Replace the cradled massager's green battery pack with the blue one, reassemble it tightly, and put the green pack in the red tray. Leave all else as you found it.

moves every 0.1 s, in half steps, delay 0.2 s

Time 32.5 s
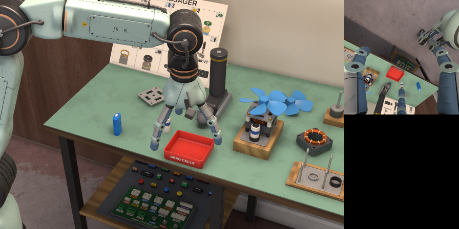C537 R507681477499600500408499539142t500418647i571541647m429541647e421612475

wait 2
R500502500
Re502488498
Re502480498
Re502476498
Re504474498
Re504470498
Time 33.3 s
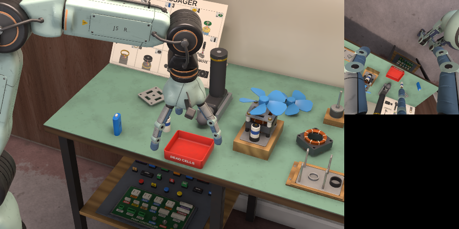C537 R507682477499600500408499539142t500418647i571541647m429541647e421609475

Re506468499
Re506466499
Re508464499
Re508462499
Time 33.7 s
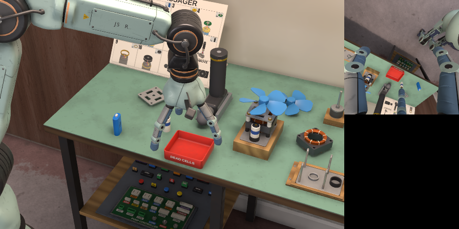C537 R507682477499600500408499539142t500418647i571541647m429541647e422602474

R500502500e510462499
Re512462499
Re512462499
Re512460499
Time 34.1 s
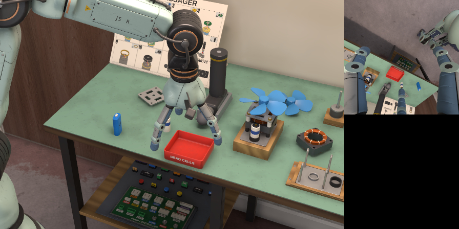C537 R507682477499600500408499539142t500418647i571541647m429541647e423596474

R500500500e514458500
Re516460500
R500500500e516464500
Re512470499
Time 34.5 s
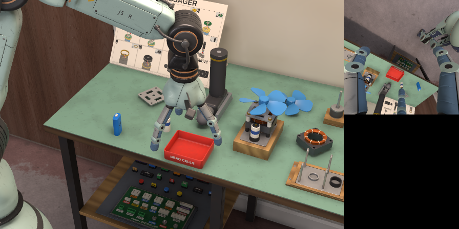C537 R507682477499600500408499538142t500418647i571541647m429541647e426587474

R500498500e510478499
Re508484499
hold
hold
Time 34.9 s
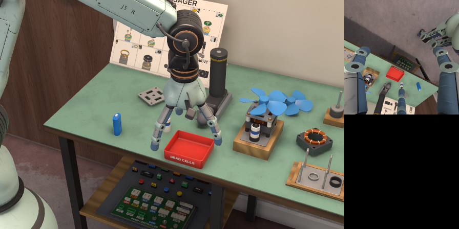C537 R507682477499600500408499538142t500418647i571541647m429541647e430579474

hold
hold
hold
R502498500
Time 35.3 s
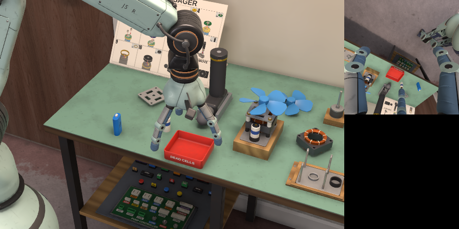C537 R507682477499600500408499538142t500418647i571541647m429541647e430579474

hold
B502498500
B505494499
B511487498
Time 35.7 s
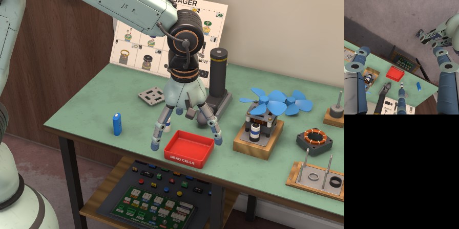C537 R507682477499600500408499538142t500418647i571541647m429541647e430579474

B517481498
B521475497
B524471497
B527468496
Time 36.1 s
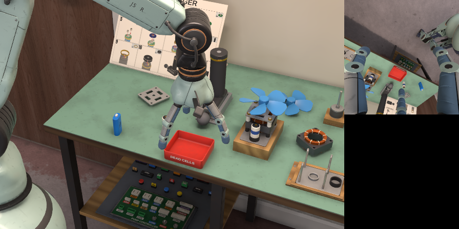C537 R513681478499600500408499539142t500418647i571541647m429541647e436579476

B529466496
B529465496
B529466496
B527468496
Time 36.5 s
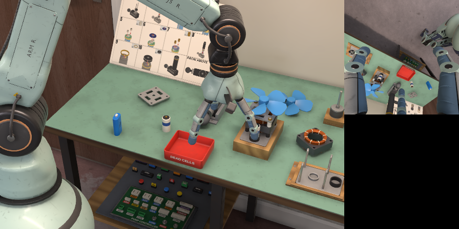C537 R530681482499600500408499540142t500418647i571541647m429541647e453579481

B525471496
B521475497
B517480498
B512486498
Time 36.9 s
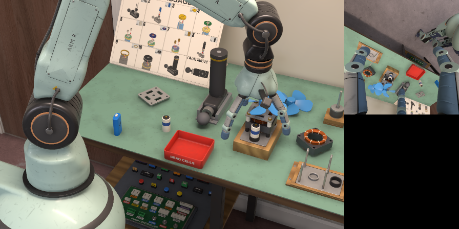C537 R551682487499600500409499541142t500418647i571541647m429541647e475579487

B507492499
hold
R496498500
hold
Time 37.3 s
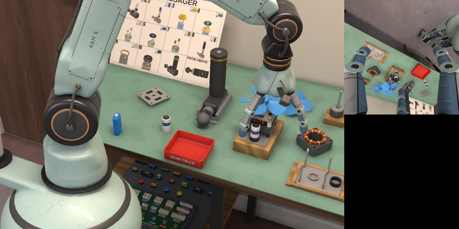C537 R558682488499600500409499541142t500418647i571541647m429541647e480579488

hold
hold
R498502520500508500500t500511500i491495500m509495500
R491504543500516498500t500512500i490494500m510494500
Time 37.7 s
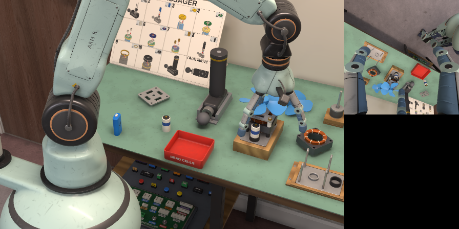C537 R557681488499600500409499541142t500418647i571541647m429541647e479579488

R485506571500524498500t500511500i490495500m510495500
R483508593502532500500t500507499i491495499m509495499
R481510604502538500500t500506500i491495500m509495500
R481510606502540500500t500505500i491494500m509494500
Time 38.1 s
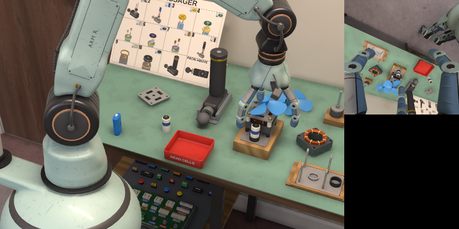C537 R555682497500600499414500551125t500430647i561535647m439535647e478579490

R479510608502540500500t500506500i490494500m510494500
R481510608502540500500t500507500i490494500m510494500
R481510606502540500500t500508500i490494500m510495500
R481510606502538500500t500508500i490494500m510494500
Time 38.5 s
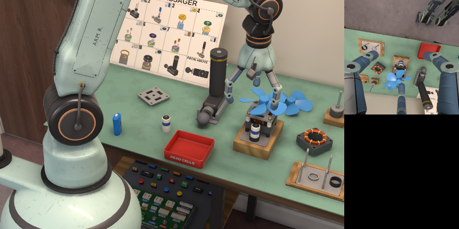C537 R551684520500600499433501574104t500436647i551529647m449529647e478580497

R481510606502538502500t500508500i496498500m504498500
R481510606502540502500t500508500i496498500m504497500
R481510606502540500500t500508500i497498500m503498500
R479510606502540500500t500502500i499499500m501499500
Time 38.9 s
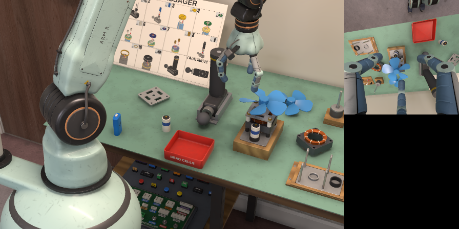C537 R547687546500600499460501592080t500447647i540523647m460523647e481585508

R479510606502540500500t500508499i487493497m513493497
R481512606502540500500t500505500i498499500m502499500
R481512608502538500500t500505500
R481510606502538500500
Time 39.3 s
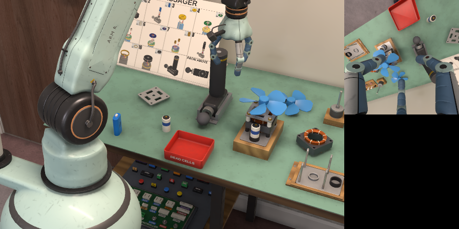C537 R543689567500600499486501599071t500453647i536521647m464521647e483589516

R481510604502538500500
R482510599502536500500
R486508579502530500500
R489504553502520500500
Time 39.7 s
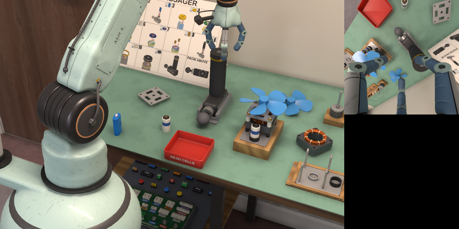C537 R539691590500600499515501599067t500458647i535520647m465520647e486599528

R495502528502510500500
hold
hold
hold
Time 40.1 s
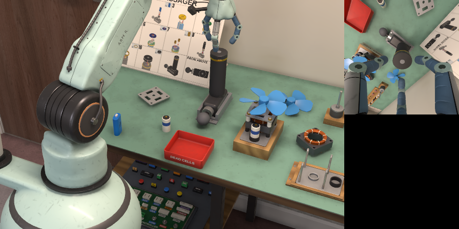C537 R537693603500600499531501595067t500458647i536521647m464521647e487606536

R500504500502536500500
R502510500500574500500
R502516500500596500500
R502520502500610500500
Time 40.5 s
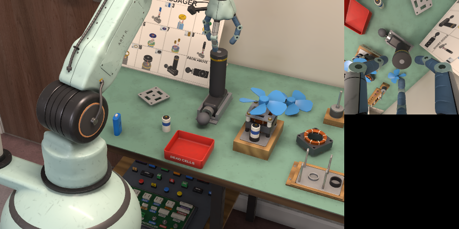C537 R537693603500600500541500591067t500458647i536521647m464521647e487606536

R502520502502616502500
R502520500502616502500
R502520498500618500500
R500520500500618500500
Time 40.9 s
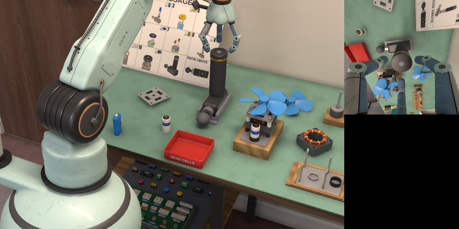C537 R537697603500600500597500525067t500458647i536521647m464521647e488608537

R498520502500616500500
R500520500500616502500
R500520500500616500500
R500520500500618500500
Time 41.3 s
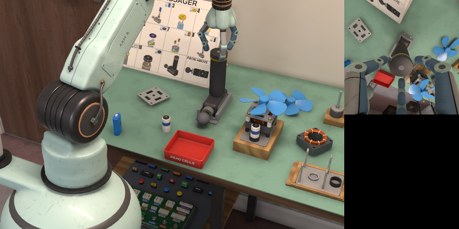C537 R537702603500600499581500441067t500458647i536521647m464521647e489609538

R500520500502616500500
R500520500502614500500
R500518500500604500500
R500514500500586502500
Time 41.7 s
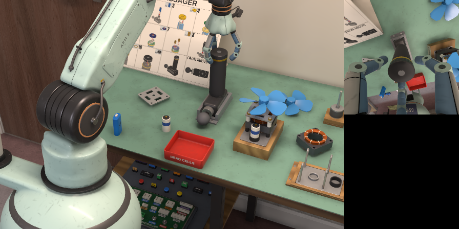C537 R538706603500600500507500400067t500458647i536521647m464521647e489610539

R500506500500550500500
R500502500500518500500
hold
hold
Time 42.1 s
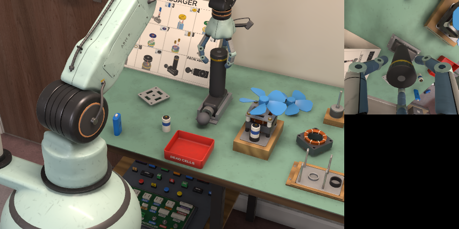C537 R538709603500600500457500410067t500458647i536521647m464521647e489611539

Rt500506500i495497500m506497500
R500502500498500500500t500512500i490494500m510494500
Rt500512500
R500500500500498500500t500508498i489494497m511494497
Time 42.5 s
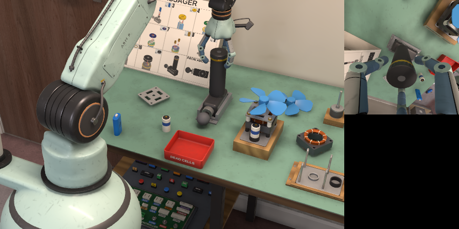C537 R538709603500600499456499410058t500463647i532519647m468518647e490612539

R500500498500496500500t500517493i477487489m524486489
R500500498500492500500t500528487i466480479m536479478
R500498500500478500500t500529486i466480478m536480477
R500498500500462500500t500529486i466480478m537479476
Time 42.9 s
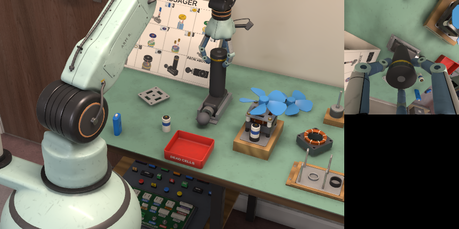C537 R537709603500600499459499409046t500469646i526515646m472515646e490612539

R500498500500440500500i467478478m539481476
R500498500500420500500t500529486i469475478m541483475
R498496500500412500500i473471479m543488475
R498496500500416500500i476469480m545491476
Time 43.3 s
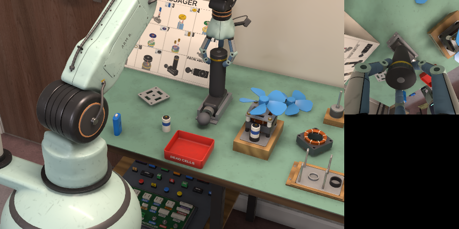C537 R538709603500600499491499400045t500470645i520521645m468509646e490612539

R498498500500446500500
R500498500500480500500i471472478m541487476
Ri465475476m536483477
Rm532481479
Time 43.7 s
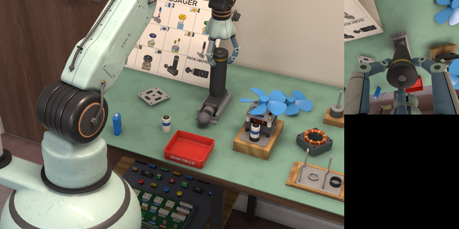C537 R537709603500600499538499408045t500470645i529515646m476516646e490612539

hold
R500500500500496500500t500526488i464479478m529482481
R500500500500478500500t500521491i470482484m524486487
R500500500500454500500t500518493i474484487m520488490
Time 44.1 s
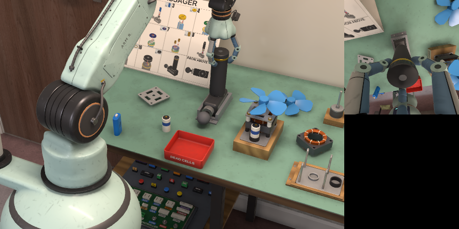C537 R537709603500600499539499408045t500469645i530514646m477516645e490612539

R500498500500422500500t500516495i477485490m518490492
R500498500500396500500t500514496i479486491m516491493
R502498500500384500500i480486491m516492493
R502498500500382500500t500513496i482488492m515494494
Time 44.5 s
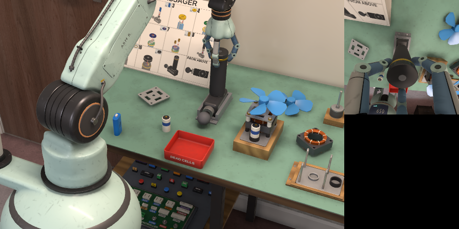C537 R537709603500600499575500434046t500469646i529515646m476515646e489611539

R500500500498382500500t500512496i484489493m513495495
R500498500498384500500t500511497i485489494m512495496
R500498502500382500500m512496496
R500498502500384500500
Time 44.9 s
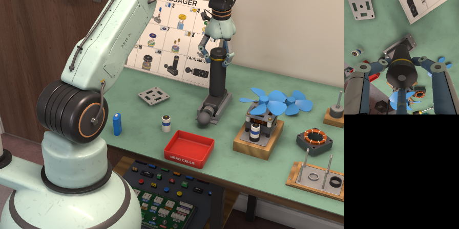C537 R538709603500600499599500516046t500468646i529515646m475515646e490611539

R500498500500382500500t500510497i486490495
R500498500500384500500i487490495m511496496
R500498500500382500500t500509497m510496496
R498498498500382500500i488490495
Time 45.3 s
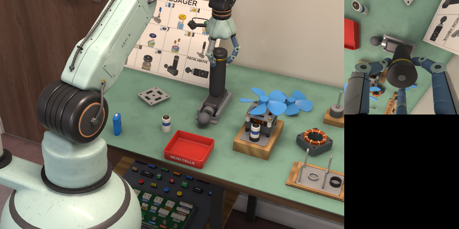C537 R538709603500600499551501586047t500468646i529515646m475515646e490612539

R498498498500382500500m509496496
R500500500500384498500i487490494m510496496
R500500500500382498500t500510497i486489494m511495496
R500498498500382500500t500511496i485488493m513494495
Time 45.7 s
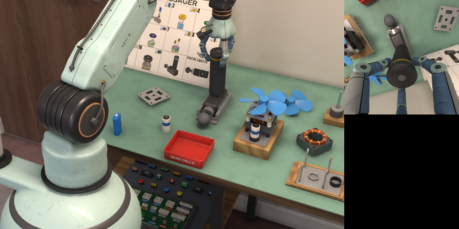C537 R538708603499600499466500594047t500468646i529515646m474515646e490612539

R500498498500382500500t500512496i483487493m515493494
R500498498500384498500t500513496
R500498500500382498500i482486492m516493494
R500498500500384500500
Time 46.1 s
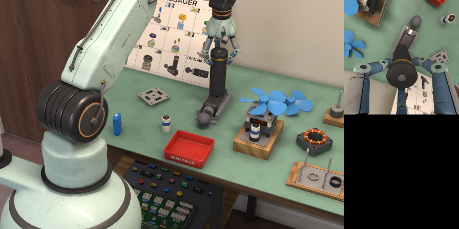C537 R538708603500600499406500533046t500468646i528516646m474515646e490612539

R500498500500382500500
R500498498500390500500i484487493m515493494
R500498498500430500500
R500498500500476500500t500512496m514494495
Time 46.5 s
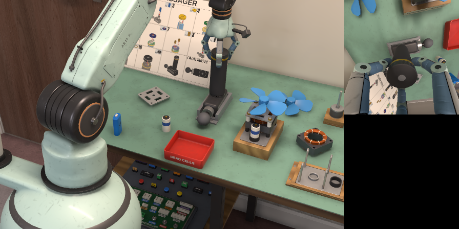C537 R538708603500600499419499441046t500468646i528515646m474515646e490612539

hold
Ri484488493m513494495
Rt500509497i488491495m510496496
Rt500503499i496497499m503499499
Rt500499500i501500500m499500500
R500500500500506500500t500497500i503501500m497501500
R500500500500520500500t500495500i504502500m496502500
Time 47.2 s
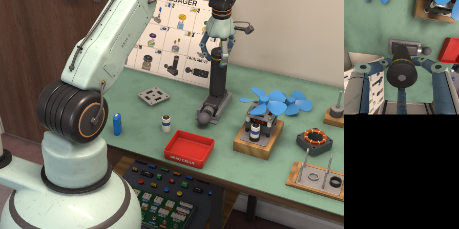C537 R538708603500600499426499433049t500467646i530516646m474515646e490612539

R500500500500556500500t500490500i507505500m490506500
R500500500500594500500t500493500i505504500m490506500
R500500500500612500500m492504500
R500500500500614500500m498501500
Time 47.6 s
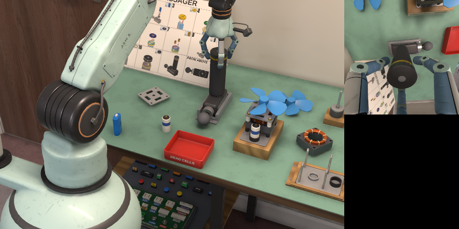C537 R538708603500600499405499468065t500459646i535520646m465520646e490612539

R500500500500614500500
R500500500500614500500
R500500500500614500500
R500500500500616500500
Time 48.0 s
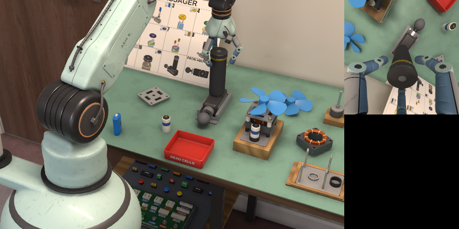C537 R538708603500600499409500541068t500458646i536520646m463521646e489611539

R500500500500616500500
R500500500500614502500
R500500500500612502500
R500500500500614500500
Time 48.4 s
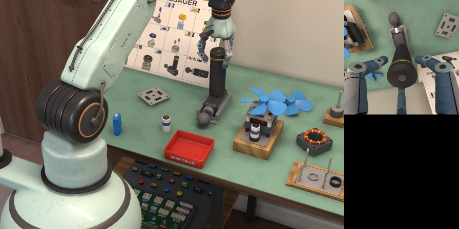C537 R538708603500600499473501596068t500458646i536520646m463521646e489611539

R500500500500616500500
R500500500500616500500
R500500500500614500500
R500500500500616500500
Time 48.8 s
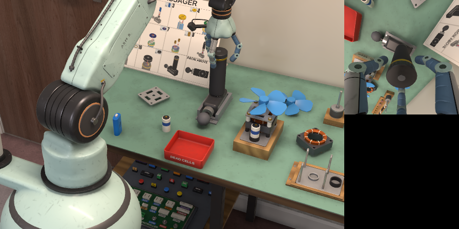C537 R537708603500600499555501584068t500458646i536520646m463521646e490612539

R500500500500616500500
R500500500500614500500
R500500500500614500500
R500500500500608500500
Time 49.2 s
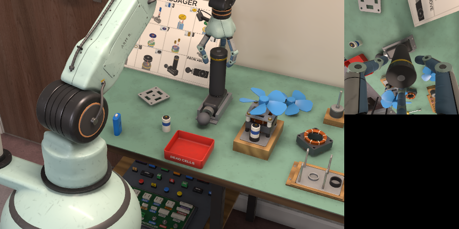C537 R537708603500600499600500502068t500458646i536520646m463521646e490612539

R500500500500566500500
R500500500500524500500
hold
hold
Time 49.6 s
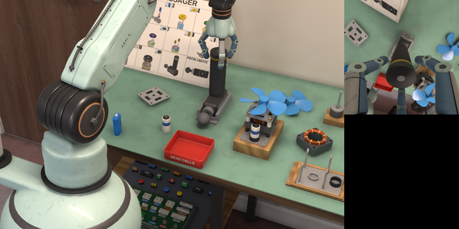C537 R537708603499600499588500452068t500458646i536520646m463521646e490612539

Rt500505500i495497500m505497500
Rt500502500i496498500m503498500
Rt500513498i483491496m516490496
Rt500504500i496498500m504498500
R498500500500496498500t500504501i497498501m503498501
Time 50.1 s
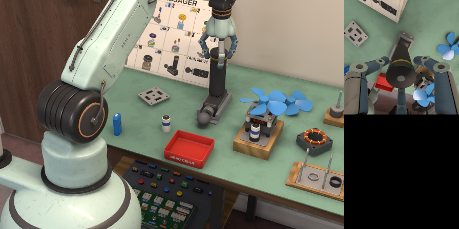C537 R537708603499600499588500452061t500461646i533519646m466519646e490612539

R498500500500492498500t500504499i494497499m505497499
R500500500500480500500t500517494i478487490m522488491
R500500500500462500500t500528487i466480479m534481480
R500500500500430500500i467480479
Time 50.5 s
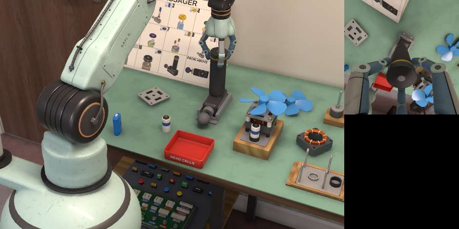C537 R537708603500600499590499456049t500467646i527516646m472516646e489611539

R500498500500404500500t500525489i469481481m531483482
R500498500500392500500t500523491i471481483m530484484
R500498500500388500500i472481484m530485485
R500498500500388500500t500522491m529486485
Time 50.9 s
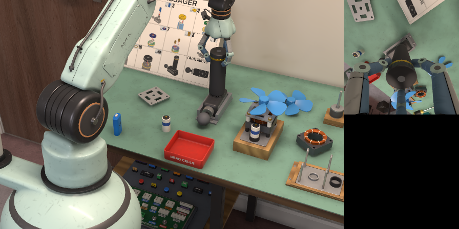C537 R537708603500600499599500513045t500468645i525516645m473514645e489611539

R500498500500388500500
R500498500498388500500i473481485m528486486
R500498498498390500500t500521492
R500498500500388500500
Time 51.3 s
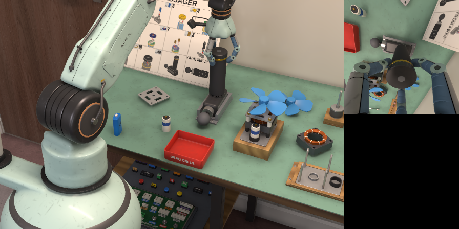C537 R537708603500600499548501588045t500468645i526516645m473515645e489611539

R500498500500388500500i473481485
R500498498500388500500
R500498500500388500500
R500498500500388500500
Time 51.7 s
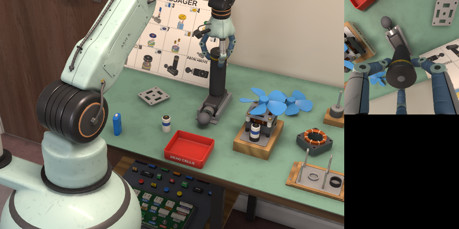C537 R537708603500600499477501597046t500468645i526516645m473515645e489611539

R500498500500390498500i474482486m527487487
R500498500500388498500
R500498500500386500500
R500498500500388500500
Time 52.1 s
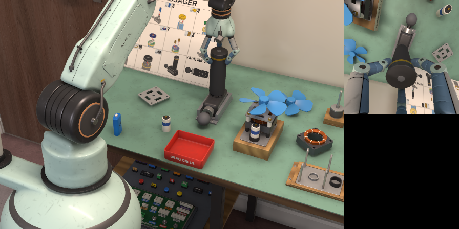C537 R537708603500600499412500548046t500468645i526515645m474515645e489611539

R502498500500388500500
R502498500500390498500
R500500500500396498500
R500496500500434500500t500520492i474483486m525485487
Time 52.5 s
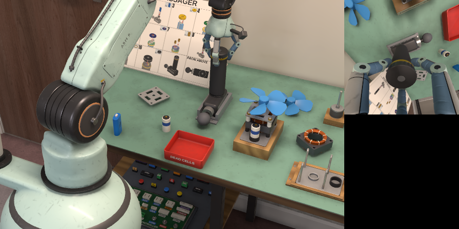C537 R537708603500600499410499457046t500468645i527515645m474516645e489611539

R500490500
R500486500
R500484500
R500488500500500500500t500521492i472484485m525484487
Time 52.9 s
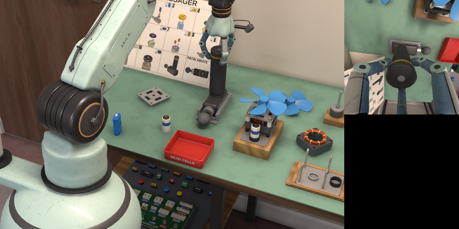C537 R537706603500600499426499433046t500468645i527514645m474516645e489611539

hold
hold
hold
R498484498
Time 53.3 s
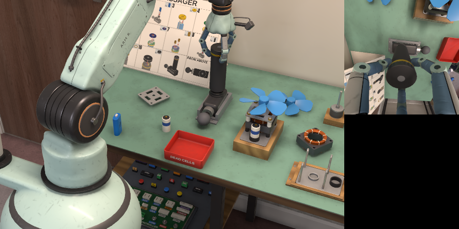C537 R537705603500600499426499433046t500468645i527515645m474515645e489610539

R498466498
R498444498
R498428500i474484486m525485487
R500416500
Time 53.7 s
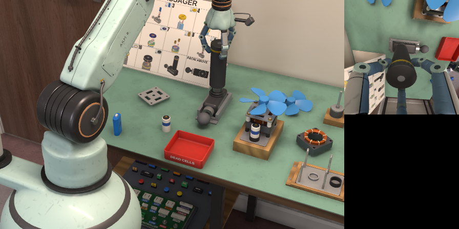C537 R537700603500600499426499433046t500468645i527515645m474515645e488609538

R500412500
R500408500
R498412500
R490428503500508500500
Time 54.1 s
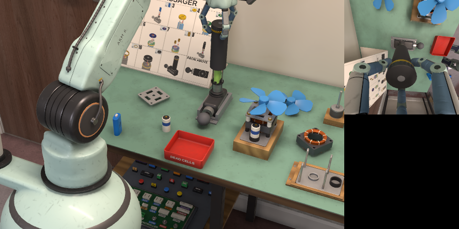C537 R537681603500600499426499433046t500468645i527515645m474515645e486604535

R479452509500522500500
R453482520500546500500
R429504534500568500500
R415522540500582500500
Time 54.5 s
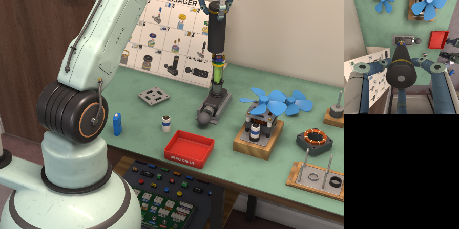C537 R532668605500600499415500448046t500468645i527515645m474515645e483601534

R408536541500590502500
R408546541500592502500
R410552541500590500500
R413554540500588500500
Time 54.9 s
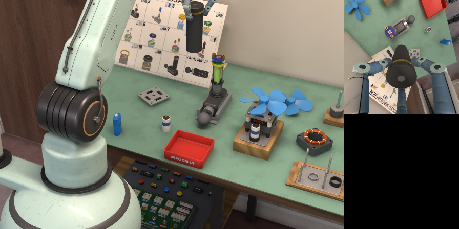C537 R515674613500600499400500501046t500468645i527515645m474515645e477600536

R415556540500586500500
R415556540502586502500
R415558538502586502500
R415556538500586500500
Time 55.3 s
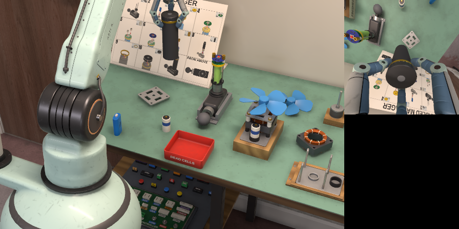C537 R496686622501600499422501562046t500468645i527515645m474515645e469603542

R415558540500586500500
R415558540502586500500
R417560538502584500500
R430570532502572502500
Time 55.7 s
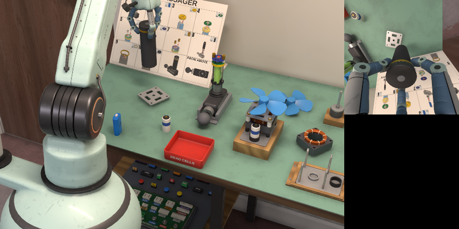C537 R477699631501600498475502597046t500468645i527515645m474515645e462609549

R447582524502554502500
R472580513500530500500
R491570505500512500500
R500548500m524484487
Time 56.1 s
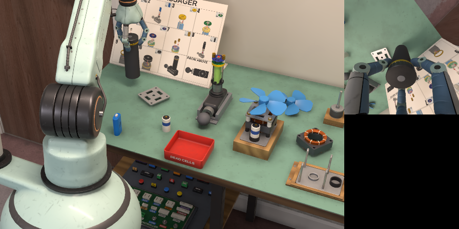C537 R463715637500600499522501597046t500468645i527515645m474515645e456618557

R500528498
hold
hold
R502502500t500517494i477485489m521487490
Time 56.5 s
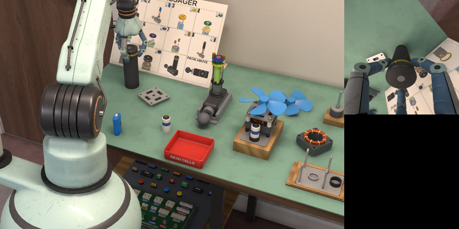C537 R463724637500600499525501597046t500468645i526515645m473515645e456623560

Rt500512498i484489494m516490495
Rt500491505i504501504m495502505
R500502500t500466505i529517506m473516506
Rt500456502i538523503m464522503
Rt500463497i536521498m462523497
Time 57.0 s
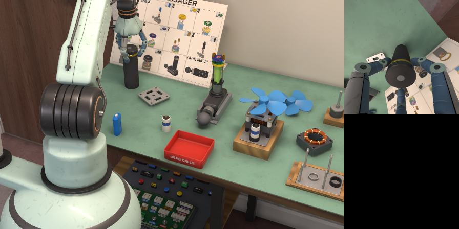C537 R463724637500600499525501597061t500458650i532518650m468517650e456623560

Rt500481496i523514495
Rt500491497i512507496m487508496
hold
Rt500496499
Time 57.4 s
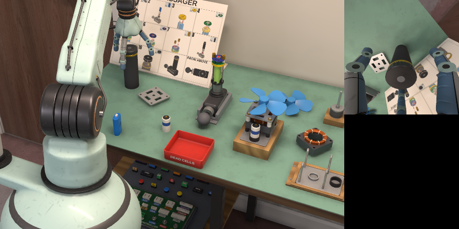C537 R463724637500600499525501597142t500420648i569540648m431540648e456623560

Rt500500499i500500499m501500499
R500486500t500513500i490494500m511494500
R500466500t500513500
R502442498t500511500i491495500m509494500
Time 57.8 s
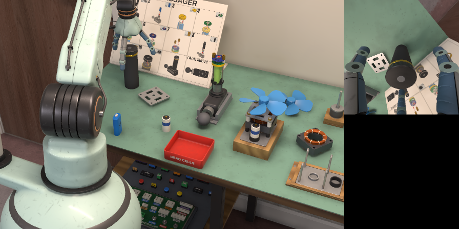C537 R463724637500600499525501597142t500418647i570540647m430541647e456623560

R506426497500502500500t500507499i492495499m509495499
R526432489500514500500t500506499i491495499m509495499
R553454476500530500500t500505500i491495500m509495500
R579472465500544500500t500506500i490495500m510494500
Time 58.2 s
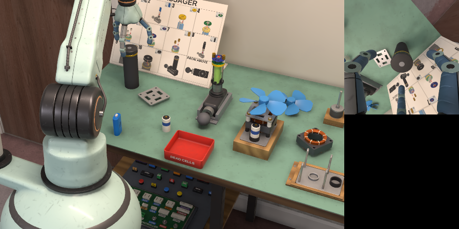C537 R464711637500600500527500596116t500433647i557533647m443533647e456618557

R594478457500552500500t500507500i490494500m511494500
R598478454500556500500t500508500i490494500m510494500
R598478456498556500500t500508500i490494499m510494497
R600480456498556500500t500508500i490494495m510494493
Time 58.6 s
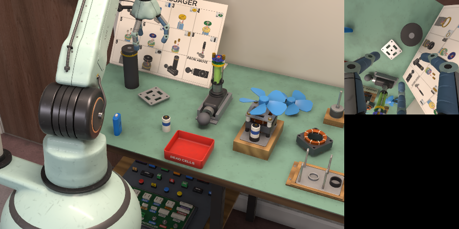C537 R485704627500600500562500578090t500442647i545526647m457525646e465609549

R600480456500556500500t500508500i490494491m510494490
R600480454500556500500t500508500i488493487m511493489
R602480454500556500500t500512494i490494490m509495492
R600484456498554500500t500512491i496498494m504498495
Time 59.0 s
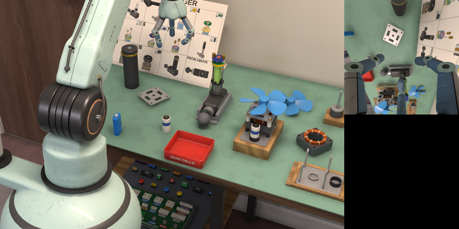C537 R506699617500600500589500545064t500452647i531518638m469518637e474606543

R600486456498556500500t500512488i497499498m503499498
R596490457500554498500t500512491m501500499
R587494460500548498500t500510498i492495496m508495497
R564504472500536500500t500497504i499499500m501499500
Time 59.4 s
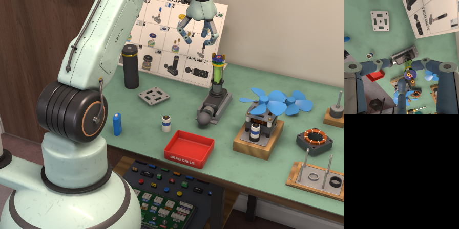C537 R525696609499600499599501510047t500466636i526515633m474515632e481606539

R536520484500520500500t500497500
R515522494498508498500t500499497
R502512498t500504495
hold
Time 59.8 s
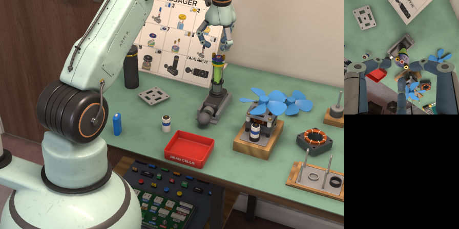C537 R537698603499600499599501487042t500468636i524514632m477513632e488608537

Rt500505497i490494495m509495495
Rt500502500i499499500m501500500
R498504502500512500500t500512501i490494501m509495501
R493508505500534500500t500511501i498499502
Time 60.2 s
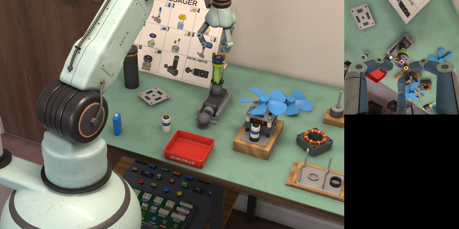C537 R537699603500600499599500487034t500473632i521512631m479512630e488608537

R487512506500546500500t500510500i497498501m503498501
R483514506502550500500t500502500i496498500m504498500
R485514506502550500500t500498500i499499500m501499500
R491512505500550500500t500503497i492495495m508495495
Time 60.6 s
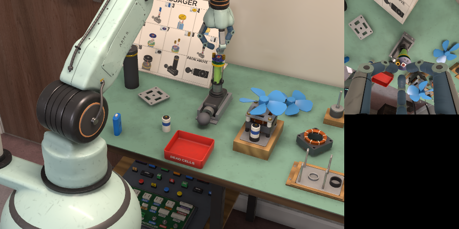C537 R535701604500600499593499462020t500484633i517509633m484509633e488609538

R496514502500550500500t500501499i498499499m502499499
R498514500500550500500t500507496i491495494m508495494
R500510500500536500500t500499501i501501502m499501502
R500504500500516500500t500504498i495497497m505497497
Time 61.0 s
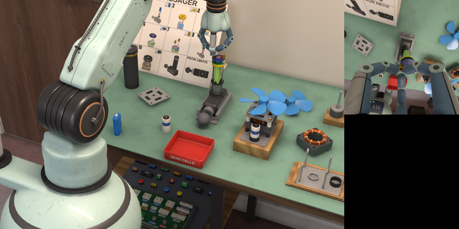C537 R534704605500600499572499431011t500485631i512506630m489506630e487609539

R500500500500504500500t500497503i504503504m495503504
Rm496502503
hold
R500504500
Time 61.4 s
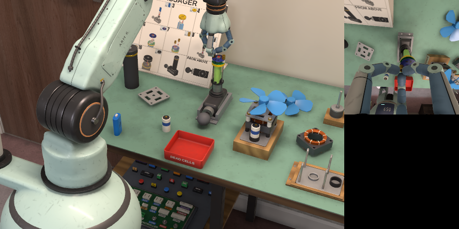C537 R534705605500600499563499422008t500486631i510506630m490506630e487609539

R500508500
R500508500
hold
R500502500
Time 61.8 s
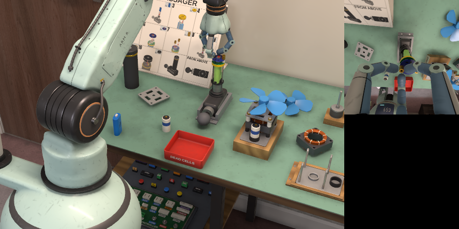C537 R534706605500600499563499422015t500484633i513508633m487507633e487610539

hold
Rt500502500i499499500m501499500
Rt500506500i496497500m504498500
hold
Rt500505496i493496495m507496495
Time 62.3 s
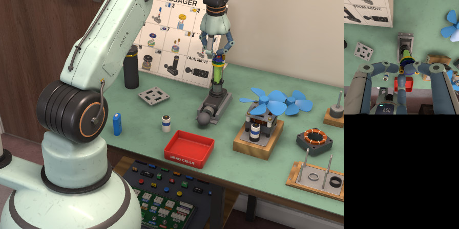C537 R534706605500600499563499422013t500485633i513507633m487507633e487610539

Rt500510492i486492488m514492488
R502500500500494500500t500511491i485491486m515491486
R502500500500482500500t500510493i486492489m514492489
R500500500500462500500i485491488m515491488
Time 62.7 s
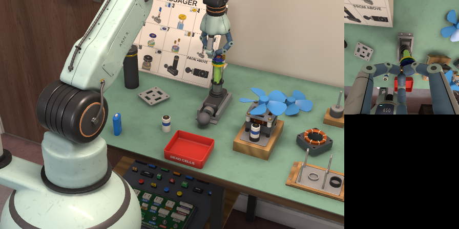C537 R534706605500600499564499424006t500490631i509505632m490506632e487610539

R500500500500438500500t500511492m516492487
R500500500500426500500
R500500498500424500500t500510492i488490488m517493487
R500500498500426500500t500510493i489489489m517495488
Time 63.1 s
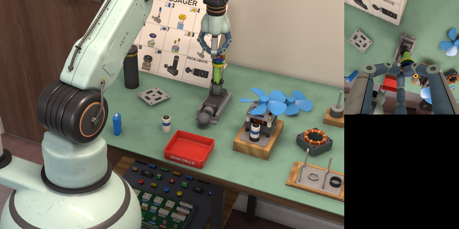C537 R534706605500600499590500456006t500489632i507507632m488504632e487610539

R500500498500428500500t500509493i491489489
R500500500500446500500t500509494i492489490m516497489
R500500500500474500500t500508494i492488490m516499489
Ri493487490m516500490
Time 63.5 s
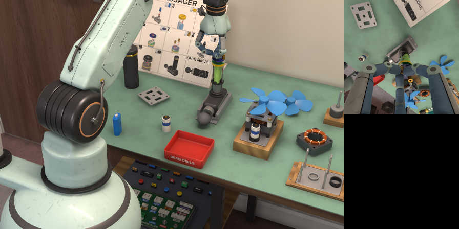C537 R534706605500600499600500501006t500489632i507509632m488502632e487610539

hold
Rt500507495i493488491m514499491
Rt500504498i496495496m507499496
Rt500499500i500501500m499500500
Rt500497500i502501500m498501500
R500496500500504500500t500496500i503502500m496502500
R502494500500512500500m497502500
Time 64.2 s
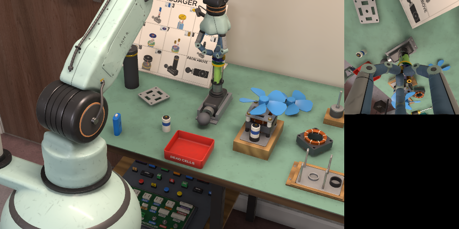C537 R534706605500600499600500507008t500488632i507509632m488502632e487610539

R500492500500524500500i503501500m499502500
R500494500500548500500i503499500m500503500
R500496500500578500500i503498501m501503501
R500500500500596502500t500499501
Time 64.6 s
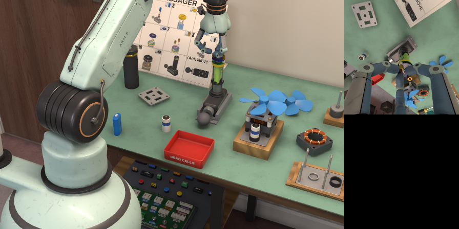C537 R534705605500600499600500492013t500485632i510510632m485504632e487609539

R500500500500600502500
R500500500500604500500i501499500
R500500500500604500500
R500500500500602500500
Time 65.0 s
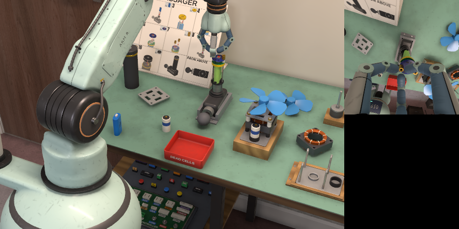C537 R534705605500600499563500423015t500485633i513508633m486507633e487610539

R500502500500602500500
R500502500500602500500
R500502500500602500500
R500502500500576500500
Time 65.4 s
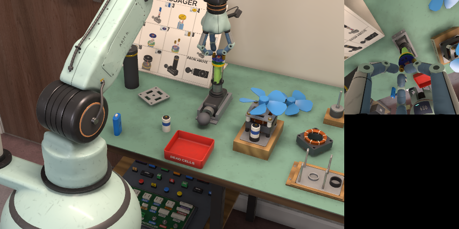C537 R534705605500600499501499400015t500485633i513508633m486507633e487610539

R500502500500534500500
R500500500
hold
Rt500501500i499499500m502500500
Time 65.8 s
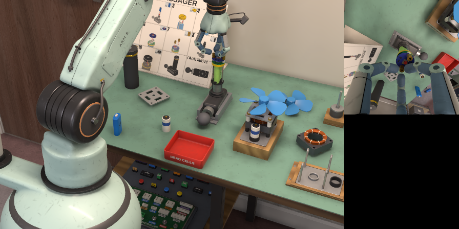C537 R534705605500600499458499409015t500485633i513508633m486507633e487610539

Rt500502499i497498498m504499498
R500502498t500509495i489493492m512494492
Rt500504498i495497497m505497497
Rt500509494i488493491m512493491
R500500500500490500500t500500501i499500501m501500501
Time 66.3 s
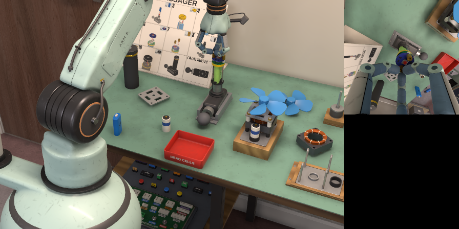C537 R534705605500600499459499409001t500490630i507503628m493504629e487609539

R500500500498474500500t500507497i491496495m509495494
R500500500498444500500t500497503i502502503m498502503
R500502500500408500500t500499501i500501502m500501501
R500500500500388500500t500498502i503502503m497502503
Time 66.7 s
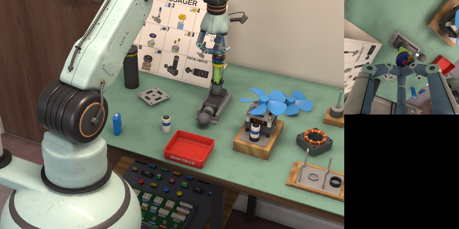C537 R534705605500600499472499404000t500492630i506503629m494503630e487610539

R500500500500384500500
R500500500500384500500
R500502500500382500500t500500501
R500502500500380500500t500500501
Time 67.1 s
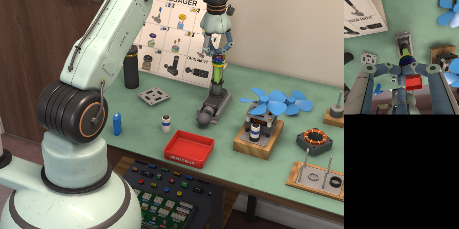C537 R534705605500600499560499420003t500490632i509505632m492504632e487610539

R500502500500382500500
R500502500500384500500
R500502500500384500500t500499501m499502501
R502502500500382500500t500499502
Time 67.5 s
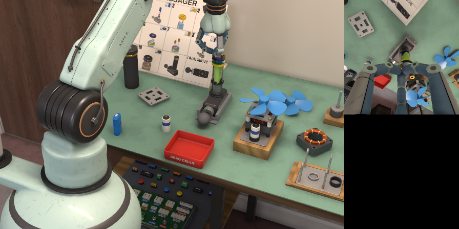C537 R534705605500600499600500497004t500491632i509505632m491504632e487609539

R502502500498382500500t500498502m499502502
R500502500498380500500
R500502500500382500500m500500501
R500502498500382502500m501499499
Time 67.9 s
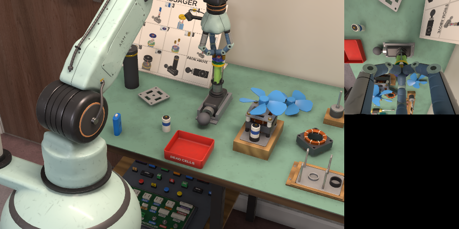C537 R534705605500600499573500568005t500491632i509505633m491506633e487610539

R502502498500384500500
R502502500500384500500t500498502
R500502500500382500500
R500502500500380500500t500498502i499499500
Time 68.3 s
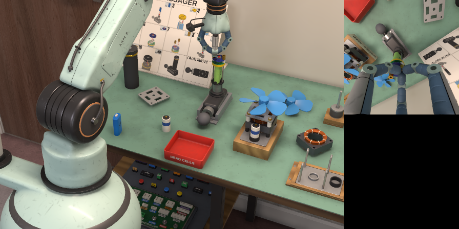C537 R534705605500600499483501599005t500490632i509506633m491505633e487610539

R500502500500382500500
R502502500500382500500
R502502500500382500500
R500500500500382500500t500501499
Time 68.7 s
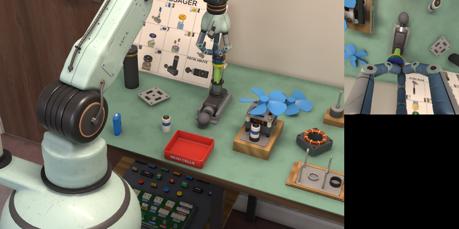C537 R534705605499600499412500548006t500489634i509506633m491505633e487610539

R500500500500382500500i499499499
R500500500500384498500
R500500500500382498500
R500500500500412500500
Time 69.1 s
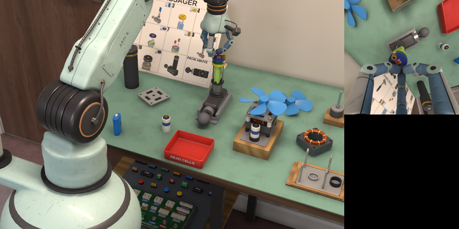C537 R534705605500600499407499463005t500489633i509506633m491505633e487610539

R500500500500460500500i499499499
hold
hold
Rt500495499i504501499m497503499
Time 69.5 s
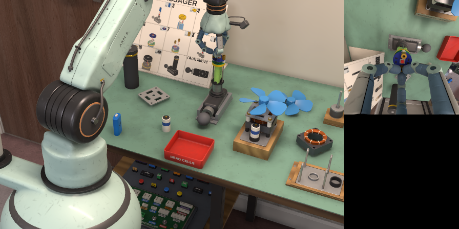C537 R534705605500600499429499430005t500489633i509506633m490505633e487610539

Ri505502499m496503499
R502500500500506500500t500496500m496503499
R500500500500520500500m498501500
R500498500500556500500i501501501
R500498500500592500500m500500501
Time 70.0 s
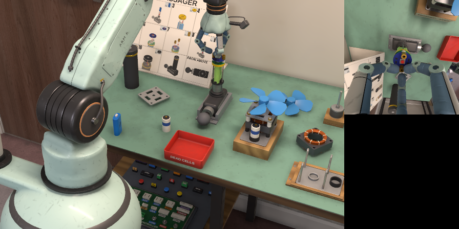C537 R534705605500600499426499433014t500485632i513507632m487508632e487610539

R500498500500606500500
R500500500500610500500
R500500500500612500500
R500500500500612500500
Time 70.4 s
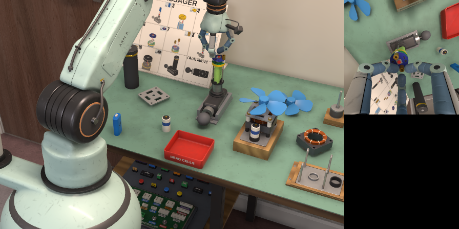C537 R534705605500600499400500493015t500485633i514508633m487508633e487610539

R500500500500612500500
R500500500500612500500
R500500500500610500500
R500500500500612500500
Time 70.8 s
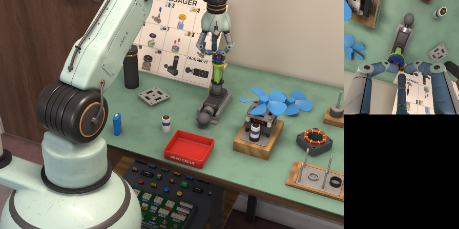C537 R534705605500600499429501570015t500485633i514508633m487508633e487610539

R500500500500612500500
R500500500502610500500
R500500500502610500500
R500500498500612500500
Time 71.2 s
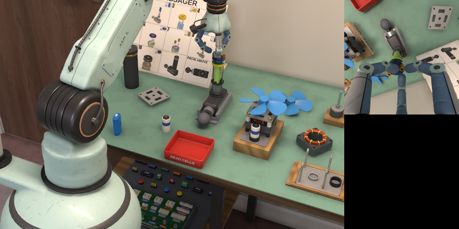C537 R534705605500600499494501600015t500485633i514508633m487508633e487610539

R500500500500612500500
R500500500500610500500
R500500500500610500500
R500500500500610500500
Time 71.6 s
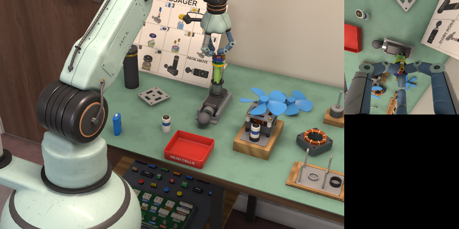C537 R534705605500600499577501564015t500485633i514508633m487508633e487609539

R500500500500612500500
R500500500500612500500
R500500500500612500500
R500500500500612500500
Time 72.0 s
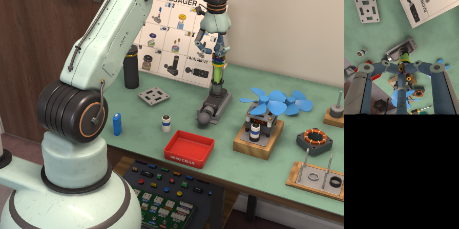C537 R534705605500600499599500486015t500485633i514508633m487508633e487610539

R500500500500610500500
R500500500500612500500
R500502500500612498500
R500502500500610498500
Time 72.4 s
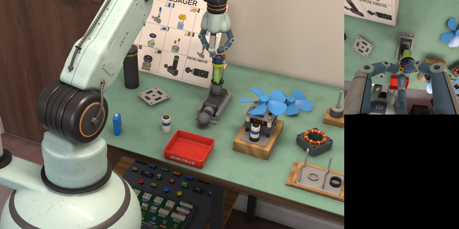C537 R534705605499600499564499423015t500485633i514508633m487508633e487610539

R500500500500610500500
R500502500500602500500
R500502500500564500500
R500500500500522500500
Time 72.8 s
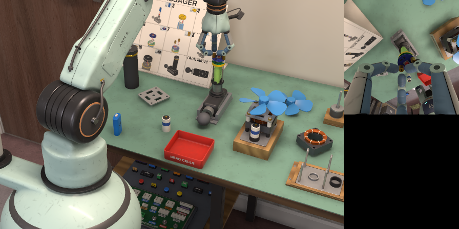C537 R534705605500600499476499403015t500485633i514508633m487508633e487610539

R500500500500504500500
hold
Rt500505500i495498500m504497500
hold
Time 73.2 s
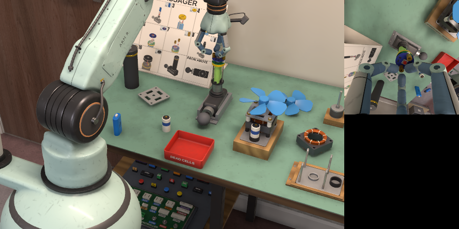C537 R534705605500600499458499409015t500485633i514508633m487508633e487610539

Rt500501499i499499499m501499499
R500502500t500505497i493496495m507496495
R500502500500498500500t500501500i499499500m501499500
R500500500500484500500
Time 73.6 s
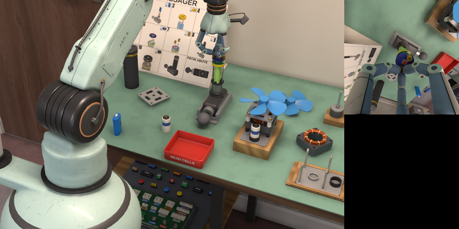C537 R534705605500600499458499409008t500488632i510506632m490506632e487610539

R502500500500462500500t500502498i497498498m504498497
R502502500500428500500t500506495i492495493m509495492
R500500500500398500500t500504496i494496494m508496494
R500500500500386500500t500504497i495496495m508497495
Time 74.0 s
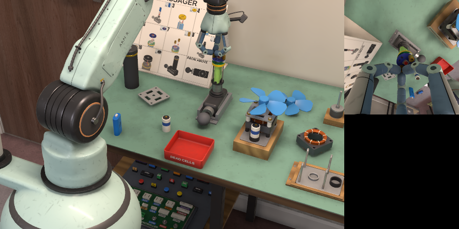C537 R534705605500600499478499402005t500490632i509506632m490505632e487610539

R500500500500382500500i495494495m509499495
R500500500500382500500m510499494
R502500500500382500500t500505496i495493495
R502500500500384500500t500505497i495492495m511502495
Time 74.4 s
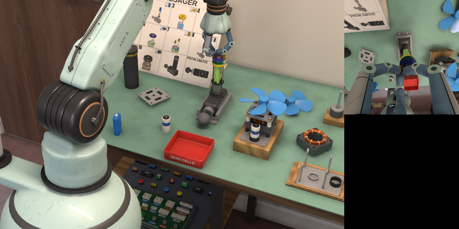C537 R534705605500600499568499427006t500489632i508508632m488502632e487610539

R500500500500382500500
R500500500500382500500i494491493m512504494
R502500500500382502500t500503498i495491494m512506495
R502500500500382502500t500502498i496490494m510507496
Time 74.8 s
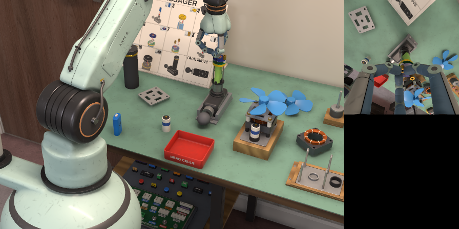C537 R534705605500600499600500495006t500491631i509508632m488499632e487610539

R500500500500382500500t500501499i497490496m508508498
R500500500500382500500t500497503i500497501m500504502
R500500502500382500500t500497503i499498501m500505502
R502500502500382500500t500498502m500506502
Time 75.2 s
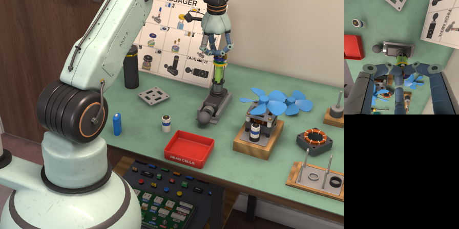C537 R534705605500600499567501574004t500492630i510506632m490499631e487610539

R502502502500382500500i498499500
R500502500500384500500m500506502
R500500500500382500500i498498499m501507502
R500500502500382500500i497498498m501508502
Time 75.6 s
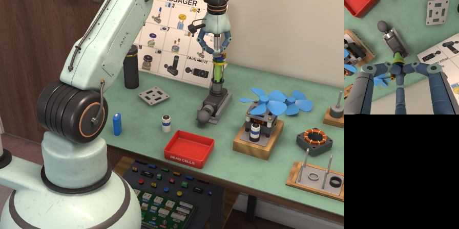C537 R534705605500600499485501599005t500490633i510506634m490502632e487610539

R500502502500382500500
R500502502500382500500m500504501
R500502500500382498500i500501499
R498502500500384500500i501501500
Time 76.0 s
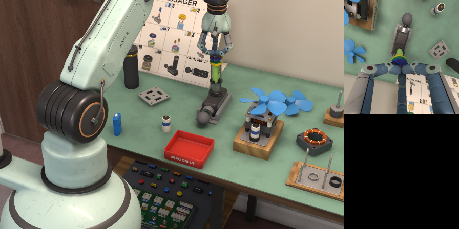C537 R534705605499600499408500540004t500491631i508504632m490507634e488610539

R496502500498382500500m502502499
R498502498500380500500t500499501m503502499
R498502498500388500500m502501499
R500504498500430500500
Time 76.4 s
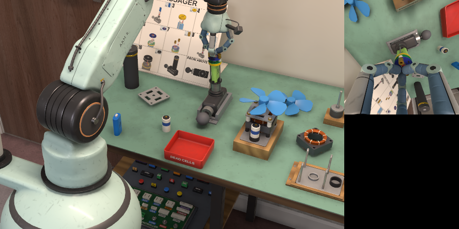C537 R534705605500600499406500465005t500490632i509505632m490507633e487610539

R498504498m500502502
hold
Rm498503504
Rt500495500i504503501m493506504
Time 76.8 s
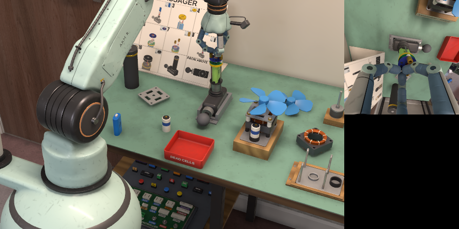C537 R534705605500600499429499430003t500489633i509505632m494505631e487610539

Rm491507504
Ri504503500m490507504
R498504498500508500500m491507504
R500500500500522500500m495503502
R500496500500558500500m501498499
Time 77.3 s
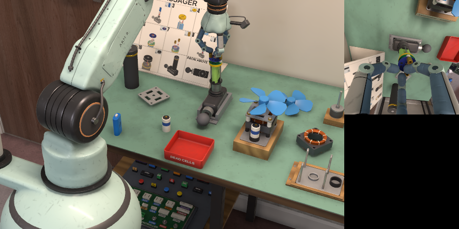C537 R534705605500600499428499430015t500485633i513506632m486510634e487610539

R500498500500594500500m503496498
R500500500500610500500
R500500500500614500500
R500500500500614500500
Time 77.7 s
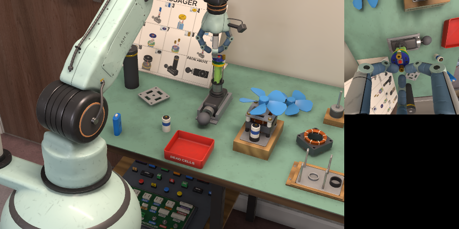C537 R534705605500600499407500464017t500484633i513508633m484510634e487610539

R500500500500614500500
R500500500500614500500
R500500500500614502500
R500500500500614502500
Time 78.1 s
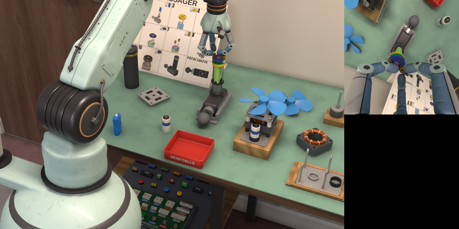C537 R534705605500600499412500548015t500484633i513508633m486508633e487609539

R500500500500614500500
R500500500500616500500
R500500500500616500500
R500500500500616500500
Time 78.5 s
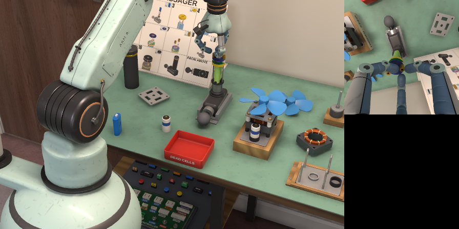C537 R534705605500600499489501599015t500484633i513508633m486508633e487609539

R500500500500614500500
R500500500500614500500
R500500500500614500500
R500500500500614500500
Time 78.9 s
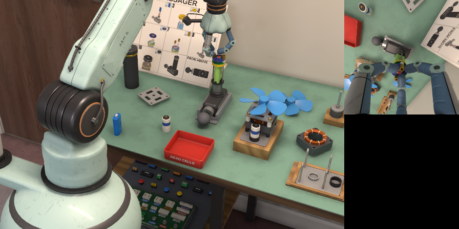C537 R534705605500600499569501573015t500484633i513508633m486508633e487610539

R500500500500614500500
R500500500502614500500
R500502500502614500500
R500502498500616500500
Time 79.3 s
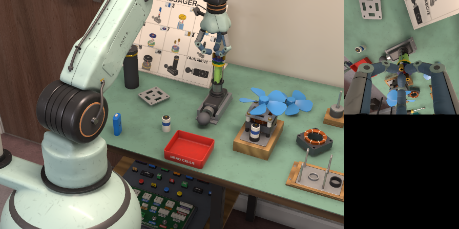C537 R534705605500600499600500495015t500484633i513508633m486508633e487610539

R500502500500606500500
R500500500500568500500
R500500500500524500500
hold
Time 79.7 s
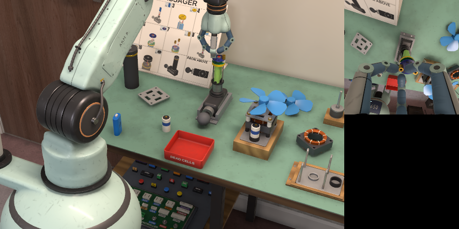C537 R534705605500600499571499430015t500484633i513508633m486508633e487610539

hold
R500506500
R500508502
R500506502
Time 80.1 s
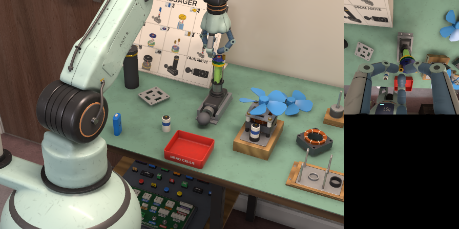C537 R534705605500600499563499422015t500484633i513508633m486508633e487610539

hold
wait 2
Rt500505500i496497500m505497500
hold
Rt500505500i496497500
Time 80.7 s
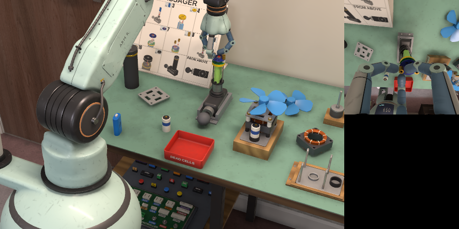C537 R534706605500600499563499422015t500484633i513508633m486508633e487610540

Rt500503498i496498497m505498497
Rt500508493i489494490m512493489
Rt500509492i488493489m514492488
Rt500507494i490494492m511493490
Ri491495493m511493491
R500500500500494500500
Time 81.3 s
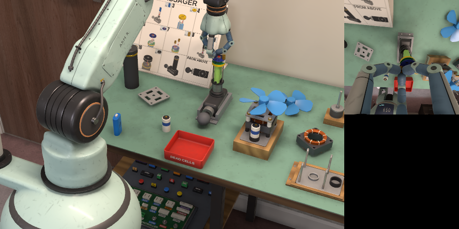C537 R534706605500600499563499423005t500489632i509505631m490506632e487610540

R500500500500484500500
R500500500500464500500
R500500500500440500500
R500500500500428500500
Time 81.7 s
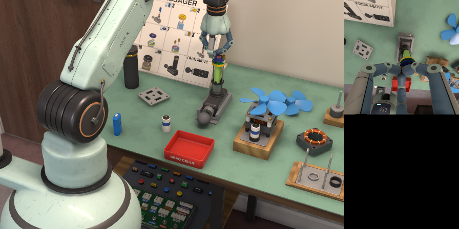C537 R534706605500600499574499432005t500489632i509506631m490505632e487610540

R500500500500424500500
R500500500500426500500i493492493m512496491
R500500500500426500500
R500500500500442500500i494490493m514498490
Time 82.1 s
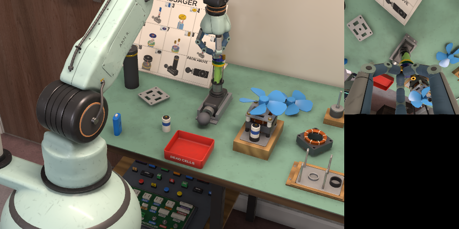C537 R534706605500600499598500481006t500489631i507508631m489503632e487610540

R500500500500472500500
Rt500508494i493488492m515499489
Rt500510493i492487490m517498488
Rt500511492i490486488m519497486
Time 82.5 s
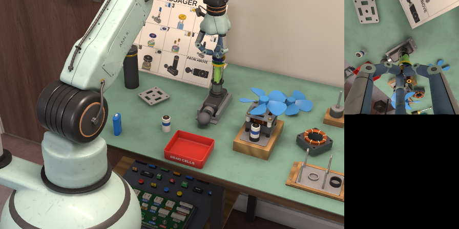C537 R534706605500600499600500507006t500489631i507508631m489502632e487610539

Rt500506496i494493495m510498494
Rt500499500i499500500m500499500
R502500500500502500500t500498500i502501500m498501500
R500500500500510500500t500497500i503502500m497502500
R500500500500530500500
R500498500500554500500i502501500
R500498500500572500500t500499501i502499501m500502501
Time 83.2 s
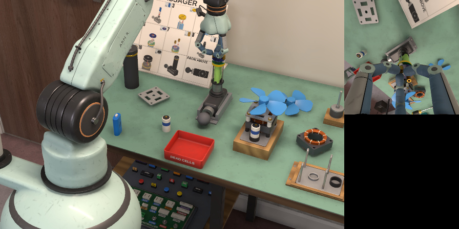C537 R534706605500600499600500503009t500487631i508509631m487503632e487610539

R500500500500578500500t500499501i503498501m500503501
R500502500500580500500
R500502500500580500500i502499501m500502500
R500502500500562500500t500499500
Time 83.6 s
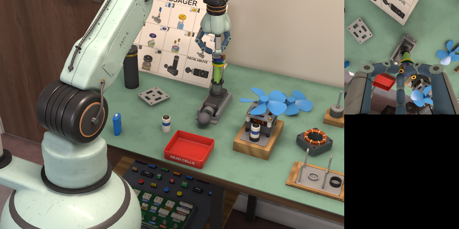C537 R534706605500600499590500456013t500486632i511509632m486505632e487610539

R500500500500530500500
R500500500i501500500
hold
hold
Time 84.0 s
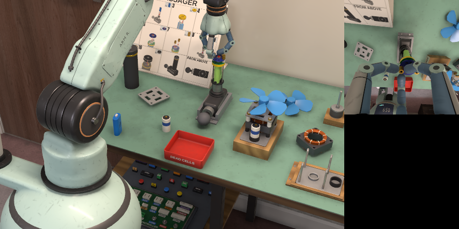C537 R534706605500600499563499422014t500485632i513508633m486507632e487610540

Rt500505500i496497500m504498500
hold
Rt500505500m504498500
Rt500503498i496498497m505498497
Rt500507494i490495491m511494491
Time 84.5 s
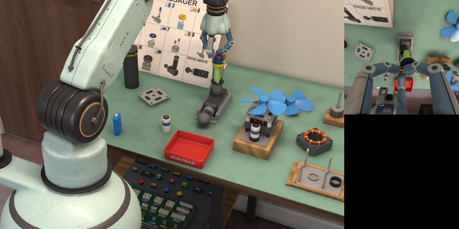C537 R534706605500600499563499422008t500488633i510506633m489506633e487610540

Rt500510492i486492488m515492487
Rt500508494i489494491m512493490
hold
R500500500500494500500
R500500500500484500500i490494492
R500500500500464500500m511493491
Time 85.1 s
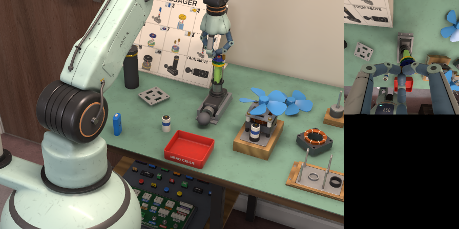C537 R534706605500600499564499423006t500489632i509505631m490506632e487610540

R500500500500440500500
R500500500500426502500
R500500498500424500500
R500500498500426500500t500507495i493492493m513496491
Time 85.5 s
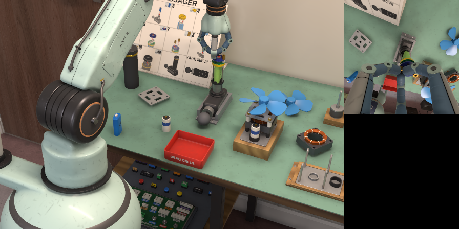C537 R534706605500600499586500448006t500489632i508507631m489504632e487610540

R500500500500426500500
R500500500500442500500
R500500500500472500500i494489493m514499491
Rt500508494m515499490
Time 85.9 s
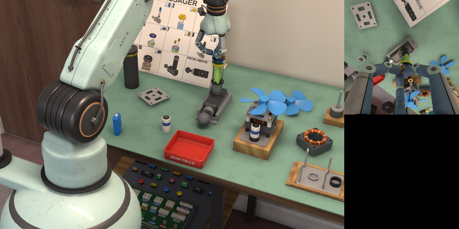C537 R534706605500600499600500501006t500489632i507508631m488502632e487610540

Ri492487491m517499489
Rt500510492i491486489m518498487
Rt500505496i494494495m509498494
Rt500501500i499500500m500499500
R500500500500502500500t500498500i502501500m498501500
R500498500500504500500t500496500i503502500m497502500
R500496500500510500500
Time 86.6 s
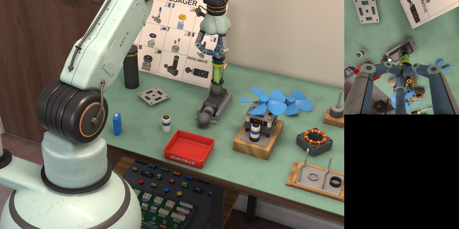C537 R534706605500600499600500507006t500489632i507508631m488502632e487610540

R500492500500522500500i503501500
R500494500500546500500i503499501m500502501
R500498500500576500500t500499501i503498501m500503501
R500500500500594500500m501503501
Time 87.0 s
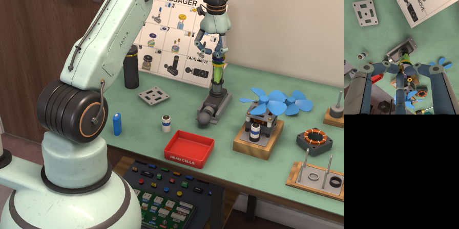C537 R534705605500600499600500493013t500485632i510510631m486504632e487610539

R500500500500602500500
R500500500500602500500
R500500500500602500500i501500500
R500500500500602500500
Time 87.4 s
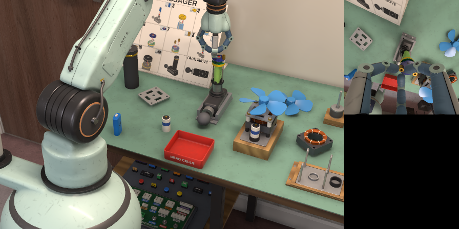C537 R534705605500600499578500438014t500485633i512508632m487507633e487610539

R500500500500604500500
R500502500500604500500
R500502500500602500500
R500502500500578500500
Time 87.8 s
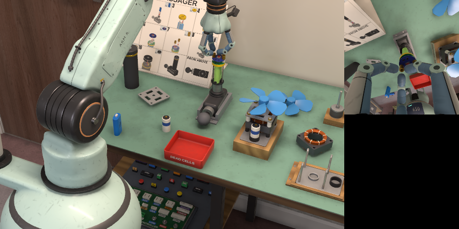C537 R534705605500600499503499400015t500484633i513508632m487507633e487610539

R500500500500538500500
hold
R500500500
hold
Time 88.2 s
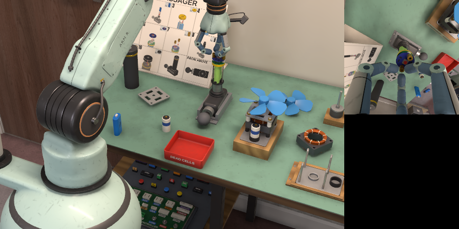C537 R534705605500600499459499409015t500484633i513508632m487507633e487610539

Rt500505500i496497501m504498500
R500502498
Ri496497500
Rt500504497i494497495m507496495
R500500500500492500500t500501500i498499499m502499499
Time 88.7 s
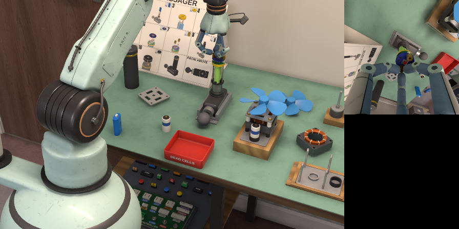C537 R534705605500600499459499409007t500489633i510506633m490506633e487610539

R500500500500476500500i500500501m501500500
R502500500500446500500i499500500m501500500
R502502500500412500500t500503498i496498497m505498497
R500502500500392500500t500505496i493496494m508496494
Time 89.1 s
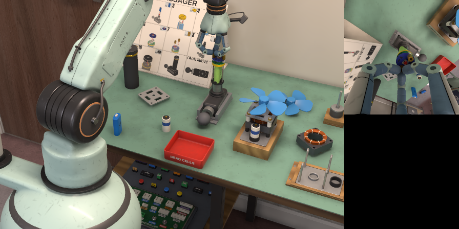C537 R534705605500600499479499402005t500489633i509505633m490505633e487610539

R500500500500384500500t500503497i495496496m507498496
R500500500500380500500t500503498i497495497
R500500500500380500500m507501497
R500500500500382500500t500503498i498495497
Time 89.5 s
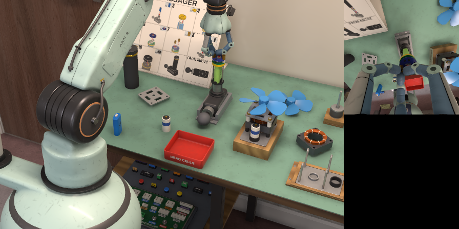C537 R534705605500600499559499419005t500489632i508507632m489503633e487610539

R500500500500384500500
R500500500500382500500m505500497
R502500500500380500500i498496498
R502500500500382500500
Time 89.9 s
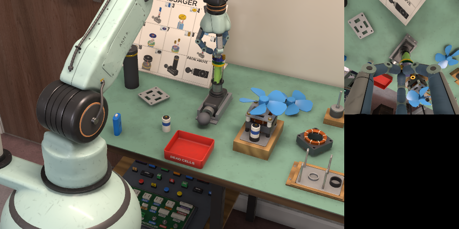C537 R534705605500600499599500484005t500489633i508506632m490505633e487610539

R500500500500384500500
R500500500500380500500
R500500500500382500500
R500500500500382500500
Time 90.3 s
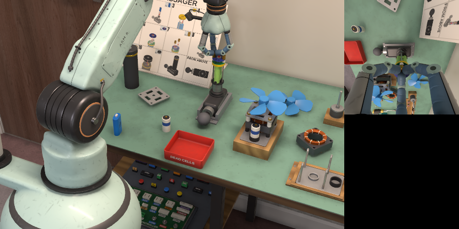C537 R534705605500600499575501567005t500489633i509506633m491505632e487610539

R500500500500382500500
R502500500500382500500
R502502500500382500500
R500502500500382500500
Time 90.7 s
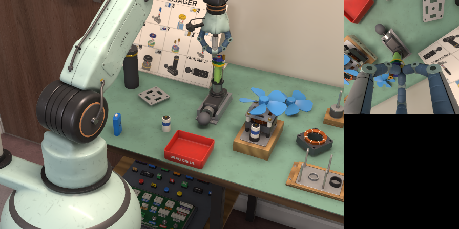C537 R534705605500600499496501600005t500489632i509506633m491505632e487610539

R500500500500384500500
R500500500500382500500
R500500498500382498500i497495497
R500500500500382498500
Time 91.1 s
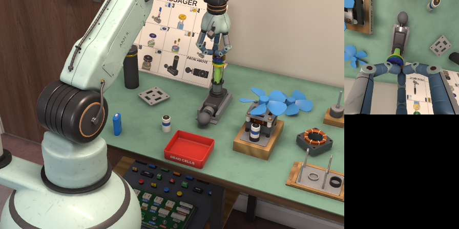C537 R534705605499600499420500560005t500489632i509506633m491505632e487610539

R500500500500382500500
R500500500500382500500
R502500500500382500500
R500500500500408500500
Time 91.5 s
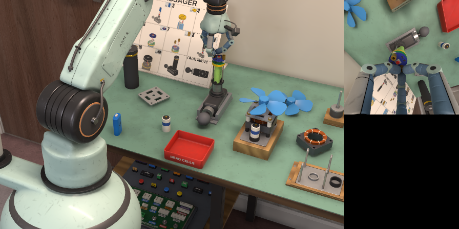C537 R534705605499600499403499475005t500490632i509506633m491505632e487610539

R500500500500456500500
Rt500502498i498496497m504500498
hold
Rt500502499
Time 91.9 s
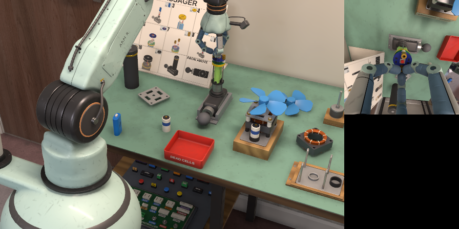C537 R534705605499600499429499430005t500490632i509506633m491505632e487610539

Rt500501499i499498499m502500499
Rt500500501i499500500m500499500
R500500500500504500500t500498500i502502500m498501500
R500500500500510500500t500495500i504503500m496502500
R500500500500536500500t500496500
R500498500500574500500t500497500
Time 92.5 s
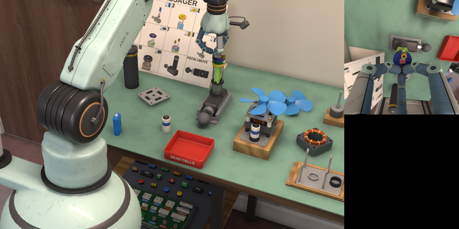C537 R534705605500600499427499432007t500489632i510506633m490506632e487610539

R500498500500600500500
R500500500500610500500
R500500500500612500500
R500500500500610500500
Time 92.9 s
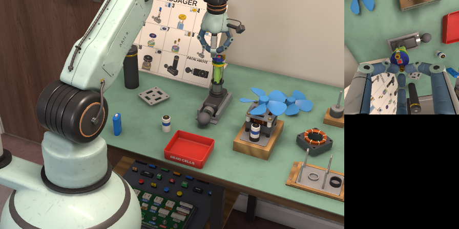C537 R534705605500600499401500483014t500485632i513508633m487507632e487610539

R500500500500612500500
R500500500500610500500
R500500500500612500500
R500500500500610500500
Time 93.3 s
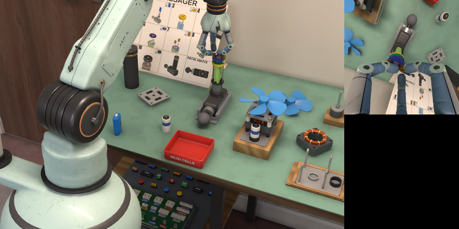C537 R534705605500600499415500553015t500485632i513508633m487507632e487610539

R500500500500612502500
R500500500500612502500
R500500500500610500500
R500500500500610500500
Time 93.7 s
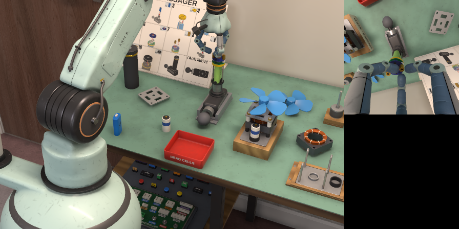C537 R534705605500600499483501599015t500485632i513508633m487507632e487610539

R500500500500610500500
R502500500500612500500
R500500500500612500500
R500500498500610500500
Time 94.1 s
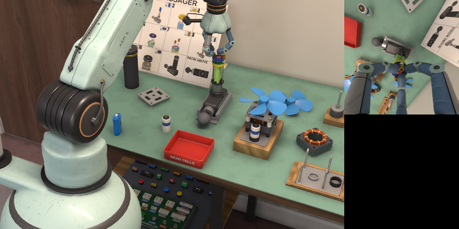C537 R534705605500600499561501579015t500485632i513508633m487507632e487610539

R500500500500610500500
R500500500500612500500
R500500500500612500500
R500500500500612500500
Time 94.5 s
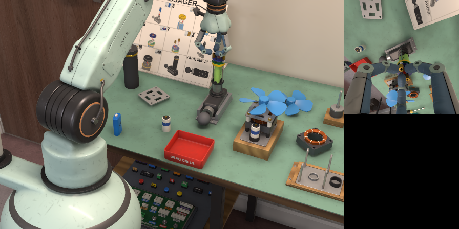C537 R534705605500600499600500507015t500485632i513508633m487507632e487610539

R500500500500612500500
R500500500500610500500
R500500500500610500500
R500500500500610500500
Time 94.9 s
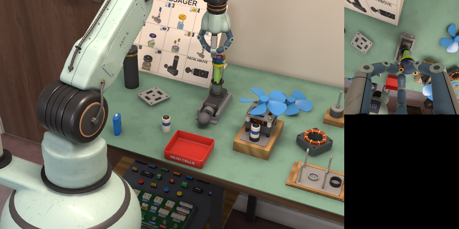C537 R534705605500600499572499430015t500485632i513508633m487507632e487610539

R500502500500612500500
R500502500500610500500
R500502500500586500500
R500500500500542500500
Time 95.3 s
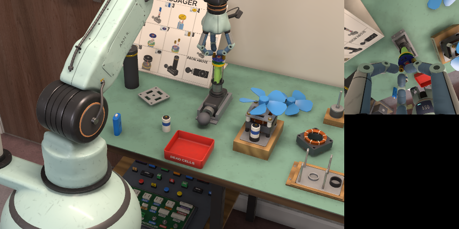C537 R534705605499600499496499400015t500485632i513508633m487507632e487610539

hold
hold
R500502500t500505500i496497500m504498500
Rt500505497i493496495m506497496
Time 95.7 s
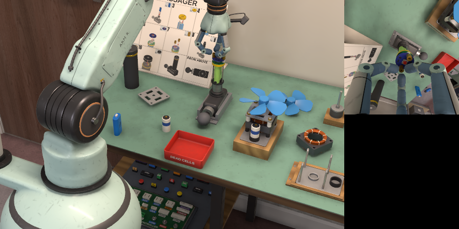C537 R534705605499600499458499409015t500485632i513508633m487507632e487610539

Rt500504500i496498500m504498500
R500500500500498500500t500506496i492495494m508495494
R502500500500484500500t500510493i486492489m514492488
R502502500500462500500t500509494i488493490m513493490
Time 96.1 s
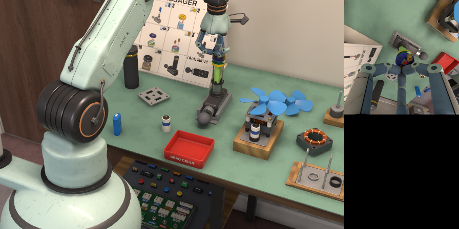C537 R534705605499600499459499409006t500489631i509505631m490506631e487610539

R500500500500428500500t500508495i490493492m512493491
R500500500500398500500i490493491
R500502500500386500500i492493492m513495491
R500502500500382500500t500507495m513498492
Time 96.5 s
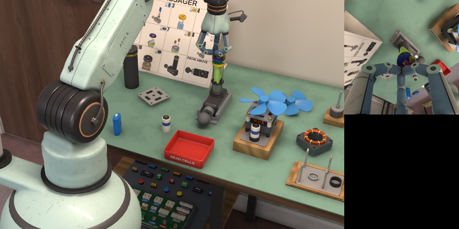C537 R534705605499600499488499401005t500489632i508506632m489504632e487610539

R500500500500382500500i494491493
R502500500500380500500t500506495i496490494m512501493
R502500500500382500500t500505496i497489494m512503494
R502500500500380500500i498488495m512506495
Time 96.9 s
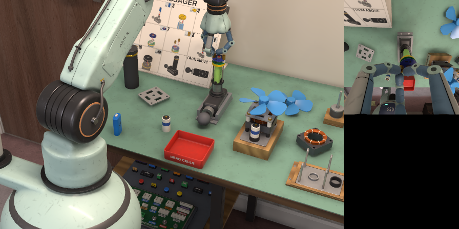C537 R534705605500600499575499434006t500490632i506509631m488500632e487610540

R500500500502382500500t500504497i499486495m511507496
R500500500500382500500m509508497
R502500502500382500500i500486496m507509498
R500500502500382500500t500505498i496494497m503499499
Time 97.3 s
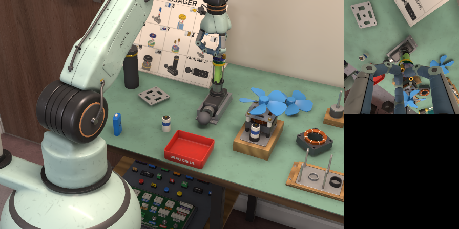C537 R534705605500600499600500506006t500490631i506512631m490498630e487610539

R500500500500382500500t500499502i501504503m495500503
R502502500500382500500
R502502500500382500500
R500502500498380500500m498501502
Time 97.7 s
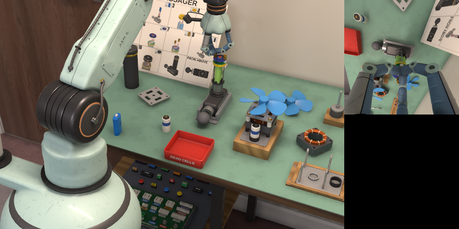C537 R534705605500600499549501587001t500490632i508503631m494505631e487610539

R500502500498382500500m498501502
R500502500500382500500
R500502500500382500500m498501502
R502500500500382500500
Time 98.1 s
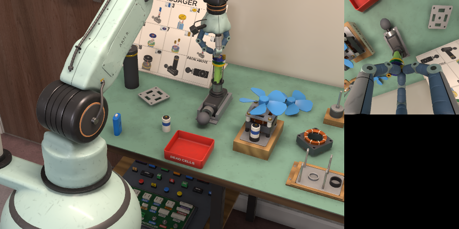C537 R534705605500600499463501593005t500489633i510506633m492505631e487610539

R500502500500382500500m498502503
R500502500500382500500
R500502500500382500500
R500502498500382500500i498498499m500503502
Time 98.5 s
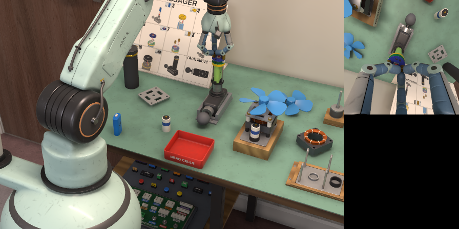C537 R534705605500600499408500540006t500489633i510506633m490504632e487610539

R500502498500382500500
R500504500500390500500i499499499m500503502
R498504500500432500500m500503502
R498502500500474500500
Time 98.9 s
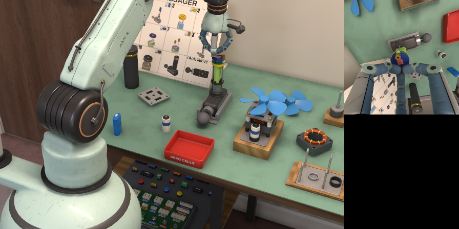C537 R534705605500600499411499455005t500489633i509505633m490504633e487610539

Rm500504502
hold
Rt500495500i504503500m495507502
Ri505503500
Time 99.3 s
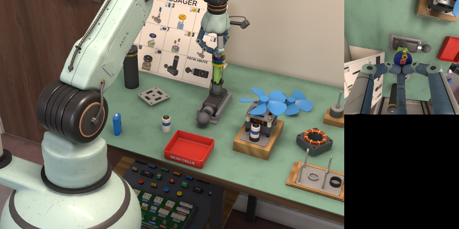C537 R534705605499600499429499429005t500489633i509505633m491504632e487610539

R500502498498504500500m494508502
R500502500500508500500i502501500m495506502
R500500502500520500500m499499500
R500498500500558500500m501496499
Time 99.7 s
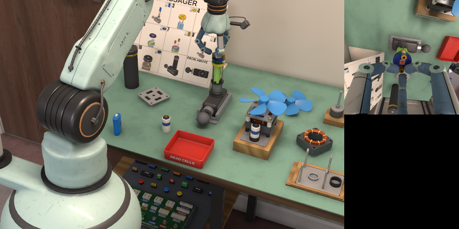C537 R534705605499600499427499431017t500485633i514508633m486512634e487610539

R500498500500594500500
R500498500500610500500m501498499
R500500500500614500500m501499499
R500500500500616500500
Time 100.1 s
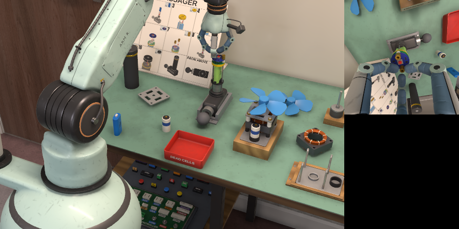C537 R534705605500600499401499484016t500484633i514508633m486508633e487610539

R500500500500616500500
R500500500500614500500
R500500500500614500500
R500500500500614500500
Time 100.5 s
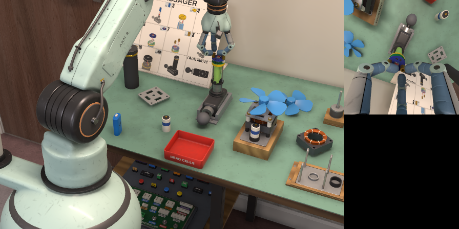C537 R534705605500600499418500557015t500484633i514508633m487508633e487610539

R500500500500616500500
R500500500500616502500
R500500500500614502500
R500500500500614500500
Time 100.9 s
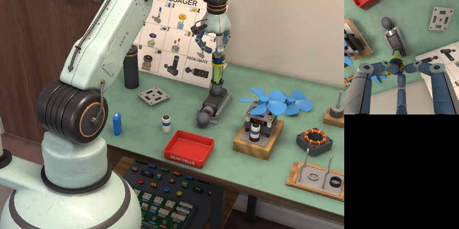C537 R534705605500600499490501599015t500484633i514508633m487508633e487610539

R500500500500614500500
R500500500500614500500
R500500500500614500500
R500500500500614500500
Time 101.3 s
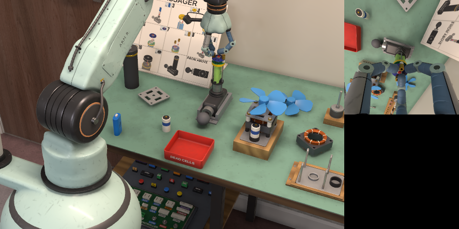C537 R534705605500600499569501573015t500484633i514508633m487508633e487610539

R500500500500616500500
R500500500500614500500
R500500500500614500500
R500502500500614500500
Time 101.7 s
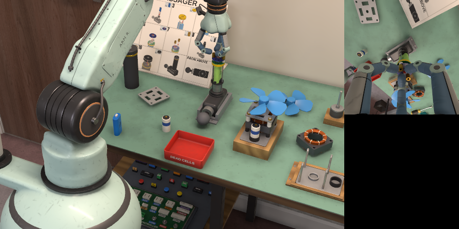C537 R534705605500600499600500495015t500484633i514508633m487508633e487610539

R500502500500606500500
R500502500500568500500
hold
hold
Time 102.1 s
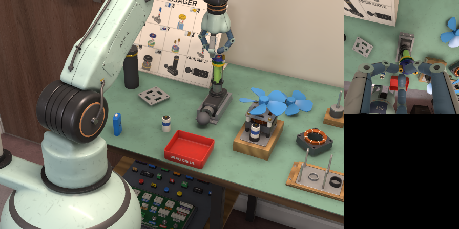C537 R534705605500600499564499423015t500484633i514508633m487508633e488610539

hold
R498504500
R498506500
R498506500
hold
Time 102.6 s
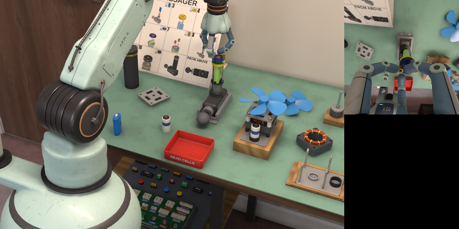C537 R534706605500600499563499423015t500484633i514508633m487508633e487610540

hold
hold
Rt500505500i496498500m504497500
hold
R500498502500502500500t500505500i496498500m504497500
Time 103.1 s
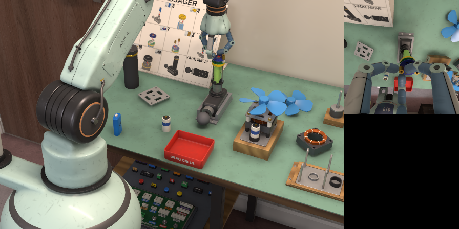C537 R534706605500600499564499423015t500484633i514508633m487508633e487610540

R500498500500500500500t500503498i496497497m505498497
R500500500500488500500t500508493i489494490m512493489
R500500500500474500500t500509492i487493489m514492487
R500500500500452500500t500507494i490494492m511494491
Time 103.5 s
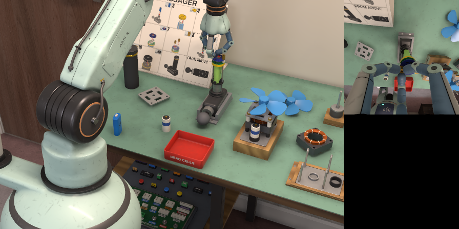C537 R533706605500600499564499423007t500489633i510506632m490506633e487610540

R500500500500432500500i491494493
R500500500500424500500
R500500500500426500500
R500500500500426500500i493492493m512497491
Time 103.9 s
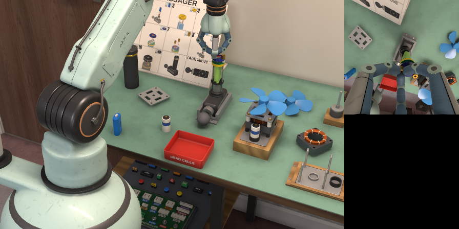C537 R534706605500600499592500461006t500489631i508507631m489504632e487610540

R500500500500430500500
R500500500500456500500i493490493m513498491
hold
Rt500507495i493488492m515499490
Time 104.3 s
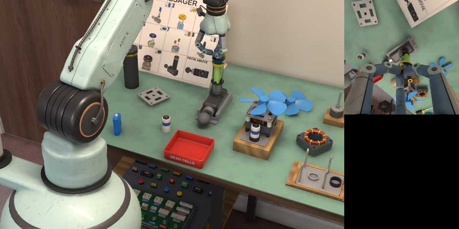C537 R534706605500600499600500506006t500489631i507509631m489502632e487610540

Rt500508494i492487490m517498488
Rt500507495i492492492m513498491
Rt500502499i497496498m505499498
Rt500499500i501501500m499500500
R500500502500506500500t500496500i503502500m497502500
R500500502500518500500
R500498500500542500500t500498500i502501500
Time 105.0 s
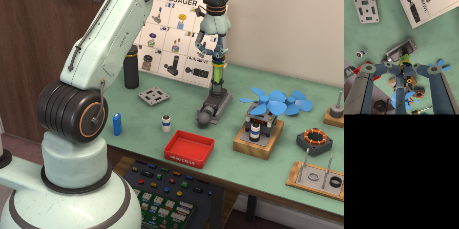C537 R534706605500600499600500507006t500489631i507509631m489502632e487610540

R500498500500566500500t500499500i501500500
R500500500500578500500t500499501i502499501m500502501
R500502500500578500500i503498501m500503501
R500502500500580500500
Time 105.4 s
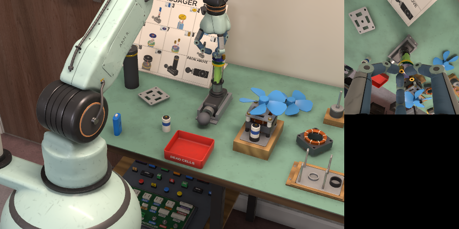C537 R534706605500600499597500477012t500486631i510510631m486504632e487610540

R500502500500574500500m500502500
R500500500500546500500
Ri501499501
hold
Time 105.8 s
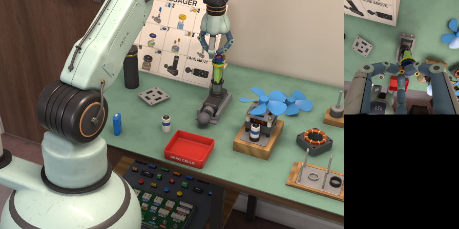C537 R533706605500600499565499424014t500485632i512508632m486507633e487610540

hold
Rt500505500i496497500m504498500
R500500498
Rm504498500
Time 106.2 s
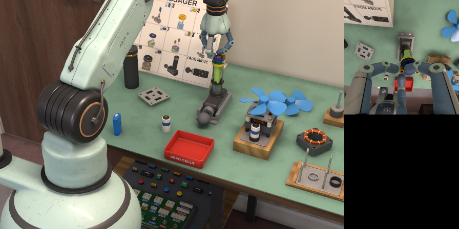C537 R533706605500600499563499422013t500486632i513507633m487507633e487610540

Rt500501499i496498498m503498498
R502502500t500506495i490495491m509495492
Rt500511491i484491485m515492486
Ri486492487m514492488
R500500500m515492488
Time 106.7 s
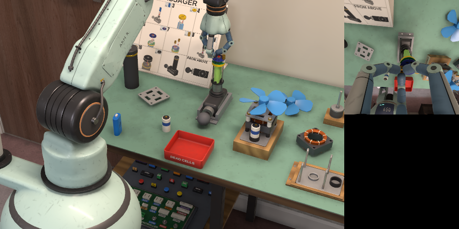C537 R534706605500600499563499423006t500489632i509505632m490505632e487610540

R500500500500494500500t500511492i485491487m515492487
R500500500500484500500
R500500500500464500500
R500500500500440500500
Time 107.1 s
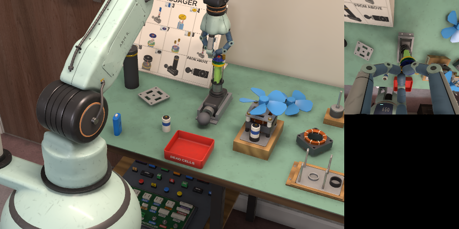C537 R534706605500600499566499425005t500490631i509505632m490505632e487610540

R500500500500428500500
R500500498500424500500
R500500498500424500500t500510492i488489488m517495488
R500500498500426500500
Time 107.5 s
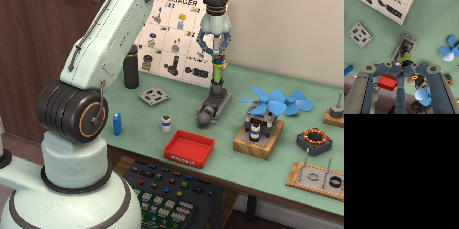C537 R534706605500600499592500461006t500489632i507507632m488503632e487610540

R500500500500442500500i490487489m518497488
R500500500500472500500
hold
Rt500509493i491485488m519500488
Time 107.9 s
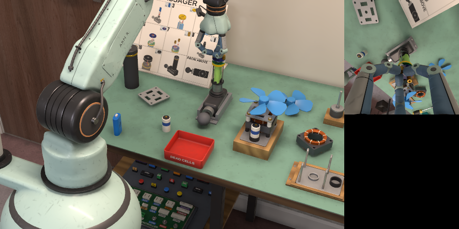C537 R534706605500600499600500507006t500490631i507509632m487501632e487610540

Ri492485489
Rt500505497i495494495m509498495
Rt500501500i499500500m500499500
R500500500500504500500t500498500i502501500m498501500
R500500500500510500500t500496500i503502500m497502500
R502500500500528500500m497502500
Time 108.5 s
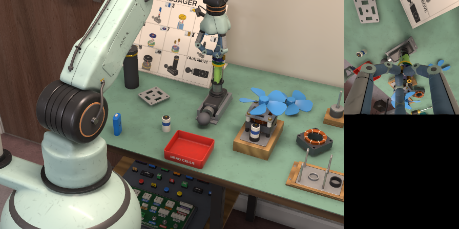C537 R534706605500600499600500507007t500489632i507509632m488501632e487610540

R502500500500554500500t500498500i503501500
R500498500500572500500t500499500i503499500m500503500
R498500500502578500500t500499501m501504501
R500500500502580500500i503498501
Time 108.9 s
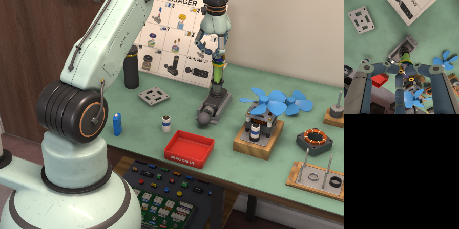C537 R534706605500600499597500477013t500486631i510510632m485503632e487610540

R500502500500580500500m501503501
R500502500500562500500m501502500
R500502500500530500500
hold
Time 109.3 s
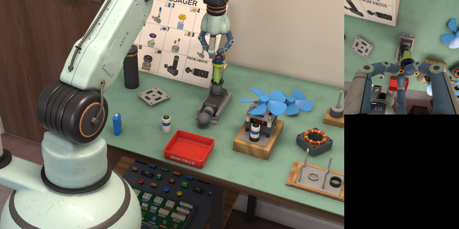C537 R534706605500600499569499427014t500485632i513508633m486507633e487610539

R500500500
hold
Rt500505500i496497500m504497500
hold
Rt500501500i499499500m501500500
Rt500504497i494496495m507496495
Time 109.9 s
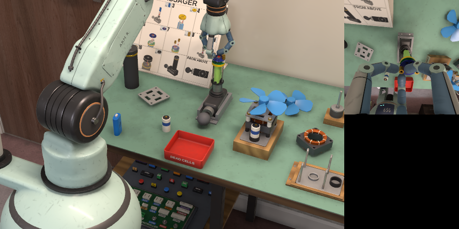C537 R534706605500600499563499422013t500486632i513508633m487507633e487610539

Rt500508493i488493490m512493489
Rt500511492i486492488m515491487
Rt500509494i488493490m513492489
hold
R500500500500494500500
R500500500500482500500i489494491
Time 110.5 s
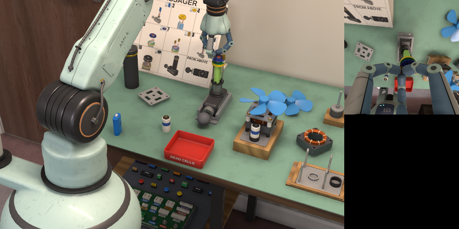C537 R534706605500600499563499422006t500489631i509505631m490506632e487610539

R500500500500464500500
R500500500500440500500t500508494m513493490
R500500500500426500500
R500500500500424500500m513495490
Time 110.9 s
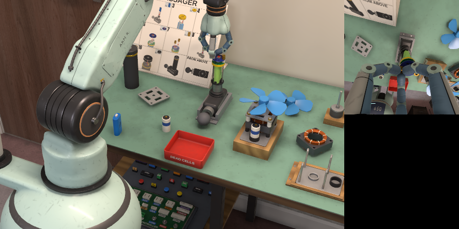C537 R534706605500600499582500442006t500489631i508506631m489504632e487610539

R500500498500426500500i491491492
R500500498500426500500i492490492
R500500500500442500500m515497490
R500500500500472500500
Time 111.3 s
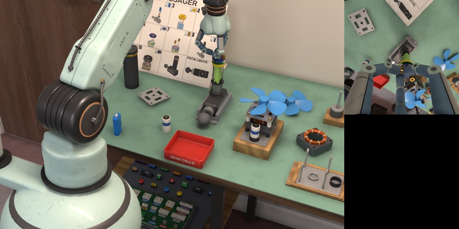C537 R534706605500600499599500488006t500489631i507508631m488503632e487610539

Ri492487491m516499490
Rt500509493i491486489m518498488
Rt500511492i490485487m519497486
Rt500506496i494493494m510498494
Rt500501500i499500500m500499500
Rt500498500i502501500m498501500
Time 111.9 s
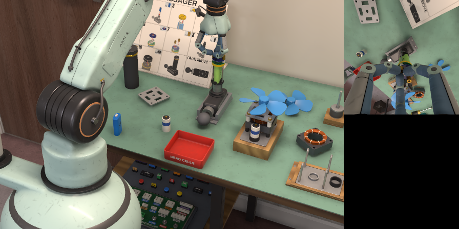C537 R534706605500600499600500507006t500489631i507509631m488502632e487610539

R500498500500502500500t500497500i503502500m497502500
R500494500500510500500t500497500
R500492500500522500500i503501500
R500494500500546500500t500498501i503499501m500502501
R500498500500576500500i503498501m501503501
R500500500500596500500
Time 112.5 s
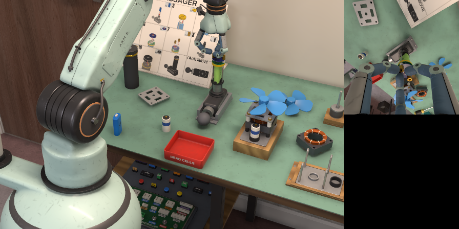C537 R534705605500600499600500499012t500486631i510510631m486504632e487609539

R500500500500602500500
R500500500500602500500m500501500
R500500500500600500500
R500500500500600500500i501500500
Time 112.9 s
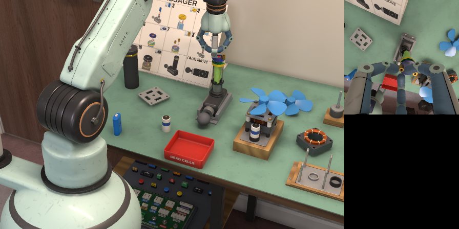C537 R534705605500600499578500437014t500485632i512508632m487507633e487609539

R500502500500602500500
R500502500500604500500
R500502500500602500500
R500502500500580500500
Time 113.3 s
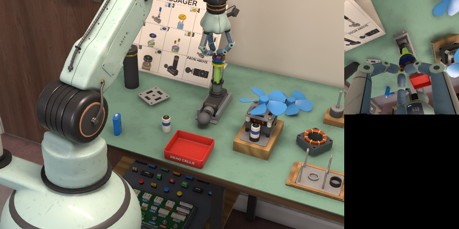C537 R534705605500600499503499400014t500485632i513508632m487507633e487610539

R500500500500538500500
R500500500500510500500
hold
hold
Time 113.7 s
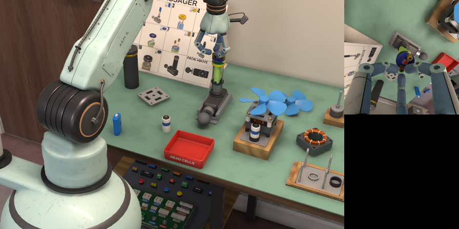C537 R534705605500600499458499409015t500485632i513508632m487507633e487610539

Rt500505500i496497500m505498500
R500502498
Rm504498500
R500500500500498500500t500502499i497498498m503498498
R500500500500484500500t500503498i496498497m504497496
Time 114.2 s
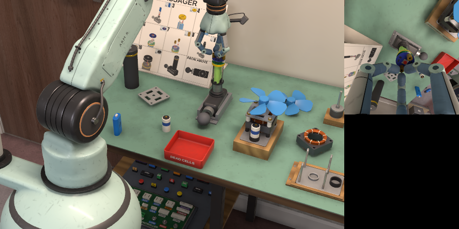C537 R534705605500600499458499409008t500488632i511507632m489506633e487610539

R500500500500462500500m505497497
R500500500500428500500t500504498i496497498m505497497
R500500500500398500500t500504497i496496497m507497496
R502500500500384500500t500505497i495495496
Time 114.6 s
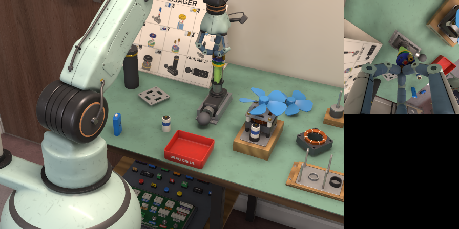C537 R534705605500600499471499404005t500489632i509506632m490505632e487610539

R502500500500384500500i494494495m509498494
R500502500500382500500
R500502500500380500500m510500495
R500500500500380500500i496493495m510502495
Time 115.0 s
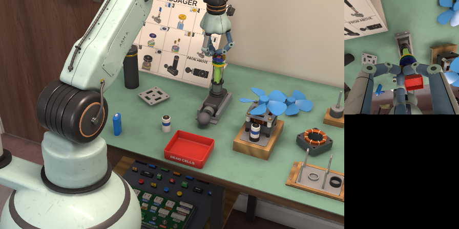C537 R534705605500600499550499413005t500489632i508507632m489503633e487610539

R502500500500382500500i497492496m511504496
R502500500500382500500t500504497m510505496
R502500500500380500500t500503498m508503497
R500500500500382500500i497494496
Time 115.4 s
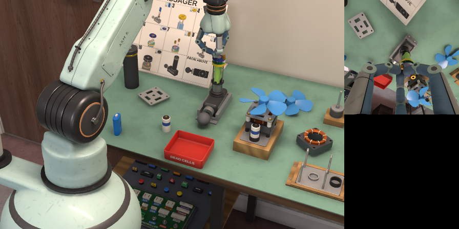C537 R534705605500600499600500495005t500490632i509507632m490503633e487610539

R500500500500382500500m505499497
R500500500500382500500
R500500500500380500500
R500500500498382500500
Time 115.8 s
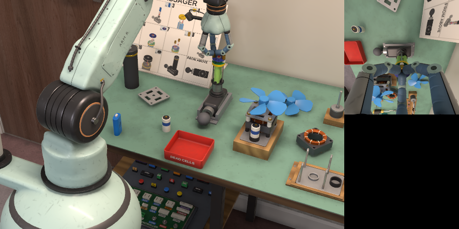C537 R534705605500600499575500566005t500489632i510505632m492506633e487610539

R500500500498382500500
R500500500500380500500
R500500500500380500500
R500500498500382500500
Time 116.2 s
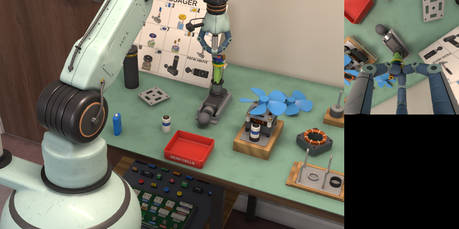C537 R534705605500600499485501599005t500490632i510505632m492506633e487610539

R500500500500382500500
R500500500500384500500
R500500500500382500500
R500500500500382500500
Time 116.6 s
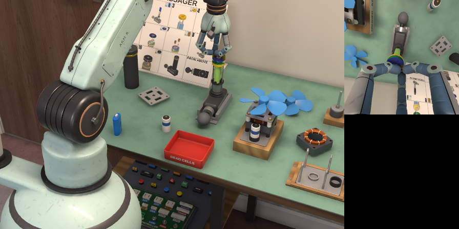C537 R534705605500600499413500550005t500490632i510505632m491506633e487610539

R500500498500380500500
R500500498500384500500i495496497
R500500500500390500500
R500500500500430500500
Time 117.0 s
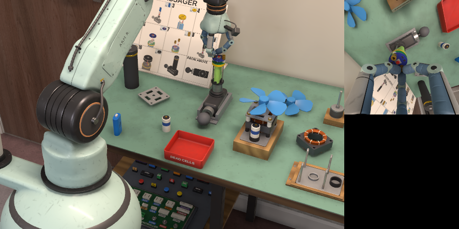C537 R534705605500600499403499475005t500490632i510505632m491506633e487610539

R500500500500476500500
hold
Ri497496497m505500497
Rt500502499i498497498m504500498
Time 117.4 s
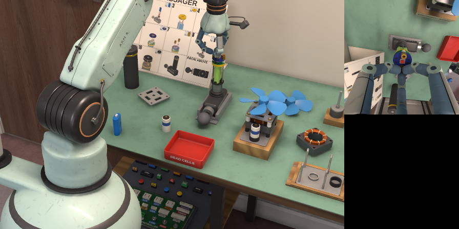C537 R534705605500600499429499430005t500490632i509505632m491506633e487610539

Rt500501499i499499499m501500499
Rt500499500i501501500m499500500
R500500500500506500500t500496500i503502500m497502500
R500500500500520500500t500495500i504502500m496502500
R500498500500558500500
R500498500500594500500
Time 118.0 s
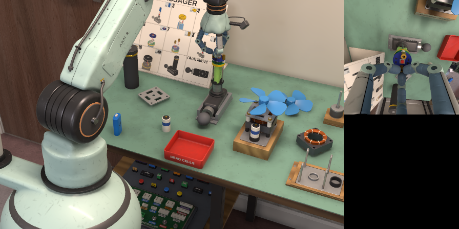C537 R534705605500600499424499435010t500487632i511507632m488507633e487610539

R500498500500610500500
R500500500500614500500
R500500500500614500500
R500500500500616500500
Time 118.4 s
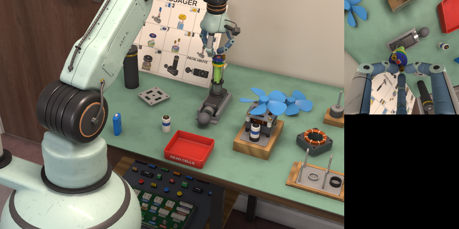C537 R534705605500600499400500495014t500485632i513508632m487508633e487610539

R500500500500616500500
R500500500500614500500
R500500500500614500500
R500500500500616500500
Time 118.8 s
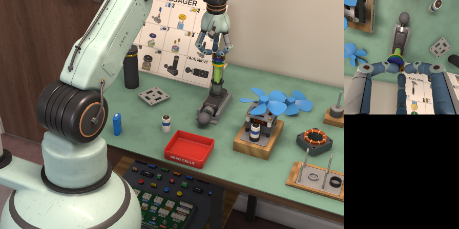C537 R534705605500600499431501573014t500485632i513508632m486508633e487610539

R500500500500614500500
R500500500500616500500
R500500500500614500500
R500500500500614500500
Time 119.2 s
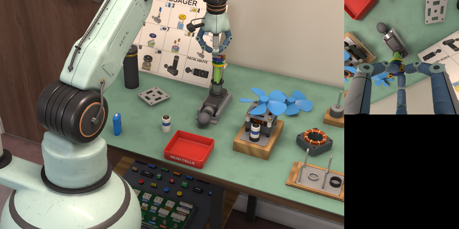C537 R534705605500600499522501598014t500485632i513508632m486508633e487609539

R500500500500614500500
R500500500500614500500
R500500500502614500500
R500500500502616500500
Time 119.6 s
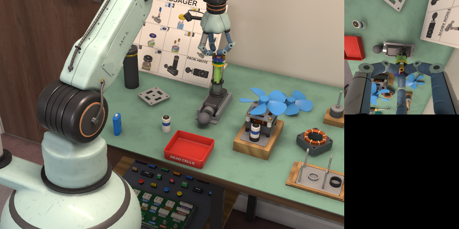C537 R534705605500600499588501548014t500485632i513508632m486508633e487610539

R500500498500616500500
R500502500500614500500
R500502500500614500500
R500502500500606500500
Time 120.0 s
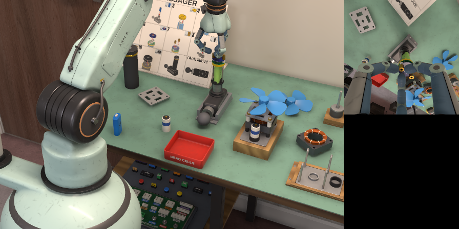C537 R534705605500600499596500474014t500485632i513508632m486508633e487609539

R500502500500568500500
hold
R500500500
hold
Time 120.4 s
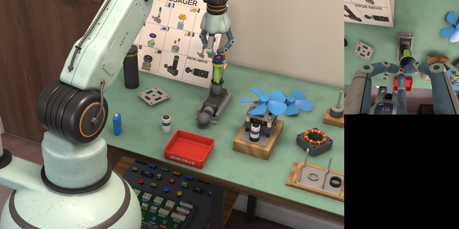C537 R534705605500600499563499423014t500485632i513508632m486508633e487610539

R500500500500500500500
R500504500
R500508502
hold
hold
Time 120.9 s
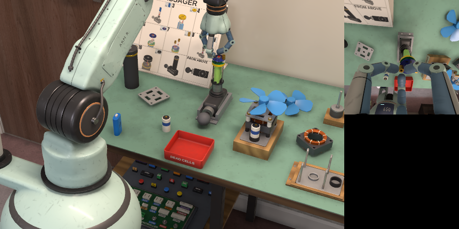C537 R534706605500600499563499422014t500485632i513508632m486508633e487610540

hold
Rt500505500i496498500m505497499
hold
hold
Rt500502498i497498497m504498497
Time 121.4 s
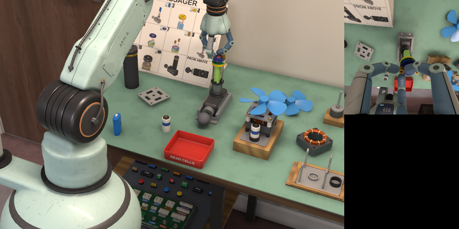C537 R534706605500600499563499423009t500488633i511506632m489506633e487610540

Rt500507494i491494492m510494491
Rt500510492i487492488m514492487
Rt500508494i489493491m513493490
Rt500508494i488493491m513493490
R502500500500498500500
R502500500500490500500
R500500500500476500500i489494491
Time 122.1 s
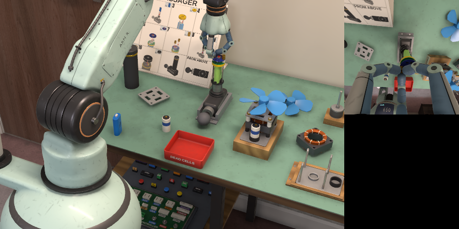C537 R534706605500600499563499423006t500489631i509505631m490506632e487610540

R500500500500452500500
R500500500500430500500
R500500500500424500500i490493492m513495490
R500500500500426500500i491492492
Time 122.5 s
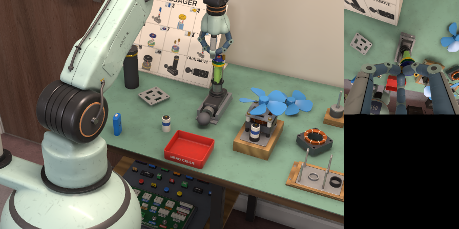C537 R534706605500600499586500449006t500489631i508507631m489504632e487610540

R500500498500426500500t500507495i492491492
R500500498500432500500i493490492m515497490
R500500500500456500500
Ri493488491m516499489
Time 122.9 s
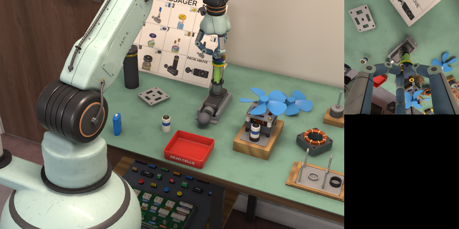C537 R534706605500600499600500494006t500490631i507509631m488502632e487610539

Rt500509494i491486490m518499488
Rt500510493i490485488m519498486
Rt500511492i489484487m520498485
Rt500508494i490491491m514496489
Rt500503498i497496497m506500497
Rt500499500i501500500m499501500
R502500500500506500500t500496500i503502500m497502500
R502500500500518500500
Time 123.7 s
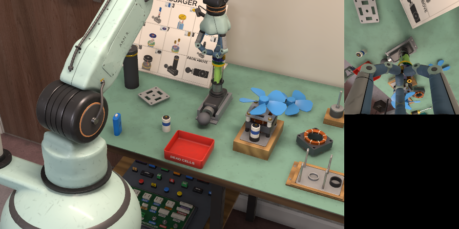C537 R534706605500600499600500507006t500490631i507509631m488502632e487610539

R500500500500542500500i502501500
R500498500500566500500i502500501m499502501
R500498500500576500500t500499501i502498501m500503501
R500500500500578500500i503498501m501503500
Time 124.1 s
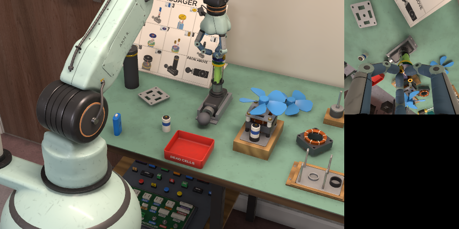C537 R534706605500600499600500491013t500486631i510510631m486503632e487610539

R500502500500580500500m501503500
R500502500500574500500
R500502500500546500500
R500500500500516500500
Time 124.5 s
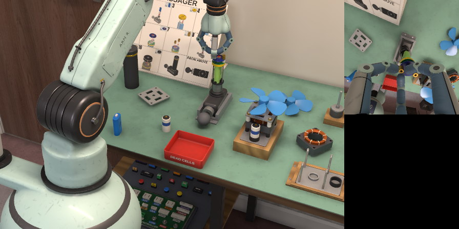C537 R534706605500600499578499437014t500485632i512508632m487506632e487610540

hold
hold
Rt500505500i497497500m504498500
hold
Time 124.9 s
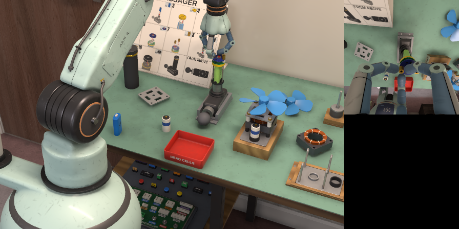C537 R534706605500600499563499422014t500485632i513508632m487507632e487610540

Ri496497500m504498500
Rt500502498i497498497m504498497
R500502500t500507494i490494491m511494490
Rt500510492i487492488m515491487
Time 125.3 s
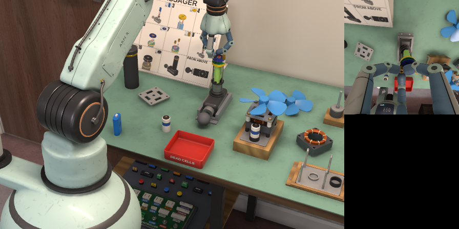C537 R534706605500600499563499422006t500489632i509505631m490506632e487610540

Rt500508494i490495492m511493491
Ri490494492
R500500500500498500500i489494492m512493490
R500500500500488500500t500509493i489493491m513492489
R500500500500476500500
R500500500500452500500
R500500500500432500500
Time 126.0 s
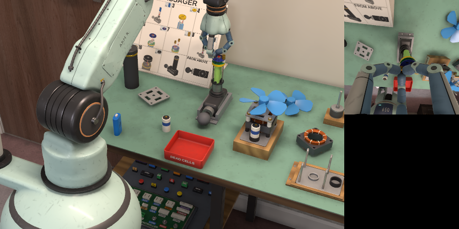C537 R534706605500600499568499426006t500489631i509505631m490505632e487610540

R500500500500424500500
R500500500500424500500t500509494i491492492m514495490
R500500500500424500500
R500500500500430500500t500509493i491489491m516496488
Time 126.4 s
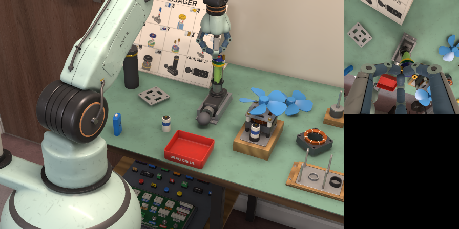C537 R534706605500600499595500467006t500489631i507507631m489503632e487610540

R502502500500458500500t500508494i493489492m515497489
R502502500500486500500i492488491m517498488
Rt500510493i491487490m518498487
Rt500511492i490485488m520497485
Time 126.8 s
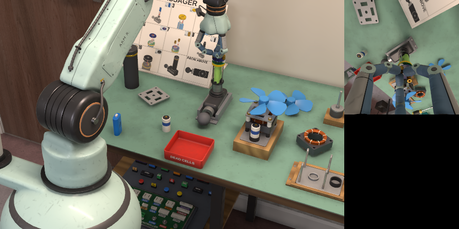C537 R534706605500600499600500506006t500489631i507508631m488502632e487610540

Rt500509494i490491491m515495489
Rt500503498i497496497m506499497
Rt500499500i501500500m499500500
R500502500500506500500t500497500i503501500m497502500
R500500500500516500500
R500498500500542500500
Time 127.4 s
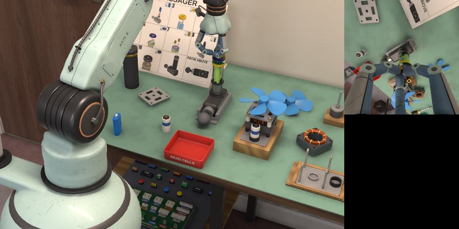C537 R534706605500600499600500505008t500488631i508508631m488502632e487610540

R500498500500566500500
R500500500500576500500t500499501i502499501m500502501
R500500500500580500500i503499502m501503501
R500502500500580500500t500499501m501503501
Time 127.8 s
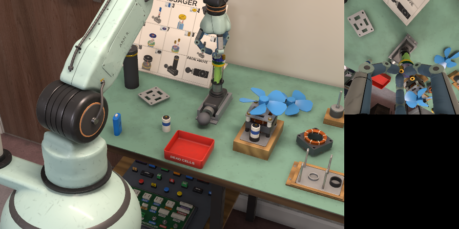C537 R534706605500600499595500470012t500486631i510509631m485504632e487610539

R500502500500574500500t500499501
R500502500500546500500m500501500
R500500500i501499500m500501500
hold
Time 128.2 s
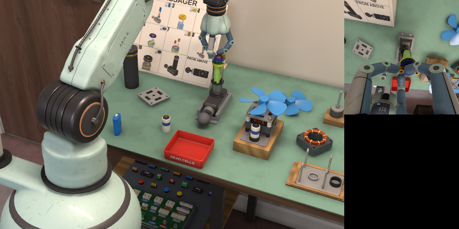C537 R534706605500600499564499423014t500485633i512508633m486507633e487610540

hold
Rt500505500i496497500m505498500
hold
Rt500502500i498499500m502499500
Rt500504496i494497495m506497495
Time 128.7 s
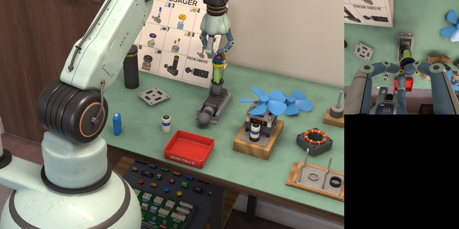C537 R534706605500600499563499423011t500487633i512506633m488507633e487610540

Rt500509493i489494490m512493489
Rt500511492i486492488m515491487
Rt500508495i489494492m512493491
Rt500508494i489494491
R500500500500494500500
R500500500500484500500i489494492m511493491
R500500500500464500500
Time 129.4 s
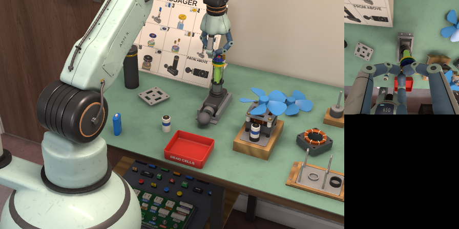C537 R534706605500600499563499423005t500489632i509505631m490506632e487610540

R500500500500440500500
R500500500500426500500t500507495i491494492m512494491
R500500500500424500500
R500500498500426500500i493492492m513497491
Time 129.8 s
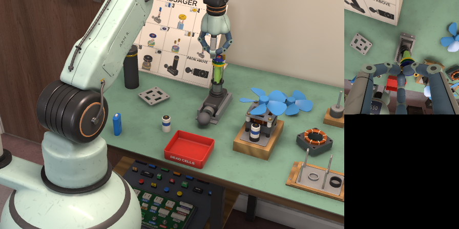C537 R534706605500600499586499448006t500489632i508506631m489504632e487610540

R500500498500426500500
R500500500500442500500i494490493
R500500500500474500500m513499491
Rt500508495i493488492m514499491
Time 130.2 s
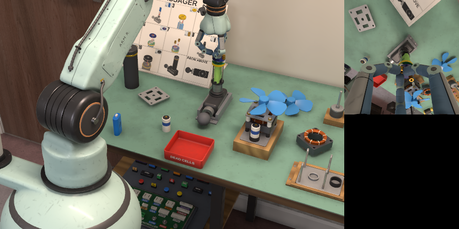C537 R534706605500600499600500495006t500489631i507508631m488503632e487610539

Rt500509494i492487490m516498489
Rt500510492i490486488m517497487
Rt500505496i494493494m509498494
Rt500499500i499500500m500499500
Rt500498500i502501500m498501500
R500498500500502500500t500497500i503502500m497502500
R500494500500510500500
R500492500500522500500t500498500i503501500
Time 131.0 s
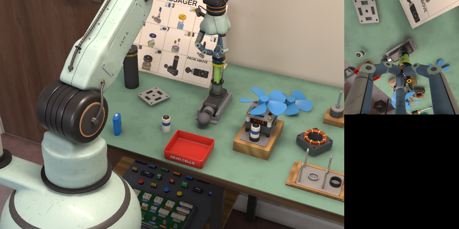C537 R534706605500600499600500507007t500488631i507508632m489503632e487610539

R500494500500546500500t500498501i503499501m500502501
R500498500500576500500m500503501
R500500500500596500500
R500500500500600500500i501499500
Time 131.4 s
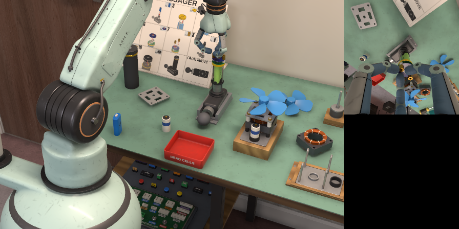C537 R534705605500600499599500488013t500486632i511510632m486505632e487609539

R500500500500602500500i501499500m500501500
R500500500500602500500
R500500500500602500500
R500502500500602500500
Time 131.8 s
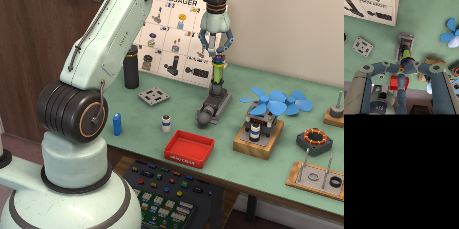C537 R534705605500600499557499418014t500485632i513508632m487507633e487610539

R500502500500602500500
R500502500500602500500
R500502500500578500500
R500500500500538500500
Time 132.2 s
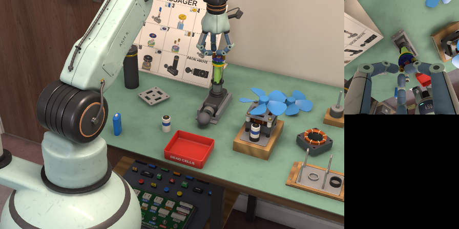C537 R534705605500600499493499400014t500485633i513507632m487508632e487610539

R500500500500510500500
hold
hold
Rt500505500i496498500m504498500
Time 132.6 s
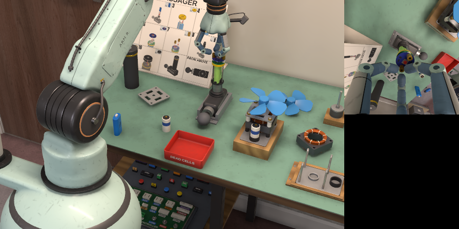C537 R534705605500600499458499409014t500485633i513507632m487508632e487610539

R500502500
Rt500502500i498499500m502499500
R500500500500496500500t500504497i494496496m507496496
R500500500500484500500t500500499i500499500m501500500
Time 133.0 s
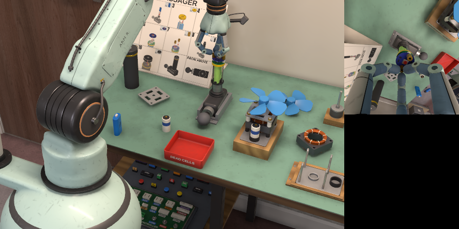C537 R534706605500600499458499409007t500489633i510506632m490506633e487610539

R500500500500464500500t500505497i493496495m507496495
R502500500500430500500t500509494i488493490m512493490
R502500500500398500500t500510494i487492489m514493489
R500500500500384500500
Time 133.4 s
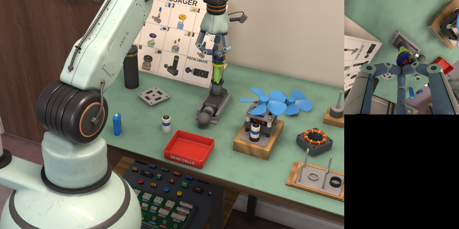C537 R534705605500600499478499402005t500489632i509506632m490505632e487610539

R500500500500382500500t500509494i490491491m515496490
R500500498500384500500t500508494i492490491m514498490
R500500498500382500500t500507495i494489493m514500492
R500500500500380500500i495489494m513502493
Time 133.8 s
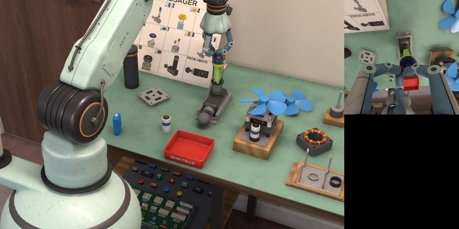C537 R534705605500600499567499426006t500490632i507509632m488501632e487610539

R500500500500380500500t500506496i496488494m513504494
R502500500500380500500t500505496i497487494m512505494
R502500500500382500500i497488494m511505495
R502500502500384500500t500505496i495490494m508503496
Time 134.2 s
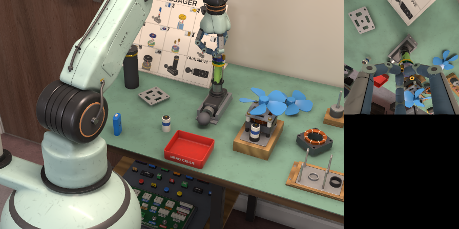C537 R534705605500600499600500495006t500489632i509508632m490502632e487610539

R500500500500382500500m502496498
R500500500500380500500i494497496
R500500500498382500500t500504499i493501498
R500500500498382500500t500499502i501504503m495501504
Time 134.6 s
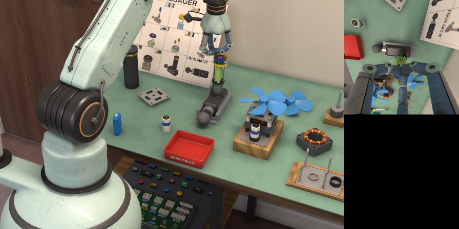C537 R534705605500600500558500581000t500491631i509500630m497504628e487609539

R502500502500384500500m495501504
R502500502500384500500i501503501
R502502502500382500500i500502500m496501503
R500504502500382500500m496501503
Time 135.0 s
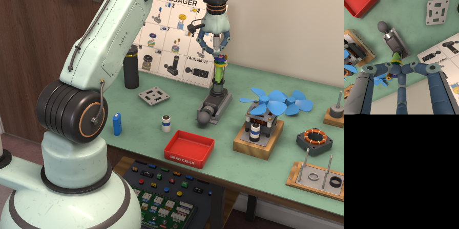C537 R534705605500600499474501597003t500489633i509504633m494504630e487609539

R500502500500382500500i499501500m498501501
R500502498498382500500
R500502500498382500500i499500500
R498502500500382500500m499502502
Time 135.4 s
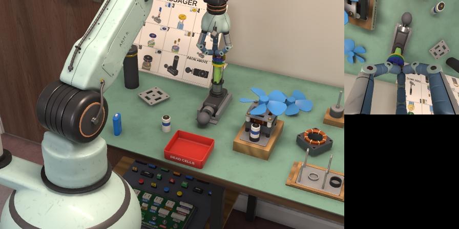C537 R534705605500600499409500541004t500490633i509506633m491504632e487610539

R498502500500382500500
R500502500500382500500
R500502500500390500500
R500502500500432500500
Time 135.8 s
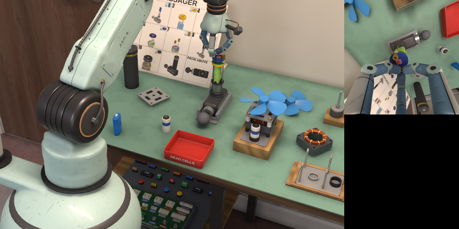C537 R534705605500600499406499465004t500490633i509505633m491504632e487610539

R500502500500476500500
R500502498500496500500m499503503
hold
Rt500495500i504502500m494506503
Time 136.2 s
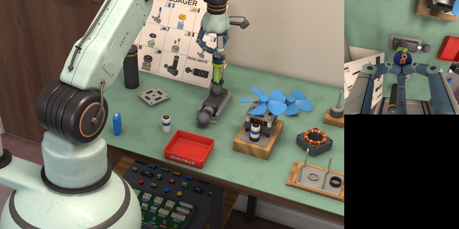C537 R534705605500600499429499429004t500490633i509506633m491504632e487610539

Rt500493500
Rt500495500i504502500m493507503
R498502500500508500500m494507503
R498502500500522500500m494506503
R498500500500556500500m495505502
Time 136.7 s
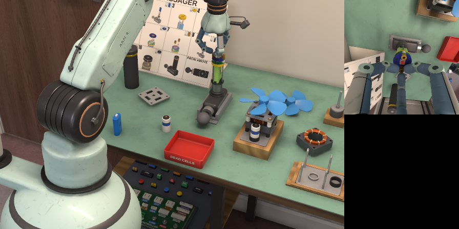C537 R534705605500600499429499430013t500484633i512507633m488506632e487610539

R500498500500590500500m500499499
R500498500500608500500m503496498
R500500500500612500500
R500500500500610500500
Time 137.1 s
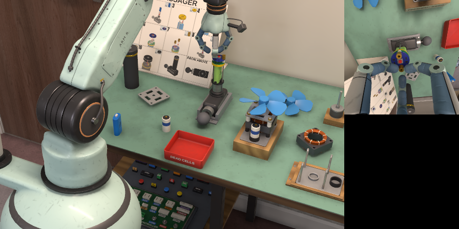C537 R534705605500600499404500473018t500484633i513508633m483511634e487610539

R500500500500610500500
R500500500500608500500
R500500500500608500500
R500500500500612500500
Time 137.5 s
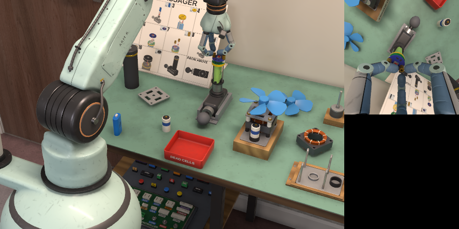C537 R534705605500600499410500544016t500484633i513508633m486508633e487609539

R500500500500610500500
R500502500500610500500
R500502500500602500500
R500502500500564500500
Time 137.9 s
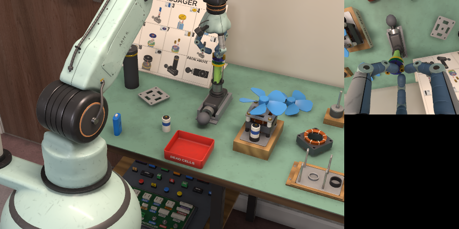C537 R534705605500600499481501598015t500484633i513508633m486508633e487610539

R500500500500524500500
hold
hold
R502508500
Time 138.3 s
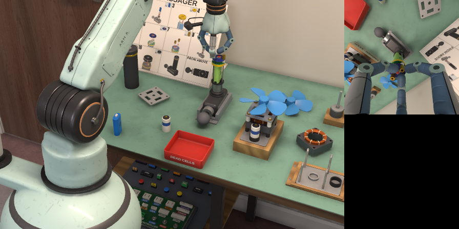C537 R534705605500600499520501598015t500484633i513508633m486508633e487610539

R502512500
R500510502
hold
R500500500
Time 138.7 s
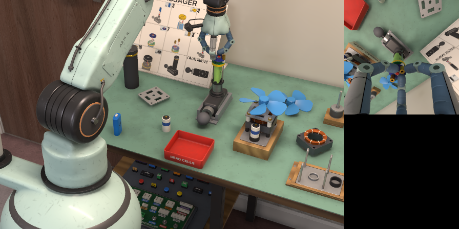C537 R534707605500600499520501598015t500484633i513508633m486508633e487610540

hold
Rt500505500i496497500m505497500
hold
Rt500505500i495497500
Rt500505500i500500499m505497500
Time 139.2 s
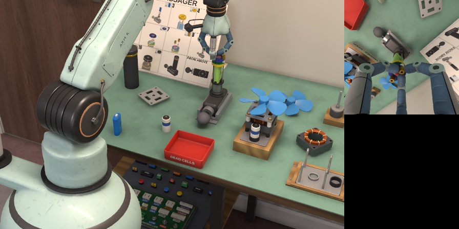C537 R534707605500600499520501598012t500486633i512507633m488507633e487610540

Rt500504497i494497495m506497495
Rt500510491i485491486m515492486
R500500500t500513488i481489483m518489482
Rt500512490i482489485m517490484
Rm516490485
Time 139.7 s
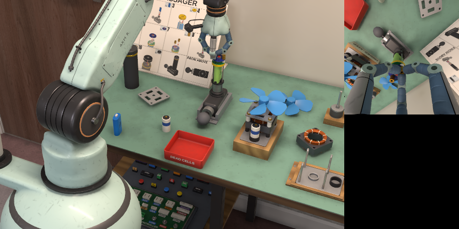C537 R534707605500600499520501598005t500490632i510506632m491505632e487611540

R500498500502492500500
R500498500502482500500
R500498500500472500500
R500498500500464500500
R500498500500454500500
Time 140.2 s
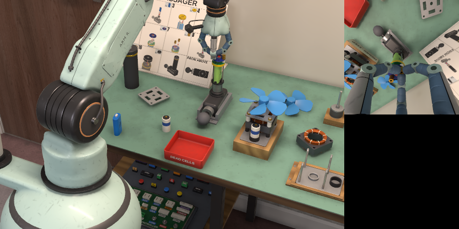C537 R534707605500600500513500599005t500489632i510506632m491505632e487610539

R500498500500448500500
R500498500500446500500
R500498500500450500500
R500498500498468500500
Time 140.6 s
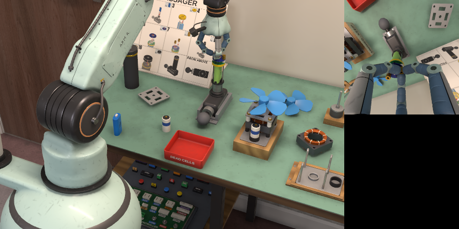C537 R534707605500600500480500598005t500489632i509506632m491505632e487610540

hold
R500498500500500500500
hold
Rt500510493i487492490m514493489
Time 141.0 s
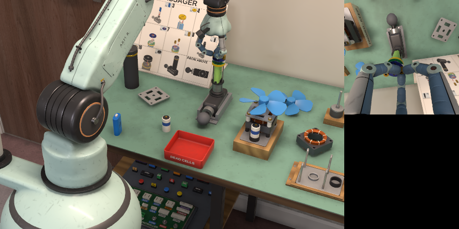C537 R534707605500600499457501590005t500489632i509506632m491505632e488611540

Rt500503498i495497497m505497497
R500498500500502500500t500499500i501500500m499500500
R500498500500506500500t500497500i503502500m497501500
R500498500500516500500t500496500m497502500
R500498500500542500500m498501499
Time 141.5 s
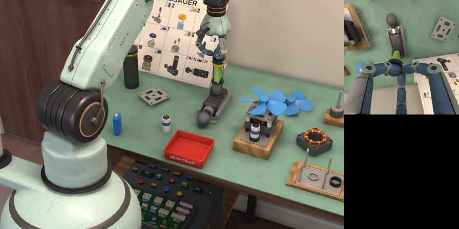C537 R534707605500600499459501591008t500488633i511506633m490505633e488610540

R500500498500564500500t500499500
R500502498500574500500i501500500m499501500
R500502500500572500500
R500502500500544500500t500499500
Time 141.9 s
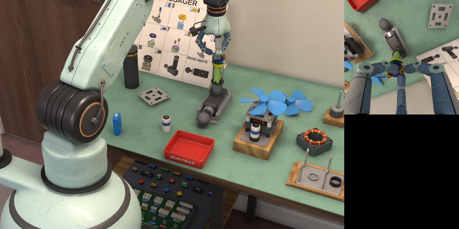C537 R534707605500600499493501600013t500485633i512508632m488507632e487610540

R500500500500516500500t500499500
R500500500
hold
Rt500505500i496498500m504498500
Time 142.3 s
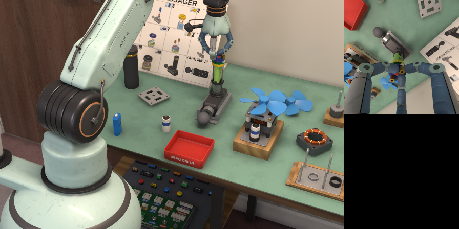C537 R534707605500600499521501598014t500484633i513508632m487507633e487610540

hold
R498500500t500505500i496498500m504498500
Rt500500499i501500500m505498500
Rt500503497i495497496m505497496
Rt500511492i485491488m514492487
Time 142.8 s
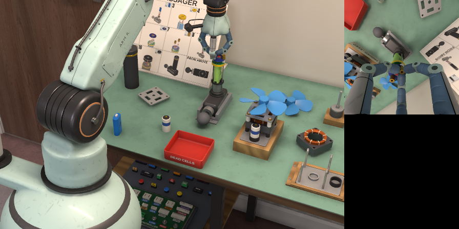C537 R534707605500600499520501598008t500488633i511507633m490506633e487610540

Rt500514490i481489483m517490483
Ri482490485m516491485
Rt500512491
hold
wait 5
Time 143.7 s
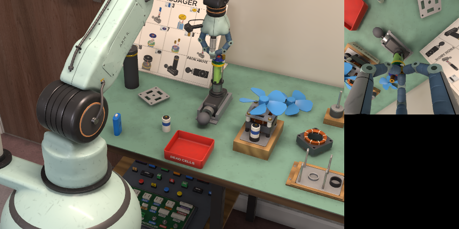C537 R534707605500600499520501598005t500490632i510506632m491505632e487610540

R500498500500492500500
R500498500500482500500
R500498500500472500500
R500498500500462500500
R500498500500454500500
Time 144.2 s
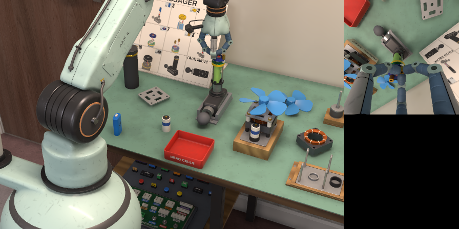C537 R534707605500600499508501600005t500490632i510506632m491505632e487610540

R500498500500448500500
R500498500500446500500
R500498500500450500500
R500498500500470500500t500512492
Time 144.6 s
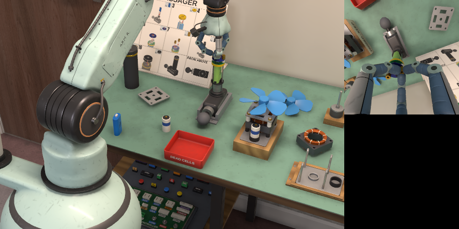C537 R534707605500600499470501596005t500490632i510506632m491505632e487610540

hold
hold
R500498500500500500500
hold
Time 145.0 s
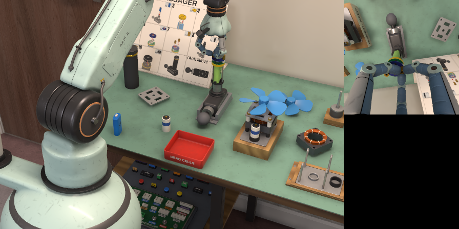C537 R534707605500600499458500591005t500489632i510506632m491505632e488610540

Rt500506496i491494493m509495493
Rt500500499i499500500m501500500
R500498500500502500500t500498500i502501500m498501500
R500494498500504500500t500496500i503502500m497502500
R500492498500510500500
R500490500500522500500
R500494500500548500500m498501500
R500498500500582500500
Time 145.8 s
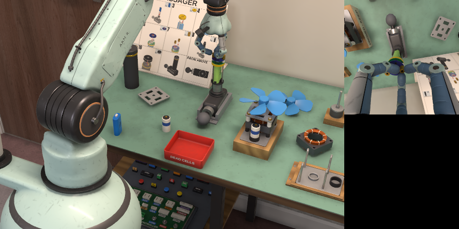C537 R534706605500600500463500593012t500486632i513508632m489507632e487610539

R500500500500606500500
R500500500500614500500
R500500500500612502500t500499501
R500500500500612502500
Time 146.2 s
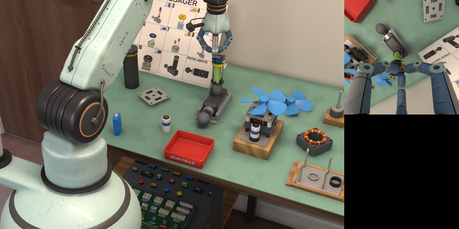C537 R534705605500600499527501596014t500485632i513508632m487507632e487609539

R500500500500614500500
R500500500500614500500
R500500500500614500500
R500500500500616500500
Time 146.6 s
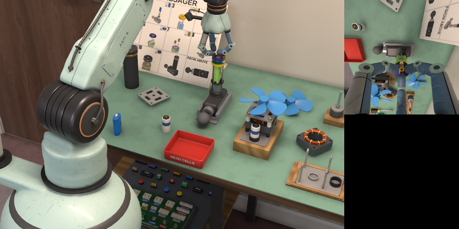C537 R534705605500600499585501553014t500485633i513508632m487508632e487610539

R500500500500616500500
R500500500500614500500
R500500500500614500500
R500500500500614500500
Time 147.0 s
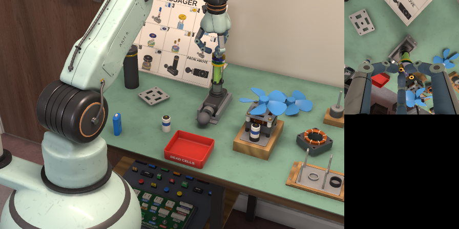C537 R534705605500600499595500470015t500485633i513508632m487508632e487610539

R500500500500614500500
R500500500500614500500
R500502500500614500500
R500502500500612500500
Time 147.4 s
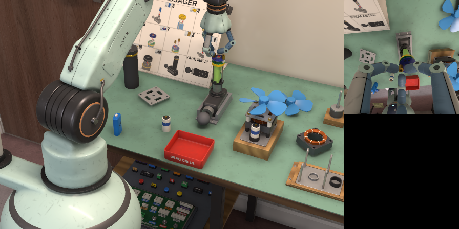C537 R534705605500600499539499408015t500485633i513508632m487508632e487610539

R500502500500588500500
R500500500500542500500
hold
hold
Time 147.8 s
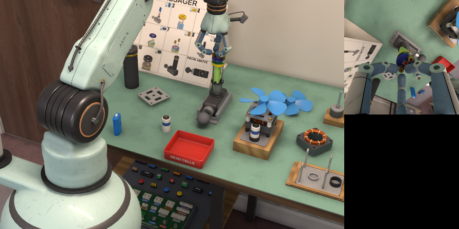C537 R534705605500600499460499408015t500485633i513508632m487508632e487610539

R498502500500500500500t500505500i496497500m504498500
hold
Rt500502500i498499500m502499500
R500500502500496500500t500505497i494497496m506496496
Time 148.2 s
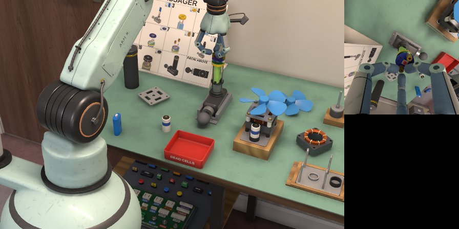C537 R534705605500600499458499409011t500487633i512507633m488507632e487610539

R500500500500484500500t500503498i496498497m504497497
R500500500500464500500t500504498i495497497m505497497
R500500500500428500500t500504498i495497497
R500500500500398500500t500504497i494496496m506497496
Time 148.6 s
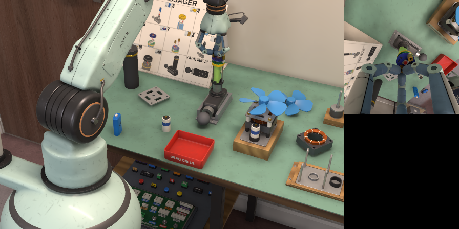C537 R534705605500600499466499406005t500489632i509506632m491505632e487610539

R500500500500384500500t500505497i494496495m507496495
R500500500500382500500t500505496i493495494m508496494
R500500500500382500500t500506496i492495494m509495494
R500500500500384500500m509495493
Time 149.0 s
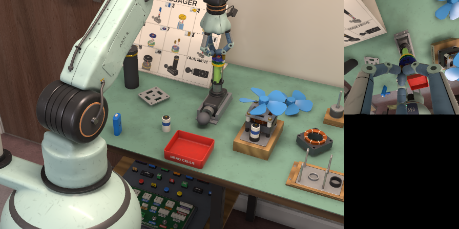C537 R534705605500600499550499414005t500489632i509506632m491505632e487610539

R500500500500382500500
R500500500500380500500m508496494
R500500500500382500500i493495494
R500502500500382500500t500505496
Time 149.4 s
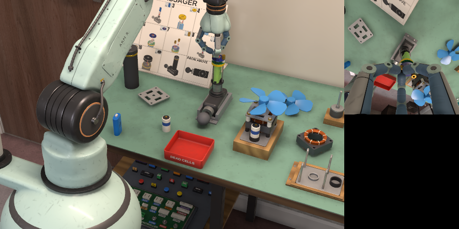C537 R534705605500600499599500484005t500489632i509506632m491505632e487610539

R502500500500382500500i493496495
R502500500500380500500m508496495
R500500500500382500500
R500502500500382500500
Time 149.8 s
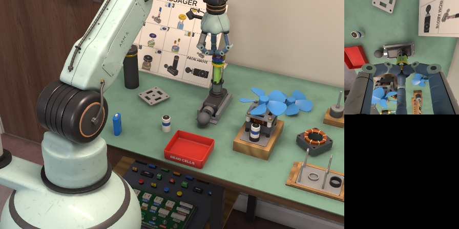C537 R534705605500600499582501558005t500489632i509505632m491505632e487610539

R500502500500382500500
R502500500500382500500
R502500500500382500500
R500502500500384500500
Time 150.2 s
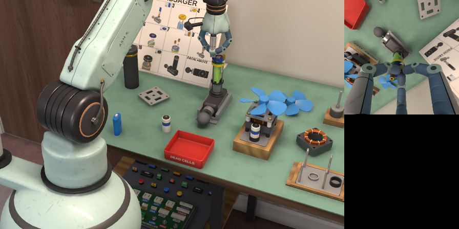C537 R533705605500600499507501600005t500489632i509505632m491505632e487610539

R500502500500382500500
R500502500500382500500
R502500500500382500500
R502500500500382498500
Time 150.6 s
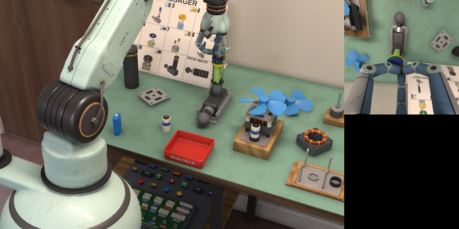C537 R533705605499600500420500560005t500489632i509505632m491505632e487610539

R500502500500380498500
R500502500500382500500
R500500500500382500500
R500500500500390500500
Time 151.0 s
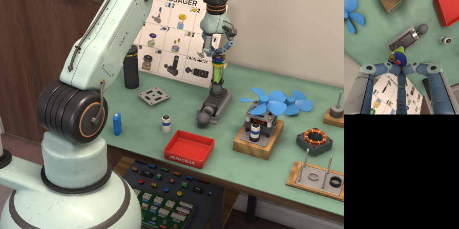C537 R534705605500600499403499476005t500489632i509505632m491505632e487610539

R500502500500432500500
R500502500500476498500
hold
R500502500500500500500
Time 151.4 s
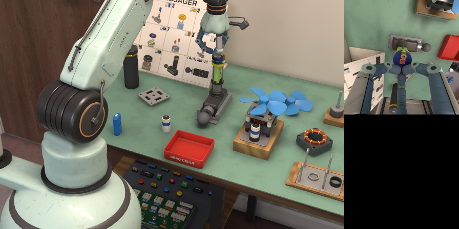C537 R534705605500600499429499430005t500489632i509505632m491505632e487610539

hold
Rt500504498i495497497m506497496
Rt500501499i498499499m502499499
R500500500500502500500t500499500i501501500m499501500
R500500500500508500500t500496500i503502500m497502500
R500500500500520500500
R500498500500556500500i503502500m497502500
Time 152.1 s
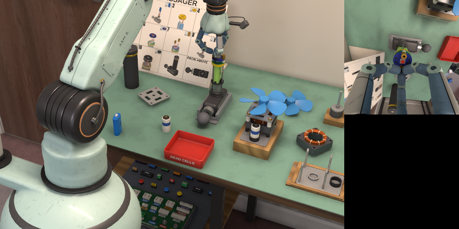C537 R534705605500600499428499430006t500489632i509505632m491505632e487610539

R500498500500592500500
R502498500500606500500t500499500
R500500500500610500500
R500500500500612500500i501500501
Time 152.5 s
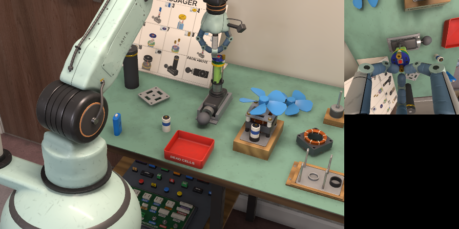C537 R534705605500600499407500463013t500485632i512507632m488507632e487610539

R500500500500610500500
R500500500500612502500
R500500500500612502500
R500500500500610500500
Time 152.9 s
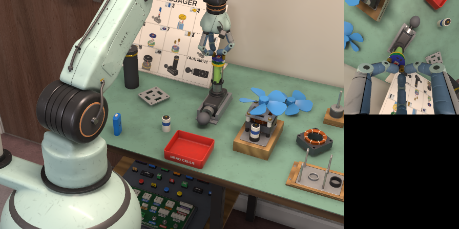C537 R534705605500600499415500553014t500485632i513508633m487507632e487610539

R500500500500610500500
R500500500500612500500
R500500500500612500500
R500500500500612500500
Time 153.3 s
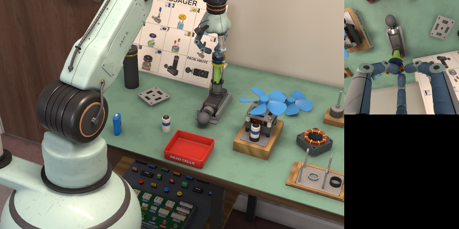C537 R534705605500600499472501596014t500485632i513508633m487507632e487610539

R500500500500612500500
R500500500500612500500
R500500500500612500500
R500500500500612500500
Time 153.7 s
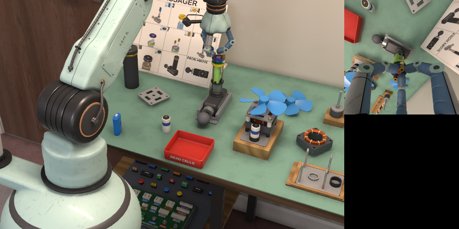C537 R534705605500600499562501579014t500485632i513508633m487507632e487610539

R500500500502610500500
R500500500502610500500
R500500500500610500500
R500500500500610500500
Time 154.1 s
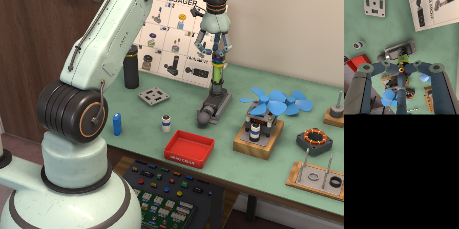C537 R534705605500600499599500517014t500485632i513508633m487507632e487610539

R500500500500610500500
R500500500500610500500
R500502500500610500500
R500500500500612500500
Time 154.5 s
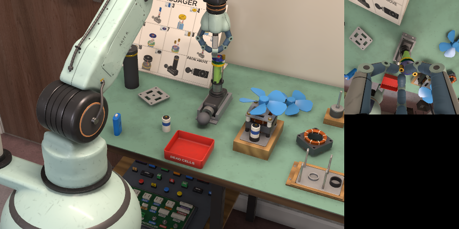C537 R534705605500600499579499438014t500485632i513508633m487507632e487610539

R500500500500612500500
R500502500500612500500
R500502500500604500500
R500502500500566500500
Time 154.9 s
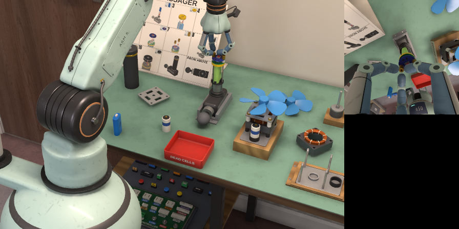C537 R534705605500600499507499400014t500485632i513508633m487507632e487610539

hold
R500500500
hold
R500500500500500500500t500505501i496498500m504498501
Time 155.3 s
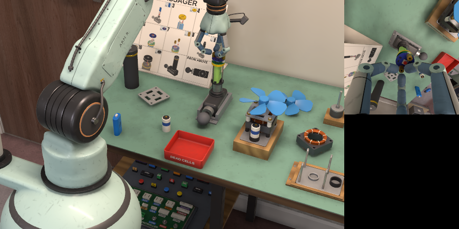C537 R534705605500600499458499409014t500485632i513508633m487507632e487610539

Rt500504498i494496496m505497497
Rt500504500i496498500m503498500
R500502500t500506496i491495494m508495494
Rt500511493i485492489m515491488
Rt500513491i483491485m517490485
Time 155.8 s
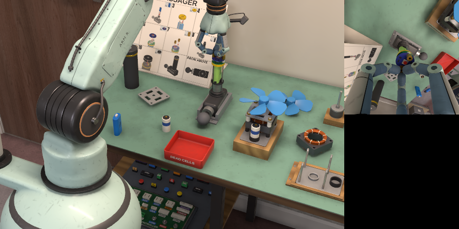C537 R534705605500600499458499409006t500489631i509505631m490506632e487610539

Rt500509494i488493490m513493490
Rt500507495i490494492m511494492
R500502500500498500500t500506496i491495493m509494493
R500502500500484500500t500505496i492495494m509495494
R500502500500462500500i492496494m508495494
R500502500500428500500i493496494
R500502500500398500500t500505497m508496495
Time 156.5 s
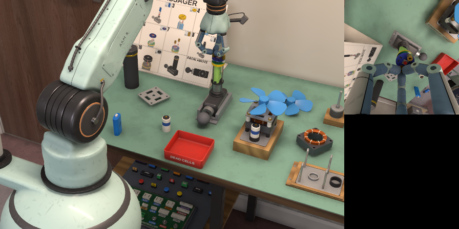C537 R534705605500600499463499407005t500489632i509505632m490506632e487610539

R500502500500384500500
R500502500500384500500
R500502500500382500500
R500502500500382500500
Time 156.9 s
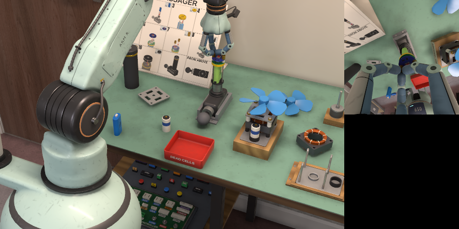C537 R534705605500600499540499409005t500489632i509505632m490505632e487610539

R500502500500384500500
R500502500500384500500
R500502500500382500500
R500502500500380500500
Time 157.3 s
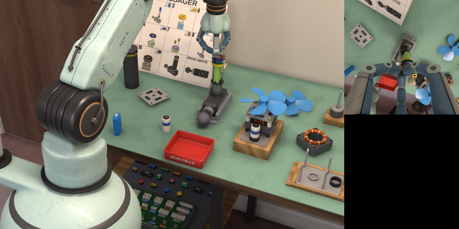C537 R534705605500600499596500473005t500489632i509505632m490505632e487610539

R500502500500382500500
R500502500500384500500
R500502500500382500500
R502502500500382500500
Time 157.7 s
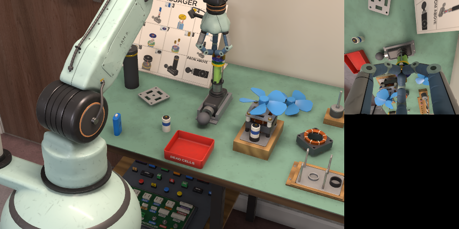C537 R534705605500600499587500549005t500489632i509505632m490505632e487610539

R502502500500382500500
R500502500500382500500
R500502500500382500500
R502502500500382500500
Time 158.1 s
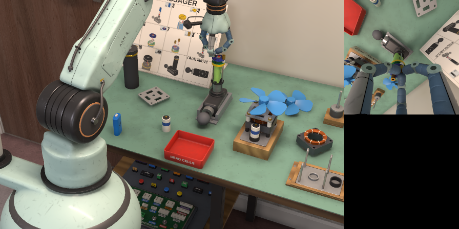C537 R534705605500600499518501598005t500489632i509505632m490505632e487610539

R502502500500380500500
R500502500500382498500
R500502500500384498500
R502502500500382500500
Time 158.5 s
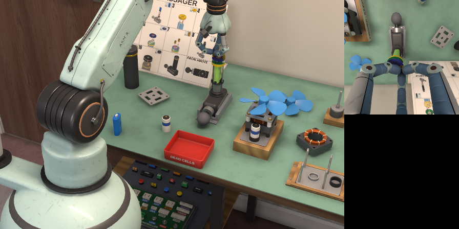C537 R534705605499600499426500568005t500489632i509505632m491506632e487610539

R502502500500382500500
R500502500500382500500
R500502500500384500500
R500502500500390500500
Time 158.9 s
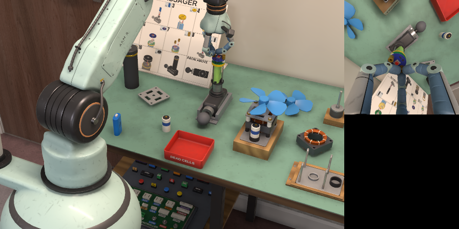C537 R534705605500600499401500486005t500489632i509505632m491506632e487610539

R500502500500430500500
R500502500500476500500
R500502500500496500500
hold
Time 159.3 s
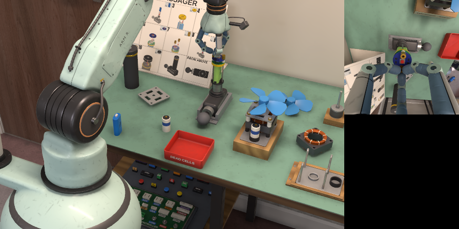C537 R534705605499600499428499430005t500489632i509505632m491506632e487610539

Rt500503498i494497496m506497496
Rt500501499i498499499m502499499
Rt500499500i501501500m499501500
R500500500500508500500t500497500i503502500m497502500
R500500500500522500500t500496500
R500498500500556500500
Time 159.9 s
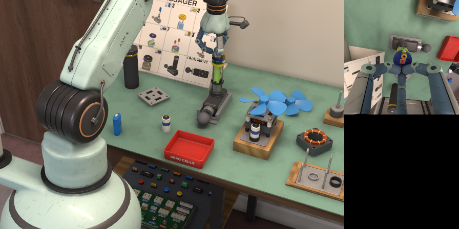C537 R534705605499600499429499430006t500489632i509505632m490506632e487610539

R500498500500592500500i502501501
R500498500500606500500t500499501m499500501
R500500500500610500500
R500500500500610500500
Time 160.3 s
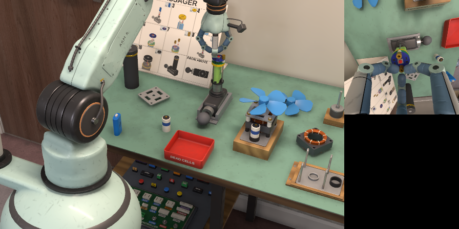C537 R534705605500600499407499463013t500485632i512507632m488508632e487610539

R500500500500612500500
R500500500500612500500
R500500500500612500500
R500500500500612502500
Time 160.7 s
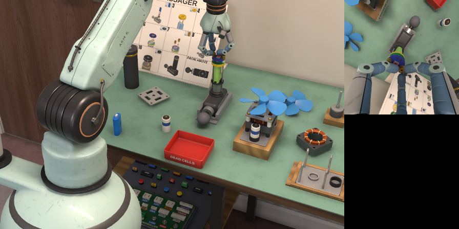C537 R534705605500600499410500544014t500485633i513507632m487507633e487609539

R500500500500612502500
R502500500500612500500
R500500500500612500500
R500500500500610500500
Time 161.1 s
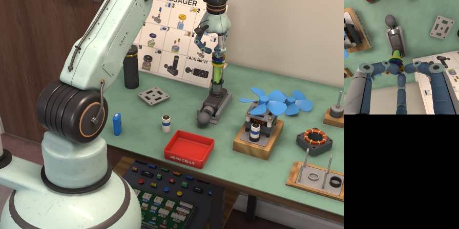C537 R534705605500600499472501596014t500485633i513507632m487507633e487610539

R500500500500612500500
R500500500500612500500
R500500500500610500500
R500500500500610500500
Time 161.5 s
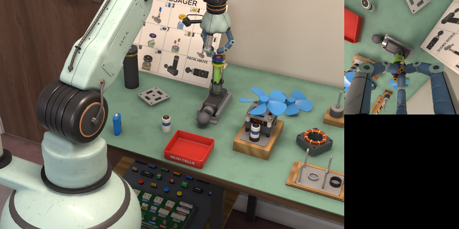C537 R534705605500600499562501579014t500485633i513507632m487507633e487610539

R500500500500612500500
R500500500502612500500
R500500500502612500500
R500500500500612500500
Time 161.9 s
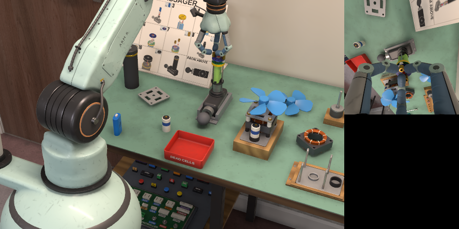C537 R534705605500600499600500507014t500485633i513507632m487507633e487610539

R500500500500612500500
R500500500500610500500
R500500500500610500500
R500502500500610500500
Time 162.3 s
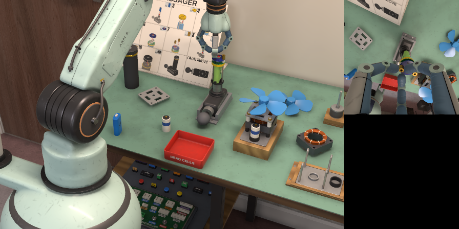C537 R534705605500600499572499430014t500485633i513507632m487507633e487610539

R500502500500612500500
R500502500500610500500
R500502500500602500500
R500500500500566500500
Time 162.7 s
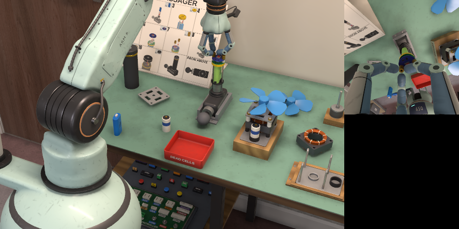C537 R534705605500600499497499400014t500485633i513507632m487507633e487610539

R500500500
hold
R500500500500500500500
hold
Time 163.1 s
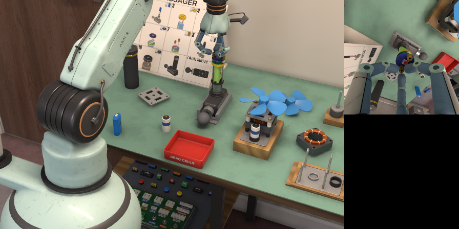C537 R534705605500600499458499409014t500485633i513507632m487507633e487610539

Rt500504500i497498500m504498500
R500502500t500505497i494497496m506496496
Rt500504500i497498500m503498500
Rt500506496i492496494m508495494
Rt500502499i497498498m504498498
Ri496498498
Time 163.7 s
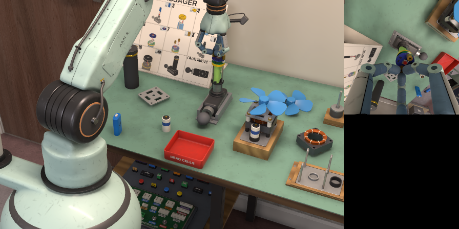C537 R534705605500600499458499409006t500489632i509505631m490505632e487610539

Rt500503499m505497497
Rt500503498i495497497
R500502500500498500500t500504498i494497496m506497496
R500502500500484500500t500504497m507496495
R500502500500462500500t500505497i493496495m508496495
R500502500500428500500m508496494
R500502500500398500500i492495495m509496494
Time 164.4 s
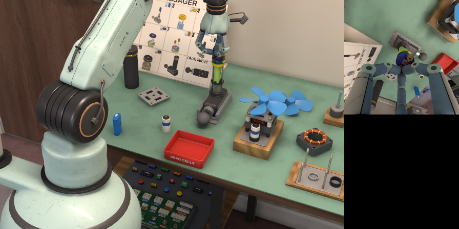C537 R534705605500600499463499407005t500489632i509505632m490505632e487610539

R500502500500384500500i493496495
R500502500500384500500m508496495
R500502500500382500500
R500502500500382500500t500504497i494496495m507497495
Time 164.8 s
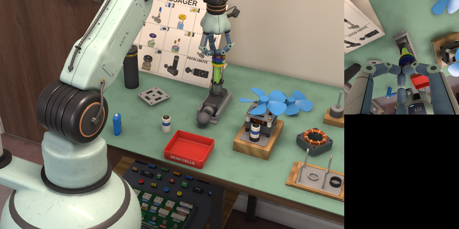C537 R534705605500600499530499405005t500489632i509505632m490505632e487610539

R500502500500382500500
R500502500500382500500i494496496
R500502500500382500500
R500502500500382500500
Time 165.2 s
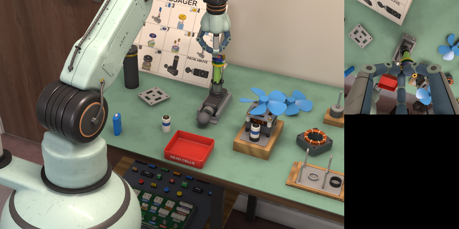C537 R534705605500600499596500473005t500489632i509505632m490505632e487610539

R500502498500382500500
R500502498500380500500
R502502500500382500500
R502502500500382500500
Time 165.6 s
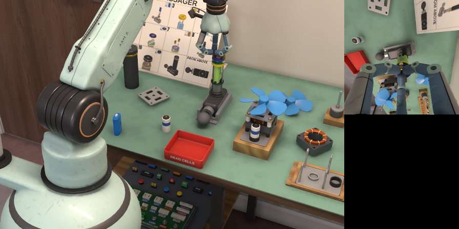C537 R534705605500600500588500548005t500489632i509505632m490505632e487610539

R500502500500382500500
R500502500500384500500
R502502500500382498500
R502502500500382498500
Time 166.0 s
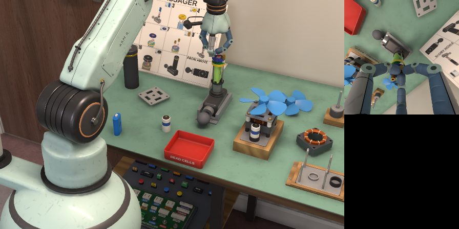C537 R533705605499600500507500600005t500489632i509505632m490505632e487610539

R500502500498382500500
R502502500498382500500
R502502500500382500500
R502502500500380500500
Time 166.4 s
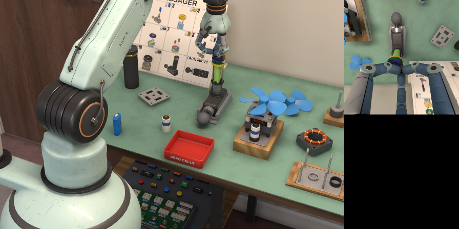C537 R533705605500600499435500576005t500489632i509505632m490505632e487610539

R500502500500384500500
R500502500500382500500t500505497i493496495m508497495
R500502500500382500500
R500502500500390500500
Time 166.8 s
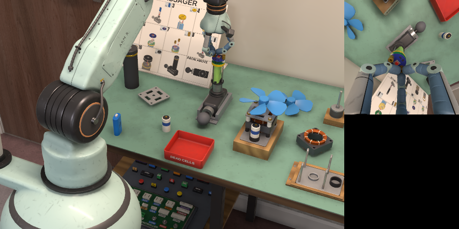C537 R534705605500600499400500498005t500489632i509505632m490505632e487610539

R500502500500430500500
R500502500500474500500
hold
hold
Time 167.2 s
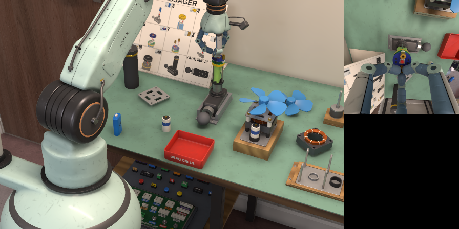C537 R534705605500600499428499431005t500489632i509505632m490505632e487610539

Rt500503498i495497496m506498496
R500502500500504500500t500501499i498499499m502499499
R500500502500510500500t500499500i501501500m499501500
R500500502500522500500t500497500i503502500m497502500
R500500500500558500500t500497500
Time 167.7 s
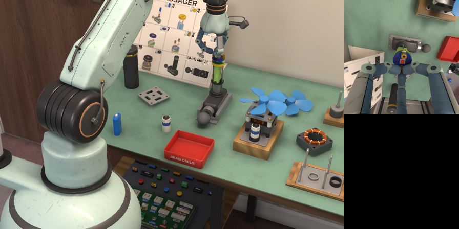C537 R534705605500600499428499430006t500489632i509505632m490505632e487610539

R500498500500596500500t500497500
R500498500500614500500t500498501i502501501
R500500500500616500500m499501501
R500500500500616500500
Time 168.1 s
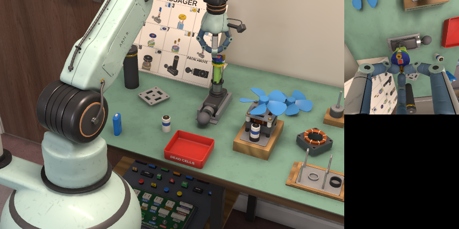C537 R534705605500600499403499476012t500486632i512507632m488507632e487610539

R500500500500616500500
R500500500500618500500
R500500500500618500500
R500500500500618500500
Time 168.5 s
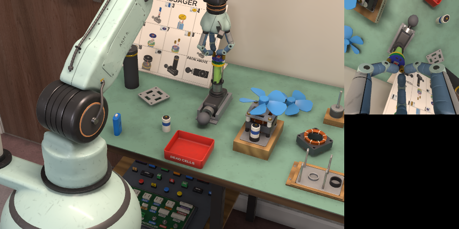C537 R534705605500600499413500550014t500485633i513507632m487508633e487610539

R500500500500616500500
R500502500500618500500
R500502500500610500500
R500502500500568500500
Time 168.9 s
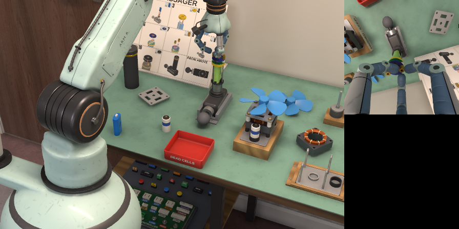C537 R534705605500600499484501599014t500485633i513507632m487508633e487610539

hold
hold
hold
R500504500
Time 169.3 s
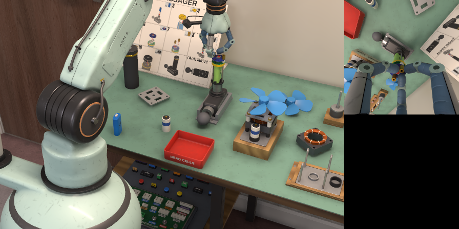C537 R534705605500600499536501593014t500485633i513507632m487508633e487610539

R500508500
hold
R500502500
hold
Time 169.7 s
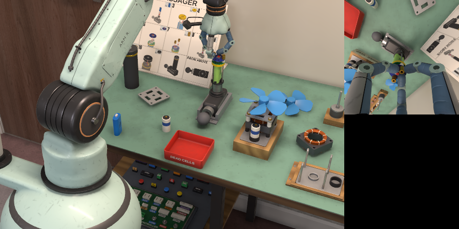C537 R534706605500600499535501594014t500485633i513507632m487508633e487610540

hold
Rt500502499i498499499m503498498
Rt500508495i490494493m511494492
Rt500503499i496498498m504498498
R500500500500498500500t500508495i489494492m511494492
R500500500500484500500t500513491i483490486m517490486
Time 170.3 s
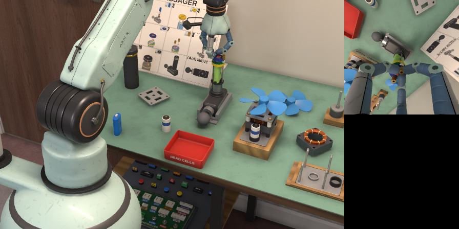C537 R534706605500600499535501594007t500488631i510506630m491506630e487610540

R500500500500464500500t500514489i482490484m517490484
R500500500500434500500t500512491i483490485m516490485
R500500500500408500500t500511492i485491487m515491487
R500500500500394500500t500510493i486492488m514492488
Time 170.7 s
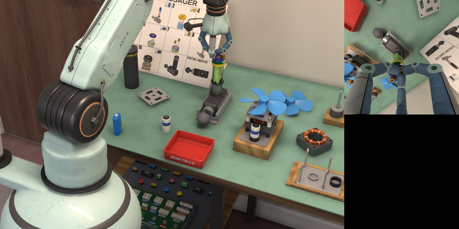C537 R534706605500600499508501600006t500489631i510506631m491505630e487610540

R500500500500400500500t500509493i487493489m513493489
R500498500500436500500t500509494i488493490m512493490
R500496500i488493491m512493491
R500494500t500508495m511494491
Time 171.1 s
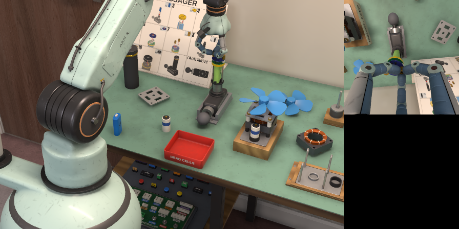C537 R534706605500600499445501583006t500489631i510506631m491505631e487610540

R500492500i489494491
R500494500t500507495i489494492m511494492
Ri490494492m510494492
hold
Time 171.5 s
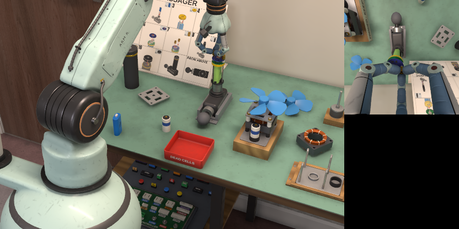C537 R534705605500600499444501583006t500489631i510506631m491505631e487610539

hold
R500480500
R498464500500506500500
R488466497500532500500
R478478497500558500500
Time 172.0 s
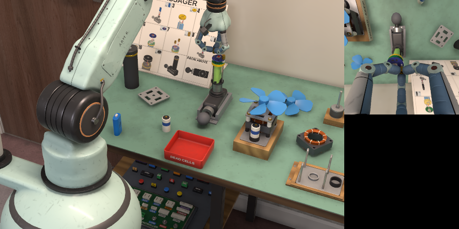C537 R533701605500600499446501584006t500489631i510506631m491505631e486608538

R470492496500578502500
R468500496500588502500
R468506496500590500500
R466508496500592500500
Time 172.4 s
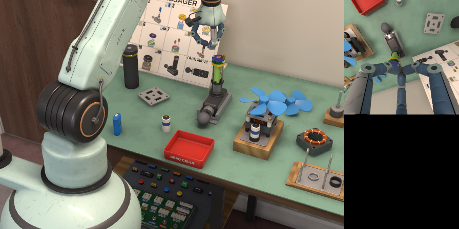C537 R529698604500600499488501599006t500489631i510506631m491505631e484605537

R466510496500592500500
R468514496500592502500
R468516496500592502500
R468518496500592500500
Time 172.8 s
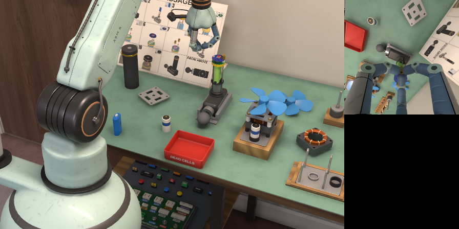C537 R521700604500600499554501584006t500489631i510506631m491505631e480602536

R466522496500592500500
R466526496500592500500
R468532496500592500500
R468542496500590502500
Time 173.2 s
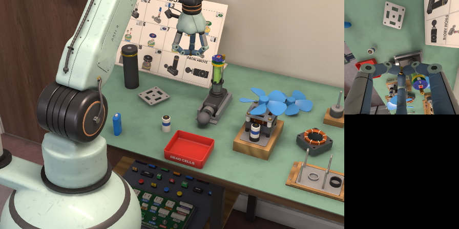C537 R514705603500600499595500530006t500489631i510506631m491505631e477601536

R472562497500580502500
R476586497500564500500
R486600500500538500500
R496606502500516500500
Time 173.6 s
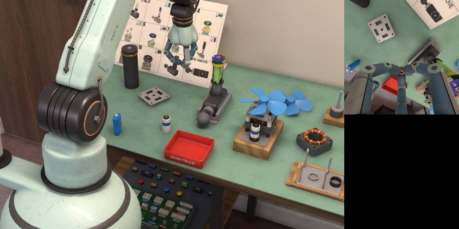C537 R508716602499600499595500469006t500489631i510506631m491505631e476602538

R500608500
R500604500
R500596500
R502580500
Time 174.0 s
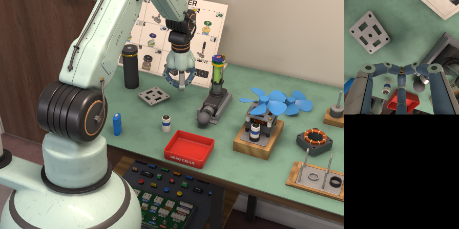C537 R506739602499600498591500458006t500489631i510506631m491505631e479613546

R502554500
R500530500
R500512500
hold
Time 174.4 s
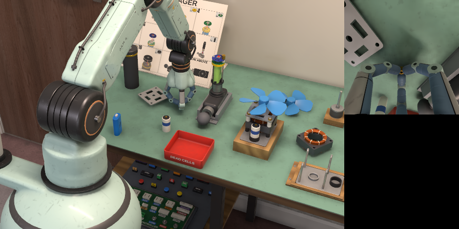C537 R507755602499600499591500458006t500489631i510506631m491505631e482625553

hold
Rt500504498i495497496m506497496
Rt500501500i499500500m501500500
R500500500t500498500i502501500m498501500
R500500500t500496500i503502500m496502500
hold
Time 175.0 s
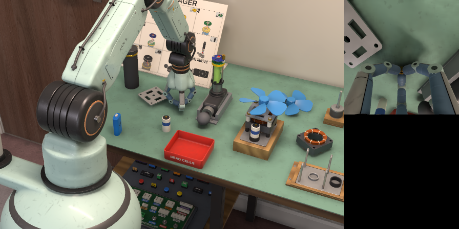C537 R507755602500600499591500458007t500488631i510506631m491506631e482625553

Rm498501500
Rt500498501i502501501m498501501
hold
R500498500i502501501m498501501
R500494500i502501501m498501501
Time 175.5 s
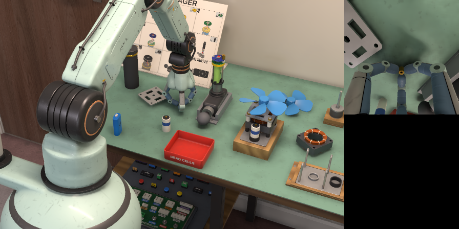C537 R507755602500600499591500458015t500484632i513508631m487508631e482625553

R500486500
R500474500t500499501
R500456500
R500438500
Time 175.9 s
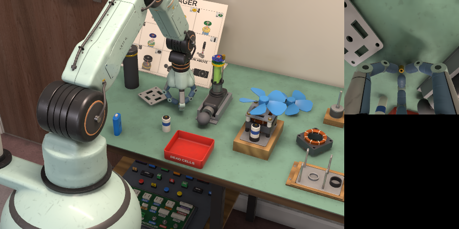C537 R507753602500600499591500458018t500483632i515509632m485508632e482624552

R498420498
R500402498
R500394498500500500500
R502392500
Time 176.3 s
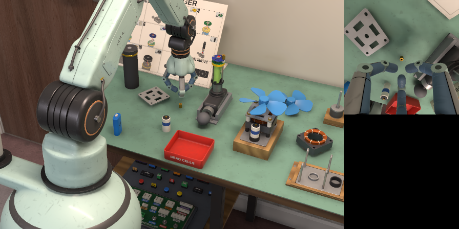C537 R507735602500600499591500458019t500483633i515509632m485509632e479612546

R510392501500508500500
R524396501498518500500
R544406499498534502500
R566418500500550502500
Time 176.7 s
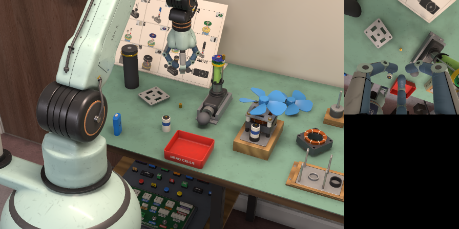C537 R509712602500600500588500452019t500483633i515509632m485509632e476601537

R585438500500564500500
R597454502500574500500
R597472502498574500500
R589486501498566500500
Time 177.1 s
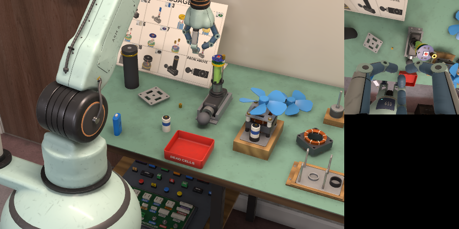C537 R526697602499600500557500418019t500483633i515509632m485509632e482602535

R564504500500550500500
R536522500500528498500
R514526500500512498500
hold
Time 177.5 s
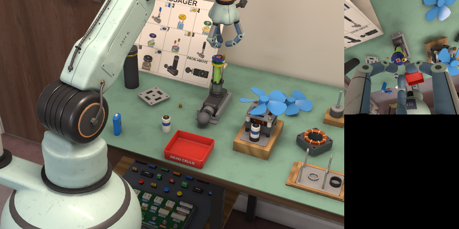C537 R540697602499600499524499403019t500483633i515509632m485509632e489608536

hold
hold
hold
hold
hold
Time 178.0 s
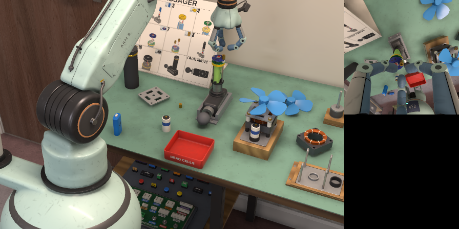C537 R541699602500600499521499402019t500483633i515509632m485509632e490609537

hold
R500512500500522500500t500502499i499499499m502499499
R500524500500544500500t500506496i493496496m507496496
R500530502500554500500t500503499i497498499m503499499
R500526502500554500500t500506496i492495495m508496495
R500516500500534500500t500498502i502501503m498501503
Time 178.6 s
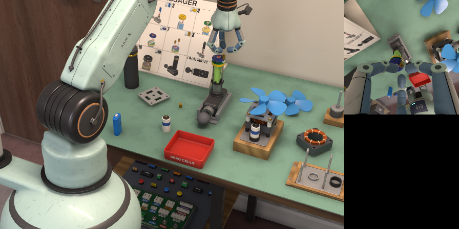C537 R541702602500600499506499400015t500485632i514508631m487508631e490610537

hold
hold
hold
R500506500
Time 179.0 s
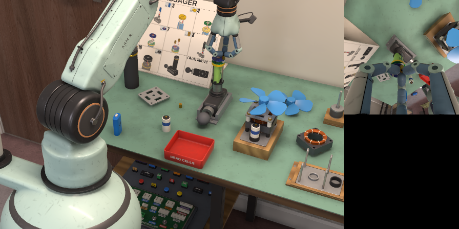C537 R541705602500600499479499402010t500486631i511506631m489506631e491611538

R500510500
R500508500
hold
hold
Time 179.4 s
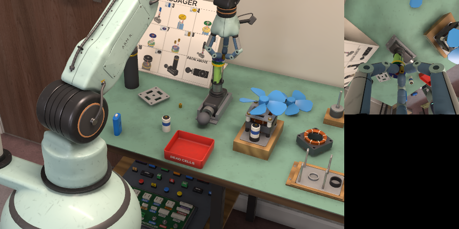C537 R541706602500600499480499402013t500485632i513507633m487507633e491612538

hold
Rt500505500i496498500m504497500
hold
Rt500505500i495497500m505497500
Rt500500499i499499499m501500499
Rt500506495i490494492m511494492
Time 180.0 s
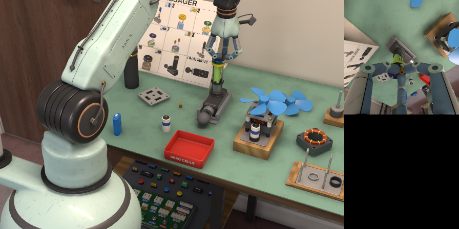C537 R541707602500600499480499402009t500488633i511506633m489506633e491612538

Rt500513489i482489482m519490482
Rt500516488i479488480m521488479
Rt500512492i483490485m517491485
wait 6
R500498500500496500500
R500498500500488500500
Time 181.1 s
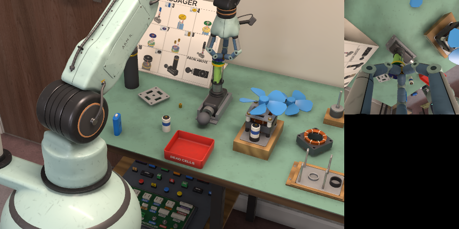C537 R541707602500600499480499402005t500490631i510506632m491505632e491612539

R500500500500478500500
R500500500500468500500
R500498500500458500500
R500498500500450500500
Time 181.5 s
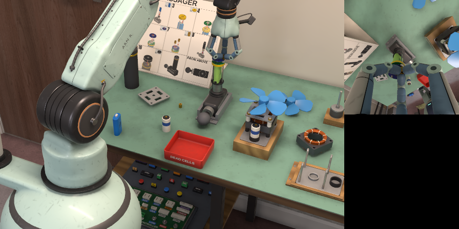C537 R541707602500600499489499401005t500490631i509506632m490505633e491612538

R500500500500446500500m519492484
R500500500500446500500
R500500500500458500500
R498500500500480500500i486487485m520494483
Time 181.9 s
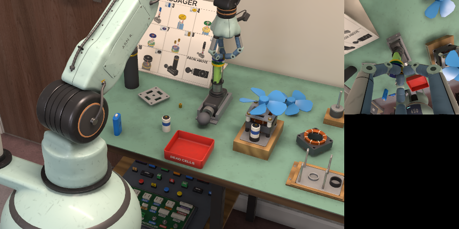C537 R541707602500600499524499403006t500490632i507507632m489503633e491612539

Rt500512491i485486484m522493482
Rt500514489i483485481m524492479
Rt500516487i481484478m525491476
Rt500508494i489491490m514495490
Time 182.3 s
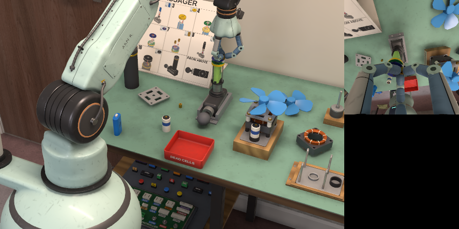C537 R541707602500600499542499409006t500490632i508507632m489503633e491612539

Rt500499500i499500500m501500500
R500498500500504500500t500498500i502501500m498501500
R500498500500510500500t500496500i504502500m497502500
R500500500500528500500
R500500500500554500500
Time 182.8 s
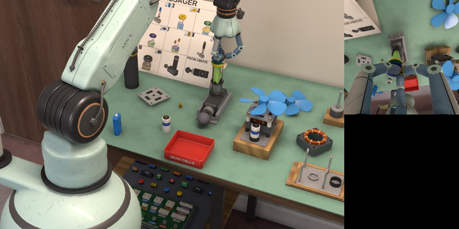C537 R541707602500600499540499408009t500488632i509508633m487504633e491612538

R500500500500570500500m499501500
R500500500500574500500i502499500m500502500
R500500500500558500500t500499501
R500500500500530500500m501502500
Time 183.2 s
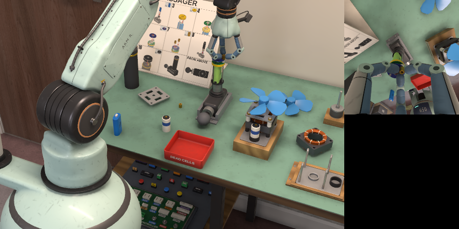C537 R541707602500600499499499400014t500485632i511509632m486505633e491612538

hold
hold
Rt500505500i496497500m505498500
hold
R500500498t500505500
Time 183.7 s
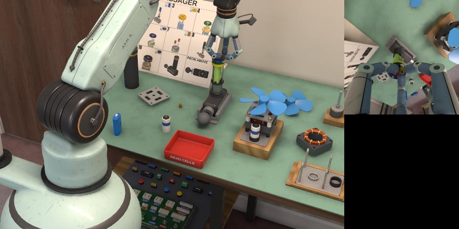C537 R541707602500600499479499402015t500485633i513508632m487507633e491612538

Rt500500499i500499500m501499499
Rt500507495i491495493m510494492
R500502500t500514489i482490484m518490483
Rt500519485i477487476m523487476
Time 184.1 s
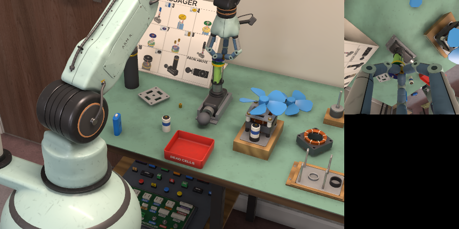C537 R541707602500600499479499402007t500488632i510506632m490505633e491612538

Rt500517486i478487478m523487477
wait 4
R500500500500498500500
R500500500500492500500
R500500500500482500500
R500500500500472500500
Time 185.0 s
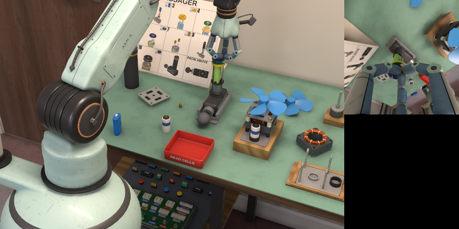C537 R541707602500600499480499402005t500490632i510506632m491505632e491612538

R500500500500462500500
R500500500500454500500
R500500500500448500500
R500500500502446500500
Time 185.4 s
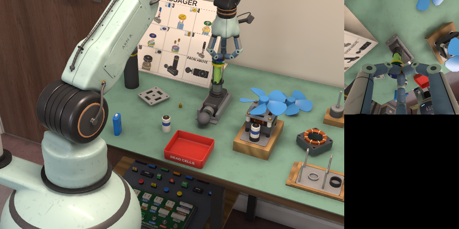C537 R541707602499600499504499400005t500490632i509506632m490504632e491612539

R500500500502450500500
R500500500500470500500
R500500500500490500500
hold
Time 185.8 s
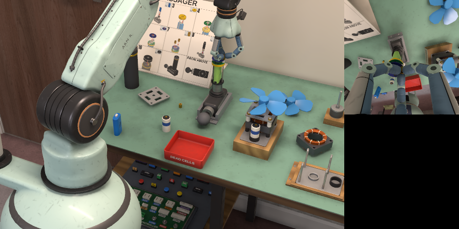C537 R541707602499600499538500407005t500490632i509506632m490505632e491612538

hold
Rm524489477
Rt500513490i483489484m519491484
Rt500505497i493496496m507496496
Rt500499500i501500500m499500500
R500498500500502500500t500497500i503502500m497502500
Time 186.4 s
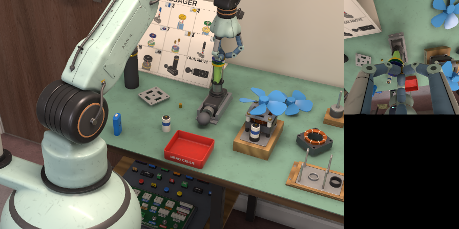C537 R541707602499600499542500409005t500489632i509506632m490505632e491612538

R500496500500506500500t500496500
R500494500500516500500
R500492500500532500500m499501500
R500496500500562500500i501500500m499501500
R500500500500588500500
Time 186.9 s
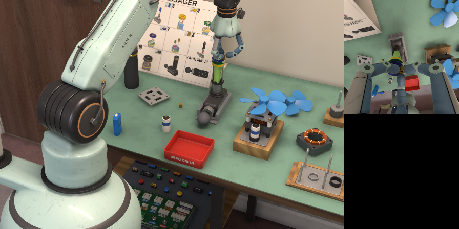C537 R541706602499600499534499406012t500485632i512508632m487506632e491611538

R500502500500600500500
R500502500500596500500
R500500500500560500500
R500500500m500501500
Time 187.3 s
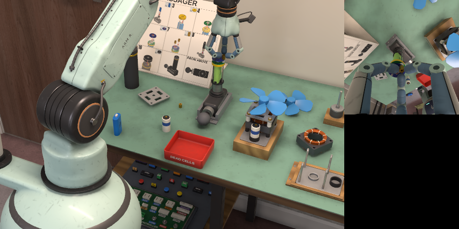C537 R541706602499600499478499402014t500485632i513507632m487507632e491611538

hold
R500500500500500500500
hold
Rt500504500i497498500m504498500
R500502500t500504498i495497497m506496497
Rt500503500i497498500m503498500
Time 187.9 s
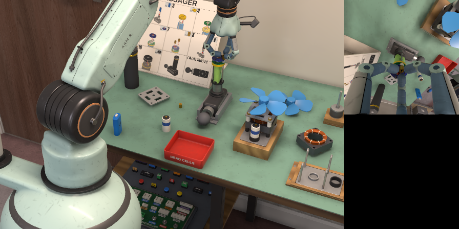C537 R541706602500600499453499412014t500485632i513507632m487508632e491611538

Rt500505497i492496495m508495495
R502500500500498500500i495497497m505497496
R502502500500484500500t500502499i497498498m503498498
R500502500500462500500
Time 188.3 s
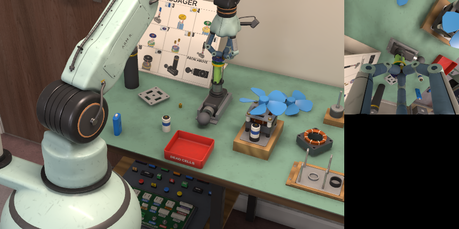C537 R541706602500600500453499412006t500489632i509506631m490505632e491611538

R500502500500428500500
R500502500500398500500
R500502500500386500500
R500502500500382500500
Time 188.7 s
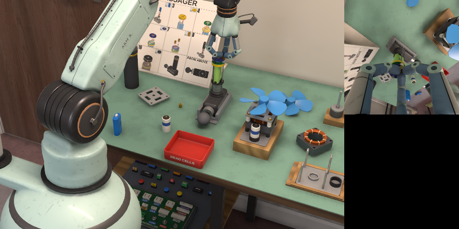C537 R541706602499600499492499400006t500489631i509506631m490505631e491611538

R500502500500384500500m504499498
R500502500500382500500
R500502500500380500500
R500502500500382500500
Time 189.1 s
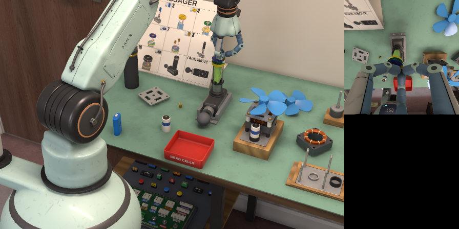C537 R541706602499600499563500422006t500489631i509506631m490505631e491612538

R500502500500382500500
R500502500500382500500
R500502500500380500500
R500502500500382500500
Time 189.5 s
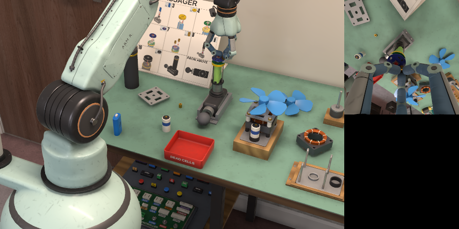C537 R541706602500600499600500500006t500489631i509506631m490505631e491612538

R502502500500382500500
R502502500500382500500
R500502500500382500500
R500502500500382500500
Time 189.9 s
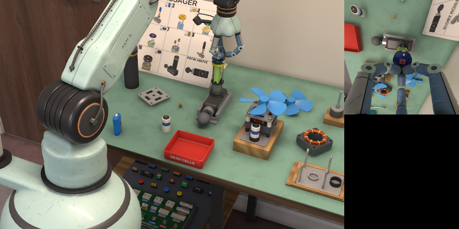C537 R541706602500600499554501584006t500489631i509506631m490505631e491612538

R500502500500382500500
R500502500500382500500
R500502500500384500500
R502502500500382500500
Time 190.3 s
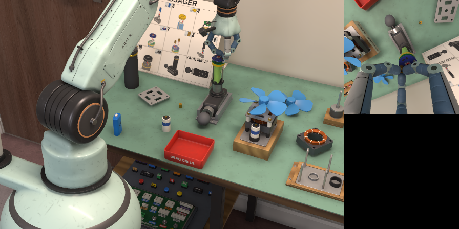C537 R541706602500600499468501595006t500489631i509506631m490505631e491611538

R502502500500382500500
R500502500500382500500
R500502500500382500500
R500502500500384500500
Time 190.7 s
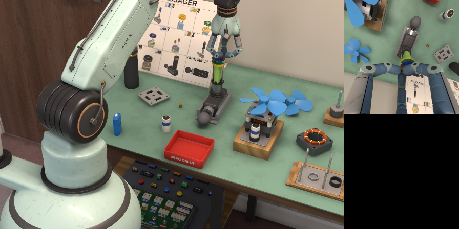C537 R541706602500600499406500535006t500489631i509506631m490505631e491612538

R500502500500382500500
R500502500500390500500
R500502500500432500500
R500502500500474500500
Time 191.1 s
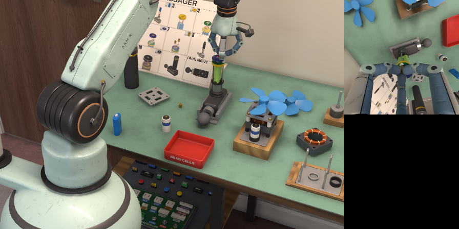C537 R541706602499600499408499460006t500489631i509506631m490505632e491612538

hold
hold
Rt500501500m503500499
R500502500500504500500i499499500m501500500
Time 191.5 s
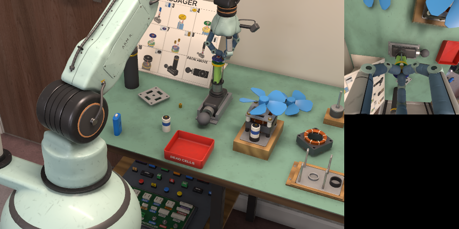C537 R541706602499600499425499433006t500489631i509506631m490505632e491612538

R500502500500508500500t500499500i501501500m499501500
R500500500500520500500t500497500i502501500m498501500
R500500500500556500500
R500498500500592500500i502501500m498501500
R500498500500610500500i502501501
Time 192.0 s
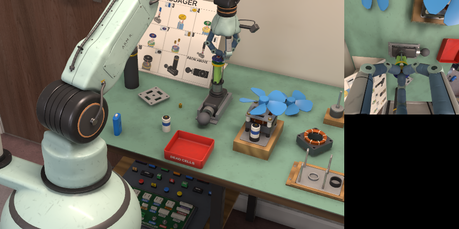C537 R541706602499600499421499439007t500488631i510506631m490506632e491612538

R502500500500612500500t500499501i502501501m498501501
R502500500500612500500
R500500500500610500500t500499501
R500500500500610500500
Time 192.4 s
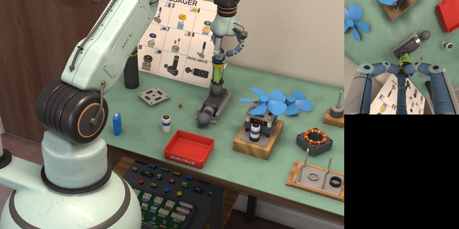C537 R541706602499600499402499520012t500486632i512507632m488507632e491612538

R500500500500612500500
R500500500500612500500
R500500500500610500500
R500500500500612500500
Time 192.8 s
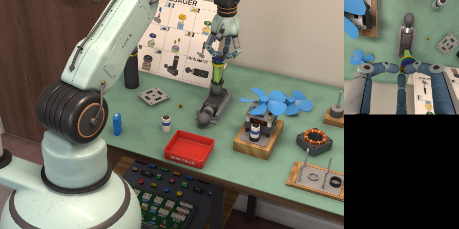C537 R541705602500600499441500580014t500485632i513508632m487507632e491611538

R498500500500612500500
R498500500500610502500
R500500500500612502500
R502500500500612500500
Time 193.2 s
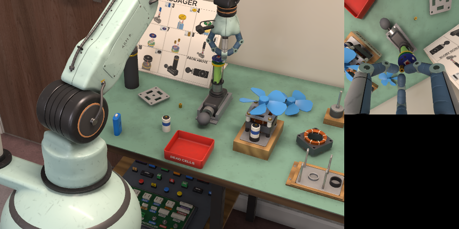C537 R541705602500600499530501595014t500485632i513508632m487507632e491611538

R500500500500612500500
R500500500500610500500
R500500500500612500500
R500500500500610500500
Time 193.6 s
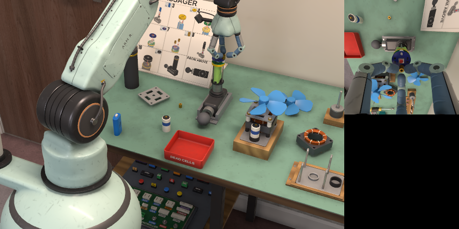C537 R541705602500600499586501551014t500485632i513508632m487507632e491611538

R500500500500612500500
R500500500500612500500
R500500500500610500500
R500500500500610500500
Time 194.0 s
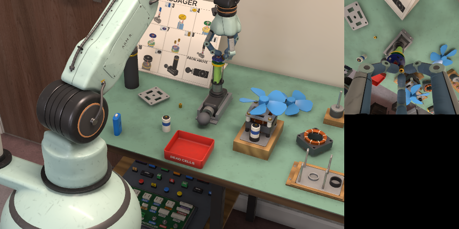C537 R541705602500600499595500470014t500485632i513508632m487507632e491611538

R500500500500610500500
R500500500500612500500
R500502500500610500500
R500502500500612500500
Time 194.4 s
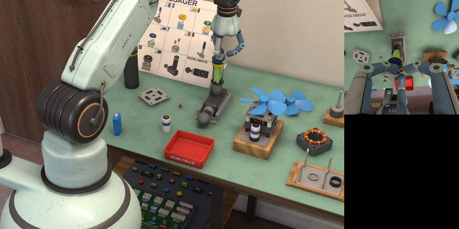C537 R541705602500600499542499409014t500485632i513508632m487507632e491611538

R500502500500604500500
R500502500500566500500
hold
R500500500
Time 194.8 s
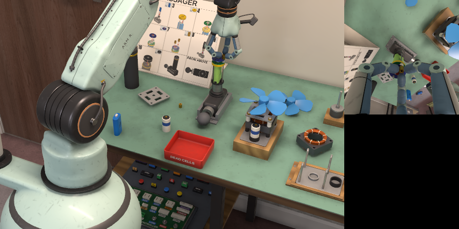C537 R541706602499600499462499407014t500485632i513508632m487507632e491611538

R500500500500500500500
hold
Rt500504500i497498500m503498500
Rt500505497i494497496m506497496
Rt500503500i497498500m503498500
Rt500505496i493496495m508496494
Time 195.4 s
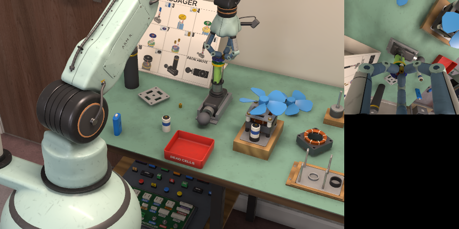C537 R541706602500600499453499412013t500486633i512507632m487507633e491612538

R500500500500498500500t500502499i498499499m503498498
R500502500500484500500i498498499m504498498
R500502500500462500500
R500502500500428500500
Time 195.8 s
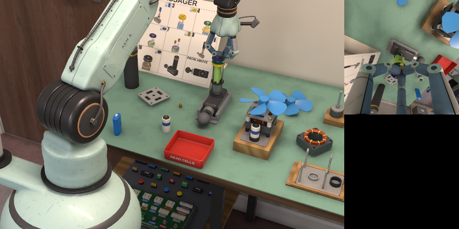C537 R541706602500600499454499411006t500489631i509505631m490506631e491611538

R500502500500398500500
R500502500500384500500
R500502500500382500500
R500502500500382500500i497499498
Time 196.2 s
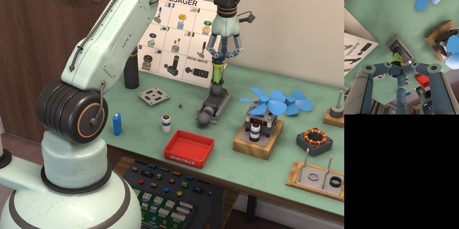C537 R541706602499600499502499400006t500489631i509505631m490505632e491611538

R500502500500382500500
R500502500500382500500
R500502500500382500500
R500502500500382500500
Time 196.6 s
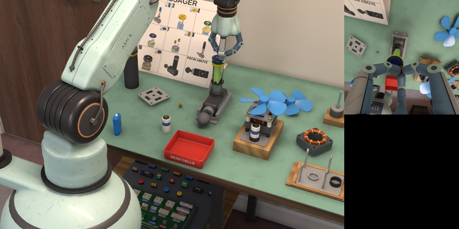C537 R541706602500600499585500447006t500489631i509505631m490505632e491612538

R500502500500382500500
R500502500500382500500t500502500
R500502500500382500500
R500502500500380500500
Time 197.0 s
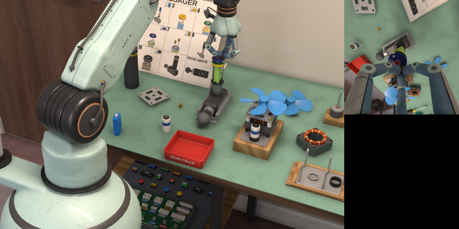C537 R541706602500600499594501533006t500489631i509505631m490505632e491612538

R500502500500382500500
R502502500500382500500
R502502500500380500500i497498498
R500502500500382500500
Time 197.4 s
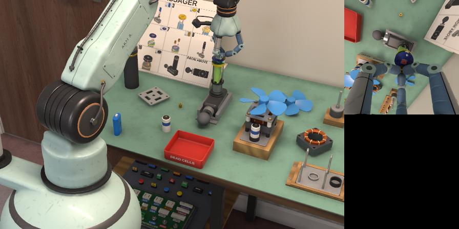C537 R541706602500600499545501590006t500489631i509506631m490505632e491611538

R500502500500384500500
R500502500500382500500
R502502500500382500500
R502502500500382500500
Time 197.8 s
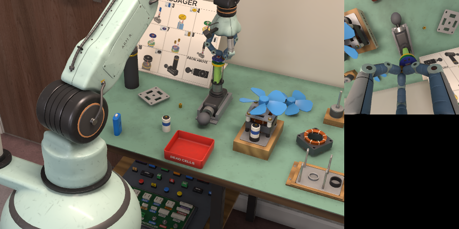C537 R541706602500600499458501591006t500489632i509506631m490505632e491611538

R500502500500382500500
R500502500500380500500
R500502500500382500500i497497498
R500502500500382500500
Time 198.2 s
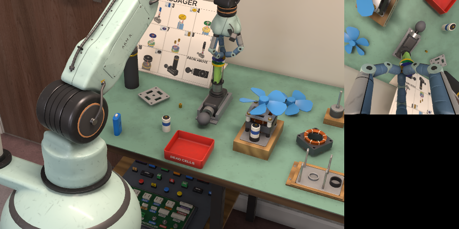C537 R541706601499600499403500525006t500489632i509506631m490506632e491611538

R500502500500390500500
R500504500500430500500
hold
R500504500500496500500
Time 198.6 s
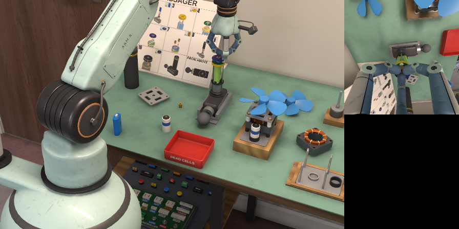C537 R541705601499600499418499443006t500489632i509506631m490505632e491612538

hold
hold
Rt500501500i498498499m503499498
R500502500500504500500i499499500m501500500
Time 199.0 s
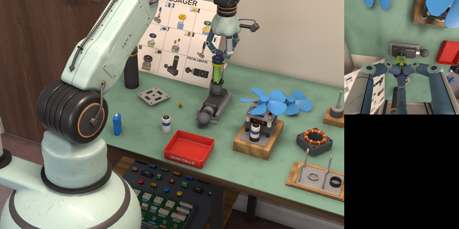C537 R541705601500600499426499433006t500489632i509506631m490505632e491612538

R500502500500510500500t500499500i501501500m499501500
R500502500500520500500t500497500i503502500m497502500
R500502500500556500500
R500500500500592500500i502501500
R500498500500610500500t500498500
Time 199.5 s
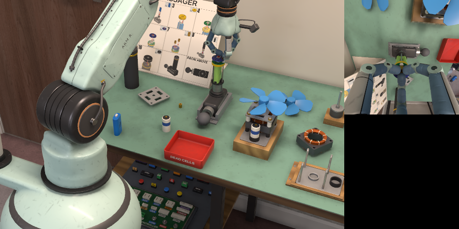C537 R541706601500600499421499439007t500488632i510506631m490506632e491612538

R500498500500612500500i501500501
R500500500500612500500t500499501
R500500502500612500500t500499501m499500501
R500500502500610500500i501501501
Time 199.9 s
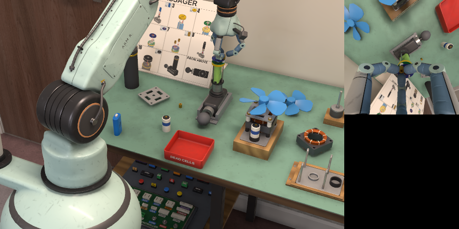C537 R541705601500600499400500510012t500486632i512507631m487507632e491611538

R500500500500610500500
R500500500500612500500
R500500500500610500500
R500500500500612500500
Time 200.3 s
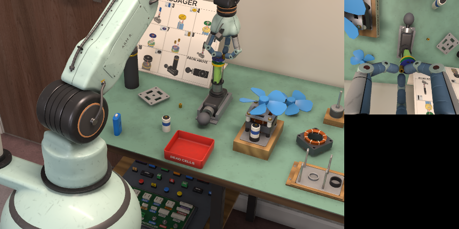C537 R541705602500600499441501581014t500485633i513508633m487507633e491611538

R500500500500612500500
R500500500500610500500
R500500500500612500500
R500500500500610500500
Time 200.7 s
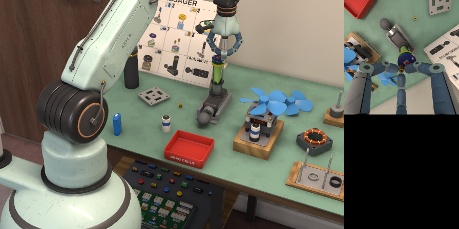C537 R541705602500600499520501598014t500485633i513508633m487507633e491611538

R500500500500612500500
R500500500500612500500
R500500500502610500500
R502500500502610500500
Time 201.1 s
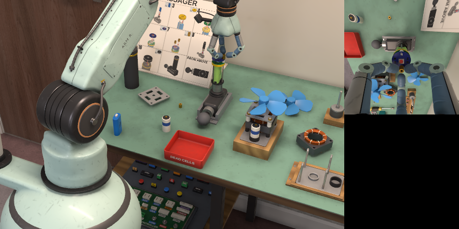C537 R541705602500600499586501551014t500485633i513508633m487507633e491611538

R500500498500612500500
R500500500500612500500
R500500500500612500500
R500500500500610500500
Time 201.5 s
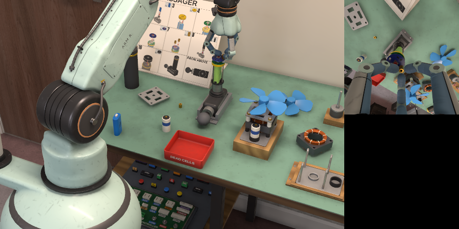C537 R541705601500600499592500460014t500485633i513508633m487507633e491611538

R500500500500612500500
R500500500500610500500
R500502500500610500500
R500502500500610500500
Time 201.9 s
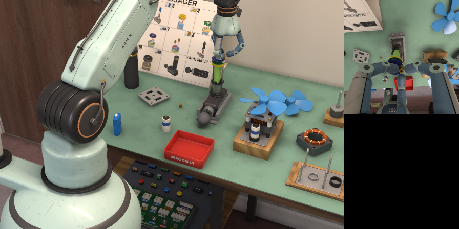C537 R541705602500600499542499409014t500485633i513508633m487507633e491611538

R500502500500606500500
R500502500500564500500
R500500500500522500500
R500500500
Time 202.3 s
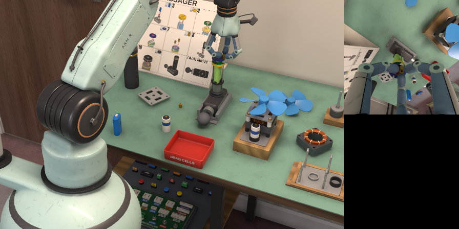C537 R541706602500600499462499407014t500485633i513508633m487507633e491611538

R500500500500500500500
hold
Rt500502500i499499500m501500500
Rt500505497i493496496m507496496
R500502500t500504500i497498500m503498500
Rt500507496i491494494m510495494
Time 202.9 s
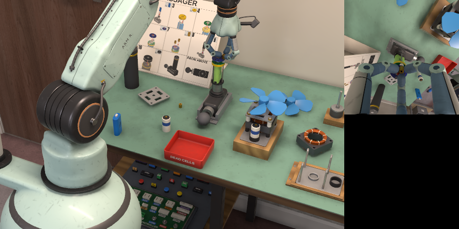C537 R541706602500600499453499412013t500486633i513508633m487507633e491612538

R500500500500498500500m508496494
R500502500500484500500t500504498i495497496m506497496
R500502500500462500500
R500502500500428500500t500504498i494497496m507496496
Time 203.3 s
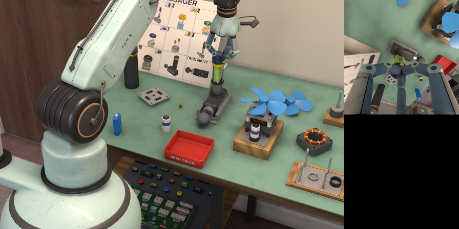C537 R541706602500600499455499411006t500489631i509505631m490505632e491611538

R500502500500398500500i493496495m508496495
R500502500500384500500t500505497m508496494
R500502500500382500500
R500502500500382500500m508496495
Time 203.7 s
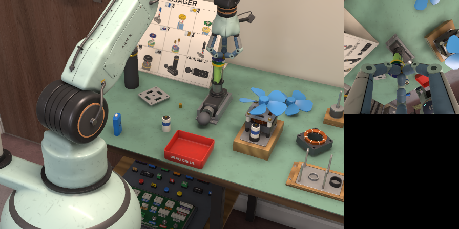C537 R541706602500600499502499400006t500489631i509505631m490505632e491612538

R500502500500382500500t500504498i494497496
R500502500500382500500m507497496
R500502500500384500500
R500502500500384500500m506497496
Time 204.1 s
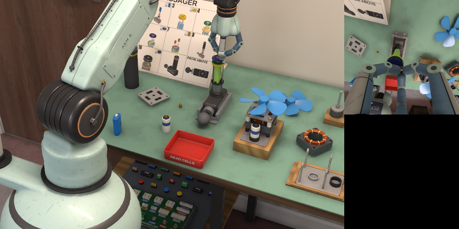C537 R541706602500600499579500439006t500489631i509505631m490505632e491612538

R502502500500380500500t500503498i495497497
R502502500500382500500
R500502500500382500500i495498497
R500502500500382500500m506498496
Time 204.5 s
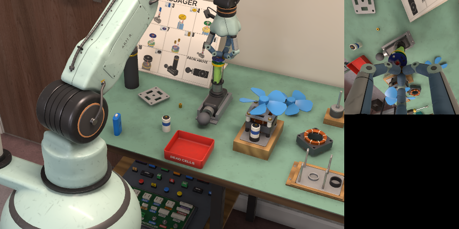C537 R541706602500600499594500534006t500489631i509505631m490505632e491612538

R500502500500382500500
R502502500500382500500
R502502500500382500500
R502502500500382500500
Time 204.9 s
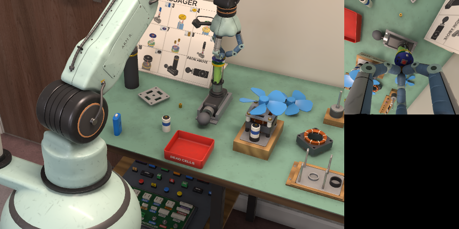C537 R541706602500600499544501590006t500489631i509505631m490505632e491611538

R500502500500380500500
R500502500500382500500
R502502500500382500500
R502502500500384498500
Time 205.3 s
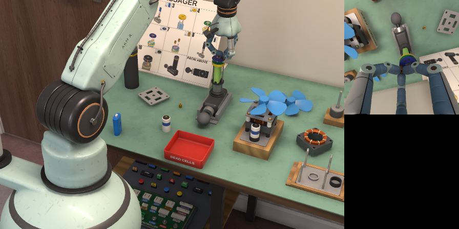C537 R541706601499600499458500591006t500489631i509506631m490505632e491611538

R500502502500382498500
R500502502500382500500
R500502500500382500500
R500502500500382500500
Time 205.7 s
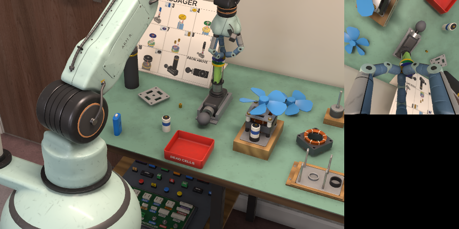C537 R541706602500600499403500525006t500489631i509506631m490505632e491611538

R500502500500388500500
R500502500500430500500
hold
hold
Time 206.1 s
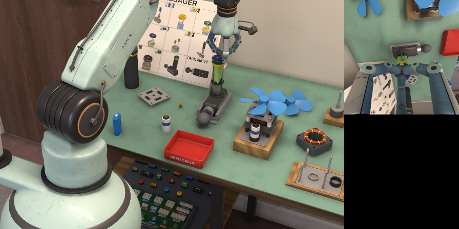C537 R541706602499600499422499437006t500489631i509506631m490505632e491612538

hold
Rt500502499i497499498m504499498
Rt500500499i499500500m501500500
R500502500500508500500t500498500i502501500m498501500
R500500500500520500500t500497500i503501500m497501500
R500500500500552500500m498501500
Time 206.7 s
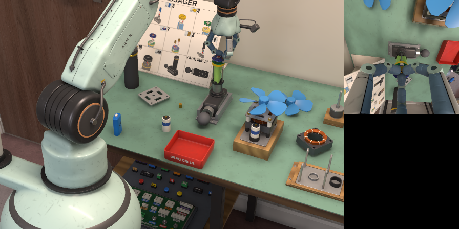C537 R541706602499600499425499434006t500489631i509506631m490505632e491611538

R500500500500586500500
R500500500500600500500t500499501i501501501
R500500500500602500500t500499501i501501501m499501501
R500502500500604500500i501501501
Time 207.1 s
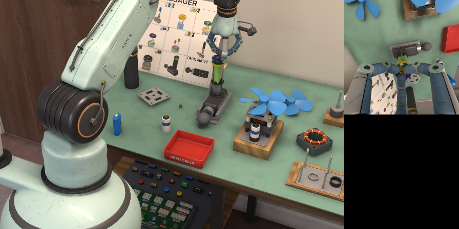C537 R541706602500600499406499466011t500486631i512507631m488506632e491611538

R500502500500604500500
R500502500500602500500t500499500
R500502500500596500500i501500500
R500502500500560500500
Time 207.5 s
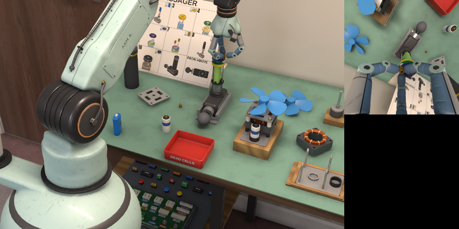C537 R541706602500600499413500550013t500485632i513508632m487507633e491611538

R500502500500522500500
hold
hold
Rt500504500i497498500m503499500
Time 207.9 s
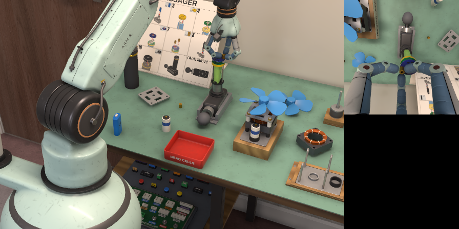C537 R541706602500600499437501578014t500485632i513508632m487507633e491611538

Rt500504498i494497496m507497496
Rt500503500i497498500m503499500
Rt500505497i492496495m508495494
Rt500510494i487493490m513492489
Rt500511492i484491486m516491486
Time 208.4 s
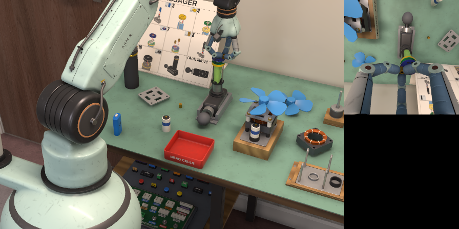C537 R541706602500600499437501578006t500489631i510505631m491505631e491611538

Rt500509494i487493489m514493489
Rt500507495i488494491m512494491
R498500500500498502500t500506496i490494492m510494492
R498500500500484500500t500505496i491495493m509495493
R500500500500464500500t500504497m509496494
R500500500500434500500i492496494m508496494
R500500500500406500500
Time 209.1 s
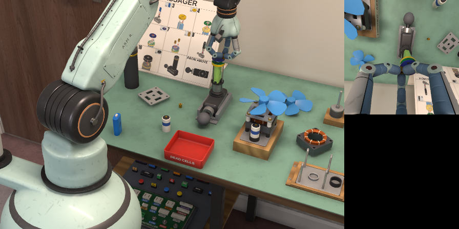C537 R541706602500600499427500568006t500489631i510505631m490505631e491612538

R500500500500394500500
R500500498500402500500
R500498498500438500500m508497494
R500496500
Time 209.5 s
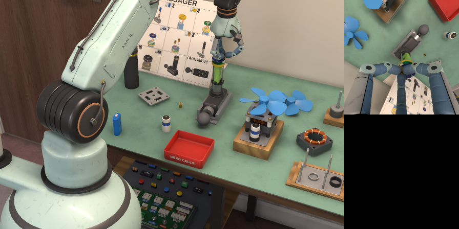C537 R541706602499600499400499503006t500489631i510505631m490505631e491612538

R500492500
R500492500500500498500
R500494500
hold
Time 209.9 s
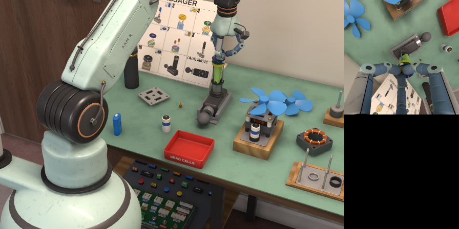C537 R541705601500600499400500493006t500489631i510506631m490505631e491611538

hold
hold
R500480500
R496464500500502500500
R478466495500508500500
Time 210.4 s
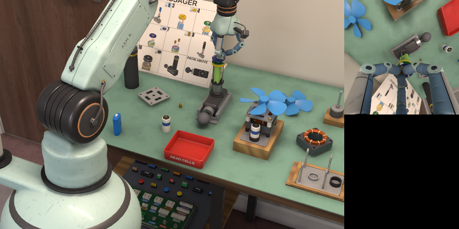C537 R541705601500600499400500493006t500489631i510506631m490505631e491611538

R457480491500518502500i491495493m509497494
R431494486500528502500
R412508481498536500500
R402524480498540500500
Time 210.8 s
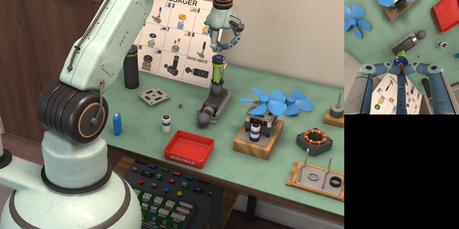C537 R535698600500600499400500502006t500489631i510505631m490505631e485603534

R403538482500540500500
R415556484500536500500
R427572485500530500500
R441584487500524502500
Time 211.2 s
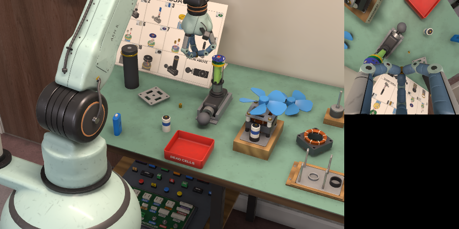C537 R516703597500600499404501528006t500489631i510505631m490505631e477597532

R451590490500520502500
R457596493500518500500
R463600493500516500500
R468600494500514500500
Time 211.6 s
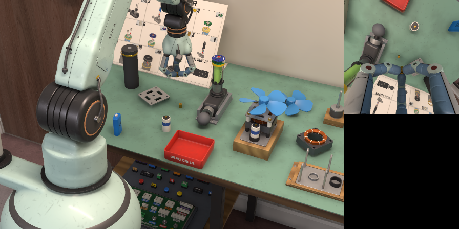C537 R501724594500600499412501548006t500489631i510505631m490505631e474601539

R474600495502512500500
R480592496502508500500
R488576497
R494552499t500504498m509498494
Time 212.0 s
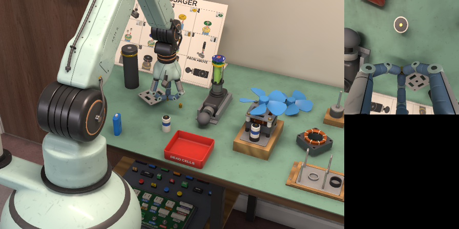C537 R495743593500600499417501556006t500489631i510505631m490505631e475610546

R498530500500500500500
hold
hold
R502502500t500503498i493497495m507498496
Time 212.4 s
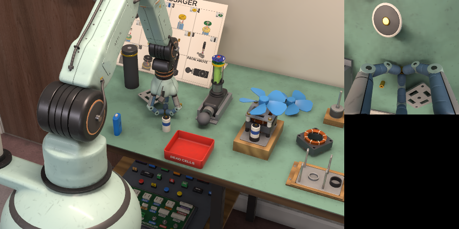C537 R494755592500600499418501557006t500489631i510505631m491506631e476618551

Rt500501500i497499499m503499499
Rt500499500i501501500m499500500
Rt500497500i502502500m497501500
Rt500495500i504503500m495502500
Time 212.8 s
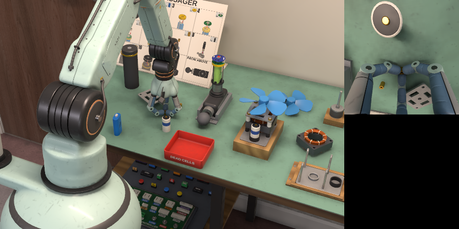C537 R494755592500600499418501557006t500489631i510505631m491506631e477618551

Rt500481501i515509501m484509501
Rt500482502i516509501m483510501
Rt500486502i512507501m487507501
hold
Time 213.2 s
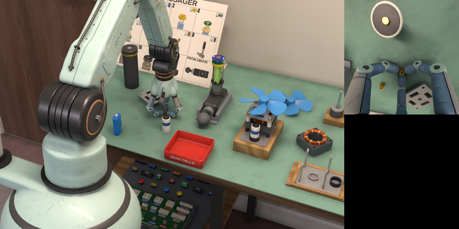C537 R494756592500600499418501557019t500482632i515508631m485508631e477618551

hold
Rt500500499
R500496500
R500492500
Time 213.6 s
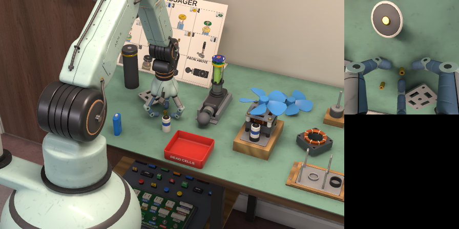C537 R494756592500600499418501557047t500468633i527515632m473515632e477618551

R500482500
R500468500
R502450500
R508434501500496500500
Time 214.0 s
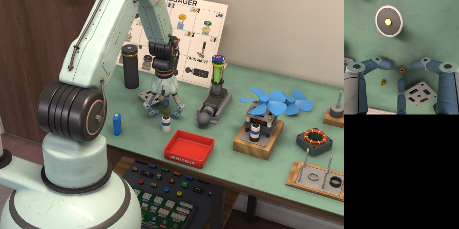C537 R494751592500600499418501557046t500468632i527515632m473515632e476615549

R518420504500492500500
R525406507500488500500
R533400508500484502500
R541402509498480502500
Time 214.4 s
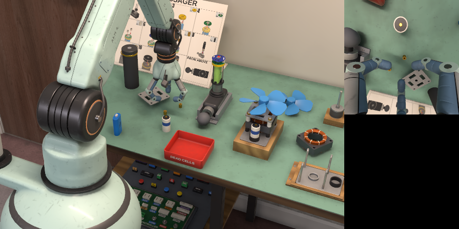C537 R496737593500600500415501553047t500468632i527515632m473515632e475608544

R547406512498478500500
R551410514500476500500
R560414517500472500500
R570424519500466500500
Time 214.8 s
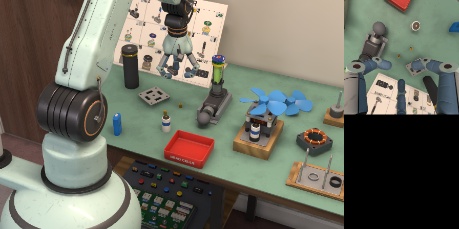C537 R507713596500600499407500538047t500468632i527515632m472515632e475598534

R582440522500460500500
R590456523500458500500
R590474523500458498500
R580488520500462498500
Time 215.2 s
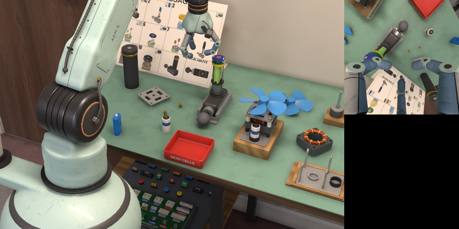C537 R522700599499600499401499514047t500468632i527515632m472515632e479599533

R555506515500474500500
R529520508500486500500
R511516505500494498500
hold
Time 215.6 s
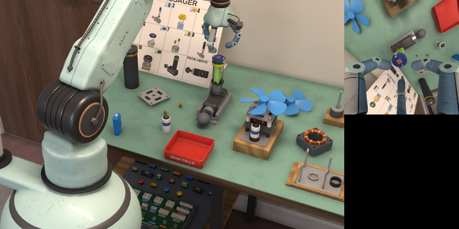C537 R537699603499600499400499490047t500468632i527515632m472515632e487607537

hold
hold
R500518498
R500534498500502500500
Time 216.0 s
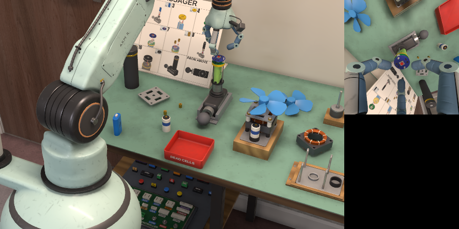C537 R537701603500600499401500489047t500468632i527515632m472515632e488609538

R500542500
R500542502
R500540500
R500536500
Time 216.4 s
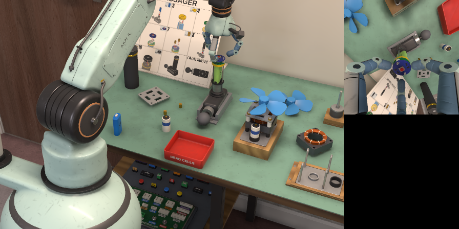C537 R537709603500600499401500489047t500468632i527515632m472515632e490612539

R500522500
R500508500
hold
hold
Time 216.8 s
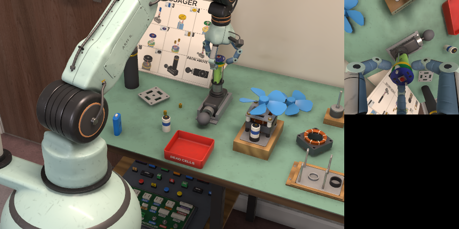C537 R537714603500600499401500489047t500468632i527515632m472515632e490614541

Rt500504500i496498500m504498500
hold
Rm504498500
Ri499500500m501500500
Rt500502499i498499499m502499499
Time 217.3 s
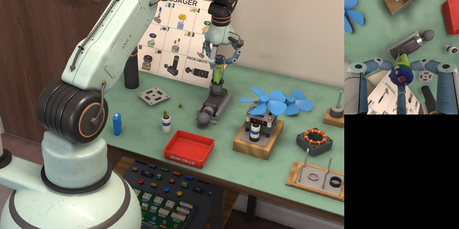C537 R537714603500600499401500489041t500472633i524514633m475514633e490614541

hold
Rt500503499i497498498m503499498
hold
Rm503499499
R500498500
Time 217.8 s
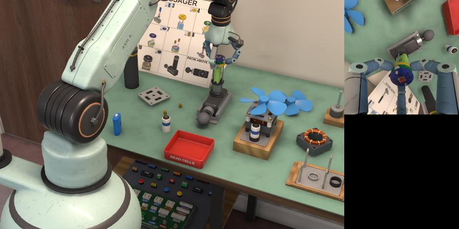C537 R537714603500600499401500489039t500473632i524514632m476514632e490614541

R500496500
R500492500
R500492500
hold
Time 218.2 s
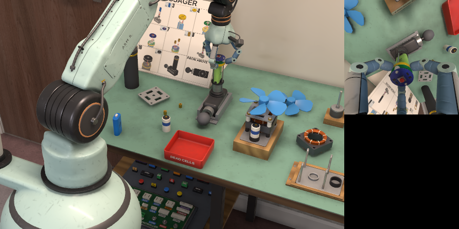C537 R537713603500600499401500489039t500473632i524514632m475514632e490613540

R500498500
hold
hold
R500490500
R500482500
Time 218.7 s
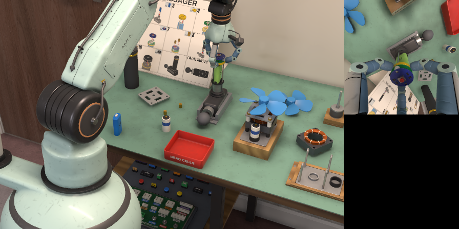C537 R537712603500600499401500489039t500473632i524514632m475514632e490613540

R500478500
R500478500
R500470500
R498464502i497499500
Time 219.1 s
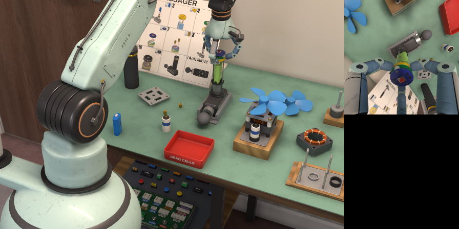C537 R537709603500600499401500489039t500473632i524514632m475514632e490612539

R485468510
R469480520
R449496536
R433508550
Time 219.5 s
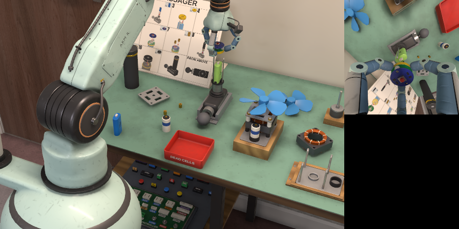C537 R535702605500600499401500490039t500473632i524514633m475514632e488609538

R423526557
R423540557
R434556548
R451570538
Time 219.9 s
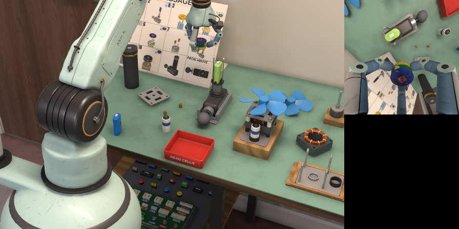C537 R521705615500600498401500489039t500473632i524514633m475514632e482611543

R469588524
R484600512
R496608503
R500608502
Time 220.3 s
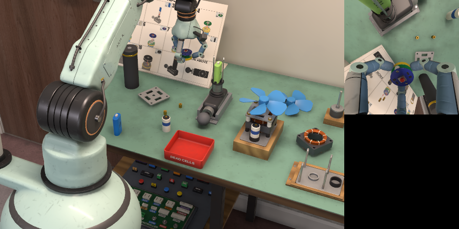C537 R511722623500600498401500489039t500473632i524514633m475514632e479620551

R500606500
R500598500
R502580500
R502558500
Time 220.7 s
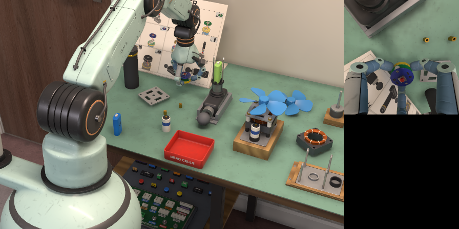C537 R511745623500600498401500489039t500473632i524514633m475514632e481633557

R500534500
R500518500
Ri497499498
R500504500
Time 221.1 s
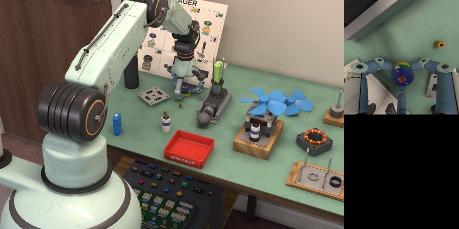C537 R511757623500600499401500489039t500473632i524514632m475514632e482642560

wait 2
Rt500501500i498499499m501499500
R500502500i499500500
R500500500t500499500i501501500m499501500
R500496500t500497500i503502500m497502500
R500484500t500497500
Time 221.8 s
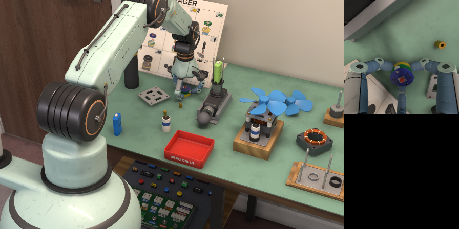C537 R511757623500600499401500489040t500473632i524514632m476514632e482642560

R500468500
R498450498t500498500i501500500
R498434500
R500414500
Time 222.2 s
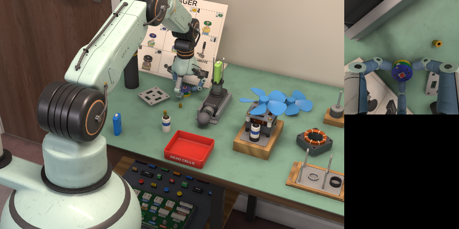C537 R511752623500600499401500489046t500470632i527516632m473516632e482637558

R500400498
R500394498500502500500
R502396498500508500500
R513396494500526500500
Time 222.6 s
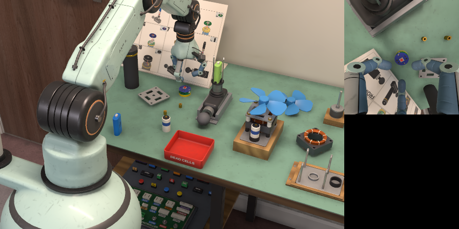C537 R511735623500600499401500489047t500469632i527516632m473516632e480628555

R524404485500550502500
R535422478500574502500
R542442473498588502500
R544456473498592500500
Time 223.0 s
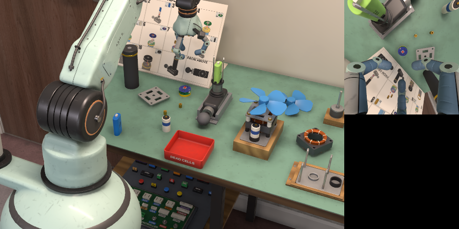C537 R514713621500600500400500510047t500469632i527516632m473516632e479616549

R544464473500596500500
R544472471500596500500
R544476471500596500500
R544480473500594500500
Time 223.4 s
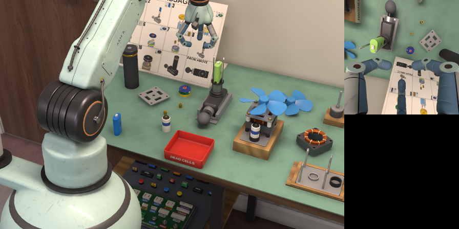C537 R524702615500600500436500577047t500469632i527516632m473516632e483611543

R544488473498594500500
R544494473498594500500
R541500475500588500500
R528514483500560500500
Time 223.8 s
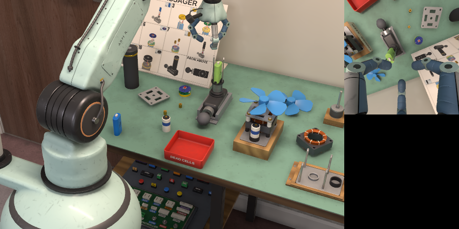C537 R532698609500600499493501600047t500469632i527516632m473516632e486610540

R515524490500532500500
R504518497500514500500
R500506500
hold
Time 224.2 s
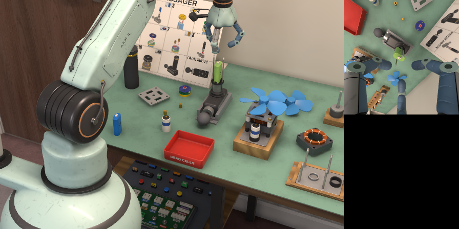C537 R538701605500600499539501592047t500469632i527516632m473516632e489611539

hold
R498518500t500497505i507504509m493504509
R498536500t500492509
R498546502
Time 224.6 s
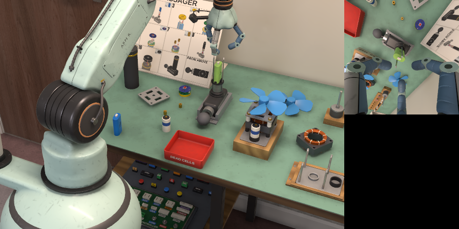C537 R538702605500600499541501591047t500469632i527516632m473516632e489611539

R498548500t500494505
R500544500t500496503
R500534500t500499501
R500520500t500501499
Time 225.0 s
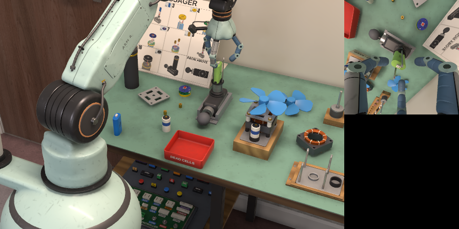C537 R538713605500600499541501591064t500460642i534520641m466520641e491615541

R500506500
hold
hold
Rt500499506i492495504m508495504
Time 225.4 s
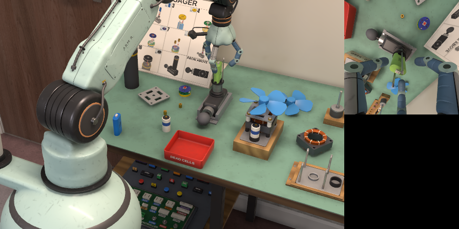C537 R538715605500600499541501591063t500461641i534520641m466520641e491616542

Rt500507506
hold
Rt500507501i492495503m508495503
Ri492495502m508495502
Ri492495502m508495502
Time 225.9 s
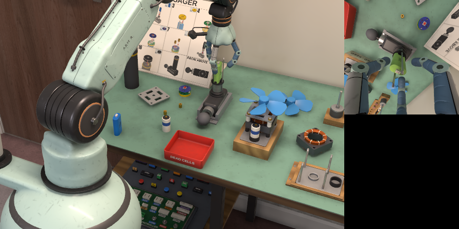C537 R538715605500600499541501591050t500465647i528516645m472516645e491616542

Rt500502499i491495501m509495501
Rt500503499i490495500m510494500
hold
hold
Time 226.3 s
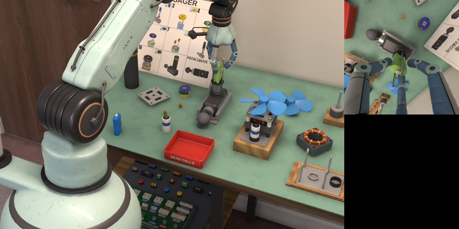C537 R538715605500600499541501591033t500468647i518510648m482511648e491616542

Ri494497498m506497498
Rt500501500i492496496m509496496
Ri489494495m512495495
R500498500t500501500i487494493m514494493
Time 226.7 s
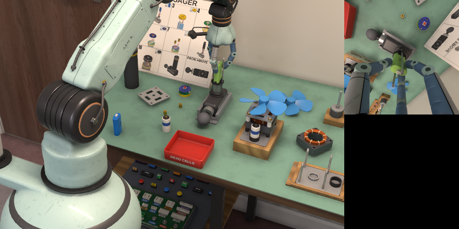C537 R538715605500600499541501591027t500468646i515508648m485508648e491616542

R500492500i485494492m516494491
R500478500t500503499i483495491m517495491
R500464500
R500442500
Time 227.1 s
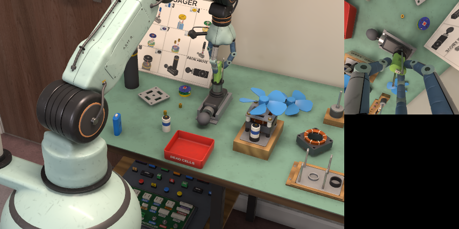C537 R538715605500600499541501591026t500467647i514506647m486506647e491616542

R500424500
R500408500
R498408496
R494428485
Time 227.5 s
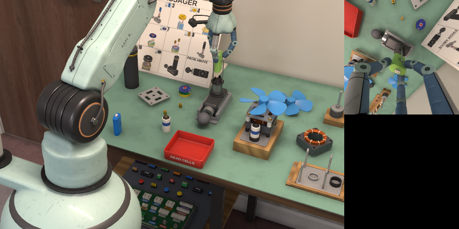C537 R538703605500600499541501591026t500466647i514506647m487506647e489611539

R486460466
R475490439
R466512417
R463530407
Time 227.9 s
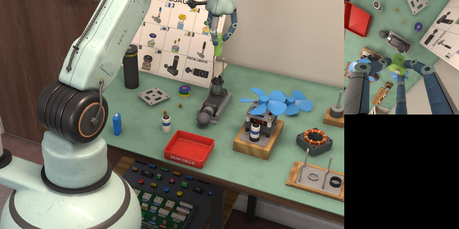C537 R536688600500600499541501591026t500466647i514506647m487506647e484600531

R463542407
R463550411
R464556413
R466560415
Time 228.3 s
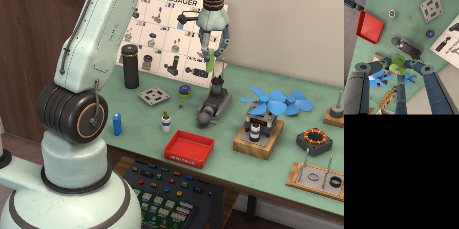C537 R529694582500600500541500591026t500466647i514506647m487506647e479591523

R466562415
R466564415
R467564419
R469568422
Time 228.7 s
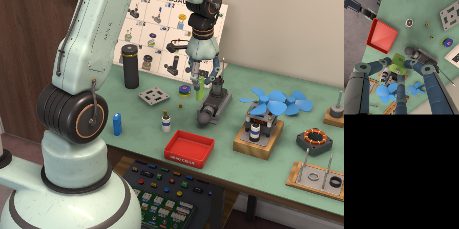C537 R521707564500600500541501591026t500466647i514506647m487506647e476586516

R472568432
R481562455
R492548479
R499526494
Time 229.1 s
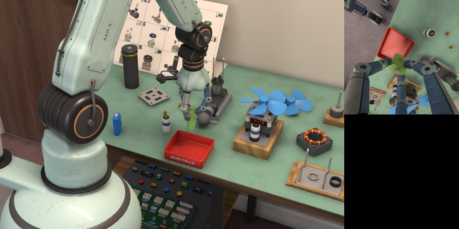C537 R514721547500600500541501591026t500466647i514506647m487506647e478586514

hold
hold
hold
R500520500498500500500
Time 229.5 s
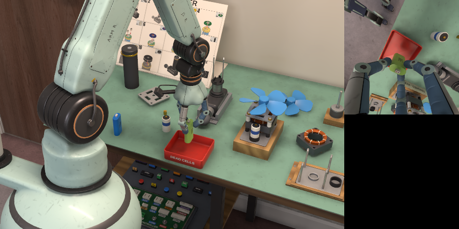C537 R513728544500600499541501591026t500466647i514506647m487506647e481589517

R500542500498500502500
R500552502498500504500
R500550502498500502500
R500536500498500500500
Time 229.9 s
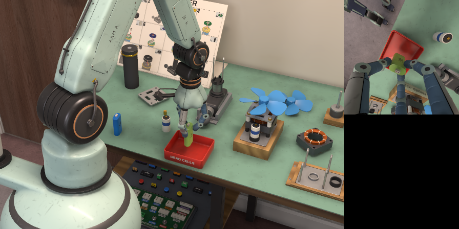C537 R513734544499600498541502591026t500466647i514506647m487506647e485594521

R500520500
R500508500
R500502500
Rt500502500i497502500m502501500
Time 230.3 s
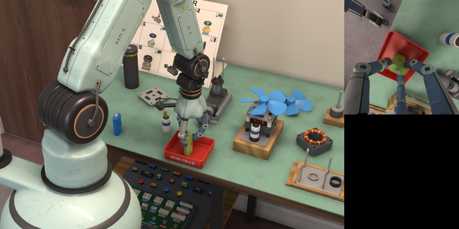C537 R513741544498600497541504591026t500466647i514505647m487506647e488597525

Rt500504500i495503500m503502500
Rt500490500i507507500m492507500
Rt500480499i508506499m492506499
Rt500480498i509504498m492505498
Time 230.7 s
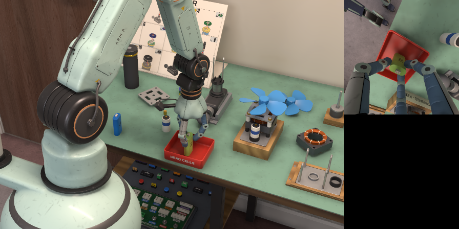C537 R512741544498600497541504591028t500467647i515507648m485507648e488597525

Rt500492499i510504498m491505498
Rt500503500i510505500m490505500
Rt500506501i507505501m493504501
Rt500505500
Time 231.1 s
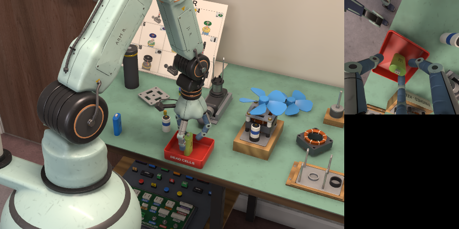C537 R513741544498600497541504591056t500450646i526514645m475514645e488598525

Rt500503500
Ri500501500
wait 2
R498488498
R498472496
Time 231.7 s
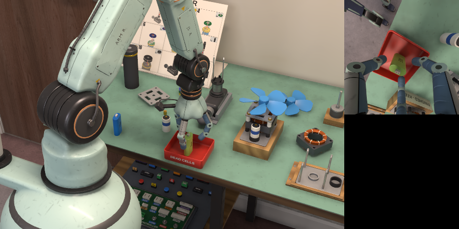C537 R513741544498600497541504591059t500455646i529517647m471516647e488598525

R498452496
R494442499
R479454509502498500500
R459476519
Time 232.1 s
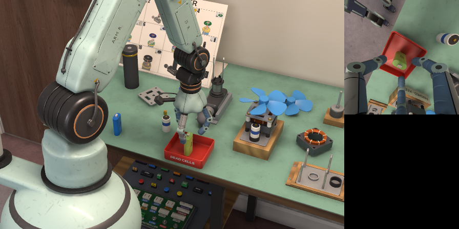C537 R512732544498600497541504591059t500455646i529517647m471516647e483591519

R436492530500498500500
R419498540500496500500
R410500543500494500500
R408500543502494500500
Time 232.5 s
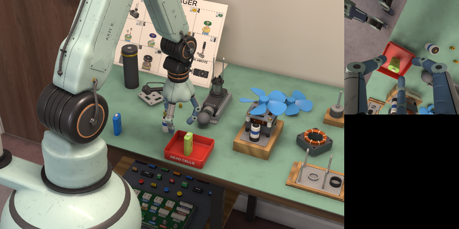C537 R501728549499600497539503592059t500455646i529517647m471516647e477588519

R406500543502496500500
R408500541502496500500
R408500543502494500500
R408500543
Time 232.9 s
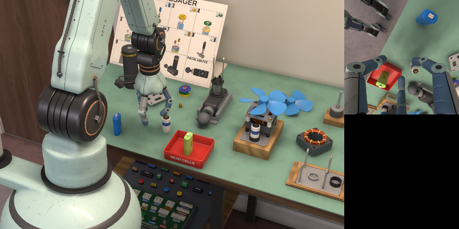C537 R482728558500600498536502593059t500455646i529517647m471516647e467587523

R410502541500496502500
R419502536502496502500
R442510527502496502500
R468518516
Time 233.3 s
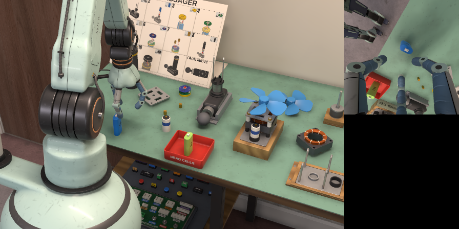C537 R462729568501600498532502595059t500455646i529517647m471516647e458588528

R487514508
hold
hold
hold
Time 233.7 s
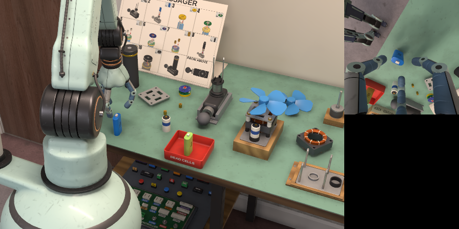C537 R456731571500600499531501595059t500455646i529517647m471516647e454590532

hold
R504512497500496500500
R507526495500492500500
R504534497
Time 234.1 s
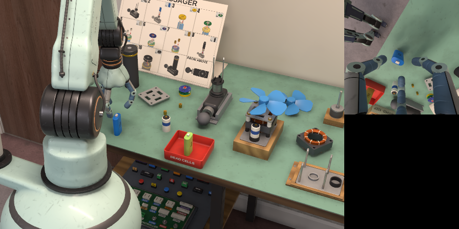C537 R456731571500600499531501595059t500455646i529517647m471516647e454590532

R502536498
R500536500
R500530500
R500516500
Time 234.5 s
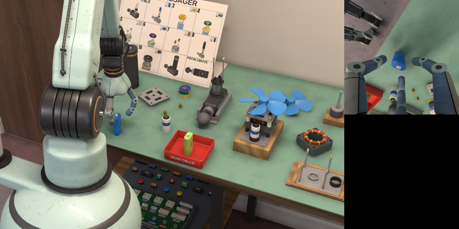C537 R457739570500600499528501596059t500455646i529517647m471516647e456594537

hold
R500500500
hold
Rt500510500i492495500m509495500
Rt500513500i492495502m509496502
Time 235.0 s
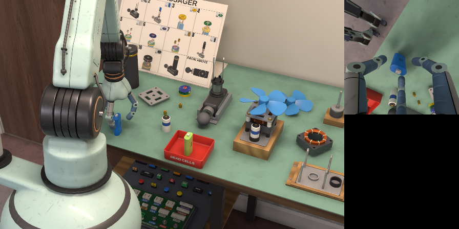C537 R457742570500600499528501596059t500455646i529517647m471516647e456597540

Ri492495502m509495502
Ri490494500m510494500
Ri489494498m510494498
Rt500502500i491495498
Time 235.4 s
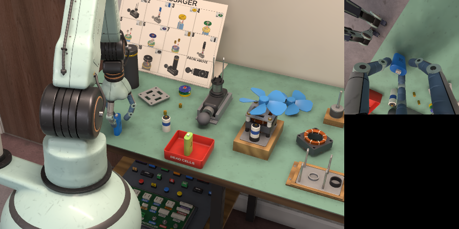C537 R457742570500600499528501596037t500467646i521512648m480511648e456597540

Rt500501500
Ri493496498m505497498
Ri490495497m508496498
Rt500502500i488493496m511496497
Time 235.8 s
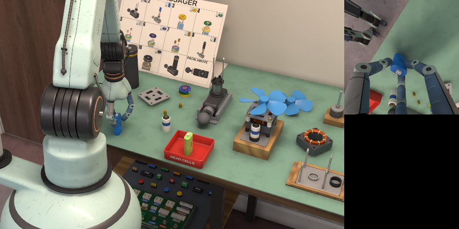C537 R457742570500600499528501596028t500468647i515509648m485508647e456597540

Rt500503500i487493495m513496496
Rt500504499i485493493m516496494
Rt500506498i484493491m517497492
hold
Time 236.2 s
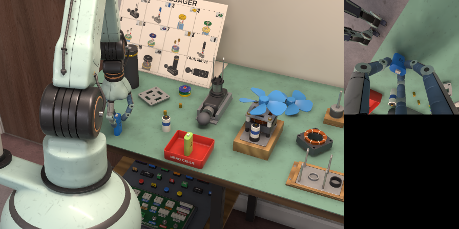C537 R457742570500600499528501596027t500467647i514507648m486506648e456597540

R500498500
R500492500
R500474500
R500454500
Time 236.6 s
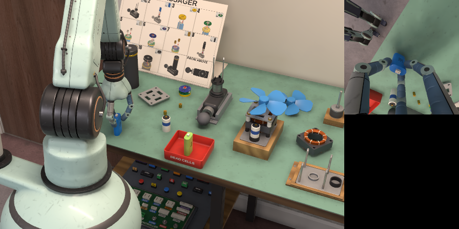C537 R457741570500600499528501596026t500467647i514506648m487506648e456597540

R508428503
R521412509
R546420520500502500500
R571434531500504500500
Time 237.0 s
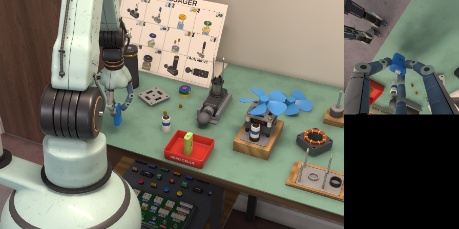C537 R458729571500600499528501596026t500467647i514506648m487506648e455591532

R586444539500504500500
R590448541500504498500
R588450539498504498500
R588448539500504500500
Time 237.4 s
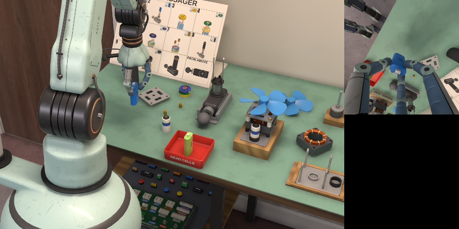C537 R474715577500600499530501595026t500467647i514506648m487506648e459586523

R590448539500504500500
R590450539500504498500
R588450539500506498500
R588450539
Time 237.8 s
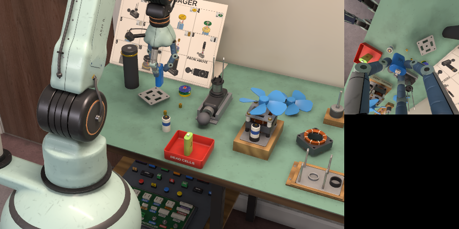C537 R496702587499600499533501594026t500467647i514506648m487507648e467587523

R592452541500504498500
R592458541500504498500
R594464542500506500500
R594470542500506500500
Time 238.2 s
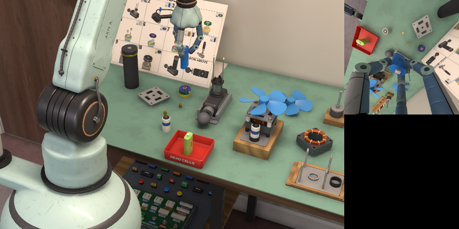C537 R516692595500600499537501593026t500467647i514506648m487507648e475593528

R590478539500504498500
R577490533502504498500
R551508524
R527522513
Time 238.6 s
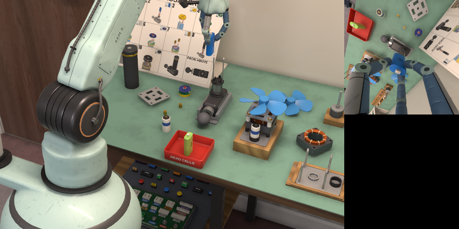C537 R533687603499600499540502592026t500467647i514506648m487507648e483602534

R509516505500500498500
hold
hold
hold
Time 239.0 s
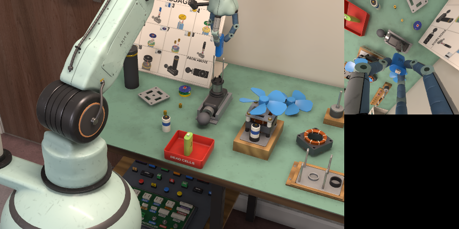C537 R539690605500600499541501591026t500467647i514506648m487507648e488608537

R500514500
R500530500
R500548500
R498560500
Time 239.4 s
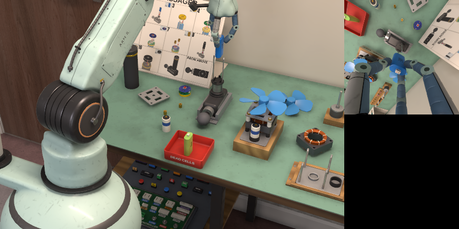C537 R539692605500600499541501591026t500467647i514506648m487507648e488608537

R500566500
R500564500
R500552500
R500536500
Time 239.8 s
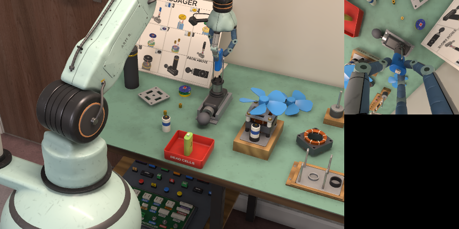C537 R538707605500600499541501591026t500467647i514506648m487507648e490613540

R500518500
hold
hold
hold
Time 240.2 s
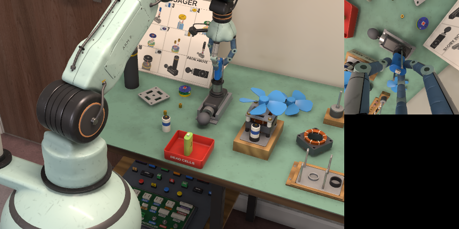C537 R538712605500600499541501591026t500467647i514506648m487507648e491615541

R500500500500502502500
R500502500
R500508500
R500512500
R500514500
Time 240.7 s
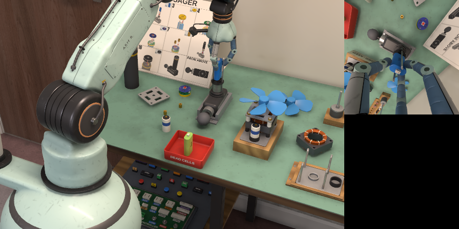C537 R538713605499600499541501591026t500467647i514506648m487507648e491616541

R500510500
hold
hold
hold
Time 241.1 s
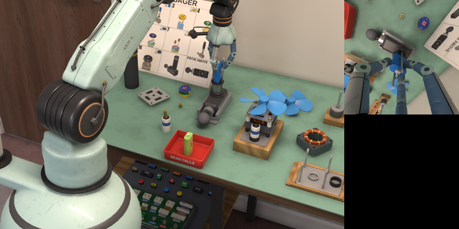C537 R538715605499600499541501591026t500467647i514506648m487507648e491616542

R500500500t500484500i509505500m491505500
Rt500478499i508505499m492505499
Rt500478499i508505499m492505499
Rt500493499i509506499m491506499
Rt500505500i510507500m489507500
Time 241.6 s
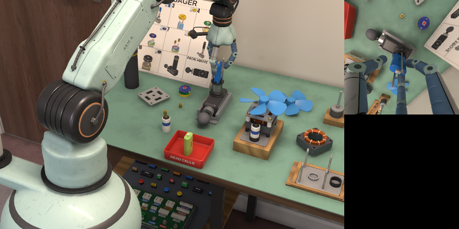C537 R538715605499600499541501591045t500451647i519509647m482510647e491616542

Rt500509500i507506500m492505500
hold
Rt500503500
hold
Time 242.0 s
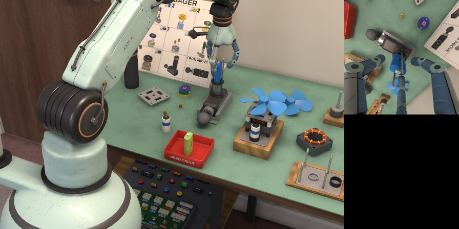C537 R538715605499600499541501591059t500454646i529516647m471516647e491616542

hold
R498486498
R497468496
R498440496
R498424498
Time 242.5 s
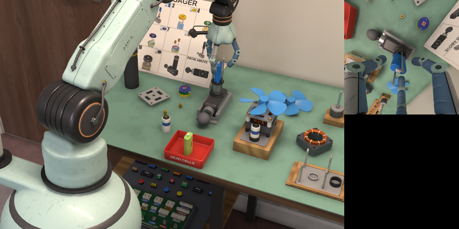C537 R538712605499600499541501591059t500455646i529517647m471516647e491614541

R489432507
R474458517500500500500
R452486532
R432512546
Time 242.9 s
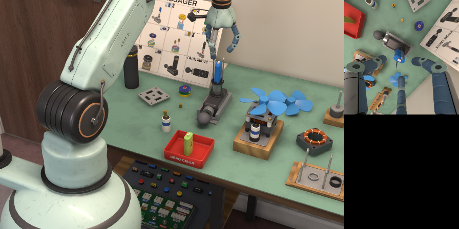C537 R536699605499600499541501591059t500455646i529517647m471516647e489610539

R421534553
R423550553
R432566546
R443580537500498500500
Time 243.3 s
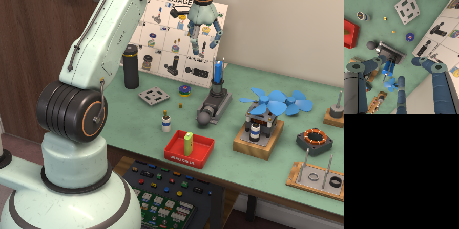C537 R522703615500600499541501591059t500455646i529517647m471516647e483611543

R463592526
R480602516
R493606507
R500598502
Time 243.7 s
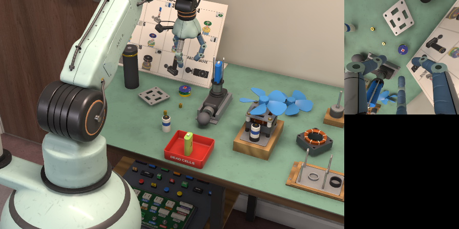C537 R511722623500600499541501591059t500455646i529517647m471516647e479619551

R500578500
R500552500
R500528500
hold
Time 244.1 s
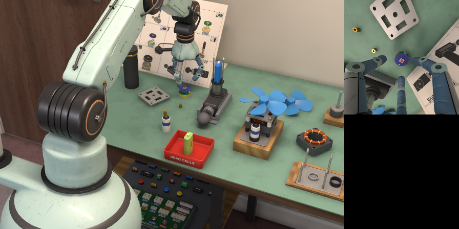C537 R511741623500600499541501591059t500455646i529517647m471516647e481631556

hold
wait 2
R502502500t500505496i504502493m496503493
R502504500t500511492i498499486m501500486
R500506500t500513487m502499487
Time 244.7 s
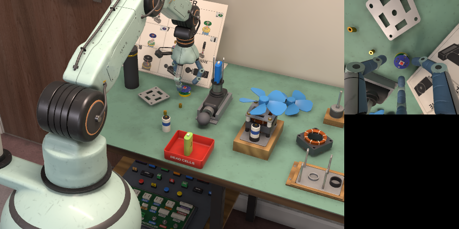C537 R511743623500600499541501591059t500455646i529517647m471516646e481633557

R498508500t500513494i496498499m504498499
R498510500t500499500i500500497m500500497
R500512500t500498500m500500498
R500514500t500497497
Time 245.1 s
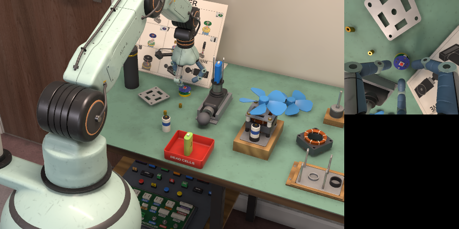C537 R511744623500600499541501591046t500470636i527516636m473516636e481633557

R500518500t500505495i498499498m502499498
R500520500t500502498i501500500m499500500
R500524500t500501498
R500528500t500499499i501501500
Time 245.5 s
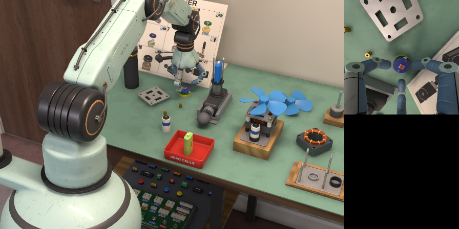C537 R511748623500600499541501591045t500469634i526515632m474515632e482635558

R500528500
R500524500
R500520500
R500514500
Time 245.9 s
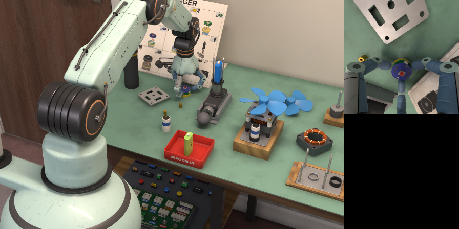C537 R511754623500600499541501591047t500468632i527516633m472516633e482640559

R500510500
R500506500
hold
Rm500501500
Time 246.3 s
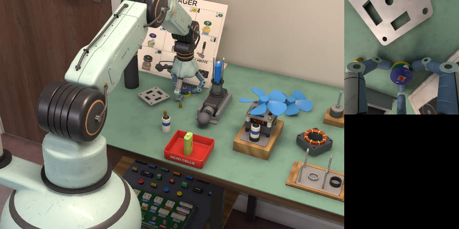C537 R511756623500600499541501591047t500468632i527516632m472515632e482642560

hold
Rt500504500i496497500m504498500
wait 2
Ri499500500m501500500
Rt500503499i498499499m502499499
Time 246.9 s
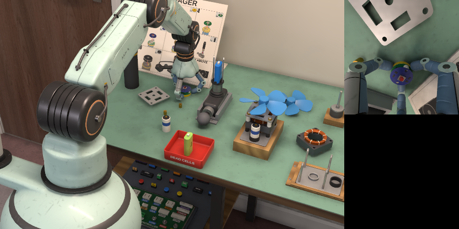C537 R511757623500600499541501591040t500472632i524514632m475514632e482642560

hold
Rt500503499
Ri498498499m502499499
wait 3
R500500500
R500496500
R500494500
R500492500
R500494500
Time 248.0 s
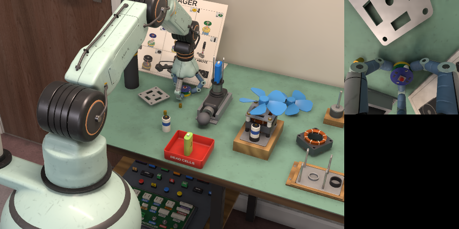C537 R511756623500600499541501591040t500473632i524514632m475514632e482642560

hold
hold
hold
R500484500
R500464500
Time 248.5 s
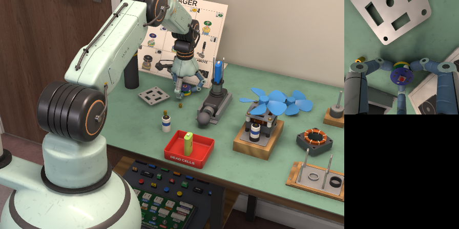C537 R511755623500600499541501591040t500473632i524514632m475514632e482641559

R500438500
R500418498
R500402498i497499499
R500396500
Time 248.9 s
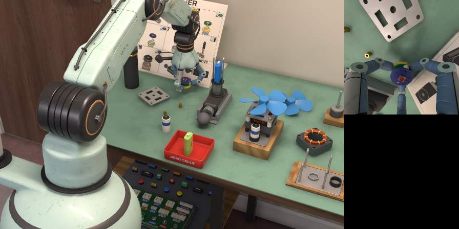C537 R511745623500600499541501591040t500473632i524514632m475514632e482635558

R502392498
R507394495
R518404486
R533418476
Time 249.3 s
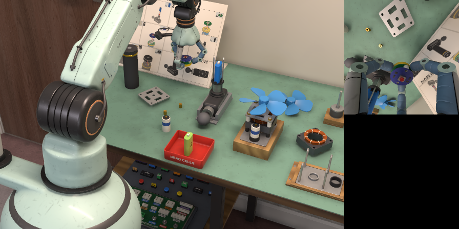C537 R511719623500600499541501591040t500473632i524514632m475514632e479619551

R553434460
R569448450
R577464445
R577480445
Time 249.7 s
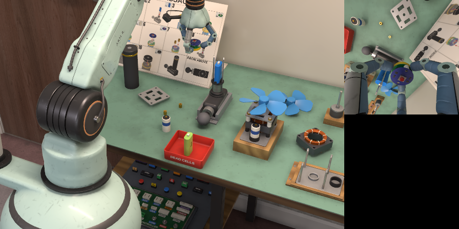C537 R522704614500600499541501591040t500473632i524514632m475514632e482611543

R566492452
R547504465
R526520481
R511530493
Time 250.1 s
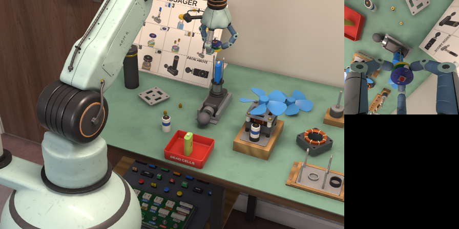C537 R535702605499600499541501591040t500473632i524514632m475514632e487609539

R502520498
R500506500
hold
hold
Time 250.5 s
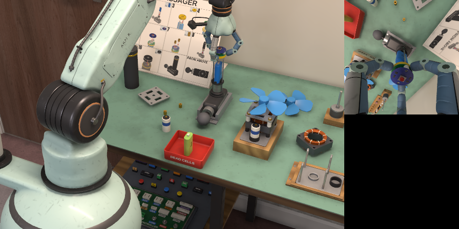C537 R537706603499600499541501591040t500473632i524514632m475514632e489611539

hold
R500502500
R498506500
R498508500
R500508500
hold
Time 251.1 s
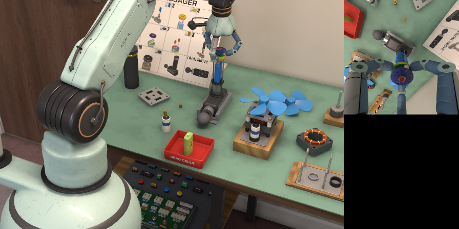C537 R537707603500600499541501591040t500473632i524514632m475514632e489611539

hold
hold
R500502500
R500506500
R500508500
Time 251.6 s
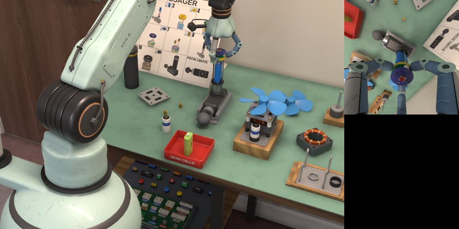C537 R537708603500600499541501591040t500473632i524514632m475514632e489611539

R500506500
R500506500
R500506500
hold
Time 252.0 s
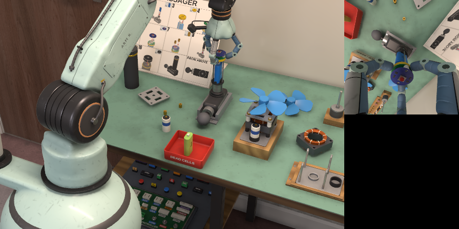C537 R537709603500600499541501591040t500473632i524514632m475514632e490612539

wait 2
R500502500
R500506500
R500508500
R500508500
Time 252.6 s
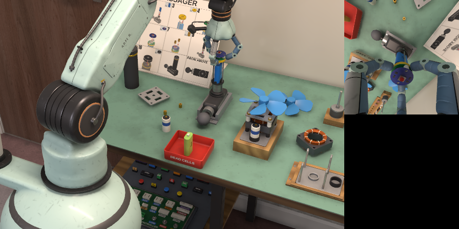C537 R537710603500600499541501591040t500473632i524514632m475514632e490612540

R500506500
R500506500
R500506500
R500506500
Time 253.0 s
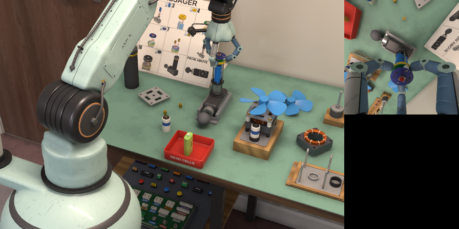C537 R537711603500600499541501591040t500473632i524514632m475514632e490613540

R500506500
R500506500
R500504500
hold
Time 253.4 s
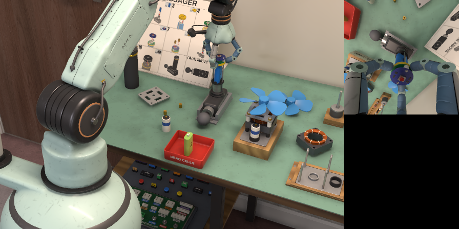C537 R537713603500600499541501591040t500473632i524514632m475514632e490613540

hold
Ri498499500m502499500
Rt500501500i499500500m501500500
Rt500499500i501501500m499501500
Rt500497500i502501500m498501500
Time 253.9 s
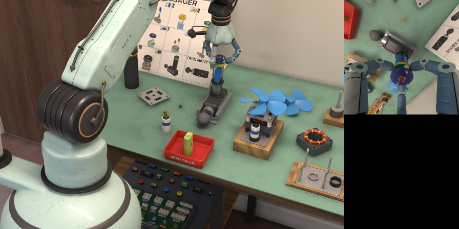C537 R537713603500600499541501591040t500473632i524514632m475514632e490613540

Rm498501500
hold
Rt500498500i501500500
Ri501500500
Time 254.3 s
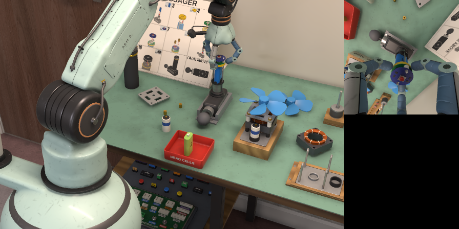C537 R537713603500600499541501591044t500471632i526516633m474516632e490613540

Ri501500500
R500498500
R500496500
R500482500
R500466500
R500446500
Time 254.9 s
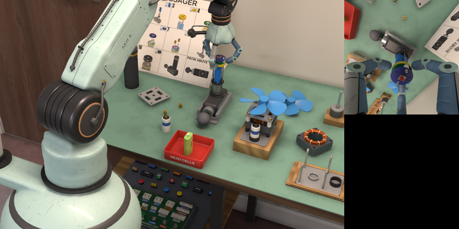C537 R537713603500600499541501591046t500469632i527516633m473516632e490613540

R496436500500498500500
R484444500500486500500
R466468498500468500500
R440492499500442500500
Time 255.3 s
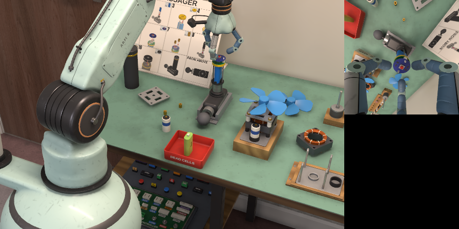C537 R537701603500600499539501592046t500469632i527516633m473516632e487608537

R418516498498422500500
R408540497498414500500
R410558497500416500500
R426576497500430500500
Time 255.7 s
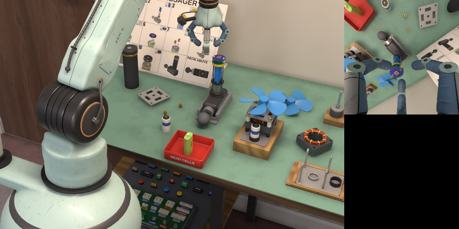C537 R525700603500600499501501600046t500469632i527516633m473516632e482603536

R444590497500448500500
R468604500500468502500
R486608500500486502500
R496610500500496500500
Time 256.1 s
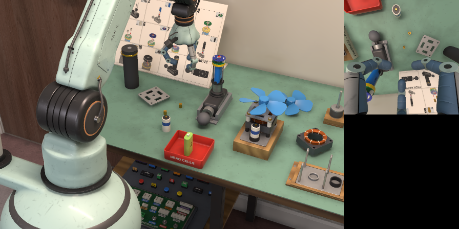C537 R509716602501600499450501587046t500469632i527516633m473516632e476603539

R500602500
R500584500
R500556500
R500528500
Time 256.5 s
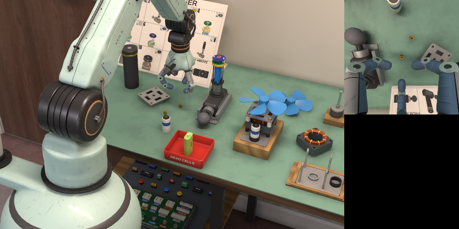C537 R506742602500600498444501583046t500469632i527516633m473516632e480617549

hold
hold
hold
hold
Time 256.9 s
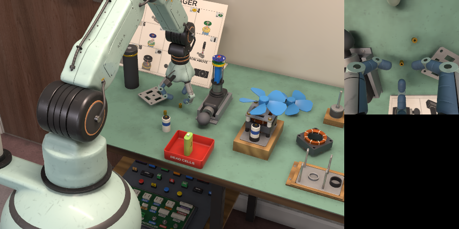C537 R506747602500600499445501583046t500469632i527516633m473516632e481619550

R502506500t500505500i495497500m505497500
R502514500t500511500i490494500m510494500
R500516500i490494500m510494500
R500516500t500505500i496497500m504497500
R500518500t500502500i497498500m503498500
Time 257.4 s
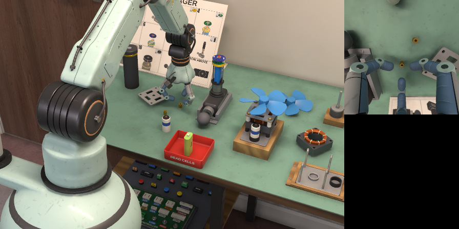C537 R507749602500600499445501583033t500475633i521512633m479513633e481620551

R500520500t500502500
R500522500
R500520500t500502498i494497496m506496496
R500512500t500499500i499500500m501500500
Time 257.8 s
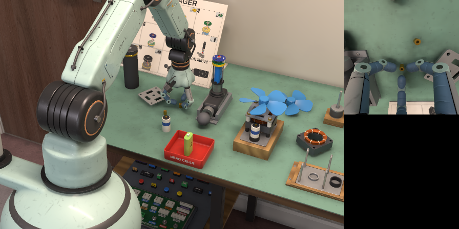C537 R507753602500600499445501583024t500480633i517510633m483510633e482623552

Rt500500501
Rt500500501i502501502
hold
Rt500505500i496497500m504497500
Rt500505500m504497500
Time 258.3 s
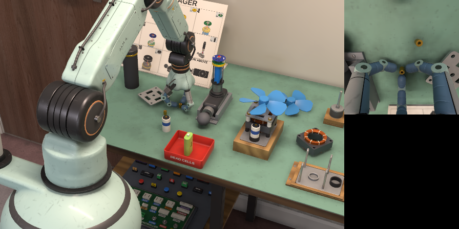C537 R507755602500600499445501583021t500481633i516509633m484510632e482625553

Rt500505500i495497500m504497500
Rt500504500m503498500
Rt500504497i494497496m506497496
Rt500502500i499500500m502499500
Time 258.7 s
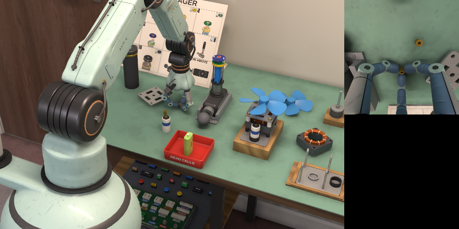C537 R507755602500600499445501583011t500486633i511506633m488507633e482625553

Rt500504497i493496495m506496495
Rt500508495i488493491m511493491
Rt500510493i485492488m514492488
Rt500508495i488493491m512494491
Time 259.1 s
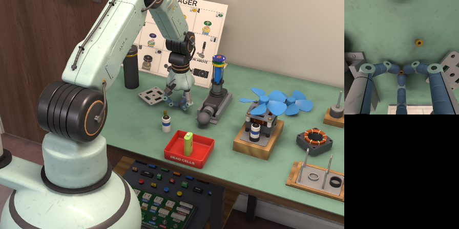C537 R507755602500600499445501583006t500488631i509505631m490505631e482625553

Rt500507495i489494492m511494492
Rt500506496i490494493m510495493
Ri491495493
Rt500505496i492495494m509496494
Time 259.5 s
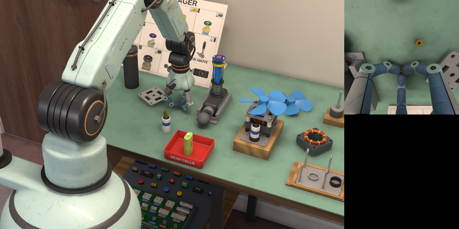C537 R507755602500600499445501583006t500488631i509505631m490505631e482625553

Ri492496494
R500494500t500505497m508496495
R500484500
R500460500
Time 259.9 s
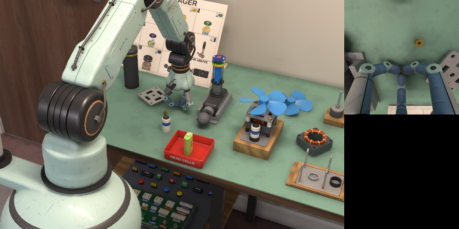C537 R507755602500600499445501583006t500488631i509505631m490505631e482625553

R500436500
R500414500
R500402500i493496495
R500394500
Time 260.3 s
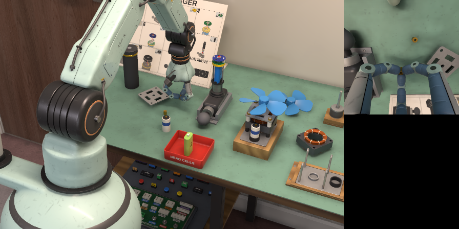C537 R507745602500600499445501583006t500488631i509505631m490505631e481619550

R502396498500494502500
R512400499500478502500t500504497
R524404503498458500500m507496495
R536422504498434500500
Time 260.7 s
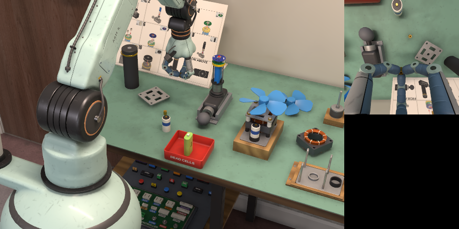C537 R508719602500600500439500579006t500488631i509505631m490505631e477604540

R544444505500418500500
R548460506500414500500
R550468506500412500500t500505497m508496495
R550476504500410500500
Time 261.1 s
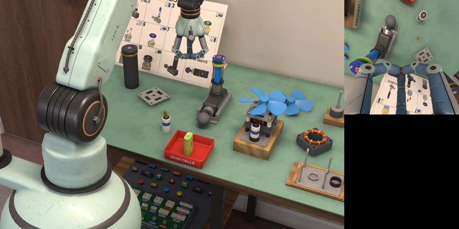C537 R515706603500600499409500542006t500488631i509505631m490505631e478601537

R548482504500410500500
R548488504500410498500
R548492506500414498500
R538504505500430500500
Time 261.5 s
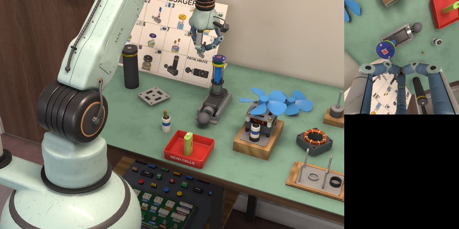C537 R526701604499600499403499476006t500488631i509505631m490505631e482604537

R526514503500450500500
R514510502500474498500
hold
hold
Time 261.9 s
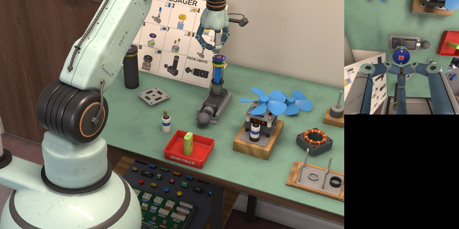C537 R533702605499600499424499435006t500488631i509505631m490505631e487608538

hold
R500510500
R498518500
R498516500
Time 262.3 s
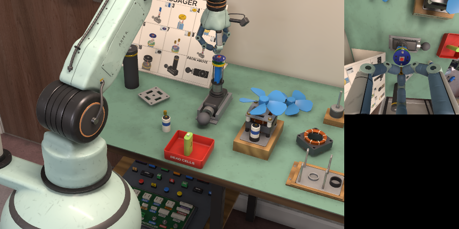C537 R534702605500600499425500434006t500488631i509505631m490505631e487609539

R500510500
R500508500
R500508500
R500506500
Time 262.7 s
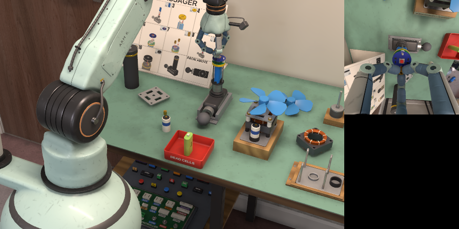C537 R534706605500600499425499434006t500488631i509505631m490505631e487609539

hold
R500502500
hold
hold
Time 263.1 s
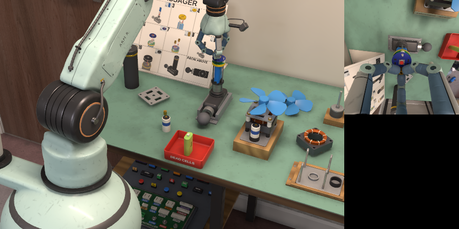C537 R534707605500600499425500434006t500488631i509505632m490505631e487610539

hold
R500498500500498500500t500503498i495497496m506497496
Rt500501499i498499499m502499499
R502496500500496500500t500499500i501501500m499501500
R502494500t500497500i502501500m498501500
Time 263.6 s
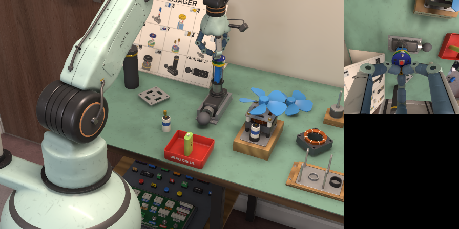C537 R534707605500600499425499434006t500488631i509505632m490505632e487610539

R502494500500496500500
R502494502
R502498500500498500500t500501500
R500502500500496500500t500501500
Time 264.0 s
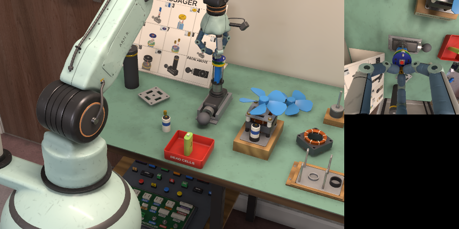C537 R534706605500600499427499432011t500486631i511506632m488506632e487610539

hold
hold
hold
Rt500501500i498499499m502500499
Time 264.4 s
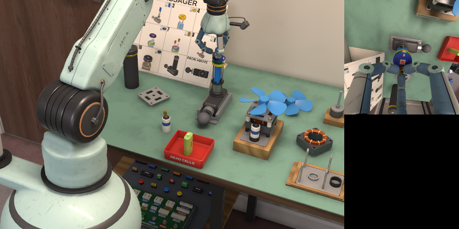C537 R534706605500600499429500430010t500486631i511506632m488506632e487610539

R500502500t500507496i490495493m510495493
Rt500513491i482490485m518490485
Rt500511493i485492488m515491488
Ri485492487m516492487
Rt500510493i484492487
Rt500509493i485492487m516492487
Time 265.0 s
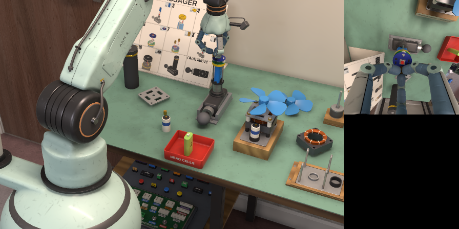C537 R534706605500600499429499430006t500489630i509504631m489505631e487610539

Rt500508494i486493488m515492488
R500500500500510500500i487493489m514493489
R500500500500526502500t500507495i487493490m513493490
R500500500500552502500
R500500500500588500500i488494490
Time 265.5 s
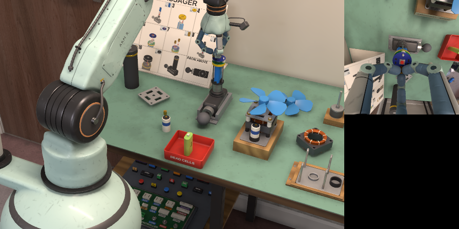C537 R534706605500600499425499434006t500489630i509504631m490505631e487610539

R500500500500612500500m513494491
R500502500500616500500t500506496i488494491m512494491
R502502500500618500500
R502502502500618500500i489494491
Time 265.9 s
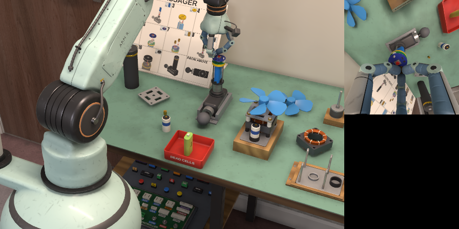C537 R534706605500600499400500496006t500489630i509504631m490505631e487610539

R502502502500618500500
R500502500500618500500
R500502500500618500500
R500502500500618502500
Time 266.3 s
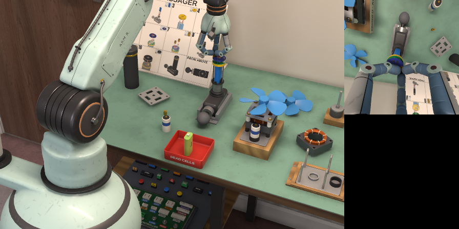C537 R534706605500600499433500575006t500489630i510504631m490505631e487610539

R502502500500618502500
R502502500500618500500
R500502500500618500500i489495492m511495492
R500502500500618500500
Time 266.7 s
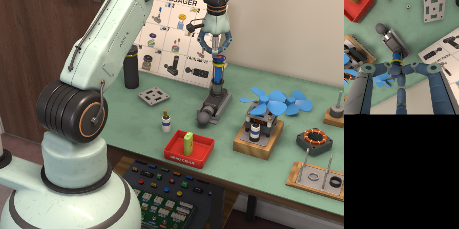C537 R534706605500600499516501599006t500489630i510504631m490505631e487610539

R500502498500618500500
R500502498500618500500
R500502498500618500500
R500502500500618500500
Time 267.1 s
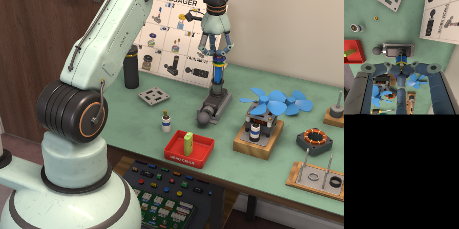C537 R534706605500600499587500550006t500489630i510504631m490505631e487610539

R500502500500618500500
R500502498500618500500
R500502498500618500500
R500502500500618500500
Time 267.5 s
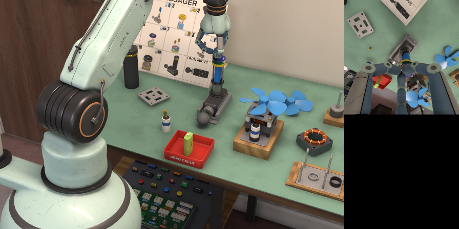C537 R534706605500600499589499454006t500489630i510504631m490505631e487610540

R500502500500616500500
R500502500500618500500
R500502500500618500500
R500502500500618500500
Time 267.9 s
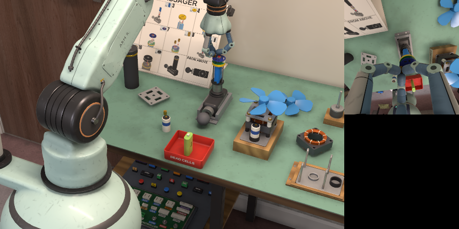C537 R534706605500600499521499402006t500489630i510504631m490505631e487610540

R500500500500592500500
R500500500500544500500
hold
hold
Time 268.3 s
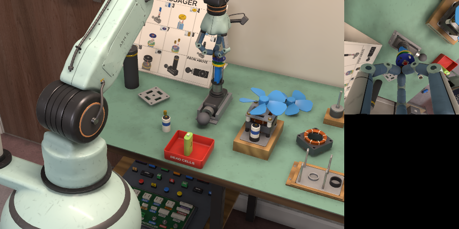C537 R534706605500600499459499409006t500489630i509504631m490505631e487610539

Rt500504497i491497494m508496494
Rt500501499i497499498m503499498
R500500502500494500500t500499500i501500500m499501500
R500500502500480500500t500498500i502501500m498501500
R500500500500444500500
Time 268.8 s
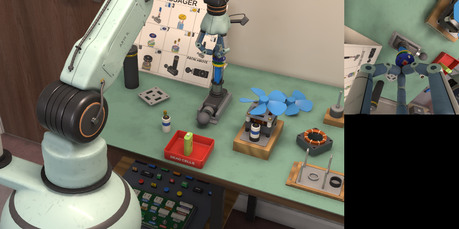C537 R534706605500600499458499409006t500489630i509504631m490505631e487610539

R500498500500408500500
R500498500500392500500t500499500i502501500
R500500500500390500500t500498501i502502501m499501501
R500500500500388500500t500498502
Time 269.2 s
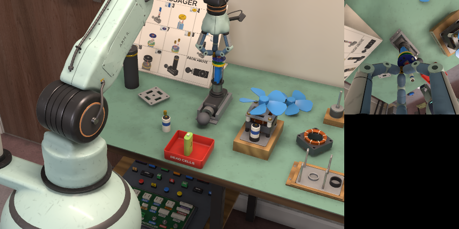C537 R534706605500600499507499400010t500487630i511505631m488506631e487610539

R500500500500390500500
R500500500500390500500t500499501m499501501
R500500500500388500500
R500500500500388500500
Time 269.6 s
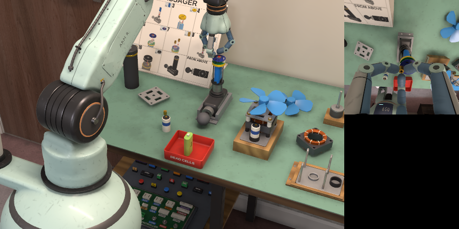C537 R534706605500600499572499430013t500485632i513507632m487507632e487610539

R500500500500390502500
R500500500500388502500
R500500500500388500500
R500500500500390500500
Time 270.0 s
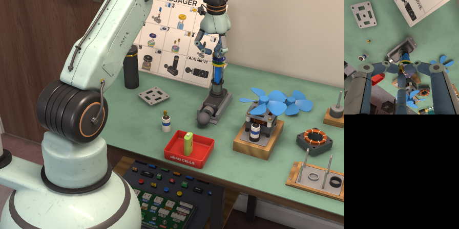C537 R534706605500600499600500506014t500485632i513507632m487508632e487610539

R500500500500390500500
R500500500500388500500
R500500500500388500500
R500500500500390500500
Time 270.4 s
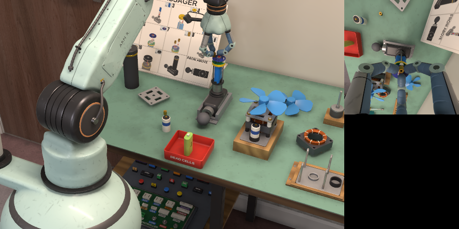C537 R534706605500600499553501585014t500485632i513507632m487508632e487610539

R500500500500390500500
R500500500500390500500
R500500500500390500500
R500500500500388500500
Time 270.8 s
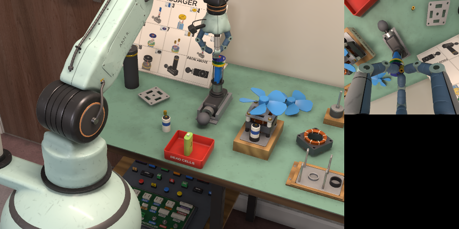C537 R534705605500600499483501598014t500485632i513507632m487508632e487610539

R500500500500388500500
R500500500500388500500
R500500500500388500500
R500500500500390500500
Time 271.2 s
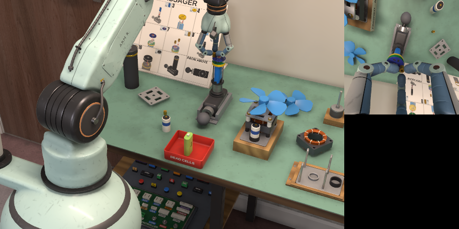C537 R534705605499600499410500544014t500485632i513507632m487508632e487610539

R500502500500388500500
R500502500500388500500
R500502500500398500500
R500500500502436500500
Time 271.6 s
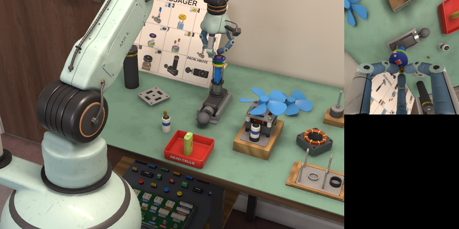C537 R534706605499600499404499473014t500485632i513507632m487508632e488610540

R500500500502476500500
hold
hold
Rt500504500i497499500m504498500
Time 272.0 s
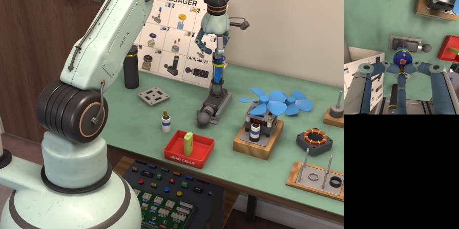C537 R534706605499600499429499430014t500485632i513507632m487508632e488610539

R500500498t500504498i494497497m506497497
Rt500503500i497499500m503498500
R500500500500504500500t500505497i493496495m508496495
R502500500500518500500t500505497m507496495
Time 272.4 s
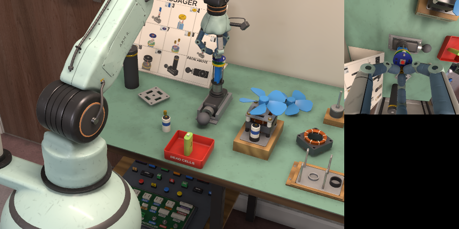C537 R534706605499600499429499430007t500488631i510506631m490506632e487610539

R502500500500538500500t500503499i496498498m505497497
R500500500498570500500i497498499m503498498
R500502500498600500500
R500502500500614500500t500502499
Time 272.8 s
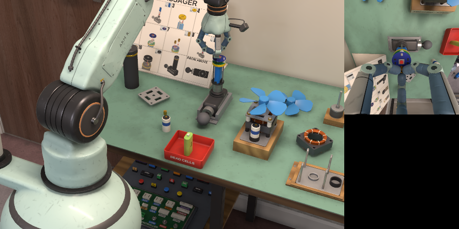C537 R534706605500600499411499455006t500489632i509505631m490506632e487610539

R500502500500618500500
R502502500500618500500i496499498
R502502500500618500500
R500502500500618500500
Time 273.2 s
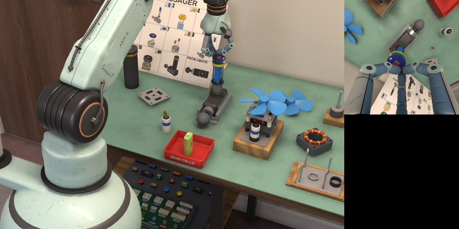C537 R534706605500600499404500529006t500489632i510505632m491506632e487610539

R500502500500618500500
R502502500500618500500
R502502500500618500500
R502502500500618500500
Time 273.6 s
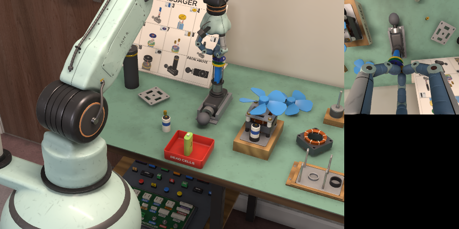C537 R534706605500600499472501596006t500489632i510505632m491506632e487610539

R500502500500618500500
R500502500500618500500
R502502500500618500500
R502502500500618500500i496499497
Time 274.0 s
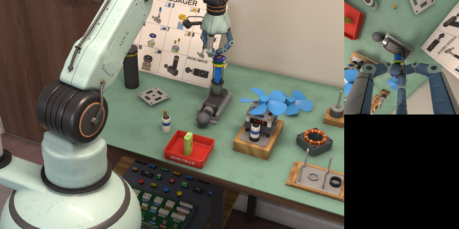C537 R534706605500600499548501588006t500489632i510505632m491506632e487610539

R502502500500618500500
R500502500502616500500
R500502500502618500500
R502502500500620500500i496499498
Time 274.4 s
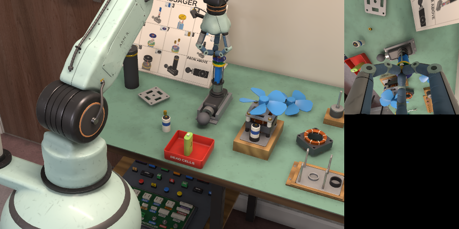C537 R534706605500600499598500519006t500489632i509505631m490506632e487610539

R502502500500618500500
R500502500500618500500
R500502500500618500500
R500502500500616500500
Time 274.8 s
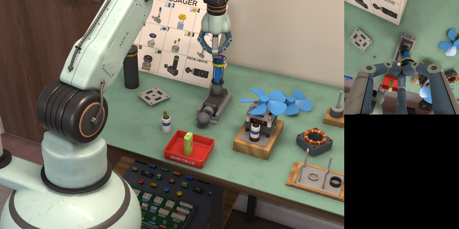C537 R534706605500600499569499427006t500489632i509505631m490506632e487610539

R500502500500616500500
R500502500500618500500
R500502500500612500500
R502502500500570500500
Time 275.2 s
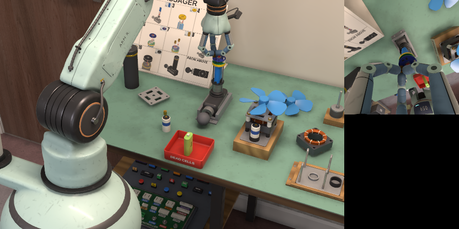C537 R534706605500600499499499400006t500489632i509505631m490506632e487610539

R502502500500524500500
R500502500500504500500
R500502500
hold
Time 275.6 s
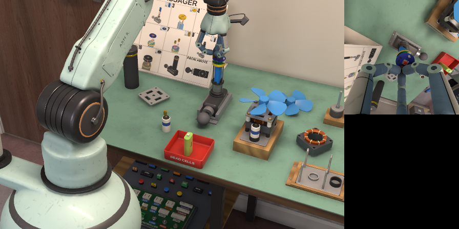C537 R534706605500600499457499410006t500489632i509505631m490506632e487610539

Rt500501499i497499498m502498499
Rt500501500i499500500m501499500
R500502500500496500500t500499500i501501500m499501500
R500502500500492500500t500497500i503502500m497502500
R500500500500480500500
R502500500500444500500i502501500
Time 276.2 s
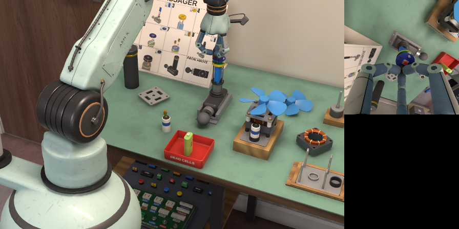C537 R534706605500600499459499409008t500488631i510506631m489506632e487610539

R500498500500408500500t500498500
R500498500500392500500t500499501i501500501
R500498500500392500500t500499501m499500501
R500500500500392500500t500499501i501501501
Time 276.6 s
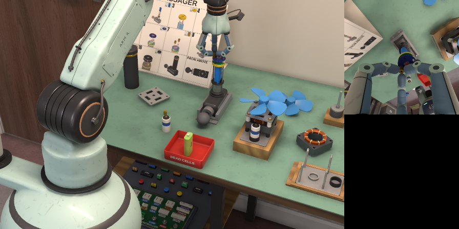C537 R534706605500600499517499401013t500486632i512507631m487508632e487610539

R500500500500390500500
R500500500500390500500
R500500500500390500500
R500500500500390500500
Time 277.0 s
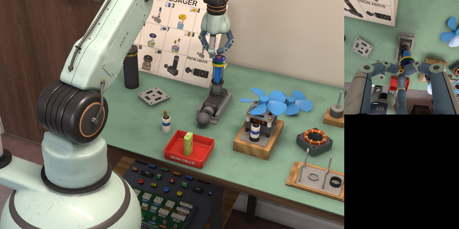C537 R534706605500600499584499446014t500485633i513508632m487508633e487610539

R500500500500388500500
R500500500500388500500
R500500500500392500500
R500500500500392500500
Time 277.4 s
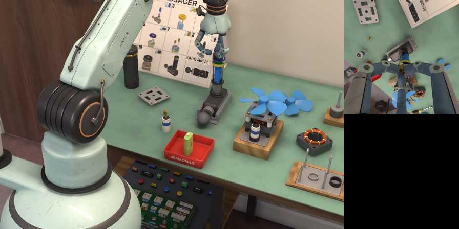C537 R534706605500600499597500526014t500485633i513508632m487508633e487610539

R500500500500390500500
R500500500498390500500
R500500500498390500500
R500500500500390500500
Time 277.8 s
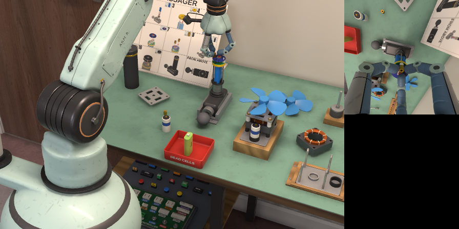C537 R534706605500600499556500583014t500485633i513508632m487508633e487610539

R500500500500390500500
R500500500500390500500
R500500500500390500500
R500500500500392500500
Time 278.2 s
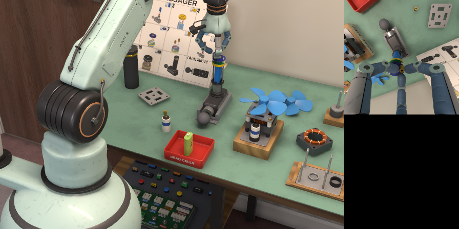C537 R534705605500600499476501597014t500485633i513508632m487508633e487610539

R500500500500390500500
R500500500500390500500
R500500500500390500500
R500500500500390500500
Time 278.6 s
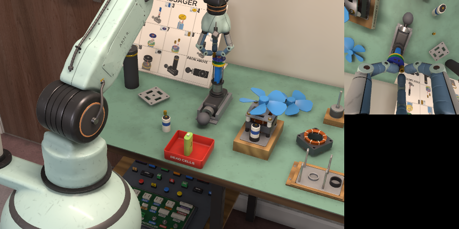C537 R534705605500600499408500539014t500485633i513508632m487508633e487610539

R500502500500390500500
R500502500500390500500
R500502500500398498500
R500500500500436498500
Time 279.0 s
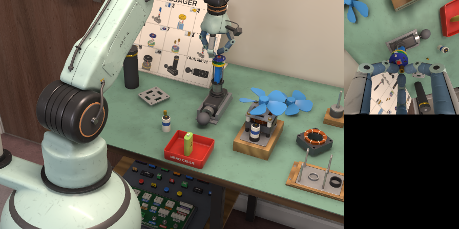C537 R534706605499600499409499458014t500485633i513508632m487508633e488610539

R500500500500478500500
hold
hold
Rt500504500i497498500m504498500
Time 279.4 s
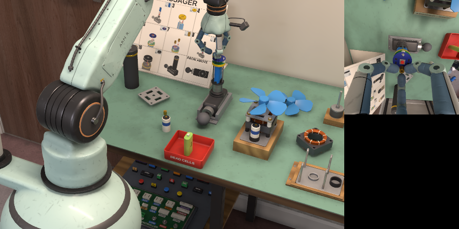C537 R534706605500600499425499434014t500485633i513508632m487508633e487610539

Rt500505497i494496496m506496496
R500500498t500504500i497498500m503498500
Rt500506496i493495495m508495494
Rt500502499i498498499m504498498
Ri497498498m505498497
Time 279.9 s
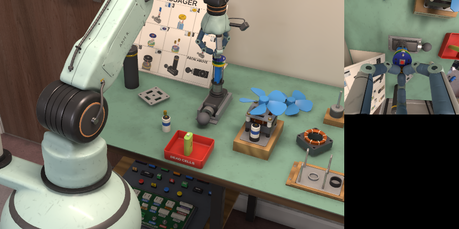C537 R534706605500600499424499434007t500489632i510506631m489506632e487610539

Rt500502499
hold
R500500500500502500500
R500500500500516500500
R500502500500538500500
R502502500500570500500i497499498
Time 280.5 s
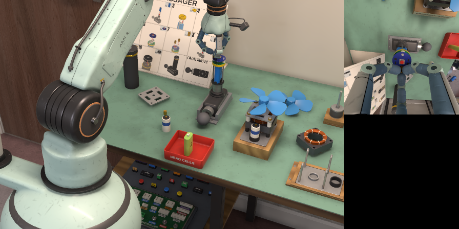C537 R534706605500600499421499438006t500489631i509505631m490506632e487610539

R502500500500600500500
R500502500500614500500
R500502500500616500500i496499498m504497497
R500502500500616500500
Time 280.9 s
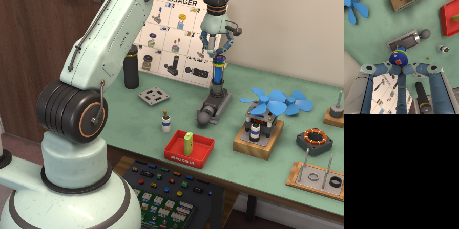C537 R534706605500600499400500501006t500490631i510505631m490506632e487610539

R502502500500618500500
R502502500500618500500
R502502500500618500500
R500502500500616500500
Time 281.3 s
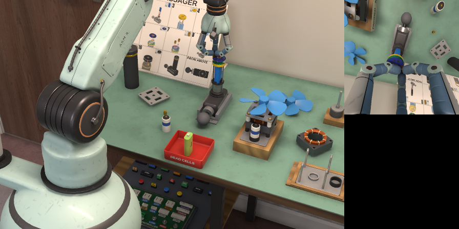C537 R534706605500600499437501578006t500490631i510505631m490506632e487610539

R500502500500616500500
R502502500500618500500
R502502500500616500500
R500502500502616500500
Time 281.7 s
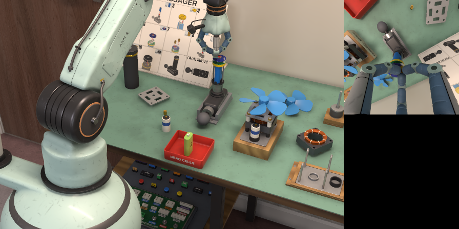C537 R534706605500600499520501598006t500490631i510505631m490506632e487610539

R500502500502616500500
R502502500500618500500
R502502500500616502500
R500502500500618500500
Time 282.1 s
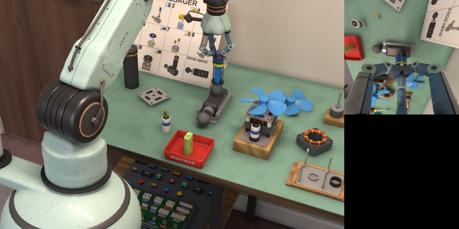C537 R534706605500600499582500557006t500490631i510505631m490506632e487610539

R500502500500616500500
R500502500500616500500i495500498m503496497
R500502498500616500500
R500502498500616500500
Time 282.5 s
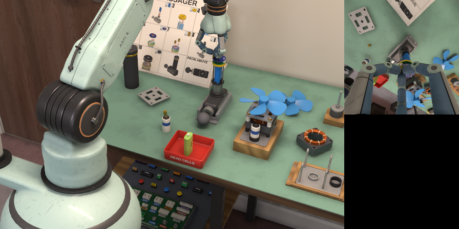C537 R534706605500600499596500473006t500489631i510505631m490506632e487610539

R500502498500616500500
R500502500500618500500
R500502500500616500500
R500502500500616500500t500503498i495499497m505497496
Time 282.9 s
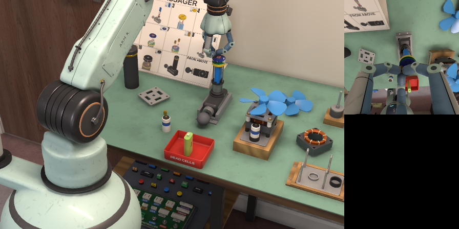C537 R534706605500600499540499408006t500489631i509505631m490505632e487610539

R500502500500608500500
R500502500500568500500t500504497i494498496m507496495
R500500500500524500500
R500500500500504500500t500505497i492497495m508495494
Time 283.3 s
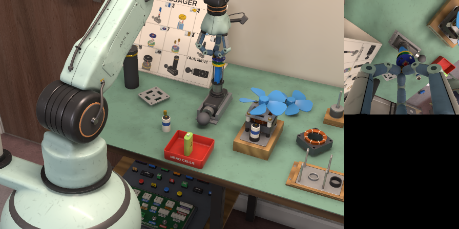C537 R534706605500600499460499409006t500489631i509506631m490505632e487610539

hold
Rt500504498i494497496m507496496
Rt500501499i498499498m502499498
Rt500499500i501501500m499501500
Rt500496500i503502500m497502500
hold
Ri503502500
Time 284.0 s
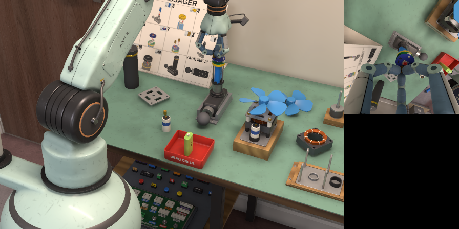C537 R534706605500600499458499409006t500489631i509506631m490505632e487610539

Rt500498501i503501501
Rm499501501
Rt500498501
R500496500
R500490500m499501500
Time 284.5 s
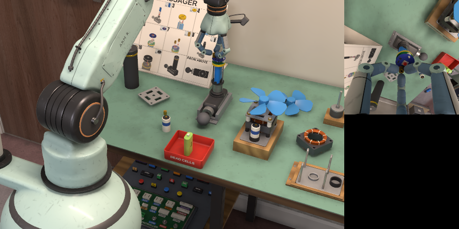C537 R534706605500600499458499409014t500485632i513508632m487507632e487610539

R500476500
R498462500500498500500
R490458497500484500500
R481462494500464500500
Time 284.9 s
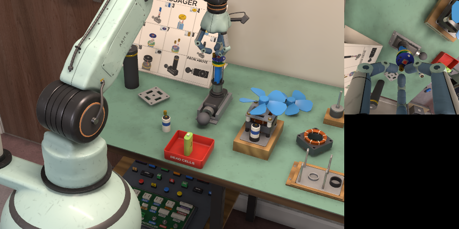C537 R534703605500600499458499409016t500483633i513508632m486508633e487609539

R465482488500440500500
R453500486500418500500
R446512483498408500500i501501501
R446518483498406500500
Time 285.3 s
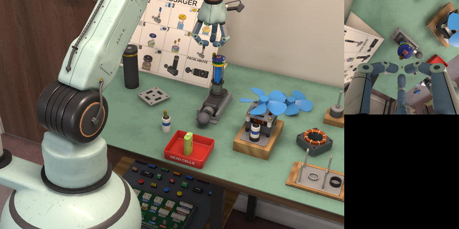C537 R530696603500600499483499401016t500483633i513508632m486508632e484604536

R448528484500406500500
R450536484500406500500
R448548482500406502500
R448558484500408502500
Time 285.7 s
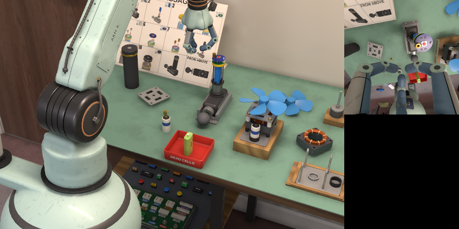C537 R518700600500600499550499414017t500483633i514508633m486508632e478598533

R448574484500408500500
R450588484500410500500
R453594486500418500500
R457598487500424500500
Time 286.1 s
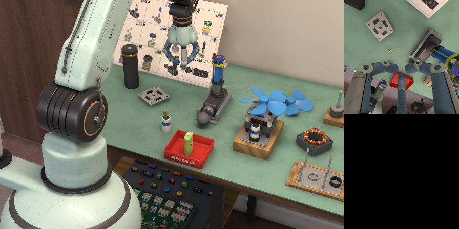C537 R506713596500600499595499468017t500483633i514509633m486508632e474598535

R463600487500432500500
R467596490500442500500
R479576493500460500500
R486552496500478502500
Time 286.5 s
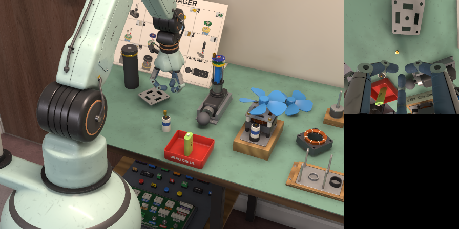C537 R497734593500600499597500525017t500483633i514509633m486508632e474605542

R494528497500490502500
hold
hold
hold
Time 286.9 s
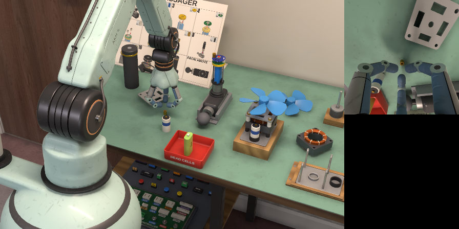C537 R494747592500600498590501544017t500483633i514509633m486508632e475612547

hold
R500512500
R500526500
R500530502
R502526502
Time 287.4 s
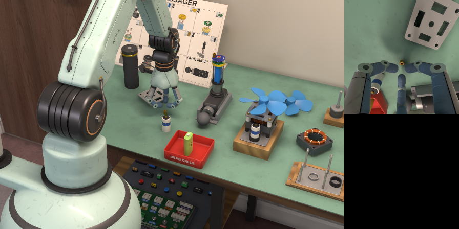C537 R494748592500600499590501544017t500483633i514509633m486508632e475612548

R500524500
R500518500
R500510500
hold
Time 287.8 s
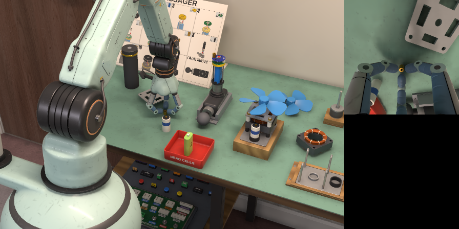C537 R494754592500600498590501544017t500483633i514509633m486508632e476617550

hold
R500500500
Rt500505500i496497500m504498500
hold
Rt500502500i498499500m502499500
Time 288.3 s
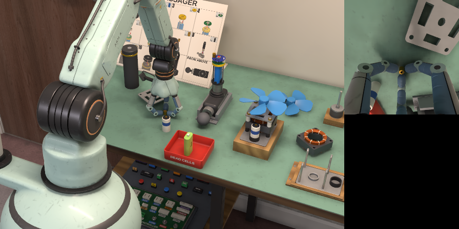C537 R494755592500600499590501544017t500483633i514509633m486508632e477618551

Rt500504497i493496495m507496496
Rt500509494i488493490m512493491
Rt500511492i485491488m515491488
Rt500510494i487493490m512493490
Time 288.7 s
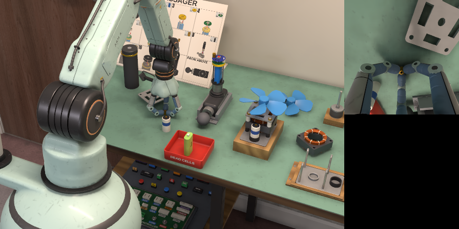C537 R494755592500600499590501544007t500488632i510506632m490506632e477618551

Rt500509494i488493491m511493491
Rt500508495i489493492m510494492
Rt500507495i490494493m509494493
Rt500506496i491494494m508495494
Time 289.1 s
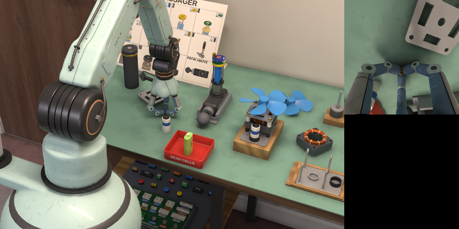C537 R494755592500600499590501544006t500489631i509506631m491506631e477618551

R500494500i492495494
R502482500502498500500t500505497i493495495m507496495
R504458500502492500500
R510436501500486500500i494496495m506496496
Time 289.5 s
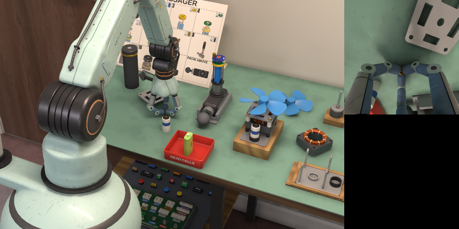C537 R494754592500600499590501544006t500489631i509506631m491505631e477617551

R518414502498474500500t500504497i494496496m506497496
R526402503498460500500m505497496
R532400506500452500500i495496496
R537400509500446500500
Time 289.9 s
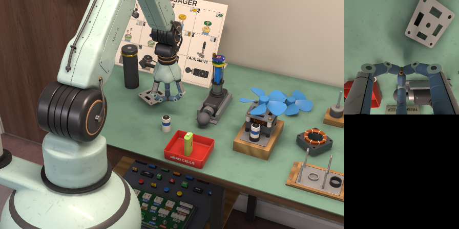C537 R497739593500600499582501558006t500489632i509505632m491506631e475609545

R541402509500438500500i494496496
R547406510498430500500t500505497i494496495m506496496
R553416511498422500500i493496495
R559428511500414500500
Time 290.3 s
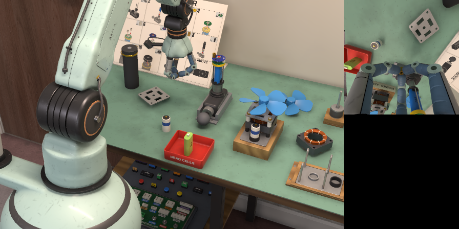C537 R507714595500600499544501590006t500489631i509505632m491506631e475598534

R561448511500410500500
R561464513500408500500
R561474513500408500500
R561480513500408498500
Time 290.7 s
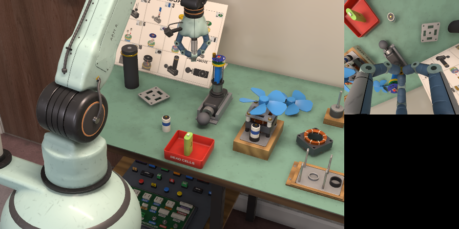C537 R518703597499600499487501599006t500489631i509505631m491505631e477597532

R561488511500408498500
R561492511500408498500
R559496513500412500500
R553502512500418500500
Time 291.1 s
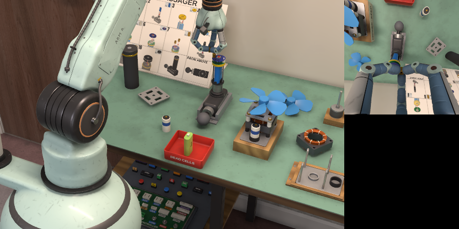C537 R531699599499600499427500568006t500489631i509505631m491505631e484602534

R535516506500444498500
R518526504500472498500
R506518503500490498500
hold
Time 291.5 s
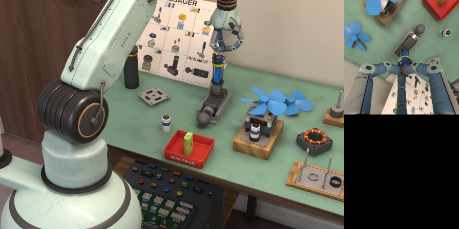C537 R541701601499600499403500524006t500489631i509505631m491505631e490609537

R500500500
hold
R500502500
R498508500
R496516498
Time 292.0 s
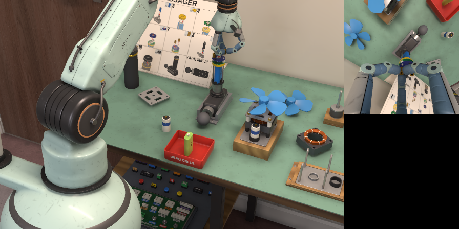C537 R542703601500600499402500522006t500489631i509505631m491505631e491610538

R498516500
R500510500
R500508500
R500506500
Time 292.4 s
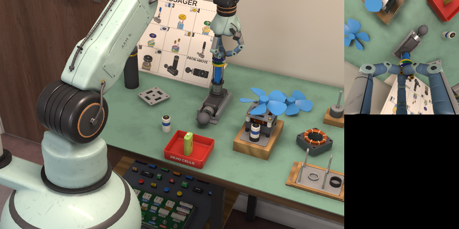C537 R541705601500600499402500522006t500489631i509505631m491505631e491611538

R500504500i494495495
R500504500
hold
hold
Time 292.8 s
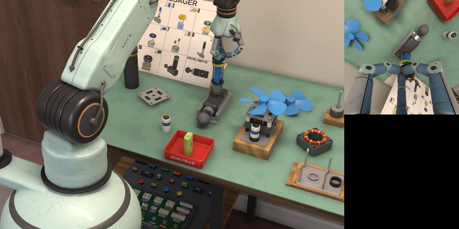C537 R541706601500600499402500522006t500489631i509505631m491505631e491611538

hold
Rt500503499i497497498m503498498
R500500500500498500500t500499500i499500500m501500500
R500496500500496500500t500498500i502501500m498501500
R502492498500494500500t500498500
R502492498500484500500
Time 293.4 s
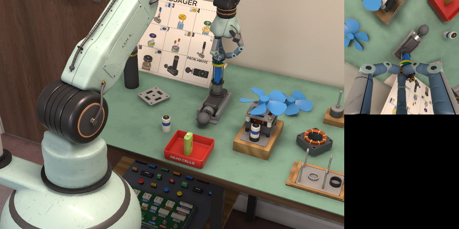C537 R541707601500600499402500521007t500488632i510506632m490506632e491611538

R500492500500468500500t500499500
R500496500500438500500
R500498500500410500500i501501500m499501500
R500502500500398500500i502501501m498501501
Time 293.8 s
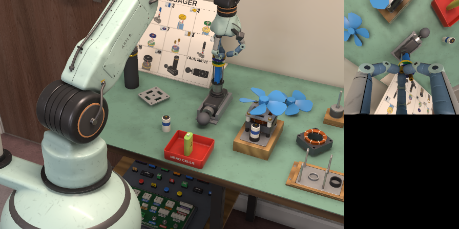C537 R541705601500600499400500502010t500486632i511506632m489507631e491611538

R500502500500402500500t500499501
R500502500500440500500
R500500500500478500500
hold
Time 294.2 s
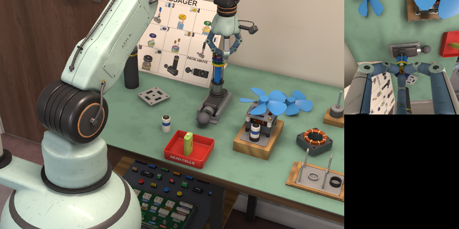C537 R541705601500600499419500442013t500486632i513507632m487507632e491611538

hold
Rt500504500i497498500m504498500
Rt500505497i494497496m506497496
Rt500504500i497498500m503498500
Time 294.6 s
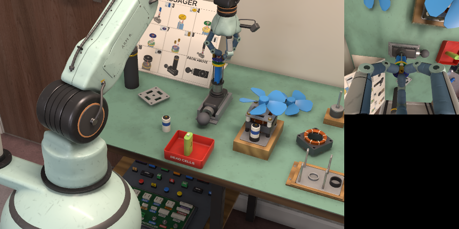C537 R541705601500600499425500434013t500486633i513507632m487507632e491611538

Rt500506496i492496495m507496495
hold
Rt500506496i492495494m508495494
Ri491495494m509495494
hold
R500502500500502500500i492496494m508495494
R500502500500516500500t500505497i493496495m507496495
R500502500500538502500
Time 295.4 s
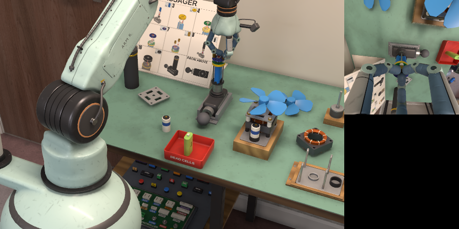C537 R541705601500600499425500434005t500490632i509505632m490506632e491611538

R502502500500572502500
R502502500500602500500
R500502500500614500500
R500502500500618500500
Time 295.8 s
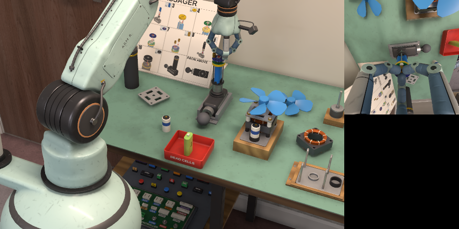C537 R541705601499600499405499468005t500490632i509505632m490506632e491611538

R502502500500618500500
R500502500500620500500t500504497i493497495
R500502500500620500500m506496496
R500502500500618500500i494497496
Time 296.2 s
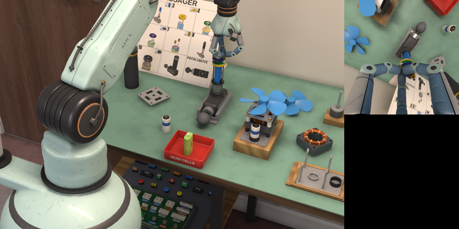C537 R541705601500600499410500544005t500490632i509505632m491506632e491611538

R502502500500616500500
R502502500500618502500
R500502500500618502500
R500502500500616500500
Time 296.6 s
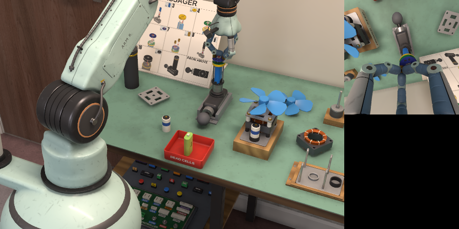C537 R541705601500600499478501597005t500490632i509505632m491506632e491611538

R500502500500618500500
R500502500500618500500
R502502500500618500500
R500502500500618500500
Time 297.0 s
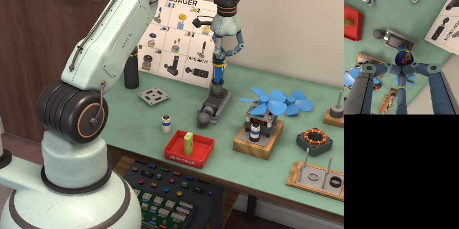C537 R541705601500600499561501579005t500490632i509505632m491506632e491611538

R500502500500618500500
R500502500500618500500i493498495
R500502498500618500500
R500502498500618500500
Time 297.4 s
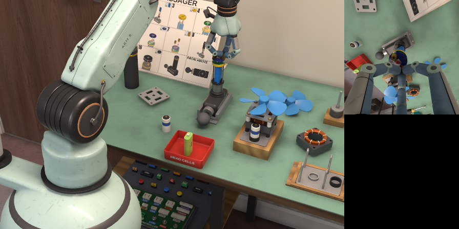C537 R541705601500600499600500491005t500489632i510505632m491506632e491611538

R500502500500618500500
R500502500500618500500
R500502500500618500500t500505497i492497495m507495495
R500502500500618500500
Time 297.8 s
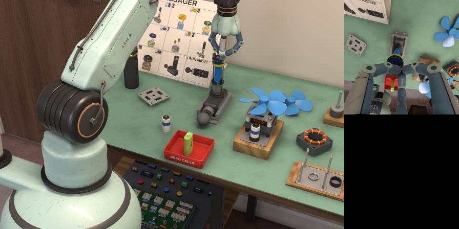C537 R541705601500600499556499417005t500489632i510505631m491506632e491611538

R500502500500616500500
R500502500500610500500
R502502500500570500500
R502502500500526500500
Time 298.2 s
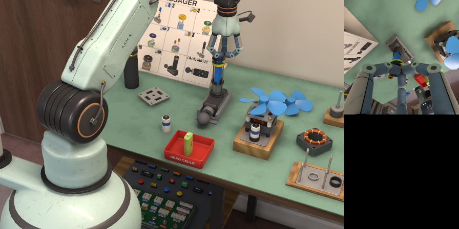C537 R541705601499600499472499404005t500489632i509505632m491506632e491611538

hold
R500502500
Rt500503498i494498496m505496496
Rt500501499i498499499m502499499
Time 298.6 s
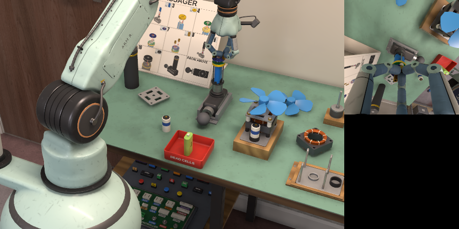C537 R541705601499600499452499412005t500489632i509505632m490506632e491611538

R500502500500496500500t500499500i501501500m499501500
R500502500500492500500t500497500i503502500m497502500
R502500500500480500500t500497500
R500498500500444500500t500497500
R500498500500408498500
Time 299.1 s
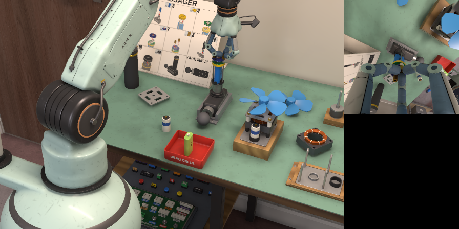C537 R541705601499600499459499409010t500487632i511506631m489507632e491611538

R500498500500390498500t500498501i501501501m499500501
R500498500500388500500
R500500500500390500500i501501501
R500500500500388500500
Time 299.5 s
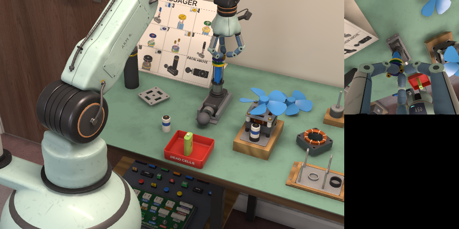C537 R541705601500600499532499405014t500485632i513507632m487508632e491611538

R500500500500388500500
R500500500500388500500
R500500500500388500500
R500500500500390500500
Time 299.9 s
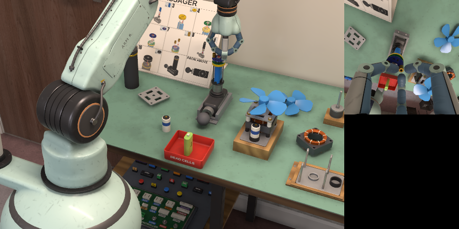C537 R541705601500600499587500451014t500485633i513508632m487508633e491611538

R500500500500388500500
R500500500500388500500
R500500500500388500500
R500500500500388500500
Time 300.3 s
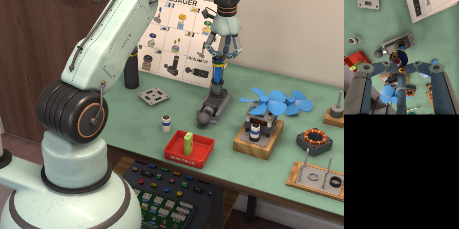C537 R541705601500600499591500542014t500485633i513508632m487508633e491611538

R500500500500390500500
R500500500500390500500
R500500500500388500500
R500500500500388500500
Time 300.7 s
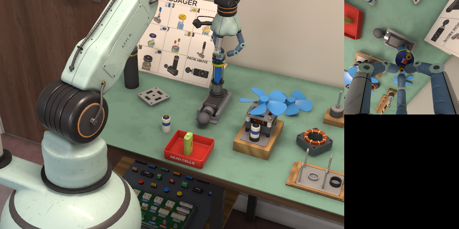C537 R541705601499600500540501592014t500485633i513508632m487508633e491611538

R500500500500388498500
R500500500500390498500
R500500500498390500500
R500500500498388500500
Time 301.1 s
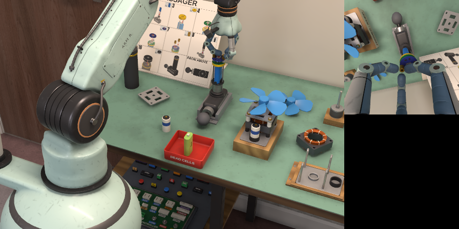C537 R541705601500600500458500591014t500485633i513508632m487508633e491611538

R500500500500390500500
R500500500502390500500
R500500500500388500500
R500500500500388500500
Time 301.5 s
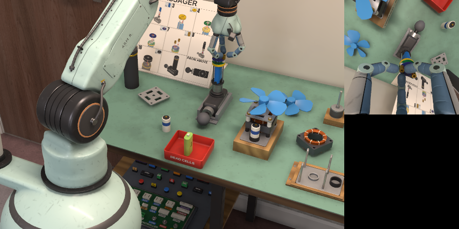C537 R541705601500600499405500530014t500485633i513508632m487508633e491611538

R500502500500388500500
R500502500500396500500
R500502500500436500500
R500500500500478500500
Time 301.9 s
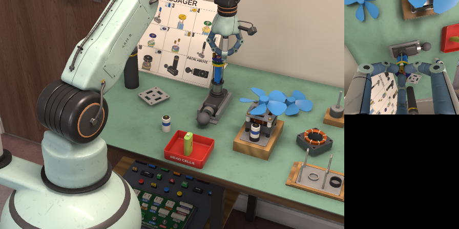C537 R541705601499600499418499442014t500485633i513508632m487508633e491611538

hold
hold
Rt500502499i498498499m503499499
Rt500508495i490494493m510494493
R502502500t500503499i496498498m504498498
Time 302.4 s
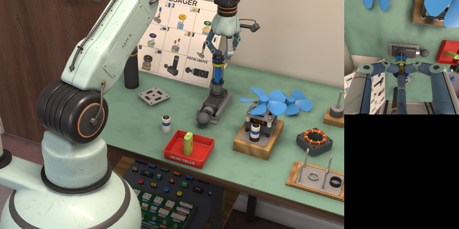C537 R541705601499600499425499434014t500485633i513508632m487507633e491611538

Rt500509495i489494492m511493492
R500500500t500512492i487492489m515490486
Rt500509494i491494493m512492490
Rt500510494i491496494m513491490
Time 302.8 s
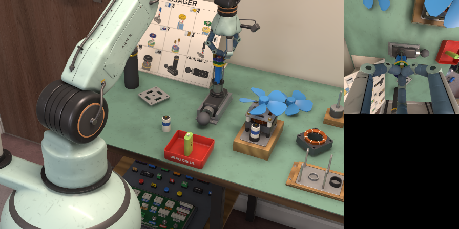C537 R542705601500600499424499435002t500489631i505503628m492506630e491611538

Ri492496495m512491491
R500500498500508500500t500509495i493497495m511492492
R500502498500524500500m510492492
R500502498500554500500t500507496i495498496m508493494
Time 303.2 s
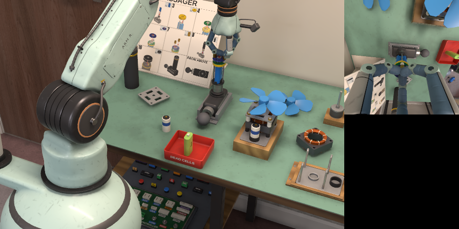C537 R541705601500600499424499435001t500490631i505502629m493507631e491611538

R500502498500588500500t500505497i497499498m505494496
R500502498500610500500t500504499i499500500m503495498
R500502500500618500500t500503499i501501501m502496499
R500502500500620500500t500502499m501497499
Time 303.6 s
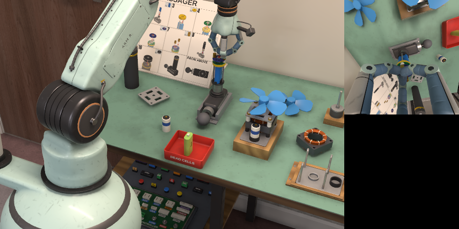C537 R542705601500600499402500478001t500490631i505502629m493507631e491611538

R500502498500618500500t500501499i502502501m501498499
R500502498500618500500i502502502m500498500
R500502498500620500500t500500501
R498502500500618500500i502502502m500499500
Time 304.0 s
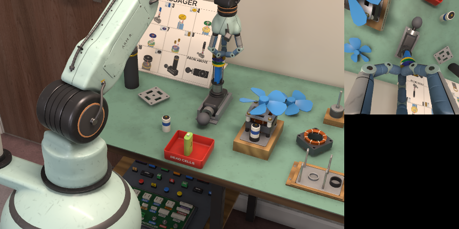C537 R542705601500600499429501571002t500490632i506503630m492506632e491611538

R498502500500618500500
R500502500500618500500
R500502502500618500500i502502502
R500502502502618500500
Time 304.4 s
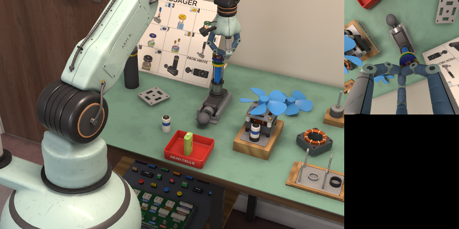C537 R542705601500600499511501599002t500490633i507504630m492505632e491611538

R500502502502618500500t500500499
R500502502500618500500i502502502
R500502502500616502500
R502502502500618500500m499500500
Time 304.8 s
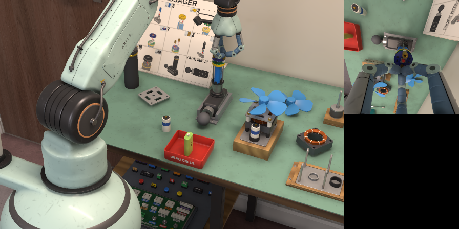C537 R541705601500600499584500554003t500489632i507504630m492505632e491611538

R502502500500620500500
R500502502500618500500i501501501m500499500
R500502500500618500500t500501500i500500501m502499499
R502502500500618500500t500502499i499500500m503498498
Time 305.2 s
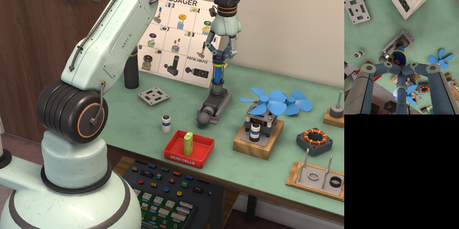C537 R541705601500600499598500480004t500489632i508504631m491505632e491611538

R502502500500618500500
R502502500500618500500
R500502502500618500500m502498499
R500502500500618500500i500501501m501498499
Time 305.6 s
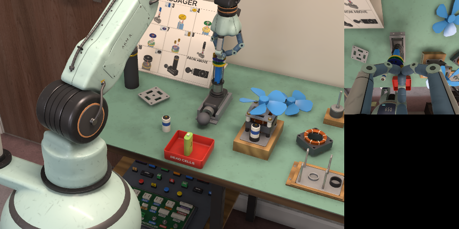C537 R541705601499600499536499407004t500489632i508504631m491506632e491611538

R502502500500616500500t500501500
R502502500500592500500
R500502500500546500500i501501501
Rm500499500
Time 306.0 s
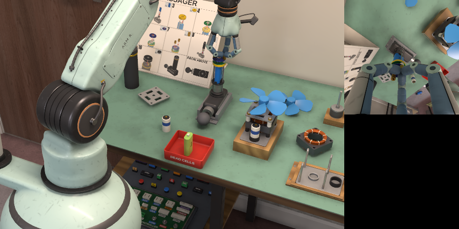C537 R541705601499600499463499407004t500489632i507504631m491506632e491611538

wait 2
Rt500500499
R500502500500496500500t500499500i500499500m501500500
R500502500500492500500t500498500i502501500m498501500
R500502500500480500500t500496500i504502500m496502500
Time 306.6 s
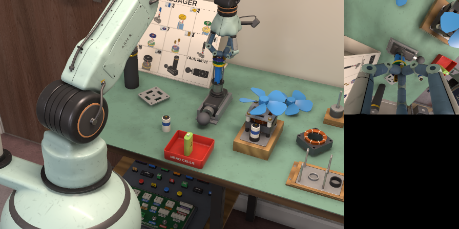C537 R541705601499600499452499412004t500489632i508504631m491506632e491611538

R502500500500444500500
R502498500500408498500
R500498500500390498500i502501501
R498500500500390500500i502501501
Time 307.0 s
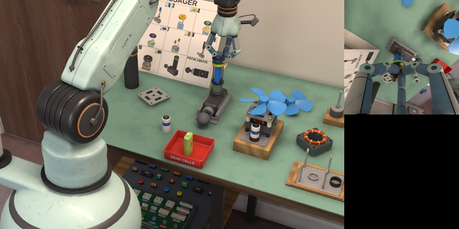C537 R542705601499600499481499402011t500486632i510506630m488507632e491611538

R500500500500390500500i502501501
R502500500500388500500i502501501
R500498500500388500500i501501501m499500500
R500500500500390500500
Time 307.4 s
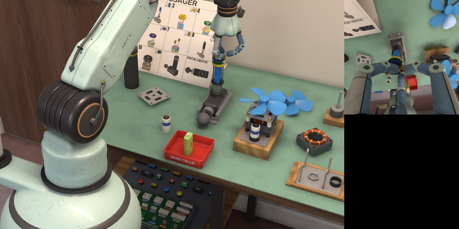C537 R542705601500600499560500420013t500485632i512507631m487507632e491611538

R500500500500388500500i500501501
R500500500500388500500t500499501
R500500500500390500500
R500500500500388500500
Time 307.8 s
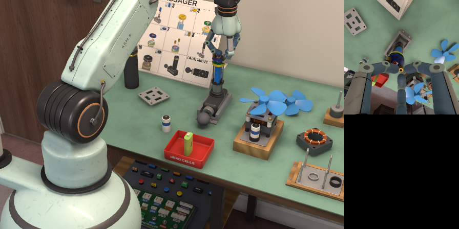C537 R542705601500600499600500491014t500485632i513508632m487507632e491611538

R500500500500388500500
R500500500500390500500
R500500500500388500500
R500500500500388500500
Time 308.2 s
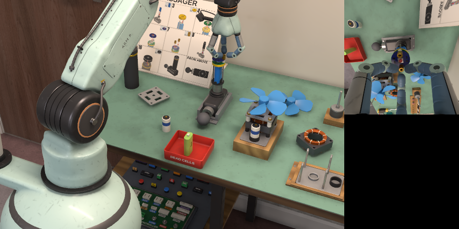C537 R542705601500600499574501568015t500484633i513508633m486507632e491611538

R500500500500388500500
R500500500500390498500
R500500500500390498500
R500500500500390500500
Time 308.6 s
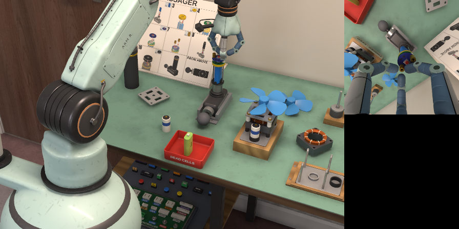C537 R541705601499600499509501600015t500484633i513508633m486507632e491611538

R500500500498388500500
R500500500500388500500
R500500500500388500500
R500500500500390500500
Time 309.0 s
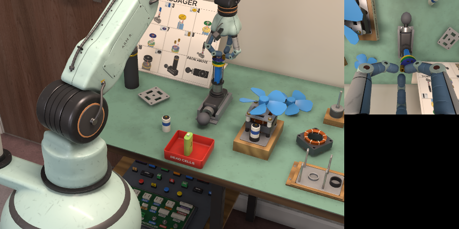C537 R542705601500600499425500566015t500484633i513508633m486507632e491611538

R500500500500388500500
R500500500500388500500
R500500500500388498500
R500502500500396500500
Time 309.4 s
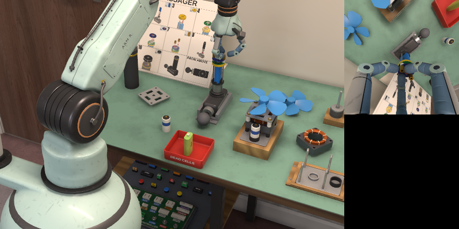C537 R542705601499600499401499489015t500484633i513508633m486507632e491611538

R500502500500436500500
R500500500500476500500
hold
hold
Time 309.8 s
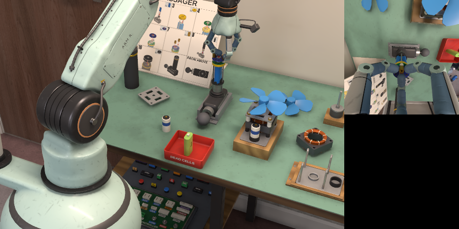C537 R542705601500600499423499436015t500484633i513508633m486507632e491611538

R500502500t500505500i496498500m504498500
Rt500505497i494496496m506497496
Rt500504500i497498500m503498500
R500500500500504500500t500506496i492495495m508496495
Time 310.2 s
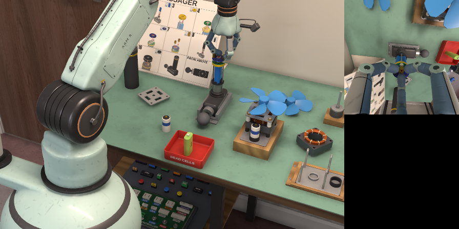C537 R542705601500600499425499434009t500488632i511506632m489506632e491611538

R502500500500518500500t500511493i486492489m515492489
R502502500500536500500t500512491i484491486m517491486
R500502500500570500500t500508494i488493491m512493491
R500500500500602500500t500504497i493496495m507496495
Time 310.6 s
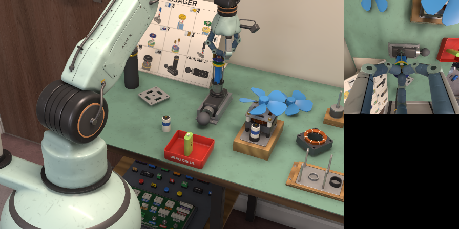C537 R542705601500600499419499441005t500490632i509505631m490506632e491611538

R500502500500616500500t500502498i496497497m505497497
R502502500500618500500
R502502500500618500500i496498497m504497497
R500502502500618500500m504498497
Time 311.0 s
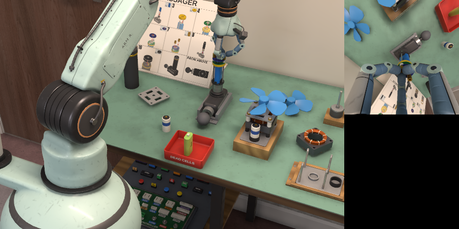C537 R541705601500600499401500512005t500489632i509505632m490506632e491611538

R500502502500618500500t500503498i495498497m504497497
R500502500500618500500i494498496m505497496
R502500500500618500500t500504497i493498496m505496496
R502500500500618500500
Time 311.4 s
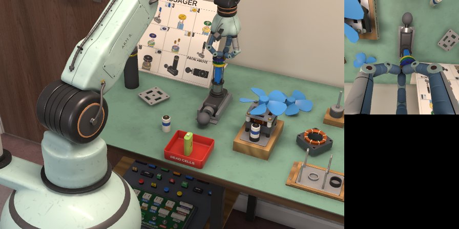C537 R541705601500600499447501585006t500489632i510505631m491506631e491611538

R500502500500618500500
R500502500500618500500
R500500500500616500500
R500500500502616500500
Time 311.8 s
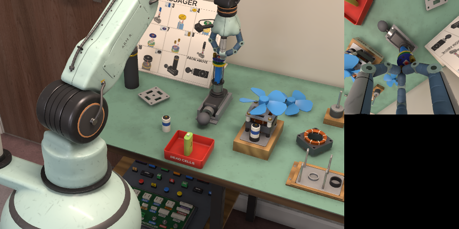C537 R542705601500600499543501590006t500489632i510505631m490506631e491611538

R500500500502620500500
R500502500500618500500
R500502500500618500500
R500500500500618500500
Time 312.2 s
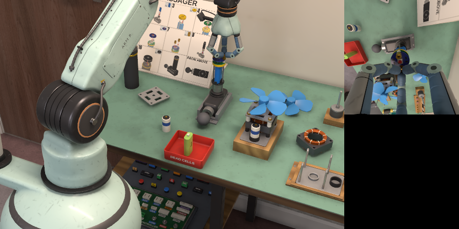C537 R542705601500600499594500534005t500489632i510505631m490505632e491611538

R502500498500618500500
R502502498500616500500
R500502500502618500500
R500500500502620500500
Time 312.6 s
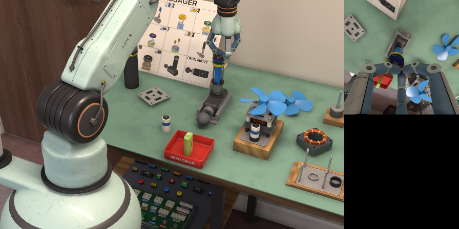C537 R542705601500600499586499449005t500489632i509505631m490505632e491611538

R500500500500618500500
R500502500500616500500
R500502500500618500500
R500500500500610500500
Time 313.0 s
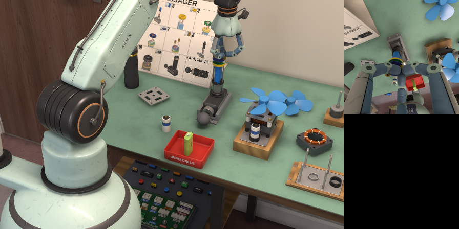C537 R542705601500600499515499401005t500489632i509505631m490505632e491611538

R500500500500568500500
R500500500500526500500
Rt500503498i495499497
Rt500502498i496499497m504498497
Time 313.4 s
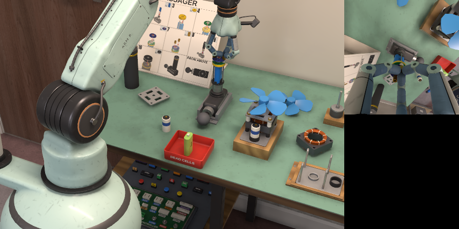C537 R541705601500600499453499412005t500489632i509505631m490505632e491611538

Rt500502499i497500498m503498498
Rt500501499i499500499m501499499
Rt500499500i501500500m499501500
R502500500500498500500t500497500i503502500m497502500
R500498500500494500500
R500498500500482500500t500497500
R500496500500466500500i502501501m499501501
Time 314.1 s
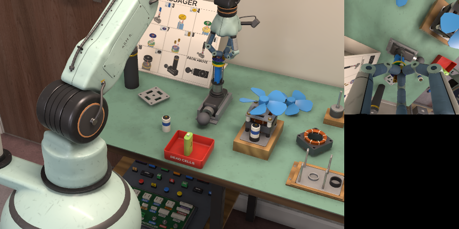C537 R542705601500600499453499412007t500488632i510505631m489506632e491611538

R500498500500434500500t500499501
R500498500500402500500t500499501
R500500500500384500500
R500500500500382500500
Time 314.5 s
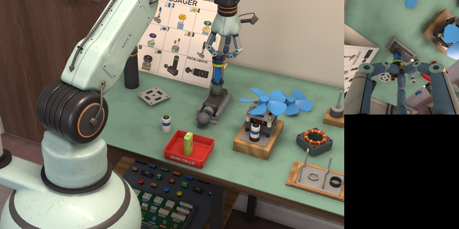C537 R542705601500600499480499402013t500485632i512507632m487507632e491611538

R500500500500382500500
R500500500500382500500
R500500500500382500500
R500500500500382500500
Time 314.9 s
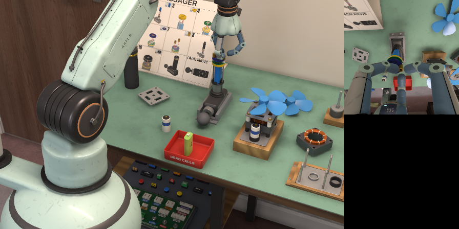C537 R542705601500600499562499422014t500485633i513507632m487508632e491611538

R500500500500380500500
R500500500500380500500
R500500500500380500500
R500500500500382500500
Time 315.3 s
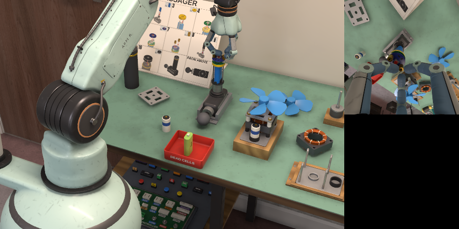C537 R542705601500600499600500499014t500485633i513507632m487508632e491611538

R500500500500382500500
R500500500500382500500
R500500500500380500500
R500500500500382500500
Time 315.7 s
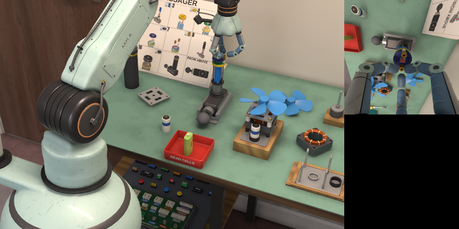C537 R542705601500600500554501584014t500485633i513507632m487508632e491611538

R500500500500384500500
R500500500500382498500
R500500500500382498500
R500500500498382500500
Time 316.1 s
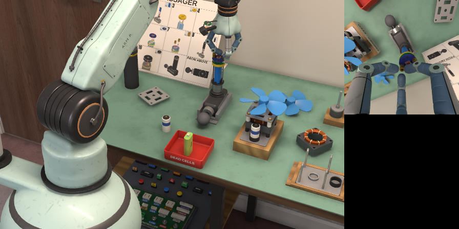C537 R542705601499600499470500595014t500485633i513507632m487508632e491611538

R500500500498382500500
R500500502500382500500
R500500500500380500500
R500502500500382500500
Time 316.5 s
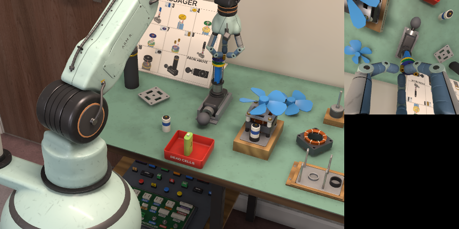C537 R542705601500600499412500547014t500485633i513507632m487508632e491611538

R500502500500382500500
R500502500500392500500
R500502500502432500500
hold
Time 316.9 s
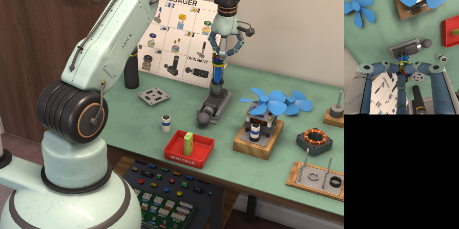C537 R542705601500600499413499451014t500485633i513507632m487508632e491611538

R500500500500496500500
hold
R500500500t500504500i497498500m504498500
Rt500505497i494497496m506497496
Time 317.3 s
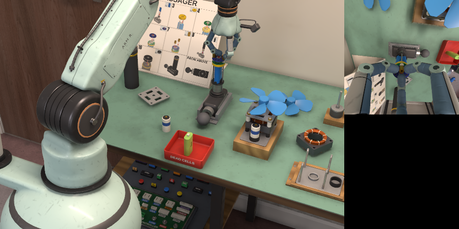C537 R542705601500600499425499434014t500485633i513507632m487508632e491611538

Rt500504500i497498500m503498500
Rt500506496i493496495m508495494
Rt500510493i487492489m514492488
Rt500507494i491495492m511494491
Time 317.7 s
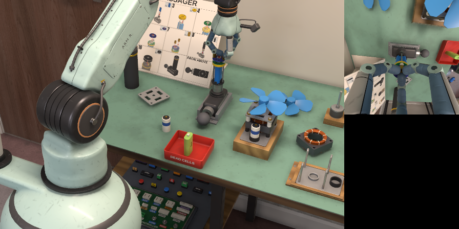C537 R542705601500600499425499434005t500489631i509505630m490506631e491611538

Rt500504498i498499499m506495496
R500500498t500503499i500500501m503496498
R500500498500502500500t500502499
R500502498500516500500i500500501
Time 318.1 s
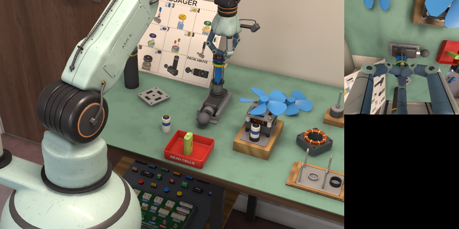C537 R542705601500600499425499434001t500490631i505503628m492506631e491611538

R500502500500538500500t500503499m503497498
R500502500500572500500
R500502498500602500500
R500502498500616500500
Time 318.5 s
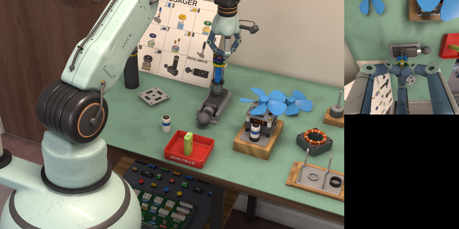C537 R542705601500600499413499451002t500490631i506503630m492506631e491611538

R500502498500618500500t500502499m502497499
R500502498500618500500i501501501m501498499
R500502500500620502500t500501500m500498500
R500500500500618502500i502501502
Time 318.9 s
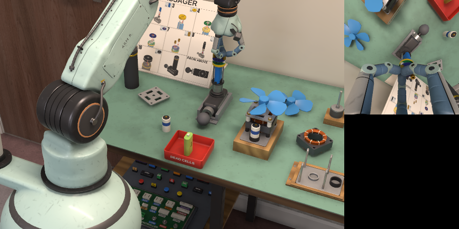C537 R542705601500600499406500534002t500490632i506503630m491506632e491611538

R500500500500618500500t500498501i504502503m499500501
R500500500500618500500
R500500500500618500500i504503503
R500502500500618500500
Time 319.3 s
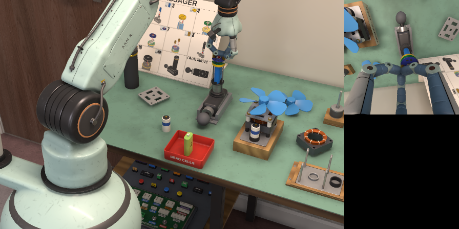C537 R542705601500600499478501598004t500489632i508504631m491505632e491611538

R500502502500618500500i503503503
R500502502500618500500i502503503
R500502502500618500500
R500502500500618500500i502504503
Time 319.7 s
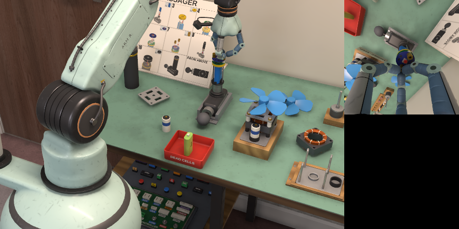C537 R542705601500600499552501585005t500489633i509504631m490505633e491611538

R502504500500618500500i502504503
R502504500500618500500
R502502500500618500500t500501500i500499500
R502502502500618500500i499498499
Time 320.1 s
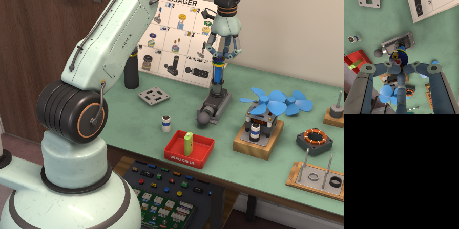C537 R542705601500600499599500513007t500488632i511507634m490505633e491611538

R502500502500618500500
R500500500500618500500i499499499
R500502500500618498500
R500502500500618498500
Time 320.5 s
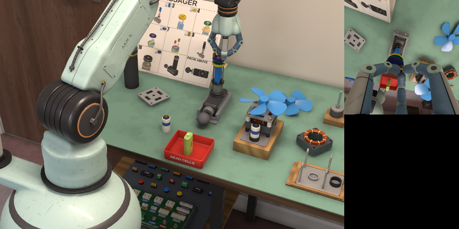C537 R542705601499600499573500431007t500489633i510506633m490505633e491612538

R500502500500618500500m501500499
R502502500500618500500m501499499
R502502500500610500500
R500500500500570500500
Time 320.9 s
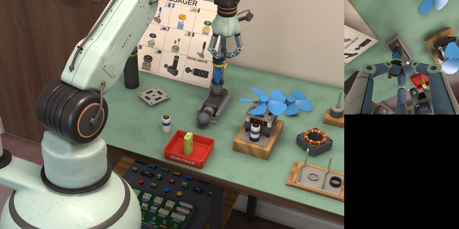C537 R542705601500600499493499400006t500489632i510506633m490506633e491611538

R500500500500526500500
hold
Rm500498499
Rt500496501i503502500m496500500
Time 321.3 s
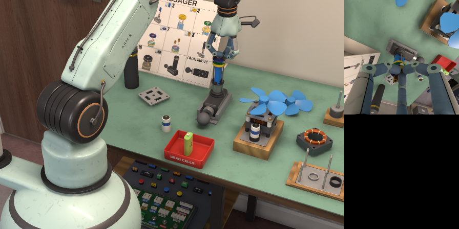C537 R542705601500600499453499412007t500489633i510506633m491507633e491611538

Rt500495501m495500500
Rt500495500
R500500500500498500500t500498499m498501500
R500498500500494500500
R500496500500482500500
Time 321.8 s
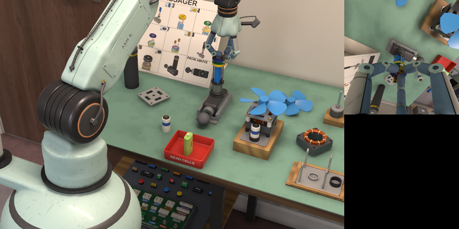C537 R542706601500600499453499412014t500484633i513507633m486507633e491611538

R500496500500468500500
R500498502500434500500
R500500502500400500500
R500500500500384500500
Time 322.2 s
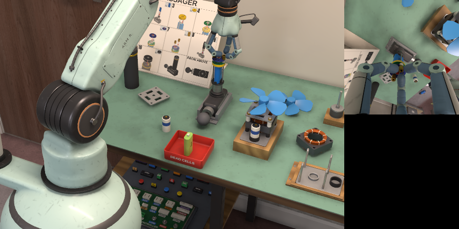C537 R542705601500600499471499404015t500484632i513508633m486507632e491611538

R500500500500382500500
R500500500500382500500
R500500500500382500500
R500500500500382500500
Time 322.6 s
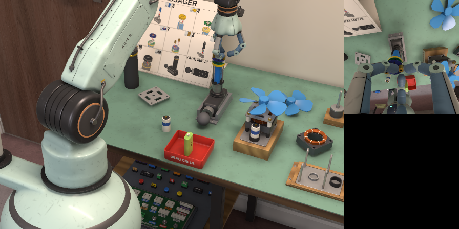C537 R542705601500600499553499415015t500484632i513508633m486507632e491611538

R500500500500382500500
R500500500500382500500
R500500500500382500500
R500500500500382500500
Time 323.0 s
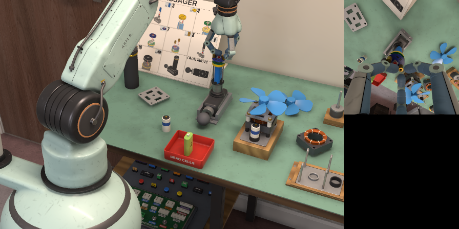C537 R542705601500600499599500488015t500484632i513508633m486507632e491611538

R500500500500380500500
R500500500500382500500
R500500498498384500500
R500500498498382500500
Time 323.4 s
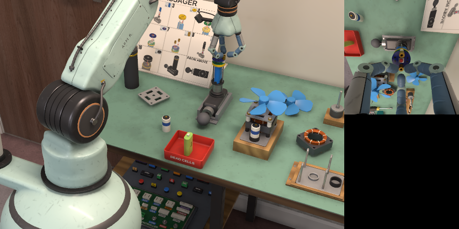C537 R542705601500600500572500570015t500484632i513508633m486507632e491611538

R500500500500382500500
R500500502500382500500
R500500500500382500500
R500500500500382500500
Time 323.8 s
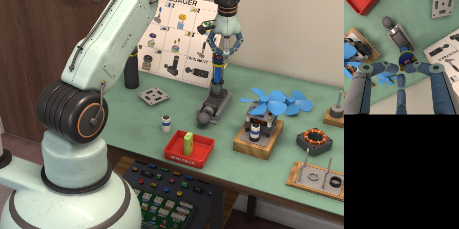C537 R542705601500600499491501600015t500484632i513508633m486507632e491611538

R500500500500382500500
R500500500500384500500
R500500500500384500500
R500500500500382498500
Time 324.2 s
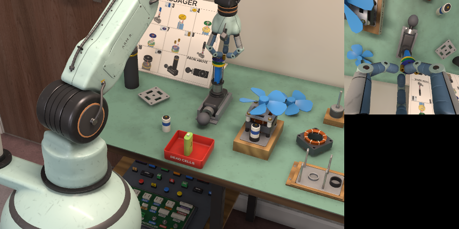C537 R542705601499600499417500556015t500484632i513508633m486507632e491611538

R500502500500382498500
R500502500500382500500
R500502500500388500500
R500500500500430500500
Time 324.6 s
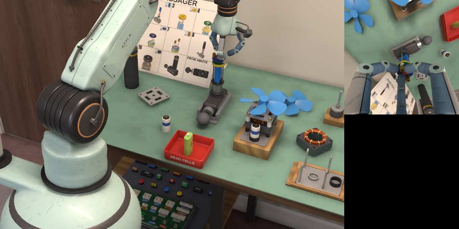C537 R542705601500600499408500461015t500484632i513508633m486507632e491611538

R500500500
hold
hold
Rt500505500i497498499m504498500
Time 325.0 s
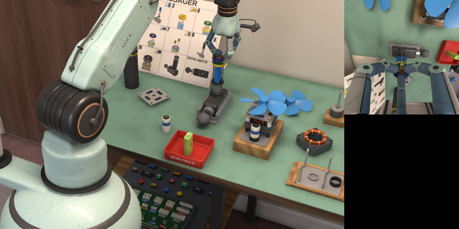C537 R542705601500600499424499435015t500484632i513508633m486507632e491611538

R500502500500500500500t500505497i493496495m506497496
Rt500504500i497498499m504498500
R500502500500502500500t500505497i492495495m508496495
R500500500500516500500t500510493i485491488m515492488
R500500500500538500500t500513489i481489482m519489482
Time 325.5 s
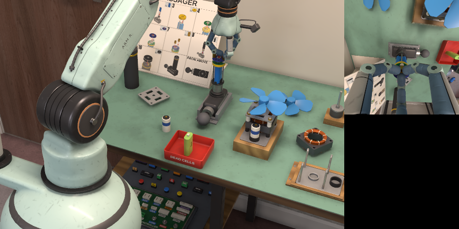C537 R542705601500600499424499435006t500489631i509505631m489506632e491611538

R500500500500572500500t500510493i484492487m515492487
R500500500500602500500t500506496i489494492m511494492
R502500500500614500500t500505496i490495493m510495493
R502500500500618500500i491495493m509495493
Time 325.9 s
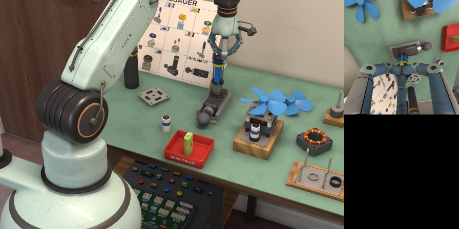C537 R542705601500600499402500480005t500490631i509505631m490505632e491611538

R500500500500618500500t500504497i491496494m508496494
R500500500500618500500
R502500502500618500500i492496494
R502502502500618500500m507496494
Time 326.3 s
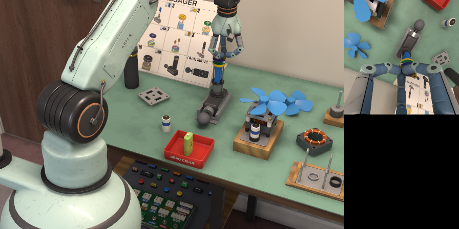C537 R542705601500600499422501563005t500490631i510505631m490505632e491611538

R500502500500618500500
R500502500500618500500t500504497
R502500500500618500500i490497494
R502500500502618500500m507495494
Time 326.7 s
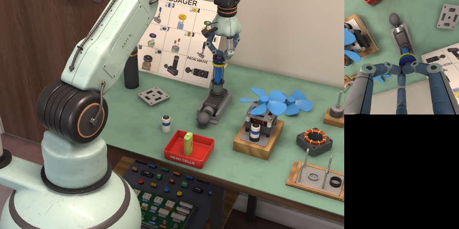C537 R542705601500600499489501599006t500490631i510504631m490506632e491611538

R500500500502618500500
R500500500500618500500i489499494m507494494
R500500500500618500500t500505496
R500500500500618500500
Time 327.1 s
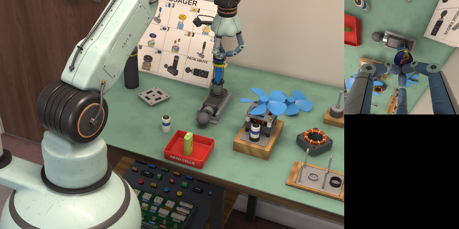C537 R542705601500600499570500572006t500489631i510503631m491507632e491611538

R500500500500618500500i489501494m505491494
R500500498500618500500
R500502498502618500500
R500502498502620500500t500505497i488504494m504489494
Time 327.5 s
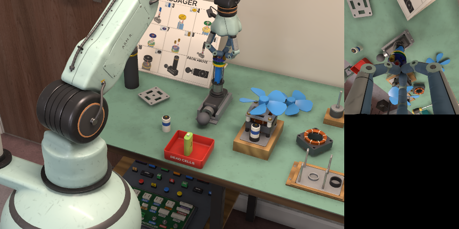C537 R542705601500600499598500481006t500489631i511501631m492509632e491611538

R500500498500620500500
R500500498500620502500i487504494m504487494
R500502500500620500500
R500502500500618500500
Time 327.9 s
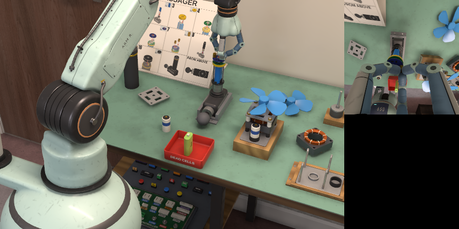C537 R542705601500600499556499417005t500489632i509505631m490506632e491611538

R500502500500616500500t500506495i492498494m506493494
R502502500500610500500
R502500500500570500500
hold
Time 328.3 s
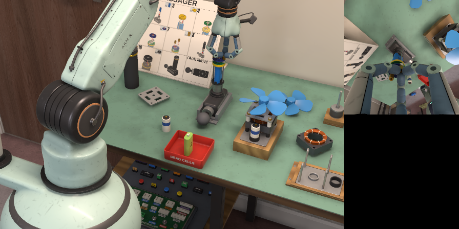C537 R542706601500600499472499404006t500489632i508506631m490505632e491611538

R500500502500504500500
hold
Rt500506495i491498494m507491493
Rt500505496i493498496m505494495
Rt500502499i498499499m502498499
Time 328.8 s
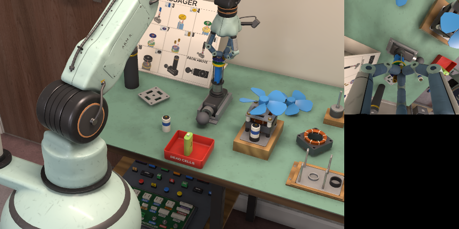C537 R542706601500600499453499412006t500489631i508505631m490505632e491611538

Rt500499500i501501500m499501500
R502500500500498500500t500497500i503502500m497502500
R502498500500494500500
R500496500500484500500i502501500
R500496500500468500500i502501501
R500498500500432500500t500499501i502501501m500500501
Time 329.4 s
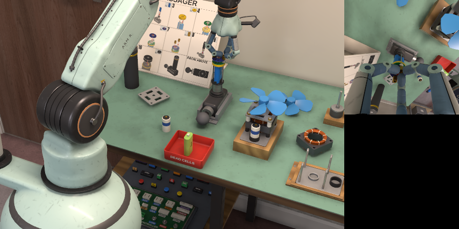C537 R542705601500600499455499411010t500487631i510506631m488507632e491611538

R500500500500400500500
R500500500500386500500t500499501m500500501
R500500500500382500500i501500501
R500500500500382500500
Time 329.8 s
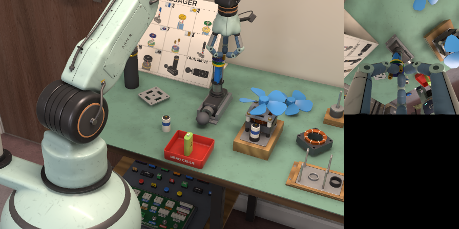C537 R542705601500600499512499401013t500485632i512507632m487507633e491611538

R500500500500382500500
R500500500500380500500
R500500500500380500500
R500500500500382500500
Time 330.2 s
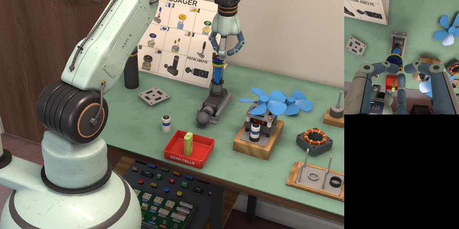C537 R542705601500600499578500437014t500485633i513507633m487507633e491611538

R500500500500384500500
R500500500500382500500
R500500500500380500500
R500500500500382500500
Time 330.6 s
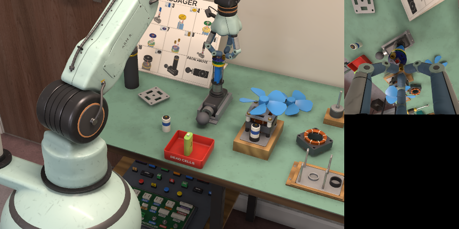C537 R542705601500600499598500521014t500485633i513507633m487507633e491611538

R500500500500384500500
R500500500500382500500
R500500500500382500500
R500500500500382500500
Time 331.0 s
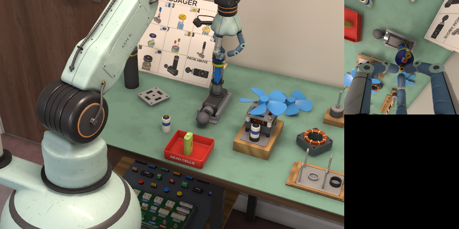C537 R542705601500600499535501594014t500485633i513507633m487507633e491611538

R500500500498380500500
R500500500498382500500
R500500500500382500500
R500500500500382500500
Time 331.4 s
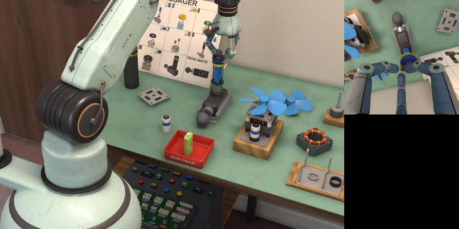C537 R542705601500600499459501591014t500485633i513507633m487507633e491611538

R500500500500382500500
R500500500500384500500
R500500500500384500500
R500502500500382500500
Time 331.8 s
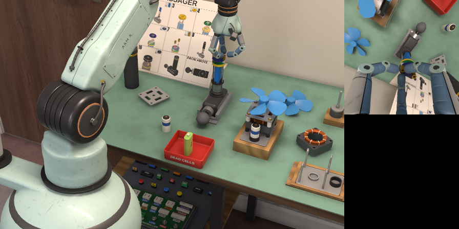C537 R542705601500600499403500525014t500485633i513507633m487507633e491611538

R500502500502388500500
R500502500502432500500
R500500500500476500500
hold
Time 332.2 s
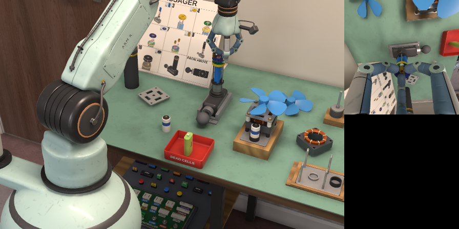C537 R542705601500600499418499443014t500485633i513507633m487507633e491611538

hold
R498502500t500504500i496498500m504498500
R498502502t500505497i494496496m507496496
Rt500504500i497498500m504498500
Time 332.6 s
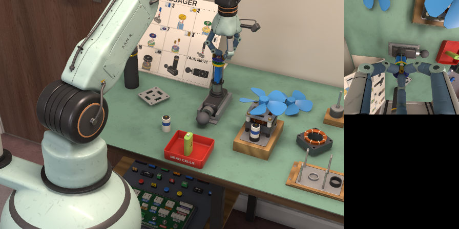C537 R542705601500600499425499434014t500485633i513507633m487507633e491611538

R500500500500504500500t500503498i495497497m505497496
R500500500500518500500i496498497m505497496
R500502500500536500500t500504497i494497496m507496495
R502502500500570500500t500505497i493497495
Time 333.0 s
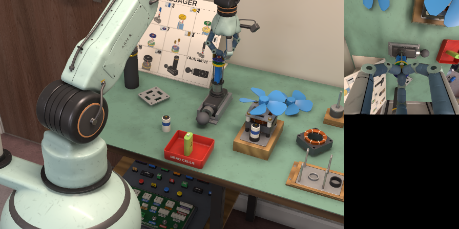C537 R541705601500600499423499437005t500489632i509505632m490505632e491611538

R502500500500602500500i492497495m507495495
R500500500500616500500t500506497i491497495m508494494
R500502500500616500500t500506496i489498494m508492493
R500502500500618500500m507490493
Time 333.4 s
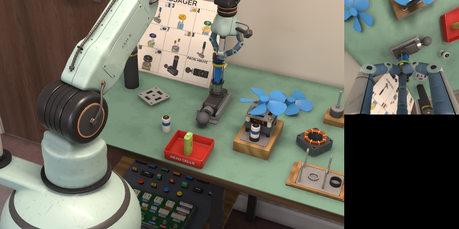C537 R541705601500600499400500502006t500490632i511503632m492508632e491611538

R500502500500620500500i488499494
R502502500500618500500t500505496i489501494m506489493
R502502500500618502500t500505497i489504495m504488494
R502502502500618502500t500504497i490506496m502487495
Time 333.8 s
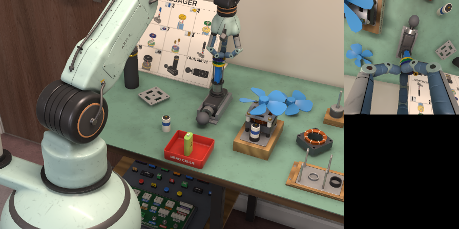C537 R541705601500600499438501579007t500490632i511500631m493511632e491611538

R502502502500618500500t500503498i491508497m501487496
R502502500500618500500i494508499m500488497
R500500500500618500500t500502499i496505499m501491498
R500500500500620502500t500504498
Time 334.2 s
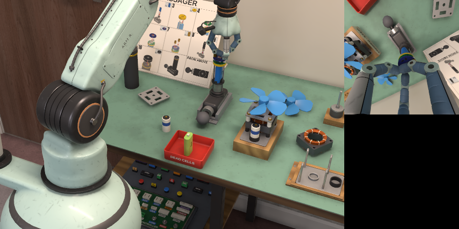C537 R541705601500600499511501599005t500489632i509500630m494511631e491611538

R500500498500620500500i499499500m500493498
R500500498500618500500i499501500m499493499
R500500500500618500500t500502499i500501501m498494500
R500502500500618500500i500502501m498495500
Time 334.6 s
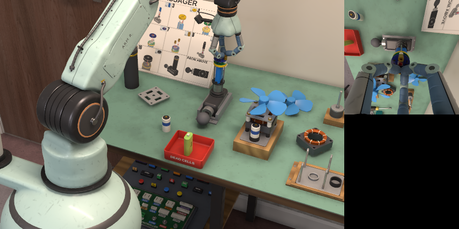C537 R542705601500600499590500544002t500489632i507502630m496509631e491611538

R500502498500616500500m498496501
R498504498500618500500t500501500i500502501m497497501
R500504498502620500500m497499502
R498504500502620500500t500499501i501502501m495500503
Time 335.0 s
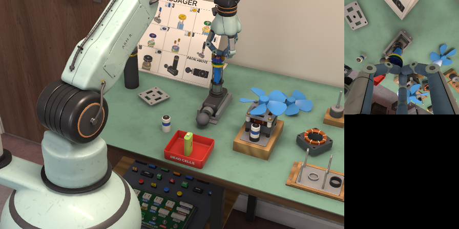C537 R542705601500600499591499459001t500490632i508503631m495505630e491611538

R498502500500618500500m494500504
R496504500500618500500m493500505
R498504500500616500500m492500505
R498502500500618500500
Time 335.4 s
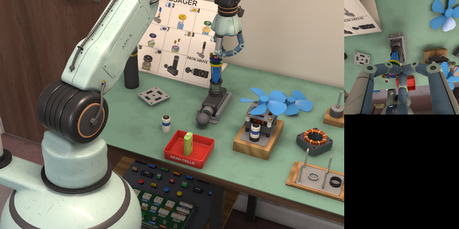C537 R542705601500600499525499403004t500489633i509505632m493505631e491611538

R498502502500610500500m494500503
R500504504500568500500
R500504504500526500500m494498503
hold
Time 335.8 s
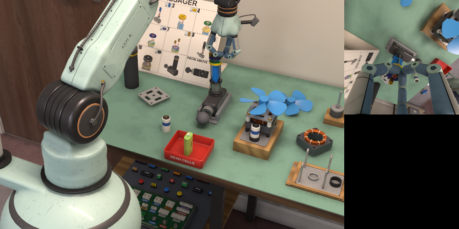C537 R542705601500600499457499410005t500489633i509505632m492507632e491611538

Rm494498504
Rt500495500i504502500m489501504
R500504504500498500500m488501504
Ri504502500m488502504
R500504504500496500500m489501504
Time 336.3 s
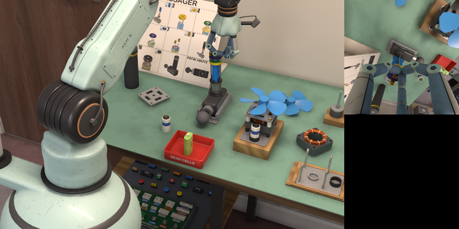C537 R542705601500600499452499412006t500488633i510505632m491506632e491611538

R500504504500492500500
R498502504500482500500
R498500504500466498500
R498500504500432498500
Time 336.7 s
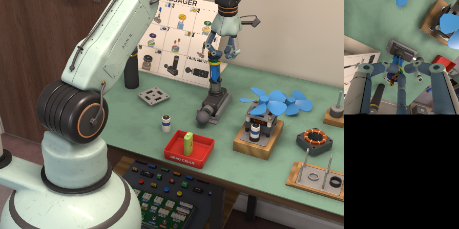C537 R542705601499600499456499410015t500484633i513507632m486508632e491611538

R498500502500400500500
R500500502500384500500m498499501
R500500500500382500500m505500498
R500500500500382500500m507500497
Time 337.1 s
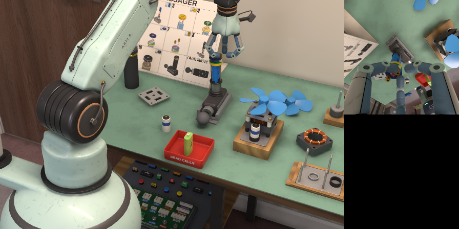C537 R541705601500600499501499400019t500484633i513507632m479508635e491611538

R500500500500382500500m507500497
R500500500500382500500
R500500500500382500500
R500500500500384500500
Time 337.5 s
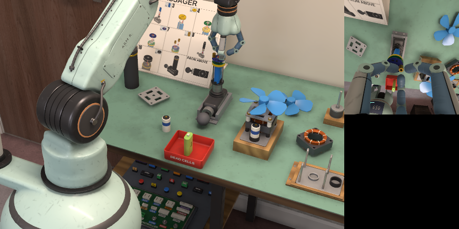C537 R541705601500600499578500437016t500484633i513507632m484508633e491611538

R500500500500382500500
R500500500500382500500
R500500500500382500500
R500500500500382500500
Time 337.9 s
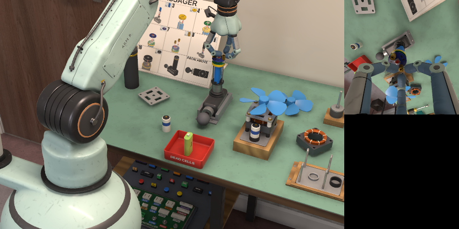C537 R541705601500600499595500532015t500484633i513507632m486508633e491611538

R500500500500380500500
R500500500500382500500
R500500500500382500500
R500500500500382500500
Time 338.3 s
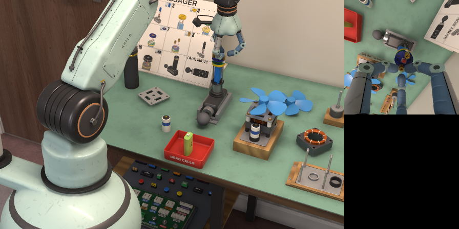C537 R541705601500600499535501594015t500484633i513507632m486508633e491611538

R500500500500382500500
R500500500500382500500
R500500500500380498500
R500500500500382498500
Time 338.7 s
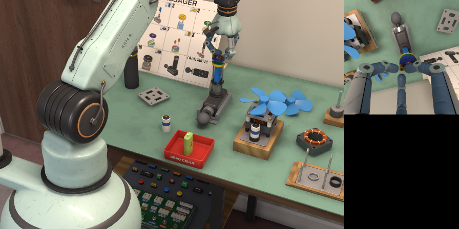C537 R541705601499600499460500592015t500484633i513507632m486508633e491611538

R500500500498384500500
R500502500498384500500
R500502500500380500500
R500500500500382500500
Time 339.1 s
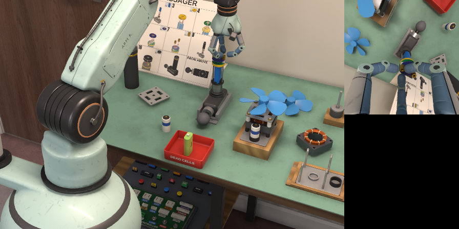C537 R541705601500600499401500515015t500484633i513507632m486508633e491611538

R500502500500390500500
R500502500500432500500
R500500500500476500500
hold
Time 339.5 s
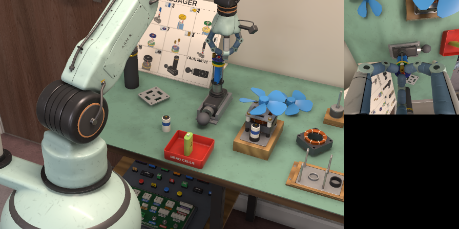C537 R541705601500600499422499438015t500484633i513507632m486508633e491611538

R500500500
Rt500505500i496498500m504498500
R500502500t500505497i494497496m506497496
R500504498t500504500i496498500m504498500
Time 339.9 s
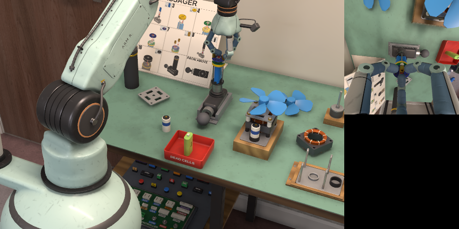C537 R541705601500600499425499434014t500485633i513507632m487508633e491611538

Rt500506496i492495494m508495494
R500500500500504500500t500511493i486492489m515491488
R500500500500518500500t500514489i483490484m519489482
R500500500500536500500t500510493i490494492m514491488
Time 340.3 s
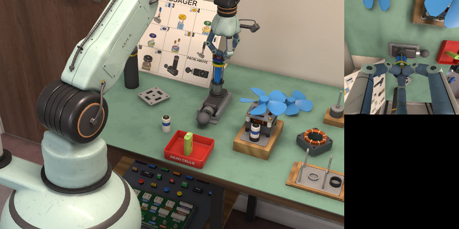C537 R541706601500600499424499435002t500490631i505503628m491506631e491611538

R500500498500570500500t500508496i494496496m510492493
R500500498500602500500t500504498i498499499m504494497
R500500498500616500500t500503499i499500500m502496498
R500502500500618500500
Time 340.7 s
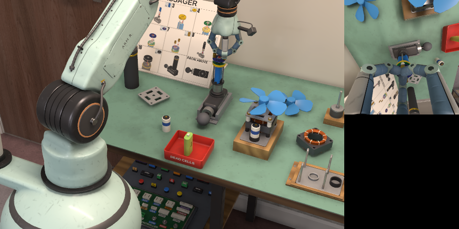C537 R541705601500600499402500480000t500491631i505502629m494506631e491611538

R500502500500618500500t500502500i500501501m502498499
R500502498500618500500t500501500i501501501m501498500
R498500498500618500500
R498502500500618500500t500501500i502502502m500498500
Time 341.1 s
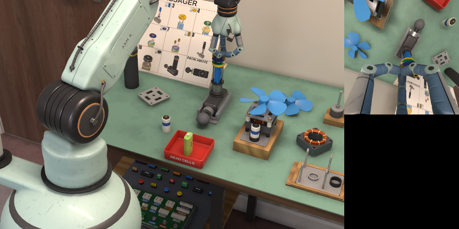C537 R542705601500600499422501563001t500490632i506503630m492506632e491611538

R500502500500618500500t500501500
R500502500502618500500
R500502500502618500500t500500499m501499499
R500502502500616500500
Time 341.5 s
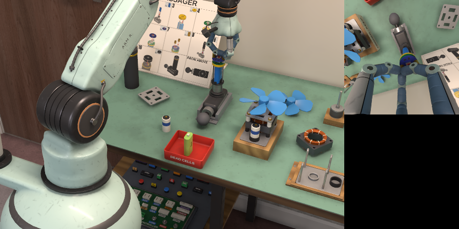C537 R542705601500600499501501600002t500490633i507503630m492505632e491611538

R500502502500618500500m500500499
R500502502500618500500t500501500
R500502502500618500500t500501500i502502502
R500502502500618500500
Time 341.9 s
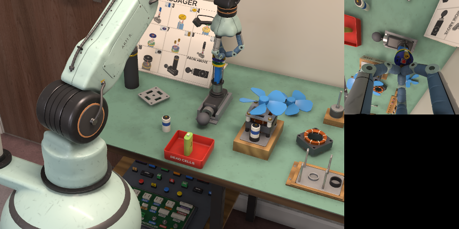C537 R541705601500600499570501571002t500489632i507503630m492505632e491611538

R502502502500616500500m500500501
R502502502502618500500
R502502500502620500500
R502502500500618500500m501499499
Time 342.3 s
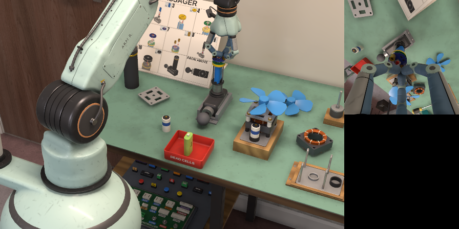C537 R541705601500600499600500491004t500489633i508503631m491506632e491611538

R502502500500618500500
R500502500500618500500
R500502500500620500500
R502502500500618500500
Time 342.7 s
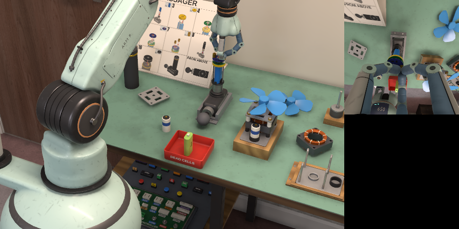C537 R541705601500600499556499417004t500489633i508504631m491506633e491611538

R502502500500618500500
R500502500500610500500
R500502500500570500500
hold
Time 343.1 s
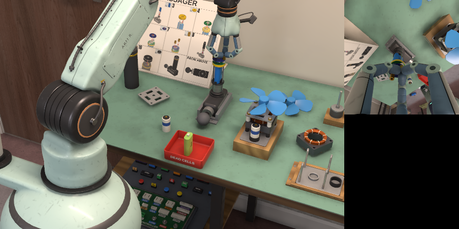C537 R541705601500600499471499404004t500489633i508504631m491506633e491611538

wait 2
Ri500501501m500499500
Ri499500500m501500500
R500502500500498500500t500498500i502501500m498501500
R500500500500494500500t500495500i504502500m496502500
R502498500500482500500
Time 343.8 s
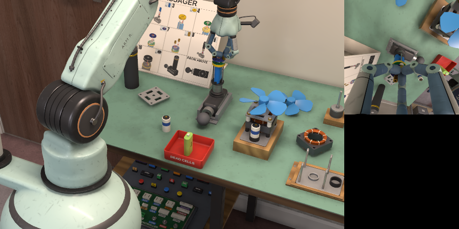C537 R541705601500600499452499412004t500490633i508504631m491507633e491611538

R502496500500466500500
R500496500500432500500i502502501
R500498500500400500500
R500500500500386500500i501502501m500499500
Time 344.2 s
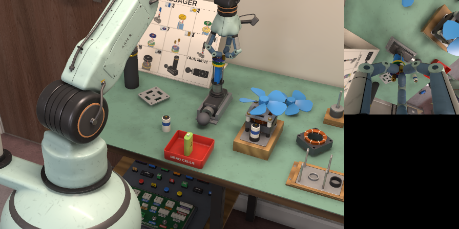C537 R542705601500600499471499404013t500485633i512505631m487508633e491611538

R500500500500382500500i501501501
R500500500500382500500i501501501
R500500500500380500500
R500500500500382500500
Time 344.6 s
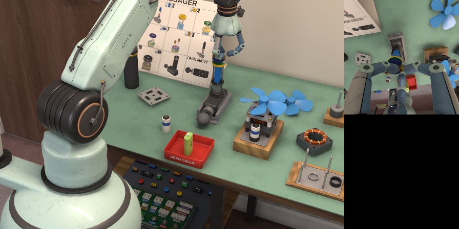C537 R542705601500600499562499422014t500485633i513507632m487508633e491611538

R500500500500382500500
R500500500500382500500
R500500500500380500500
R500500500500380500500
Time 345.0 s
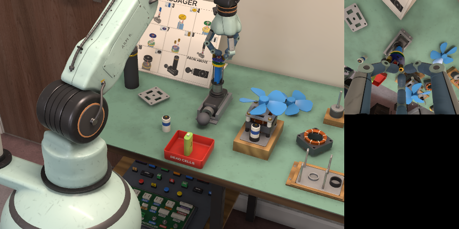C537 R542705601500600499600500498014t500485633i513507632m487508633e491611538

R500500500500384500500
R500500500500382500500
R500500500498380500500
R500500500498382500500
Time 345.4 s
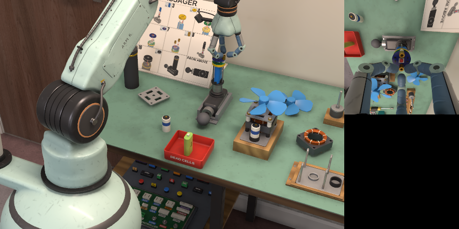C537 R541705601500600500572500569014t500485633i513507632m487508633e491611538

R500500502500384500500
R500500500500382500500
R500500500500380500500
R500500500500380500500
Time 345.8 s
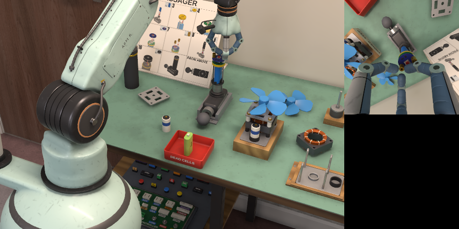C537 R541705601500600499492501600014t500485633i513507632m487508633e491611538

R500500500500382500500
R500500500500384500500
R500500500500382500500
R500500500500382498500
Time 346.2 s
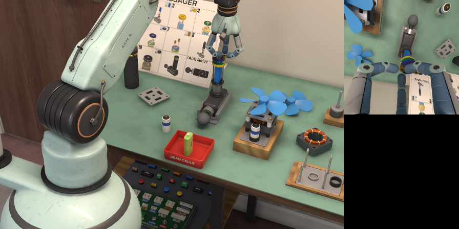C537 R541705601499600499417500556014t500485633i513507632m487508633e491611538

R500502500500382498500
R500502500500382500500
R500502500500390500500
R500502500500430500500
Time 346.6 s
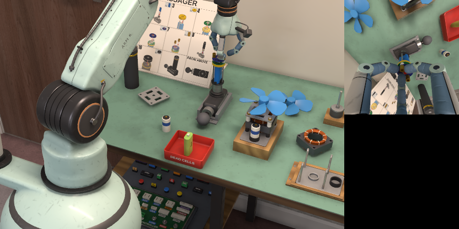C537 R541705601500600499408499461014t500485633i513507632m487508633e491611538

R500500500500474500500
hold
R500500500
Rt500504500i496498500m504498500
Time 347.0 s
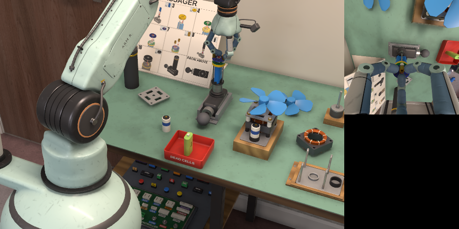C537 R542705601500600499425499434014t500485633i513507632m487508633e491611538

R500502500t500505497i494497496m506496496
Rt500504500i497498500m503498500
R500502498t500506496i492495494m508495494
R500502500500502500500t500510493i486492488m515491487
R500502500500516500500t500513490i482490484m519490483
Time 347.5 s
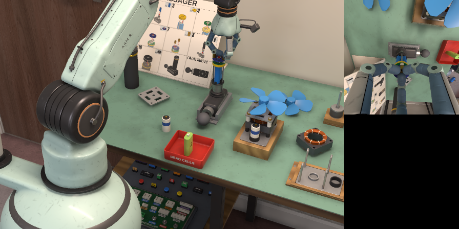C537 R541705601500600499424499435006t500489631i510506631m490506632e491611538

R500502500500538500500t500509493i486492489m515492488
R500502500500572500500t500505496i491495493m509495493
R500502500500602500500t500505497i491496494m508495494
R502502500500614500500t500504497i491498495m506495495
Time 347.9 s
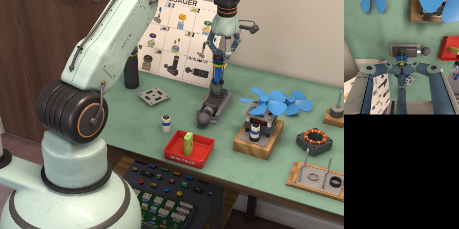C537 R541705601500600499412500452005t500490631i511504631m491506632e491611538

R502502500500618500500i491500495
R500502500500620502500m504492495
R500502500500618502500i491501495
R502502500500620500500t500503498i490503496m503491495
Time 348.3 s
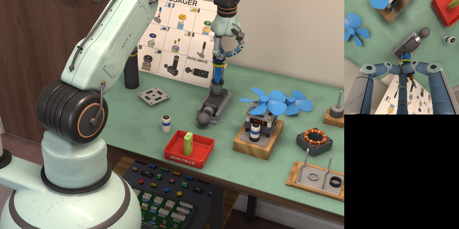C537 R541705601500600499403500524006t500489631i511502631m492508632e491611538

R502502500500618500500m503489495
R500502500500618500500t500505497i491500496
R500500500500620500500t500505496i491498494m506493494
R500500500500620500500
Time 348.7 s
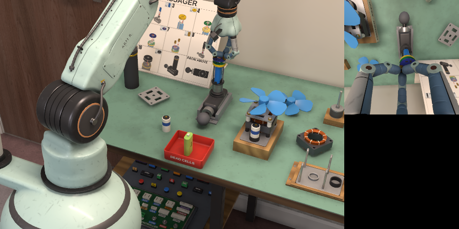C537 R541706601500600499467501594005t500489632i509505631m491505632e491611538

R500500500500618500500m506493495
R500500500500618500500
R500502500500618500500
R500502498502618500500
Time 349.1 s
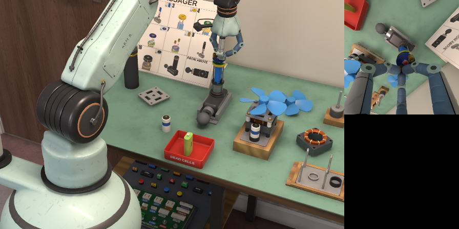C537 R541706601500600499552501585005t500489631i510504632m491506632e491611538

R502502500502618500500
R502500500500618502500
R500500500500618500500m505492494
R500500500500618500500t500506496i490499494
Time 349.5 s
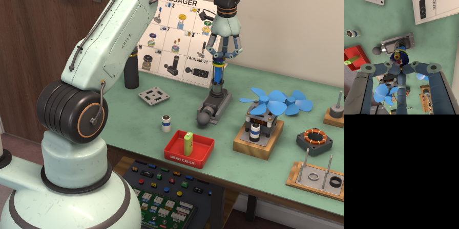C537 R542706601500600499599500513005t500488631i510504631m491506632e491611538

R500502500500620500500t500507496
R502502500500620500500
R500502500500618500500
R500502500500618500500
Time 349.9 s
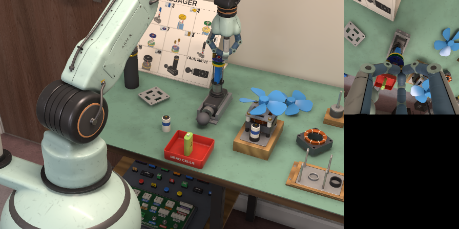C537 R541706601500600499580500439005t500488631i509504631m491505632e491611538

R500502500500618500500
R502502500500618500500
R502502500500610500500
R502502500500572500500
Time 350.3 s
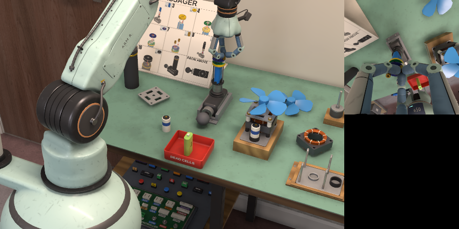C537 R541706601500600499503499400005t500489632i509504631m491506632e491611538

hold
Rt500505496i491499494m505491494
hold
Rt500504497i493499496m504494496
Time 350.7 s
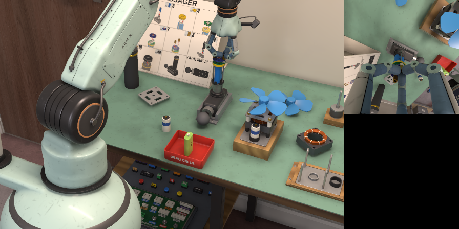C537 R542706601500600499453499412005t500489631i509504631m491506632e491611538

Rt500501499i498500499m501498499
Rt500499500i501501500m499501500
R500500502500498500500t500497500i503502500m497502500
R500498502500494500500
R500496500500484500500
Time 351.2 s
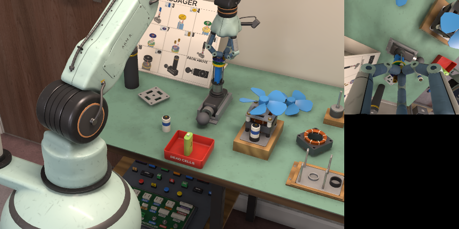C537 R542706601500600499453499412008t500488631i510505631m489507632e491611538

R500494500500470500500t500498501i502501501
R500496500500442500500i501501501m499500501
R500498500500418500500i501501501
R500500500500406500500
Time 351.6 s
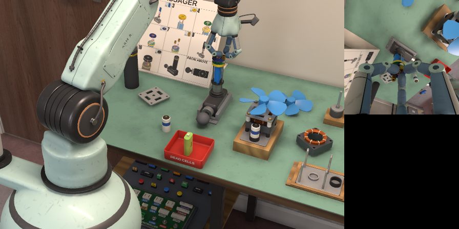C537 R542705601500600499477499403013t500485632i513507632m488508632e491611538

R500500500500404500500
R500500500500404500500
R500502500500404500500
R500502500500404500500
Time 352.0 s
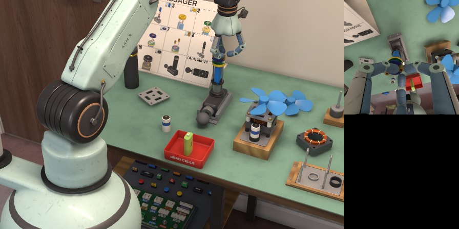C537 R542705601500600499547499412014t500485632i513507632m487508633e491611538

R500502500500412500500
R500502500500444500500
hold
R500500500
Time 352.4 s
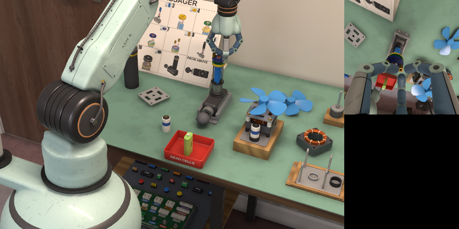C537 R542705601500600499587500451014t500485632i513507632m487508633e491611538

hold
hold
R498502502
R498504502
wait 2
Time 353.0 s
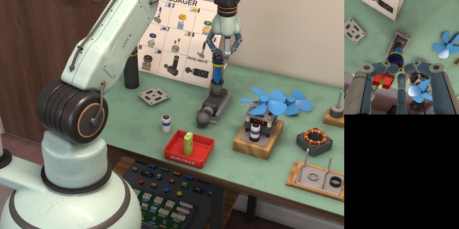C537 R541705601500600499589500454014t500485632i513507632m487508633e491611538

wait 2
Rt500502499i498499499m503498498
Rt500508495i490495493m510494492
Rt500503499i496498498m504498498
R500500500500502500500t500508495i489494492m511494492
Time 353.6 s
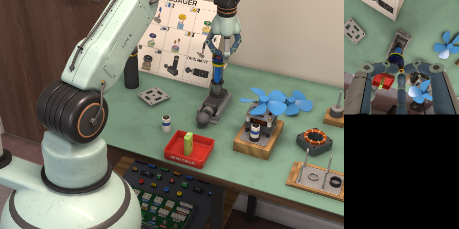C537 R541706601500600499589500454013t500485632i513507632m487507632e491611538

R498500500500516500500t500513491i483490485m517490485
R498500500500534500500t500511493i486492488m515491488
R500500500500562500500i485492488m514491488
R500502502500584500500t500510493
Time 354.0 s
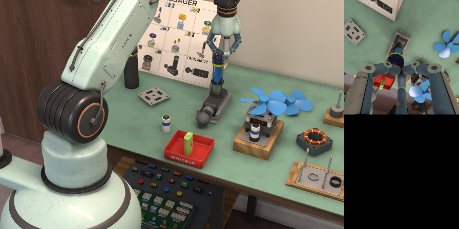C537 R541706601500600499587500450006t500489631i510505630m491506630e491611538

R500502502500594500500m512490488
R502502502500596500500i484495488m511489489
R500502500500596500500
R500502500500596500500
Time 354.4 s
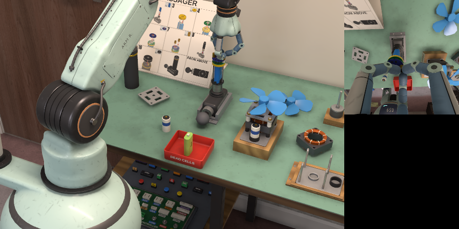C537 R541706601500600499538499407006t500489631i511503631m493508631e491611538

R500502500500596500500t500509493i483499489m509486489
R500502500500590500500i483500490m507485490
R500502500500556500500t500508494i484501491m506484491
R500502500500520500500i485503491m505483491
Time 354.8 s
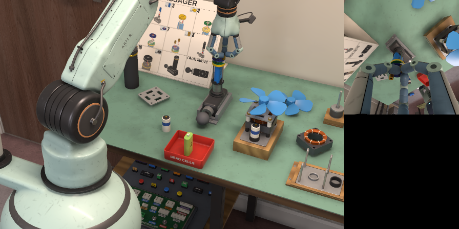C537 R541706601500600499476499403007t500489631i511501630m494510630e491611538

Ri485504492m504483492
Rt500507494i486505492m503483492
Rt500506496i490501495m504489494
Rt500502499i496501499m501496499
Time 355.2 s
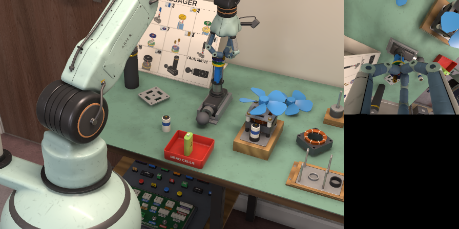C537 R541706601500600500453499412006t500489631i511500630m495511630e491611538

Rt500499500i501500500m499501500
R500500502500498500500t500497500i503501500m498502500
R500498502500494500500
R500496502500482500500m498501500
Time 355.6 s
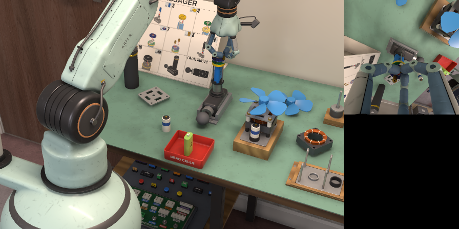C537 R541706601500600499453499412008t500488631i511501630m494511630e491611538

R500494500500468500500i501503501m497498501
R500498500500440500500t500499501i501505502m496497502
R500500500500412500500m495497502
R500502500500400500500i500504502
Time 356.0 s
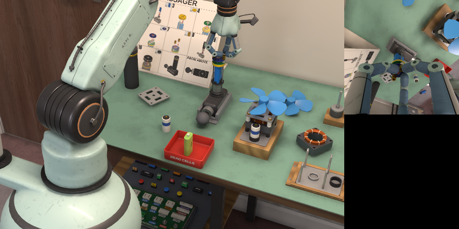C537 R541705601499600499478499402012t500486632i513503631m491510631e491611538

R500502500500404498500i500502501m498499501
R500502500500440498500
Ri500501500m499499500
hold
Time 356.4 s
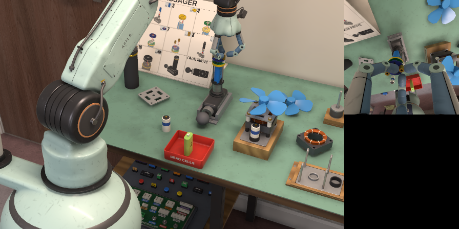C537 R541705601500600499537499407014t500485632i513507633m487508632e491611538

hold
R500506500
R500510500
R500508500
hold
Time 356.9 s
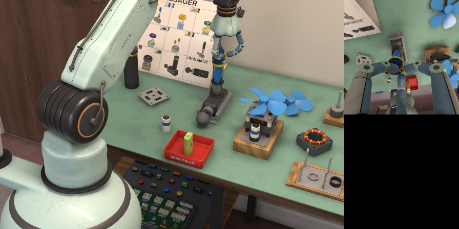C537 R541706601500600499541499409014t500485632i513508633m487508632e491611538

hold
Rt500505500i496497500m504498500
hold
Rt500505500i496497500
R500500500500498502500t500499500i499500500m504498500
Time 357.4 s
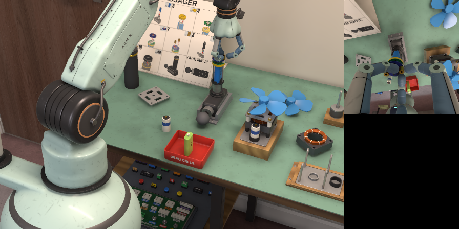C537 R541707601500600499540499409013t500486632i513507633m487507632e491611538

Rt500504497i494497496m505497496
R502502500500500500500t500511492i485492487m514492488
Rt500517487i479488479m520488480
R500500500500502500500t500513490i483490485m516491485
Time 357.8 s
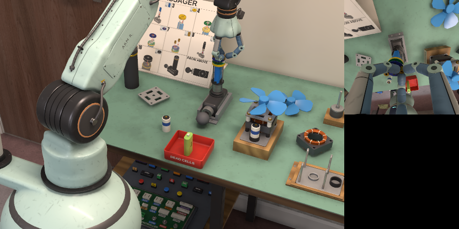C537 R541707601499600499541500409008t500488633i510506633m490506633e491612538

R500500500500508500500
R500500500500518500500t500512491
R500500500500528500500
R500500500500536500500
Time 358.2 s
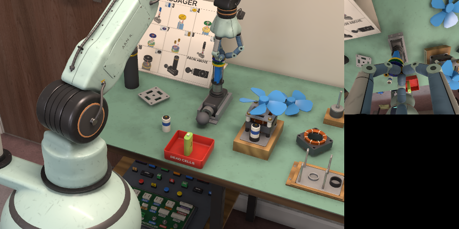C537 R541707601500600499537499407005t500489632i509505632m491506632e491612538

R500500500500546500500
R500500500500552500500t500513490m516489484
R500500500500554500500i481492484m516488484
R502500500500550500500t500514489i480492483m516487483
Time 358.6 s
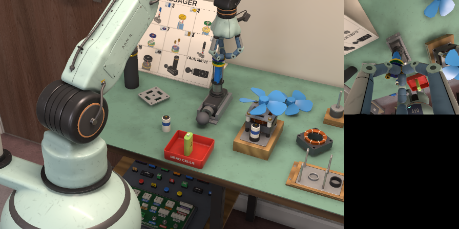C537 R541707601500600499513499401006t500489632i510504632m491507632e491612538

R502500500500532500500t500515488i478492481m516485482
R500500500500512500500t500516487i476491479m518483480
Rt500517486i474491477m519482478
hold
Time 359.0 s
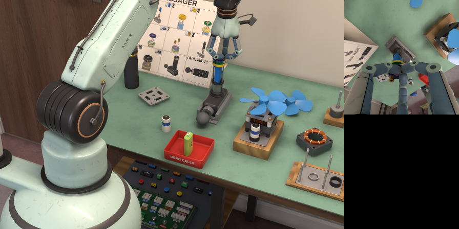C537 R541707601500600499479499402006t500489632i511503632m493508632e491612538

Rt500514490i480492484m515486484
Rt500505497i492497495m506495495
Rt500499500i501500500m499500500
R502500500500494500500t500497500i503502500m497502500
R502498500500482500500t500496500m496502500
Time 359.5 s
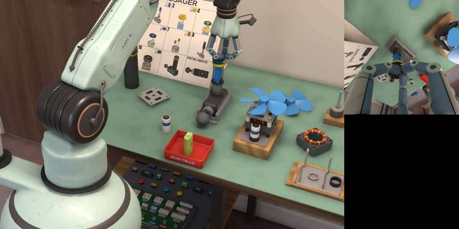C537 R541707601500600499479499402006t500489632i511503632m493508632e491612538

R500486500500458500500
R498476502500434500500
R494480503500424500500i500502500m498499500
R489490505500422500500
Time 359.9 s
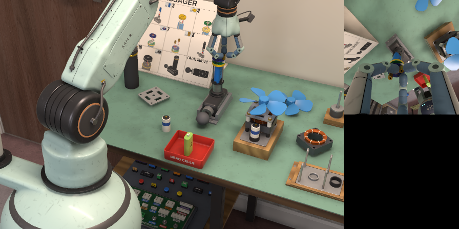C537 R541705601500600499502499400013t500485632i514504632m490510632e491611538

R483496508500420500500i499503500m498498500
R479498509500422500500
R477500509500422500500
R477502509500422500500
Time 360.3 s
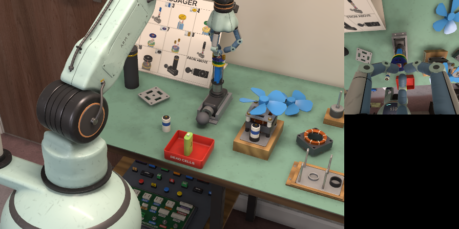C537 R538703603500600499558499418014t500485632i513507632m488509632e489610538

R483504508500422500500
R489506505500422500500
R496510502500422500500
R500514500500426500500
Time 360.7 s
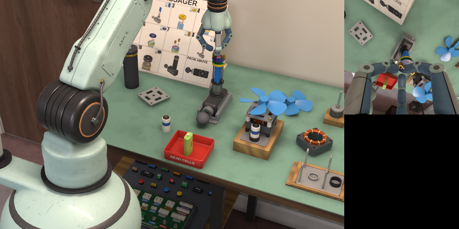C537 R534703605500600499596500471014t500485632i513507632m487508632e487609539

R500510500500454500500
hold
hold
hold
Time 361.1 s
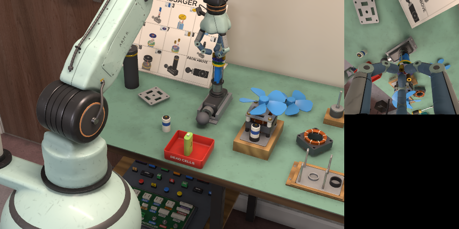C537 R534705605500600499600500506014t500485632i513507632m487508632e487609539

R500504500
R500508502
hold
hold
hold
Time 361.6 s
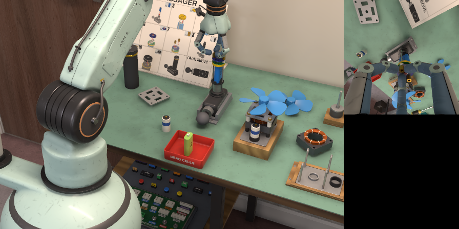C537 R534706605500600499600500506014t500485632i513507632m487508632e487610539

Rt500505500i496498500m503497500
hold
Ri496498500
R500500500498502502500t500502498i496498497m504498497
R500500500498516502500t500509493i488493489m512493490
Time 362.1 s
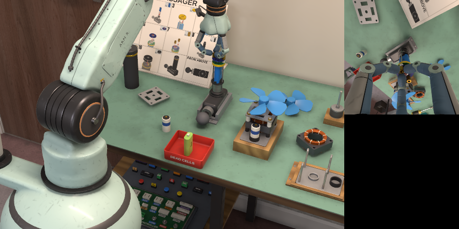C537 R534706605500600499600500506009t500488632i511506633m489506632e487610539

R502502500500536500500t500512490i483490484m517490485
R500500500500566498500t500509493i488493490m512493490
R500500500500592500500t500509494
R500500500500604500500m511492491
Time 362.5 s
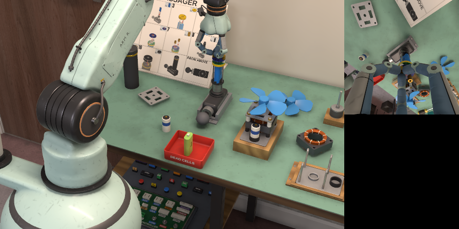C537 R534706605499600499600500492006t500489631i510505631m491506631e487610540

R500500500500602500500t500508494m510492491
R500500500500564500500
R500500500500524500500i487496491m508491492
Ri486497490m509490491
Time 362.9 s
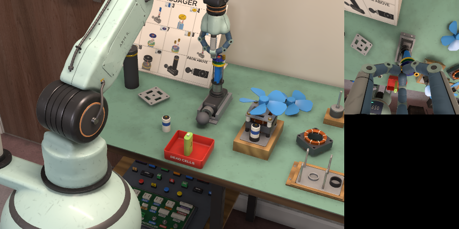C537 R534706605500600499570499428006t500490632i511504632m492507631e487610540

Rt500509494i484496489m510489490
Rt500507495i488496491m509492492
Rt500503498i495499497m503497497
Rt500499500i501500500m499501500
R500498500500496500500t500496500i503502500m497502500
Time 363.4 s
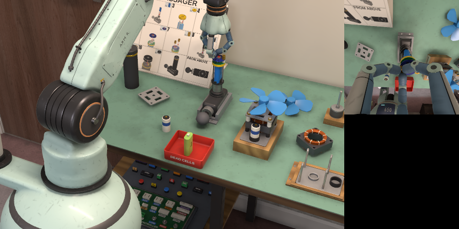C537 R534706605500600499562499421006t500490631i511503632m492507631e487610540

R500496500500492500500
R500494500500484500500m498501500
R500494500500470500500i501502501m498500501
R500496500500446500500t500499501m498499501
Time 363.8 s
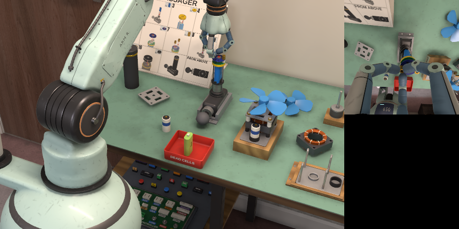C537 R534706605500600499564499423011t500487631i513504632m490509631e487610540

R500500500500426500500i500502501m498499501
R500502500500416500500
R500502500500418500500
R500502500500450500500i500501500
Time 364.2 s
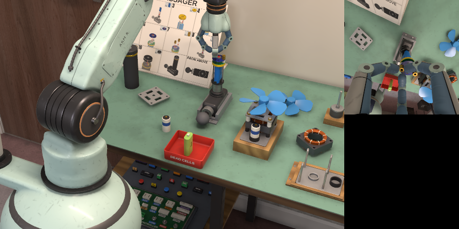C537 R534705605500600499588500453014t500485632i514506632m488508632e487610539

R500500500500482500500m499500500
hold
hold
R500506500
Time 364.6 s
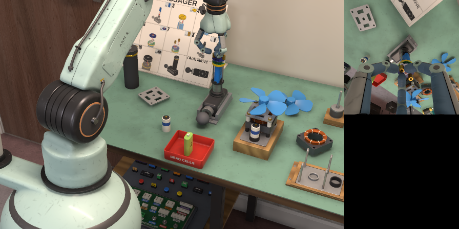C537 R534705605500600499600500491014t500485633i514508633m487508632e487610539

R502512500
R502510500
hold
hold
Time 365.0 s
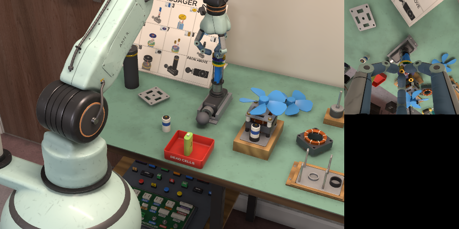C537 R534707605500600499600500490015t500485633i514508633m487508632e488611540

Rt500505500i496498500m504498500
hold
Rt500505500i496498500m504498500
Rt500499500i495497500m504497500
R500500500t500503498i495497497m504497497
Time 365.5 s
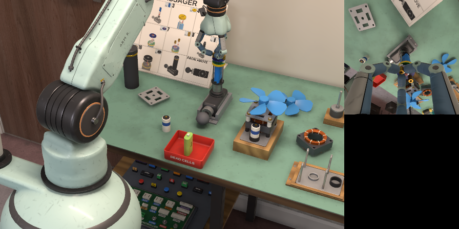C537 R534707605500600499600500490009t500488633i511506633m489507633e487611540

Rt500511492i486492488m513492489
Rt500518486i479488478m521488479
Rt500519484i478487476m522487477
Rt500518485
hold
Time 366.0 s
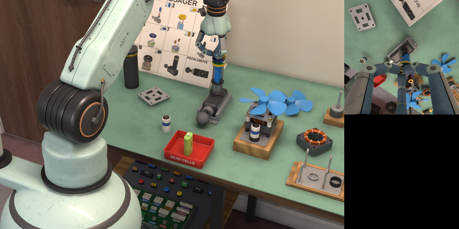C537 R534707605500600499600500490005t500489632i509506632m491506632e487611540

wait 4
R500498500500502500500
R500498500500510500500
R500500500500518500500
R500498500500528500500
R500498500500536500500
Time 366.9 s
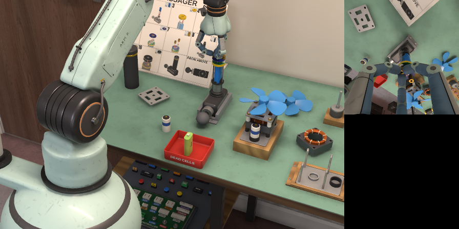C537 R534707605500600499599500485005t500490632i509505632m491506632e488611540

R500498500500546500500
R500500500500552500500
R500500502500554500500
R500500502500550500500i476489476m519484478
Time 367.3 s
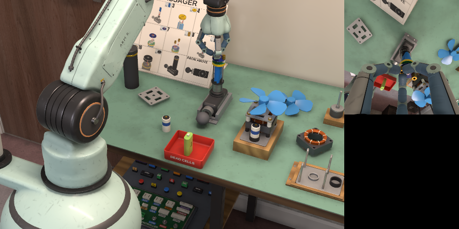C537 R534707605500600499590500457005t500489632i510504632m492507632e488611540

R500500500500532500500
hold
hold
Rt500514489i480491483m515488484
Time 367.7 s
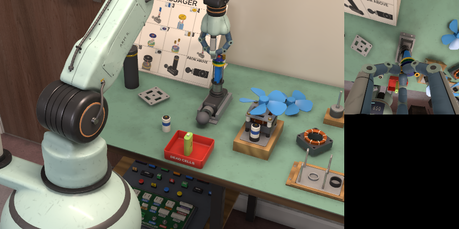C537 R534707605500600499574499433006t500489632i511504632m493507632e488611540

Rt500505496i492496495m506495495
R500498500500494500500t500499500i501500500m499500500
R500498502500482500500t500497500i503502500m497502500
R500498502500458500500t500496500i503502500m497502500
R500500500500436500500
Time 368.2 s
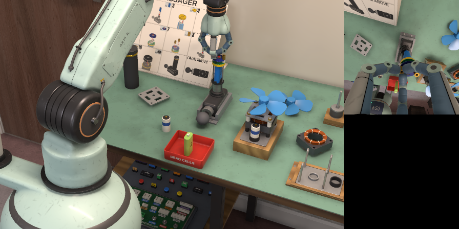C537 R534707605500600499578500437009t500488633i512505633m491508632e487611540

R500500500500426500500
R500502500500430500500m498500500
R500502500500456500500i500501500m498499500
Rm498499500
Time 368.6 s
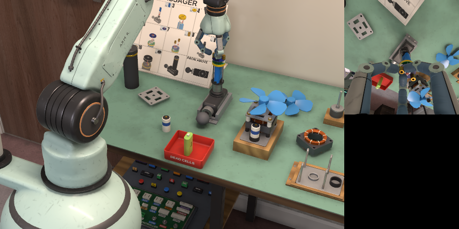C537 R534707605500600499599500483013t500485632i514506633m489509632e487611540

R500500500500498500500i500502500m498499501
hold
Rt500505500i495498499m503497500
Ri495498500m504497500
Rm504497500
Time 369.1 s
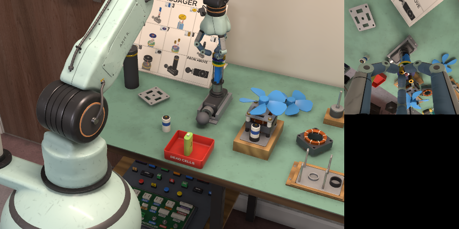C537 R534707605500600499600500490015t500485632i514508633m487508633e487611540

Rt500499500i496498500m500499500
Rt500506496i491495493m509494493
Rt500514489i483490483m518490483
R500500498t500515489i482490482m520489482
Rt500513491i484491485m517491485
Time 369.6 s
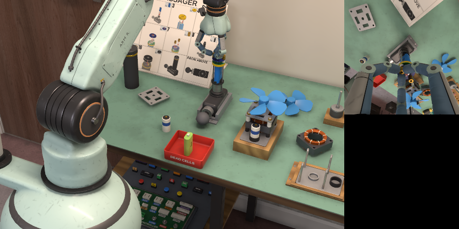C537 R534707605500600499599500490007t500488633i509505633m489506633e487611540

Rt500512491
hold
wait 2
R500498500500502500500
R500498500500508500500
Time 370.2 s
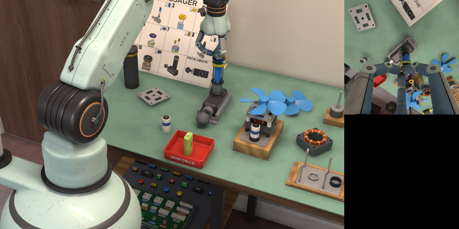C537 R534707605500600499599500490005t500490632i509505632m490506632e487610540

R500498500500516500500
R500498500500528500500
R500498500500538500500
R500498500500546500500
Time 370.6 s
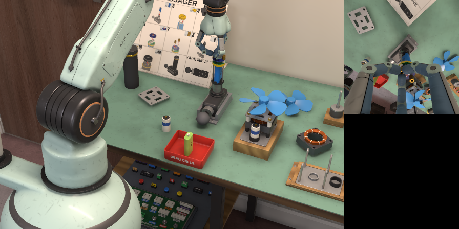C537 R534707605500600499597500478005t500490632i510505632m491506632e487611540

R500498500500552500500
R500498500500554500500
R500498500500550500500
R500498500500532500500i481494484m515487485
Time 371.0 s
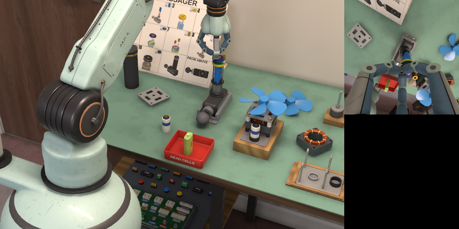C537 R534707605500600499585500448006t500490632i511503632m491507632e488611540

Rt500514490i478493482m516485483
Rt500515488i476493479m518484480
Rt500517486i474492476m519483477
hold
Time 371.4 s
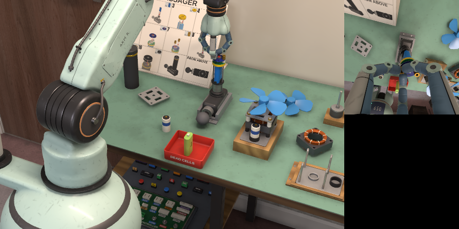C537 R534707605500600499574499432006t500490632i511502632m492508632e487611540

Rm519482477
hold
R502498500
hold
Ri473493475m519481477
R500498500
hold
Rt500509494i485495489m511490490
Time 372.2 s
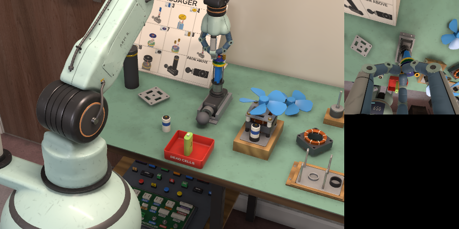C537 R534707605500600499574499433006t500490632i511503632m492508632e488611540

Rt500500499i500499500m501500500
R500498500500504500500t500498500i502501500m499501500
R500498500500510500500t500496500i504502500m496502500
R500492500500516500500
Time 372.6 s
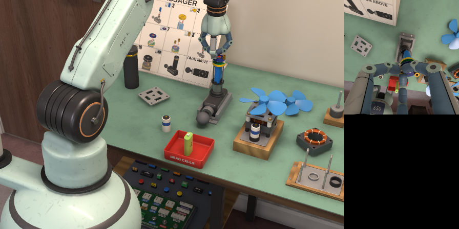C537 R534707605500600499574499432007t500489632i512502633m492508632e488611540

R500480500500516500500
R502476498500516500500t500499500i500502500
R506484497500516500500i499502500m499499500
R515494494500514500500i499503500m498498500
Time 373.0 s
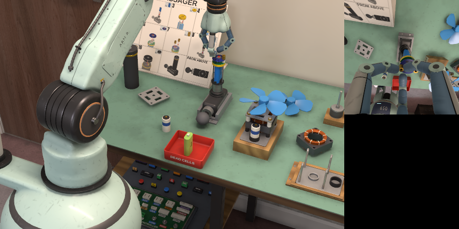C537 R534704605500600499566499425014t500486632i515504632m489510632e487610539

R521500491500514500500
R524500489500516500500
R524500489500516500500
R521502492500514500500
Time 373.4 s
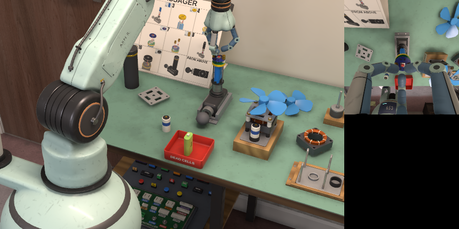C537 R538702603500600499556499417014t500485632i514507632m487508632e489610538

R515506496500514500500
R506510497500514500500
R502512498500516500500
R500510500500512500500
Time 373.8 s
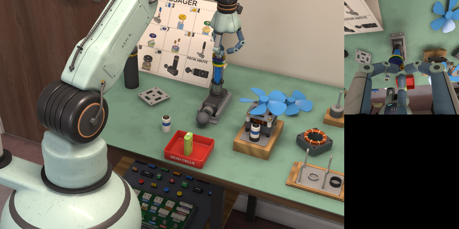C537 R541703602500600499547499412014t500485632i514507632m487508632e491611538

hold
R500502500
hold
hold
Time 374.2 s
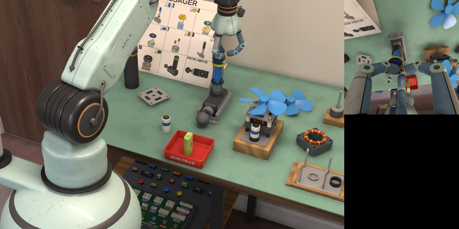C537 R541705602500600499541499409014t500485632i514507632m487508632e491611538

hold
R500506500
R500512500
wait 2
R498500500
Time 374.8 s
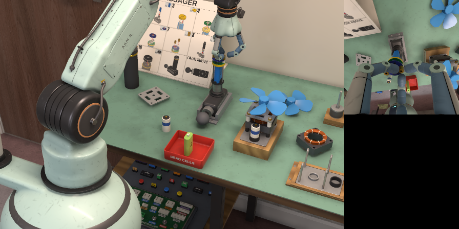C537 R541707602500600499541499409014t500485632i514507632m487508632e491612538

hold
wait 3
R500502500
hold
hold
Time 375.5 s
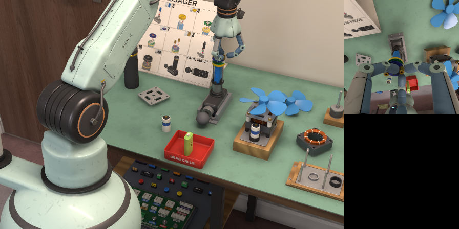C537 R541707602500600499541499409014t500485632i514507632m487508632e491612538

hold
Rt500504500i496498500m504498500
hold
Rt500504500i496498500m504497500
Rt500499500i496498500m502499500
Rt500503498i496498497m504497497
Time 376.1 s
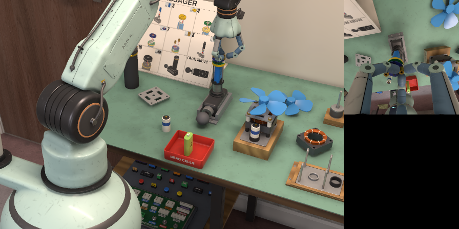C537 R541707602500600499541499409009t500488632i511506633m489507633e491612538

Rt500510493i486493489m514492489
Rt500517488i480489480m521488480
Rt500512491i484491486m517490485
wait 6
R500500498500506500500
R500500498500514500500
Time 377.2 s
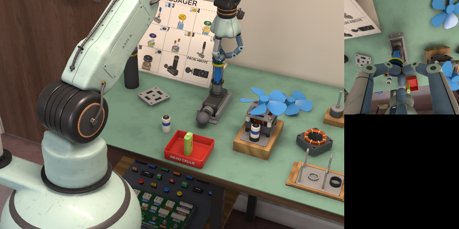C537 R541707602500600499541499409005t500490632i509505632m490506632e491612538

R500500500500524500500
R500500500500532500500
R500500500500542500500
R500500500500548500500
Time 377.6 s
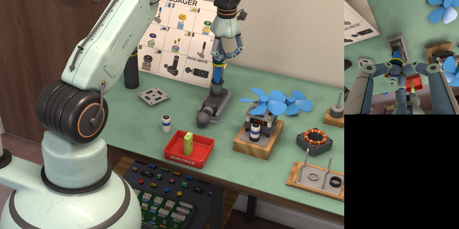C537 R541707601500600499525499403005t500490632i510504632m491506632e491612538

R500500500500552500500
R500500500500554500500t500513490i481493484m516487483
R502500500500542500500t500512491i481494485m515487485
R502500500500520500500m513486485
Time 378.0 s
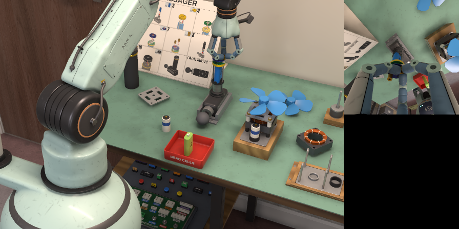C537 R541707601500600499487499401006t500490632i511503632m493508632e491612538

Rt500513490i478494483m515484483
Rt500515488i476493480m517483480
Rt500517486i474492477m519481477
Rt500509494i486495490m511490490
R500498500t500499500i499500500m501500500
Rt500498500i502501500m498501500
Rt500495500i504502500m496502500
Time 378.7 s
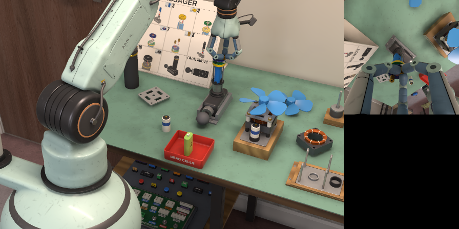C537 R541707601500600499479499402006t500490632i511503632m493509632e491612538

Rt500489501i509506499m489504499
Rt500482501i512510500m482506499
Rt500487501m486504500
Ri506506501m492502501
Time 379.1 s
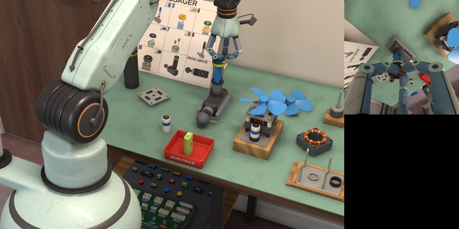C537 R541707601500600499479499402020t500482632i517506632m487511632e491612538

Rt500499500
hold
Ri500501500
hold
hold
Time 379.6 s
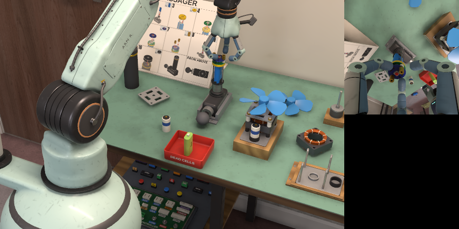C537 R541707601500600499479499402040t500471633i524514633m476515633e491612538

R500498500
R500492500
R498480500500496500500
R494474503500474500500
R487474506500442500500
R483476508500422500500
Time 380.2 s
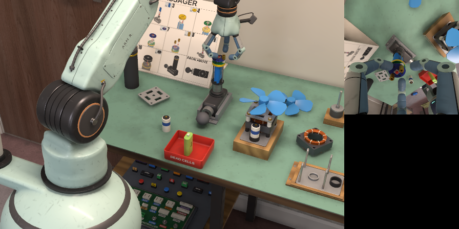C537 R541705601500600499480499402040t500472633i524514633m476515633e491611538

R481476508500414500500
R483480506500422500500
R487482506500432500500
R491488505500454500500
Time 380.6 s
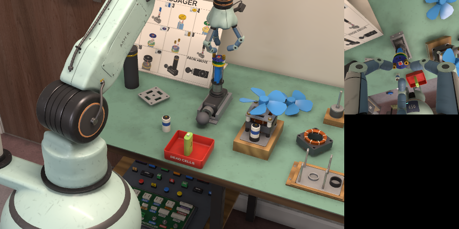C537 R537699603500600499539499408040t500472633i524514633m476515633e488608537

R496496503500478500500
hold
hold
hold
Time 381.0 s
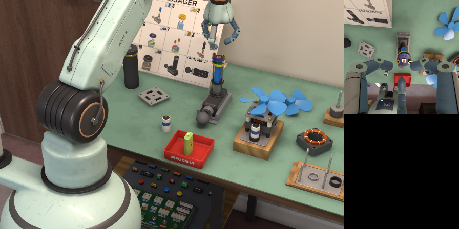C537 R536697604500600499564499423040t500472633i524514633m476515633e487607537

Rt500498502i502501502m498501502
Rt500487510i512507510m488506510
Rt500470515i529517516m471516516
Rt500457512i538522513m462522513
Rt500459504i535520505m465520505
Ri522513498m478513498
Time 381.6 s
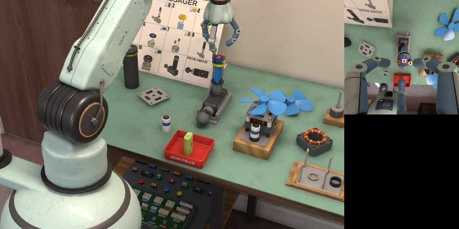C537 R536697604500600499563499423081t500452646i542524646m458524646e487607537

hold
hold
hold
R498482500t500512500i490494500m510494500
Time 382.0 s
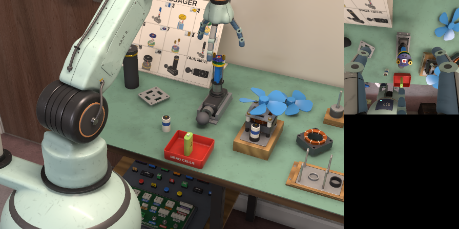C537 R536697604500600499563499423142t500419647i570541647m430541647e487607537

R496466502500496500500t500513500
R481472508500478500500i490494500m510494500
R462490516500460500500t500507499i491495499m509495499
R447504524500444500500t500505500i490495500m509495500
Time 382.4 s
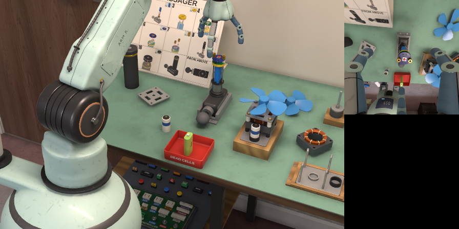C537 R535693604500600499564499423129t500428647i563536647m437536647e486606537

R438512529500434500500t500505500i490494500m510494500
R434516528500430500500t500506500i489494500m510494500
R434516530500428500500t500507500i490494500m510494500
R434516530500428502500t500508500i490494500m510494500
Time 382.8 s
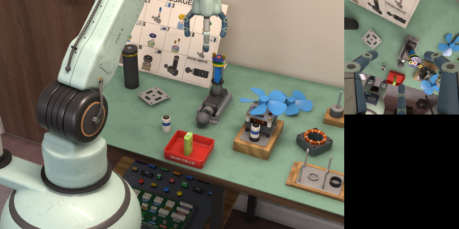C537 R525693609500600499589499454108t500435647i552530647m447531647e481605538

R434518530500430502500t500508500i490494500m510494500
R434518528500430500500t500508500i496497500m504498500
R434516528500430500500t500509500i496497500m504497500
R436514528500430500500t500509500i498499500m503498500
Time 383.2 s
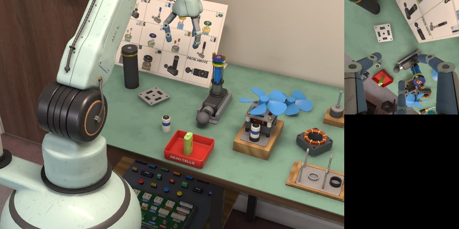C537 R510697616500600499600500506084t500444647i541524647m459524647e476605542

R436516530500430500500t500500499m502499500
R436516530500430502500t500508499i487493497m513493497
R434516530500428502500t500505500i499500500m501500500
R436516528500430500500t500512499i488493497m513493497
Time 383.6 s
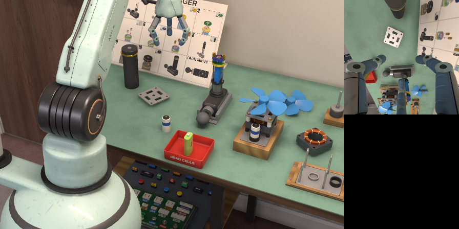C537 R494701623501600499578500562072t500452646i537521647m463521647e468608547

R436516528502430500500t500501500i505503501m495503501
R434516528502430502500
R434516528500430502500
R434516530500428500500
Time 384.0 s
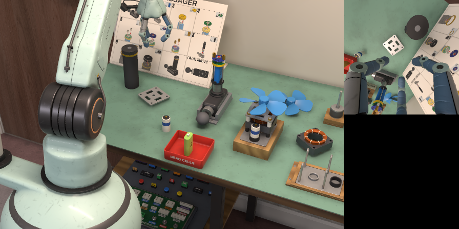C537 R482704629501600499541501591054t500461646i529517645m471517645e464610550

R438518529500432500500
R451520522500446500500
R466522516500462500500
R483514508502480500500
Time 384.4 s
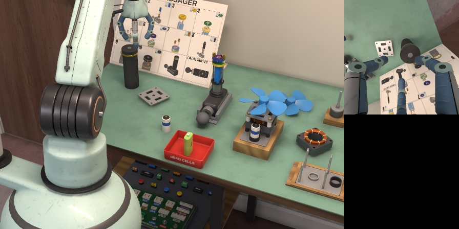C537 R468707635500600499490501599067t500458646i535521646m464521646e458615554

R496506502
hold
hold
R500514500
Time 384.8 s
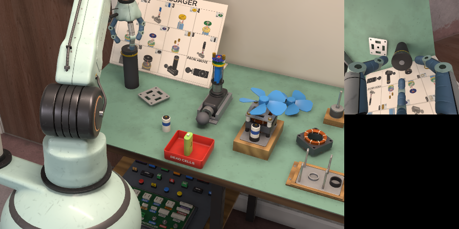C537 R463710637500600499472501596067t500458646i536521646m464521646e456617556

R498530500
R498544500
R500550500
R500546500
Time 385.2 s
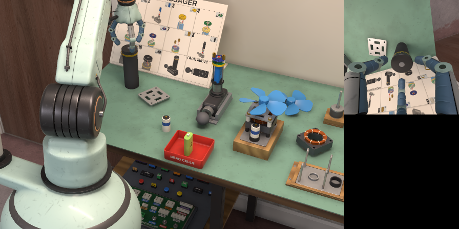C537 R463714637500600499473501596067t500458646i536521646m464521646e456618557

R500534500
R500520500
hold
hold
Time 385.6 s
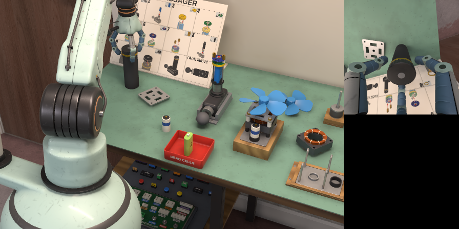C537 R463724637500600499473501596067t500458646i536521646m464521646e456623559

hold
Rt500511500i492495500m508495500
Rt500507499i490494498m510494498
Rt500503500i497498500m503498500
Rt500504500i497498500m503498500
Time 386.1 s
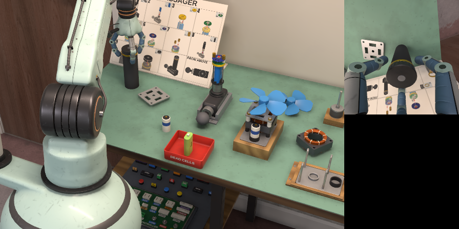C537 R463724637500600499473501596064t500460646i535520646m465520647e456623559

Rt500512497i487492496m513492496
Rt500524491i471484486m529484486
Rt500530486i463479477m537479477
Rt500527488i466481480m533481480
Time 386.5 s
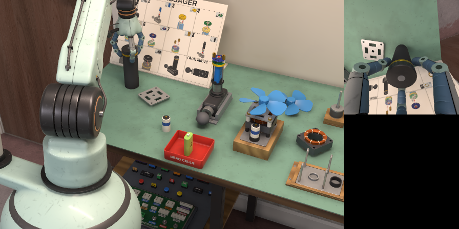C537 R463724637500600499473501596049t500467646i528516646m472516646e456623559

Rt500524490i469482483m530483483
Rt500522491i472484485m528484485
Rt500520492i473485486m527485486
Ri474485487m526486487
R500494498t500519493i475486488m525487488
R500488498
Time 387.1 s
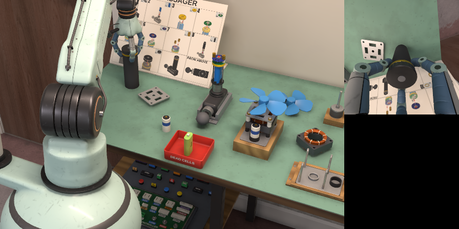C537 R463724637500600499473501596046t500469645i527515646m473515645e456623559

R500468500t500518493
R500442500i476486488m524487488
R513420494498490500500
R534410484498474500500
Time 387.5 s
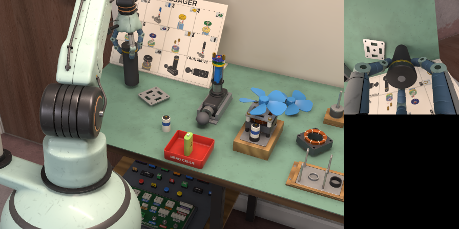C537 R463717637500600499473501596046t500469645i527515646m473515645e456619558

R557414475500456500500
R575428467500442500500
R585440462500434500500
R587444460500432500500
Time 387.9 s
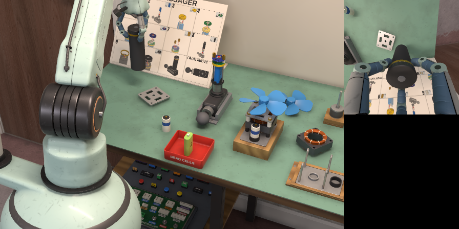C537 R472701633500600499450501587046t500469645i527515646m473515645e458612552

R587442460498432500500
R589440461498432500500
R587442462500432500500
R587442460500430500500
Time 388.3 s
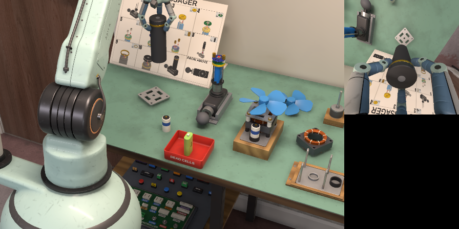C537 R493686623500600499411500546046t500469645i527515646m473515645e468603543

R587444460500430498500
R589446461500430498500
R592452459498428500500
R596458459498426500500
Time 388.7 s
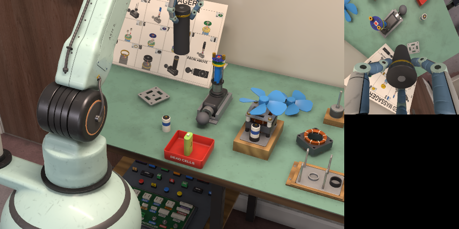C537 R513674614500600500400500496046t500469645i527515646m473515645e475600537

R593468461500428498500
R585480462500434498500
R562496471500448500500
R536516484500470500500
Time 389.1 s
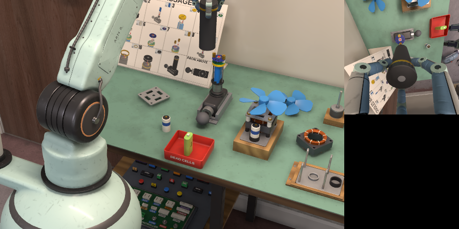C537 R533667606500600499416499446046t500469645i527515646m473515645e483602534

R517522494500486498500
R504512498
Rt500518494i475487489m524488489
hold
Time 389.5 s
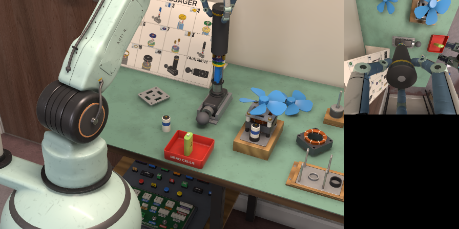C537 R538670603500600499425499434046t500469645i527515646m473515645e486603534

R500500500
R500502500
R500506500498500502500t500517494i477488489m523488490
R500510500t500516494i478488490m522489490
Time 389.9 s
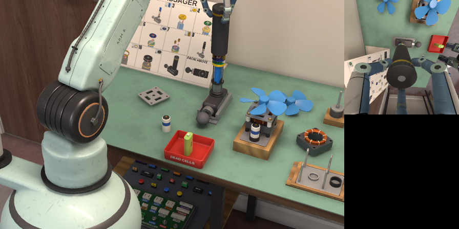C537 R538670603500600499425499434046t500469646i527515646m473515646e486603534

R500514502t500515495i478489491m521490491
R500516500i479489491m520490491
R500522500
R500526500m520490492
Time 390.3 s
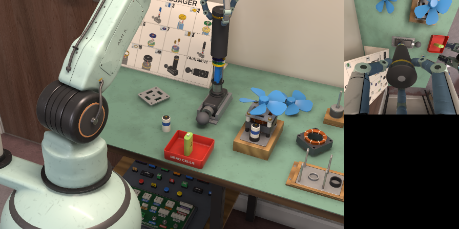C537 R538673604499600498425498434046t500469646i527516646m473515646e486604535

R500530500
R500534500
R500538500
R500548500t500514495i480490491m519490492
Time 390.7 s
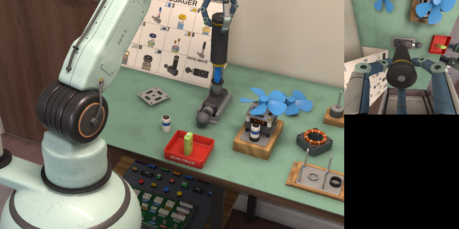C537 R538679603499600498425498434046t500469646i527516646m473516646e486605535

R500558500
R500564500
R500564500
R500560500
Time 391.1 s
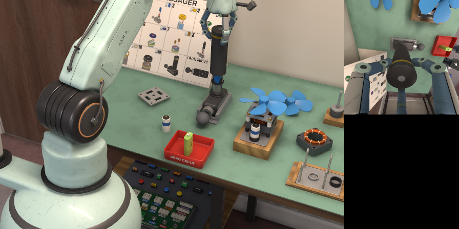C537 R538692603499600498425498434046t500469646i527516646m473515646e488607537

R500550500
R500540500
R500528500
R500520500
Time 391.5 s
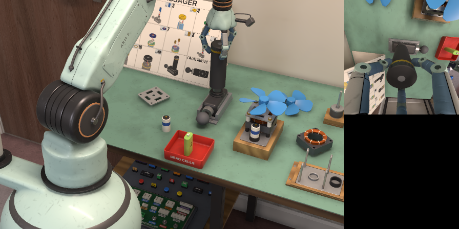C537 R538704603499600498425498434046t500469646i527516646m473515646e489611539

R500518500
R500516500
hold
hold
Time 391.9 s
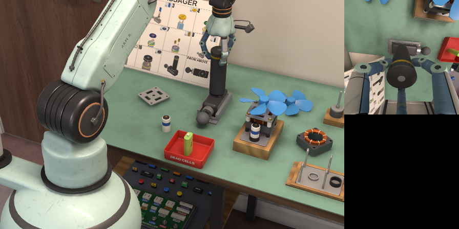C537 R538708603499600498425498434046t500469646i527516646m473516646e490612540

Rt500515495i479488491m521490491
hold
R500502500500512500500
R500502500500534500500
R500502500500562500500
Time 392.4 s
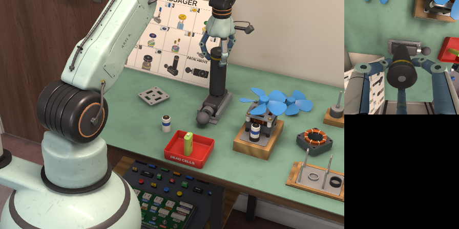C537 R537708603499600498423498437046t500469646i527516646m473516646e490612540

R500502500500592500500
R500502500500610500500
R500502502500616500500
R502502502500616500500
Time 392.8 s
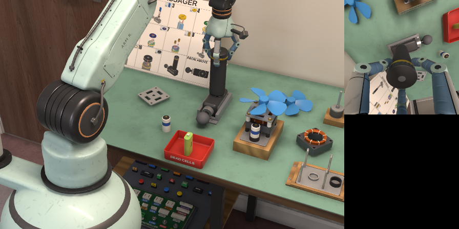C537 R537708603499600499400499494046t500469646i528515646m474516646e490612539

R502502500500616500500
R502502500500618500500
R502502502500618500500
R502502502500618500500t500514495i478490491m519489492
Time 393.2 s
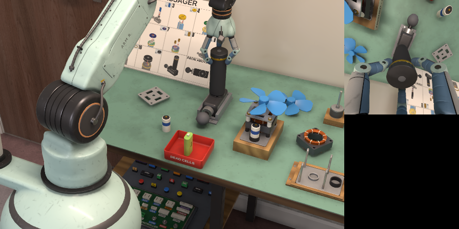C537 R538708603499600499424500564046t500469646i528515646m474516646e490612539

R502502500500614500500
R502502500500616500500
R502500500500616500500
R502500500500616500500
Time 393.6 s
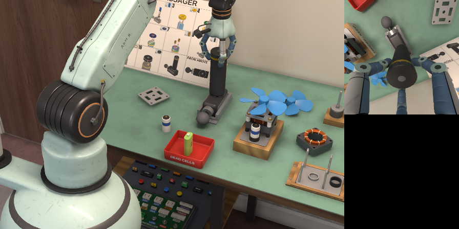C537 R538708603500600499501501600046t500469646i528515646m474516646e490612539

R502502500500618498500t500515494i477490490m520489491
R502502500500618498500
R500500500500616500500
R500500500500616500500t500517494i475489489m522488490
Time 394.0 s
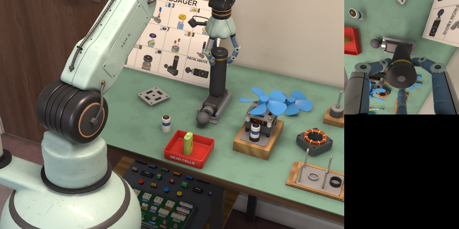C537 R538708603500600499578500563046t500469646i528515646m474516645e489612539

R502500500500616500500t500518493i474488488m523487489
R500500500500616498500
R500500500500616498500m524487489
R500500500500616500500
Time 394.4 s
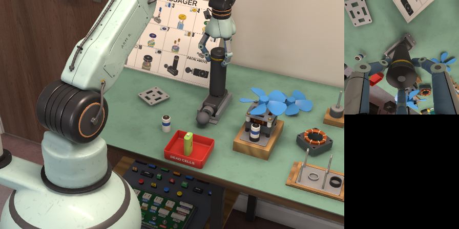C537 R538708603500600498598500481046t500469645i527516646m473515645e490612539

R500500500500616500500
R500500500500616500500
R500500500500616500500
R500500500500616500500
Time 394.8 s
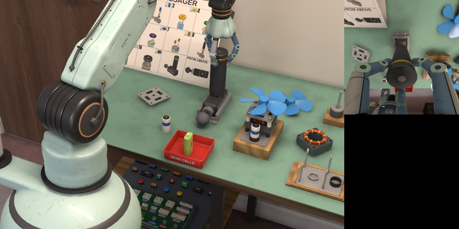C537 R537708603500600498539499408046t500469645i527516646m473515646e490612540

R500500500500616500500
R500500500500592500500
R500500500498544500500
hold
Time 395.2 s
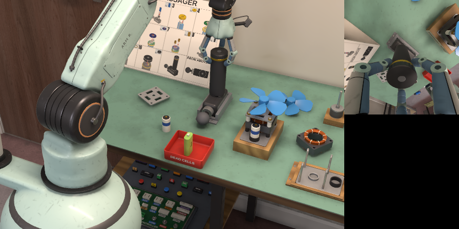C537 R537709603499600499466498406046t500469645i527516646m473515646e490612540

R500500500500500500500
Ri475487488
hold
hold
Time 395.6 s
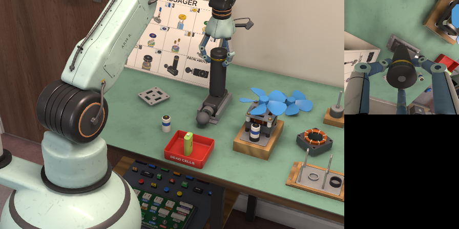C537 R537709603499600498457498410046t500469645i527516646m473515646e490612540

Rt500509497i487493495m513494495
Rt500499500i499500500m501500500
R500500498500494500500t500498500i502501500m498501500
R500500498500480500500t500496500i503502500m497502500
R500500500502442500500t500492500i507504500m493505500
R500500500502404500500t500490501i507504501m492506501
R500500500500388500500t500494501m494504501
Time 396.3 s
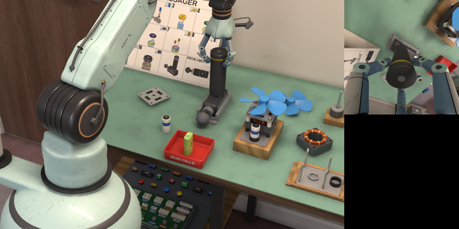C537 R537709603499600498468498405053t500465645i529517646m470517646e490612539

R500500500500384500500
R500500500502382500500
R500500500502382500500i501500500
R500500500500384500500
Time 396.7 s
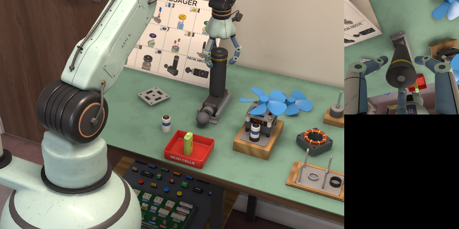C537 R537709603499600498539499408067t500458646i535521647m464521647e490612540

R500500500500382500500
R500500500500382500500
R500500500500384500500
R500500500500384500500
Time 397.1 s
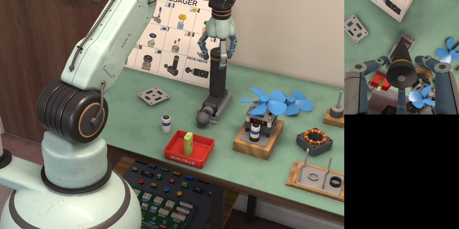C537 R537709603500600499596500472068t500458646i536521647m464521647e490612539

R500500500500384500500
R500500500500384500500
R500500500500384500500
R500500500500382500500
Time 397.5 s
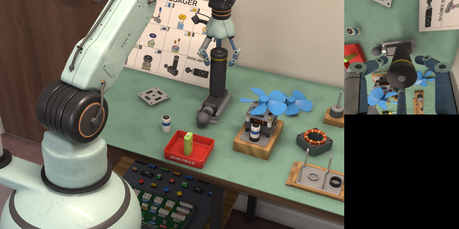C537 R537708603500600499576501565068t500458646i536521647m464521647e489612539

R500498500500382500500
R500498500500384500500
R500500500500384500500
R500500500500382500500
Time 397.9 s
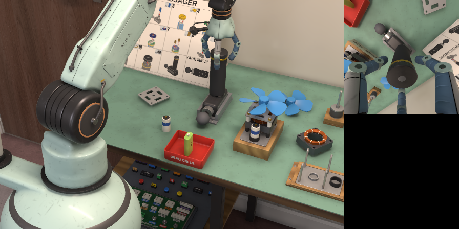C537 R537708603500600499509501600068t500458646i536521647m464521647e489611539

R500500500500390500500
R500500500500432500500
R500500500500476500500
hold
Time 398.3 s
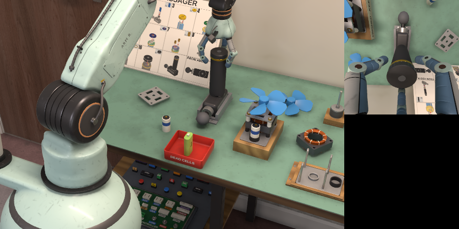C537 R537708603499600499426500568068t500458646i536521647m464521647e490612539

hold
Rt500506500i495497500m505497500
Rt500510500m509494500
Rt500505500m506496500
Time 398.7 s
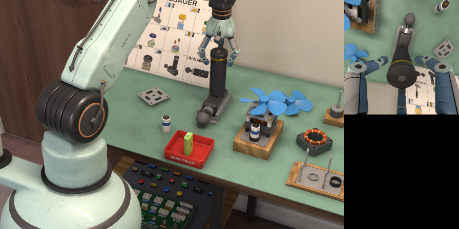C537 R537708603499600499423500564066t500459646i536521647m464521647e490612539

Rt500505500i495497500m505497500
Rt500501500i498499500m501500500
Rt500509498i490494497m511494497
Rt500518494i478488491m523487490
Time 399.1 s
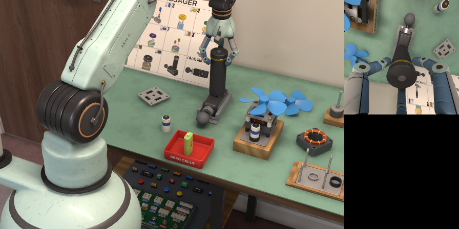C537 R537708603499600499423500564052t500466646i530517647m470517647e490612539

Rt500524490i472484485m530482484
R500500500t500520492i476486488m526485487
Rt500516494i481489491m521487490
Rt500513495i484491493m519488492
R500500500500504500500t500512496i485492494m517489493
R500500500500508500500t500511496i486492495m516489493
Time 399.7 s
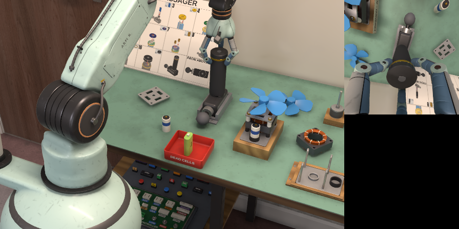C537 R537708603499600499423500564046t500469646i527516646m473516646e490612539

R500500500500520500500
R500500500498538500500
R500500500498568500500t500513496i485493494
R500500500500596500500
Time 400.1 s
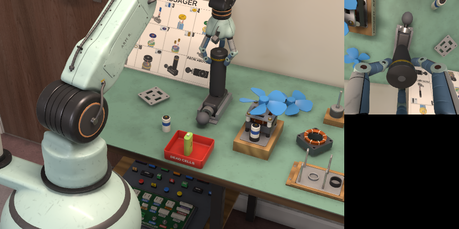C537 R537708603500600499431500573047t500469646i527515646m473516646e490612539

R500500498500610500500i484492494m517488493
R500500498500612500500
R500500500500610500500
R500500500500610500500
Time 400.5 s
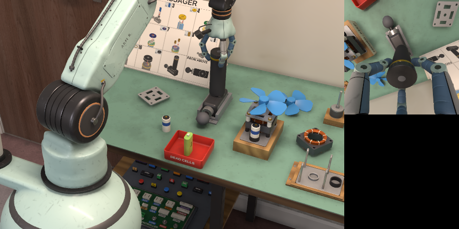C537 R537708603499600499496501600046t500469646i527515646m473516646e490612539

R500500500500610500500t500512496i485493495m515488494
R500500500500612500500
R500500500500612500500
R500500498500610500500
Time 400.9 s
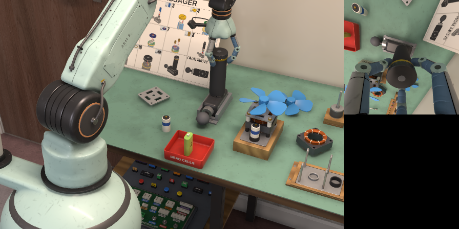C537 R537709603499600499578501563047t500469646i527515646m473516646e490612539

R500500498500610500500
R500500500500612500500
R500500500500612500500i486494495m514489494
R500500500500610500500
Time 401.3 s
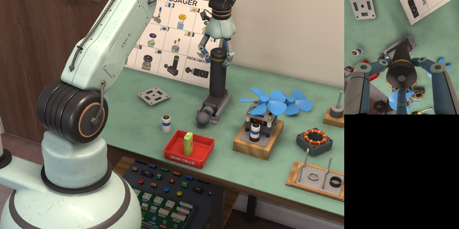C537 R537709603500600499599500484047t500469646i527515646m473516646e490612539

R500500498500610500500
R500500498500602500500
R500500500500564500500
R502500500500524500500i483496495m513487494
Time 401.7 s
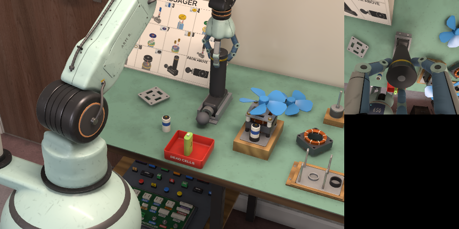C537 R537709603500600499565500424047t500469646i528514646m473516646e490612539

hold
Ri481498495m511485494
hold
Ri481499495
Rt500520492i471494488m521479487
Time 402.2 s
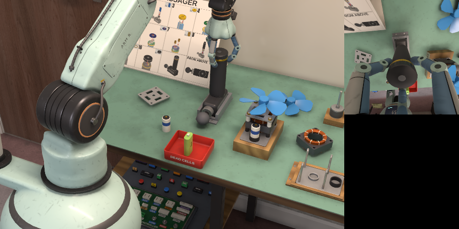C537 R537709603500600499549500413047t500469646i530513646m475518646e490612539

Rt500529486i461487479m532474478
R500500500500514500500t500530485i461486477m532473476
R500500500500534500500i461487478
R500500500500548500500
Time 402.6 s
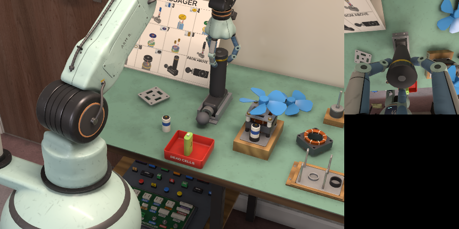C537 R537709603500600499550500413046t500470646i528513646m474517646e490612539

R502500500500548500500
R502500500500536500500
Ri459490478m530470477
R502500498500508500500
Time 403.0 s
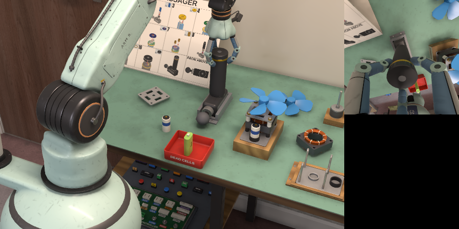C537 R537709603500600499524499403045t500470645i529512645m476518645e490612539

Ri457493477m528468477
hold
Ri456494477m527467477
hold
Ri456495477m527466476
hold
Rt501528486i455496477m526465476
hold
Rt501529486i455497477m526464476
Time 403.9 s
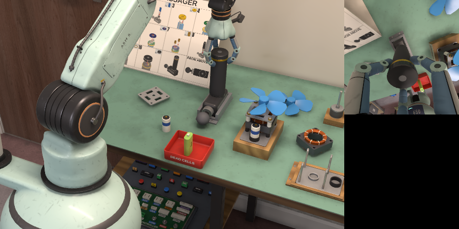C537 R537709603500600499519499402045t500470645i530511645m477519645e490612539

R502500500500512500500
R502500500500518500500t501529486i454498476m526463475
R502500498500518500500
hold
Rt501528486i453500476m526463475
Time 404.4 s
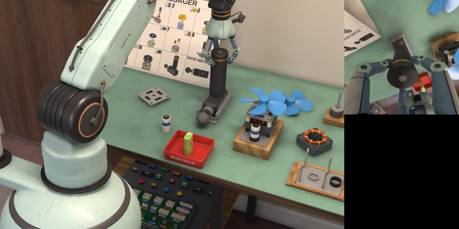C537 R537709603500600499515499401045t500470645i530511645m476518645e490612539

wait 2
Rt501523490i458496479m527470479
Rt500509497i483500496m511489495
R500498498t500499500i501500500m499500500
Rt500497500i502502500m497501500
Rt500495500i502503500m495501500
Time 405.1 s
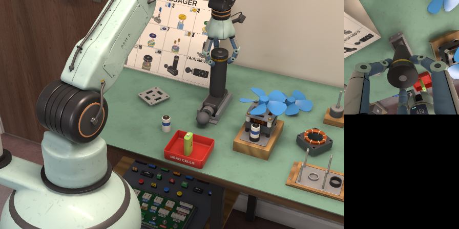C537 R537709603500600499513499401047t500469645i532510646m477519645e489611539

Rt500484500i511511500m483506500
R500500500t500482501i510512501m483506501
Rt500487501i507510501m488504501
Rt500496501
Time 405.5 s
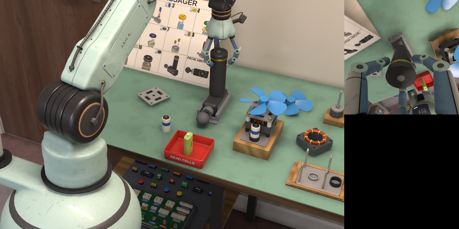C537 R538709603500600499510499401072t500455646i540518646m464523646e489611539

Rt500501500i500502500m499499500
hold
R500498500t500501500
R500496500
R500480500
R500462500
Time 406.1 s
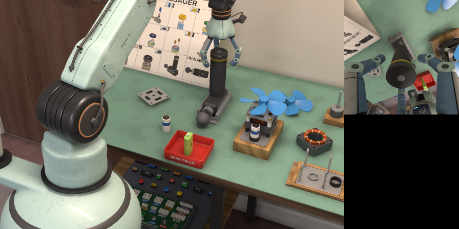C537 R537708603500600499510499400080t500452646i542523647m459524646e489611539

R498444498
R495436491
R481436474
R466444451
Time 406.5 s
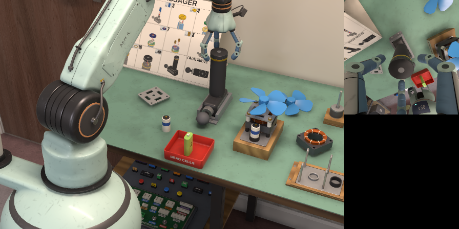C537 R537701603500600499510499400080t500452647i542523647m459524646e488609537

R453454436
R448460427
R448466429498500502500
R450468431
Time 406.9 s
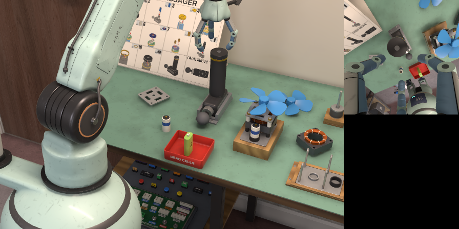C537 R529688592500600500510500400080t500452647i542523647m459524646e479592525

R458474445
R470482462
R486492480
hold
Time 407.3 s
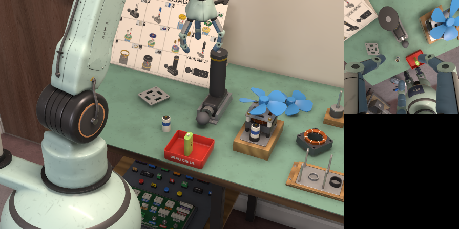C537 R520682579500600500510500400080t500452647i542523647m459524646e472585516

R500500500
hold
hold
hold
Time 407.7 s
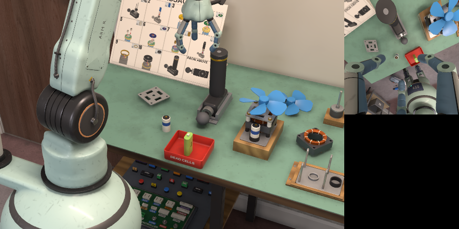C537 R518681577500600499510499400080t500452647i542523647m459524646e470583513

hold
hold
hold
hold
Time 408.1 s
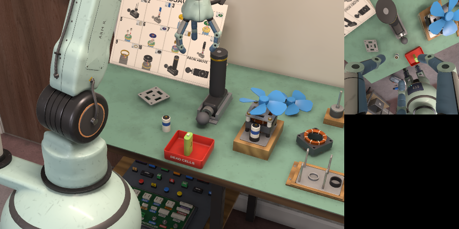C537 R518681577500600499510499400080t500452647i542523647m459524646e470583514

hold
hold
hold
hold
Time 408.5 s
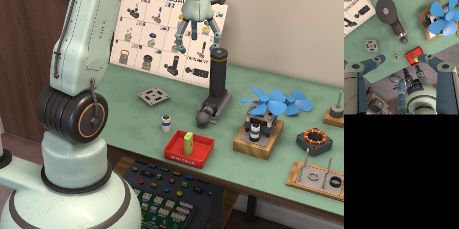C537 R518681577500600499510499400080t500452647i542523647m459524646e470583514

done
